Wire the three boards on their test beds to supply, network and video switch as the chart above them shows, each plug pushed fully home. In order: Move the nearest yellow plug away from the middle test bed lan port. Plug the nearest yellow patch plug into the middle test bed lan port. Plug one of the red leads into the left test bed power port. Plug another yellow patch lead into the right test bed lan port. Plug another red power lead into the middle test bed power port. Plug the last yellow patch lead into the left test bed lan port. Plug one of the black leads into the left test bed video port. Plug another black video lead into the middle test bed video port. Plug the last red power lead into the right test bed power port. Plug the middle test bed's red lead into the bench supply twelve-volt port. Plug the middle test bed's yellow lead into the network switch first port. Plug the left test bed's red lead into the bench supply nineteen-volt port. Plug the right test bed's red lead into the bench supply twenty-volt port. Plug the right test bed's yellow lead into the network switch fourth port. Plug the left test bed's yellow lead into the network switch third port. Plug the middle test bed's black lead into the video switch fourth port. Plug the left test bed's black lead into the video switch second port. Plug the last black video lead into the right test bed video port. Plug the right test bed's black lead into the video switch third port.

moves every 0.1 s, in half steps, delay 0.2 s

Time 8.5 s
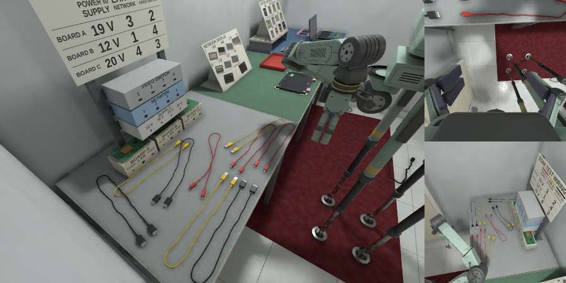C543 R588608373500600500559500581120e586580457

hold
R500494500
R500480500e500482500
R500464500e500464500
R501452499e500452500
R500450500e501452499
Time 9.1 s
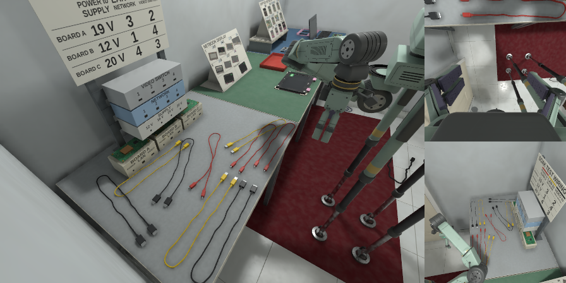C543 R588604373500600500559500581120e586576457

R500452500e501454499
R500462500e500460500
R500480500e497474503
hold
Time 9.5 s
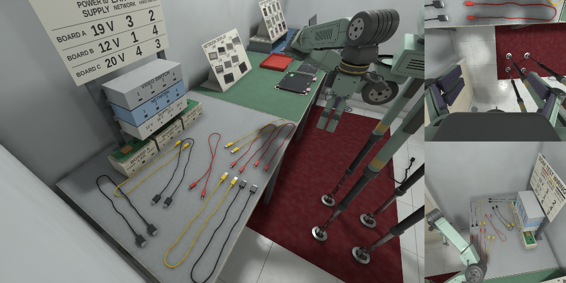C543 R589594373500600500559500581120e586566457

hold
hold
hold
hold
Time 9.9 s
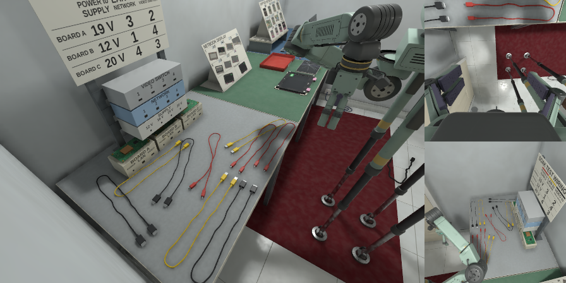C543 R588594373500600500559500581120e585565457

R501500499
R504500496497502497500
R509502495495504494500e503500506
R515502492492506491500e505498512
R523502490489508488500e506498516
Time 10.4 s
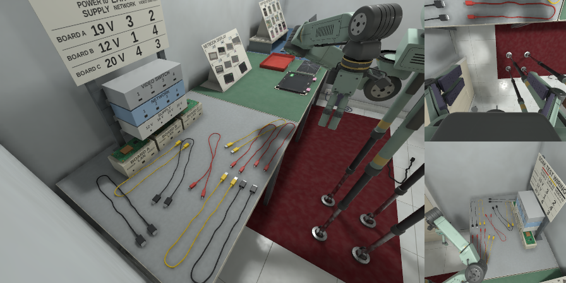C543 R589594372502600498560500580120e586565458

R529502485485512484500e507500520
R534500481483514481500e509502525
R541498477480518475500e510502526
R548492473477522472500e511504533
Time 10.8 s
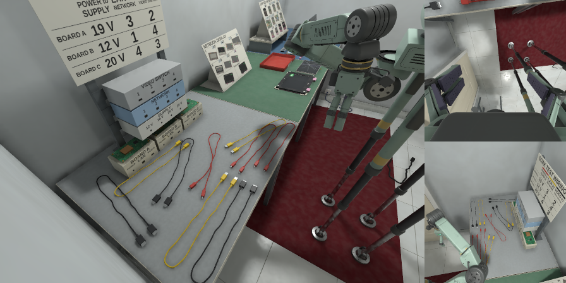C543 R595594369512599488566501575120e587565461

R552484472475526466500e514504536
R553476469474528462500e516504539
R553468466474532456500e519504542
R552458462471538450500e522506545
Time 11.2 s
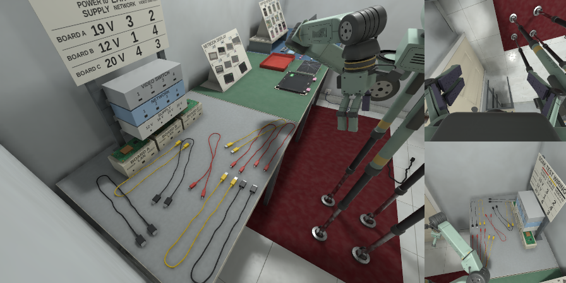C543 R606591363530590468578496562120e590565468

R546444461472542445500e524506548
R536432462473544441500e527506548
R525422462472550433500e531508550
R509414465474552429500e534508553
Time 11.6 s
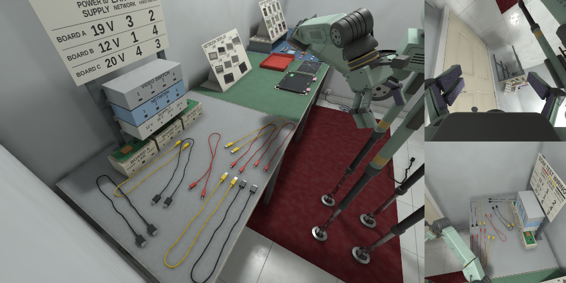C543 R615580355546567442588474540120e595565477

R489406470474556424500e537508553
R467406476474558421500e540510553
R444410486476560417500e543510553
R419416497475562412500e545510551
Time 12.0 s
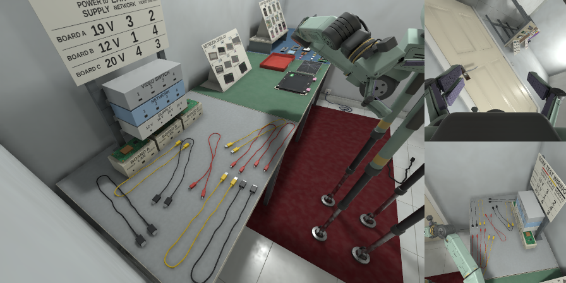C543 R614562348543530415574435515120e603565487

R396428513474566408500e550512552
R378448529475568407500e553510550
R364468549475568404500e556508547
R358492569475570404500
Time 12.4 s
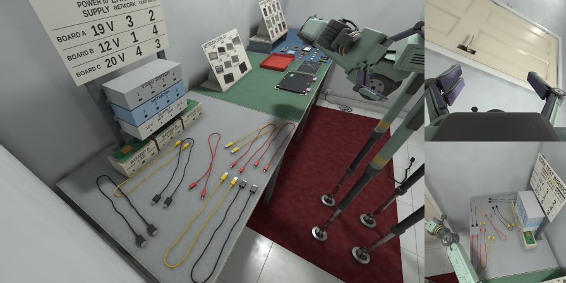C543 R594547350507497400525403505120e613566497

R355516593473572404500
R364536617467572401500
R379554644460574396500e571518543
R403562668453572394500e583524544
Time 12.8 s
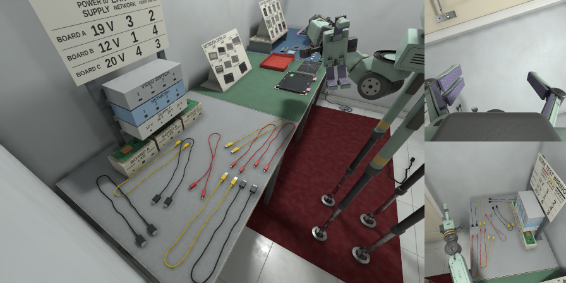C543 R565549368454491412464411528120e626567506

R437560675444568399500e590528543
R470550673437562409500e596530538
R494542667435560419500e597532533
R512540666436560426500
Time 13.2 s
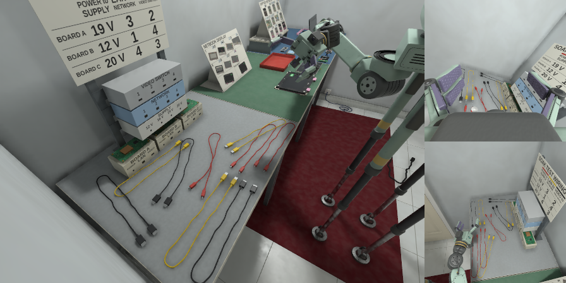C543 R551561403418511443443469576120e644574515

R525550668441562429500
R537566666457564434500
R547578657474562438500e589498498
R553580640490556444500e571488492
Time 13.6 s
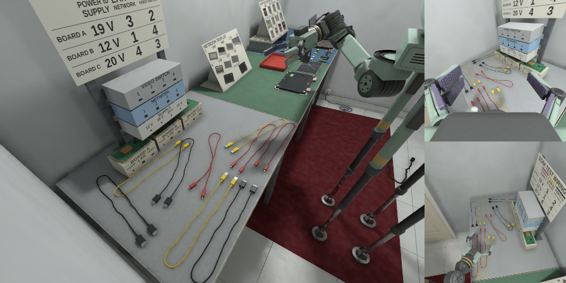C543 R556572438411537473482527595120e666580519

R560580626501550448500e560480489
R565572608508542449500e547472487
R569562594510536454500e539474486
R569550583509530457500
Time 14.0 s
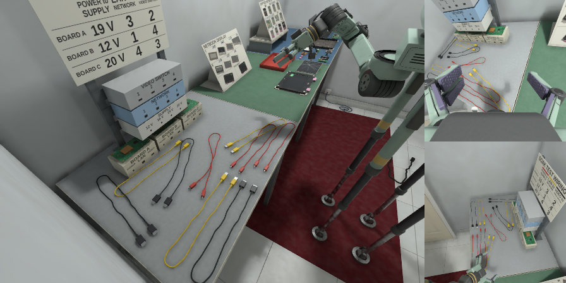C543 R569588465426568501527528592120e680578517

R568542573511526461500
R562534560509522465500
R556526547507520469500e515482492
R549518539507516475500e512484492
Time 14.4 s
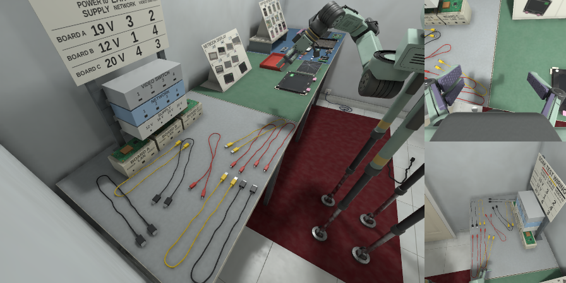C543 R583598480449584517549512586120e687574515

R540514529504512480500e510488493
R529508520504508486500
R519506512502506490500
hold
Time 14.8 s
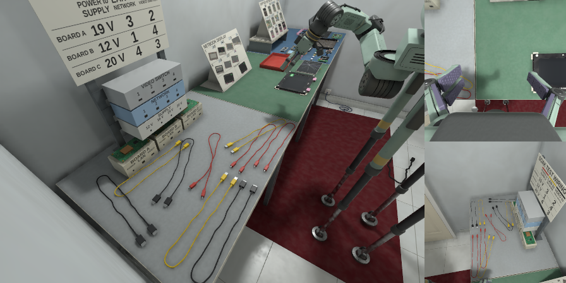C543 R591601486464590524558502581120e689572513

R501500501
hold
hold
hold
B500501500
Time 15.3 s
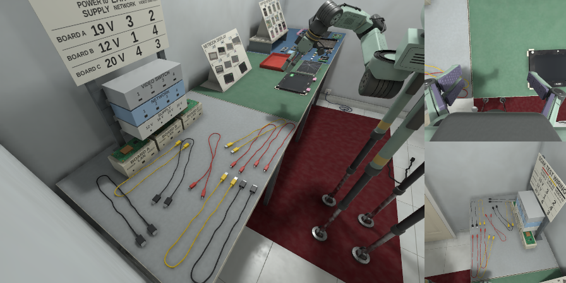C543 R592601487466591525559500581120e690571513

B500504500
B500507500
B500511501
B500515501
B500519501
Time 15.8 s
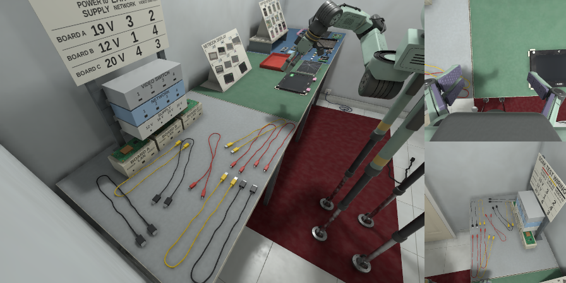C543 R591601485466591525559500581120e688571511

B500521501
B500524501
B500527501
B499530501
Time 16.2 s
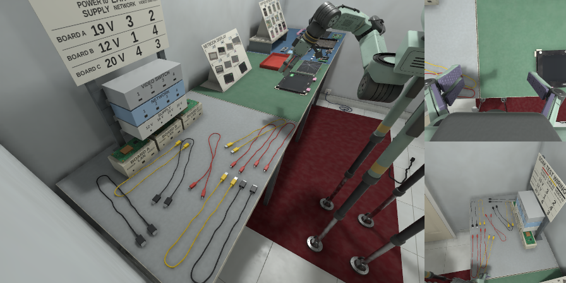C543 R586601477466591524559500581120e683571504

B499533502
B500536502
B500538502
B500539502
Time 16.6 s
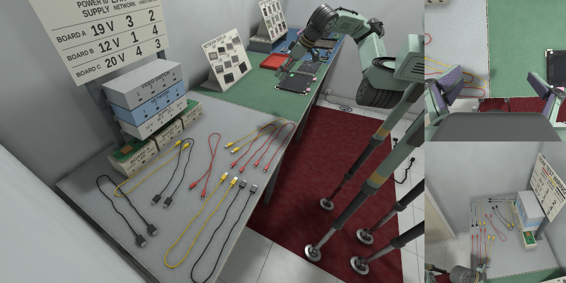C543 R577601465466591524558500581120e674571492

B499542502
B500543502
B500545502
B500546502
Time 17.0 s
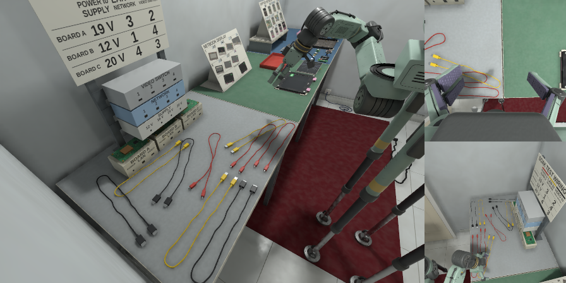C543 R567601451465591524558500582120e664571478

B499546502
B499547503
B499547503
B500546502
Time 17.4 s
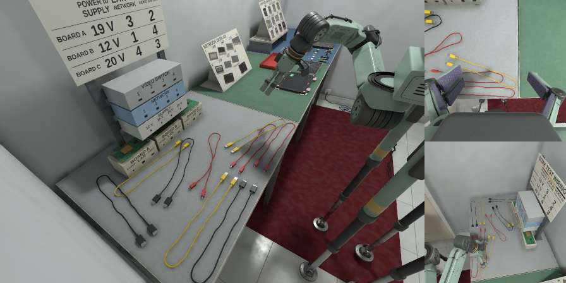C543 R555601434465591524557500582120e652571462

B500546502
B500546502
B499545502
B500543502
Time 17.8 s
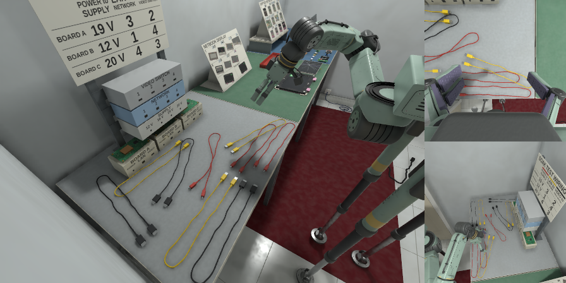C543 R544601417465591524557500582120e640571446

B500542502
B500540502
B499539502
B499535502
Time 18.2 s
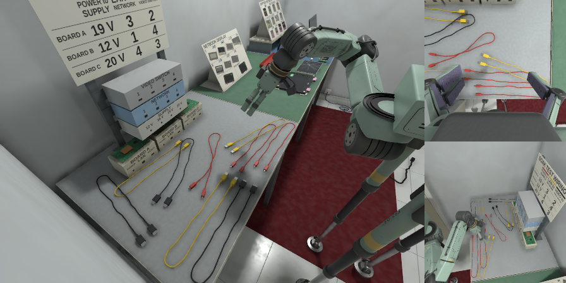C543 R533601402465591524556500583120e630571431

B500533502
B500531502
B500528501
B500525501
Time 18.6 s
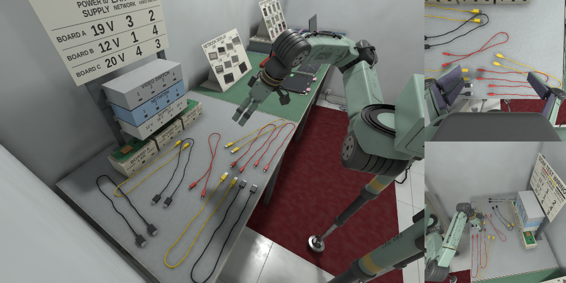C543 R525601389465591523556500583120e621571419

B500522501
B500519501
B500515501
B500512501
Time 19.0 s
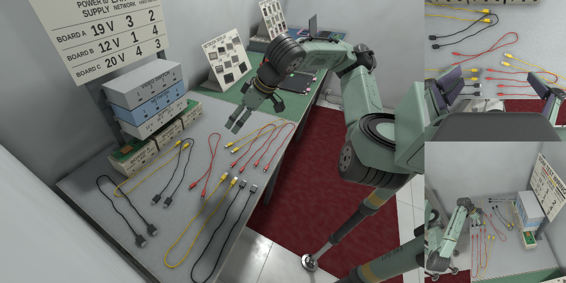C543 R519601381465591523556500583120e616571411

B500508500
B500504500
hold
hold
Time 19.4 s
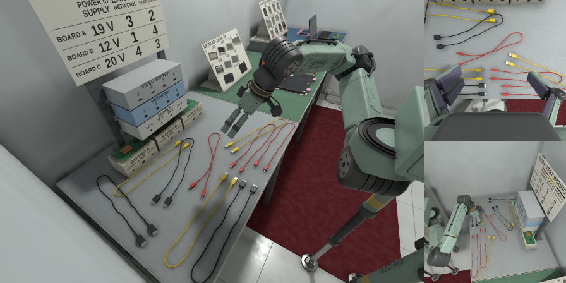C543 R517601377465591523556500583120e613571408

R490504504500506500497
R478512512497516500486
R459522521494532500500
R440530529492544500478
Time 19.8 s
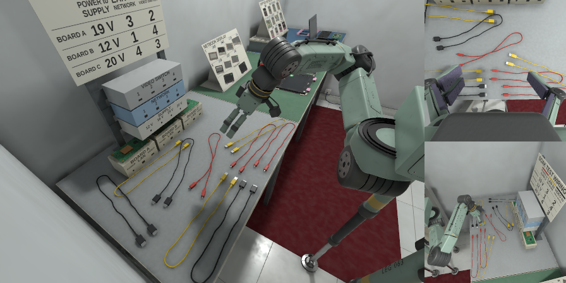C543 R515602379466591524560501580115e611570408

R424536536490556501500e413484505
R413542541489562502480e396506510
R410546543489566502500
R414544542490564504476
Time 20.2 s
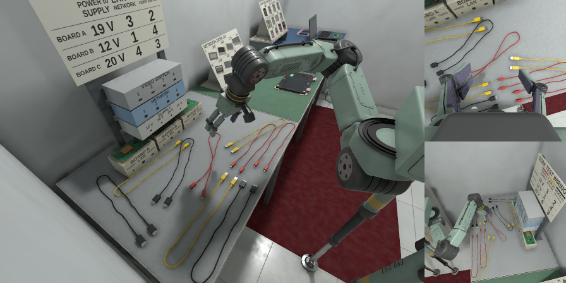C543 R500609386477593528585506552090e594567409

R413544544491566508500
R411544545491566508477e410512490
R411546545492566510500e413516487
R410544543494566511479e412522483
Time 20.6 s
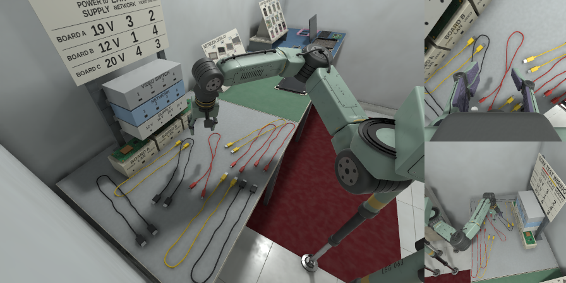C543 R483619395488595530599510507060e574569408

R414544542495562512500e416530481
R417542542495562512485e420532477
R424540538497556511500e426530475
R433536533499548511490e433526474
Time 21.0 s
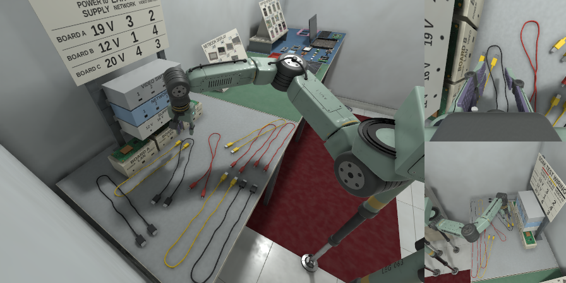C543 R464628404496596529591516461036e556574404

R451540523500534508500
R470544514500522506500
R487540506501510504500
R496526501
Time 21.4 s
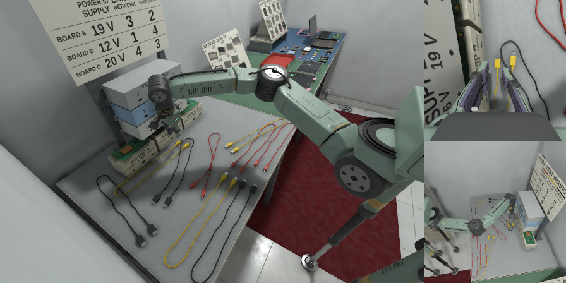C543 R454636409499596528576519438026e545580399

R500512500
hold
hold
hold
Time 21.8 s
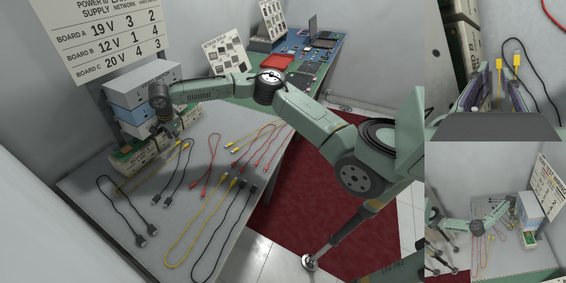C543 R453640410498596529575521437026e545582400

R500508500496500496500
R500518497492500491500
R500528497491498490500
R500534497491498490500
R501532499
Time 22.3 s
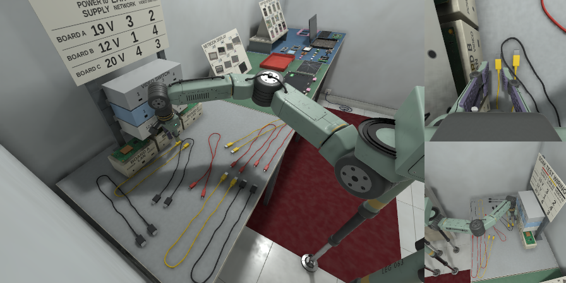C543 R453642409502597526576516437026e542585399

R499526499
R499518499
R500510500
R500504500
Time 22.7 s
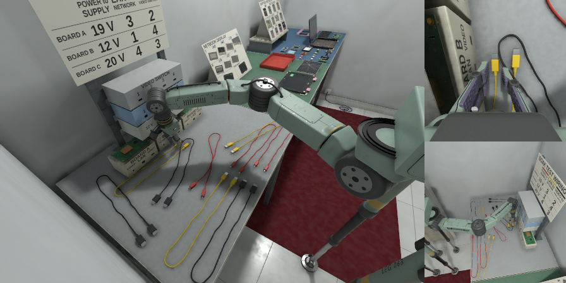C543 R453648409505597523577511437026e541588398

hold
R500500500500500500474
R500500500
hold
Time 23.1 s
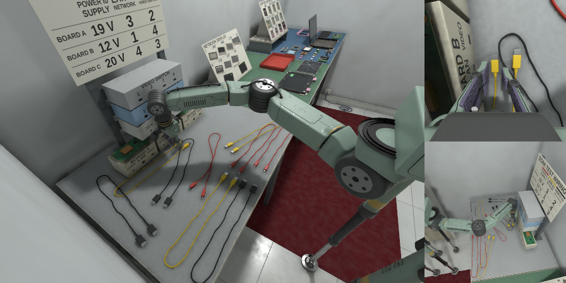C543 R453649409505597523577511437026e541588398

hold
hold
hold
hold
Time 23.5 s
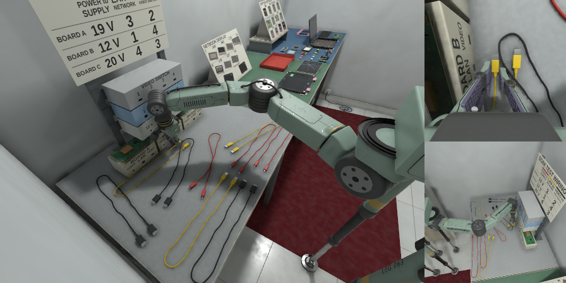C543 R453649409505597523577511437014e541588398

hold
hold
hold
R503488497e506486500
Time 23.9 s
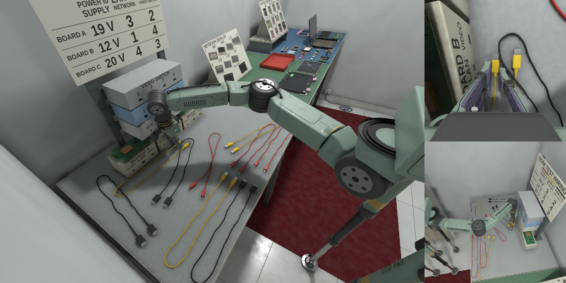C543 R453649409505597523577511437014e541589398

R507474493
R513454491
R516444485499502499500
R516448470497504497500
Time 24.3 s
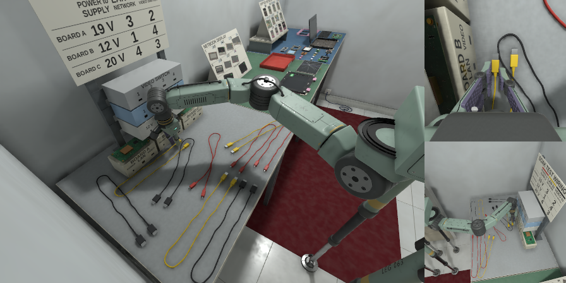C543 R455644408505597523577511437014e542585399

R514460450496510496500e498474491
R514472420497516494500e488480487
R515480400496522493500e481484482
R517492393493522493500e478490482
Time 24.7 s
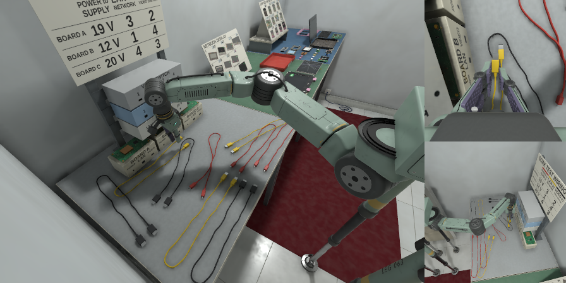C543 R458635398508597521572508432014e542580398

R515502397493522493500e478486479
R513512410495518494500e481480479
R513520424495516494500e485488484
R518526446495512497500
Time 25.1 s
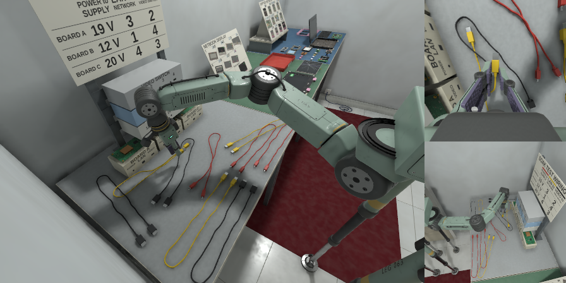C543 R461635377516598516562503421014e538577394

R526534463496508498500e507498505
R534540481e520460501
R540542491e526432493
R538536498e523436490
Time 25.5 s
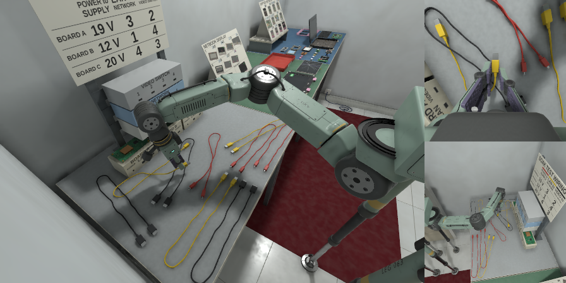C543 R466642368518598513557500418014e539573393

R533530500e519454491
R521518500e510472493
R513510499e506484495
R506504500e503492497
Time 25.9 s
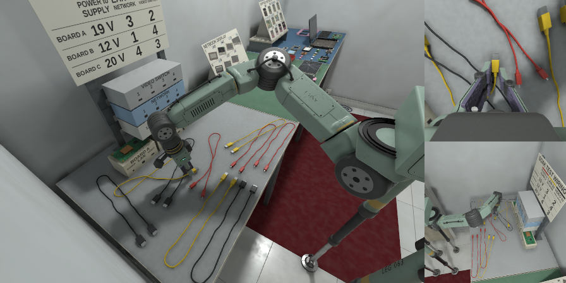C543 R473649367518598512557500418014e543563391

hold
hold
hold
R500500500500500500513
hold
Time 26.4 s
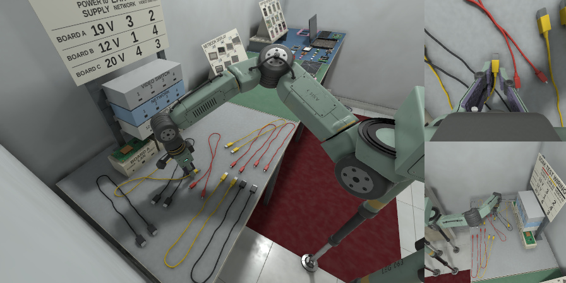C543 R474649367518598512557500418014e543562391

hold
hold
hold
hold
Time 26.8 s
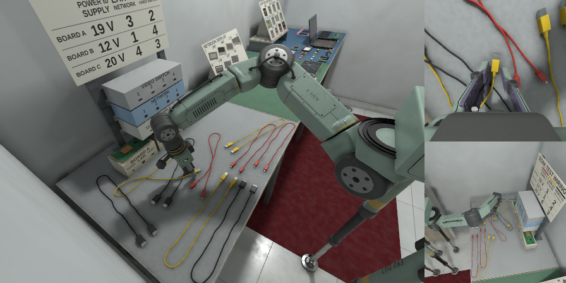C543 R474649367518598512557500418027e543562391

hold
hold
R499488499
R499474499e505500503
R499452501e510496505
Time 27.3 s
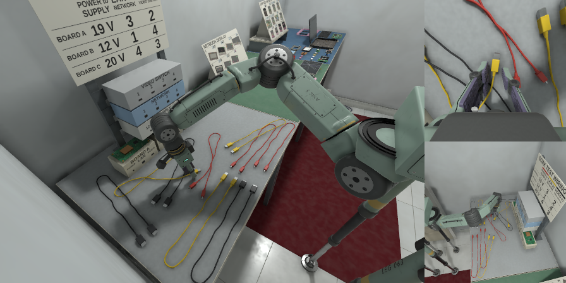C543 R474648367518598512557500418027e543562391

R498442507500500500503e512504511
R492448524500496500500e509520519
R485464546500490500506e507528520
R478476577499482499500e505520514
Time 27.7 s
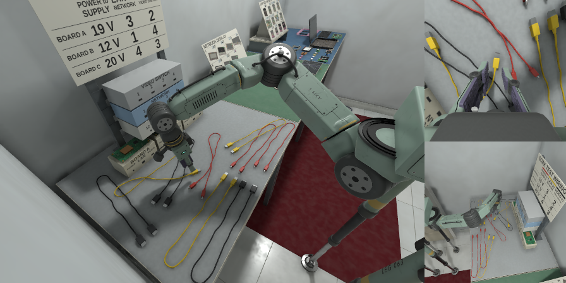C543 R473638369517598512558500418030e546563393

R469484598500476500504e502516509
R467492607500476500500e498518507
R468500605500476500503e494522505
R471504591501478501500e493518504
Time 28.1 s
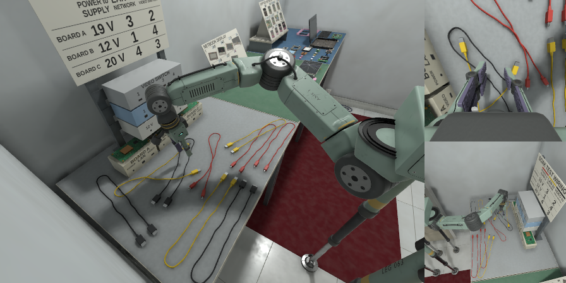C543 R467634387516598514569499427037e546567396

R476510570501482501500
R485522546501488501500
R492534526
R497532508
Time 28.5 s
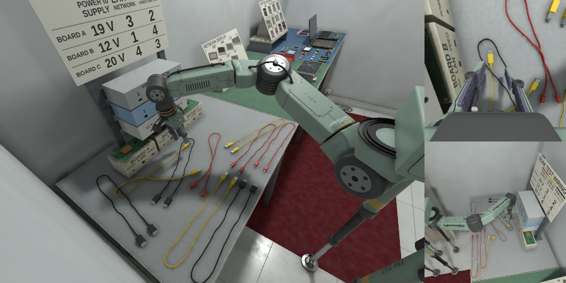C543 R463636403514598515578499437039e545572397

R499524501
hold
R500506500
hold
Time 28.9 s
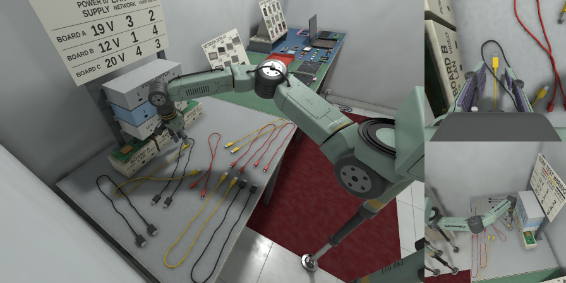C543 R462641404513598516578500437039e544574397

hold
R500508500500502500487
R501518501500504500500
R501528501500506500500
R501532501
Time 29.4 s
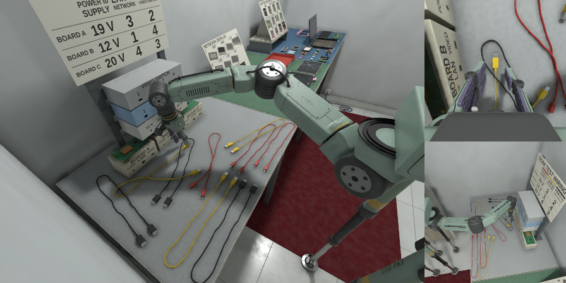C543 R462642404513598516577500436039e544575398

R503530500500502500500e499506501
R501526499500502500500e499506501
R500514500
R500510500
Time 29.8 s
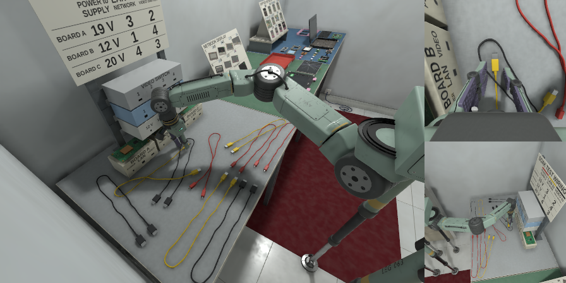C543 R463649405514598516575500434026e544578398

hold
hold
R499504501500500500474
hold
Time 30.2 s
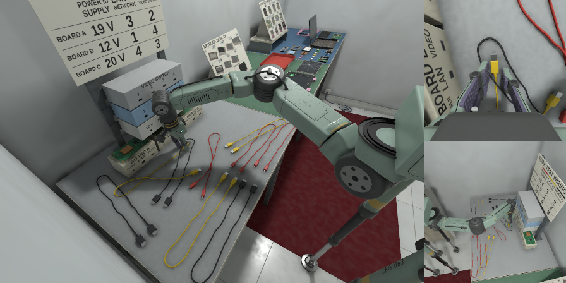C543 R463650404514598516575500434026e544578398

R500502500
hold
hold
hold
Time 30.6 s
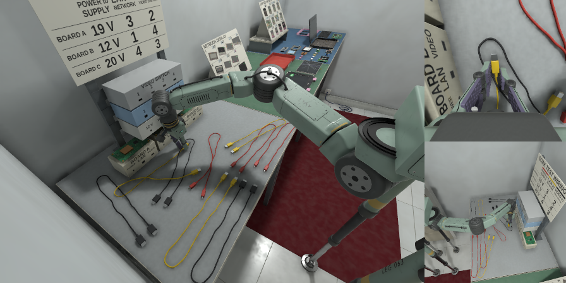C543 R462650405513598516575500434015e544578398

hold
hold
hold
hold
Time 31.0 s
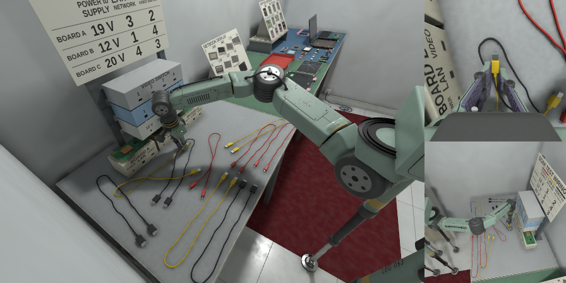C543 R462650405514598516575500434014e544578398

R500488500
R500470500
R500448500500498500500
R501438501500492500500
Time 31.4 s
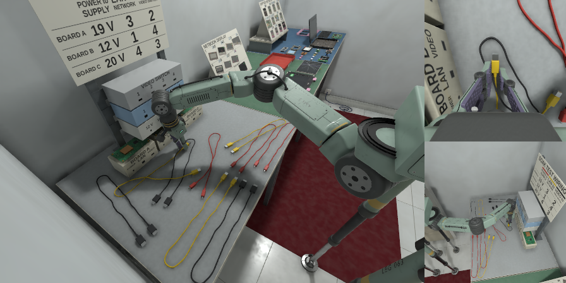C543 R463648404514598515575500434014e544577398

R501454501500474500500e511472498
R501478501500456500500e517480504
R503494503500440500500e523490511
R504496504500430500500
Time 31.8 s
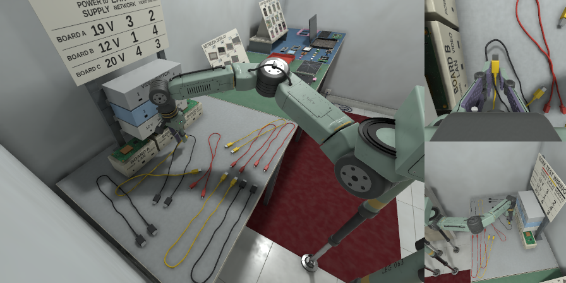C543 R463639405511598518586500449014e546572398

R504496504500424500500
R504498504500422500500e536500519
R501498504499424499500
R503498506499422499500
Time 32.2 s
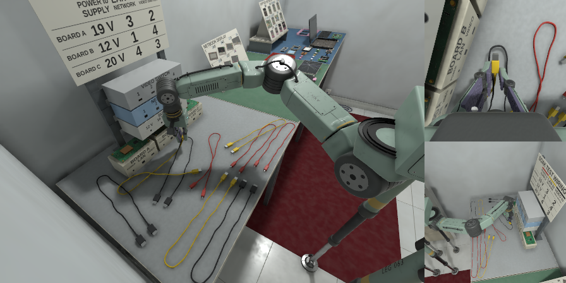C543 R464638405500598521600500499014e553572402

R503500506499420501500e537510520
R504502507499422501500
R503502506500428500500
R501504504500436500500e522514512
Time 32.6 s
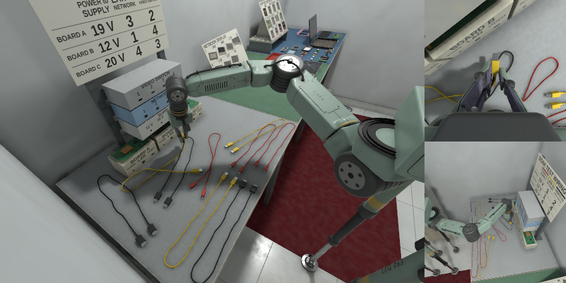C543 R464638407489598517585500553014e561574406

R497510505500450500500
R494518508500464500500
R487534512500478500500
R479546516
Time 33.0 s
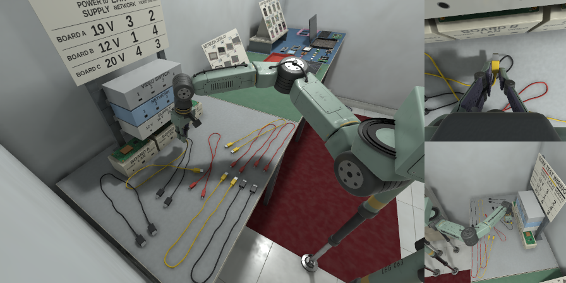C543 R464640408484598512559500581014e564578408

R481542512
R488528508
R494510503
R499502501
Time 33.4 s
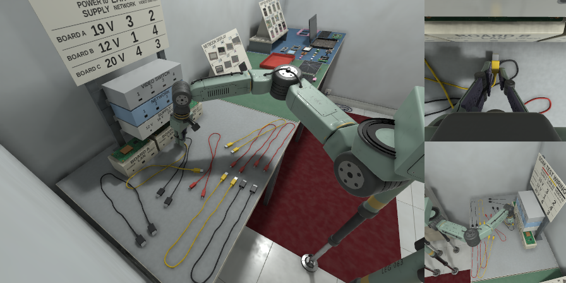C543 R460648410483598511556500583014e561583408

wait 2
R499500501
R494500503500498500500
R490500504
R488500505
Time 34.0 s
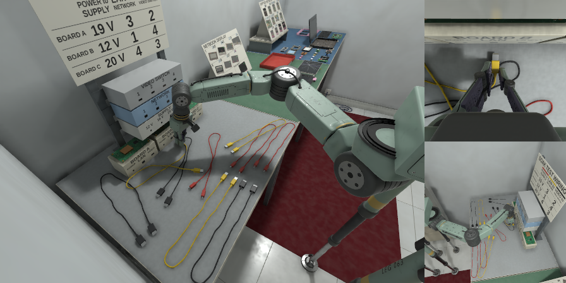C543 R460648411483598511556500583014e560584408

R488500505e486492494
R488500505e489492494
R488500505e490498495
R491502505e490508498
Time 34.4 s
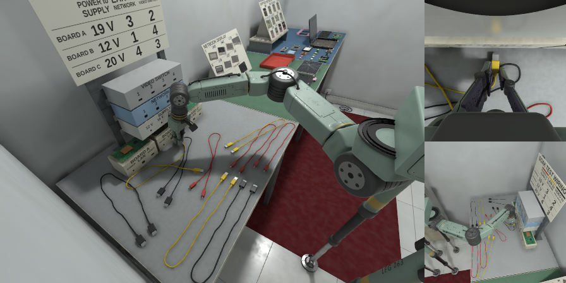C543 R457648412483598511555500583014e557583407

R493500507e493504498
R493500507
R490500507
R490502507
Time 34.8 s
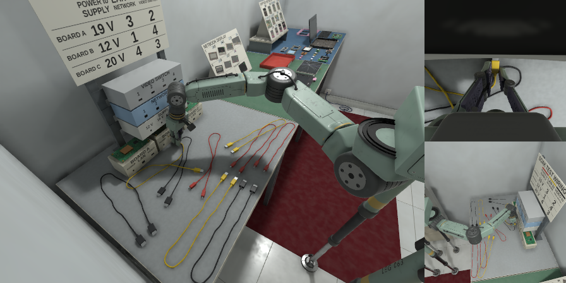C543 R455648413483598511555500583014e556584406

R487502509
R485502511
R484502512
R482504513503498503500
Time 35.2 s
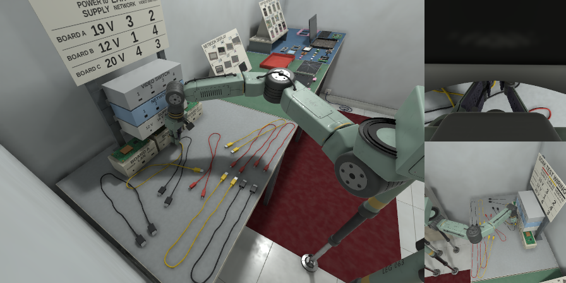C543 R454648414484598510555500583014e554585405

R499502501500500500500
hold
hold
R500502500
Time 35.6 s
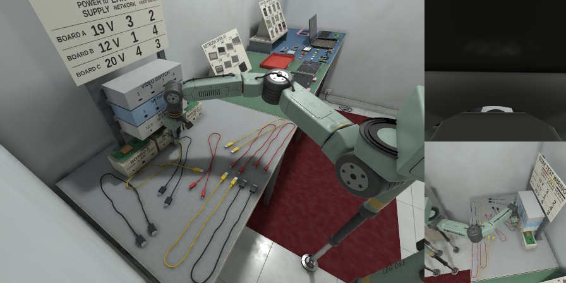C543 R454648414485598510555500583014e554585405

hold
hold
R499502501
R496502504503500503500
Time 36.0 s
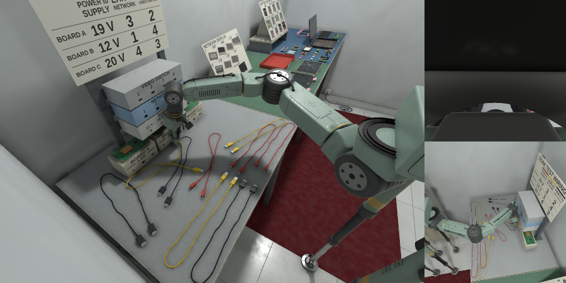C543 R454648414485598510555500583014e554585405

R493502507504498504500
R490502509
R487502509
R484502512
R481502515
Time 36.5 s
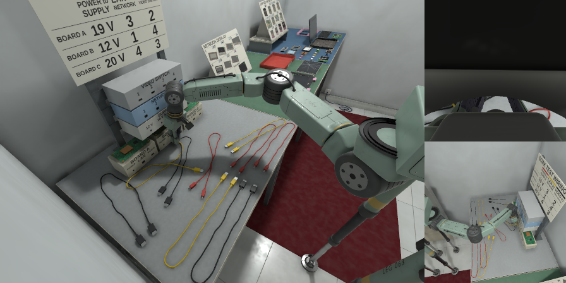C543 R454648414484598510555500584014e553585405

hold
hold
hold
R488504508
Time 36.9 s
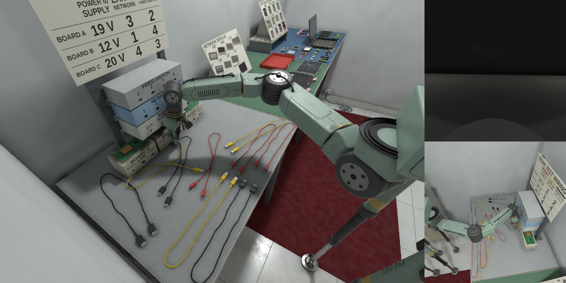C543 R454648414486598510554500584014e552586405

R494504505
R499504501
R506502497
R512502492e515488505
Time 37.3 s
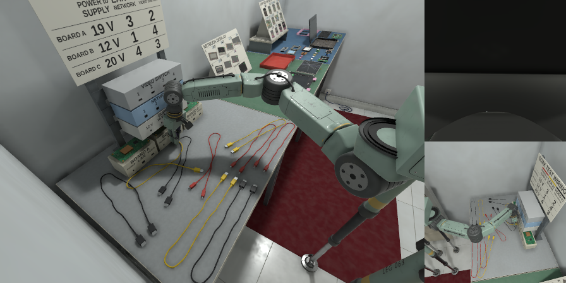C543 R454648414484598511555500584014e554585406

R519502488e517492507
R523502484e517496507
R521502487e512496505
hold
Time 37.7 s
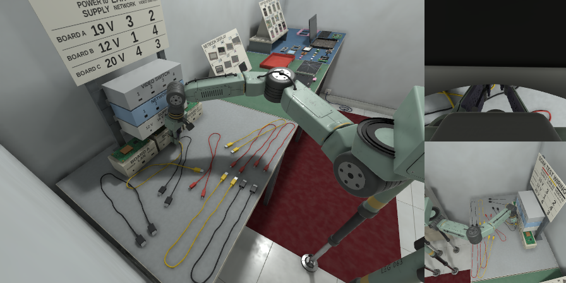C543 R456648413482598512554500584014e557584407

hold
hold
hold
R496500501
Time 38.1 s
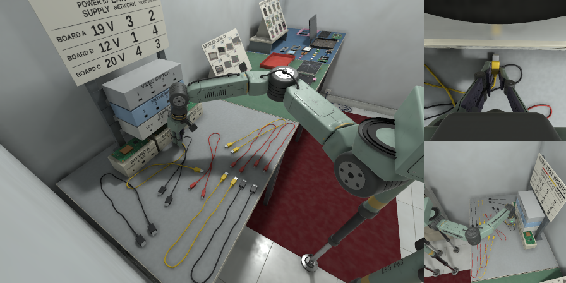C543 R457648412483598512555500584014e558584407

R493498504501500501500
R490498507
R490498507
R491500505
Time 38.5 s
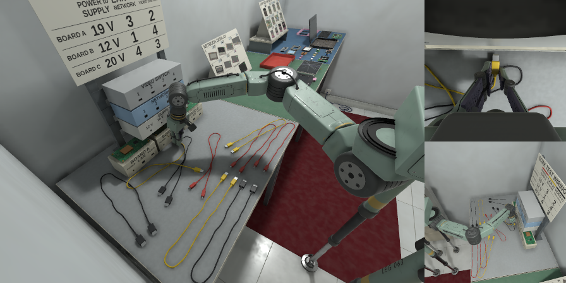C543 R456648412482598512555499584014e557584407

R491502505
R490500507
R488500508
R487500509
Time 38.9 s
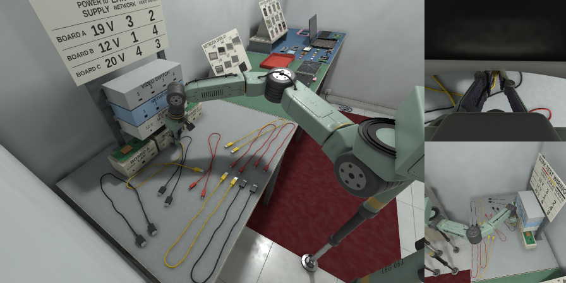C543 R454648413483598512555500584014e555584406

R485500511
R484502512
R482502513
R500502500500500500500
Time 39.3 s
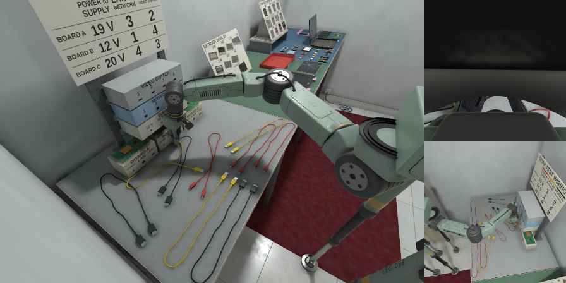C543 R453648414484598511555500584014e553585405

hold
R501504499
hold
hold
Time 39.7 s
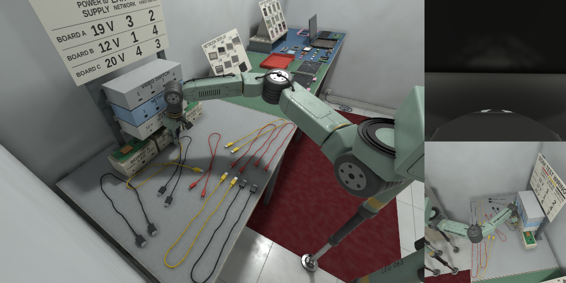C543 R453648414484598511555500584014e553585405

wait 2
R499504501501500501500
R496504504503500503500
R494504505
R490504507
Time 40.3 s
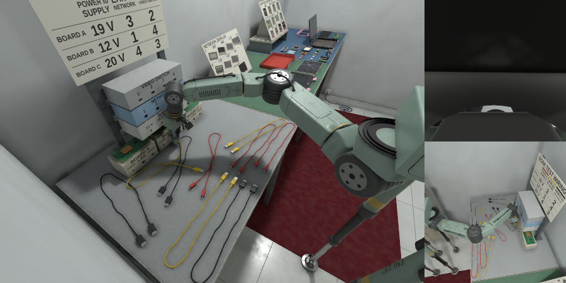C543 R453648414483598512555499584014e554585406

R487504509
R484504512
R484504512
hold
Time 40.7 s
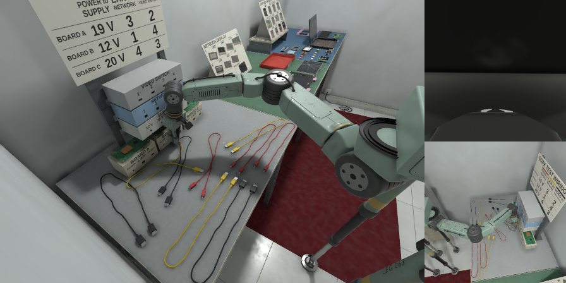C543 R453648414484598511555499584014e553586405

hold
hold
R494504505
R497504503501500501513
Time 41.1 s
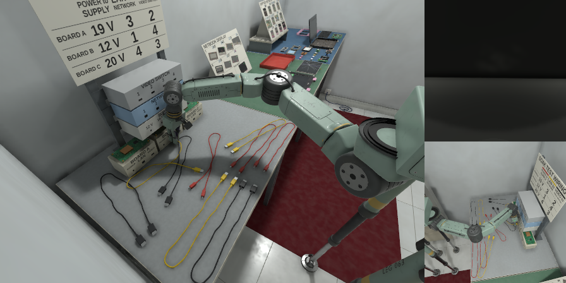C543 R452648415483598512555499584014e553586405

R499504501
hold
hold
hold
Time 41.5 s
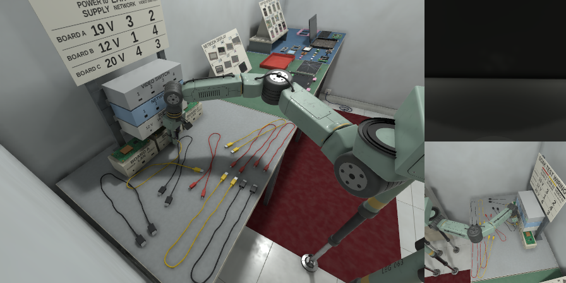C543 R452648415483598512555499584025e553586405

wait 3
R501488499
R506472495
R513450491500498500500e514470501
R518440484500494500500e520464501
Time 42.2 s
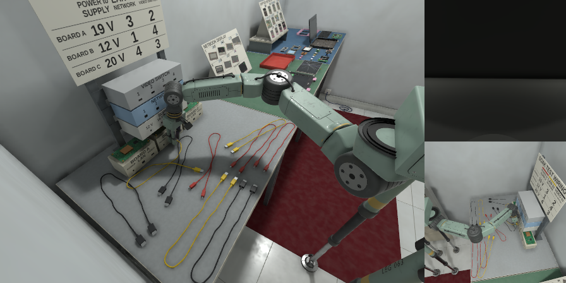C543 R452647415483598512555499584027e554584405

R523452466500482500500e528468504
R527474446500466500503
R534486427499450499500
R539488411499440499505
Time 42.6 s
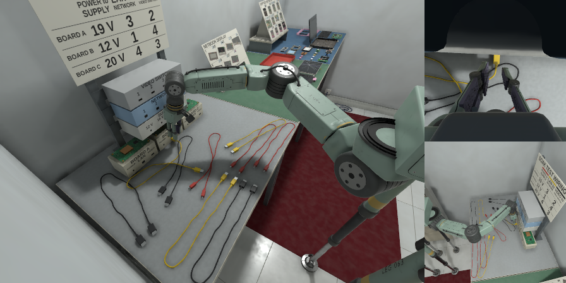C543 R457637409481598511547499588027e559578406

R540492404499436499500e535500512
R542496400499434499500e528502510
R542498403499434499500e521508508
R542502403496432498503e511514506
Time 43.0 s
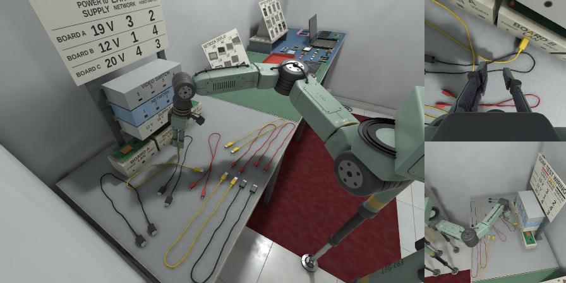C543 R465634391479598502505499600032e567578409

R542504403497432497500e508516506
R540504404499436499500e497516503
R533504417499444499500e494516503
R528508429499452499500e490516501
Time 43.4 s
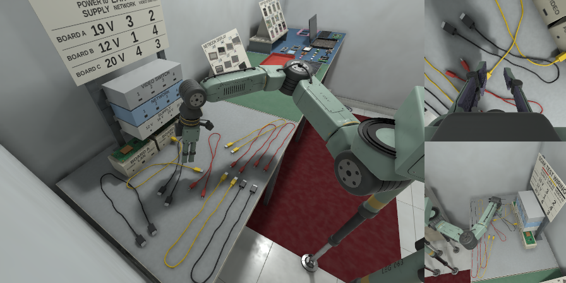C543 R473634371481598492459499591035e568581410

R518520451499468499500e490518501
R511532471499480499500e494520503
R505532488
R503526495
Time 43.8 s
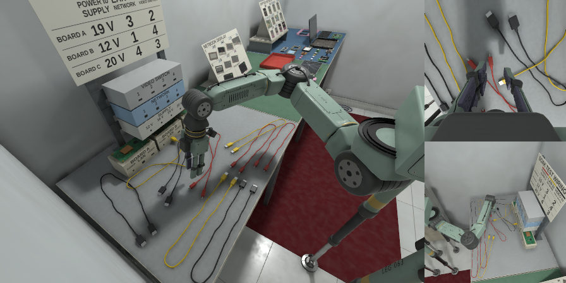C543 R478637358484598487434500575035e567584410

R501514499
hold
hold
R500514500500498500487
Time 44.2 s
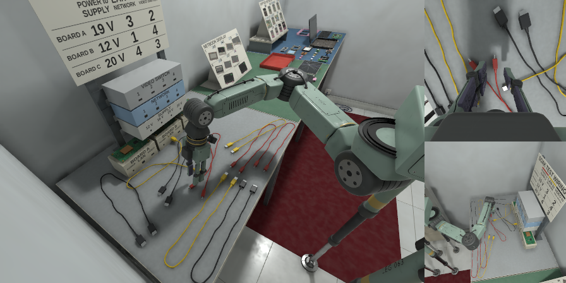C543 R479642357485598486432500574035e566586411

R500528500500496500500
R501536499500496500500
R500534500
R500526500e501508501
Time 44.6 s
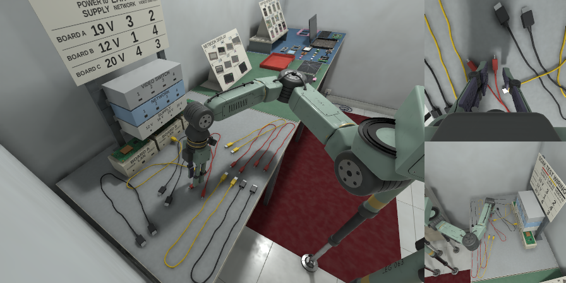C543 R479646357485598486431500572023e566589411

R500516500
R500508500
R500502500
hold
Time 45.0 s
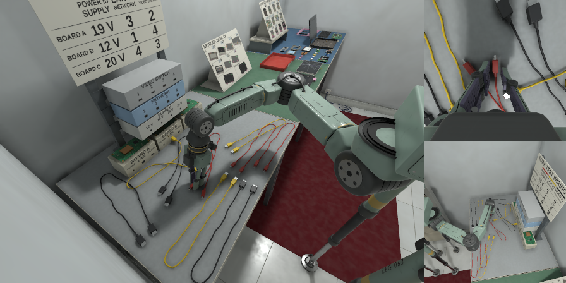C543 R479650357485598486431500572022e566590411

R500500500500500500478
hold
hold
hold
hold
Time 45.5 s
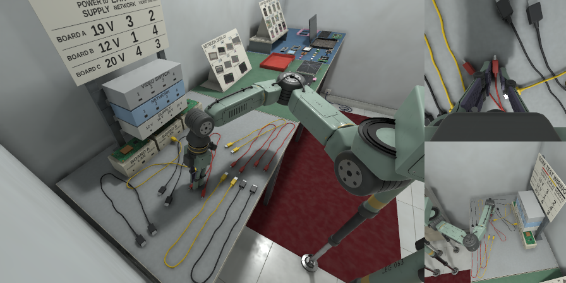C543 R479650357485598486431500572012e566590411

hold
hold
hold
hold
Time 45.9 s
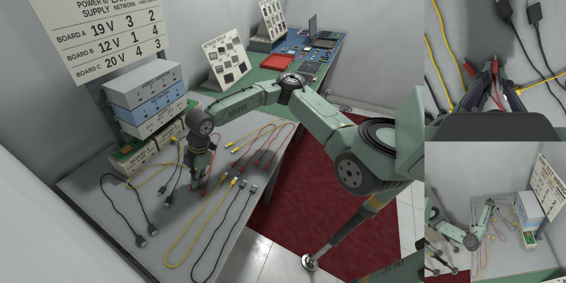C543 R479650357485598486431500572011e566590411

hold
R500486500
R500470500
R499450501
R493440501500506500500e497466494
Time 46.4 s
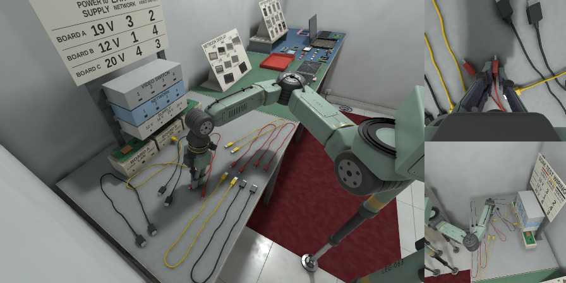C543 R479649357485598485431500572011e566589411

R473448503499520501500e485464489
R453466505500536500500
R433478506500554500500
R419482508501566501500
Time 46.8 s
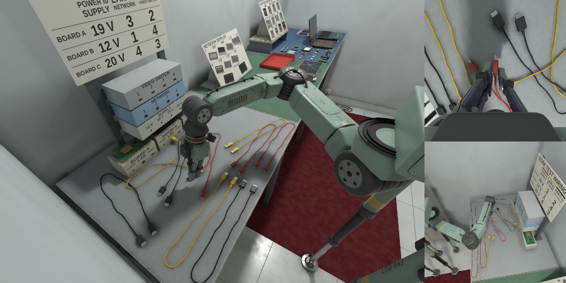C543 R475638357483598487438500578011e563583409

R412486509500570503500e440470466
R407492511500574503500e433470458
R407498511500574503500e429480454
R409504509503572503500e428488449
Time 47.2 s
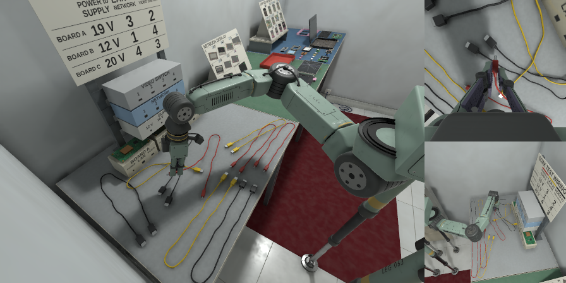C543 R458634359479598495481501598011e550577402

R412510509503570503500e426494445
R419514508503564503500e432504445
R433520509501552504500e440510452
R443528511501538504500e450516459
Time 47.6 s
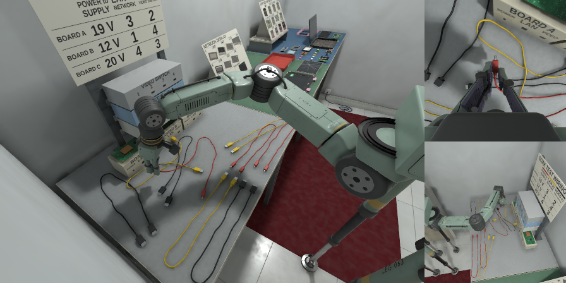C543 R440635361480598507531500595011e534576390

R457542515501522501500e467522473
R468550515
R479542513
R488528508
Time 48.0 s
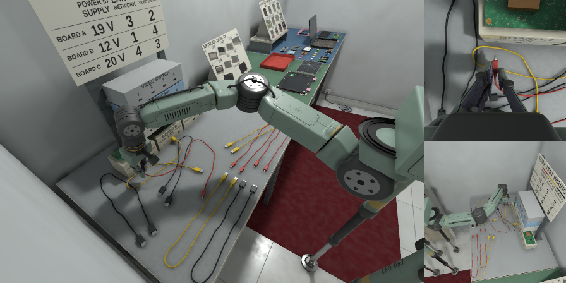C543 R429642363481597512553500585011e526581384

R496514504
R499504501
hold
hold
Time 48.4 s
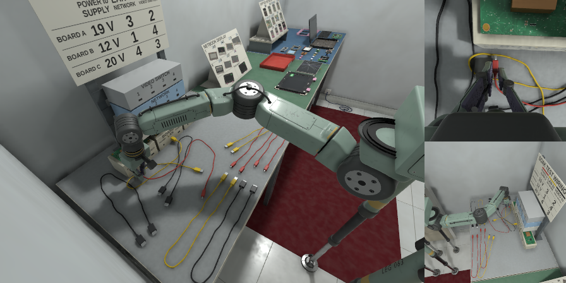C543 R426647365481597512553500585011e525583383

R499500501500502500500
R494500503500504500500
R491500505500504500500
R490500507499504499500
R490500507
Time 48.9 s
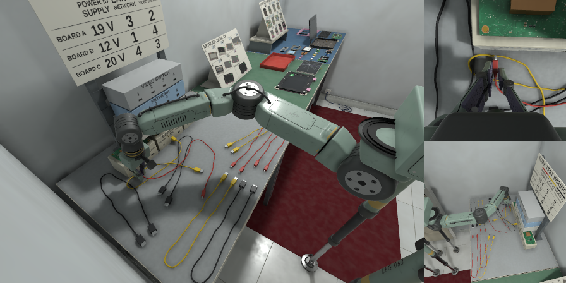C543 R426647365481597513554500584011e524584382

R491500505500502500500
R491500505
R491500505
R490500507
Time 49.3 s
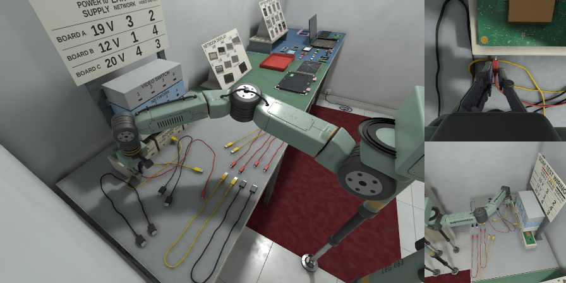C543 R424647367482598512556500583011e522584381

R488500508
R485500511500500503500
R484500512
hold
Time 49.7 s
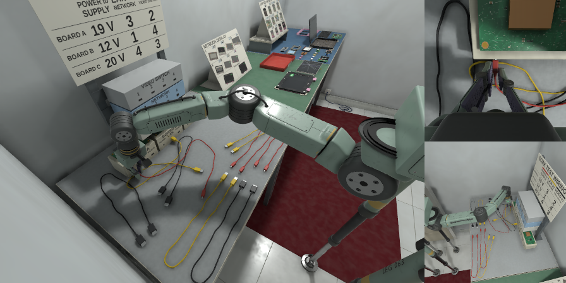C543 R423647367483598512556500583011e521585379

hold
hold
R494500503
R497500503503500503513
hold
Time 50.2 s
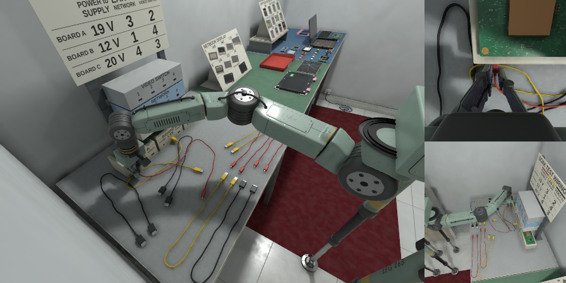C543 R422647368483598512555500583011e521586379

hold
hold
hold
hold
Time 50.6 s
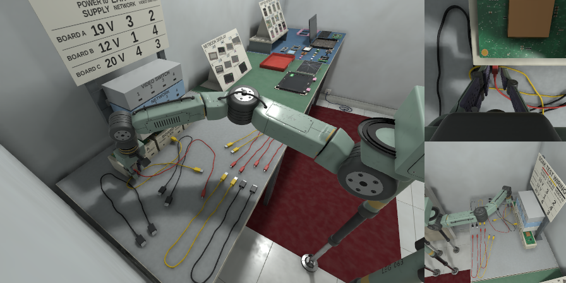C543 R421647368482597513556500583024e521585379

R503486497
R509470495
R515452492e514468506
R524444497500496500500e519462512
R542456508499488499500e542468535
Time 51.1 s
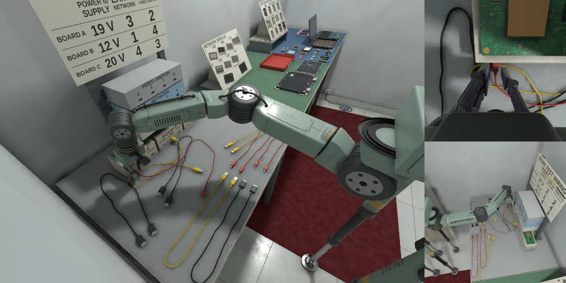C543 R422643367481597513555500583024e523582380

R565478525499478499503e561480558
R587492540499468499500e587486578
R606494550499462499504e606490585
R619494554499458499500e619494581
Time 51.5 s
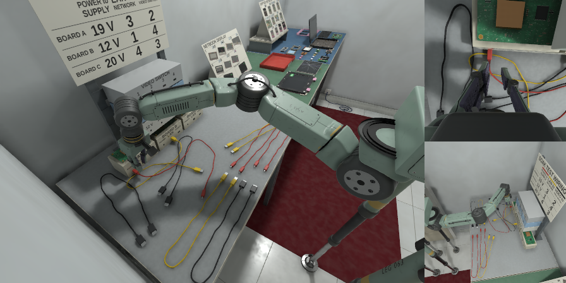C543 R433635370480597510546500589027e535577391

R618496553499456499500e620502570
R619498554499456499500e621508560
R620500556500456497504e623512550
R620502556499456496500e624514539
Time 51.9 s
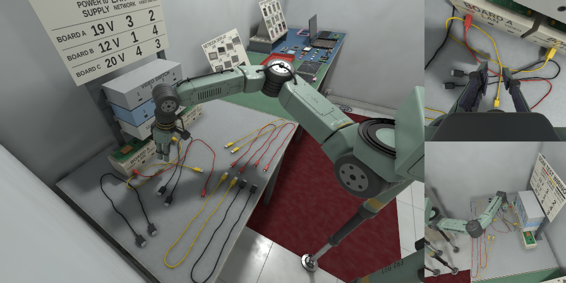C543 R457634381477597504517500598029e560576406

R619502554497456497503
R616502554499456499500
R616502554500456497500e618526512
R617504556500456497500e613526503
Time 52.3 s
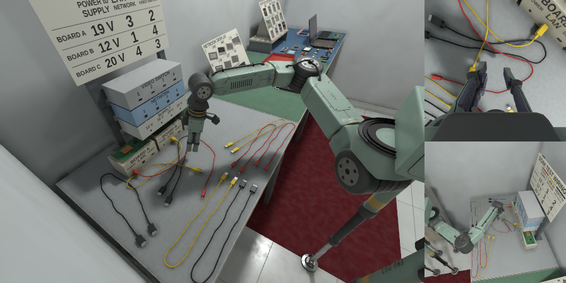C543 R482634392478597497486500599035e587581413

R615504553500458497504e606526496
R600506545499464499500e591524491
R584508537499470499500
R557518527500478497500
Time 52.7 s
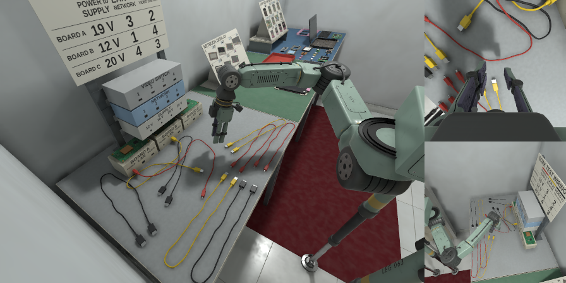C543 R506635403480598491457499590039e610586412

R536530519500486497500
R516532509
R508526503
R503514500500498500500
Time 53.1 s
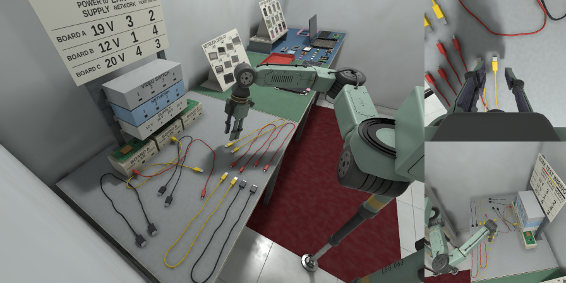C543 R516639408482598488445500583039e617591411

R500506500
hold
hold
R500514500501502499486
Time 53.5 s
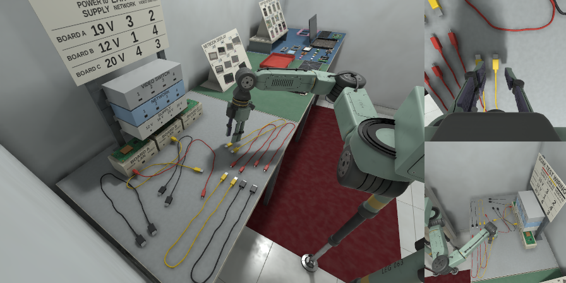C543 R517642408483598488444500583039e617592411

R501528501501504499500
R503536500e503514500
R501534499e507510499
R500526500
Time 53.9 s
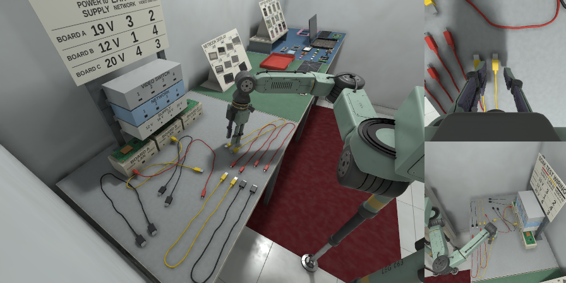C543 R517646408483598489445500584027e618594411

R500516500
R500506500
hold
hold
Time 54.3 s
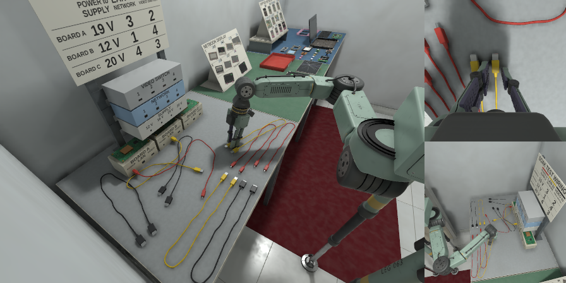C543 R517650408483598489445500584025e618595411

R500500500500500500475
hold
hold
hold
hold
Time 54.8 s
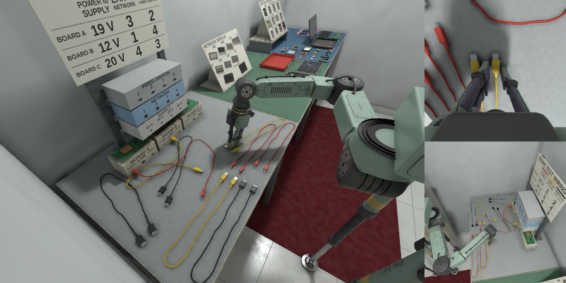C543 R517650408483598489445500584015e618595411

hold
hold
hold
hold
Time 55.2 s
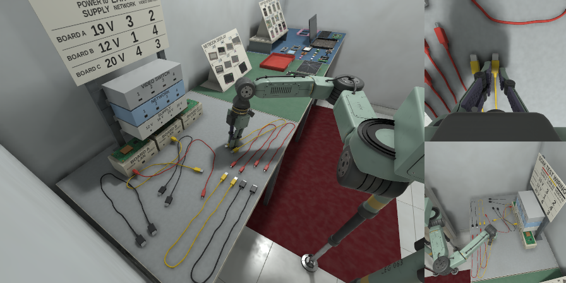C543 R517650408483598489445500584014e618595411

hold
R500488500
R500472500
R499452501
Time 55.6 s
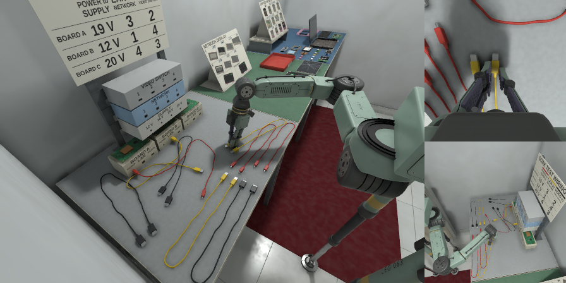C543 R517649408483598489445500584014e618595411

R496442504500504500500
R486450518499516499500e490468501
R473464533499530501500e480466502
R458474549499546501500e464472505
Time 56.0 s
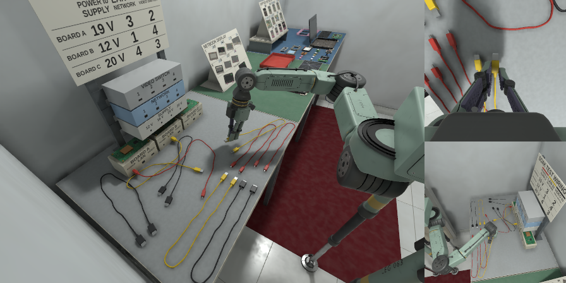C543 R516639410482598490449500586014e616590411

R447480561500558500500e457476506
R443486568500566500500e447478507
R441492569501568501500e446478506
R438498572503568503500e445482504
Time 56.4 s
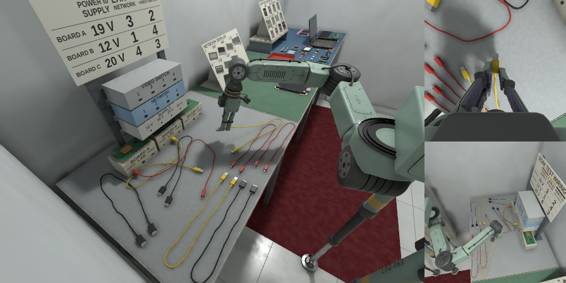C543 R506635421480598496486501599014e608584413

R438504569503566503500e436488504
R443510565501562501500e435492502
R447516561501558501500e436496501
R456524550503544500500e448502499
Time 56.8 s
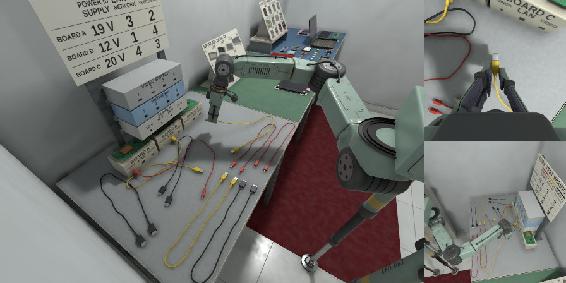C543 R493635436480598506533501594014e594582413

R463532539503532500500
R469542528503516500500
R473548521501506501500
R482540513
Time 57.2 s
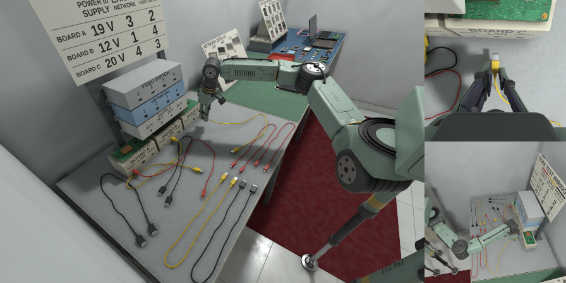C543 R485641445482598511555501584014e583584413

R490524507
R496512504
hold
hold
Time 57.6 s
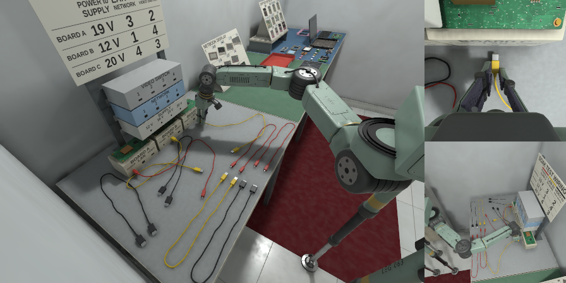C543 R482647447481598512555501583014e580588414

hold
R497498500
R494498503
R491500505501500499500
R490500507500500497500
R488500505
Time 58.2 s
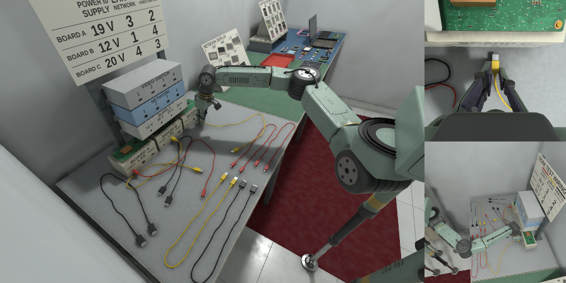C543 R482647447481598512555501583014e579588414

R491500505
R491500505
R491500505
R491500505
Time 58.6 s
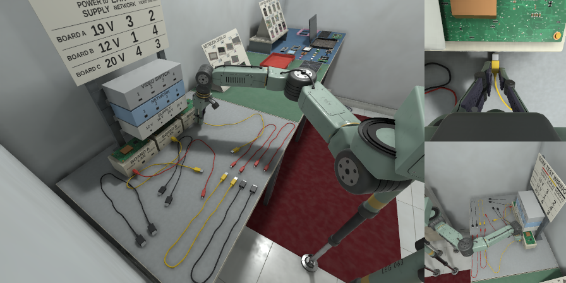C543 R480647448483598512555500583014e576588413

R490500507
R488500508
R487500509e486494496
R488500508
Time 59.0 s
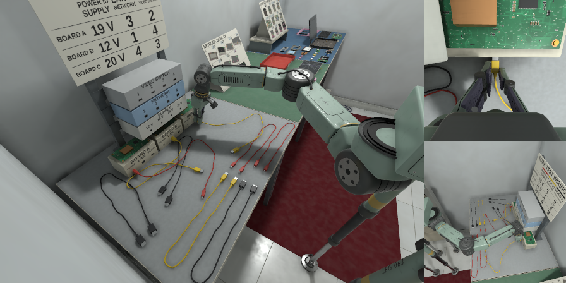C543 R478647449483598511555500583014e573589413

R484502509
hold
hold
hold
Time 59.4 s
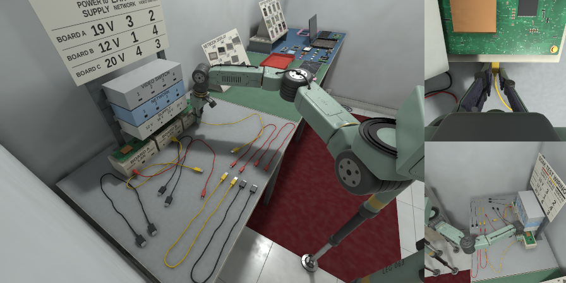C543 R477647450484598511555500583014e571588412

R494502503
R499502501501500501513
hold
R497500500501500501500
hold
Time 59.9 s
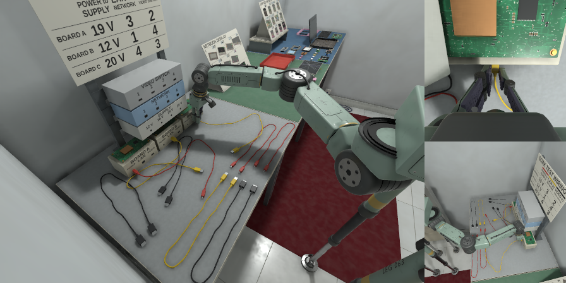C543 R476647450483598511555500583015e571588412

hold
R501500501
hold
hold
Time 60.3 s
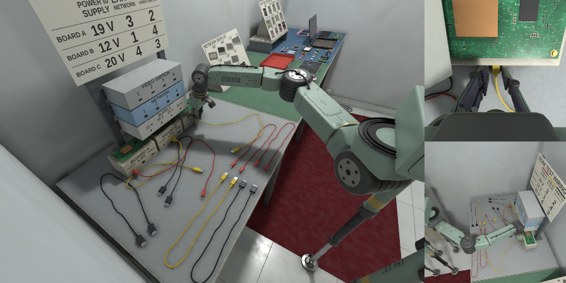C543 R476647450483598512555500583027e572588412

hold
R503488497
R506472495
R513450491
R518442484500496500500
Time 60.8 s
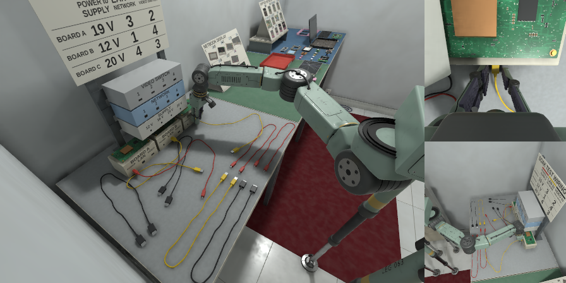C543 R477646450483598512555500583027e573587412

R527456467500484500500e540472502
R533476446500472500503e552480504
R546490426499458499500e568490506
R554492408497448500503e578498506
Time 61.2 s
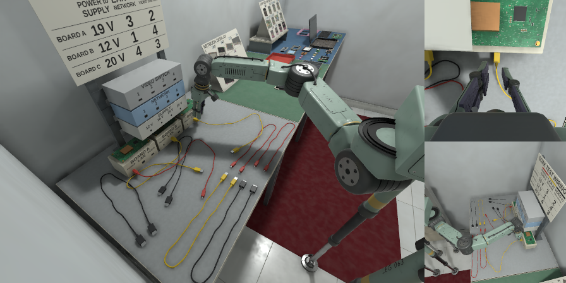C543 R481636445482598511549499587027e580582413

R558494402497444500500e578502503
R558496397499440499500e571508501
R558498397499440499500e564510499
R558500397499440499503e560512497
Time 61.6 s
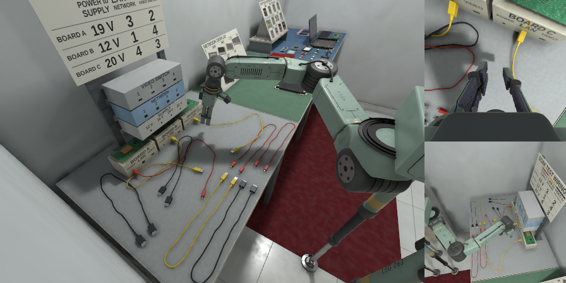C543 R492634426479598504515499599031e596581413

R559502398497442500500e553514496
R558504400497442500500e544514495
R558504400497442497500
R555504402499444499500
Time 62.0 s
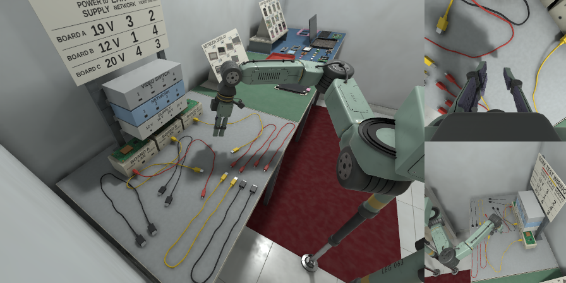C543 R504634405479598495473499596034e608584412

R547506418499452499500e523520498
R541508429499458499503e517514498
R527520449496470498500e510512499
R514530471497484500500e503518500
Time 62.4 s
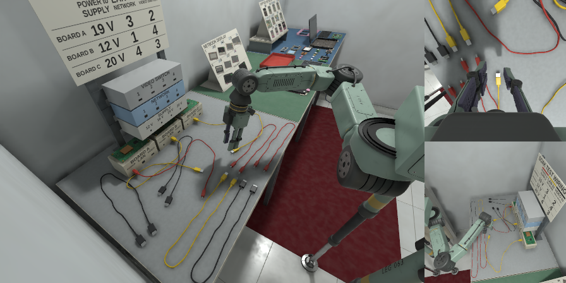C543 R515635386483598489439499580034e614587412

R508532488499492499500
R503526495
hold
R500504500
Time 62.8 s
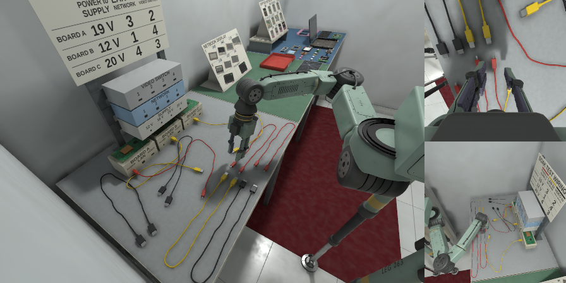C543 R518641381485598486431500572037e614590412

hold
hold
R500514500500498500486
R503528500500494500500
R503536500
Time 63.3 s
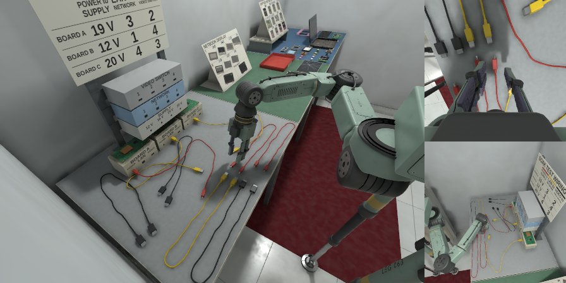C543 R518642381485598486431500572037e614591412

R503534500
R500526500
R500518500
hold
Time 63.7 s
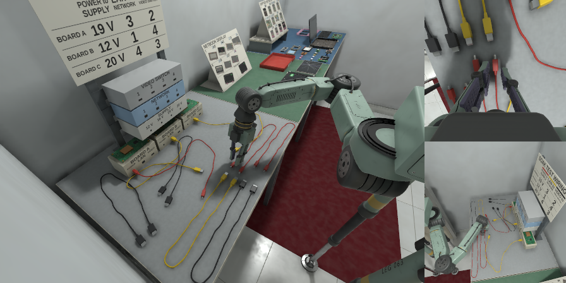C543 R519649381486598485429500570023e615595412

hold
R500500500500500500477
hold
hold
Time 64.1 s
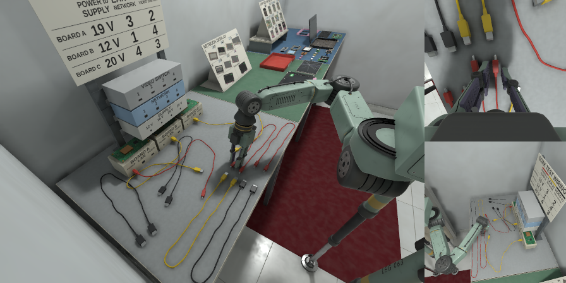C543 R519650381486598485429500570023e615596412

hold
hold
hold
hold
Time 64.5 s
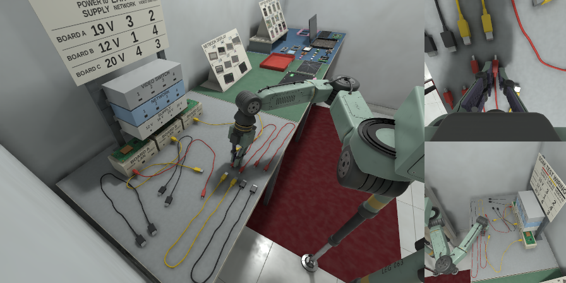C543 R519650381486598485429500570011e615596412

hold
hold
hold
R500488500e503490500
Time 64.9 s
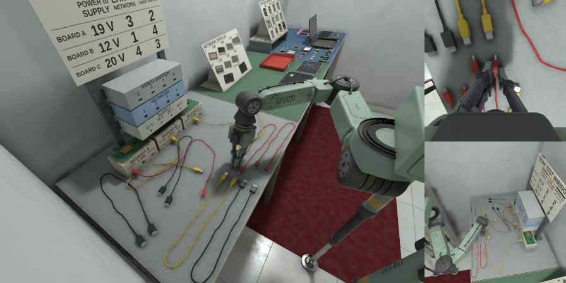C543 R519650381486598485429500570011e615596412

R500472500e501478499
R497450500
R493442501500504500500
R474450507499516501500
R451466514499530501500
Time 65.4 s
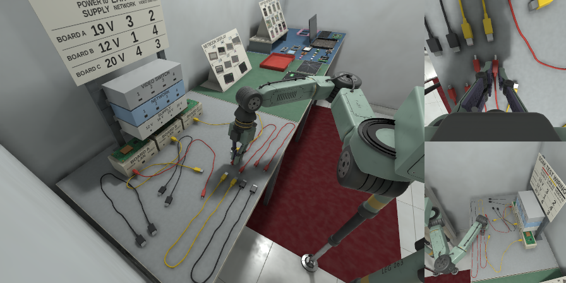C543 R518643381485598485429500570011e614591412

R425478519500544500500e440466508
R411482524500556500500e426456505
R400484526501562501500e418456501
R397490529501564501500e415466498
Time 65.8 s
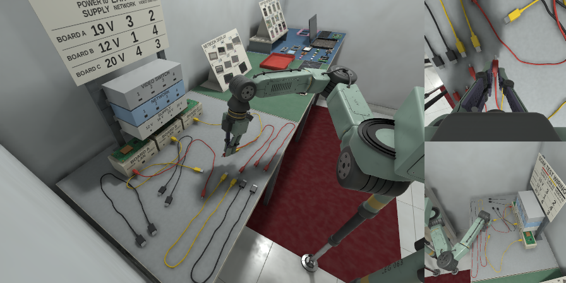C543 R507636384482598489448501586011e602584413

R394494528500566503500e408472494
R394498528500566503500e406472488
R397504526503564503500
R398506527503562503500
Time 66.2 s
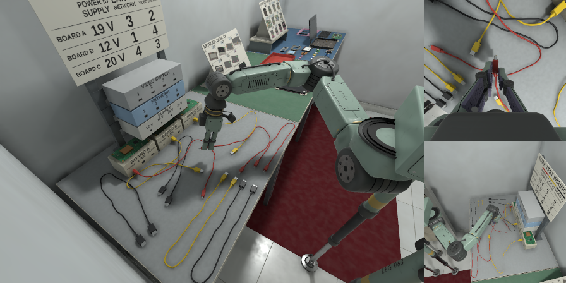C543 R485634390479598497493501600011e583577412

R400510526503562503500
R408514526501558501500e407496471
R424520523501546501500e425502473
R438528521503532503500e440510478
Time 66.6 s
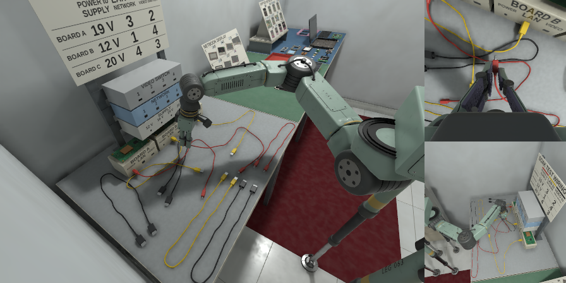C543 R464636395480598507536500593011e563576407

R455542519503518503500
R469548517
R482542513
R490528509
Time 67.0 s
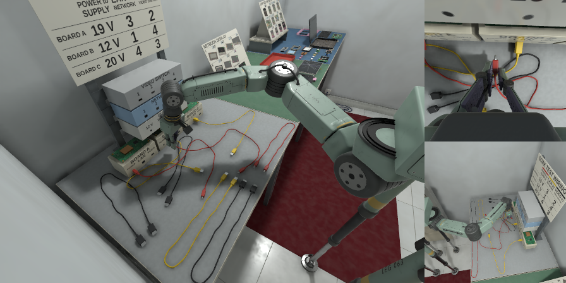C543 R452642399481597512554500584011e553580404

R496514504
hold
hold
hold
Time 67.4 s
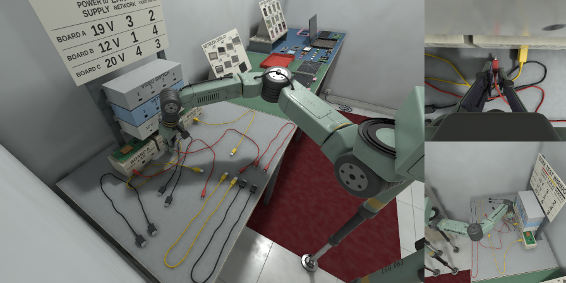C543 R450647400481597512554500584011e552583404

R497498503
R494498505499502499500
R491500505
R491500505500502497500
R491500505
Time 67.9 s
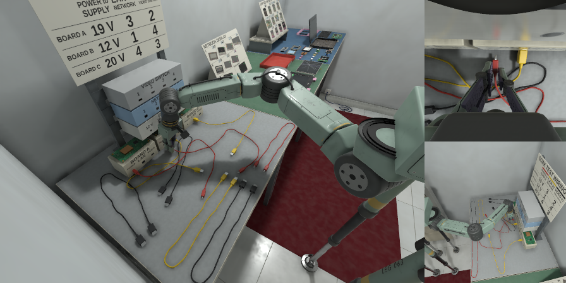C543 R449647401481598512555500584011e550583403

R491500505500502500500
R491500508
R491500505
R490500507
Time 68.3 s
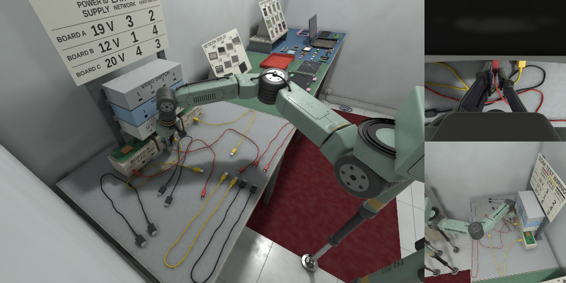C543 R448647402483598512556500583011e548583402

R488500508
R485500511
R485500511
R485500511
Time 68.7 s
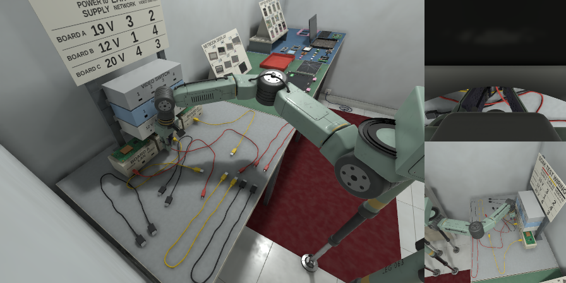C543 R447647403484598511556500583011e546584401

hold
hold
R496500504e503490500
R499502501503500503513
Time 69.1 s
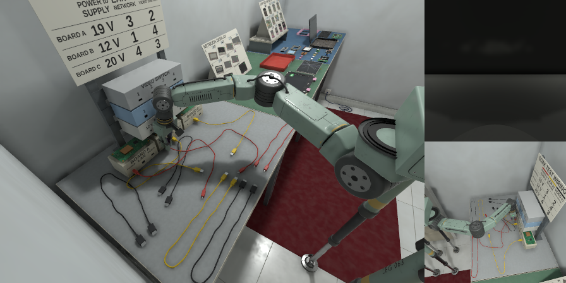C543 R446647404484598511556500583011e546584401

hold
hold
R500500500
hold
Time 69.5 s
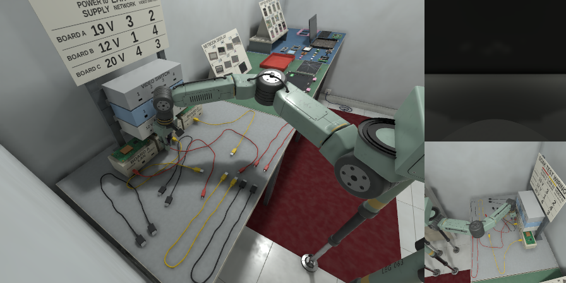C543 R445647404483598512556499583018e546583401

hold
hold
hold
R504486499
R507470496
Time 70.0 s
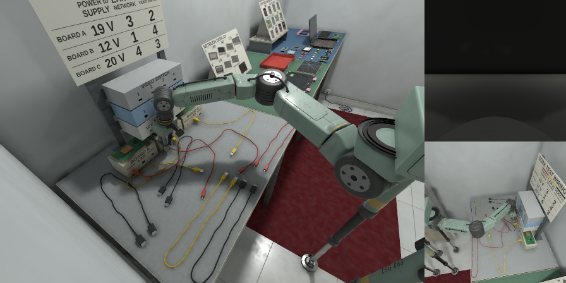C543 R445647404483598512556499583024e546583401

R513450491
R519444485500506500500
R532456476500518500500e524462503
R546476464499534499504e528464504
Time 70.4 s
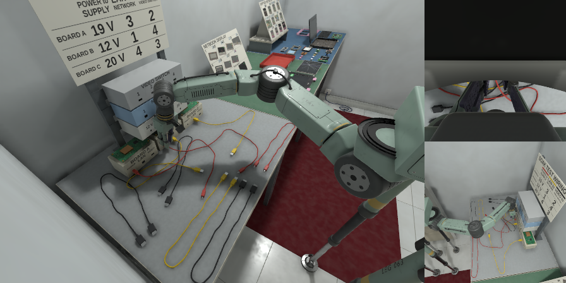C543 R448638402482598513557499582024e549579402

R563490451499550499500e535464506
R573494440497560500505e534474507
R578494438499566499500e531480507
R583496436499568499500e523500511
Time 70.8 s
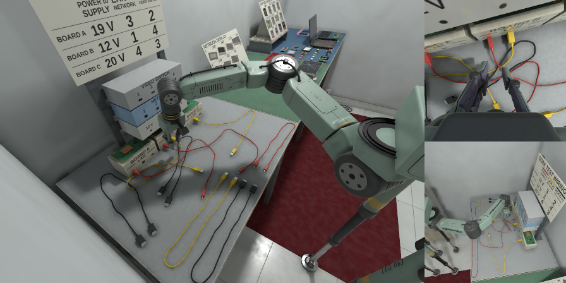C543 R460635392487598517580500560030e556571403

R581498435499568499500e521500508
R581500438499568499505e518490502
R583500436499568499500
R580502436499568499504e512506508
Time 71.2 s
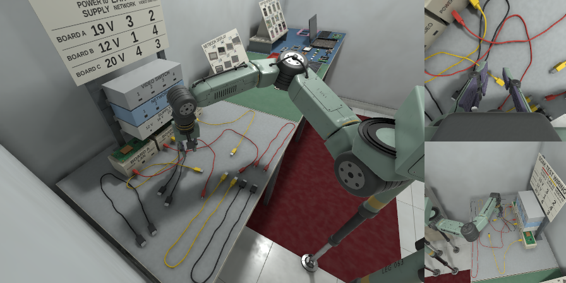C543 R477634379496598521599501515033e561570404

R578504438496566498500e510510508
R575506440496564498500e511498503
R568504447499556499500
R556506455499548499500
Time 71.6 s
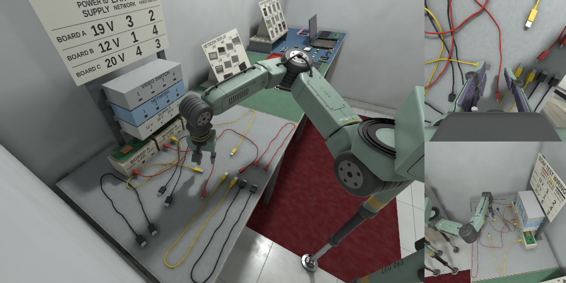C543 R494635366506598520595501468037e565569405

R540518470499534499500
R524532481499522499500
R510534491
R504524496
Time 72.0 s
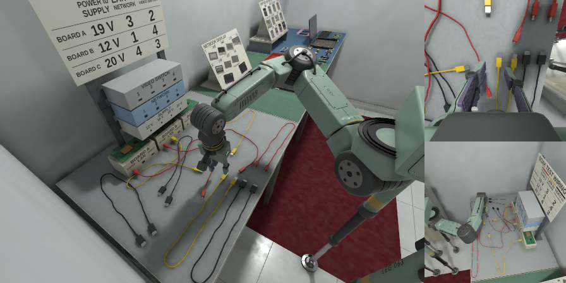C543 R503638359511598518584501445037e566568405

R500512500
hold
hold
hold
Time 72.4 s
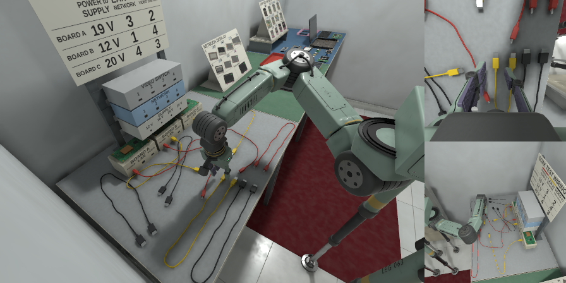C543 R503641359511598517583500444037e565570406

R500514500500502500488
R501528501500504500500
R501538501
R500536500
R501526499
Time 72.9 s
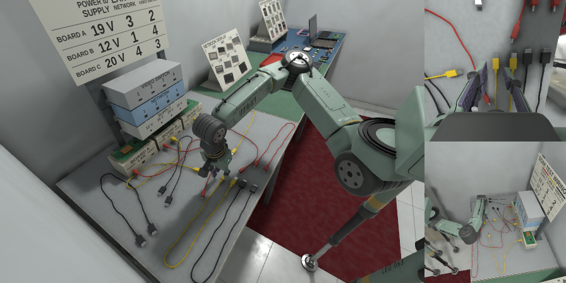C543 R503645359512598517582500443026e564572406

R500514500500500500500
R500508500
hold
hold
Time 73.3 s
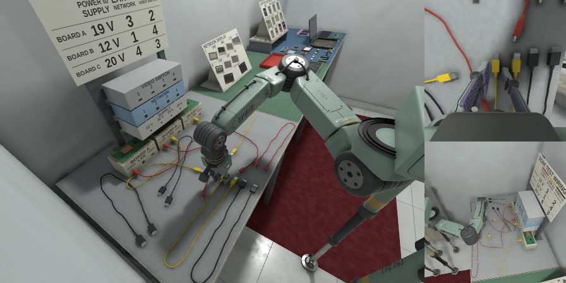C543 R503650359512598517582500443025e563575407

R500500500500500500475
hold
hold
hold
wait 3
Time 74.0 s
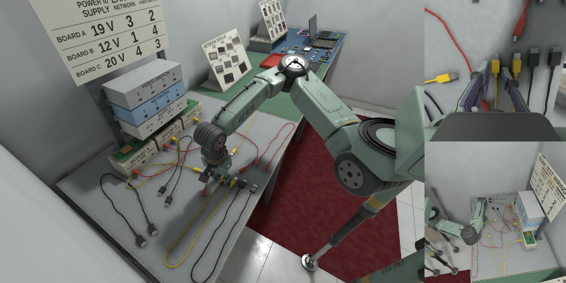C543 R503650359512598517582500443021e563575407

hold
hold
hold
hold
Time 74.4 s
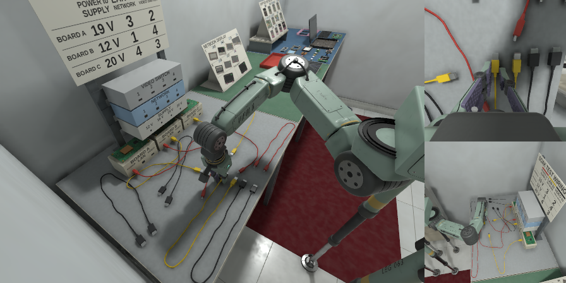C543 R503650359512598517582500443014e563575407

hold
R500488500e503488497
R500474500e503482495
R500454500e507474493
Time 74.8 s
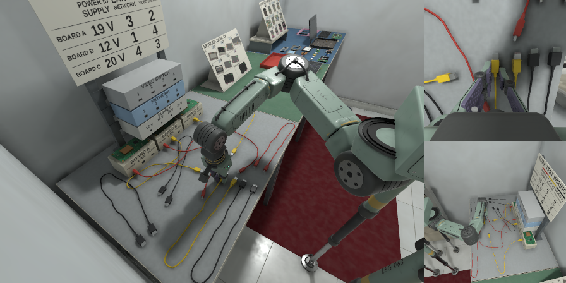C543 R503650359512598517582500443014e564574407

R496442501500496500500
R480450505500484500500
R460466506501472499500
R437478511501456499500
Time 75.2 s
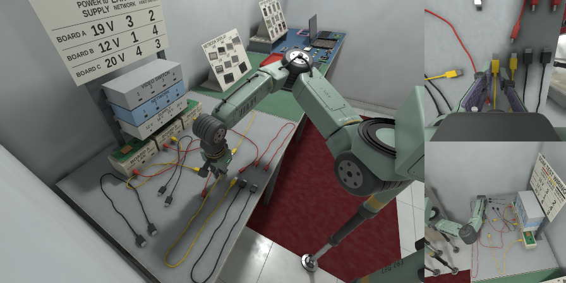C543 R502640359511598517583500445014e565569406

R421482514501444499500
R413486517501436499500e457510485
R408488518501434501500e460510485
R408492518501434501500e463510485
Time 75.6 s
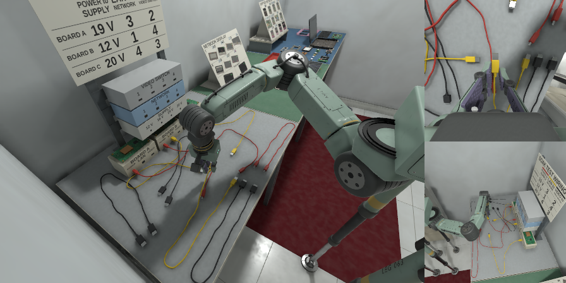C543 R489635362506598520597499475014e556571403

R411496518503436503500
R408500518503434503500
R407504519501434501500
R407508519501432501500e465522485
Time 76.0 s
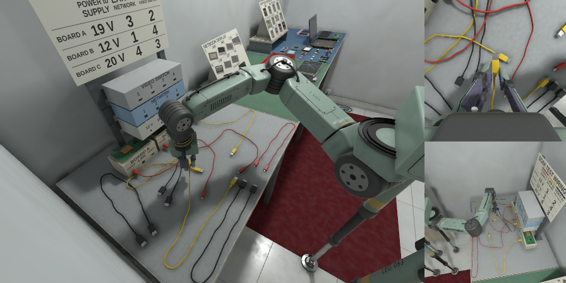C543 R470634365496598522598499522014e548574400

R410510519501434504500e468520486
R416510517501440504500e471522486
R424514517501446504500e468528486
R434522516501456501500e471530486
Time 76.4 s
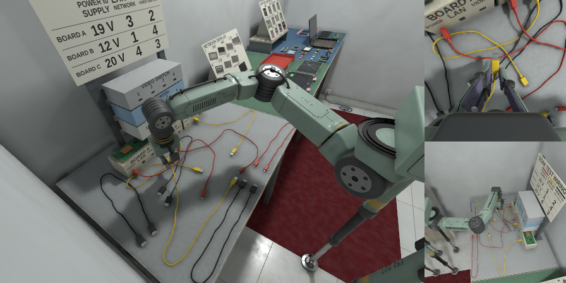C543 R451635369486598517577499564014e541579396

R447532516501468501500e475528487
R461540516500484503500e482526492
R471546515500494503500e488528495
R481538512e492522497
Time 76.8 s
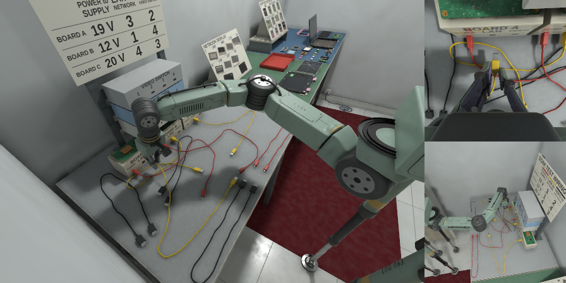C543 R438641373482597513556499583014e535585393

R490524507e496514498
R496508504e500504500
hold
R500502500
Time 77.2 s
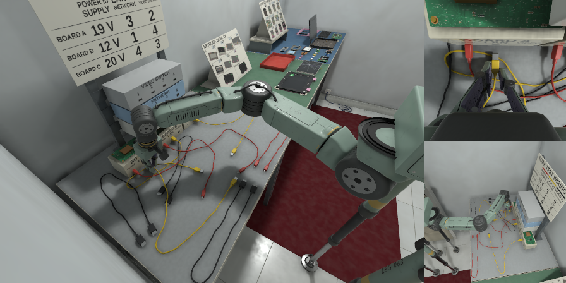C543 R435647375481597513555500584014e533588393

hold
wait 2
R499500501
R493500504
R491500505
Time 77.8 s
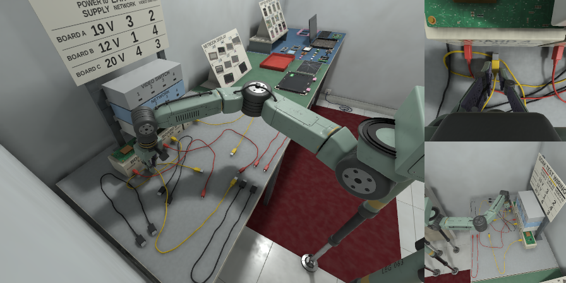C543 R435648375481597513555500583014e533588393

R490500507503500500500
R490500507
R490500507
R491500505
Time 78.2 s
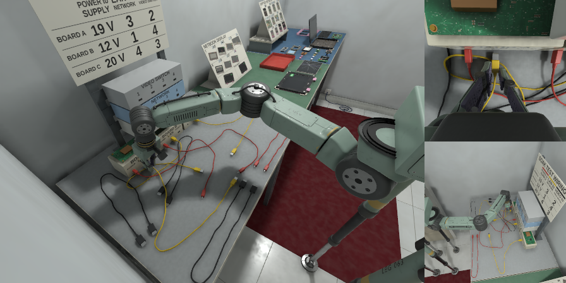C543 R433648376481597514555499583014e532589391

R491500505
R490500507
R491500508
R488500508
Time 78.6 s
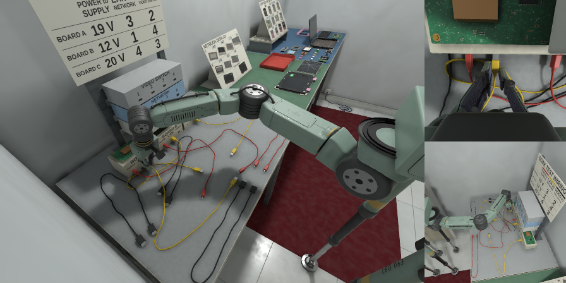C543 R431647377481597514555499583014e530589390

R487500509
R485500511
R484502512
R484502512
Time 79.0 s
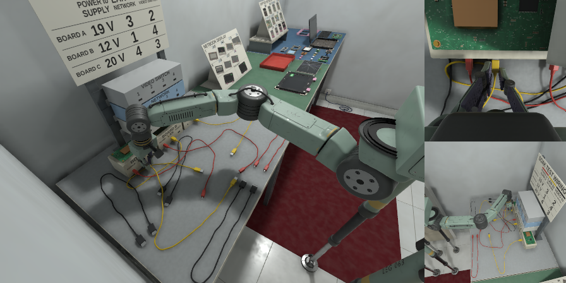C543 R430647378482598513555499584014e529590389

R503502497500500500500
hold
hold
hold
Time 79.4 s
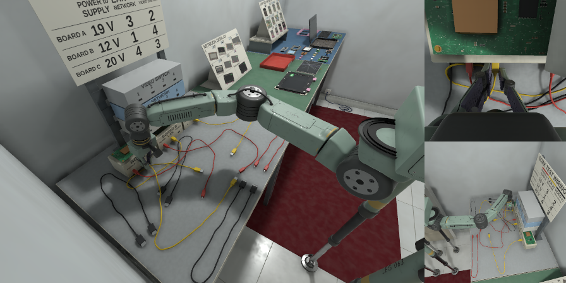C543 R429647378481597513555499584014e529590389

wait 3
R501500499
R500500500500500500500
R497500503
R493500504
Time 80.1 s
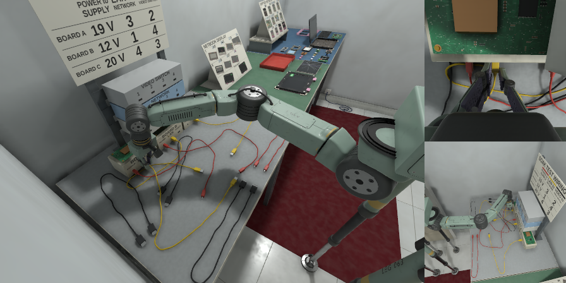C543 R429647378482597513555499584014e529590389

R490500507
R488502508
hold
hold
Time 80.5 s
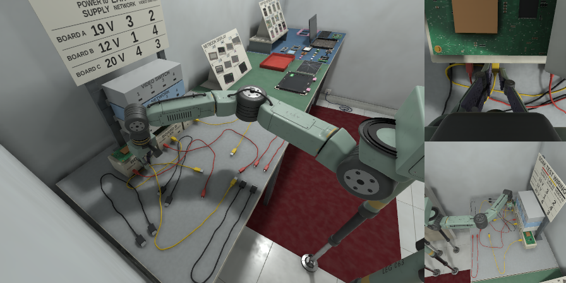C543 R429647379483598513555499584014e528590388

hold
R494502505
R499502501501500504513
hold
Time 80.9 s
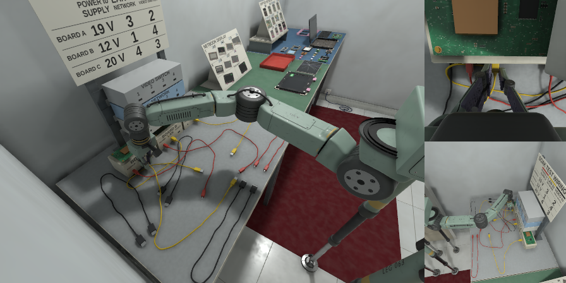C543 R429647379483598513555499584014e528590388

hold
hold
hold
hold
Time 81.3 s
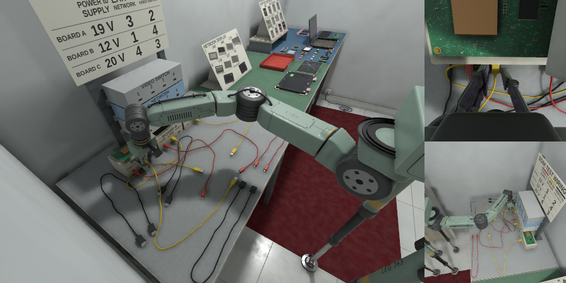C543 R429648379481597513555499584027e529590389

R503486497
R506470495
R512450489500498500500e507468502
R516444485500492500500
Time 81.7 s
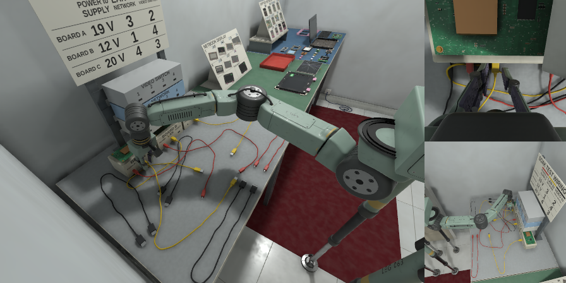C543 R429644378481597513555499584027e529589389

R517454477500476500500
R513478467499458499503
R512492457500442497500
R513494448500430497505e511504509
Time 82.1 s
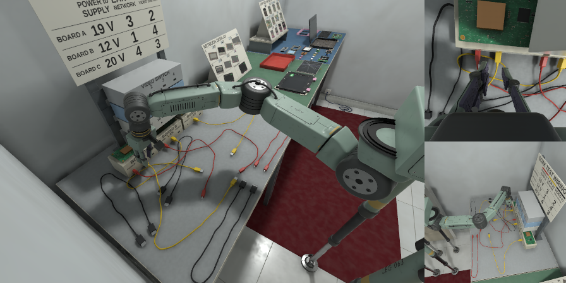C543 R433636374479597510540499592027e532584391

R514494444499424499500e507504507
R514496444499422499500e505508506
R513498443499422499500e499514501
R511498444500424500503e496516498
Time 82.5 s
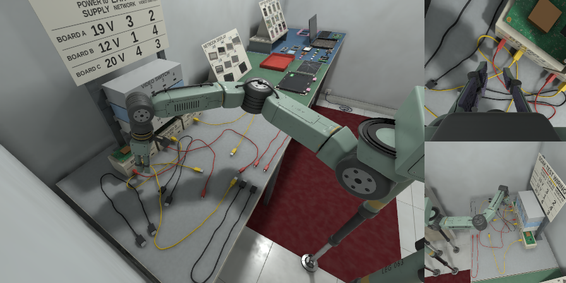C543 R435634362478598498488499599032e534586393

R513498443500424500500e488512492
R513498445500424500500e485512489
R511500444499422499500e480510483
R513500443500422497504
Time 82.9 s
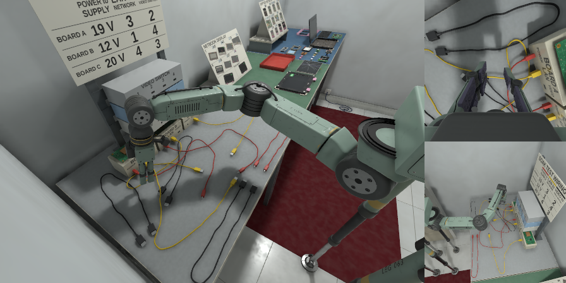C543 R438634351482598487438499578035e532588391

R512500441501424499500
R512502441500422500503
R511504444500424500500e470510470
R510502442500424500500e468500464
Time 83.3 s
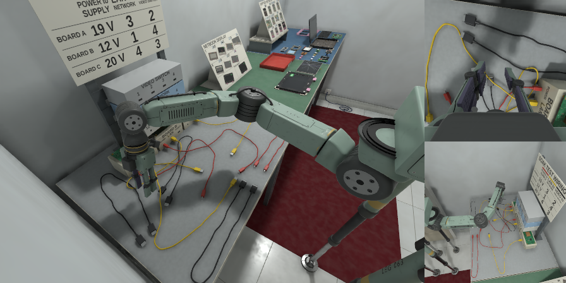C543 R440634339492598480406499534041e526591386

R510502442500424500500e468500461
R511504444501426499503e468506459
R510504448500434500500e470502460
R508506455500444500500
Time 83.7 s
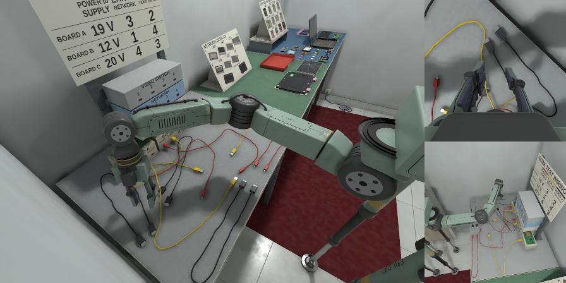C543 R443635327504598480402500479044e520592379

R507518469501458501500
R505530479501474501500
R503532489500486500500
R500524497
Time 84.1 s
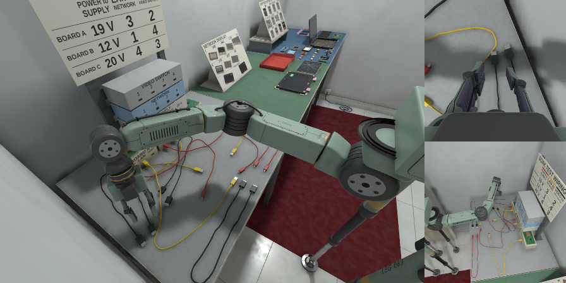C543 R444638319510598482414500449044e516594373

hold
hold
R500500500
hold
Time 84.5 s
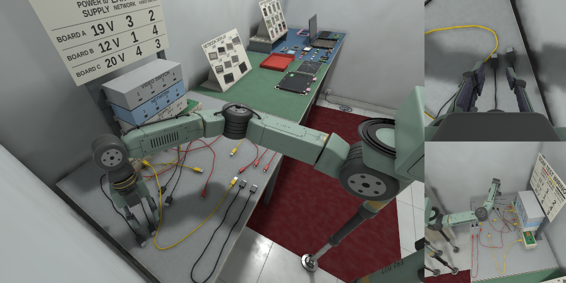C543 R444641319510598482415500448044e516596373

R500504500500500500486
R503514500500498500500
R504528502500494500500
R503534500
R501536499e500514503
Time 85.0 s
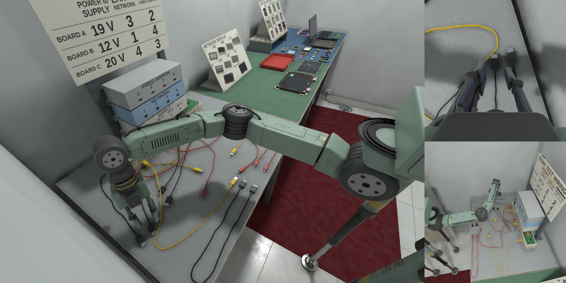C543 R445644319511598483416500446030e516597374

R501526499500498500500e500508503
R501518501e499504501
hold
hold
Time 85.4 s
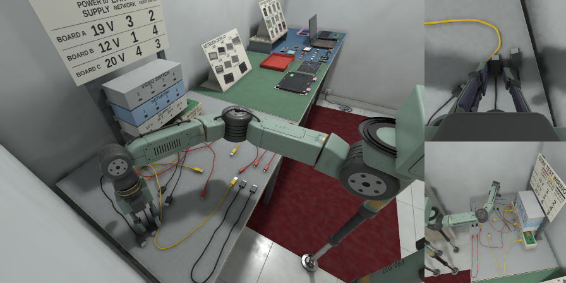C543 R445650319511598483417500445030e516600374

hold
R500502500500500500470
hold
hold
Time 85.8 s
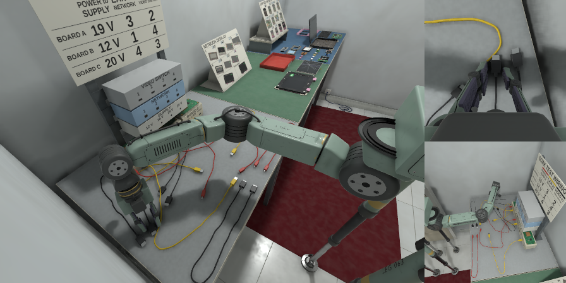C543 R445650319511598483417500445029e516600374

hold
hold
hold
hold
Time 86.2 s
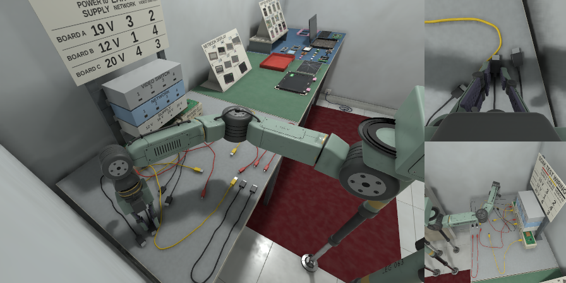C543 R445650319511598483417500445019e516600374

hold
hold
hold
R499488499
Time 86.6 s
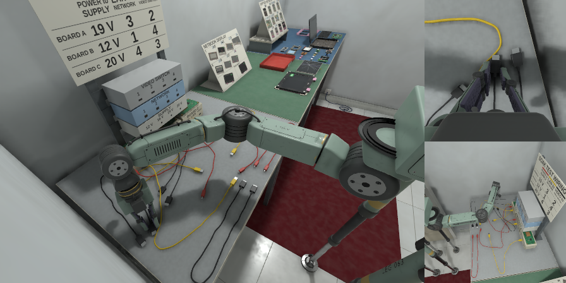C543 R445650319511598483417500445019e516600374

R500472500
R500450503500504500500
R501440507500508500500
R499452520500522500500
R500472535499540499500e520482528
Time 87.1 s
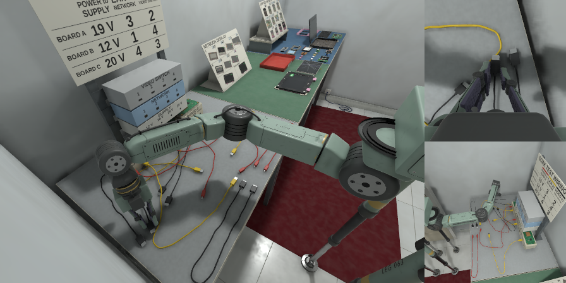C543 R445643319511598483416500446019e516596374

R502484550499558499500e534484544
R501484558500570500500
R501486561500572500500
R500488562500572500500
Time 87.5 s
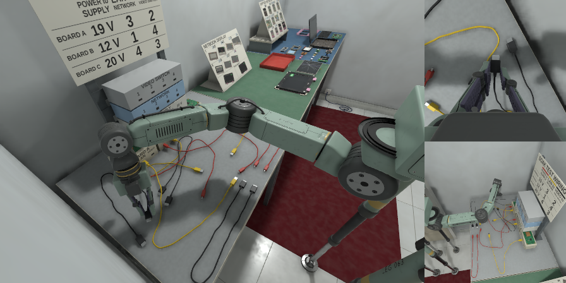C543 R445637327505598480403500476019e522593382

R501492564500574500500e542490543
R501494564500576500500e540484539
R501494561500576500500
R501496558500574500500
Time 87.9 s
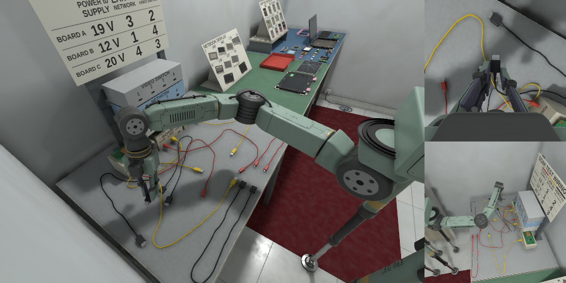C543 R445635340493598480404500529019e531591391

R501498561500574500500
R501500561500574500500e531486523
R500502559500574500500e526478517
R500502562500576500500
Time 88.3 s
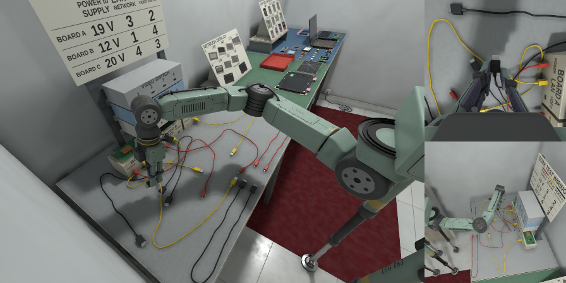C543 R445634353484598486433500574019e538589397

R500504562500576500500
R500506559500574500500
R500506559501574499500e512484505
R498506561501574499500e506482500
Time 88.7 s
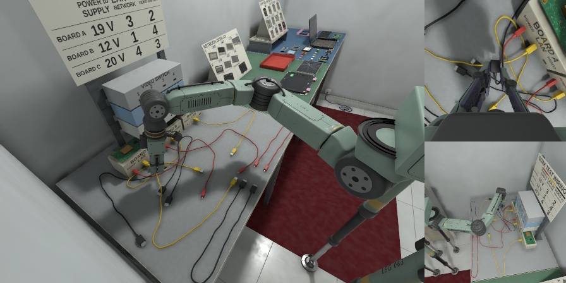C543 R445635366479598496481500598019e542587399

R497506556503570500500e500484497
R497512551501564501500e499494499
R495516542500552500500e493498495
R491524538500540500500
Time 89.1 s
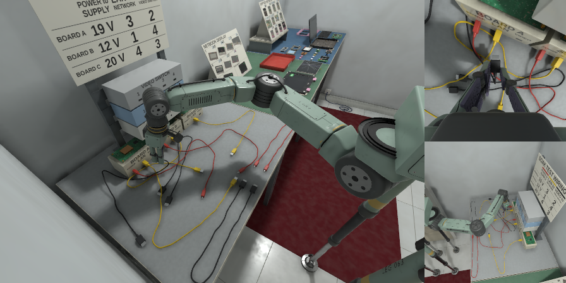C543 R445636378481598508532499595019e543584399

R483538529500522500500
R479548522
R482540513501502501500
R488526505
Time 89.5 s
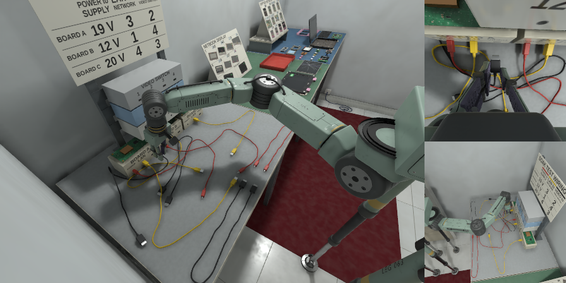C543 R443643385483598512554499584019e540587398

R496510501
R499504501
hold
hold
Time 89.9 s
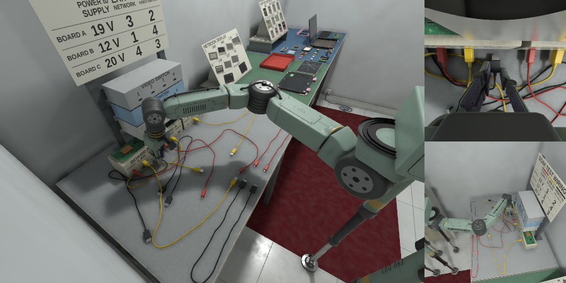C543 R440647386483598512555499584019e539589398

hold
R497498503499500499500
R491498505
R490498507
R490500507
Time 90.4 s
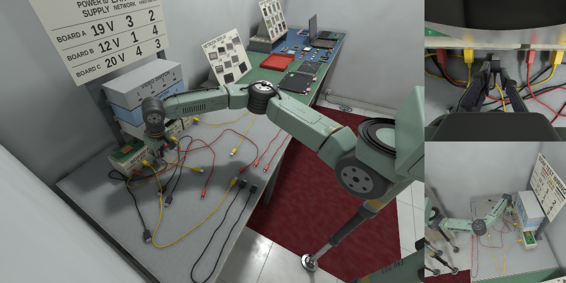C543 R440647387483598512555499584019e539590397

R493500507
R493500507
R491500505
R490500507
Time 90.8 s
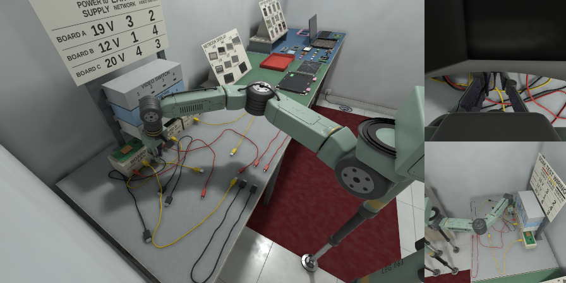C543 R438647388483598512554499584019e537590396

R488500508
R487502509
R485502511
R485502511
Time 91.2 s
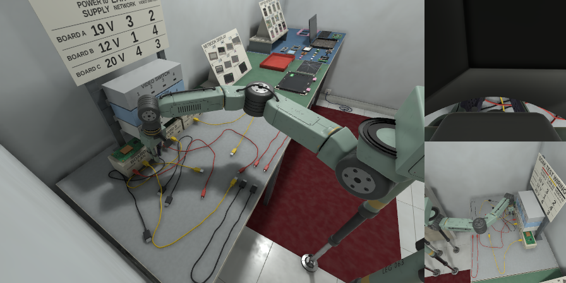C543 R437647389485598511555499584019e536590395

hold
R490502507
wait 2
R496502504e505494503
R499502501500500503513e503492503
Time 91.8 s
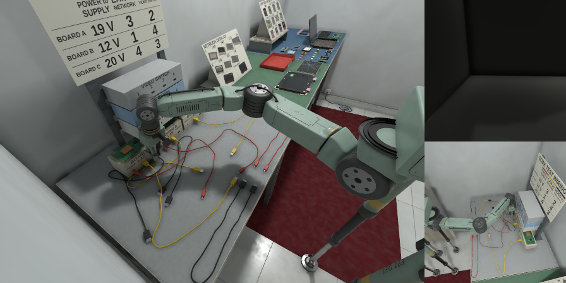C543 R436647389485598511554499584019e535591394

hold
R500502500
hold
hold
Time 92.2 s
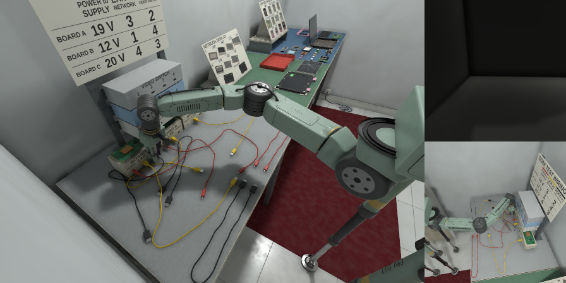C543 R436647390484598511554500584032e536590395

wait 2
R503486497
R507470493
R512448489
R516442485500494500503
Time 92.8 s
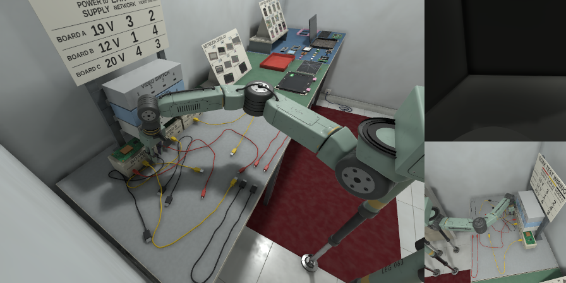C543 R436645389483598511554500584032e536588395

R518454475500476500503
R522476464500458500500e519486512
R522492450500442500500e518496514
R526494442500430500500e519504515
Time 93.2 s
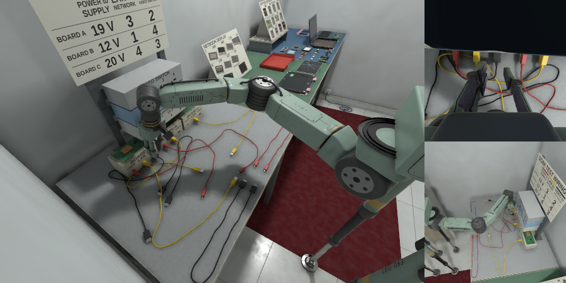C543 R440635385482598509545500589035e540584397

R527494438499424499500e518510514
R527496438499424499504e511510509
R526500436499422499500e505514506
R525500435500422500503e500516503
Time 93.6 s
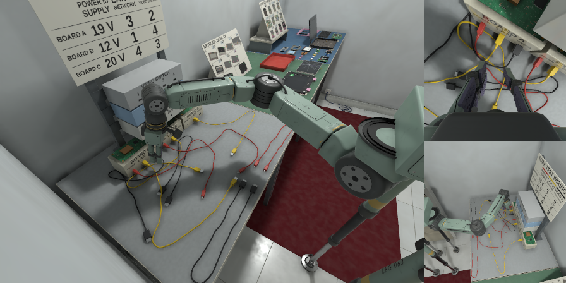C543 R445634373480598500495499600036e544585400

R525500438500424500500e494516500
R526502436499424499500e492514497
R525504438499424499500e486516494
R523504439500426500503e485518492
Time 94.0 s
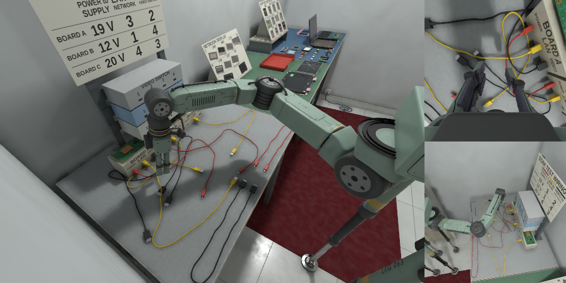C543 R451634360483598489443499582041e543588400

R521504443500432500500e484516491
R518508451499444499500e482514489
R512518468499462499500e488512492
R508530479500474500500
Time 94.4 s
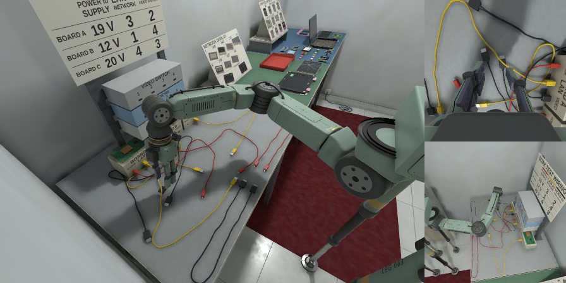C543 R455635347490598482410499544044e540592398

R505532490500488500500
R502524496
R500514500
R500506503500500500500
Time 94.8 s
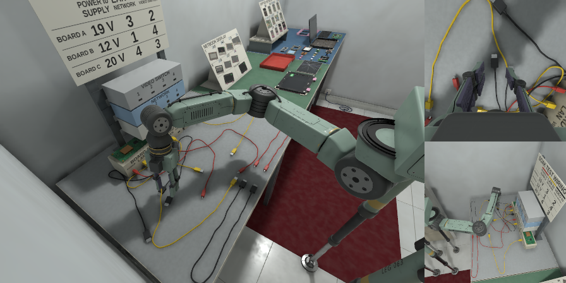C543 R457640343494598481404500529044e539595398

hold
R500500500
R500502500500500500486
R501514499500498500500
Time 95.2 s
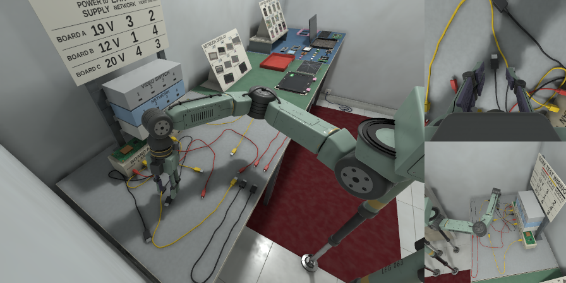C543 R457642344494598481404500529044e539595398

R503528500500496500500
R503534500
R501534501
R500526500
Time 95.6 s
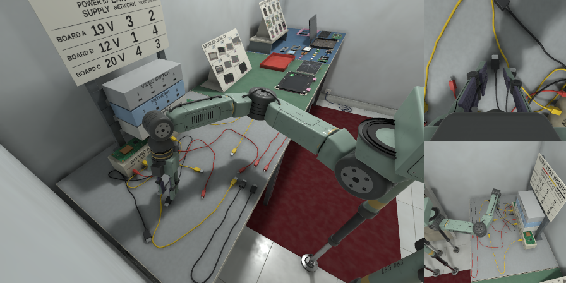C543 R457645343494598480404500527030e539598398

R500518500
hold
hold
R500500500500500500470
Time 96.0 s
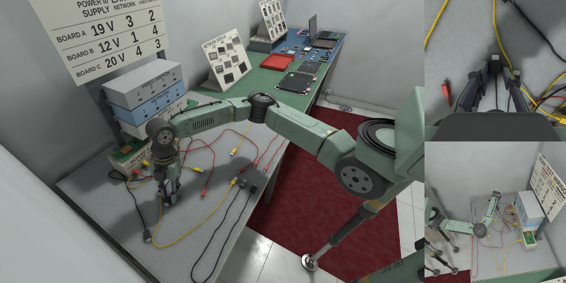C543 R457650343494598480404500527030e540601399

hold
hold
hold
hold
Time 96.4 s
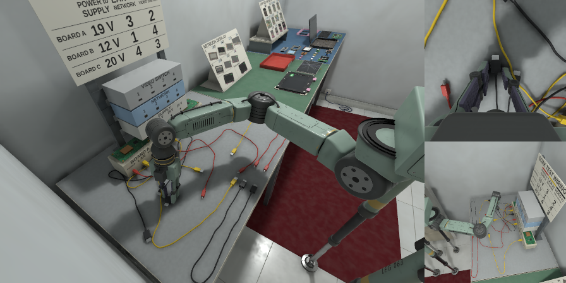C543 R457650343494598480404500527020e540601399

hold
hold
hold
hold
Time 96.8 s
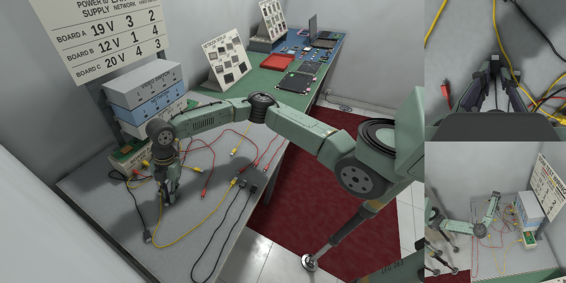C543 R457650343494598480404500527019e540601399

hold
R500488500e497488500
R500472500e499478499
R501452501e499470499
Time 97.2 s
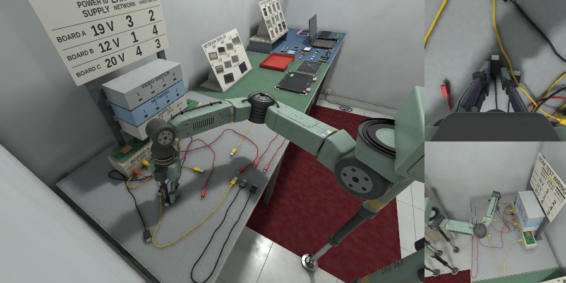C543 R457649343494598480404500527019e540600399

R501442507500504500500
R503450524499518499500
R508468544499532499500
R511480569499548501500
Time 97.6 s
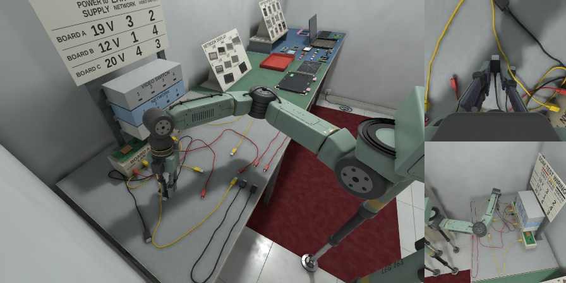C543 R458639345494598481405500532019e540594399

R514484584500558500500e556486533
R516486593500564500500e556480530
R516488593500566500500e557484527
R515492591500566500500e553486523
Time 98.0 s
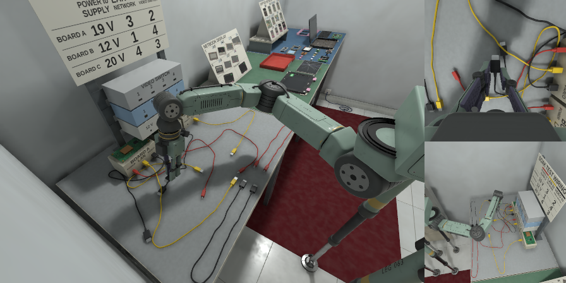C543 R460635362486598484425500566019e551591405

R514494593500566500500e546486518
R514498593500566500500e547490517
R515500594500568500500e542488514
R515502591500566500500e536488510
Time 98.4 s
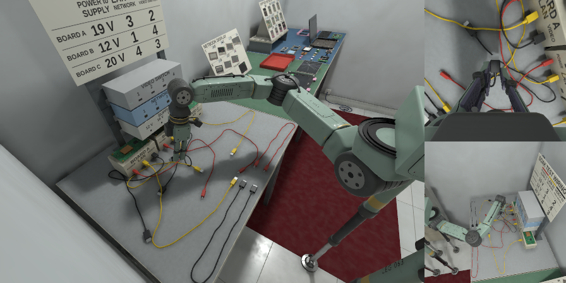C543 R464634382480598492465500594019e562589409

R515504594501566501500e535488509
R514506593501566501500
R512506591501566501500
R511508581500560500500
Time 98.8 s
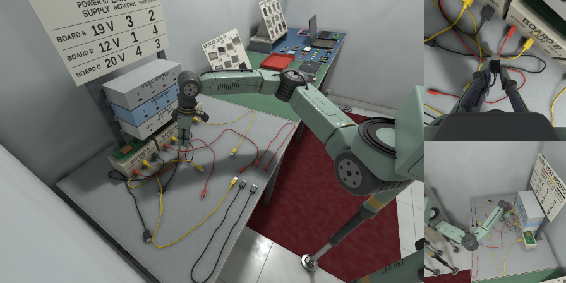C543 R467635401478598502513500599019e569587411

R510512577501554499500e506494500
R504518561501540499500e499496499
R495526548501528501500
R486538532501516501500
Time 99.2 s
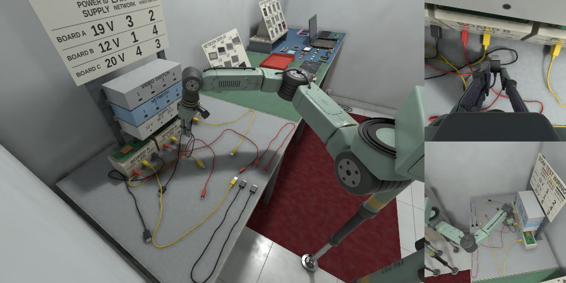C543 R469637417481598510549500587019e570587412

R481546520
R484540512
R488524508
R496510504
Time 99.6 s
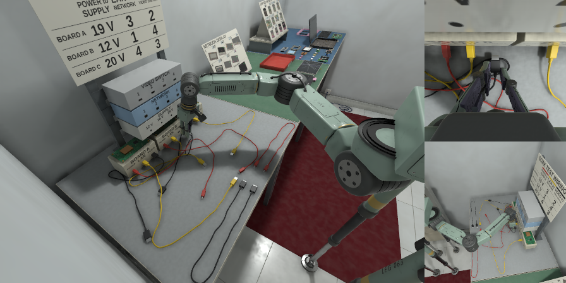C543 R465646422482598512555500583019e567591411

hold
hold
hold
hold
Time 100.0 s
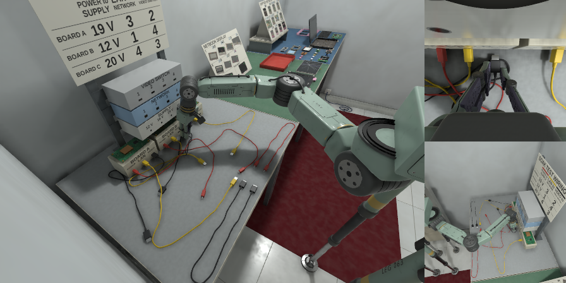C543 R465647422481597512555500583019e566592411

hold
hold
hold
hold
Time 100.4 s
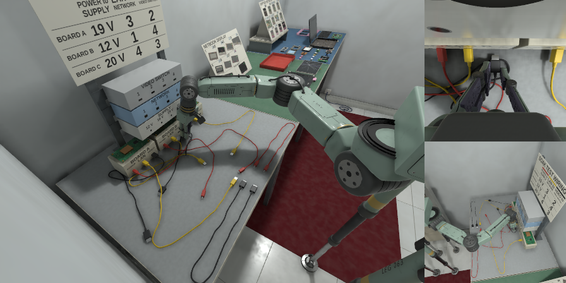C543 R465647422481597512555500583019e566592411

hold
hold
hold
hold
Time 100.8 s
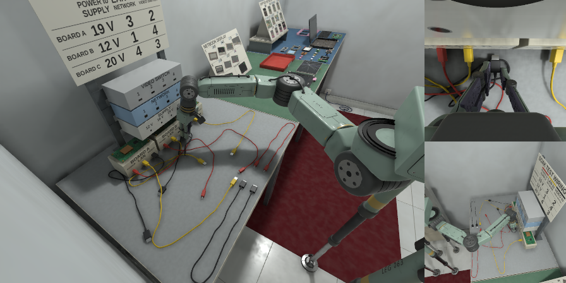C543 R465647422481597512555500583019e566592411

hold
hold
hold
hold
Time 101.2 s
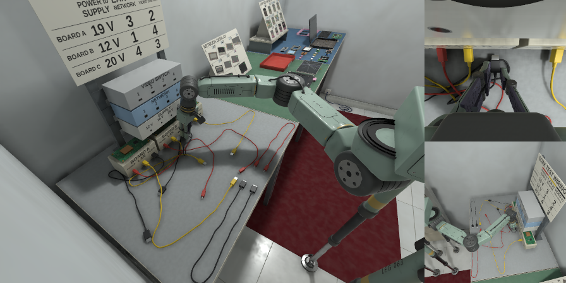C543 R465647422481597512555500583019e566592411

hold
hold
hold
hold
hold
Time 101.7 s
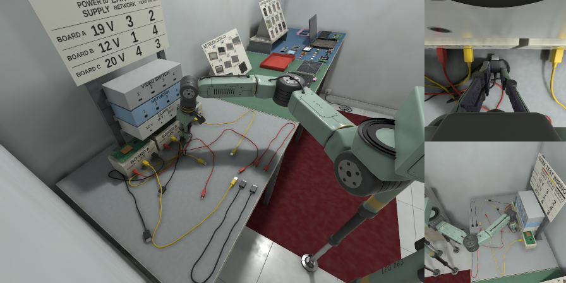C543 R465647422481597512555500583019e566592411

hold
hold
hold
hold
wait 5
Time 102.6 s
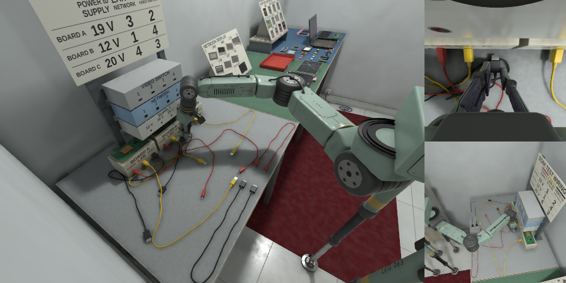C543 R465647422481597512555500583019e566592411

hold
hold
hold
hold
hold
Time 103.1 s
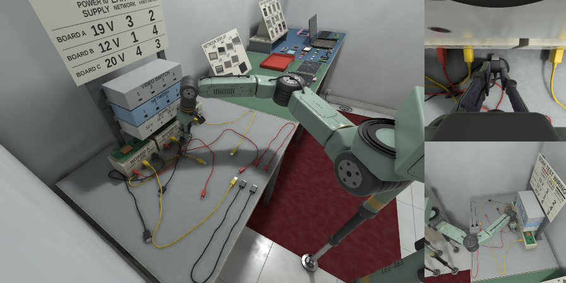C543 R465647422481597512555500583019e566592411

R496500501
R491498505
R490498507
R488500505
R491500505
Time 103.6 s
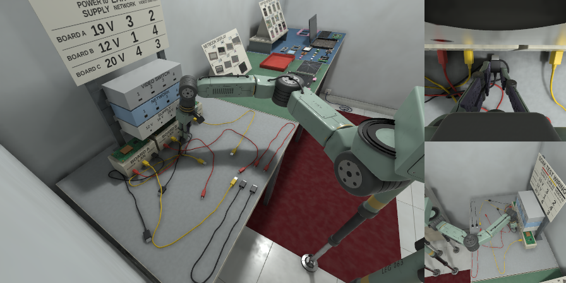C543 R463647423481598512555500583019e565592411

R493500507
R493500507
R491500505e489492497
R490500507
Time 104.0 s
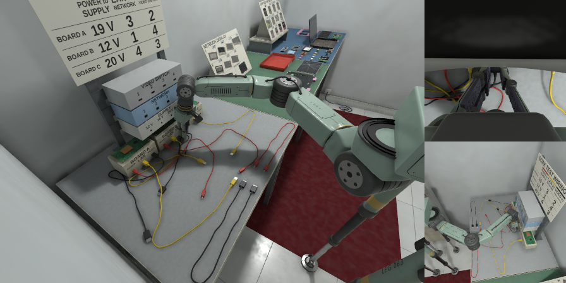C543 R462647424481598512555500583019e563593410

R488500508
R487500509
R484500509
hold
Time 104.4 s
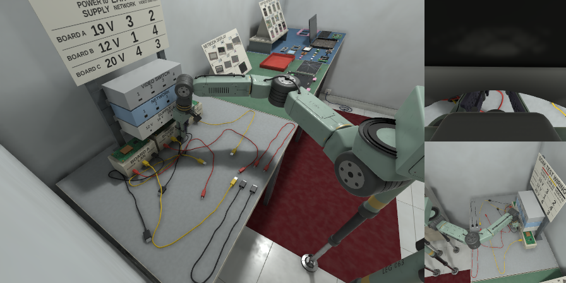C543 R461647425482598511555500583019e561592409

R491500505
R491502505503502503500
hold
hold
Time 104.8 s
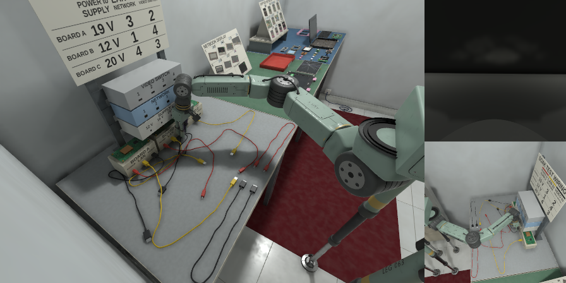C543 R460647425483598511555500583019e560592409

R496502504
R499502501503500503513
hold
hold
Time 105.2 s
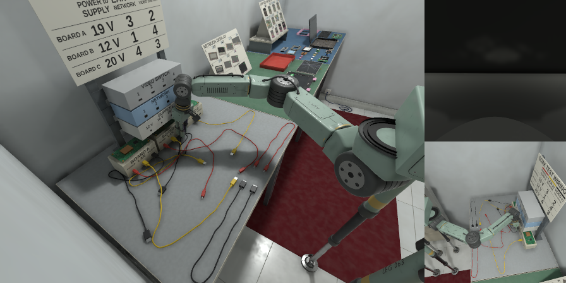C543 R460647425482598512555500583019e561592409

R500500500
hold
hold
hold
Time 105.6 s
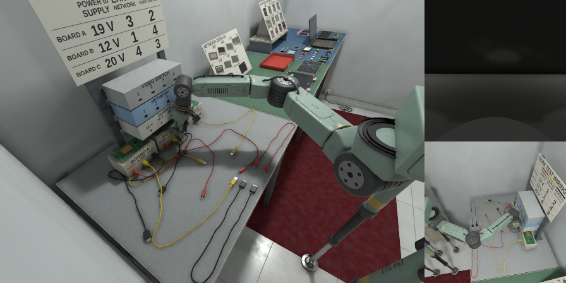C543 R460647426482598513555500583032e561592409

hold
R503488497
R507472493
R513452491
R522442488499496501500
R536456481499486499500e542474508
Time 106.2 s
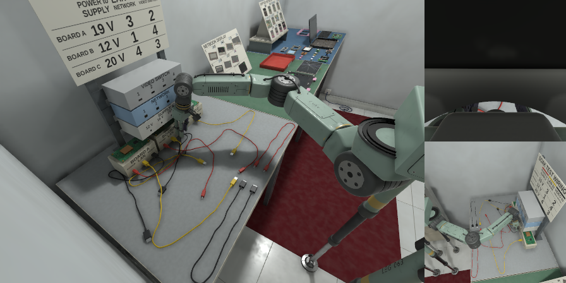C543 R461643425482598513555499583032e562589410

R554478470499474499500e559484514
R574490460499460499500e581496518
R593492451499450499500e598506519
R599496446499446499500e600516515
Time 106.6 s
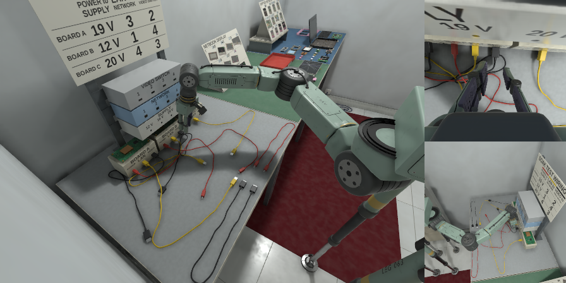C543 R470635420480598510544500590032e575586413

R603498445499444499500e603516510
R603498445499442499500e598520504
R602498446499444499503e592520498
R603502445497442497500e591522493
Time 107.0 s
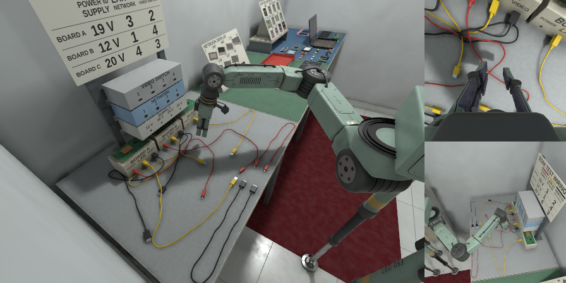C543 R491634409478597502507499600032e596589415

R601502444497444497500e584522489
R601502444497444497500e581528486
R601502444497444497500e577526481
R599504446499444499500
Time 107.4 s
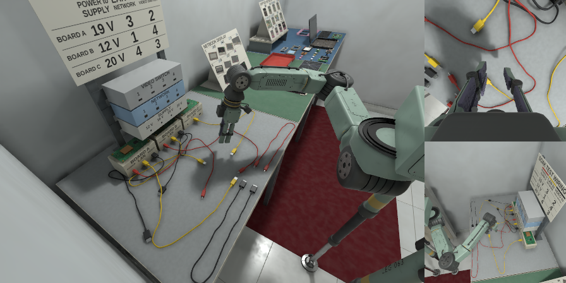C543 R512634397479598494467499594035e614594412

R596506448500446497500
R582504456500454497500
R567508461497462497500e544522480
R545518473497474497500e532518485
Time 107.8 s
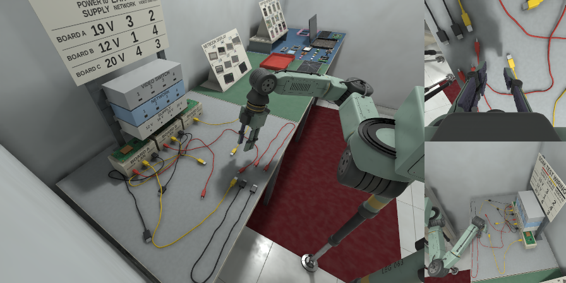C543 R532635386484598487434499575035e629600407

R529530485499482499500
R513532494
R506526497
hold
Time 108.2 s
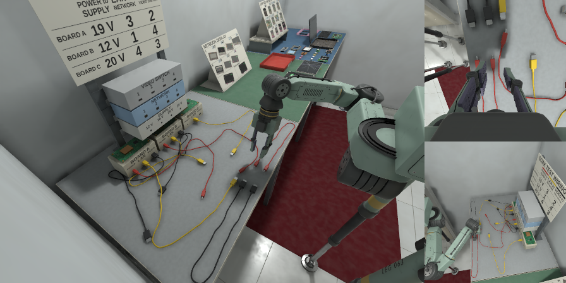C543 R541639381487598484422500562035e635605404

R500504500
hold
hold
R500514500500498500488
R501528499
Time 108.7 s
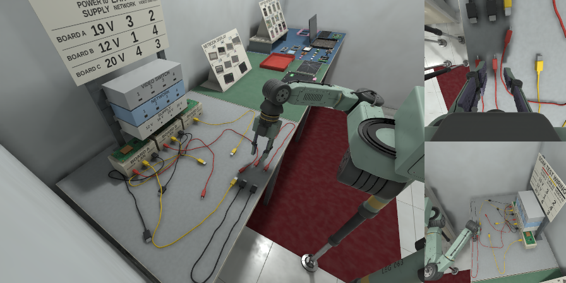C543 R541642381487598484421500562035e635606404

R501536499500498500500
R503534500
R501526501
R500516500
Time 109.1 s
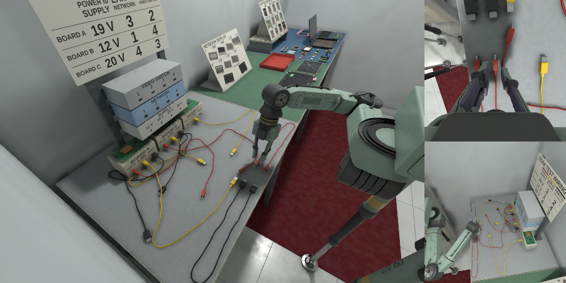C543 R541647381487598483421500561023e636610403

hold
R500502500
R500502500500500500477
hold
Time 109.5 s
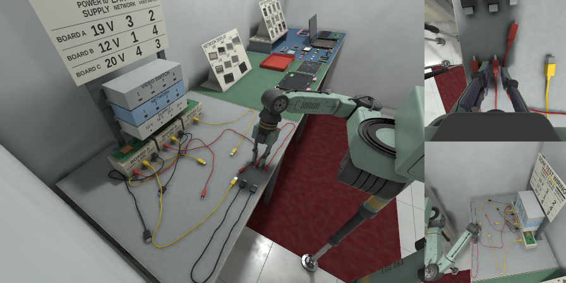C543 R542650381487598484421500561023e636612403

hold
hold
hold
hold
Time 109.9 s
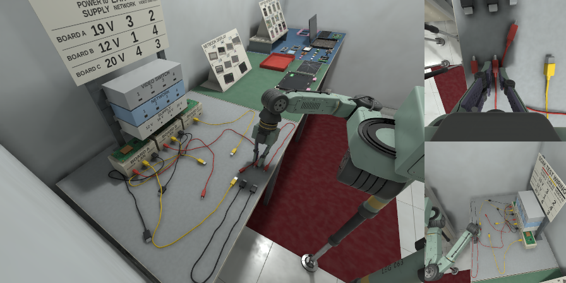C543 R541650381487598484421500561012e636612403

R500500500
hold
hold
hold
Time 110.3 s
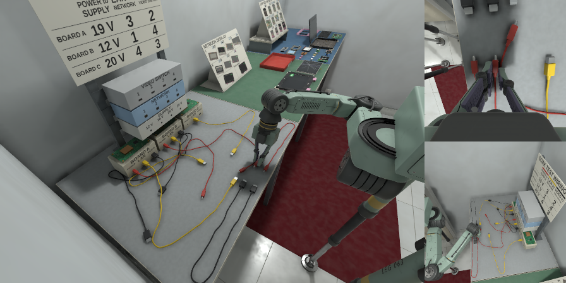C543 R541650381487598483421500561011e636612403

R500486500e497484503
R500470500
R499452501
R494442505500504500500
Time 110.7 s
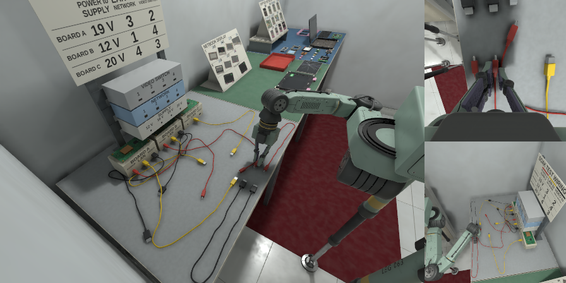C543 R541649381488598484421500561011e636609403

R478454520499516499500
R459468535499528499500e468466518
R438480551499542501500e459464521
R423482564500552503500
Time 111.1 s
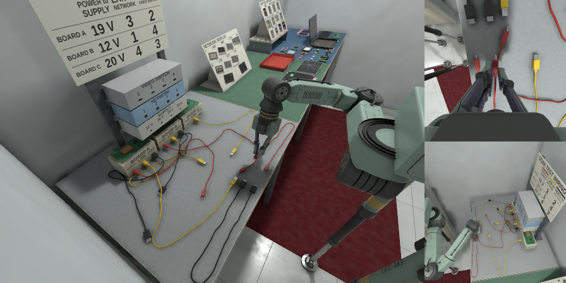C543 R538638384487598484425501567011e631603406

R416486571501558501500
R416490571501558501500e438472521
R413492573501560501500e434470519
R415496573501560501500e438472515
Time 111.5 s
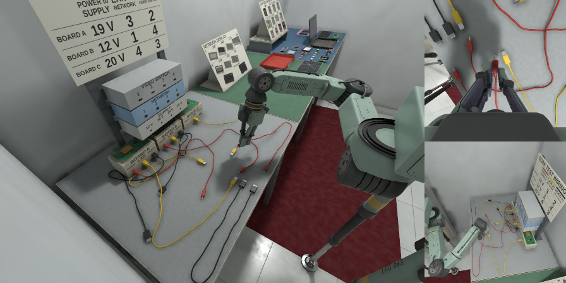C543 R523635397482598490455501589011e619596411

R413500573503560503500e431476513
R414504572503560503500e429480510
R414504572503560503500e422484509
R413508573503560503500e413486505
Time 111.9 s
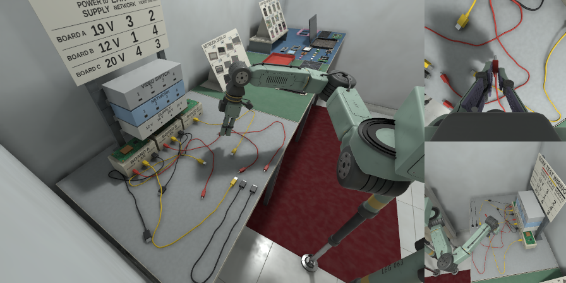C543 R505634412479598498496501600011e604591414

R416510568503556503500e415488501
R421512565503554503500e419494497
R435518553501542501500e431498495
R445528544501532501500
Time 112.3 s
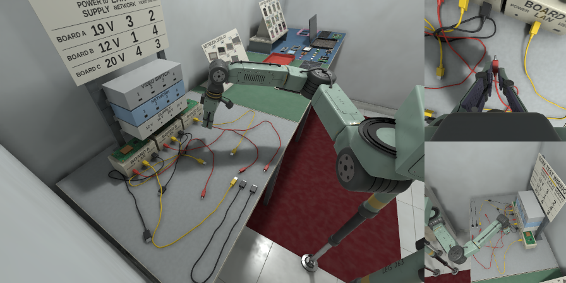C543 R487636426479598507536501593011e587588414

R459542532503518500500
R470550524
R481542515
R488526508501500501500
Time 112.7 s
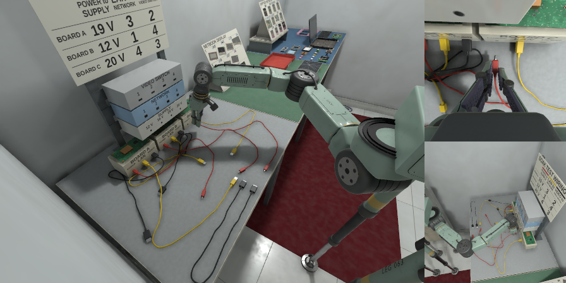C543 R476642435481598512554500584011e576591413

R496512504
hold
hold
hold
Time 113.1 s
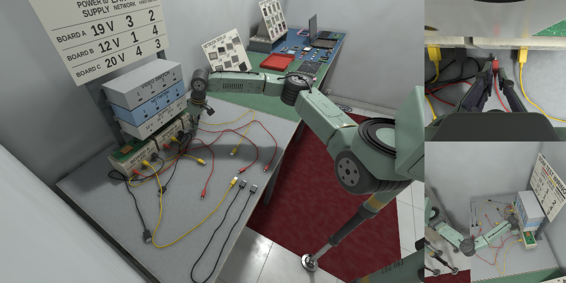C543 R474647436481597512554500584011e575594413

hold
R496500501
R491498505500502500500
R490498507
R491500505500502500500
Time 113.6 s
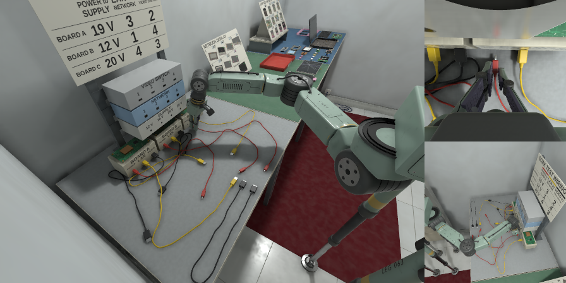C543 R473647437481597512554500584011e574594413

R491500505
R491500505
R491500505
R490500507
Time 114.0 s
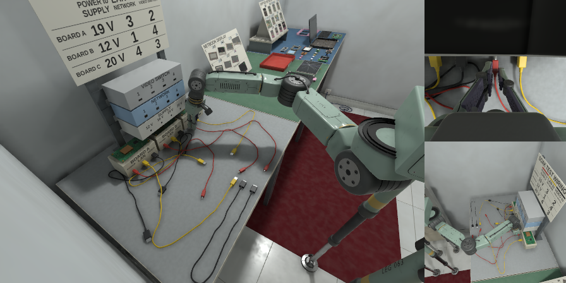C543 R471647438481597512555500583011e571594413

R488500508
R485500508
R485500508
R484500509
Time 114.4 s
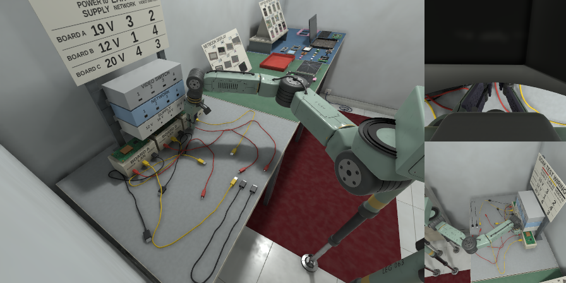C543 R470647439482598512555500583011e569594412

hold
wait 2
R494502503
R497502500501500504513
hold
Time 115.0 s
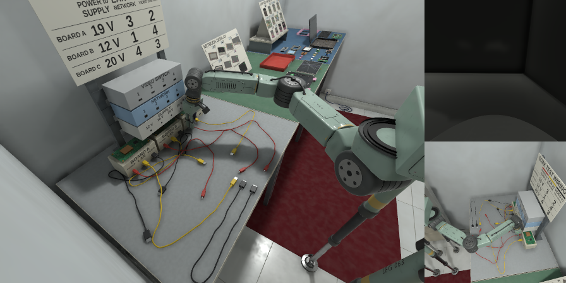C543 R469647439482598512555500583011e568594412

hold
hold
R503498500
Re503490500
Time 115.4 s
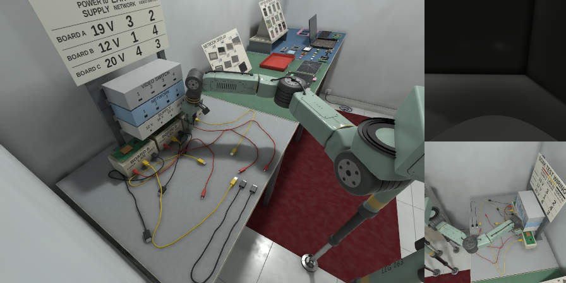C543 R469647439481597512555501583024e569594412

hold
hold
hold
R501486499
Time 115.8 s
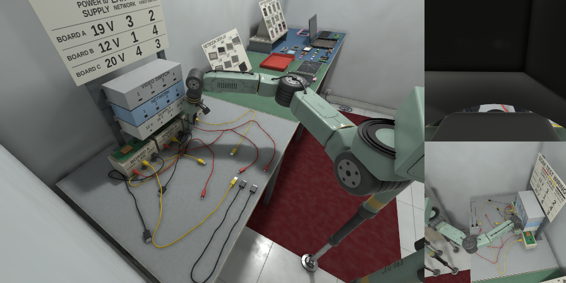C543 R469647439481597512555500583024e569593412

R506470495
R513452491
R522444483500496500500
R533456468500486500500
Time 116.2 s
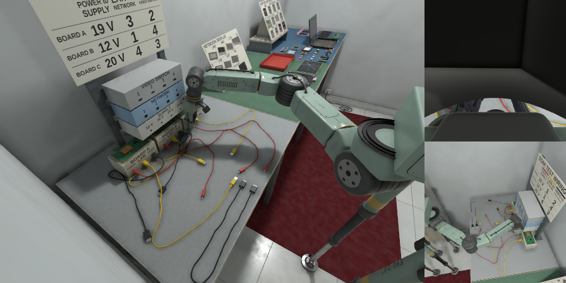C543 R470643439481597512555501583024e571591412

R545476449500476497503e553486508
R562490428499466499500e572494511
R574494412499458499505e586498509
R583496404499452499500e586508506
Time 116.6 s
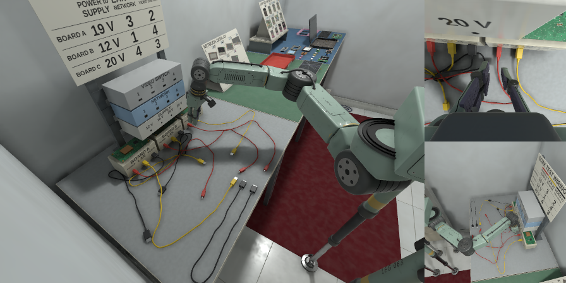C543 R478635431480597510545500589026e582588414

R583496401499450499500e582508502
R583498404497452497500e577512498
R583500401497452497504e571512495
R582502402497452497500e564516493
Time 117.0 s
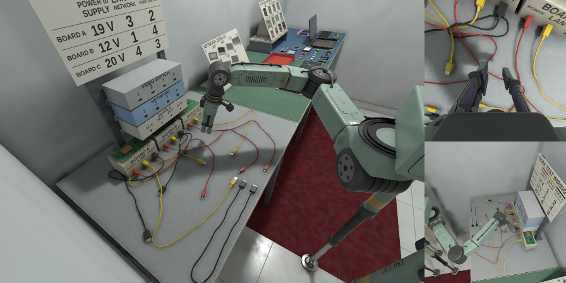C543 R495634411477597504513499599029e600589414

R580504404497452497500e557516492
R579504405499454499500e553518490
R577504409499454499503e547520490
R569504419499458499500e539518489
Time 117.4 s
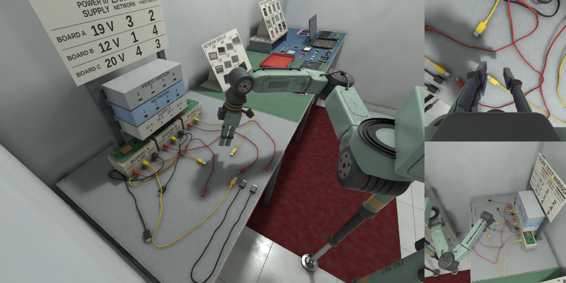C543 R512634391479598496479499598033e613592413

R556508431497466497500
R538520452497476497500
R524530470499484499500
R511532485
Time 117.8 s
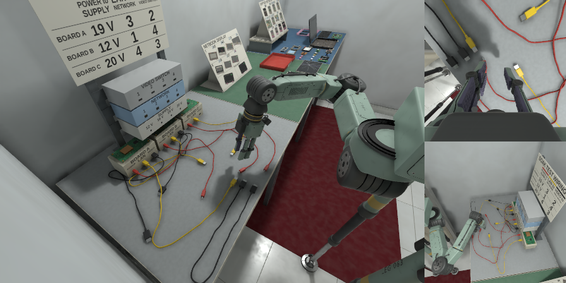C543 R525635375481598491454499589036e620596411

R503524495499498499500
R501514499
R500506500
hold
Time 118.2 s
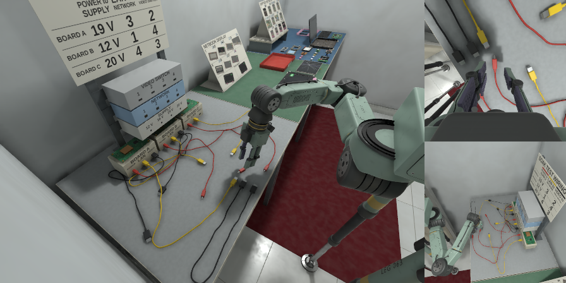C543 R527641372482598490450500587036e621599411

hold
R500514500500498500486
R503528500
R503534500500498500500
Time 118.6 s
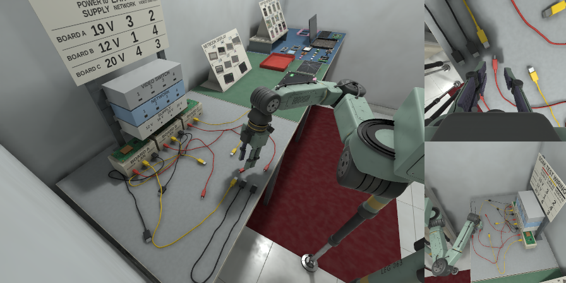C543 R527643372482598490449500586036e621600411

R500532500e503512497
R500526500e507506499
R501518499
hold
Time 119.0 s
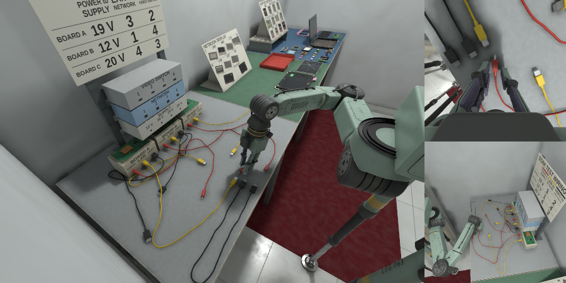C543 R527649372482598489449500586022e622603410

hold
hold
R500500500500500500478
hold
hold
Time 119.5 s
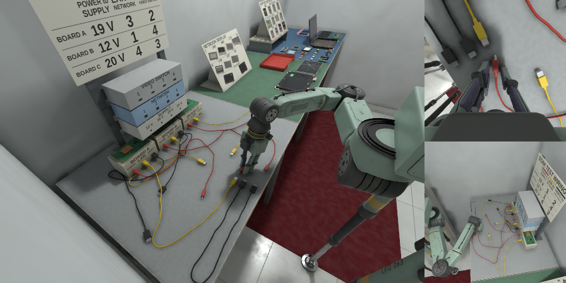C543 R527650372482598489449500586022e622604410

hold
hold
hold
hold
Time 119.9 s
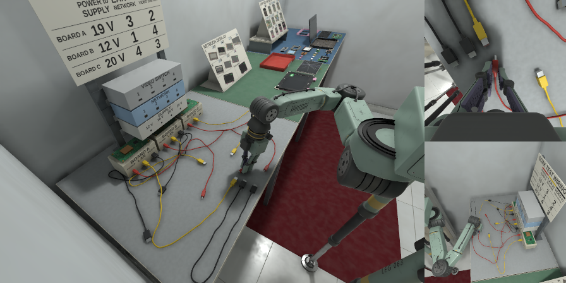C543 R527650372482598489449500586011e622604410

hold
hold
hold
R500488500
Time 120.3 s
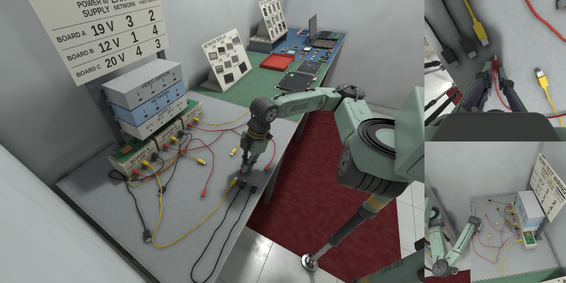C543 R527650372482598489449500586011e622604410

R499474501
R499454501
R493442501500502500500
R476448506500510500500
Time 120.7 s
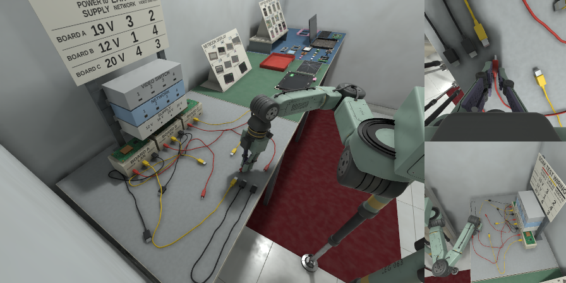C543 R527647372482598489449500586011e621601410

R451462512499520501500e454464512
R426468516499530501500e433458515
R405466520500538503500e416456514
R394464523500542503500e407456511
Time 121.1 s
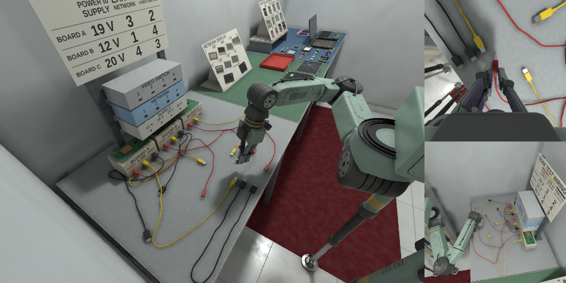C543 R520637374481598491457500590011e612593413

R393464524500544503500e406454504
R394462526500544503500e408454497
R391462525501546504500e406456491
R390462524501546504500e406460485
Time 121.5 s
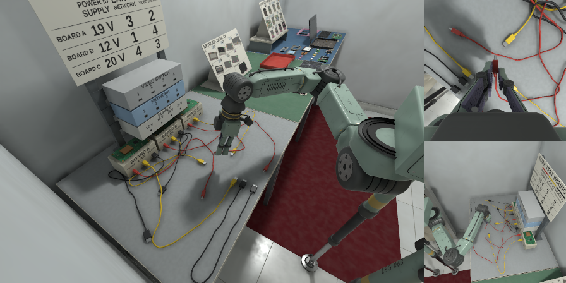C543 R499629379479598496486501599011e592584414

R388462525501546504500e405460478
R391464525503544503500e405464472
R394464526503542503500e408468467
R398464524503542503500e410472463
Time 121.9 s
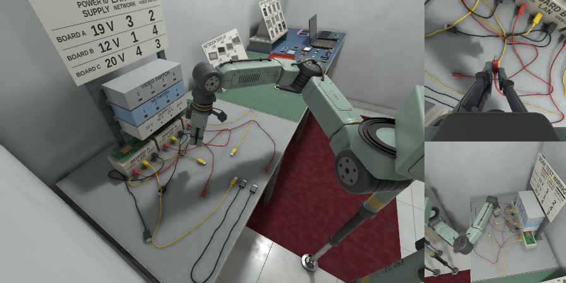C543 R476621384478597504519501598011e571576410

R408470521504538504500e420480462
R423480519504530504500e434486465
R438494518503522503500e446494470
R455514519501514501500e463508482
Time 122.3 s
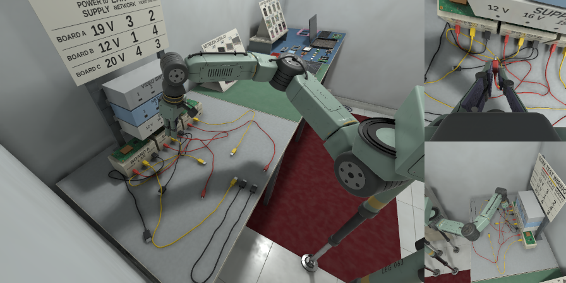C543 R455614388478597511546500589011e553571401

R466532519e474518492
R477534516e487518498
R487522509
R496510504
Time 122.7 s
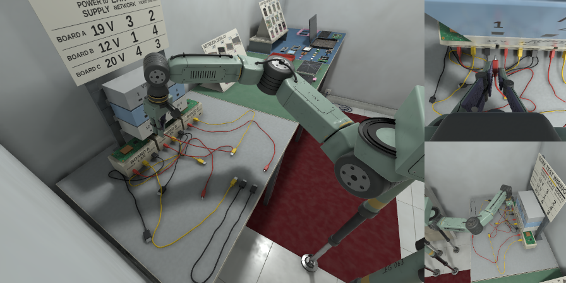C543 R446618392479597513553500585011e547573399

hold
hold
hold
R499498499
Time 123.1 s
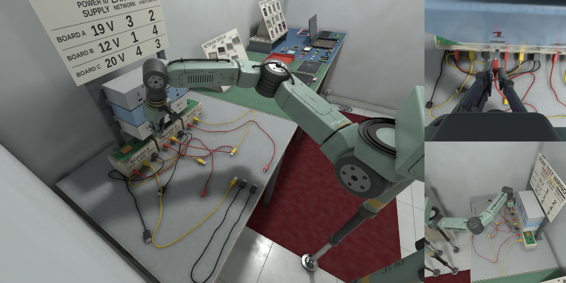C543 R445620393479597514553500585011e546574399

R496498501499502499500
R491498505499504499500
R490500507497506497500
R490500507
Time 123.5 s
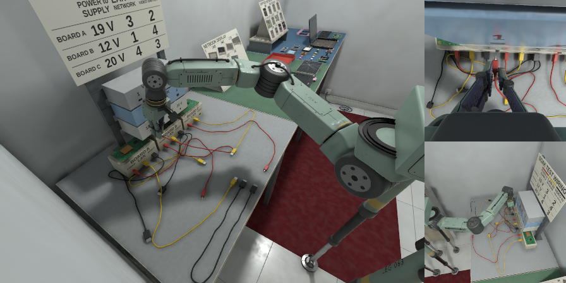C543 R444619393479597513554500584011e545574398

R491500505499502499500
R493500507500502500500
R491500505
R490500507
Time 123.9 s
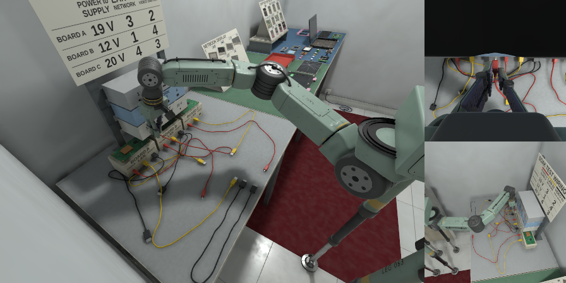C543 R442619394481597513556500583011e543575396

R488500508
R487500509
R485500511
R484502512
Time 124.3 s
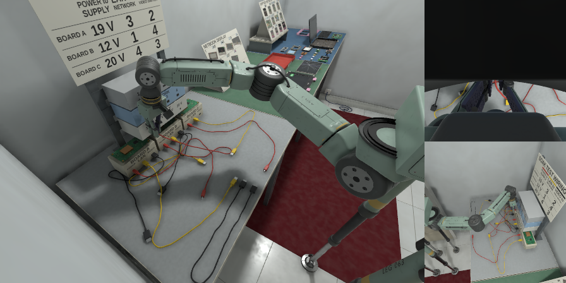C543 R441619395482598512556500583011e541575395

hold
R490502507
hold
hold
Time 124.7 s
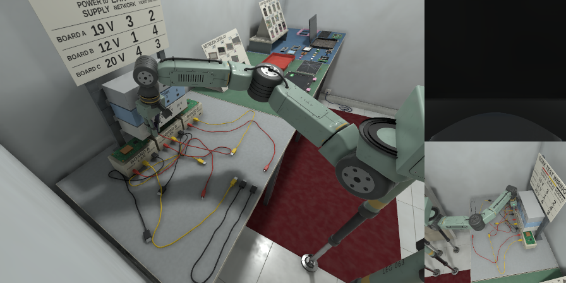C543 R440619396483598512556500583011e540576395

hold
hold
hold
hold
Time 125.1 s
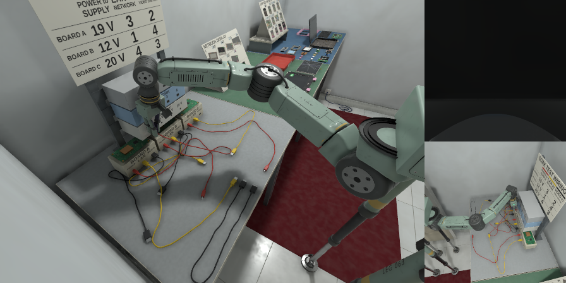C543 R440619396483598512556500583011e540576394

R494502503
R499502501501500504513
hold
hold
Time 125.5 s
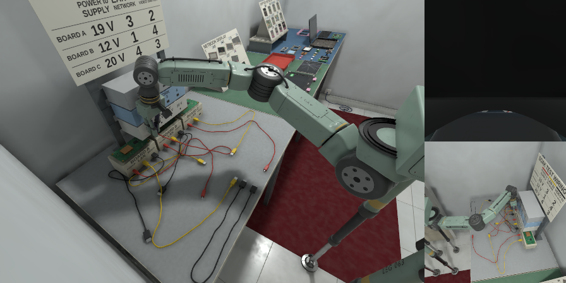C543 R440619396482598512556500583012e540576395

hold
hold
hold
hold
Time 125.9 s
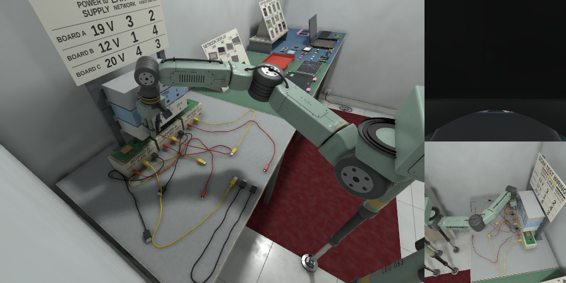C543 R440620396481597512556500583024e541576395

hold
R509488495
R516476488
R525464483500496500500e524474506
R532462482500488500500
R532480488500470500500
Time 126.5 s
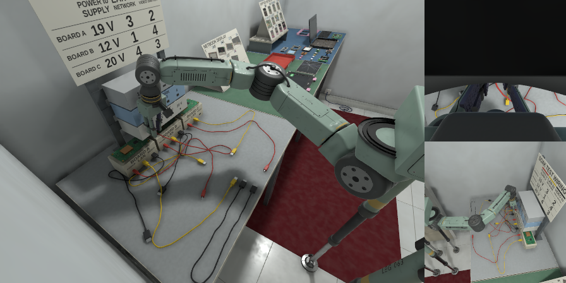C543 R442616394481597512556501583024e543573396

R526502493499452499503
R526518496499436499500
R529522496499426499504e533526527
R531522496500422500500e530524524
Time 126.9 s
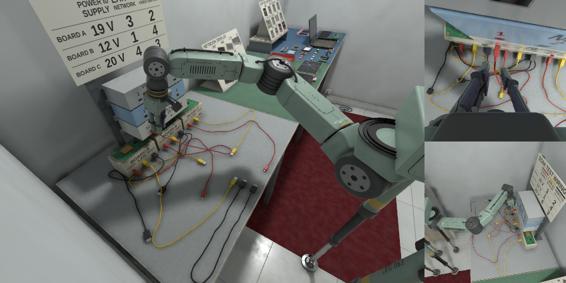C543 R449613392478597507532500595025e550574401

R531520496501422499500
R529522496501420499500
R529522496499422499503
R529520496499422499500e509528510
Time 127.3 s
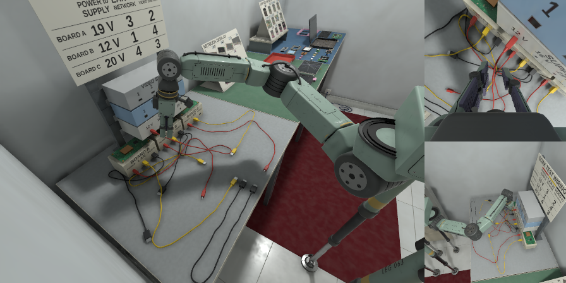C543 R455618391478597495477500597028e556581406

R530520495500422500500e504522507
R529520496501422499500e504520504
R529522496501422499503e500522503
R527522494500422500500e493520501
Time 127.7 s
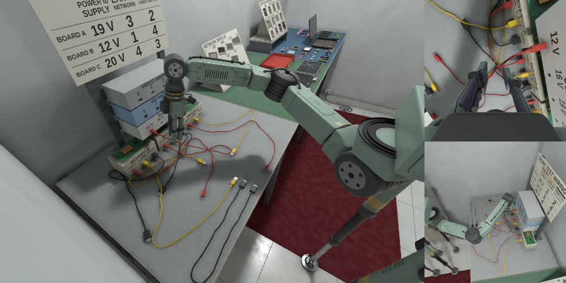C543 R461622390484597484428500570031e558586407

R529522493500420500500e496522501
R529520493500420500500e494516500
R529520493501422499503e496508498
R529522493501422499500e495490497
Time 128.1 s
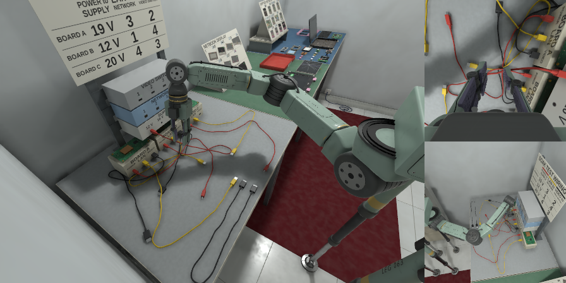C543 R467626389495598479402500521034e557590408

R527520492501420499500e503482497
R529518493500422500500e503474497
R529520493500424500500e504482499
R524518494500432500500e506474497
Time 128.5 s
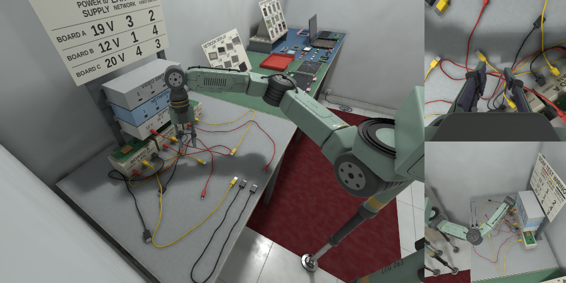C543 R473631387508598480407500464037e557587407

R522518494500440500503e504482499
R516526497500456500500e504502502
R512536495500470500500e500514503
R504534499500484500500
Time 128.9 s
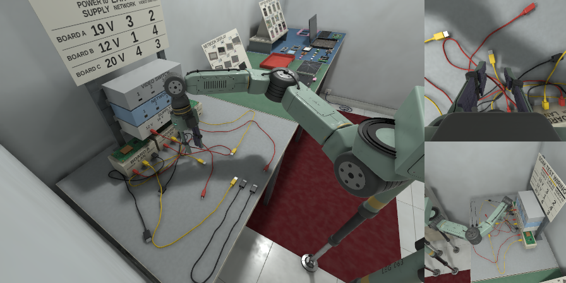C543 R478635386516598486433500425040e558585407

R501526499
hold
R500506500
R500500500
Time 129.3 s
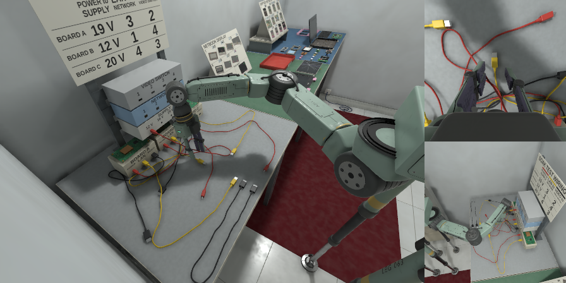C543 R479641385517598488441500419040e558588408

hold
R501500499500500500484
R512500492
R522502488
R526514484500498500500
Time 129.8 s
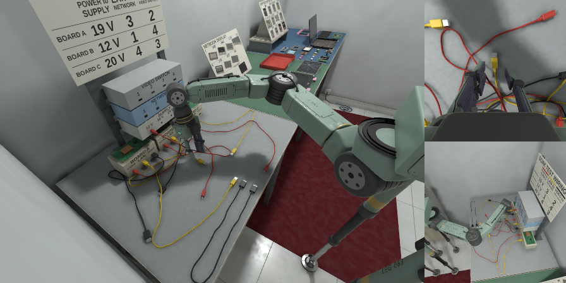C543 R479642385517598488441500419037e558588408

R523528487
R512540492e507516505
R499540501e499516501
R485528511e486512496
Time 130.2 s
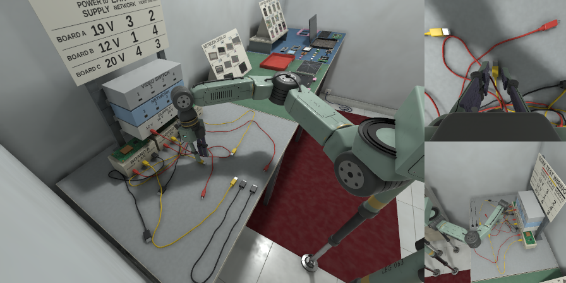C543 R484645382517598488442500419024e562590410

R478514517e485508495
R479502516e483498493
R485502511e488498495
R493500504e496502498
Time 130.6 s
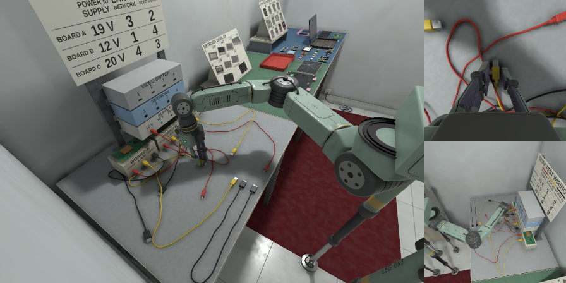C543 R481650385517598488442500419024e559592409

hold
hold
hold
R500500500500500500476
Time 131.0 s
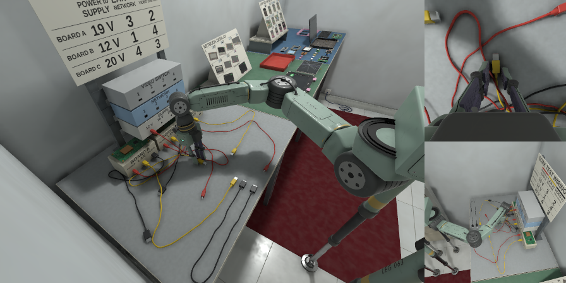C543 R480650386517598488442500419024e558592408

hold
hold
hold
hold
hold
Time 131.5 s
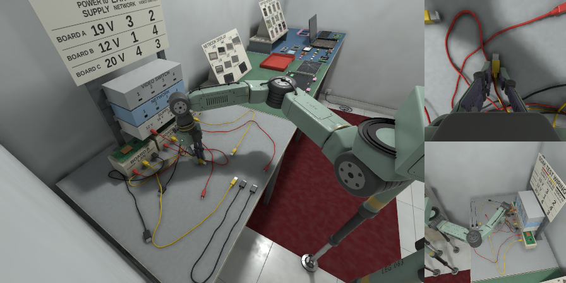C543 R480650386517598488442500419015e558592408

hold
hold
hold
hold
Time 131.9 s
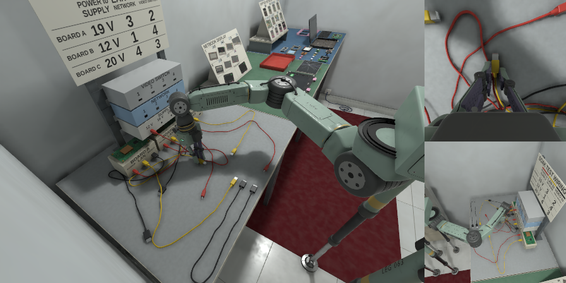C543 R480650386517598488442500419014e558592408

R501484499
R504468496
R506448495
R507442496e506466497
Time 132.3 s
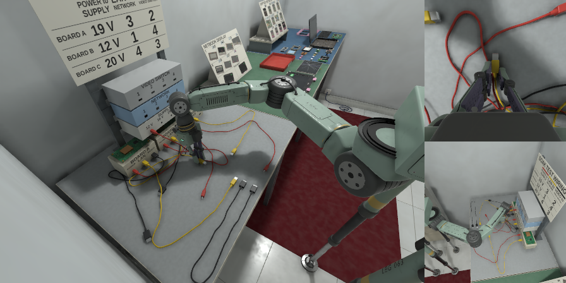C543 R480648385517598488442500419014e559591408

R506448497
R506466497
R501484499
hold
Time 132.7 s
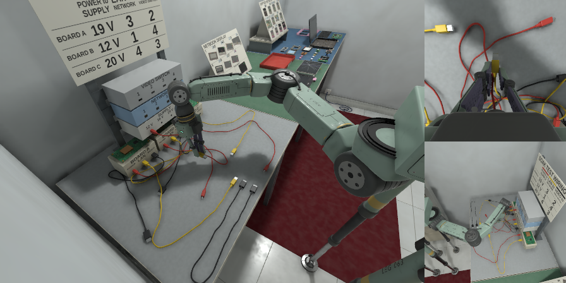C543 R481638384517598488442500419014e560585408

hold
hold
hold
R497502497500506500500
R495504494500516500500
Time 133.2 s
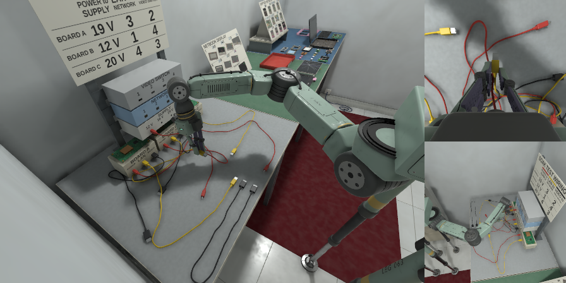C543 R481636384517598488442500419014e560585408

R492504491500526500500
R491506490500534500500
R488506489500536500500e503498500
R488506489500536500500e503496500
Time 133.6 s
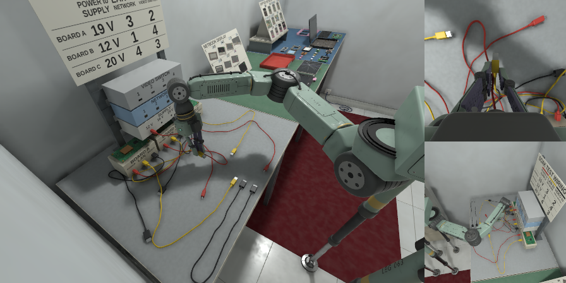C543 R480637383515598486431500427014e559586408

R489506488500538500500e507496502
R489506488500538500500
R489506488500536500500
R489508488500536500500
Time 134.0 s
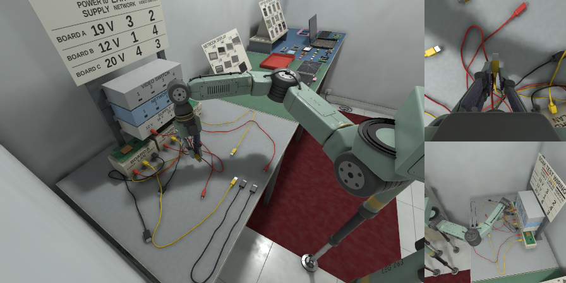C543 R478639381511598482414500449014e560585408

R489508488501538501500
R489506488500538503500e507494502
R489506488499536501500
R489506488500536500500
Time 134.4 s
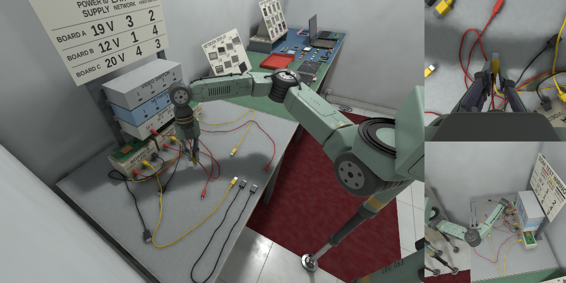C543 R476640378506598480403500474014e561585409

R488506487500538500500
R489506488500538500500e503494500
R489506488499536501500e503492500
R489506488500536500500e503494500
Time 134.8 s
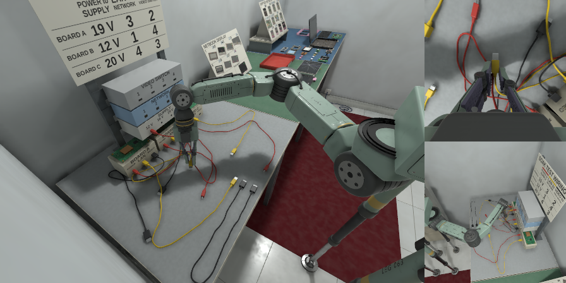C543 R473641375500598479400500501014e561585409

R489508488500538500500e506492500
R491510487500536500500
R492522488500530500500
R493534493500522500500
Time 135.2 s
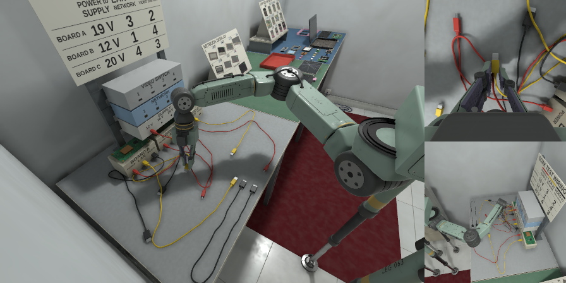C543 R471643373494598480404500528014e562583408

R497536497
R499524499
hold
R500504500500502500500
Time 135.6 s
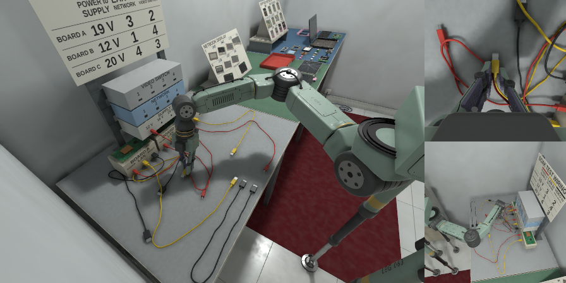C543 R470649372492598481408500540014e561586409

hold
hold
R500500500500500500520
hold
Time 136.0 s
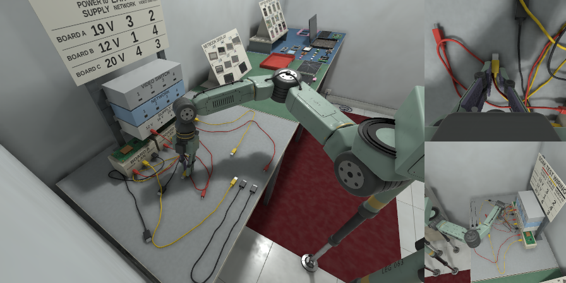C543 R470650372492598481409500540014e561586409

hold
hold
hold
hold
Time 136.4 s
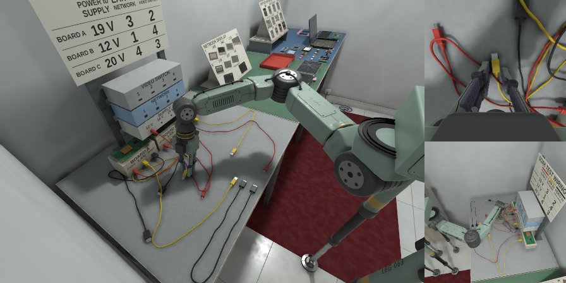C543 R470650371492598481409500540031e561586409

hold
hold
R500490500
R500480497e500484497
R497474494500496500500
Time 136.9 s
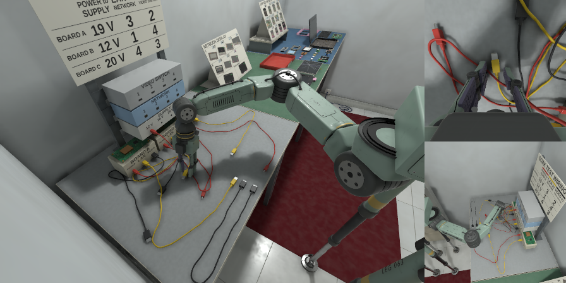C543 R470650371492598481409500540034e561586409

R495476486501494499500
R490486477504490499500
R489498472506488497490
R491512478506490497500
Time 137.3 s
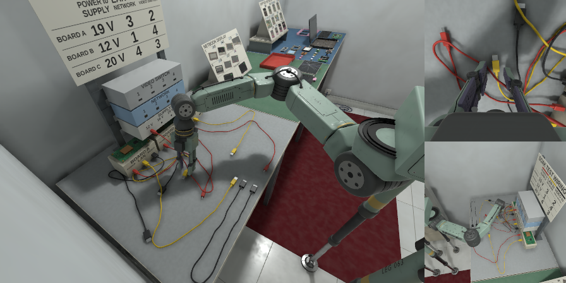C543 R469645369493598482407500538034e559583407

R495522486504492499491
R501526501
R505522514e507506505
R507512523e514502506
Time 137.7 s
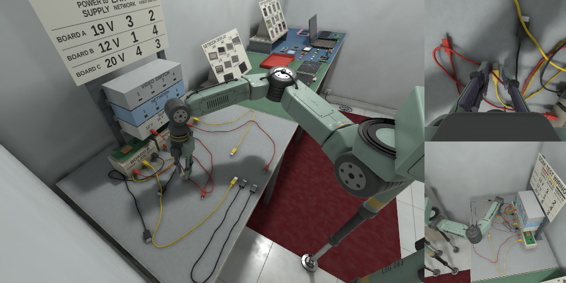C543 R468648366495599485405500531025e556584406

R507504526e517498507
R505500520
R504500513
R503500506
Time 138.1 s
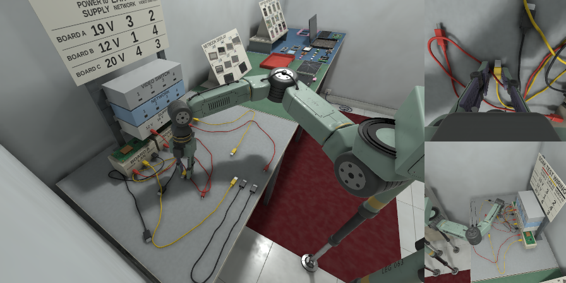C543 R469650370495599485405500531025e558584407

hold
R500500500
R499500499500500500475
hold
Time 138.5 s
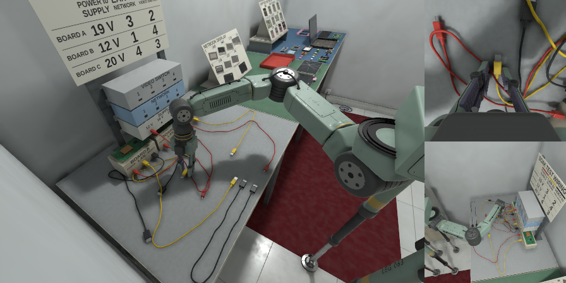C543 R469650371495599485405500531025e559584408

R500500500
hold
hold
hold
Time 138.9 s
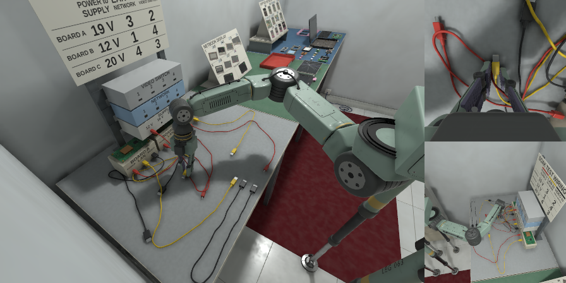C543 R469650371495599485405500531016e559584408

hold
hold
hold
hold
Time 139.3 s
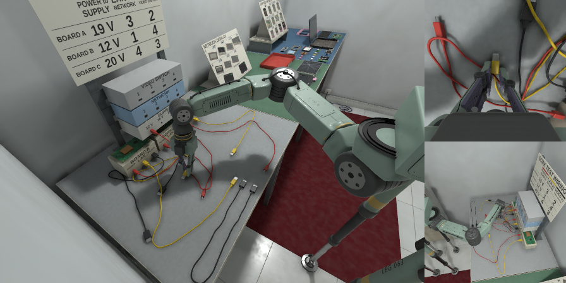C543 R469650371495599485405500531014e559584408

R500500500500500500518
hold
hold
hold
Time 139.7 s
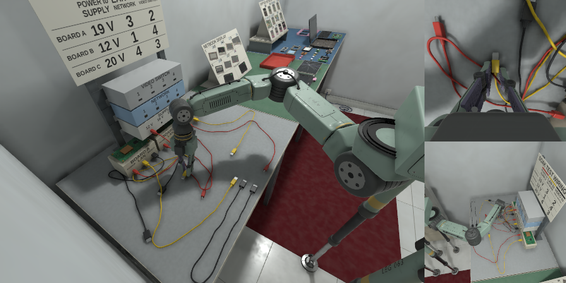C543 R469650371495599485405500531021e559584408

hold
hold
R504500504499500501500
R511496515496502501500
R518494526494504503500
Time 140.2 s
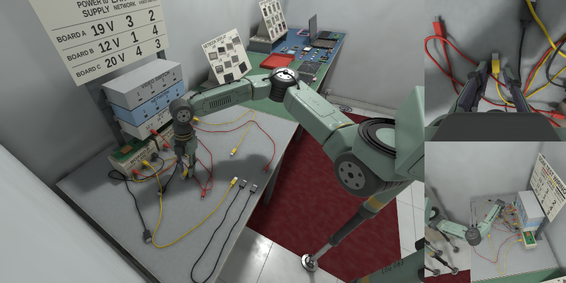C543 R469650371495599485405500531032e559585408

R525494537494504503500
R529496541496502501500e542502514
R529496541e536498510
R528490537e535496509
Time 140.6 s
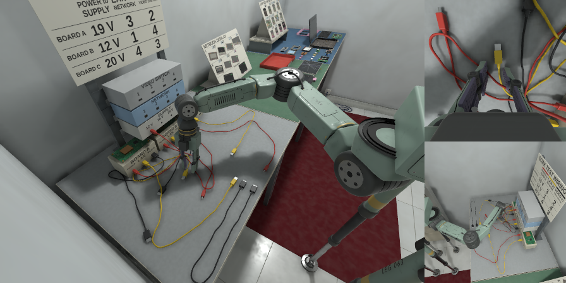C543 R474649377493598481406499533032e567586411

R524480530e527492506
R517470522e521486503
R509458513e510482499
R504450507e504476496
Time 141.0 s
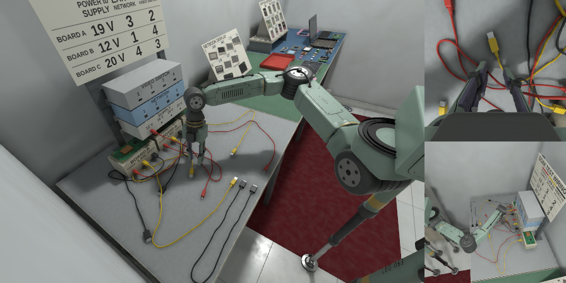C543 R479646384493598481406500533032e573584412

R501448504e503472495
R501458504
R501468504
R501482501
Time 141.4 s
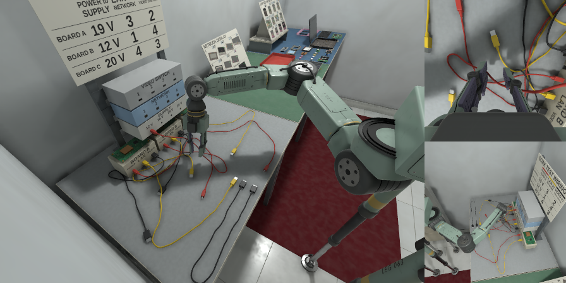C543 R480636386493598481406500533032e574579411

hold
hold
hold
hold
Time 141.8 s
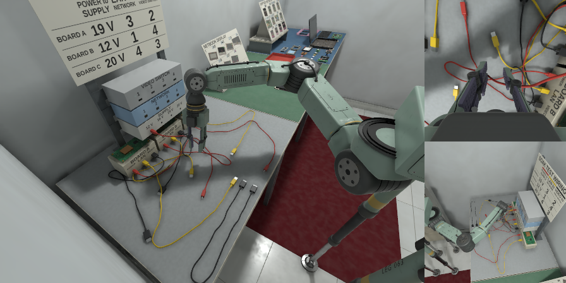C543 R480633386493598481406500533032e574578411

hold
R492502491500498500493
R484502479500496500500
R474504465500494500495
R468506456500492500500e458502489
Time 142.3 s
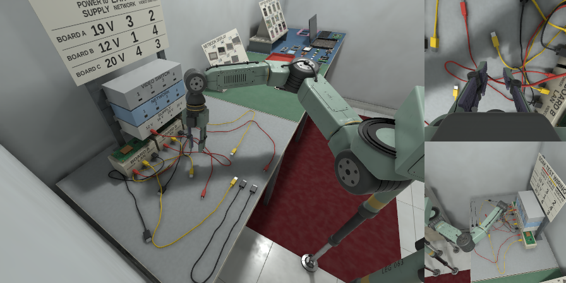C543 R479633385493598481405500532031e572579411

R466512453500490500500e457502488
R468518456500490500500e457506488
R474532465499492501500e465514491
R480544475499494501500
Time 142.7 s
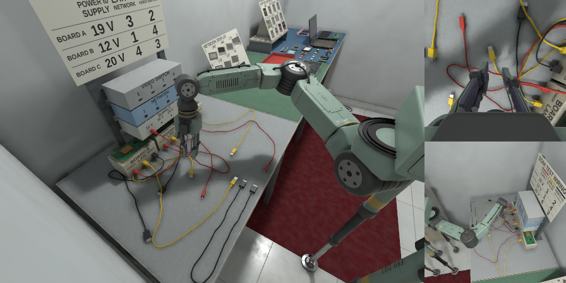C543 R473635376495598480404500526027e563580408

R489550488
R495548494
R500540500
R501532499
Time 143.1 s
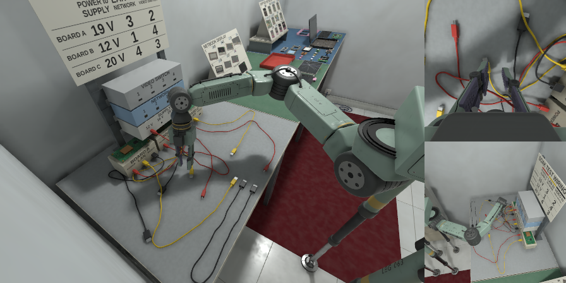C543 R469644372495598479403500523027e559585408

R501522501e501506501
R500522500e500500500
Re501506501
R499522501500500500473
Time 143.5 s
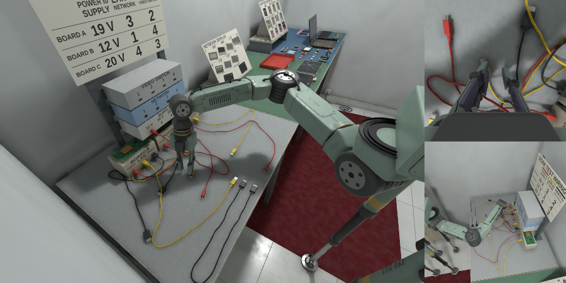C543 R469648372495598479403500523027e559586408

hold
hold
hold
hold
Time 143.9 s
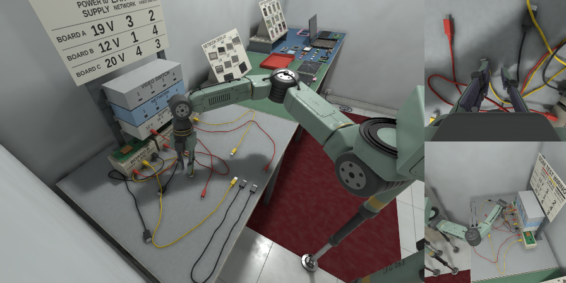C543 R470648372497598480403502523018e559586408

hold
hold
hold
R503502497
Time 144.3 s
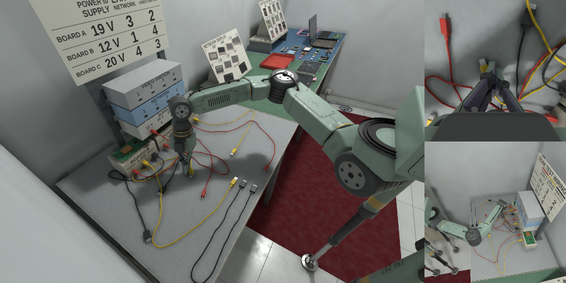C543 R469649372495598480403500523000e559586408

R502490496500500500540
R502478493500494500500
R503468492500488500500
R506470489500484500500
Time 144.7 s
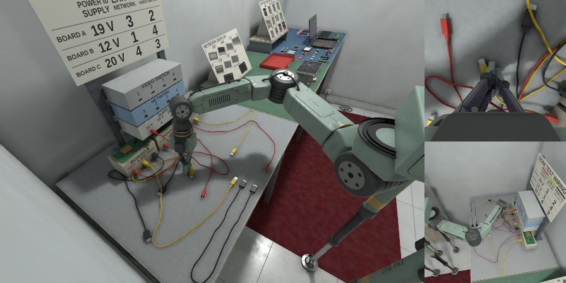C543 R469648371495598480403500523000e559586408

R508478488500482500500e497488497
R506482489500482500500e497490497
R505488493499486499500e497492497
R502494496e499498499
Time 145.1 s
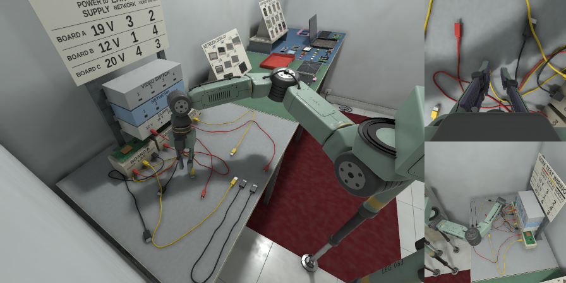C543 R470642369498598479401500511031e558583407

hold
hold
hold
R511502498503494500487
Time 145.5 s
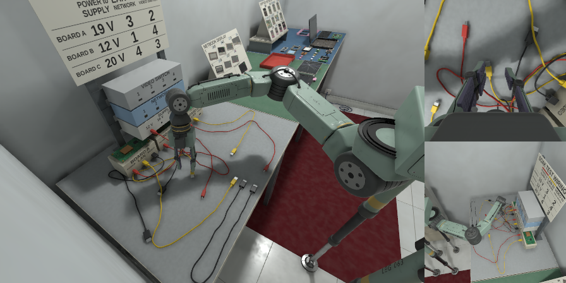C543 R471641368499598479400500507040e558583407

R521506497504486502500
R523518496504486502500
R517534498503490500500
R510544502501494499500e504516504
R504542507e500516503
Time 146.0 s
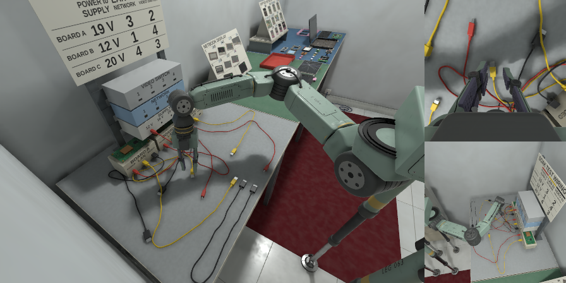C543 R474643368500598481400500499027e560585408

R499528517e503512503
R497512527
R499502525
R500502518
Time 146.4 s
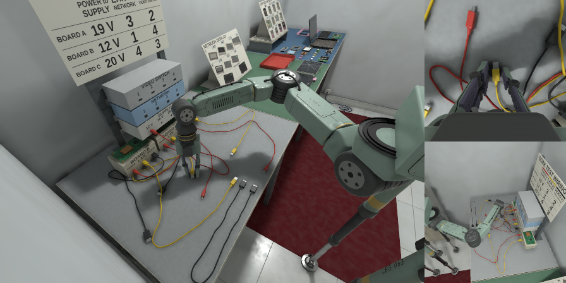C543 R475650370501598481400500497027e561587409

hold
hold
R499502501500500500473
hold
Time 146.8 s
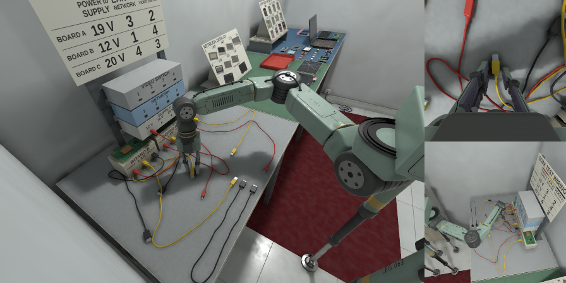C543 R475650373501598481400500497027e561588409

hold
hold
R500500500
hold
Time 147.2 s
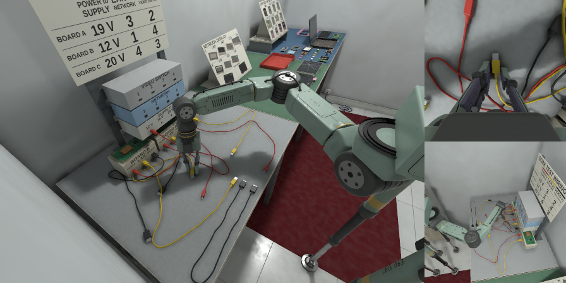C543 R475650373501598481400500497015e561588409

hold
hold
hold
hold
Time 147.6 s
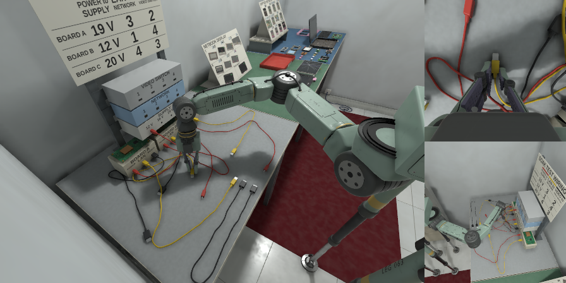C543 R475650373501598481400500497014e561588409

R500488494
R501472489
R500448479e497472494
R501430472e493458490
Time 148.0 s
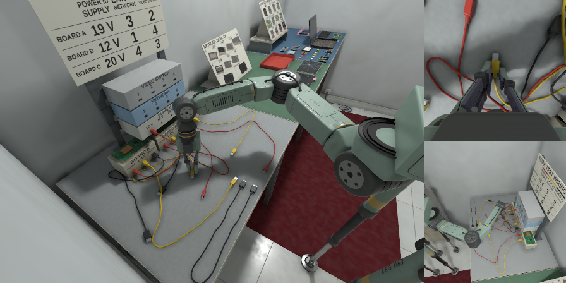C543 R475649373501598481400500497014e561587409

R499422472500504500500e495456488
R497428479500510500500e495460488
R489446494497526500500
R482460510497544500500
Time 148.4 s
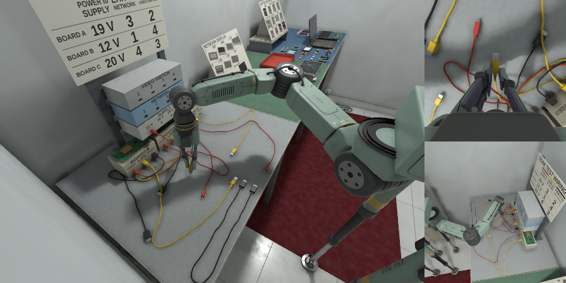C543 R475635367500598482400500499014e561578407

R478464523497560500500e510474496
R476460527497568500500e513464494
R474456528497572503500e513466494
R473458530497574503500e510488499
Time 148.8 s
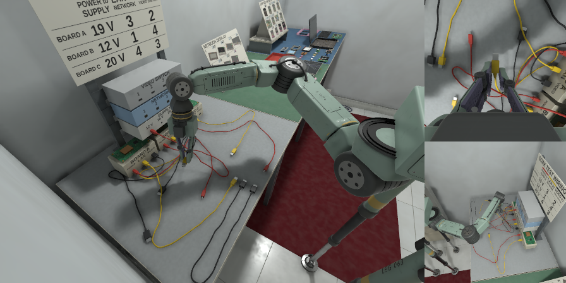C543 R471626370494598481406500533014e562572406

R472458528497574503500e504494499
R473458527499574501500e496500498
R472458525500572503500e492492494
R472458525498572504500e489494494
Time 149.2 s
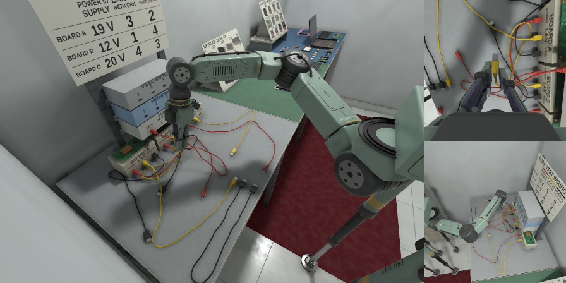C543 R465617376483597485436500576014e563570405

R472458525498574504500e486490491
R472458525500574503500e479494489
R470456527501574504500e473488484
R473458524501570504500e468490483
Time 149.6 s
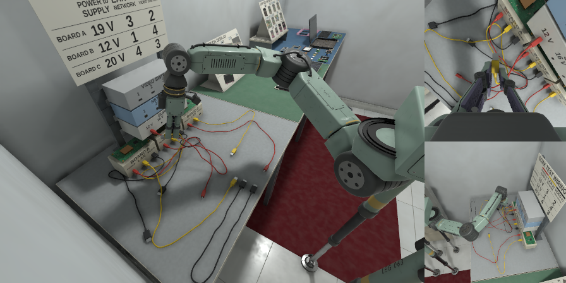C543 R460608381476597496483500599014e560568403

R475462523501568501500e467486478
R475466520501560501500e469478474
R476474519503550503500e474476475
R479486516503538503500e480484481
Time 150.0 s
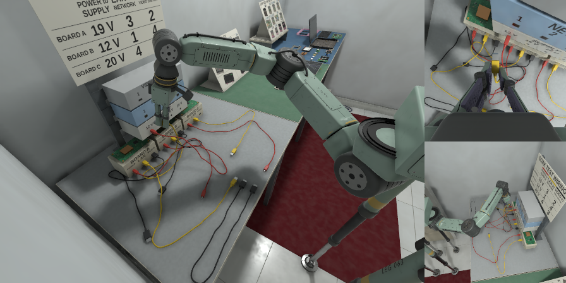C543 R454600386475597508533500595014e553565399

R478512517501522501500e479500489
R474530518500510500500e479512495
R478534514
R485522508
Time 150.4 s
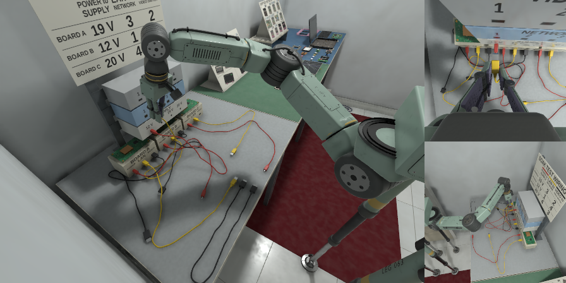C543 R449599390477596515554500584014e548565396

hold
R499502501
hold
hold
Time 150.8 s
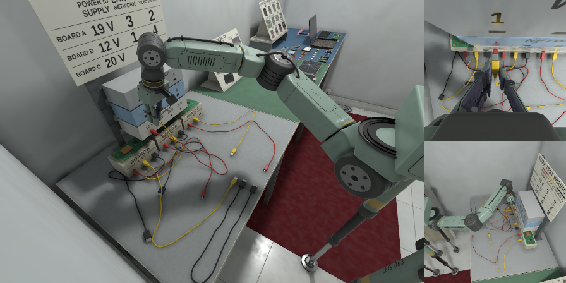C543 R446603392477596515554500584014e547566396

R497500503
R494500505
R491500505499502499500
R490498507
R490498507
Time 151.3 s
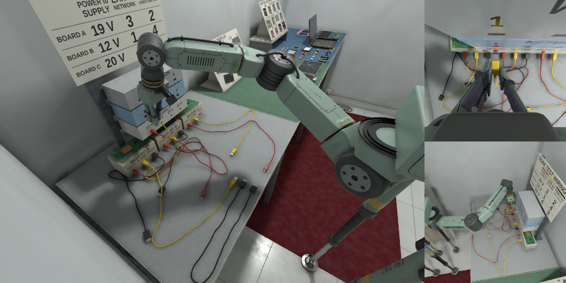C543 R446603392477596515555500584014e546567395

R491500505501500499500
R493500507
R491500505
R491500505
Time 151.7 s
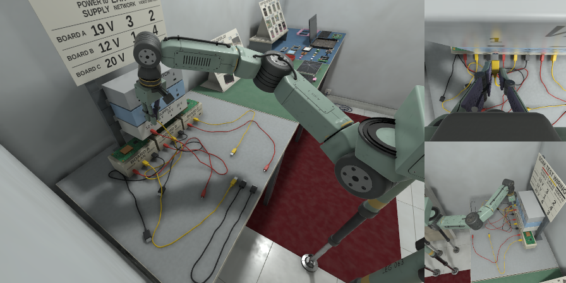C543 R444603394478596515555499583014e544567394

R491500505
R490500507
R487500509
R487500509
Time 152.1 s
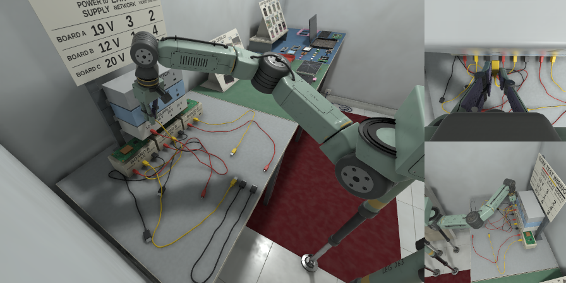C543 R442603395479597515555499583014e542568393

R485500511
R485500511
hold
hold
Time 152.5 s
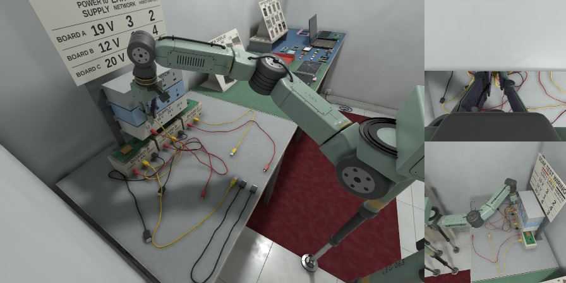C543 R440603396480597515555499583014e540568391

hold
R496502504
R499502501501500504513
hold
hold
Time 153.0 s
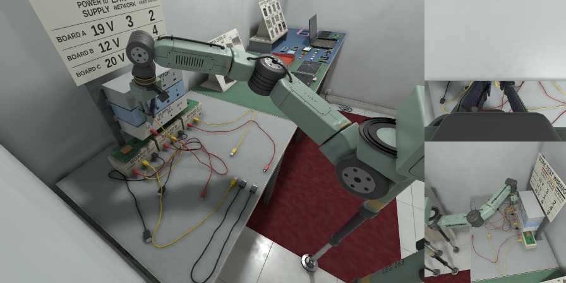C543 R440603396479597515555499584014e540568392

R503500500
hold
R500500500
hold
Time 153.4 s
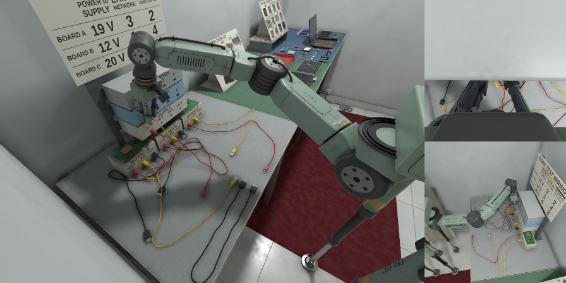C543 R440603396478596515555499583027e541568393

hold
hold
R507490496
R515478489
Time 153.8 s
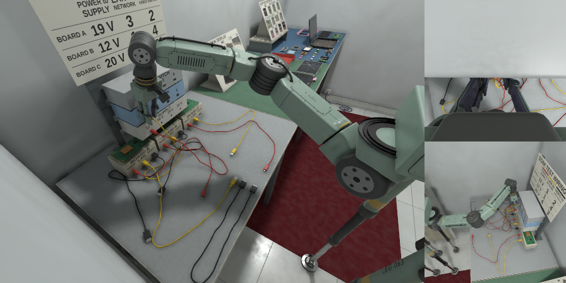C543 R440603396478596515555499583027e541568392

R525464483500498500500e520474501
R531462478499494499500
R535484474499482499500
R536512468499468499503
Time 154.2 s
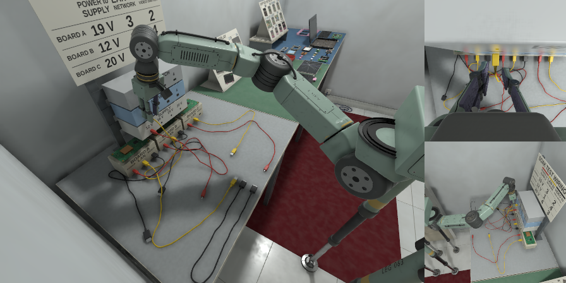C543 R445597393478596515554499584027e544564393

R540536461499452499500
R546546453499442499500e546530539
R552550448499436496500e548534538
R554552446499434496500e539542535
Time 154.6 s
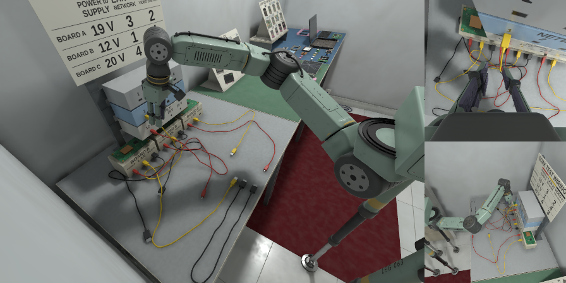C543 R453602384475597507525499597030e553568400

R554552446499432496500e535544530
R554552446499432496503e531544526
R554552443499432496500e522546521
R554554443500432497504e520550519
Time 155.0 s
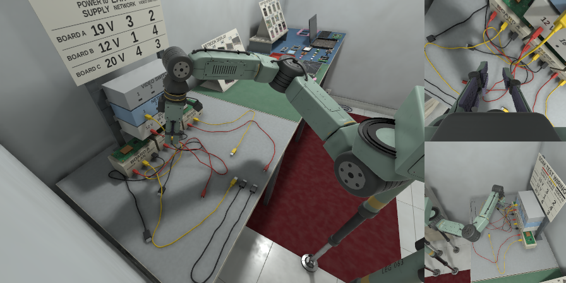C543 R465613373477597496477499597030e561576407

R552552445500434497500e513548515
R551550446500434497500e511544512
R550550445500436497500e504540507
R550550447500436497500e503540506
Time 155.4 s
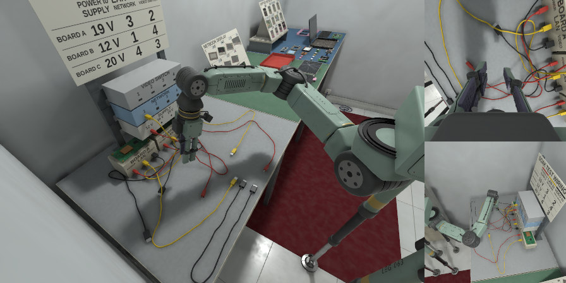C543 R476624361483597486434499575034e565586410

R546546453500442497503
R540542458500450497500
R527542470500466497500
R517544482501478499500
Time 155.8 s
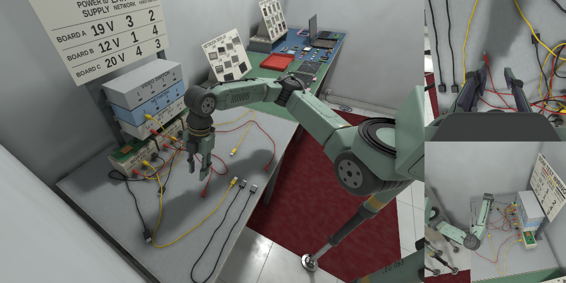C543 R485633351491598481409499542037e565594411

R507536493
R503526497
R500512500
R499504501499500499500
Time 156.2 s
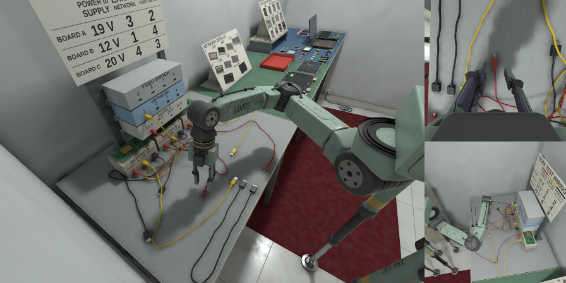C543 R488641349493598481405499533037e565599411

Re500496500
R500500500
hold
R500502500500500500486
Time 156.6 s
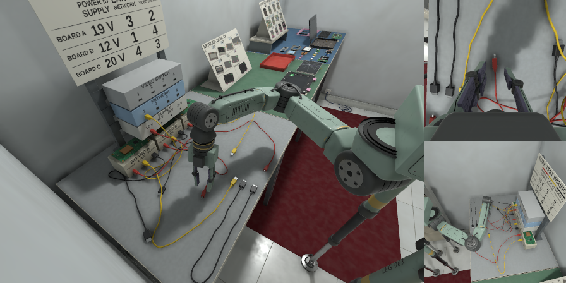C543 R488642349494598481405500533037e565599411

R501514499500498500500
R501526499
R501534499500498503500
R501536499
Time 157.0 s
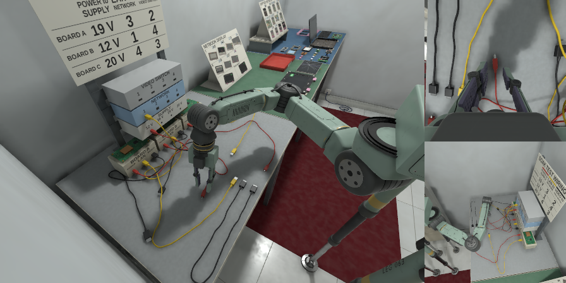C543 R488644349494598481405500532024e565600411

R501528499500498500500
R500516500e500504500
Re500496500
R500502500
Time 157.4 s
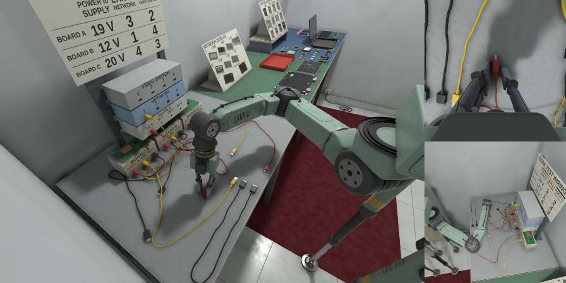C543 R488650349494598480405500530023e566604411

hold
hold
R500500500500500500477
hold
hold
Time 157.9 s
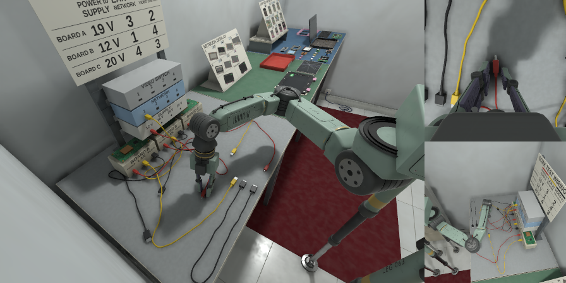C543 R488650349494598480405500531023e566603411

hold
hold
hold
hold
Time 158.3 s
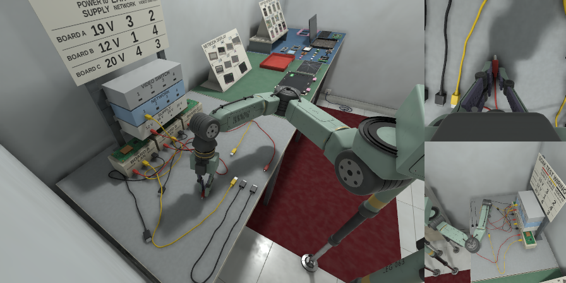C543 R488650349493598480405500531011e566603411

hold
hold
hold
R500486500
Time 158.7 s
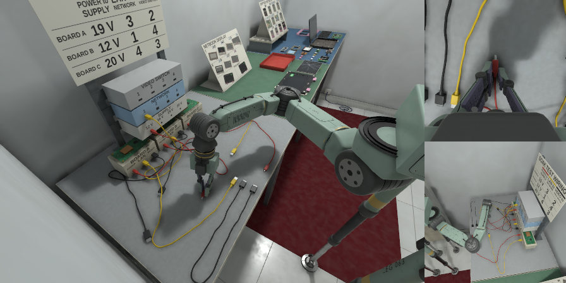C543 R488650349493598480405500531011e566603411

R500470500
R499450501500502500500
R497438508500508500500
R491446529500522500500e511468503
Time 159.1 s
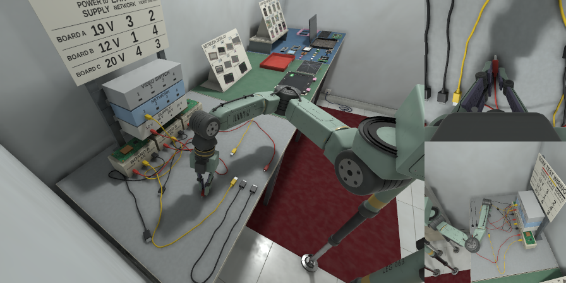C543 R488646349493598480405500531011e565601411

R485464549499538501500e524470506
R478470568497554500500
R474466582499564501500
R473464589499570501500
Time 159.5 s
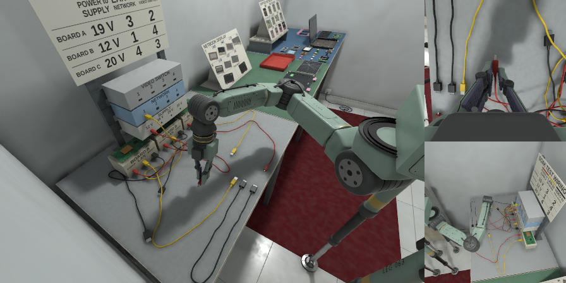C543 R486636356489598482413500549011e569595412

R473464589500572503500e524468503
R471466585501568501500e520464501
R471464588501570501500e511462498
R473466586500570503500e504466496
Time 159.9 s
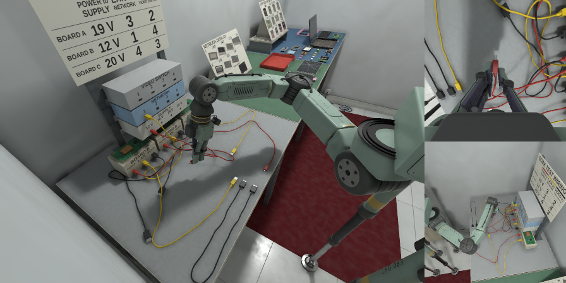C543 R480629374481597488447500585011e574589413

R471464588500570503500e500464494
R470466586500568503500e493468493
R470466583501568501500e485466489
R472466582501566501500e481464488
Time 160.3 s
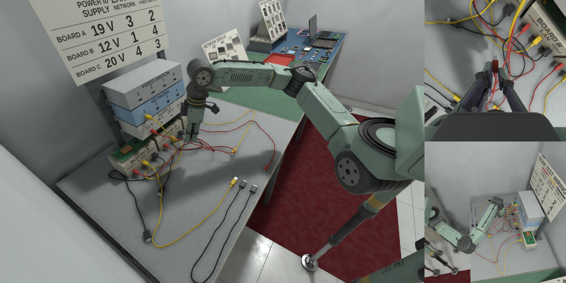C543 R474621392476597498495500600011e574582412

R476470575501560501500
R477476564503552503500
R477488553504542502500
R474512537503524500500
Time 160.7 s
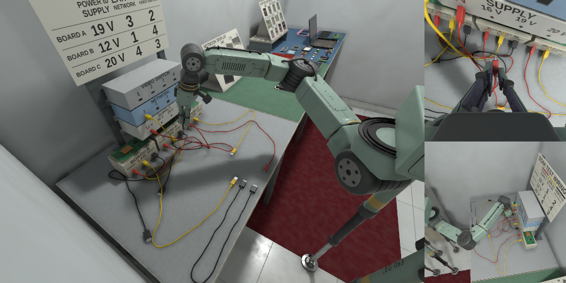C543 R468614409477597509540501592011e569576409

R472532528500510500500
R476534519
R485522511501500501500
R494510503
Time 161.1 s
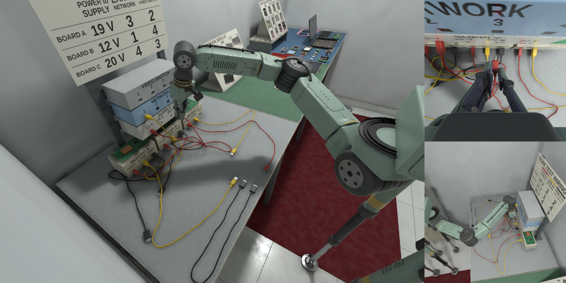C543 R463618417479597513554500584011e564578408

hold
hold
hold
hold
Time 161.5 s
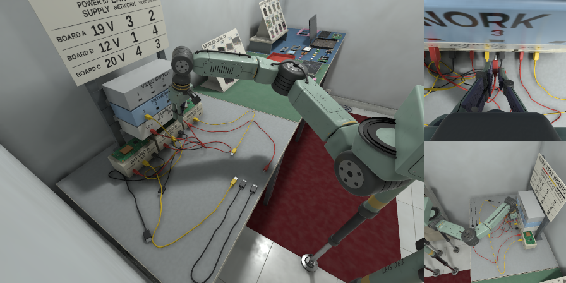C543 R462620418479597514554500584011e564579408

R496500501500502500500e496490496
R491500505e490494495
R490498507499504499500e486498494
R490498507e488500495
R490500507500502500500
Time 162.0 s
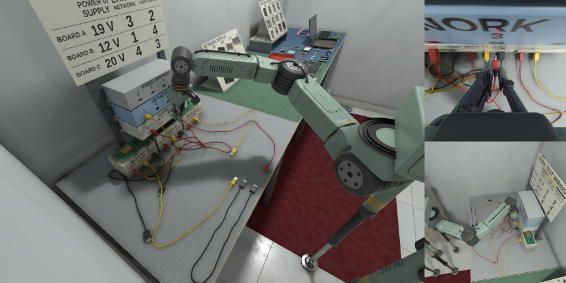C543 R461620418479597514555500583011e562578407

R491500505
R493500507
R490500507
R488500508
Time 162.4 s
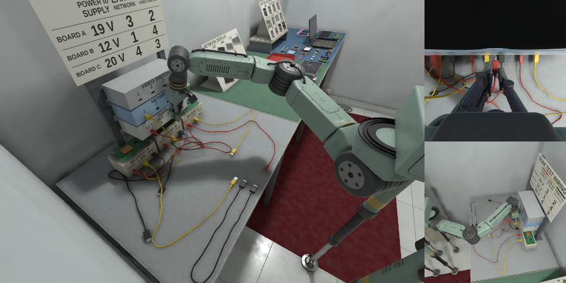C543 R459620419480597514556500583011e560578407

R488500508
R487500509
R485500511
hold
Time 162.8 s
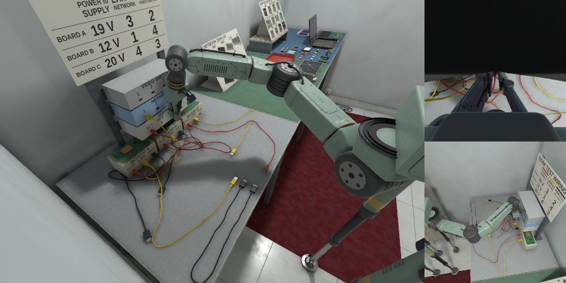C543 R458620420481597513556500583011e558578406

hold
hold
R496500504
R497500503503500503513
R499500501
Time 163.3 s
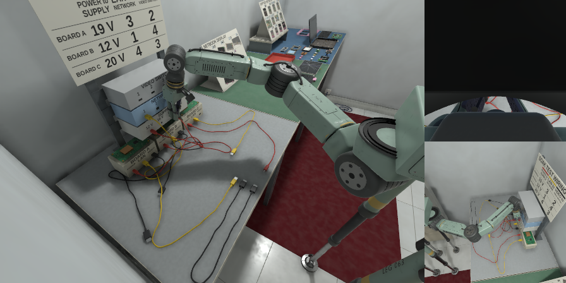C543 R457620421481597513556500583011e557579406

hold
hold
hold
hold
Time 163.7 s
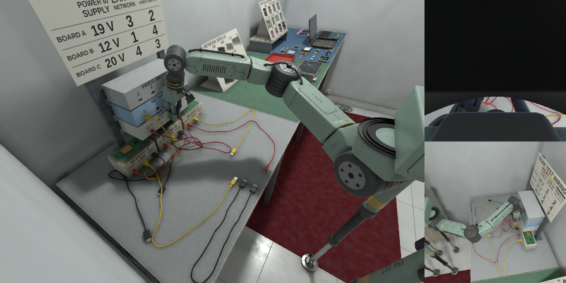C543 R457619421480597514556500583024e558578406

R507490496
R515480489
R528464483
R537462478500494500500e535474506
R554478473500482500500
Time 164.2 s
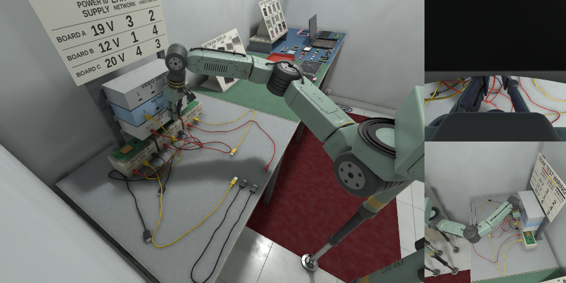C543 R459617419479597514556500583024e560577406

R567502467499470499503
R583520460499460499500
R596526454497454497504e598526525
R602526452497450497500e601530519
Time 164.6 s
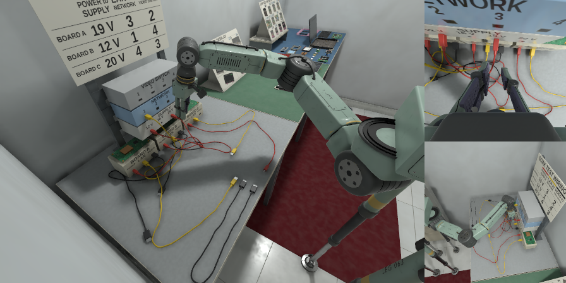C543 R471614413477597511543499590025e575577411

R605526452497448497500e598534514
R603528450497448497500e596536508
R603528450497448497503
R603528450499448496500
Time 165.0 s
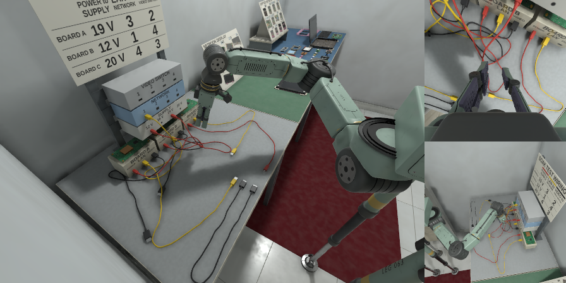C543 R492619403476597503509499600028e596583414

R602528452499448496500e583544493
R603528450499448496500e583542487
R603526450497448497504e580544482
R603526450499448496500
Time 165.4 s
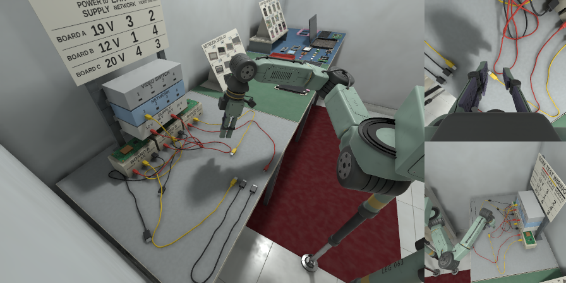C543 R513625393478597495472499596031e614592412

R602526452500448497500
R594526455500452497500e568544471
R583522460499458499500e564522467
R568518465499464499500e555512469
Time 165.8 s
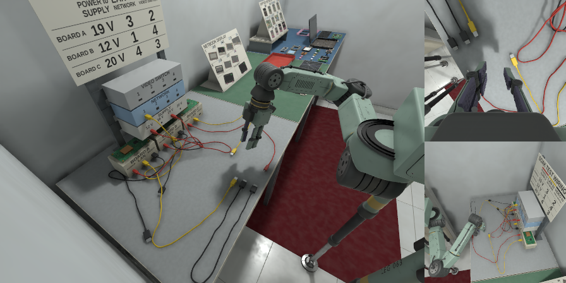C543 R535630382482598488440499580035e630603407

R555516472500472497500e542514475
R536510481500480497500e526508484
R520506490499488499500e516492488
R510504496499494499500e510490493
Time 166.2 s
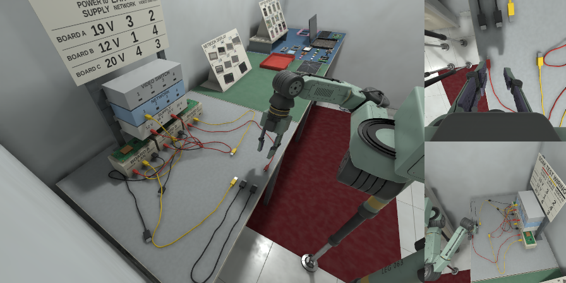C543 R548634376486598485423499564035e640605401

R504500499499498499500
hold
hold
R500502500
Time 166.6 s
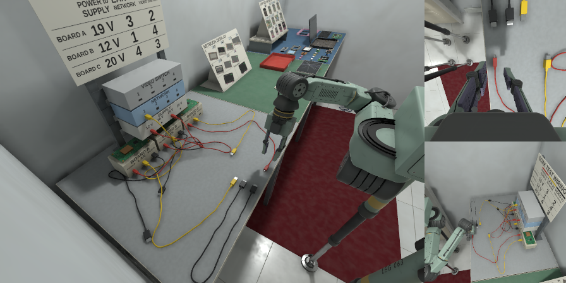C543 R550634375487598483421500561035e642604400

R500510500e500510500
R500526500e500524500
R500536500e500536500
R500536500e500536500
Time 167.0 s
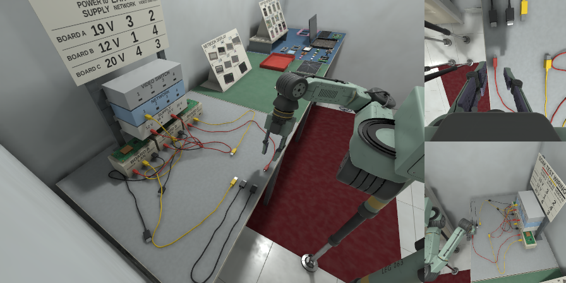C543 R550636375487598483421500561035e642606400

R500522500e500524500
hold
hold
R500514500500502500488
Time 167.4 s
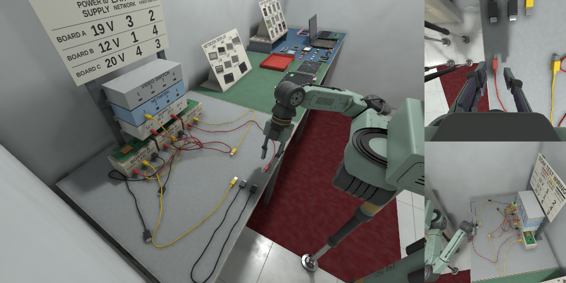C543 R550642375487598483421500561035e642611400

R503528500500504500500
R503536500
R501534499500502500500
R499526499
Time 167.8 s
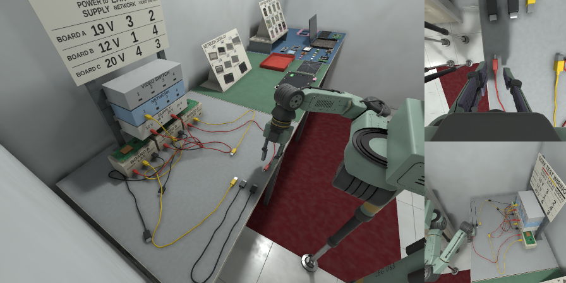C543 R550645375487598483422500562026e643615399

R500516500
R501508501
hold
hold
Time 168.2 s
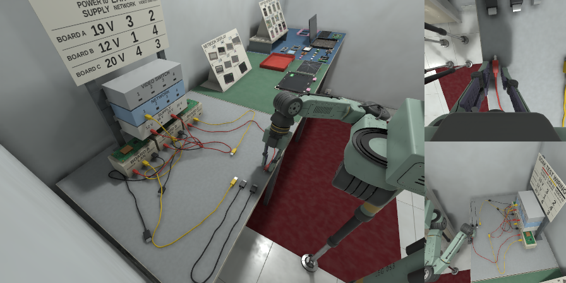C543 R550650375487598483422500563023e643617399

R500500500500500500477
hold
hold
hold
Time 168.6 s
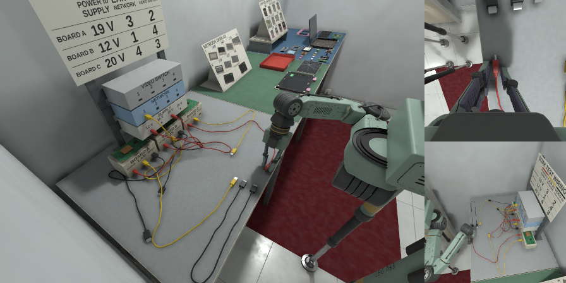C543 R550650375487598483422500563016e643617399

hold
hold
hold
hold
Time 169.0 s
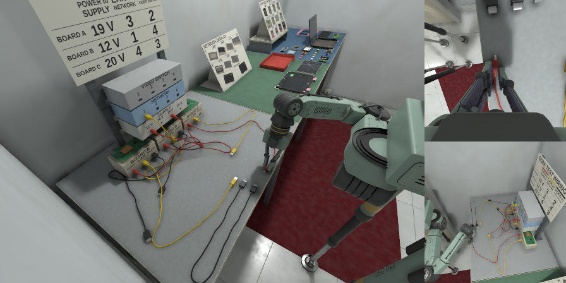C543 R550650375487598483422500563011e643618398

hold
hold
R500496500e500490500
R500482500e500476500
R500468500e500464500
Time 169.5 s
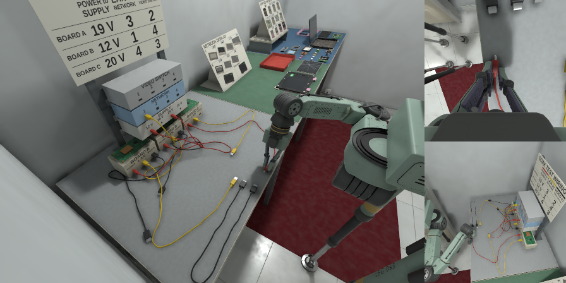C543 R550650375487598483422500563011e643617399

R500462500e500462500
R500472500e501470499
R500486500
hold
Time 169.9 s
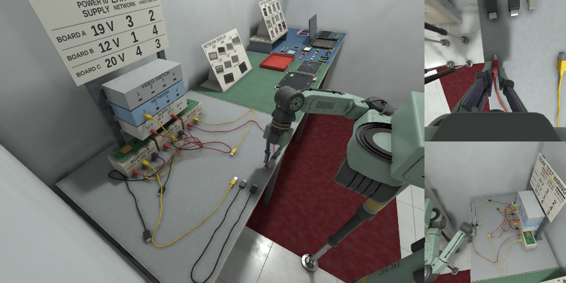C543 R550644375487598484422500563011e644610399

hold
hold
hold
R499488501
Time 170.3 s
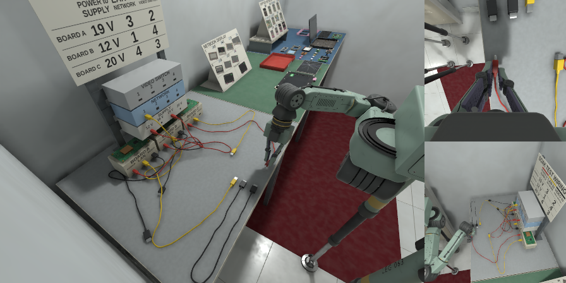C543 R550643375487598483422500563011e644609398

R499472501
R499454501
R496444504500504500500
R478452514500512500500
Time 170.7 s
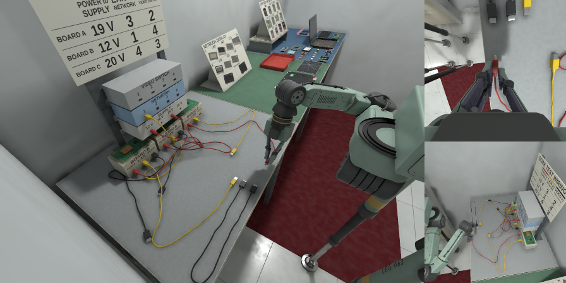C543 R550637375487598484422500563011e643606400

R460468528500522500500e471460521
R438478542500534500500e460458525
R422478554499544501500e446456527
R412478560500548503500e441454527
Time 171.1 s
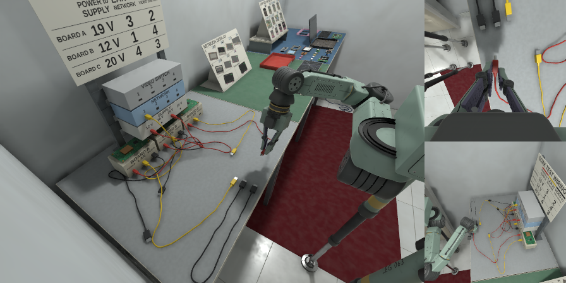C543 R542630380485598486432500574011e636598404

R409478563501550501500
R407474565501552501500
R410478562503552503500e433458518
R409478563503552503500e431456513
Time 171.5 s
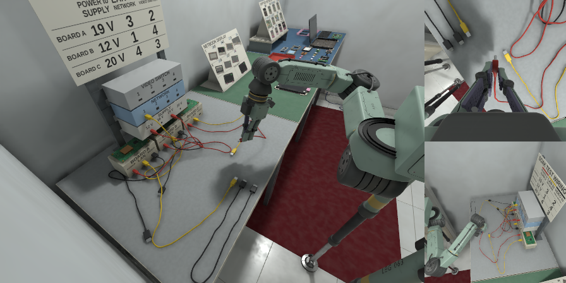C543 R524625393481598491462501593011e622588409

R409476563503550503500e426458510
R409476563501550501500e423462507
R409478563501552501500e418466504
R407476565503554503500e414468500
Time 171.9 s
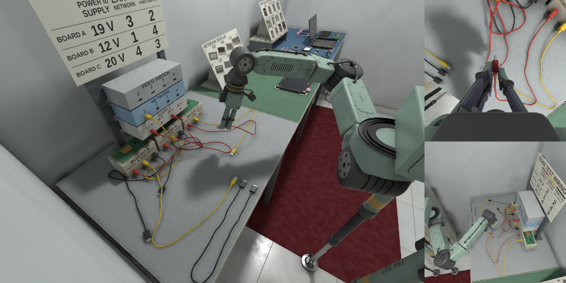C543 R505620406479598499498501600011e606580412

R409478563503550503500e412470495
R413478562503548503500e411472491
R419480557503546503500e414478488
R430488547504538502500e426486486
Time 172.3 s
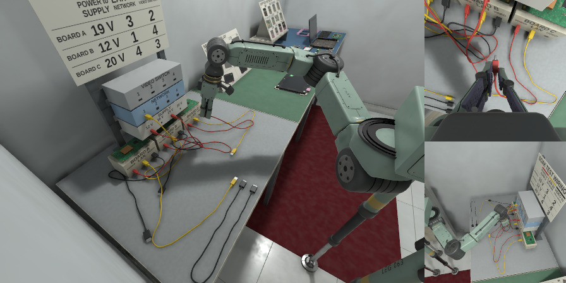C543 R486615419479598507534501594011e587573411

R441500539503528500500e435496488
R456518532501516501500e454508493
R466534525501508501500
R478534517
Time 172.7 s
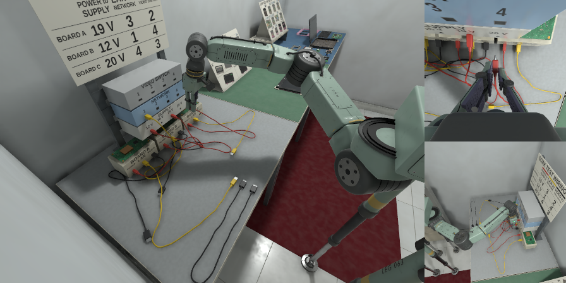C543 R473614428481598512553500585011e573572409

R485522508
R496510504
hold
R500500500
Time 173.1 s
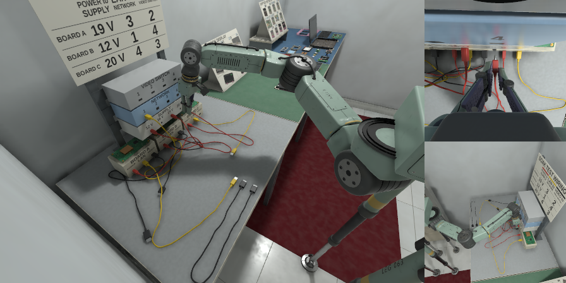C543 R470620430481597513554500584011e569575409

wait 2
R497500503501502501500
R491500505
R490500507500504503500
R490500507
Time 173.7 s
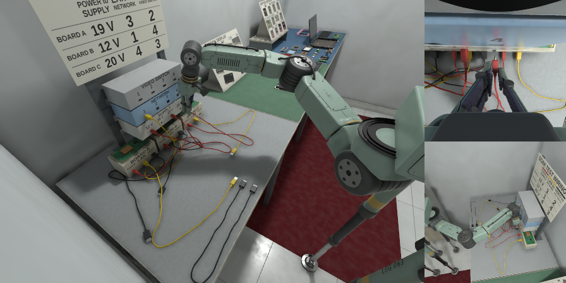C543 R469620431480597513555500584011e569575409

R491500508501502501500
R491500505
R491500505
R490500507
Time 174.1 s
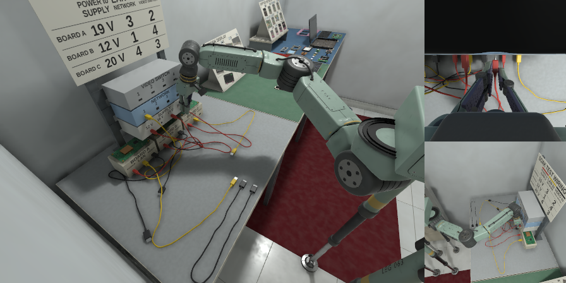C543 R467620432480597514556500583011e567576408

R488500508
R487500509
R485500511
R485500511
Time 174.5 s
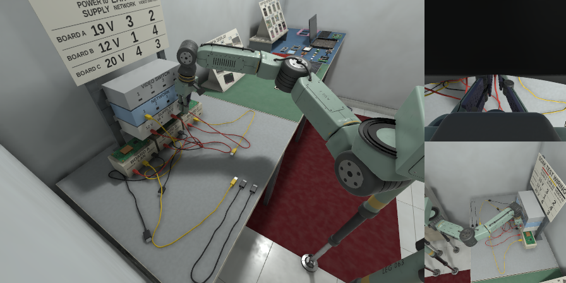C543 R466619433481597513556500583011e565576408

hold
hold
hold
R496502504
R499502501501500504513
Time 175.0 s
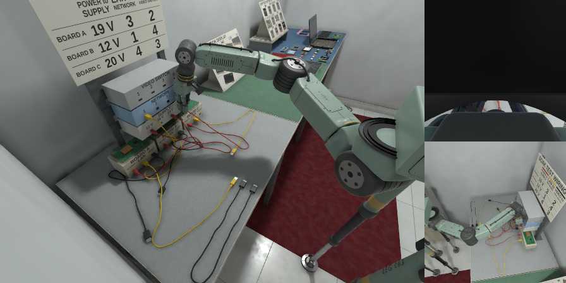C543 R465619433481597513556500583011e564576407

hold
R500502500501500501500
hold
hold
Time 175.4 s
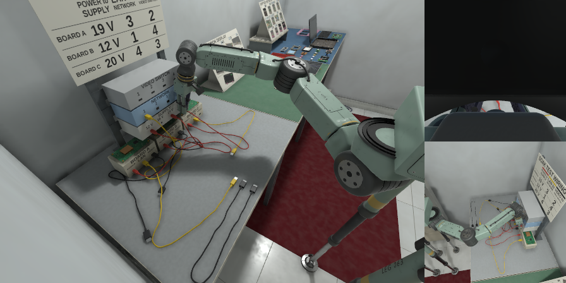C543 R465620433480597513556500583024e565576408

hold
R507490496
R513478491e516482499
R523464484500498500500e524474500
R532460479500494500500e534476502
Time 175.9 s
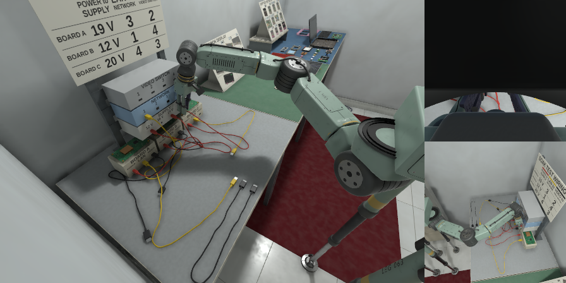C543 R466618433480597514556500583024e567575408

R541480474500482500500e546492510
R547504471499466499504e556508514
R558526466499450499500e568522519
R567532461499438499506e577532520
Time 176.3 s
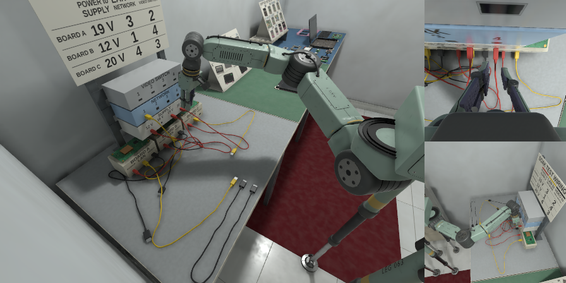C543 R473613428478597513548500588024e576573410

R572534457497434497500e574538517
R573536453497432497500e570538512
R572536454500432497503
R575536454500430497505
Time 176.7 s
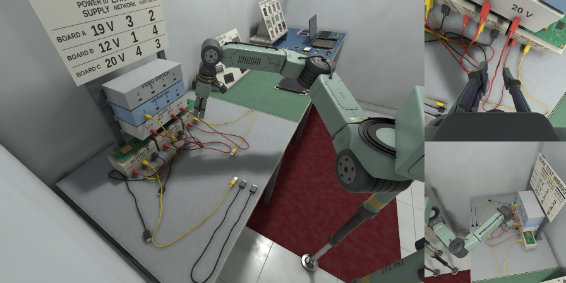C543 R487619420476597502507500600030e592579413

R573536456499432496500
R570536456499432496500e554538500
R569536457500434497500e551534497
R569532457499436499504e547534495
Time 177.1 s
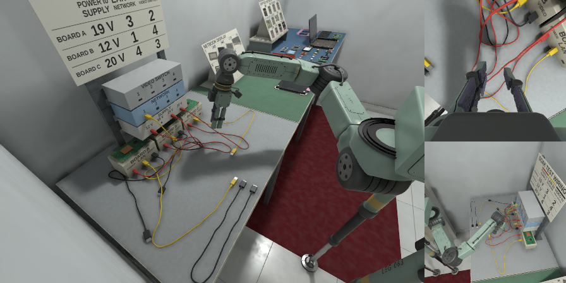C543 R502627410479597492459499591035e605588414

R562530461499442499500
R550528469500452497500
R534534478500466497500
R519540488500480497500
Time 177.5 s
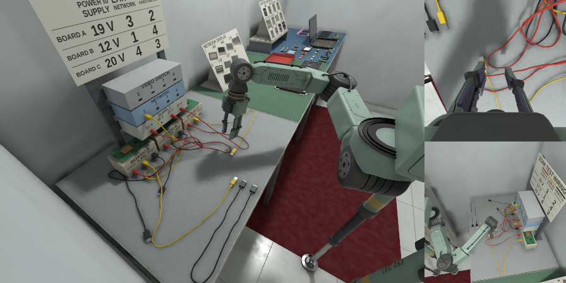C543 R516633402485598484424499565039e613595413

R509534495499492499500
R503524497
R500512500
hold
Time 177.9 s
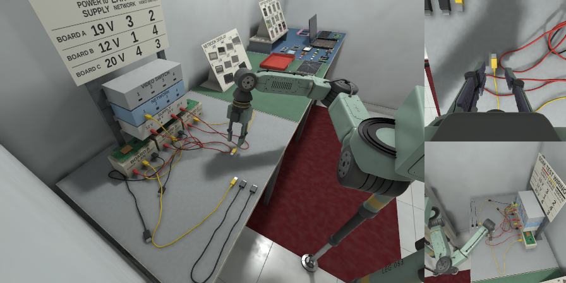C543 R520640399488598482416500555039e615600412

hold
hold
R496506490503498497483e491490502
R493514480506498497500e487490504
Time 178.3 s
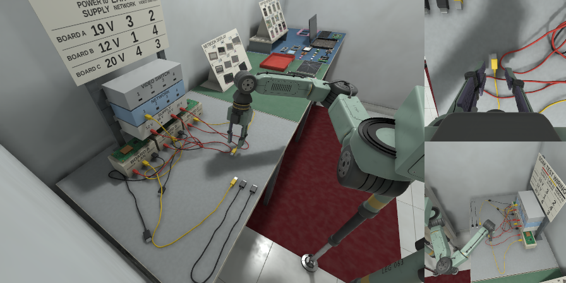C543 R520641399488598482416500555039e615600412

R492528483506498497500e490498504
R496536493
R503534503
R508522512
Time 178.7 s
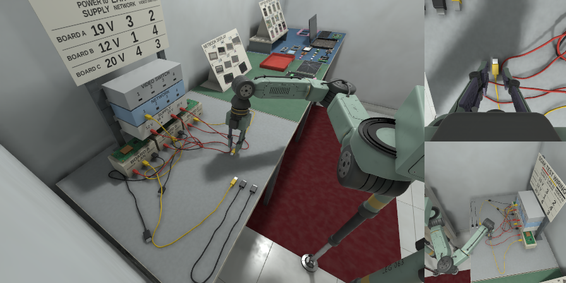C543 R518647396490598485416500554022e613600413

R509512513
R508504512
hold
hold
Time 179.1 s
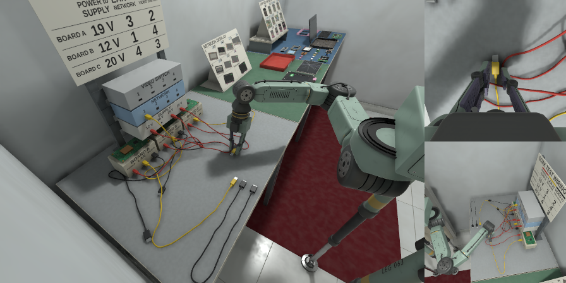C543 R520650399490598485416500554022e615603412

hold
R500500500501500499478
hold
hold
hold
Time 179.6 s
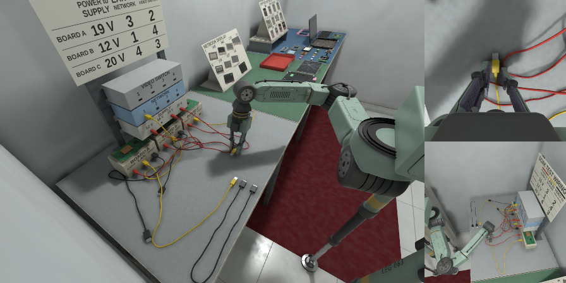C543 R520650399491599486416500554018e615602412

hold
hold
hold
hold
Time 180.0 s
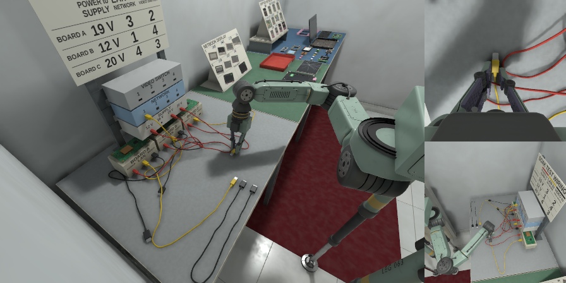C543 R520650399491599486416500554014e615602412

hold
hold
R506490495
R511476488
R522454477
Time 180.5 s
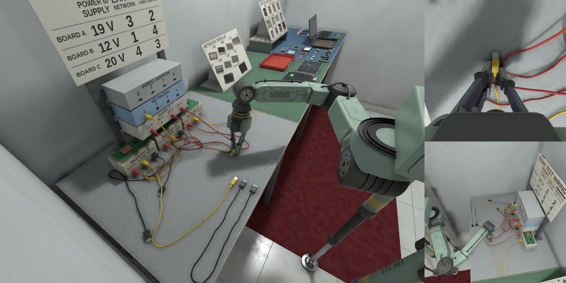C543 R520650399491599486416500554014e615602412

R529440469
R529434469e519466494
R520442477497506500500e516462494
R497452497497518500500
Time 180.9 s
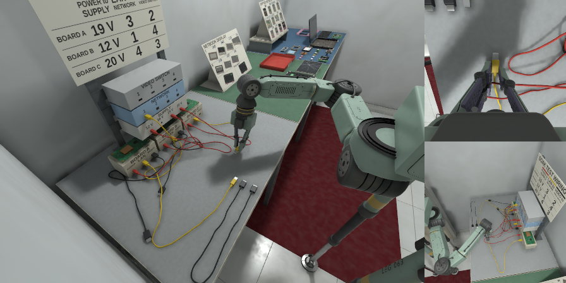C543 R525640394490599486416499554014e619597411

R474458516497530500500
R450458534497544500500
R437452543500554500500
R431448549501560501500e452444503
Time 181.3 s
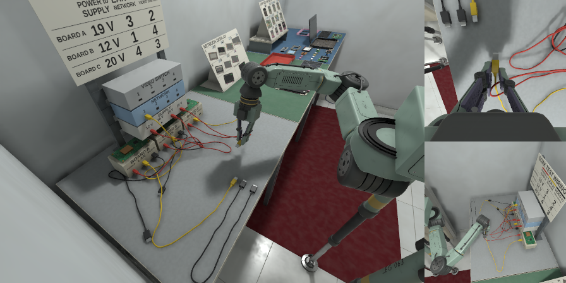C543 R523629394488598486425500566014e616590411

R430448547501562501500
R427446550500564503500
R428448549500562503500e444448494
R427446550503564503500
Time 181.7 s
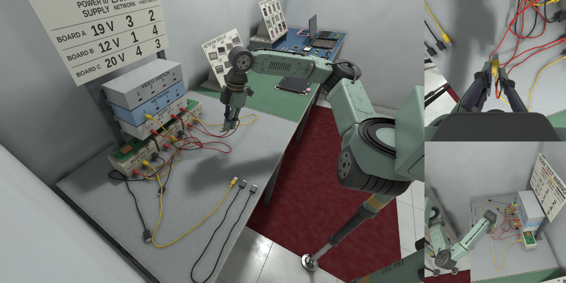C543 R508619404484598492460501592014e604579412

R428446549503564503500
R428446549503562503500
R429448550503562503500
R431450546503558503500e422474485
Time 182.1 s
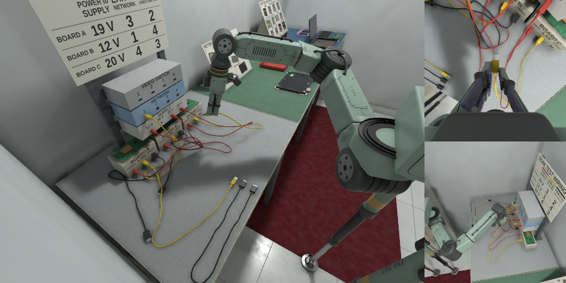C543 R493607414481598500505501600014e590569410

R440458541501552501500e424486485
R449468536501542501500
R459484529503532500500
R463510525503518500500
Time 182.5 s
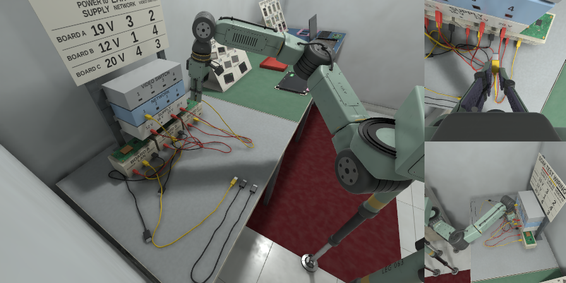C543 R480597424482598508544501590014e574564406

R468530521501508501500
R477534516
R487522509
R496510504
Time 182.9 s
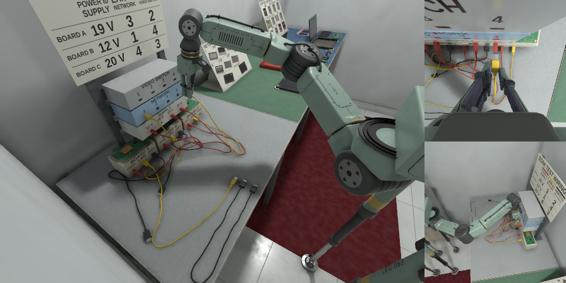C543 R472600428483598511555500584014e567567405

R499504501
hold
hold
hold
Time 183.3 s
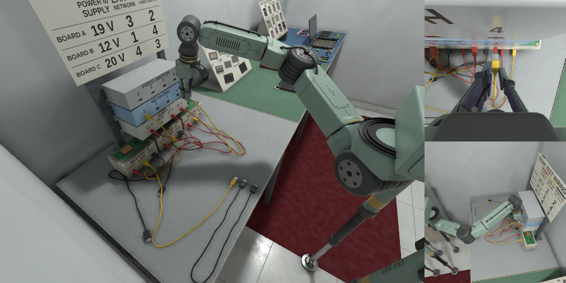C543 R471602429483598511555500584014e567568406

R496500501501500499500
R491500505
R490500507501500499500
R491500508501502499500
R491500505
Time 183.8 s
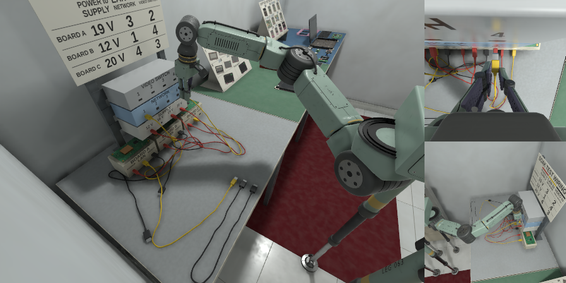C543 R470602430483598512555499584014e565568405

R491500505501500499500
R493500507
R490500507
R490500507
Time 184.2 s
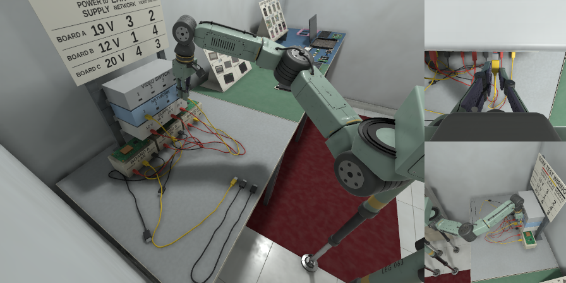C543 R468602431484598513555498584014e562568404

R488500508
R488500508
R488500508
R485500508
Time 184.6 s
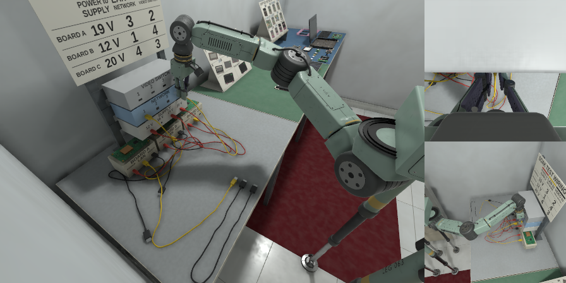C543 R467602432485598512555498584014e559568403

R484500509e489496494
Re496494496
hold
R491502505
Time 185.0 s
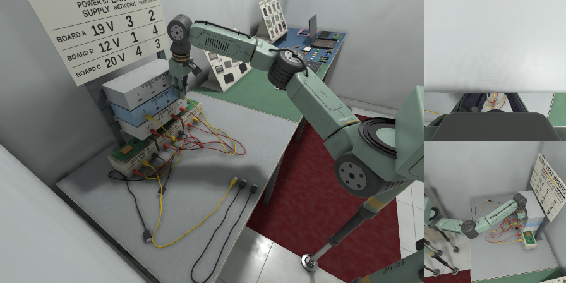C543 R465602433486598512555498584014e557568402

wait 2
R496502504
R499502501501500504513
hold
R500500500501500501500
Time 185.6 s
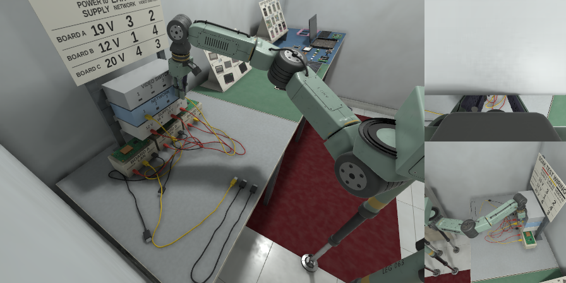C543 R465602433485598512555498584014e558568402

hold
hold
hold
R506490495
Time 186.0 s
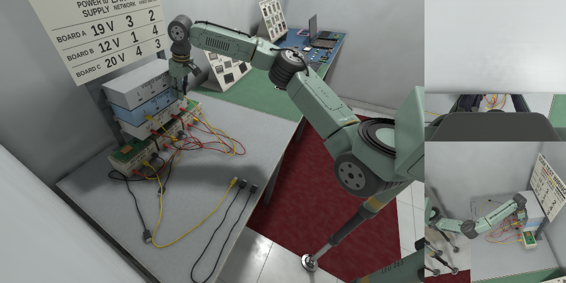C543 R465602433484598512555498584027e558567402

R515478489
R526464482500502500500
R533464473500506500500
R535488458500516500500e544480507
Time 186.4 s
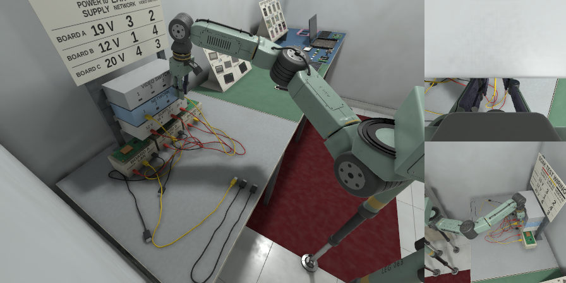C543 R467599432484598513555498583027e561565403

R536518441499528499503e549486510
R541540423497542500500e549500515
R547548412497548500500e541518519
R552552405497552500500
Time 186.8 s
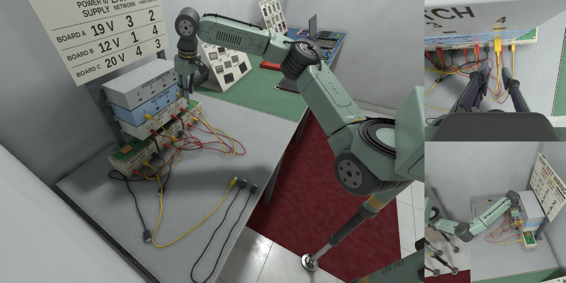C543 R475598422486598515567498574030e571563405

R552552405497554500500
R552552402497554500500
R552554402499556499503
R552554402499556499500e500512506
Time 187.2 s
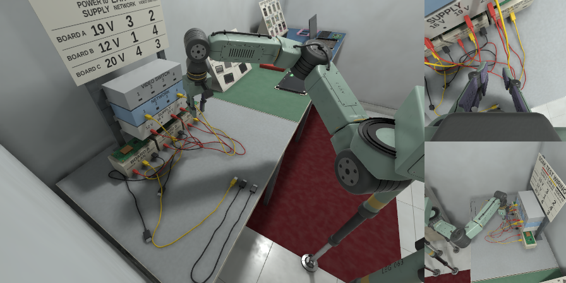C543 R485609402491598519589499545030e579564407

R550552404497554500504
R552552402497554500500
R550550406497552500500
R550552404497554500500
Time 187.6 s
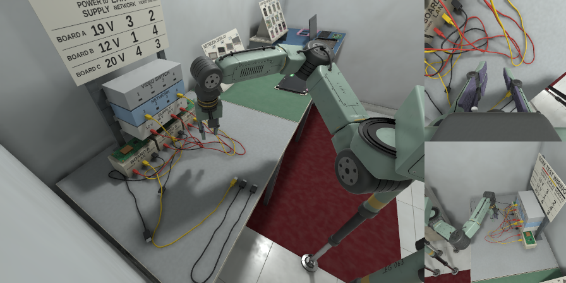C543 R496620382499598521600500507034e578565407

R550550406497552500500e475486487
R546546413499548499503e469494490
R539542427500542500500e465520500
R525544448497530500500e468536507
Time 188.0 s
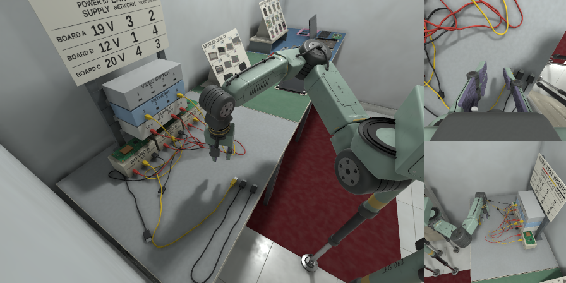C543 R507630363506598520595500470035e574563406

R514546468497518500500
R508538485
R503526495500502500500
R500514500
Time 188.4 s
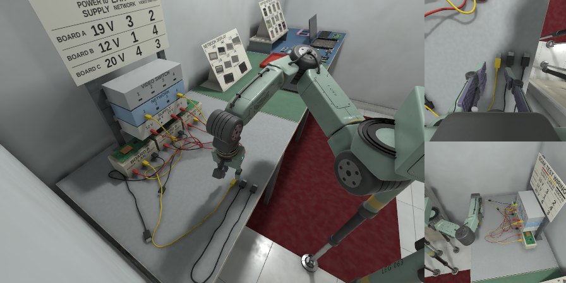C543 R512639353510598518588500452037e568569406

hold
hold
hold
R499506499500506500489e497486494
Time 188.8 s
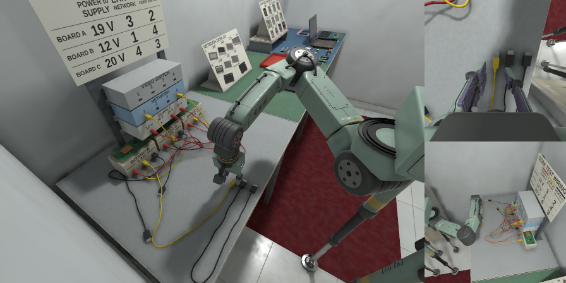C543 R512642353510598518588500452037e568570407

R499514499500512500500e497464484
R499522499500514500500e500420465
R500528500500514500500e496396445
R499526501500510500500e493422453
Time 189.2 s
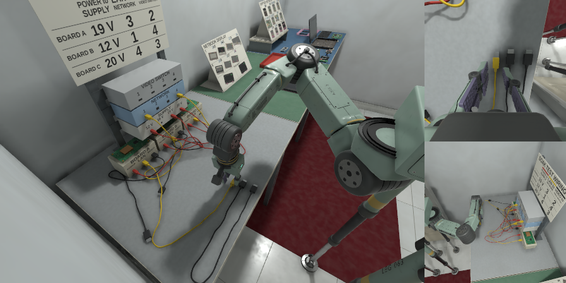C543 R512645353511598517584500446026e567561403

R499522501e493464474
R501516501e496490490
R501510501
R500504500
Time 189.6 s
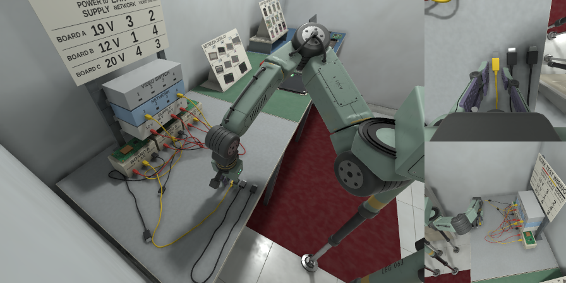C543 R512650353512598517582500443026e566551396

hold
hold
R500500500500500500474
hold
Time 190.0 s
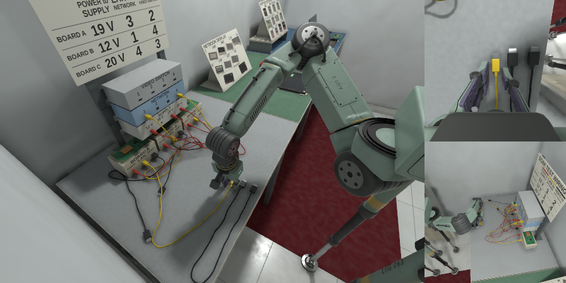C543 R512650353512598517582500443026e566551396

hold
hold
hold
hold
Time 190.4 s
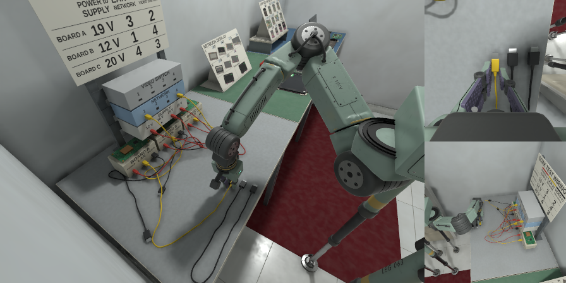C543 R512650353512598517582500443014e566551396

hold
hold
hold
hold
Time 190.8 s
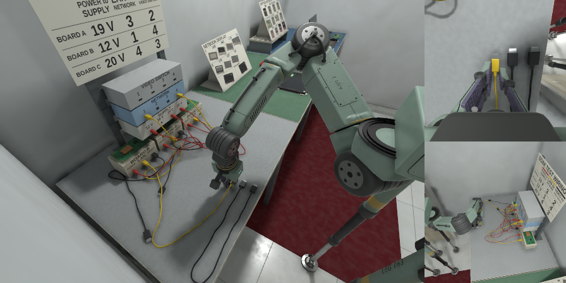C543 R512650353512598517582500443014e566551396

R500486500
R500470500e512508511
R499450501500498500500e519526524
R494438508500494500500e520540531
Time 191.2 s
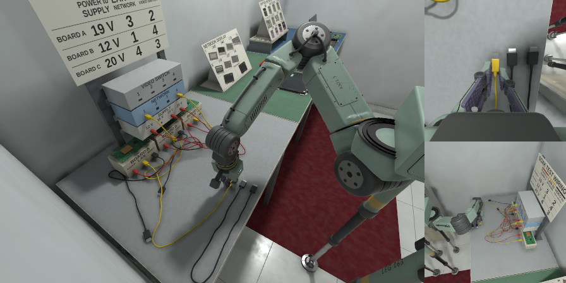C543 R511647353512598517582500443014e567551397

R480438526501480499500e515554535
R465448548501464499500e507568537
R451450565501452499500e505564533
R445446576501444499500
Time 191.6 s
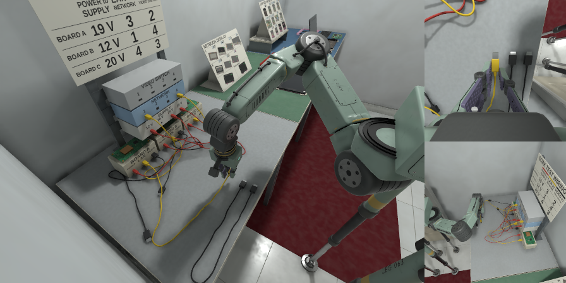C543 R508635358509598518589500455014e571562404

R442442582503438500500
R442442579504438502500
R442442579504440502500
R442442582503438500500e504502502
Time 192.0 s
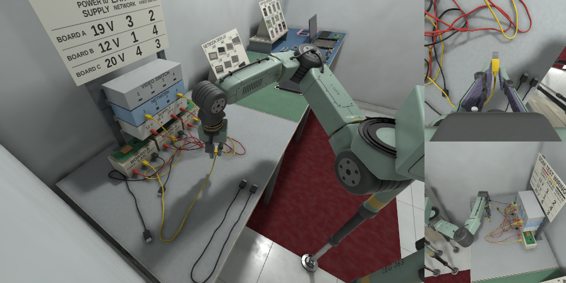C543 R496623374501598521600500495014e573568407

R442442582503438500500e500502500
R442442579503440503500e493502498
R439440582503438503500e487504498
R442442582503438503500e480502496
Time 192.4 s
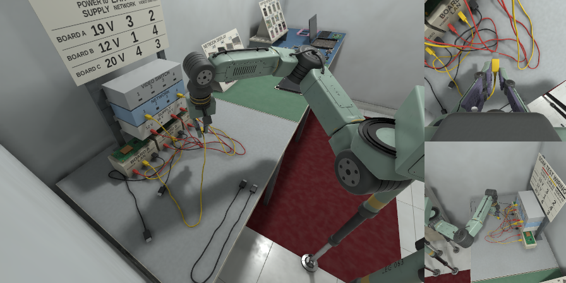C543 R484611391492598520592500538014e573569408

R445446576503442503500e476500494
R450452570503448503500e471498491
R456462559501456501500
R462476548503466500500
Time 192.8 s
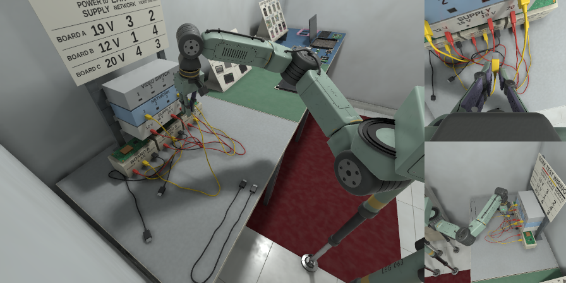C543 R473600407483597515569501573014e568569407

R464504535504480502500
R466528528501490501500
R475532517
R484522509
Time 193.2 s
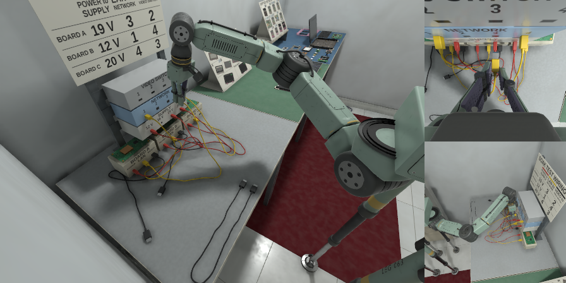C543 R465599415481597512555500583014e562571405

R494510503
R499504501
hold
hold
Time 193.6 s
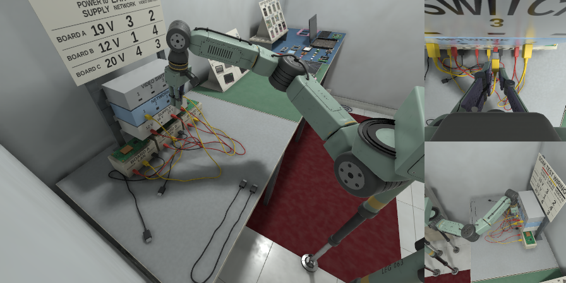C543 R463602417481597512555500583014e560573405

hold
R497500503501500501500
R491500505
R490500507
R490498507503498500500
R490498507
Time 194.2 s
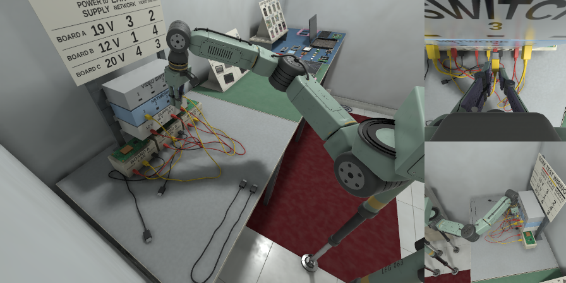C543 R462602417480597513555500583014e559573405

R491500505501500501500
R491500505
R491500505e493494495
R490500507e492492494
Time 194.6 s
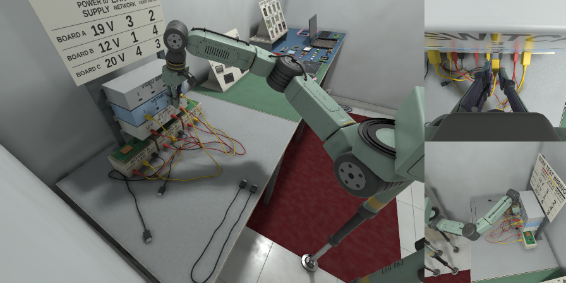C543 R460602419479597514555500584014e557573404

R488500508
R487500509
R487500509
R485500511
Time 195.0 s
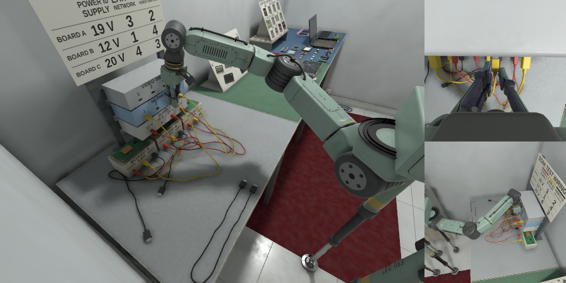C543 R459602420480597513555500584014e555572403

R485500511
hold
hold
hold
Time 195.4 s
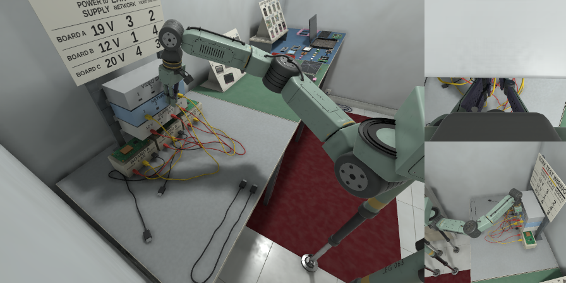C543 R458602420481597513555500584014e554572402

R496502504
R499502501503500503513
hold
hold
R501500499
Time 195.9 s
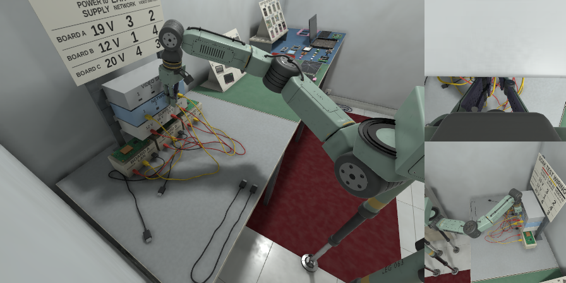C543 R457602421480597513554499584017e554572402

hold
hold
hold
R507488496
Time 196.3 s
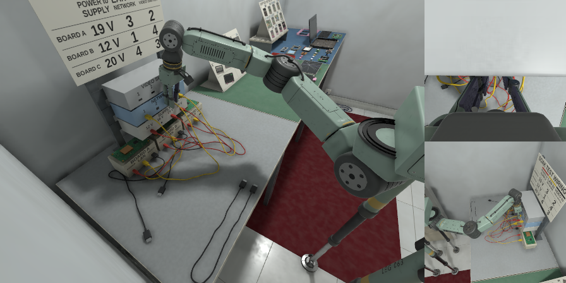C543 R457602420480597514555499584027e555573403

R515478489
R524466481
R530464473500494500500
R525484459500482500500
R520512444499468499504e526508514
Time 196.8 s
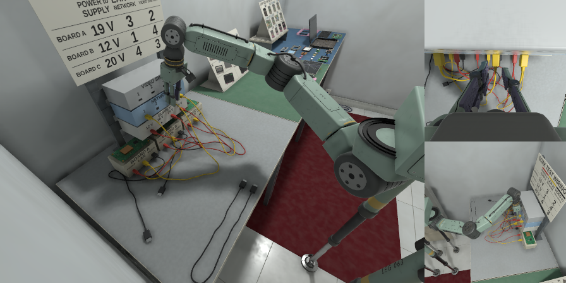C543 R461597418480597514554499584027e558570403

R514536428499454499500e523522517
R513544416499442499504e519532518
R508550410497436497500e508538515
R503548411497436497500e495538510
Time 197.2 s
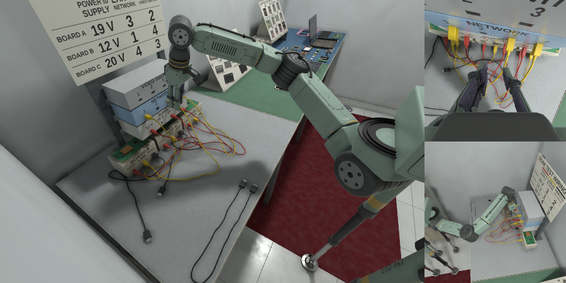C543 R465600405477597508530499595032e564574407

R498552411499434499503e487544506
R492552413499432499505e477544502
R486552421499434499500e466538495
R480552421500432497500e458534489
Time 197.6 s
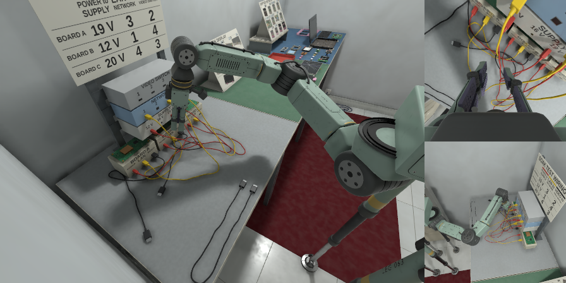C543 R465611386477597497484499599037e562582408

R474552424500432497500e451538485
R470552428499432499505e447536480
R464554430499432499500e441532473
R460552434501432499503e438528467
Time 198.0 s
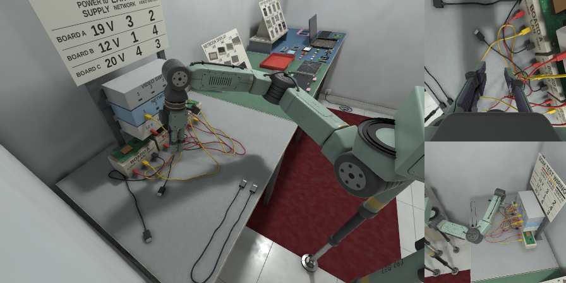C543 R461621370483598487439500579038e552590405

R456546442501438499500e435524461
R460542455500448500500e447520465
R470544470501464501500
R481546482501478501500
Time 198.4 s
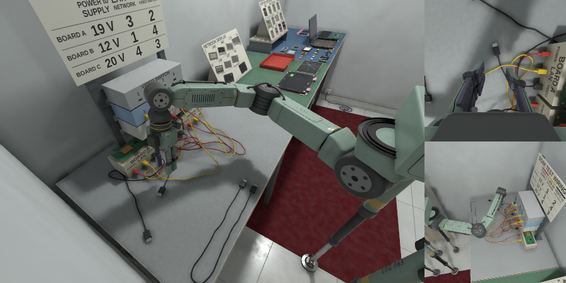C543 R452632357492598481410501543044e538595398

R490538492
R496526498499498501500
R500512500
hold
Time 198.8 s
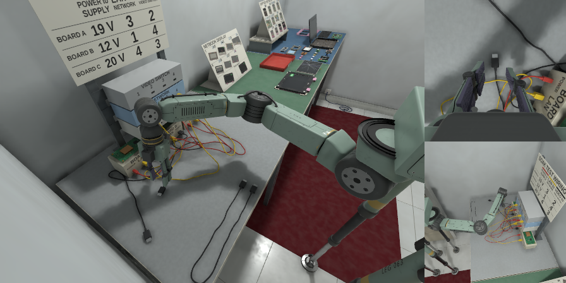C543 R449640354495598480405501530044e536599396

R500500500
R500500500
R500502500500500500487
R500514500500498500500
R501528499501496501500
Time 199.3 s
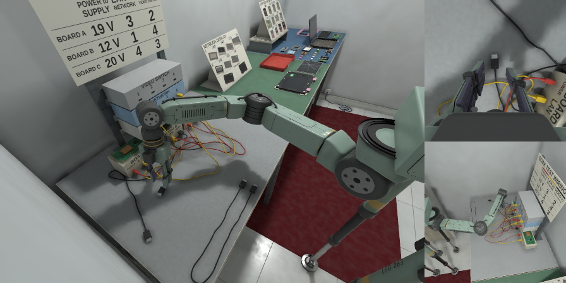C543 R449642354494598480405500530044e536600396

R501536499
R503534500
R501526501e501508501
R500518500
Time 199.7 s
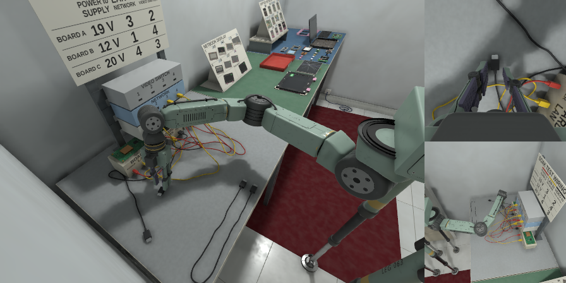C543 R449647354494598480404500528031e537603396

R500508500
hold
R500500500500500500469
hold
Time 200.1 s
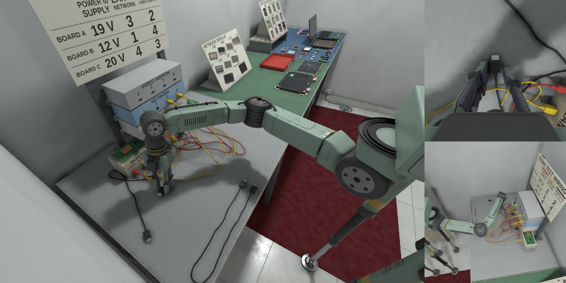C543 R449650354494598480404500528031e537604396

hold
hold
hold
hold
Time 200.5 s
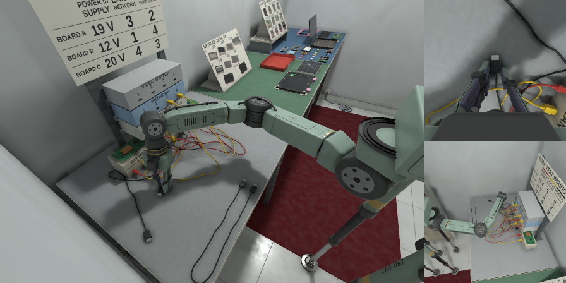C543 R449650354494598480404500528020e537604396

hold
hold
hold
hold
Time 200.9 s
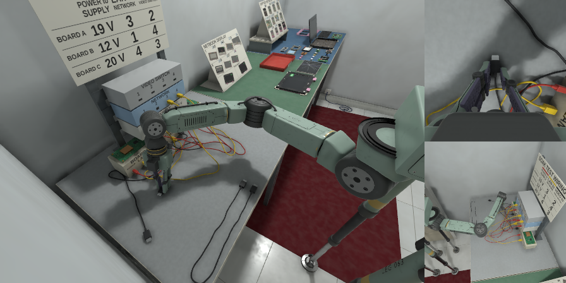C543 R449650354494598480404500528019e537604396

R500486500
R500470503
R501444504501502499500
R504424510501508499500
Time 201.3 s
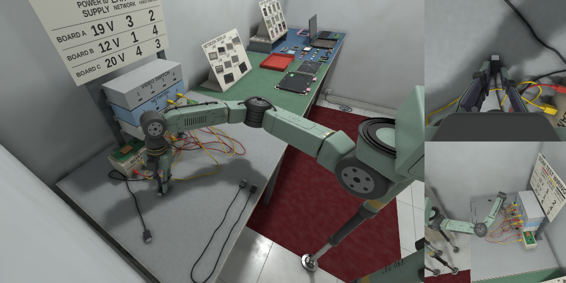C543 R449648354494598480404499528019e537603396

R511416530500524500500e515452511
R520418555497540500500e536452525
R525418572497550500500e544456528
R527418578500554500500e548458527
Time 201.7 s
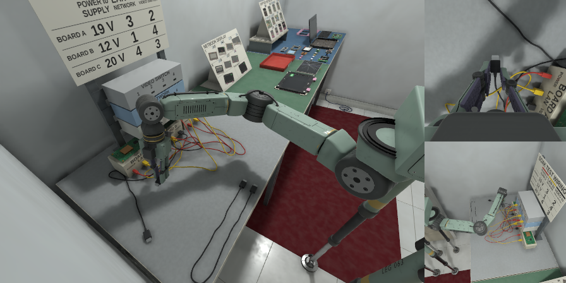C543 R451633358492598482408499539019e540594399

R528422582500560500500e551454524
R528426582500560500500
R529430587500562500500
R530434584500562500500
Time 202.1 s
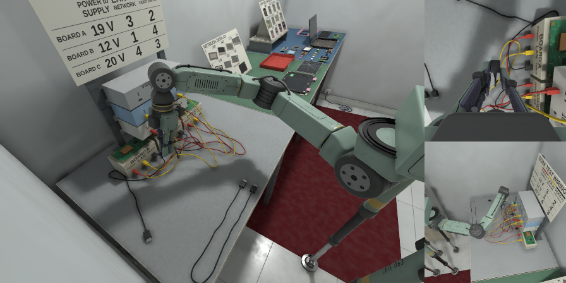C543 R456616375484598485432500573019e551585404

R529440587500562500500e543458509
R531440588500564500500e539452505
R529440587500564500500
R529440587500566500500
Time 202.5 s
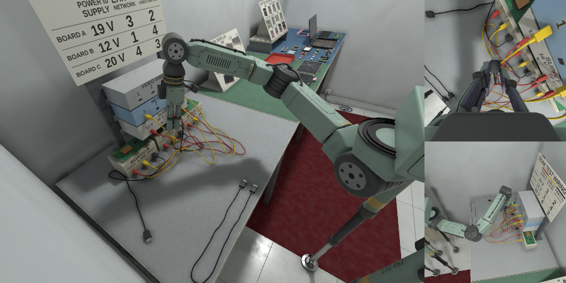C543 R463603393479598493470500595019e560576406

R529440587500564500500
R528438585501562501500e518454490
R527438581503558500500e511452485
R523446571501552499500e502460482
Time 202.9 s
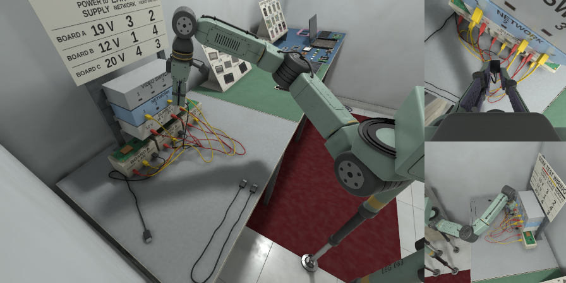C543 R469590411478597503517501599019e564568405

R517458558500542500500
R509472546501532501500
R495500537503520500500
R482526527501510499500
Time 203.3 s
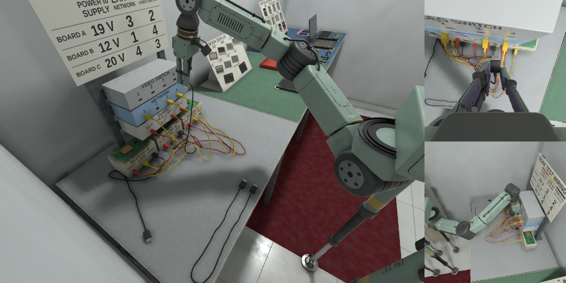C543 R473580425480597510550501587019e564561402

R478534517
R485524511
R494510505501500501500
hold
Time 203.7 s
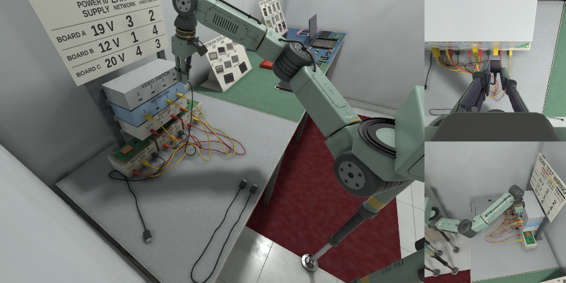C543 R470584430482598512556500583019e560564401

hold
hold
R497498500
R493498504
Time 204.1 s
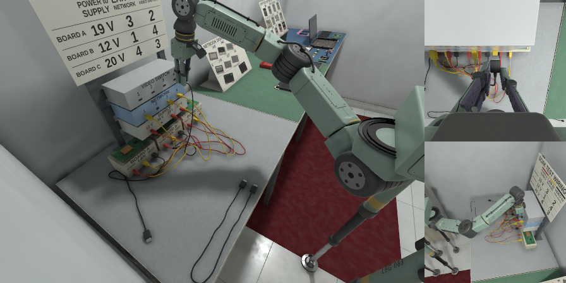C543 R470585430481597513556500583019e560564402

R491500505
R490500507
R491500508
R491500505
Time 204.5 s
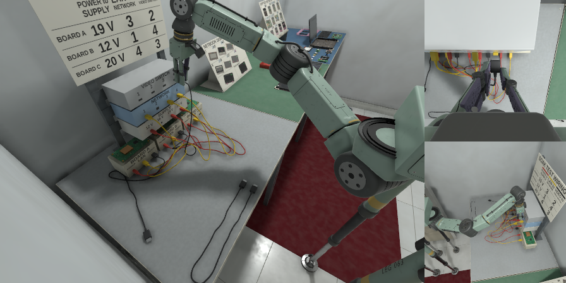C543 R468584431481597512556500583019e558564401

R491500505
R491500505
R491500508
R488500508
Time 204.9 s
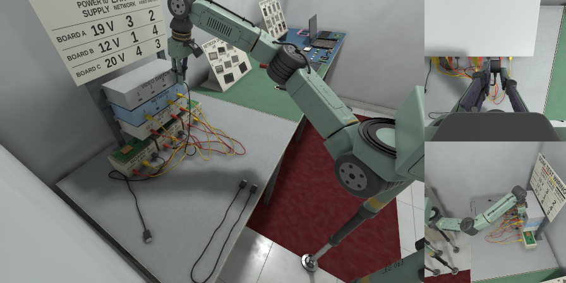C543 R467584432481598512556500583019e555564399

R487500509
R485500511
R485502511
hold
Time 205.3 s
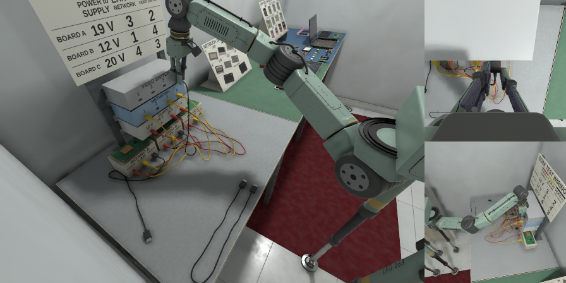C543 R465584433482598512556500583019e552564398

hold
R494502503
R499502501503500503513
hold
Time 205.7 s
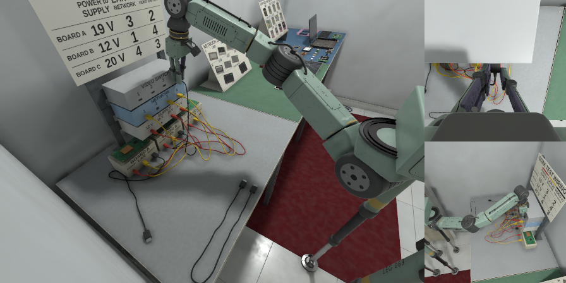C543 R465584433482598512555500583019e552564398

hold
hold
R501498499
hold
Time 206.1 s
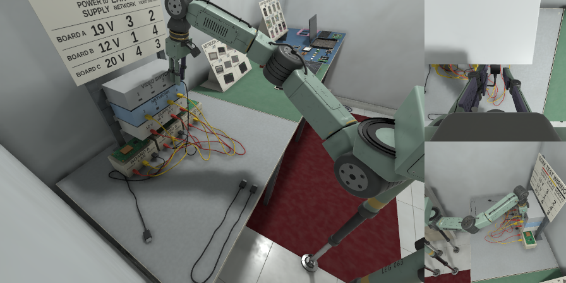C543 R465584433481597513555500583032e553564398

hold
hold
R506490495
R515478489e516484499
R522466480500498500500e521478500
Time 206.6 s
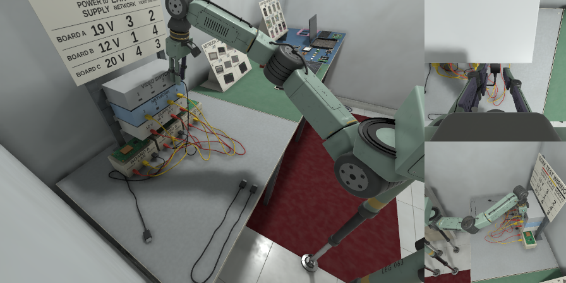C543 R466584433481597513555500583032e554564399

R524464473500494500500e525480501
R511484458499480499500
R499508445499466499503
R484530426499452499500
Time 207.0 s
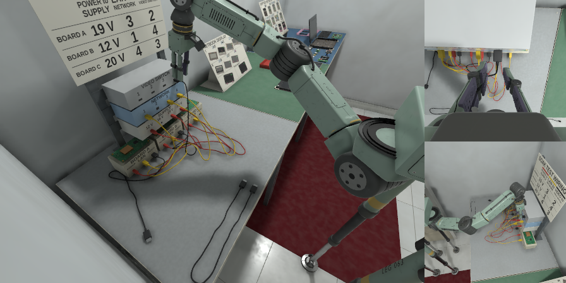C543 R470578427480597512550500587032e559560399

R479540414500444500500e508528517
R478544407500440500500e502530514
R481544407497438500500e494532511
R477546405497436500500e481536506
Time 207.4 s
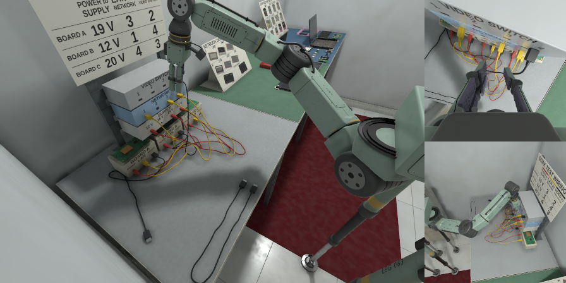C543 R466585410478597504514499599035e560566402

R477546408499438499500e474534501
R477548408499440499503e469534498
R477548405499438499500e466534495
R478550407499440499500e464534492
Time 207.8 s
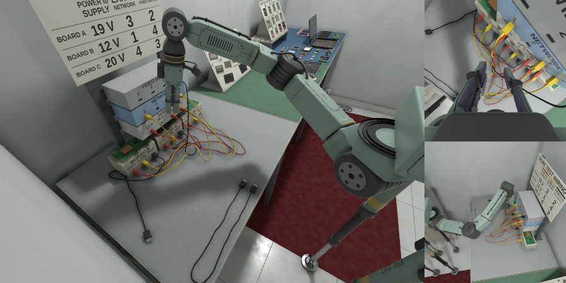C543 R461595391479598494469500595037e555573403

R478550407500440500500e457534488
R477552405500438500500e453536483
R477550408500440500500e452534479
R478550407499438499500e449532473
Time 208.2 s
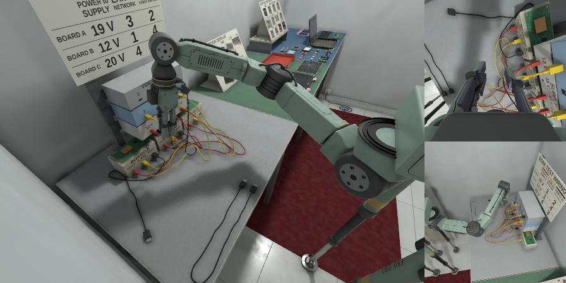C543 R456605371484598486431500573038e547580401

R477550408499440499503e446530467
R477552405500438500500e441528461
R475552404500438500504e443528457
R478548407500440500500e444526453
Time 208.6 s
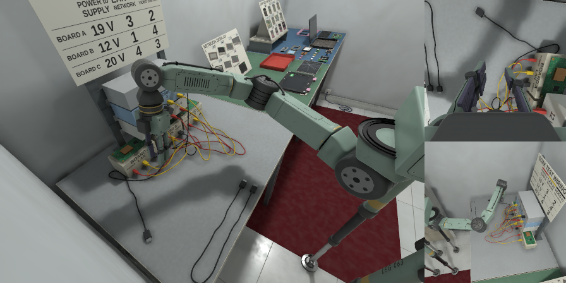C543 R451616351493598480406501535041e535586394

R477550405500440500500e445524448
R475550404499440501500e445522442
R475546409500442503500
R480542415501444501500
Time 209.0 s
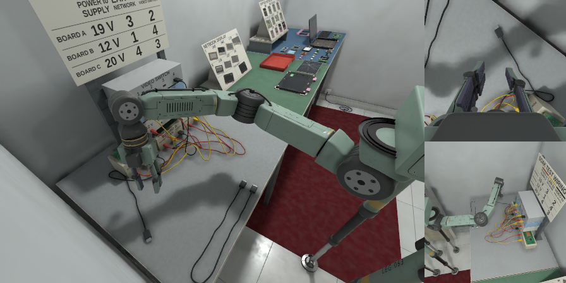C543 R446627331502598479400501492042e523591383

R483540427500452500503
R487544447500466500500
R492546467500480503500
R497536484500490503500
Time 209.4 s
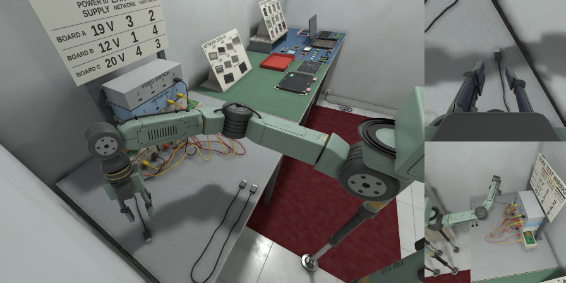C543 R442636316510598481409501459045e514595370

R497524494e500506500
R500512500
hold
R500500500
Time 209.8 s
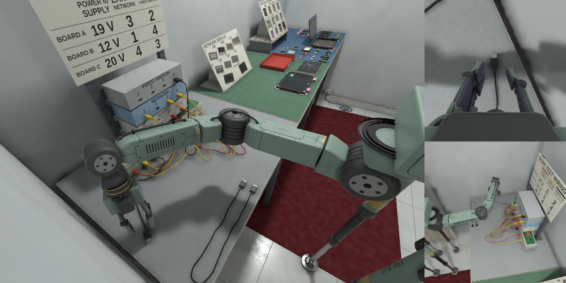C543 R442642314509598482411500454045e513598369

hold
R500502500500500500485
R503514500499498499500
R503528500499496499500
R503536500500496500500
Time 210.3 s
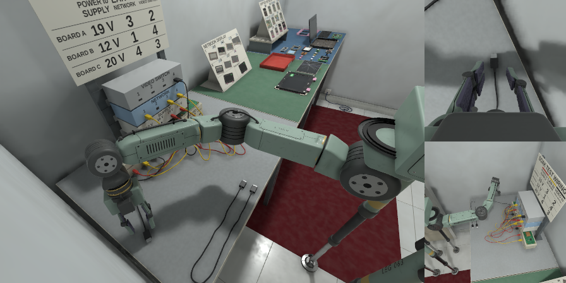C543 R442642314510598481411500454041e513598370

R501534499
R501526499500498500500
R500516500
R499508501
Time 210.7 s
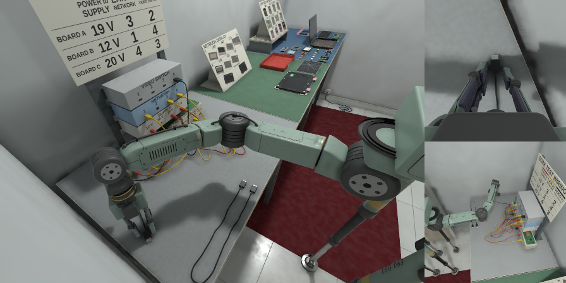C543 R443649314510598482412500452030e514602370

hold
hold
R500500500500500500470
hold
hold
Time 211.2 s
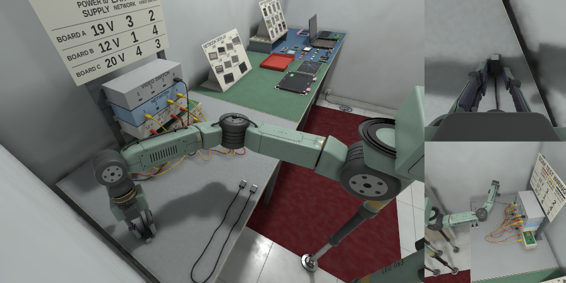C543 R442650314510598482412500452030e514603370

hold
hold
hold
hold
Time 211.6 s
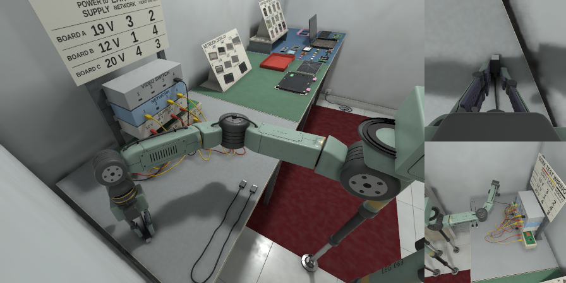C543 R442650314510598482412500452019e514603370

hold
hold
hold
R500486500
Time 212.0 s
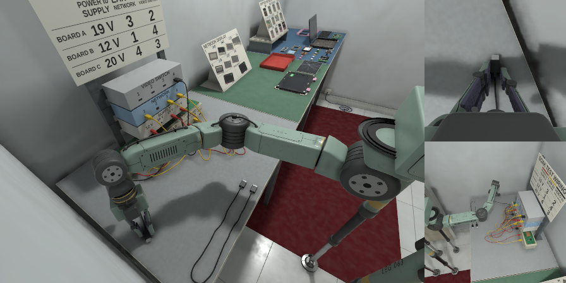C543 R442650314510598482412500452019e514603370

R500470500
R501448504500504500500
R502432511500510500500e503458506
R505434533500528500500
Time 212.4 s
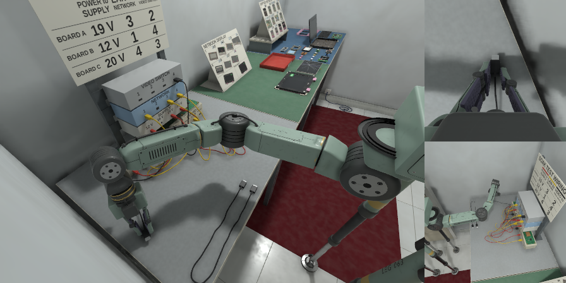C543 R443645314510598482412500453019e514600370

R510444556500546500500
R515452573500560500500
R514446579500566500500e544472558
R514442581500570497500e548466554
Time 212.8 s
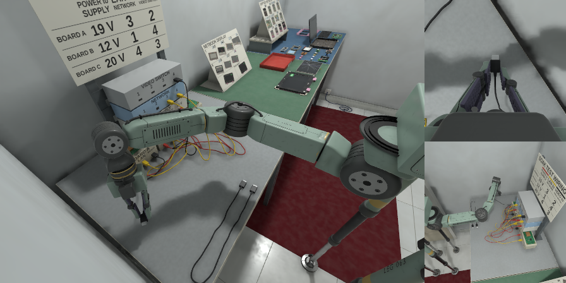C543 R444632325504598480402500481019e519594379

R514442581500570497500e548470548
R514442584500570500500e550468547
R515444583500570500500e547466541
R516442580500570500500e548464535
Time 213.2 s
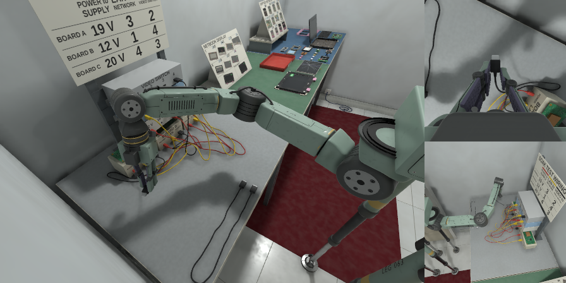C543 R447620342494598480405500531019e530588389

R514442581501572499500e544462528
R514442581501570499500e541460522
R513444580501568499500e539460516
R514444581500570500500e536458513
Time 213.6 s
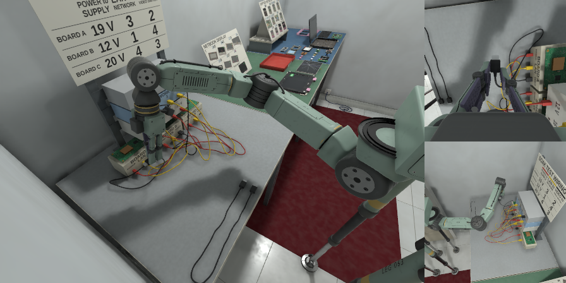C543 R450608358485598486432500573019e539580396

R514442581500572500500e535458509
R514444579500570500500e528458504
R513444577501570499500e521456497
R511444581501572499500e517456492
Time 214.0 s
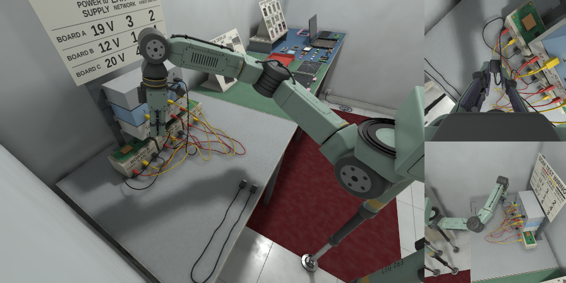C543 R453596375480598495476501597019e546572398

R513444580501568499500e513458488
R512446576500566500500e508460485
R511450569500560500500
R507462556501550499500
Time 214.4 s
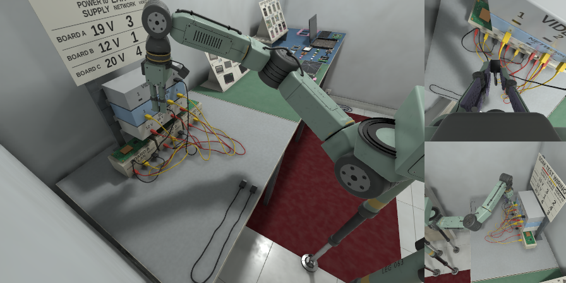C543 R456584392481598505527501596019e549563396

R502476547501540499500
R489502539503526500500
R480528532501514501500
R479534519
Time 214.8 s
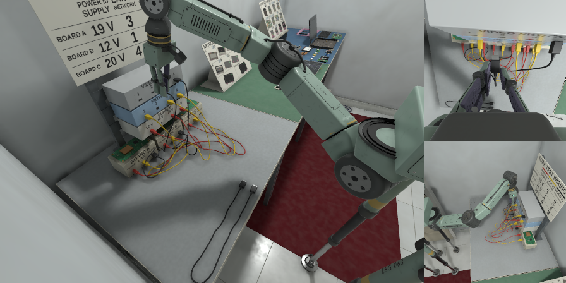C543 R456579402484598510554500584019e547559392

R485522511
R493510504
hold
hold
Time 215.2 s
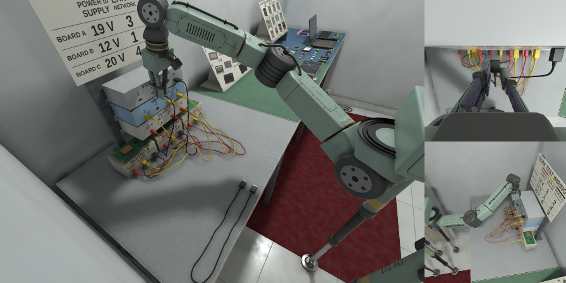C543 R453584405483598511556500583019e545562392

hold
hold
R496500504
R493500507501500501500
R490500507503500503500
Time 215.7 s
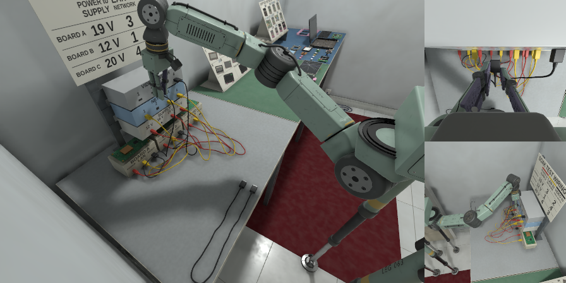C543 R453584406483598511555500583019e545562392

R490500507
R491500505
R491500505
R491500505
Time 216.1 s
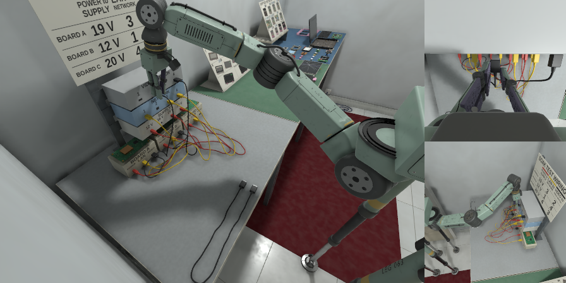C543 R451584407482598512555500583019e543563392

R491500505
R490500507
R487500509
R485500511
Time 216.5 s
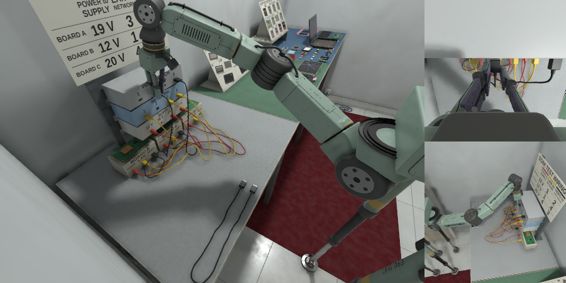C543 R450584407483598511555500583019e541563390

R485502511
hold
hold
hold
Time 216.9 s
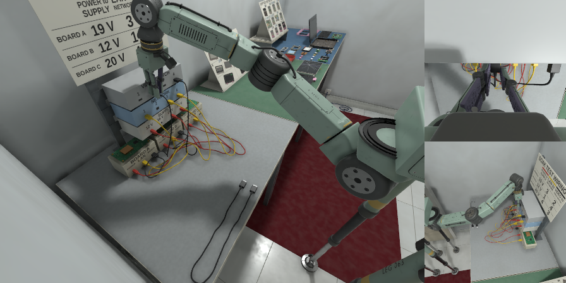C543 R449584408483598511555500583019e539563388

R496502504e508494503
R497502503503500503513
R499502501
R500500500
hold
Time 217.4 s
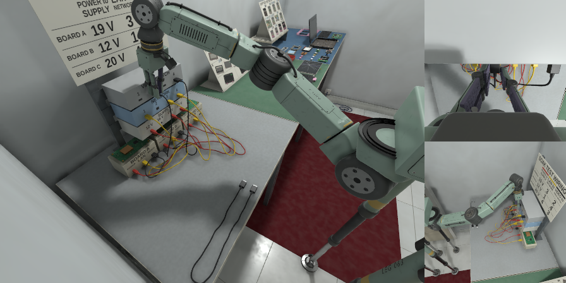C543 R448585409483598512555500583027e541562389

hold
hold
R506490495
R515478489
R525466483500496500500
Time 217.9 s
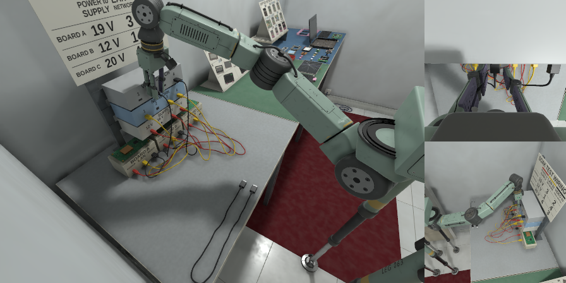C543 R449584408482598512555500583032e541562389

R535464479500488500500
R535484476500472500500
R532510479500454500500e542510535
R532528476499440499503e546522539
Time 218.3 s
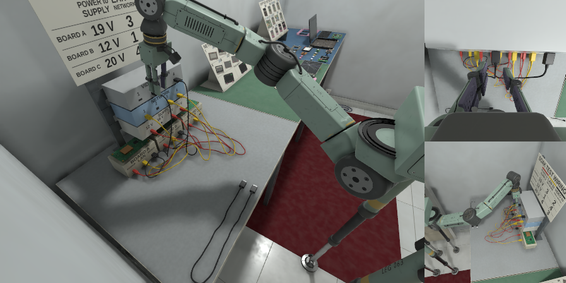C543 R454578405481598512550500587032e547559392

R535532474499430499500e543530539
R538532474499426499500e539538537
R538534474497424500500e534540534
R537536472497424500500e530540530
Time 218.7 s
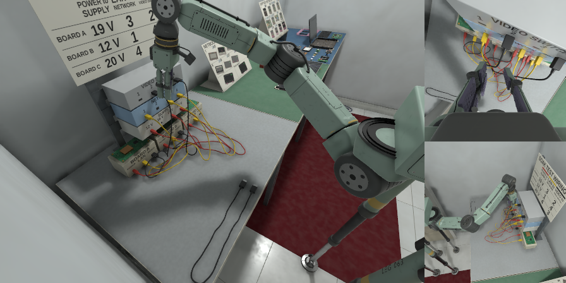C543 R461583399478598503508499600035e557565400

R538536471499424499500
R537534472500426500500e523528520
R537534472499426499503e526516514
R537532472499426499500e525504510
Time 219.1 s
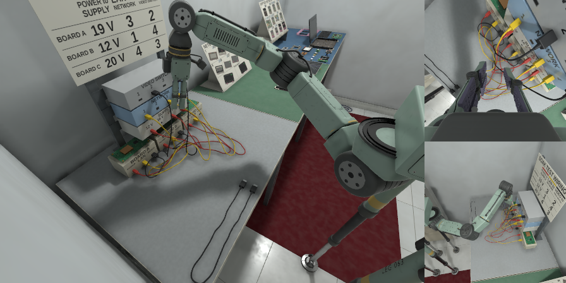C543 R469590393480598490455499589035e563573406

R536532471499426499500e521506508
R536532471500426500500e512512508
R536534471499426499500e512506505
R536532471499428499500e508502503
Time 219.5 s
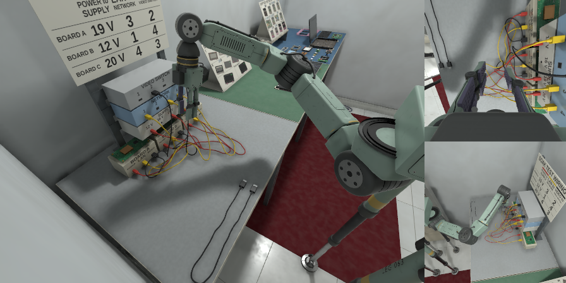C543 R477597387488598482416500554038e567574408

R536532471499428499500e510496502
R536532471500426500503e507500502
R536532471500426500500e507490499
R534532469499426499500e503498500
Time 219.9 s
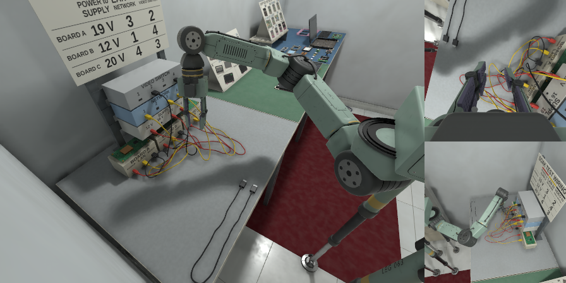C543 R484604381499597478400500504038e569574409

R534532469499426499500e503490497
R536534468499424499500e500500500
R537532469500428500500e500500500
R536532468500426500500e499504501
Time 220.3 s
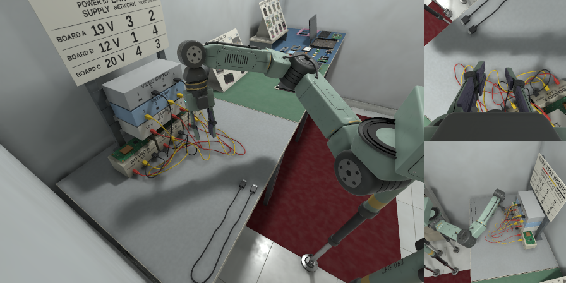C543 R492611375511597480413500452041e570573408

R536532468500426500503e502486496
R536532468499428499500e501494499
R537532469499426499503e496508501
R537534467499426499500e494504500
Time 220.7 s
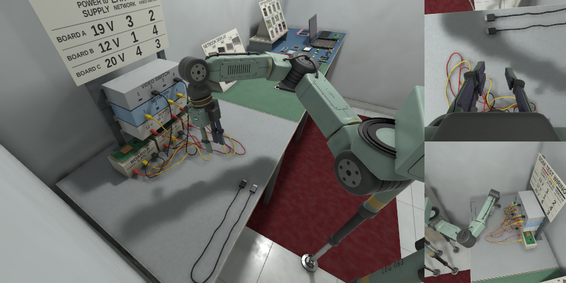C543 R499618368519597489449500414044e570572408

R536532468500426500500e500492497
R537530467500428500500e497502500
R539532468500428500500e496516504
R539532468499426499503e491524505
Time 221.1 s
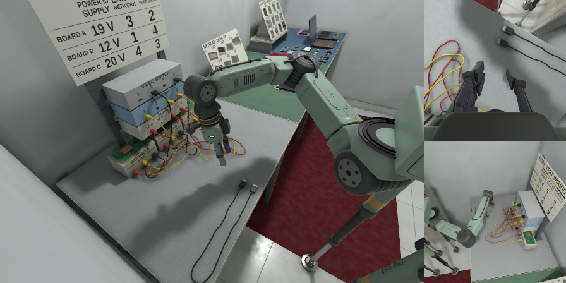C543 R507625361523597501501500400045e570573408

R539532468499426499500e491528505
R536530471500434500500e493524504
R533530473500442500500e494520503
R524536479500456500500
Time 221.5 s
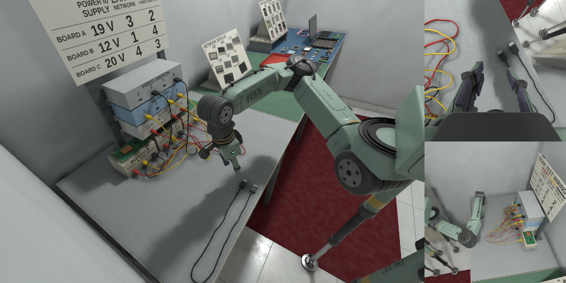C543 R515631354520597512552500414048e568578409

R515542487499472499500
R507536496499486499500
R501524499
R500512500500500500500
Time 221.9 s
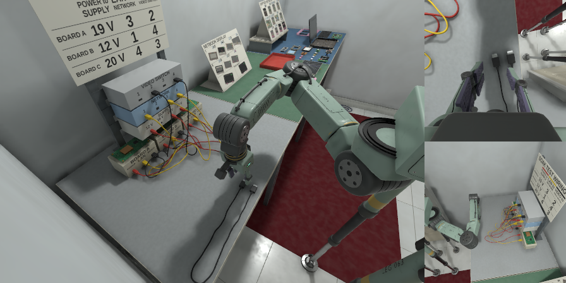C543 R520639351516597517574500433048e567583410

hold
hold
hold
R501514501499496501485
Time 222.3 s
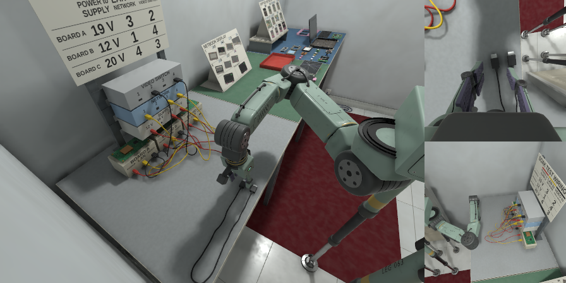C543 R520641351516597517575500433048e567584410

R503528503497492503500e504566510
R504536502497494503500e502598511
R503534500e497592505
R500526500e497560500
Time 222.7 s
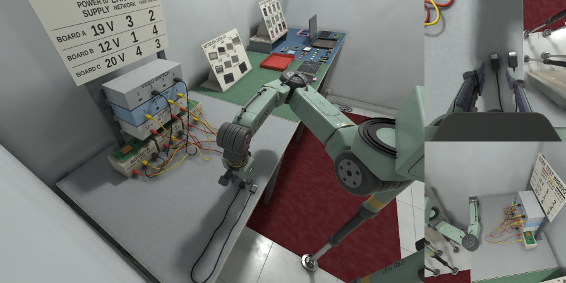C543 R520646351514598516577500436036e568595412

R500516500500498500500e500530500
Re499516499
hold
hold
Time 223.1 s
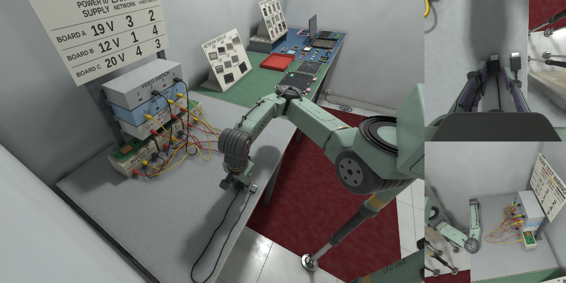C543 R520650351513598516577500437033e567604412

hold
R500500500500500500467
hold
hold
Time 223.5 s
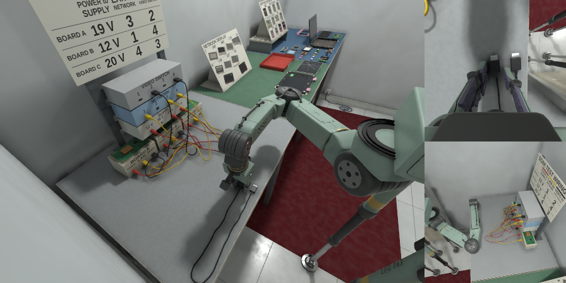C543 R520650351513598516577500437031e567604412

hold
hold
hold
hold
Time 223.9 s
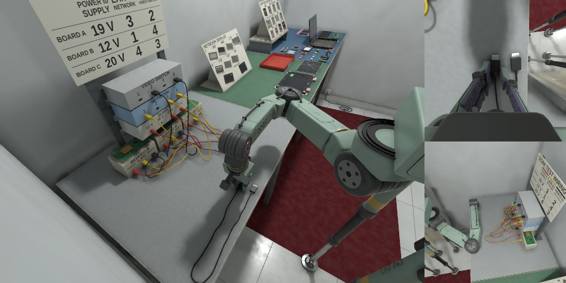C543 R520650351513598516577500437019e567604412

hold
hold
hold
R500488500
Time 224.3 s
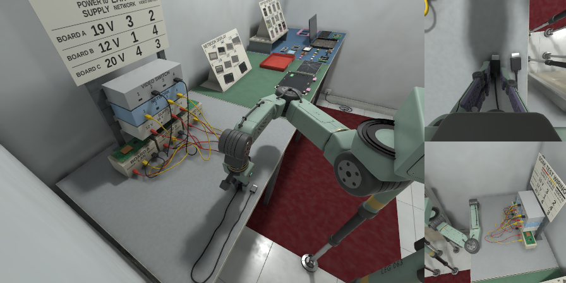C543 R520650351513598516577500437019e567604412

R500472500e500466503
R498450504500504500500e506428500
R497440508500512500500e520398501
R493452522500528500500e534394499
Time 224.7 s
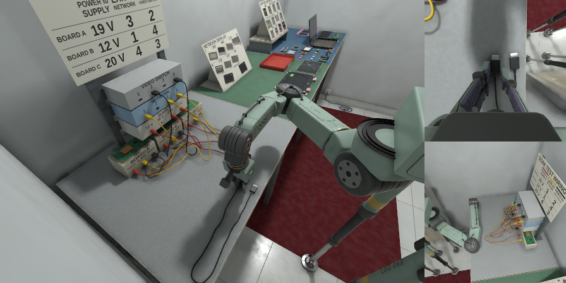C543 R520645351513598516577500436019e567597412

R490472536500546500500e538426498
R486484550500562500500e540464502
R486486556500570500500e539484505
R486486559500574500500e539486505
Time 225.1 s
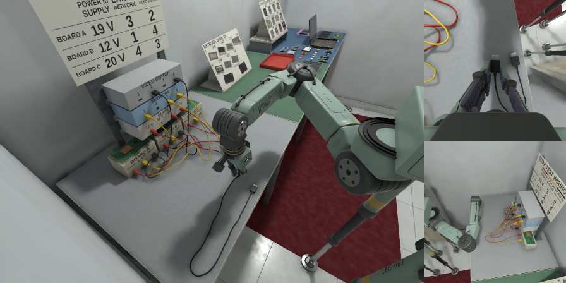C543 R518637358518598512555500416019e574581412

R486484559500574500500e538486503
R486482559501574501500e535484500
R487480557501572501500e534484499
R490478558500574500500e534484499
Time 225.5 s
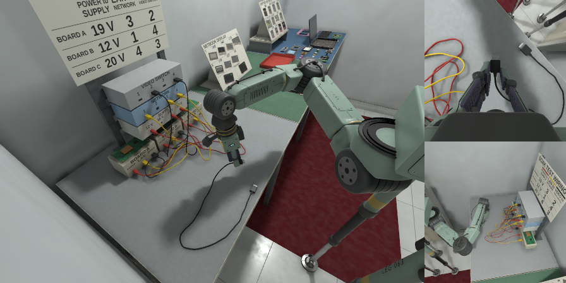C543 R515634370521598501504500400019e582579412

R491476556500574500500e533482497
R491474556500574500500e531480496
R493474555501574499500e531482496
R493472555501574499500e530480495
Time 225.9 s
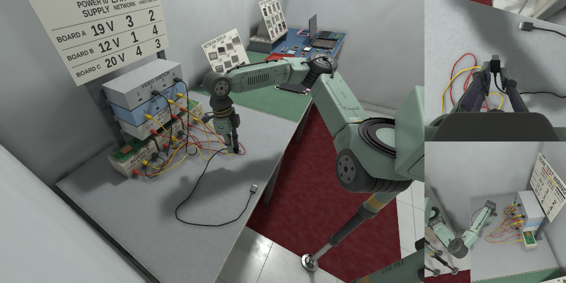C543 R513629382518598489452500412019e589575412

R494472554501572501500
R496472552501572501500
R496468552500574500500
R496468552500574500500
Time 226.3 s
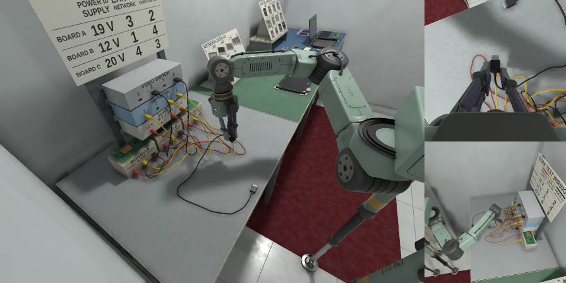C543 R512623394510598482414500450019e596572411

R496466552500576500500e526476490
R497470551500574500500e526472487
R496470552501574501500e522488494
R493476555501574501500e516504499
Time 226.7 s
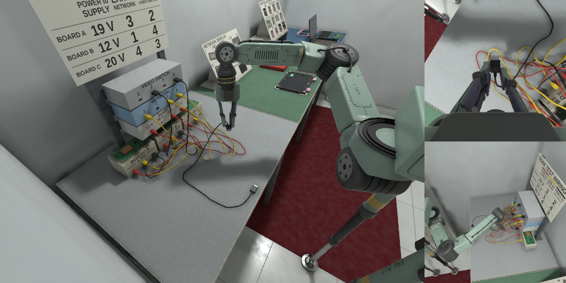C543 R511616404500598479400500502019e601567409

R490480555500572500500e510502499
R489484553500574500500e505510503
R487488555500574500500
R484494557500574500500
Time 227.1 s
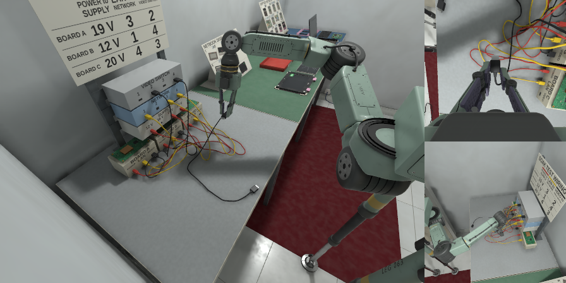C543 R509611416489598482415500553019e603568409

R483496559500574500500
R478500560503574500500e490508504
R478506560503574500500e484518509
R475512562501574501500e481510506
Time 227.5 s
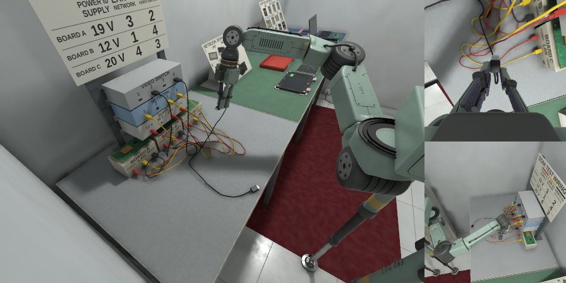C543 R506611428481598490454500589019e602568409

R473514562501574501500e476494500
R468520563501574501500e467492500
R468524563503570500500e457492501
R468528561500568500500e455496500
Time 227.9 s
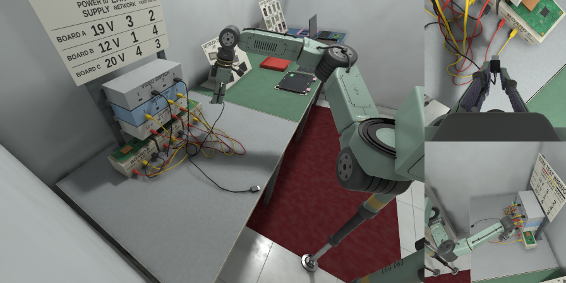C543 R500614441479598501507500600019e597569410

R467534559501564501500e450502502
R469552549503550500500e456516505
R472574538503534500500e464530508
R476590524501516501500e475540511
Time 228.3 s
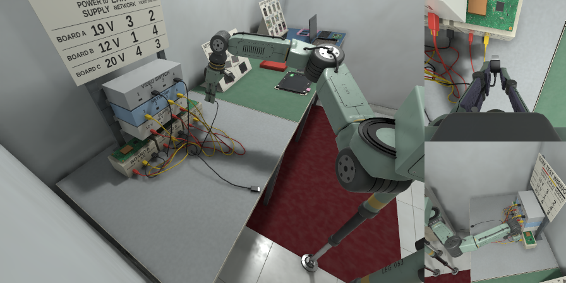C543 R494621454482598510549500587019e587570410

R481596515e484546512
R485586508e488542511
R490570507e488534508
R493544504
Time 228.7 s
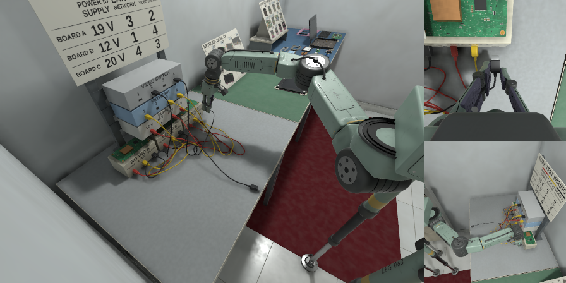C543 R490640458482598512555500583019e583579412

R496528501
R497512500
hold
hold
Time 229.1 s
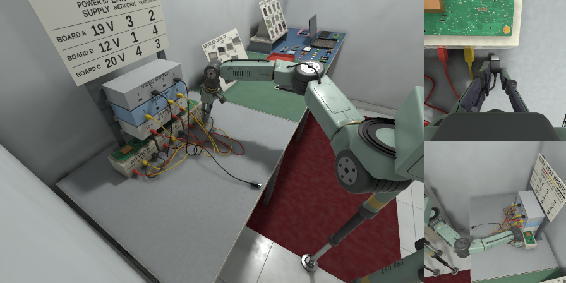C543 R488647458482598512555500583019e582582413

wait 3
R499500501
R494500505
R490500507501502501500
R490500507
R491500505503500500500
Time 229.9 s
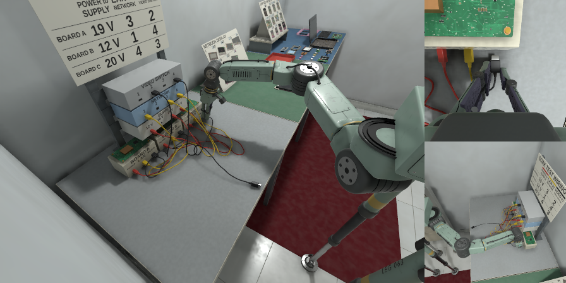C543 R488647459482598512555500584019e580583413

R491500505
R491500505
R493500507
R491500508
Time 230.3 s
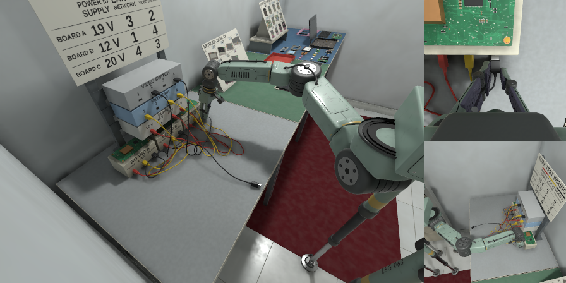C543 R486647460482597513555499583019e578583413

R488500508
R487502509
R485502511
R487502509
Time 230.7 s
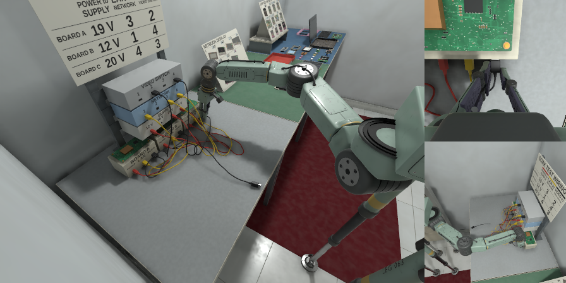C543 R485647461483598513555499583019e576584412

hold
hold
R496502504
R499502501501500504513
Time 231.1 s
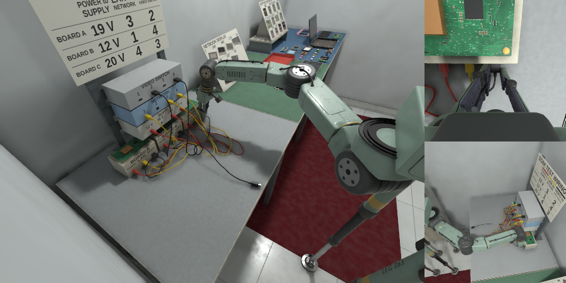C543 R484647461483598513555499583019e575584412

hold
hold
hold
hold
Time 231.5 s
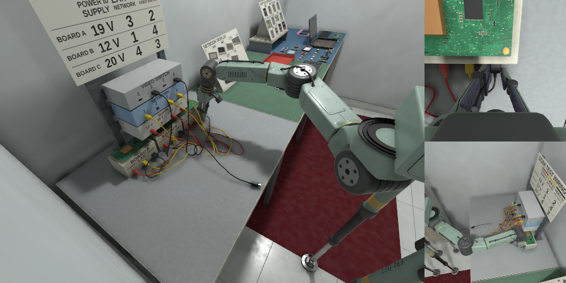C543 R484647461481597513555500583029e576585413

hold
hold
hold
R501486499
R503470497
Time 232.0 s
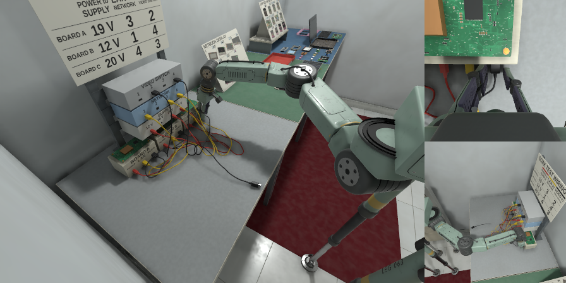C543 R484647461481597513555500583032e576584413

R504442496e503468495
R507420496e502454490
R510396493e502446487
R513388488499498499500e504448486
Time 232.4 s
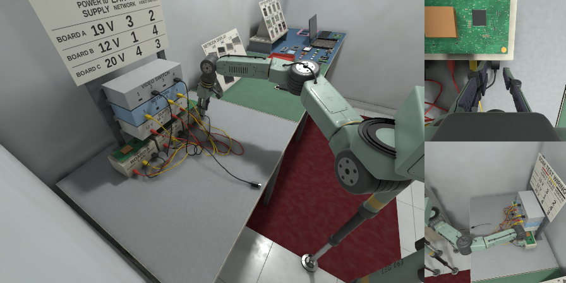C543 R485636461481597513555499583032e577578411

R520400474500486500500e520452490
R529424460500472500500e539466495
R540446443499456499500e559494503
R548458427499444499503e566506508
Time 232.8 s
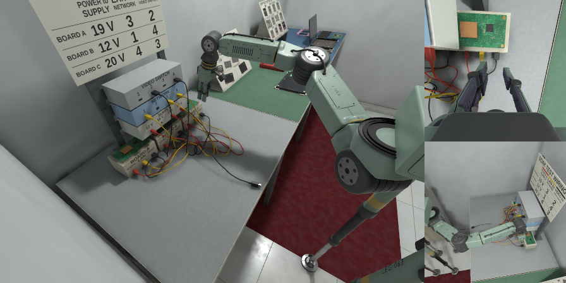C543 R489616456479597512547499588032e582569409

R551470419499436499500e571506504
R548476419499434499500e562504500
R545484419499432499500e552508501
R543490419499432499500e547514501
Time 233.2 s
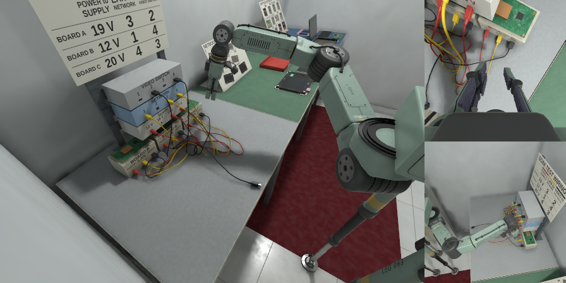C543 R499608440477597503506499600035e596569410

R540500421499432499500e537518502
R535506423499430499500e528522504
R531514424497428497503e519528507
R528520424497428497500e512532508
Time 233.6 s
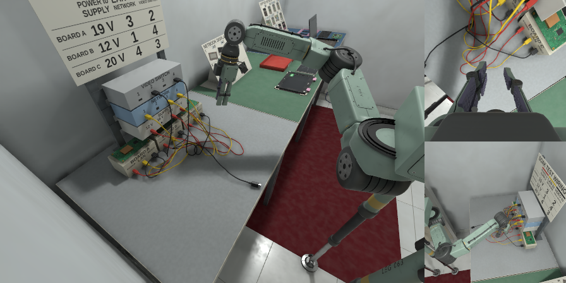C543 R507607423479597492458498591035e605572410

R525528426499428499500e507534507
R524534428499428499500e502538509
R519540432499428499500e495538510
R516544431499428499500e488540511
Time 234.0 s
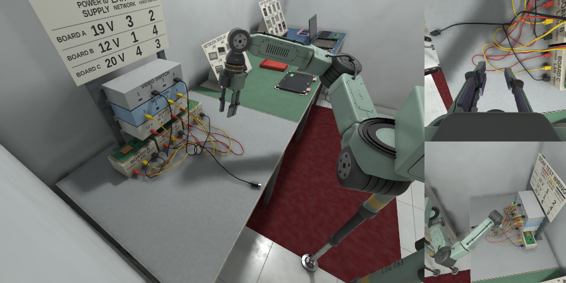C543 R512612408487598483419499558038e607579412

R515544430499428499500e487534509
R515540430499430499503e491504502
R519540429499430499500e490498501
R521536427500430500504e484510503
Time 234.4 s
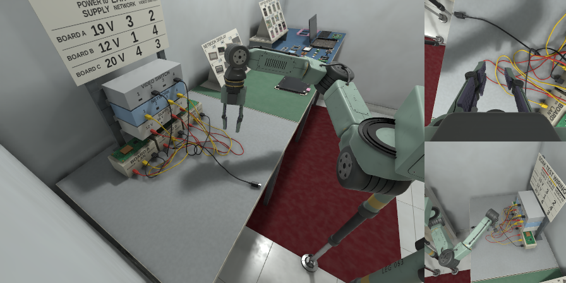C543 R516621393497598479401499510038e604584413

R521534427500428500500e481504503
R521530430500430500500e479490500
R524528425500430500500e474496501
R525526423500430500500e466512504
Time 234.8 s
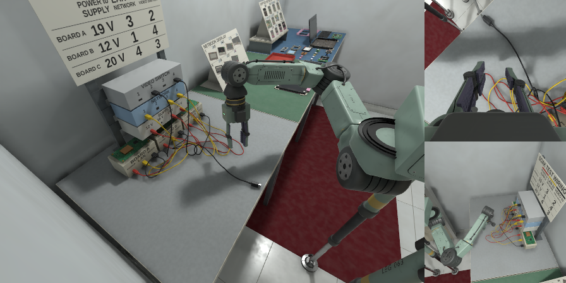C543 R520628379508598481408500460042e601584413

R524524425500430500500e463496501
R525520426499432499503e465474497
R526514433499440499500e465482497
R523514442500450500500e462502499
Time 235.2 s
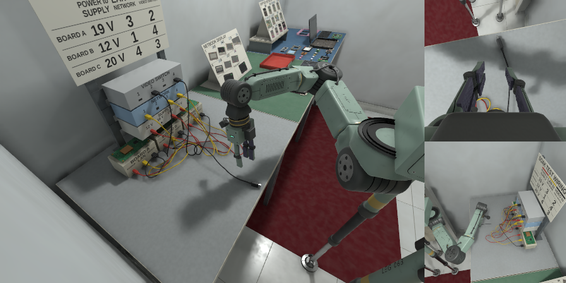C543 R525633363516598488440500420042e594582414

R515524457499462501500e470516503
R510534472497476500500e481520503
R505532488499488499500
R502524496500496500500
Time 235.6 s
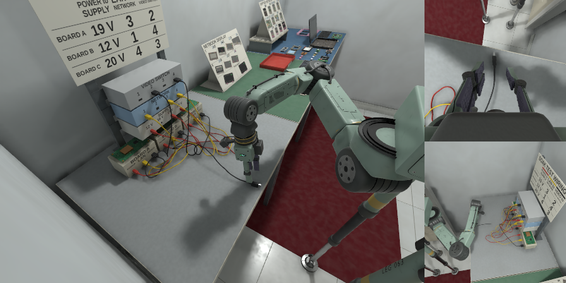C543 R529638353519598493465500406045e588584414

R500512500
hold
hold
hold
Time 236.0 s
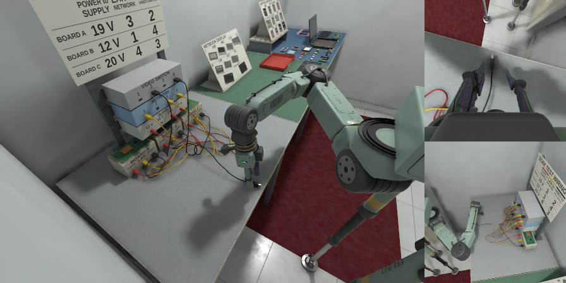C543 R529642352519598493467500406045e587586414

R503502497503500506500
R506504495504500513500
R510506491506500519500
R510512491507500520500
R509524492506498516500
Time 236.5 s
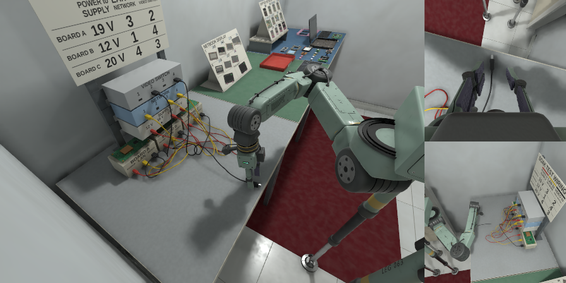C543 R530642352513599495467500406045e591586414

R503532492504500510500e510510502
R495522483501500504500e489500502
R490506474
R491486481499500496500
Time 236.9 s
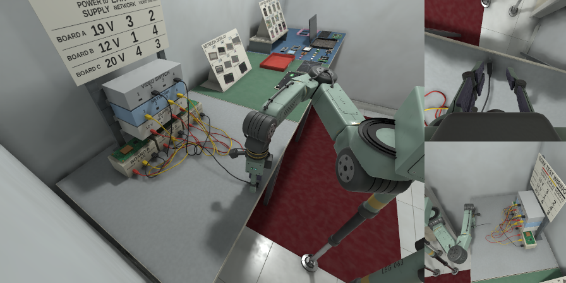C543 R531647350503600499467500406045e592588415

R493472498496500490500
R494472514494500484500
R492482518493500480500
R493490517494500481500
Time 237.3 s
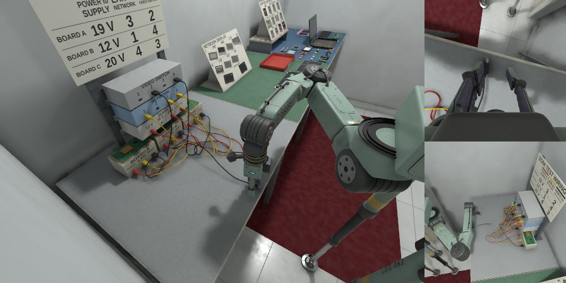C543 R530644347508600498467500405045e587586414

R495492512495500486500
hold
hold
hold
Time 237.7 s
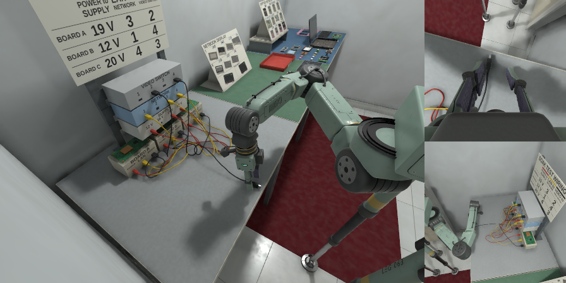C543 R528641350519598493467500406045e585586414

R503502500503506506500
R507504499504510510500e528490501
R510506499505514514500
R511508501508518517500
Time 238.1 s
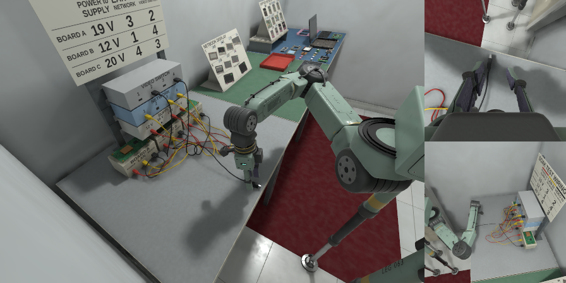C543 R529642350517598494465500406045e587585414

R510514499506518516500
R510522499506514513500
R506526500504508507500
R501524499
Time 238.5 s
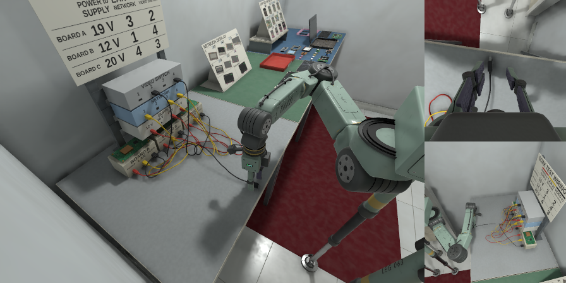C543 R531644350505600497454500411045e594585414

R497514494
R495506488
R491500484
R490500482
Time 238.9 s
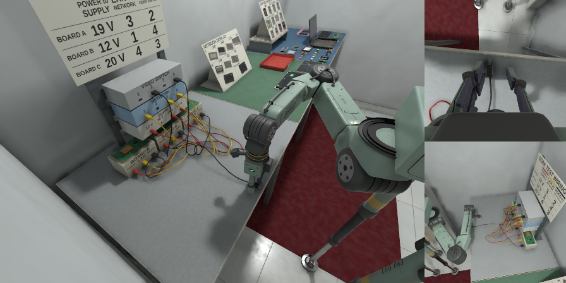C543 R531648349503600498452500412045e593587414

R490500482
R490500480
R492500483e475492496
R492498485e482490498
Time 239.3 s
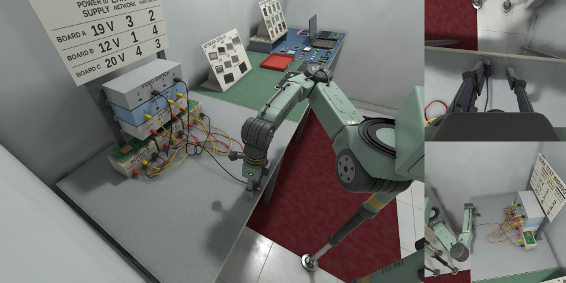C543 R529648346503600498452500412045e587586414

R495490494
R499482501499500499500
R499478511496500493500
R498478518492500488500
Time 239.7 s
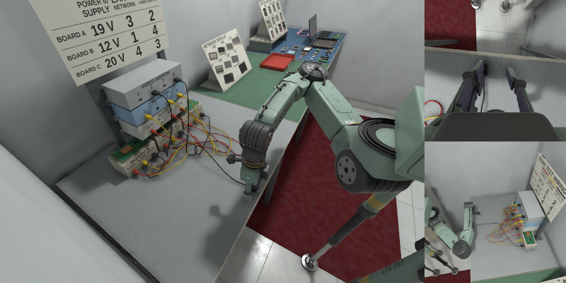C543 R528647344503600498452500412045e584584414

R497482524491500484500
R499488525491500484500
R500492521494500487500
R501494516496500490500
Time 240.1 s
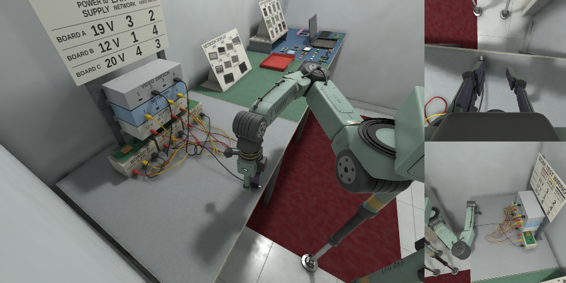C543 R527642348512599493452500412045e586585414

hold
hold
hold
R507502505503502506500
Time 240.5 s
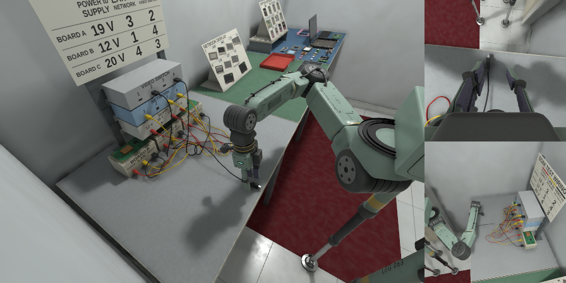C543 R528641350518598490452500412045e586586414

R515504511507504510500e535492500
R523506514508506515500e554492500
R525508515509506516500
R523516514508506515500
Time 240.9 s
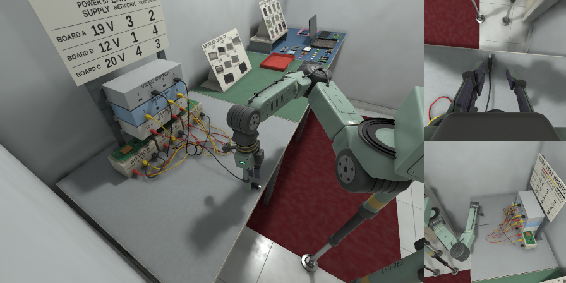C543 R530642352513599493451500413045e592585414

R518524511507504510500
R508526506505502506500
R503522503
R503512506500500500500
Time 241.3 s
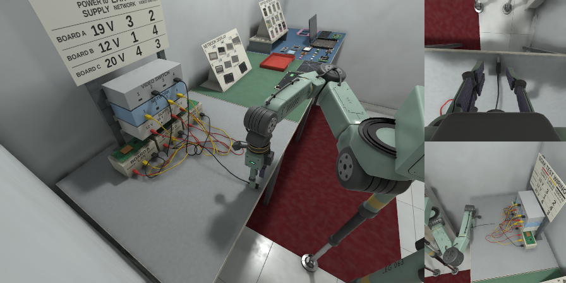C543 R534646354504600498447500415045e601587414

R507504510
R509500516
R510500518
R510500520
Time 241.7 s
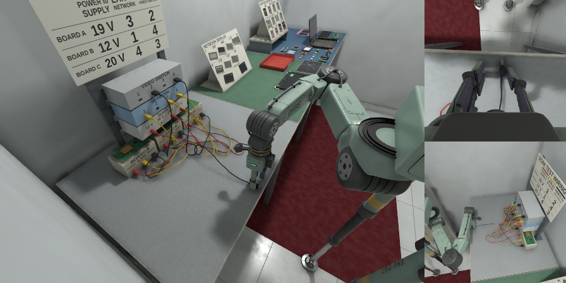C543 R535648356503600498447500415045e604589414

R510500518
R509500516e523498496
R509498513e520496495
R505490509e513492496
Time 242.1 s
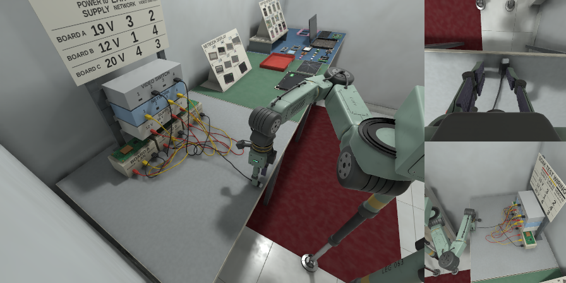C543 R537648360503600498447500415045e609589413

R500482500499500499500
R490478495496500493500
R484478491492500488500
R478482488491500484500
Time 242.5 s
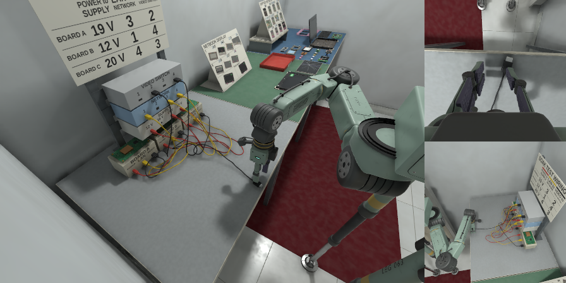C543 R538646361504600497447500415045e609588413

R478488488491500484500
R481492490491500487500
R488494495495500491500
R495498497497500494500
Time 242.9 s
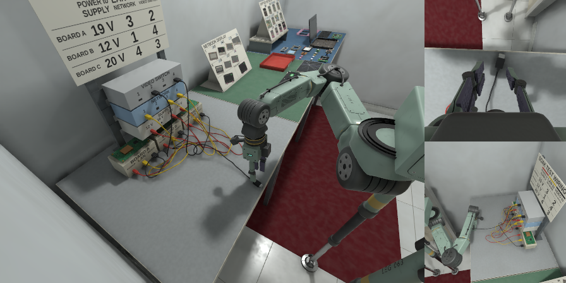C543 R533642358515598491447500415045e598586414

R499500499499500499500
hold
hold
R500504500500506500486
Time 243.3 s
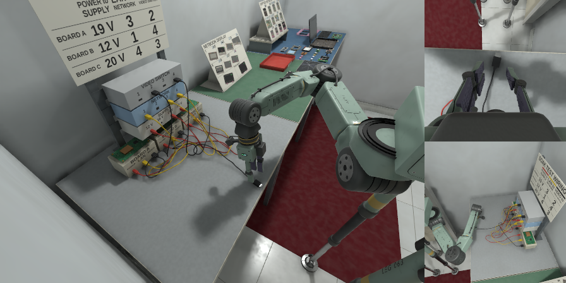C543 R532642358518598489447500415045e597586414

R501508499500514500500
R504512499500522500500e518496500
R506514500501528501500e521494497
R506518500501526501500e523500498
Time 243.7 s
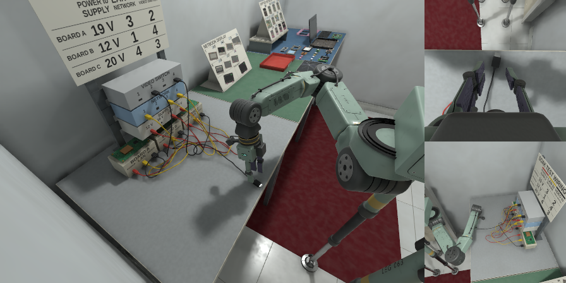C543 R532643358517598488442500419037e598586414

R504522499500522500500
R501524499
R500522500500504500500
R500518500
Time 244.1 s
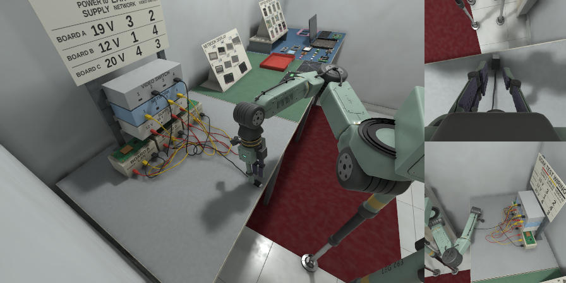C543 R533647358515598485429500430031e601587414

R500512500
hold
hold
R500500500500500500469
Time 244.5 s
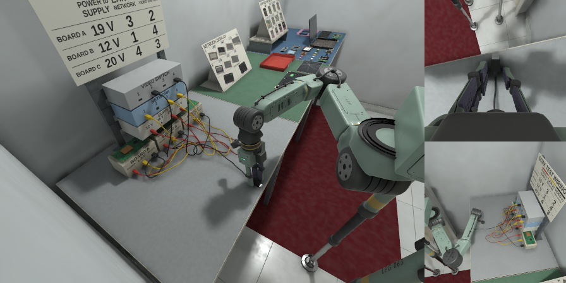C543 R533650358514598485428500430031e601589414

hold
hold
hold
hold
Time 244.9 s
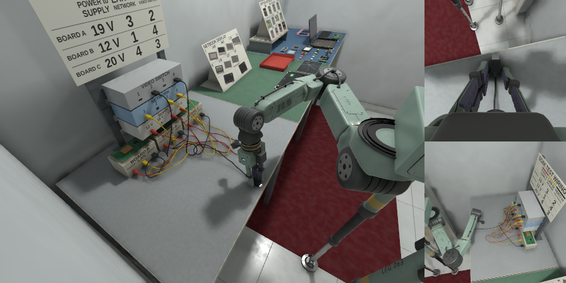C543 R533650358514598485428500430021e601589414

hold
hold
hold
hold
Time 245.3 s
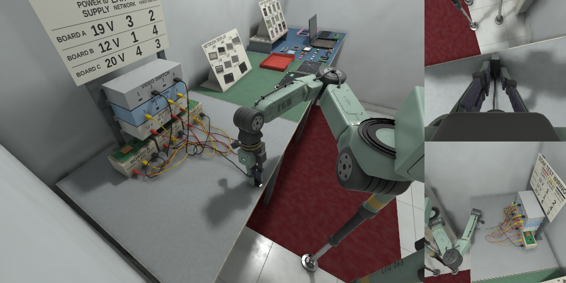C543 R533650358514598485428500430019e601589414

hold
R500488500
R500470500
R497448503500504500500e504470496
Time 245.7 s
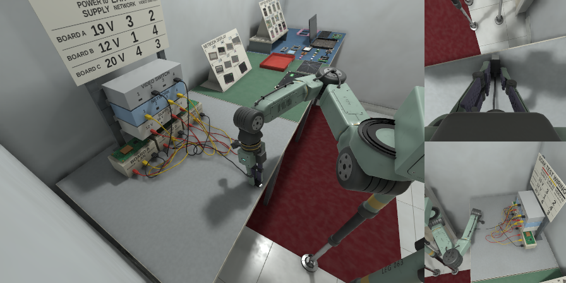C543 R533650358514598485428500430019e601589414

R493436507500510500500e506464495
R479440519500526500500e507464493
R464450532499544499500e507468493
R452452543499560499500e506466492
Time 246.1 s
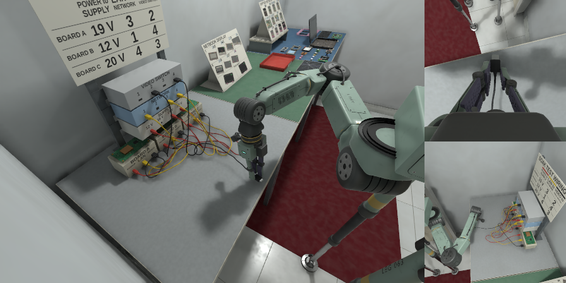C543 R532639359513598485425500434019e603582413

R448450547500566500500e505462490
R445448549501570501500e503458489
R445450549501570501500e499456487
R444450548501570501500e495462488
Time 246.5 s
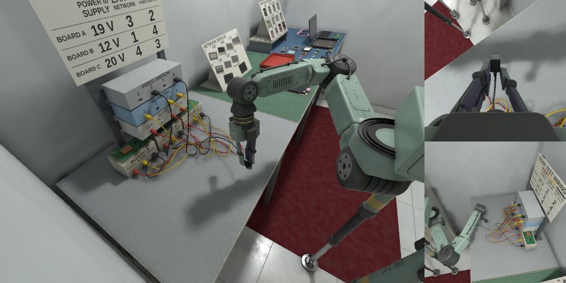C543 R522628368506598480404500472019e603574411

R444448548500570500500e486486496
R445448547500570500500e480492499
R445448549501570501500e477498502
R446450548501570501500e475490499
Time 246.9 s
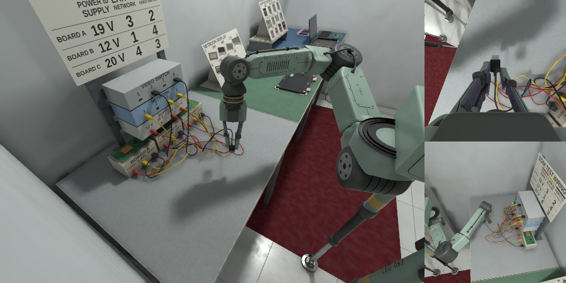C543 R511618378496598480403500523019e600569410

R445450547501570501500e467494500
R442450547501570501500e463486495
R444450545500570500500e459490496
R445448547500570500500e456484493
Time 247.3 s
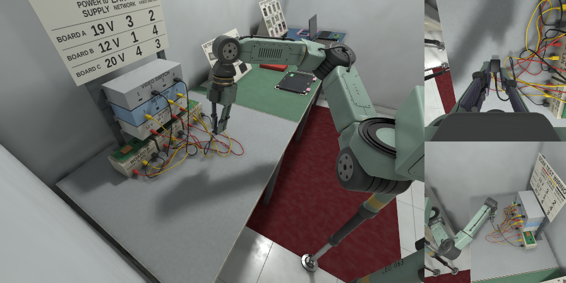C543 R499607388486598485427500568019e594567409

R444450545501570501500e451488493
R442450547503570500500e450478486
R444450545503570500500e444476483
R442446547501572501500e439476480
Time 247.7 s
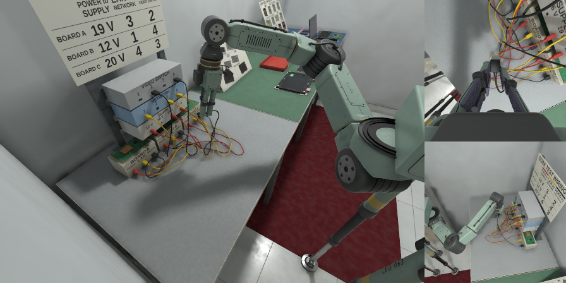C543 R487596398481598493469500595019e583564408

R444450545501570501500
R445452544501566501500
R448454541503562500500
R456466534503552500500e434490471
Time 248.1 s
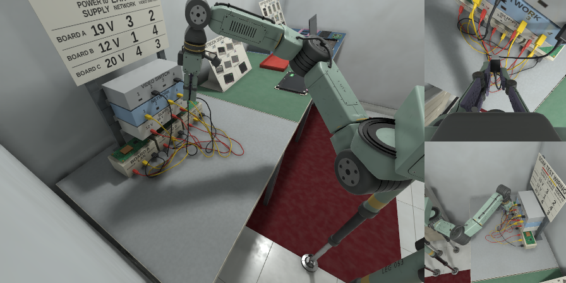C543 R475585408480598504520500598019e569558402

R460480530503540500500
R463508528501524501500
R468528524501514501500
R477532516
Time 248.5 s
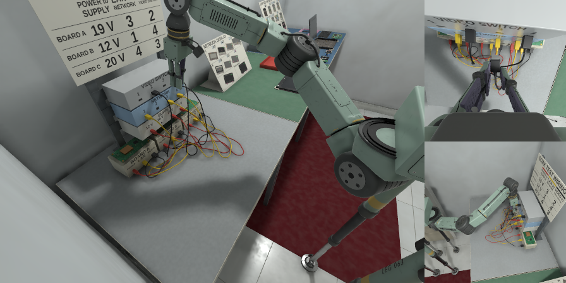C543 R466579415483598511552500585019e557557397

R484522509
R493510504
hold
hold
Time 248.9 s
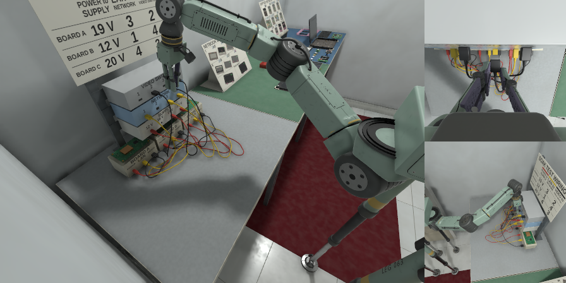C543 R462584418483598512555500583019e554560397

hold
R499500501
R494500505
R490500507501500501500
R490500507
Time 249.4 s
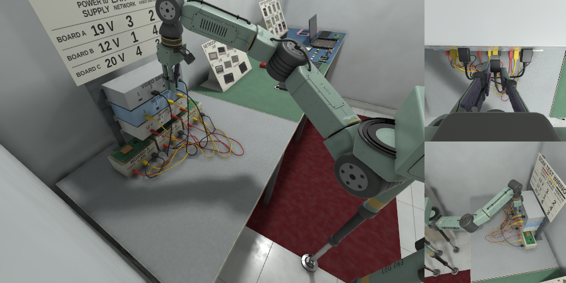C543 R461584418483598512555500583019e554560397

R491500505
R493500507
R491500505
R491500505
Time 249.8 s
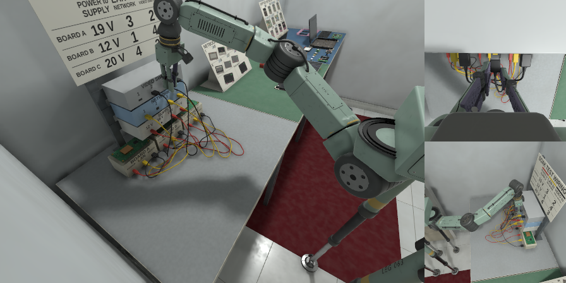C543 R459584419482598512555500584019e552560396

R490500507
R488500508
R485500511
R485502511
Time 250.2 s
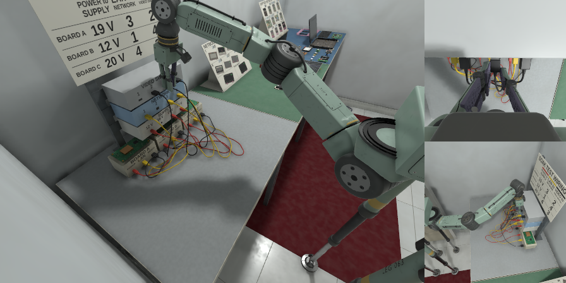C543 R458584420483598512555500584019e549561394

R487502509
hold
hold
R496502504
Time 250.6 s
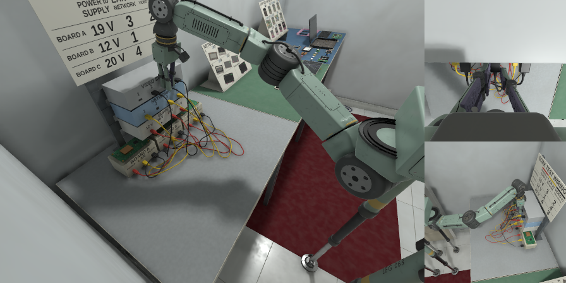C543 R457584421483598511555500584019e547561393

R499502501503502506513
hold
R499502501501500501500
hold
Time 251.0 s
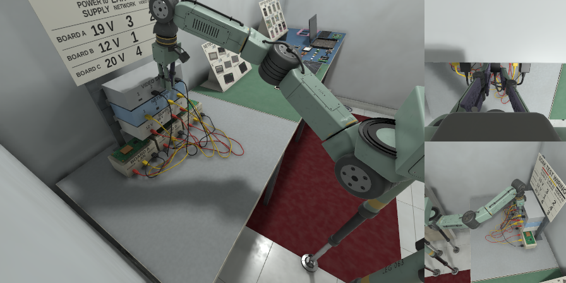C543 R457584421482598512555500583021e549561394

R501498499
hold
hold
hold
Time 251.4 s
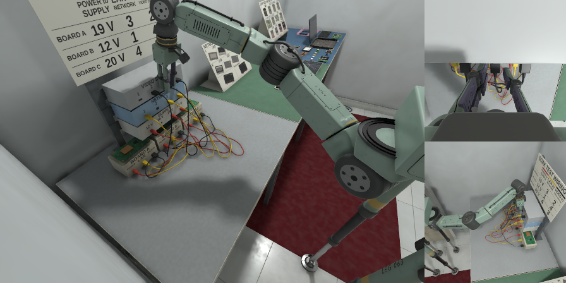C543 R457584421482598512555500583032e549561394

R504490496
R513480491
R525466483e524476500
R534460475500500500512
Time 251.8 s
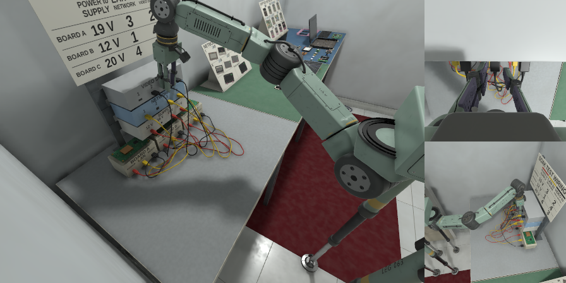C543 R458582420482598513555500583032e550560394

R545468460501500501500
R552490445500500503529
R563504427501500504500
R575506413501500504535e580510535
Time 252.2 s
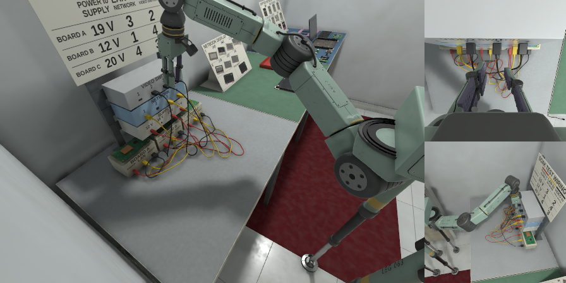C543 R467577412480597514555500583044e561556397

R579504408503500506500
R580504407501500504535
R581506405501500504500
R579504408501500504531e559496506
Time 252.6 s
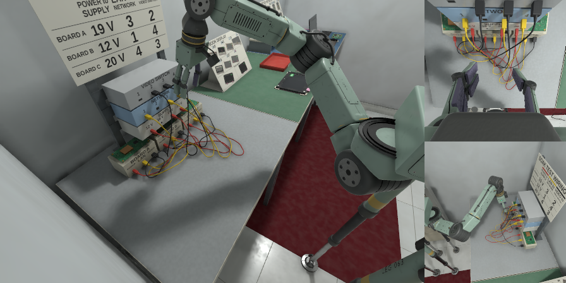C543 R483578393476596516555500583079e577557403

R574506415500500503500e551490500
R566504424501500501521e541490498
R553504439e528494499
R541504450500500500506e520496498
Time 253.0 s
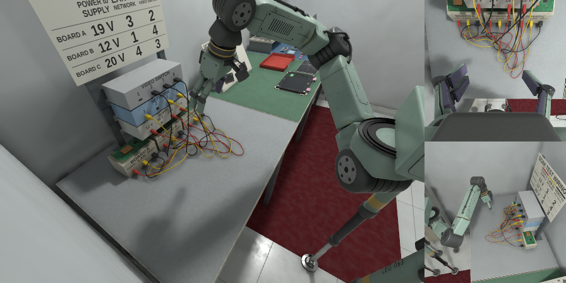C543 R498579376472594519556500583114e589556404

R527502465499500501500e513498499
R517500480
R508500490
hold
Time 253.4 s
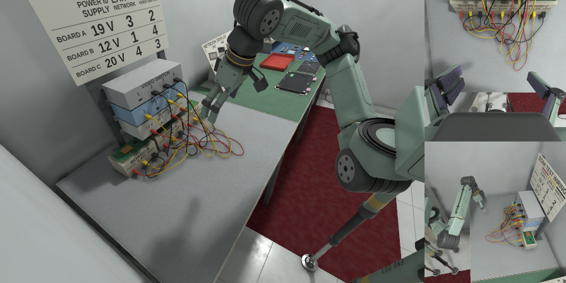C543 R505579368471594519556500583120e592555403

hold
hold
hold
hold
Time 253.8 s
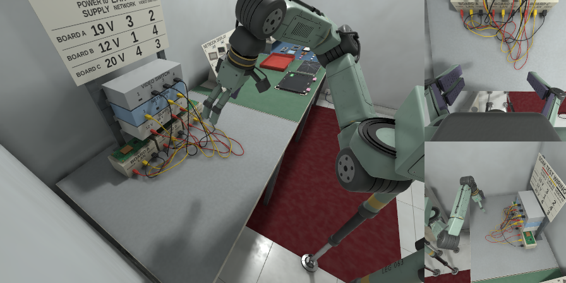C543 R505579367471594519556500583120e592555403

hold
hold
hold
hold
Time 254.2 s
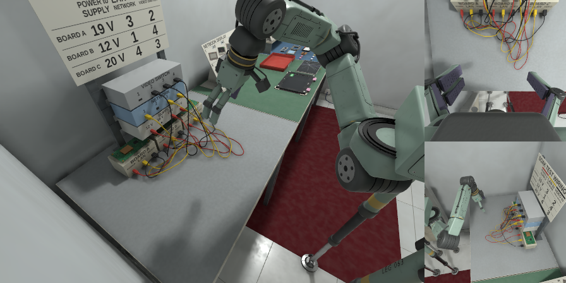C543 R505579367471594519556500583120e592555403

done
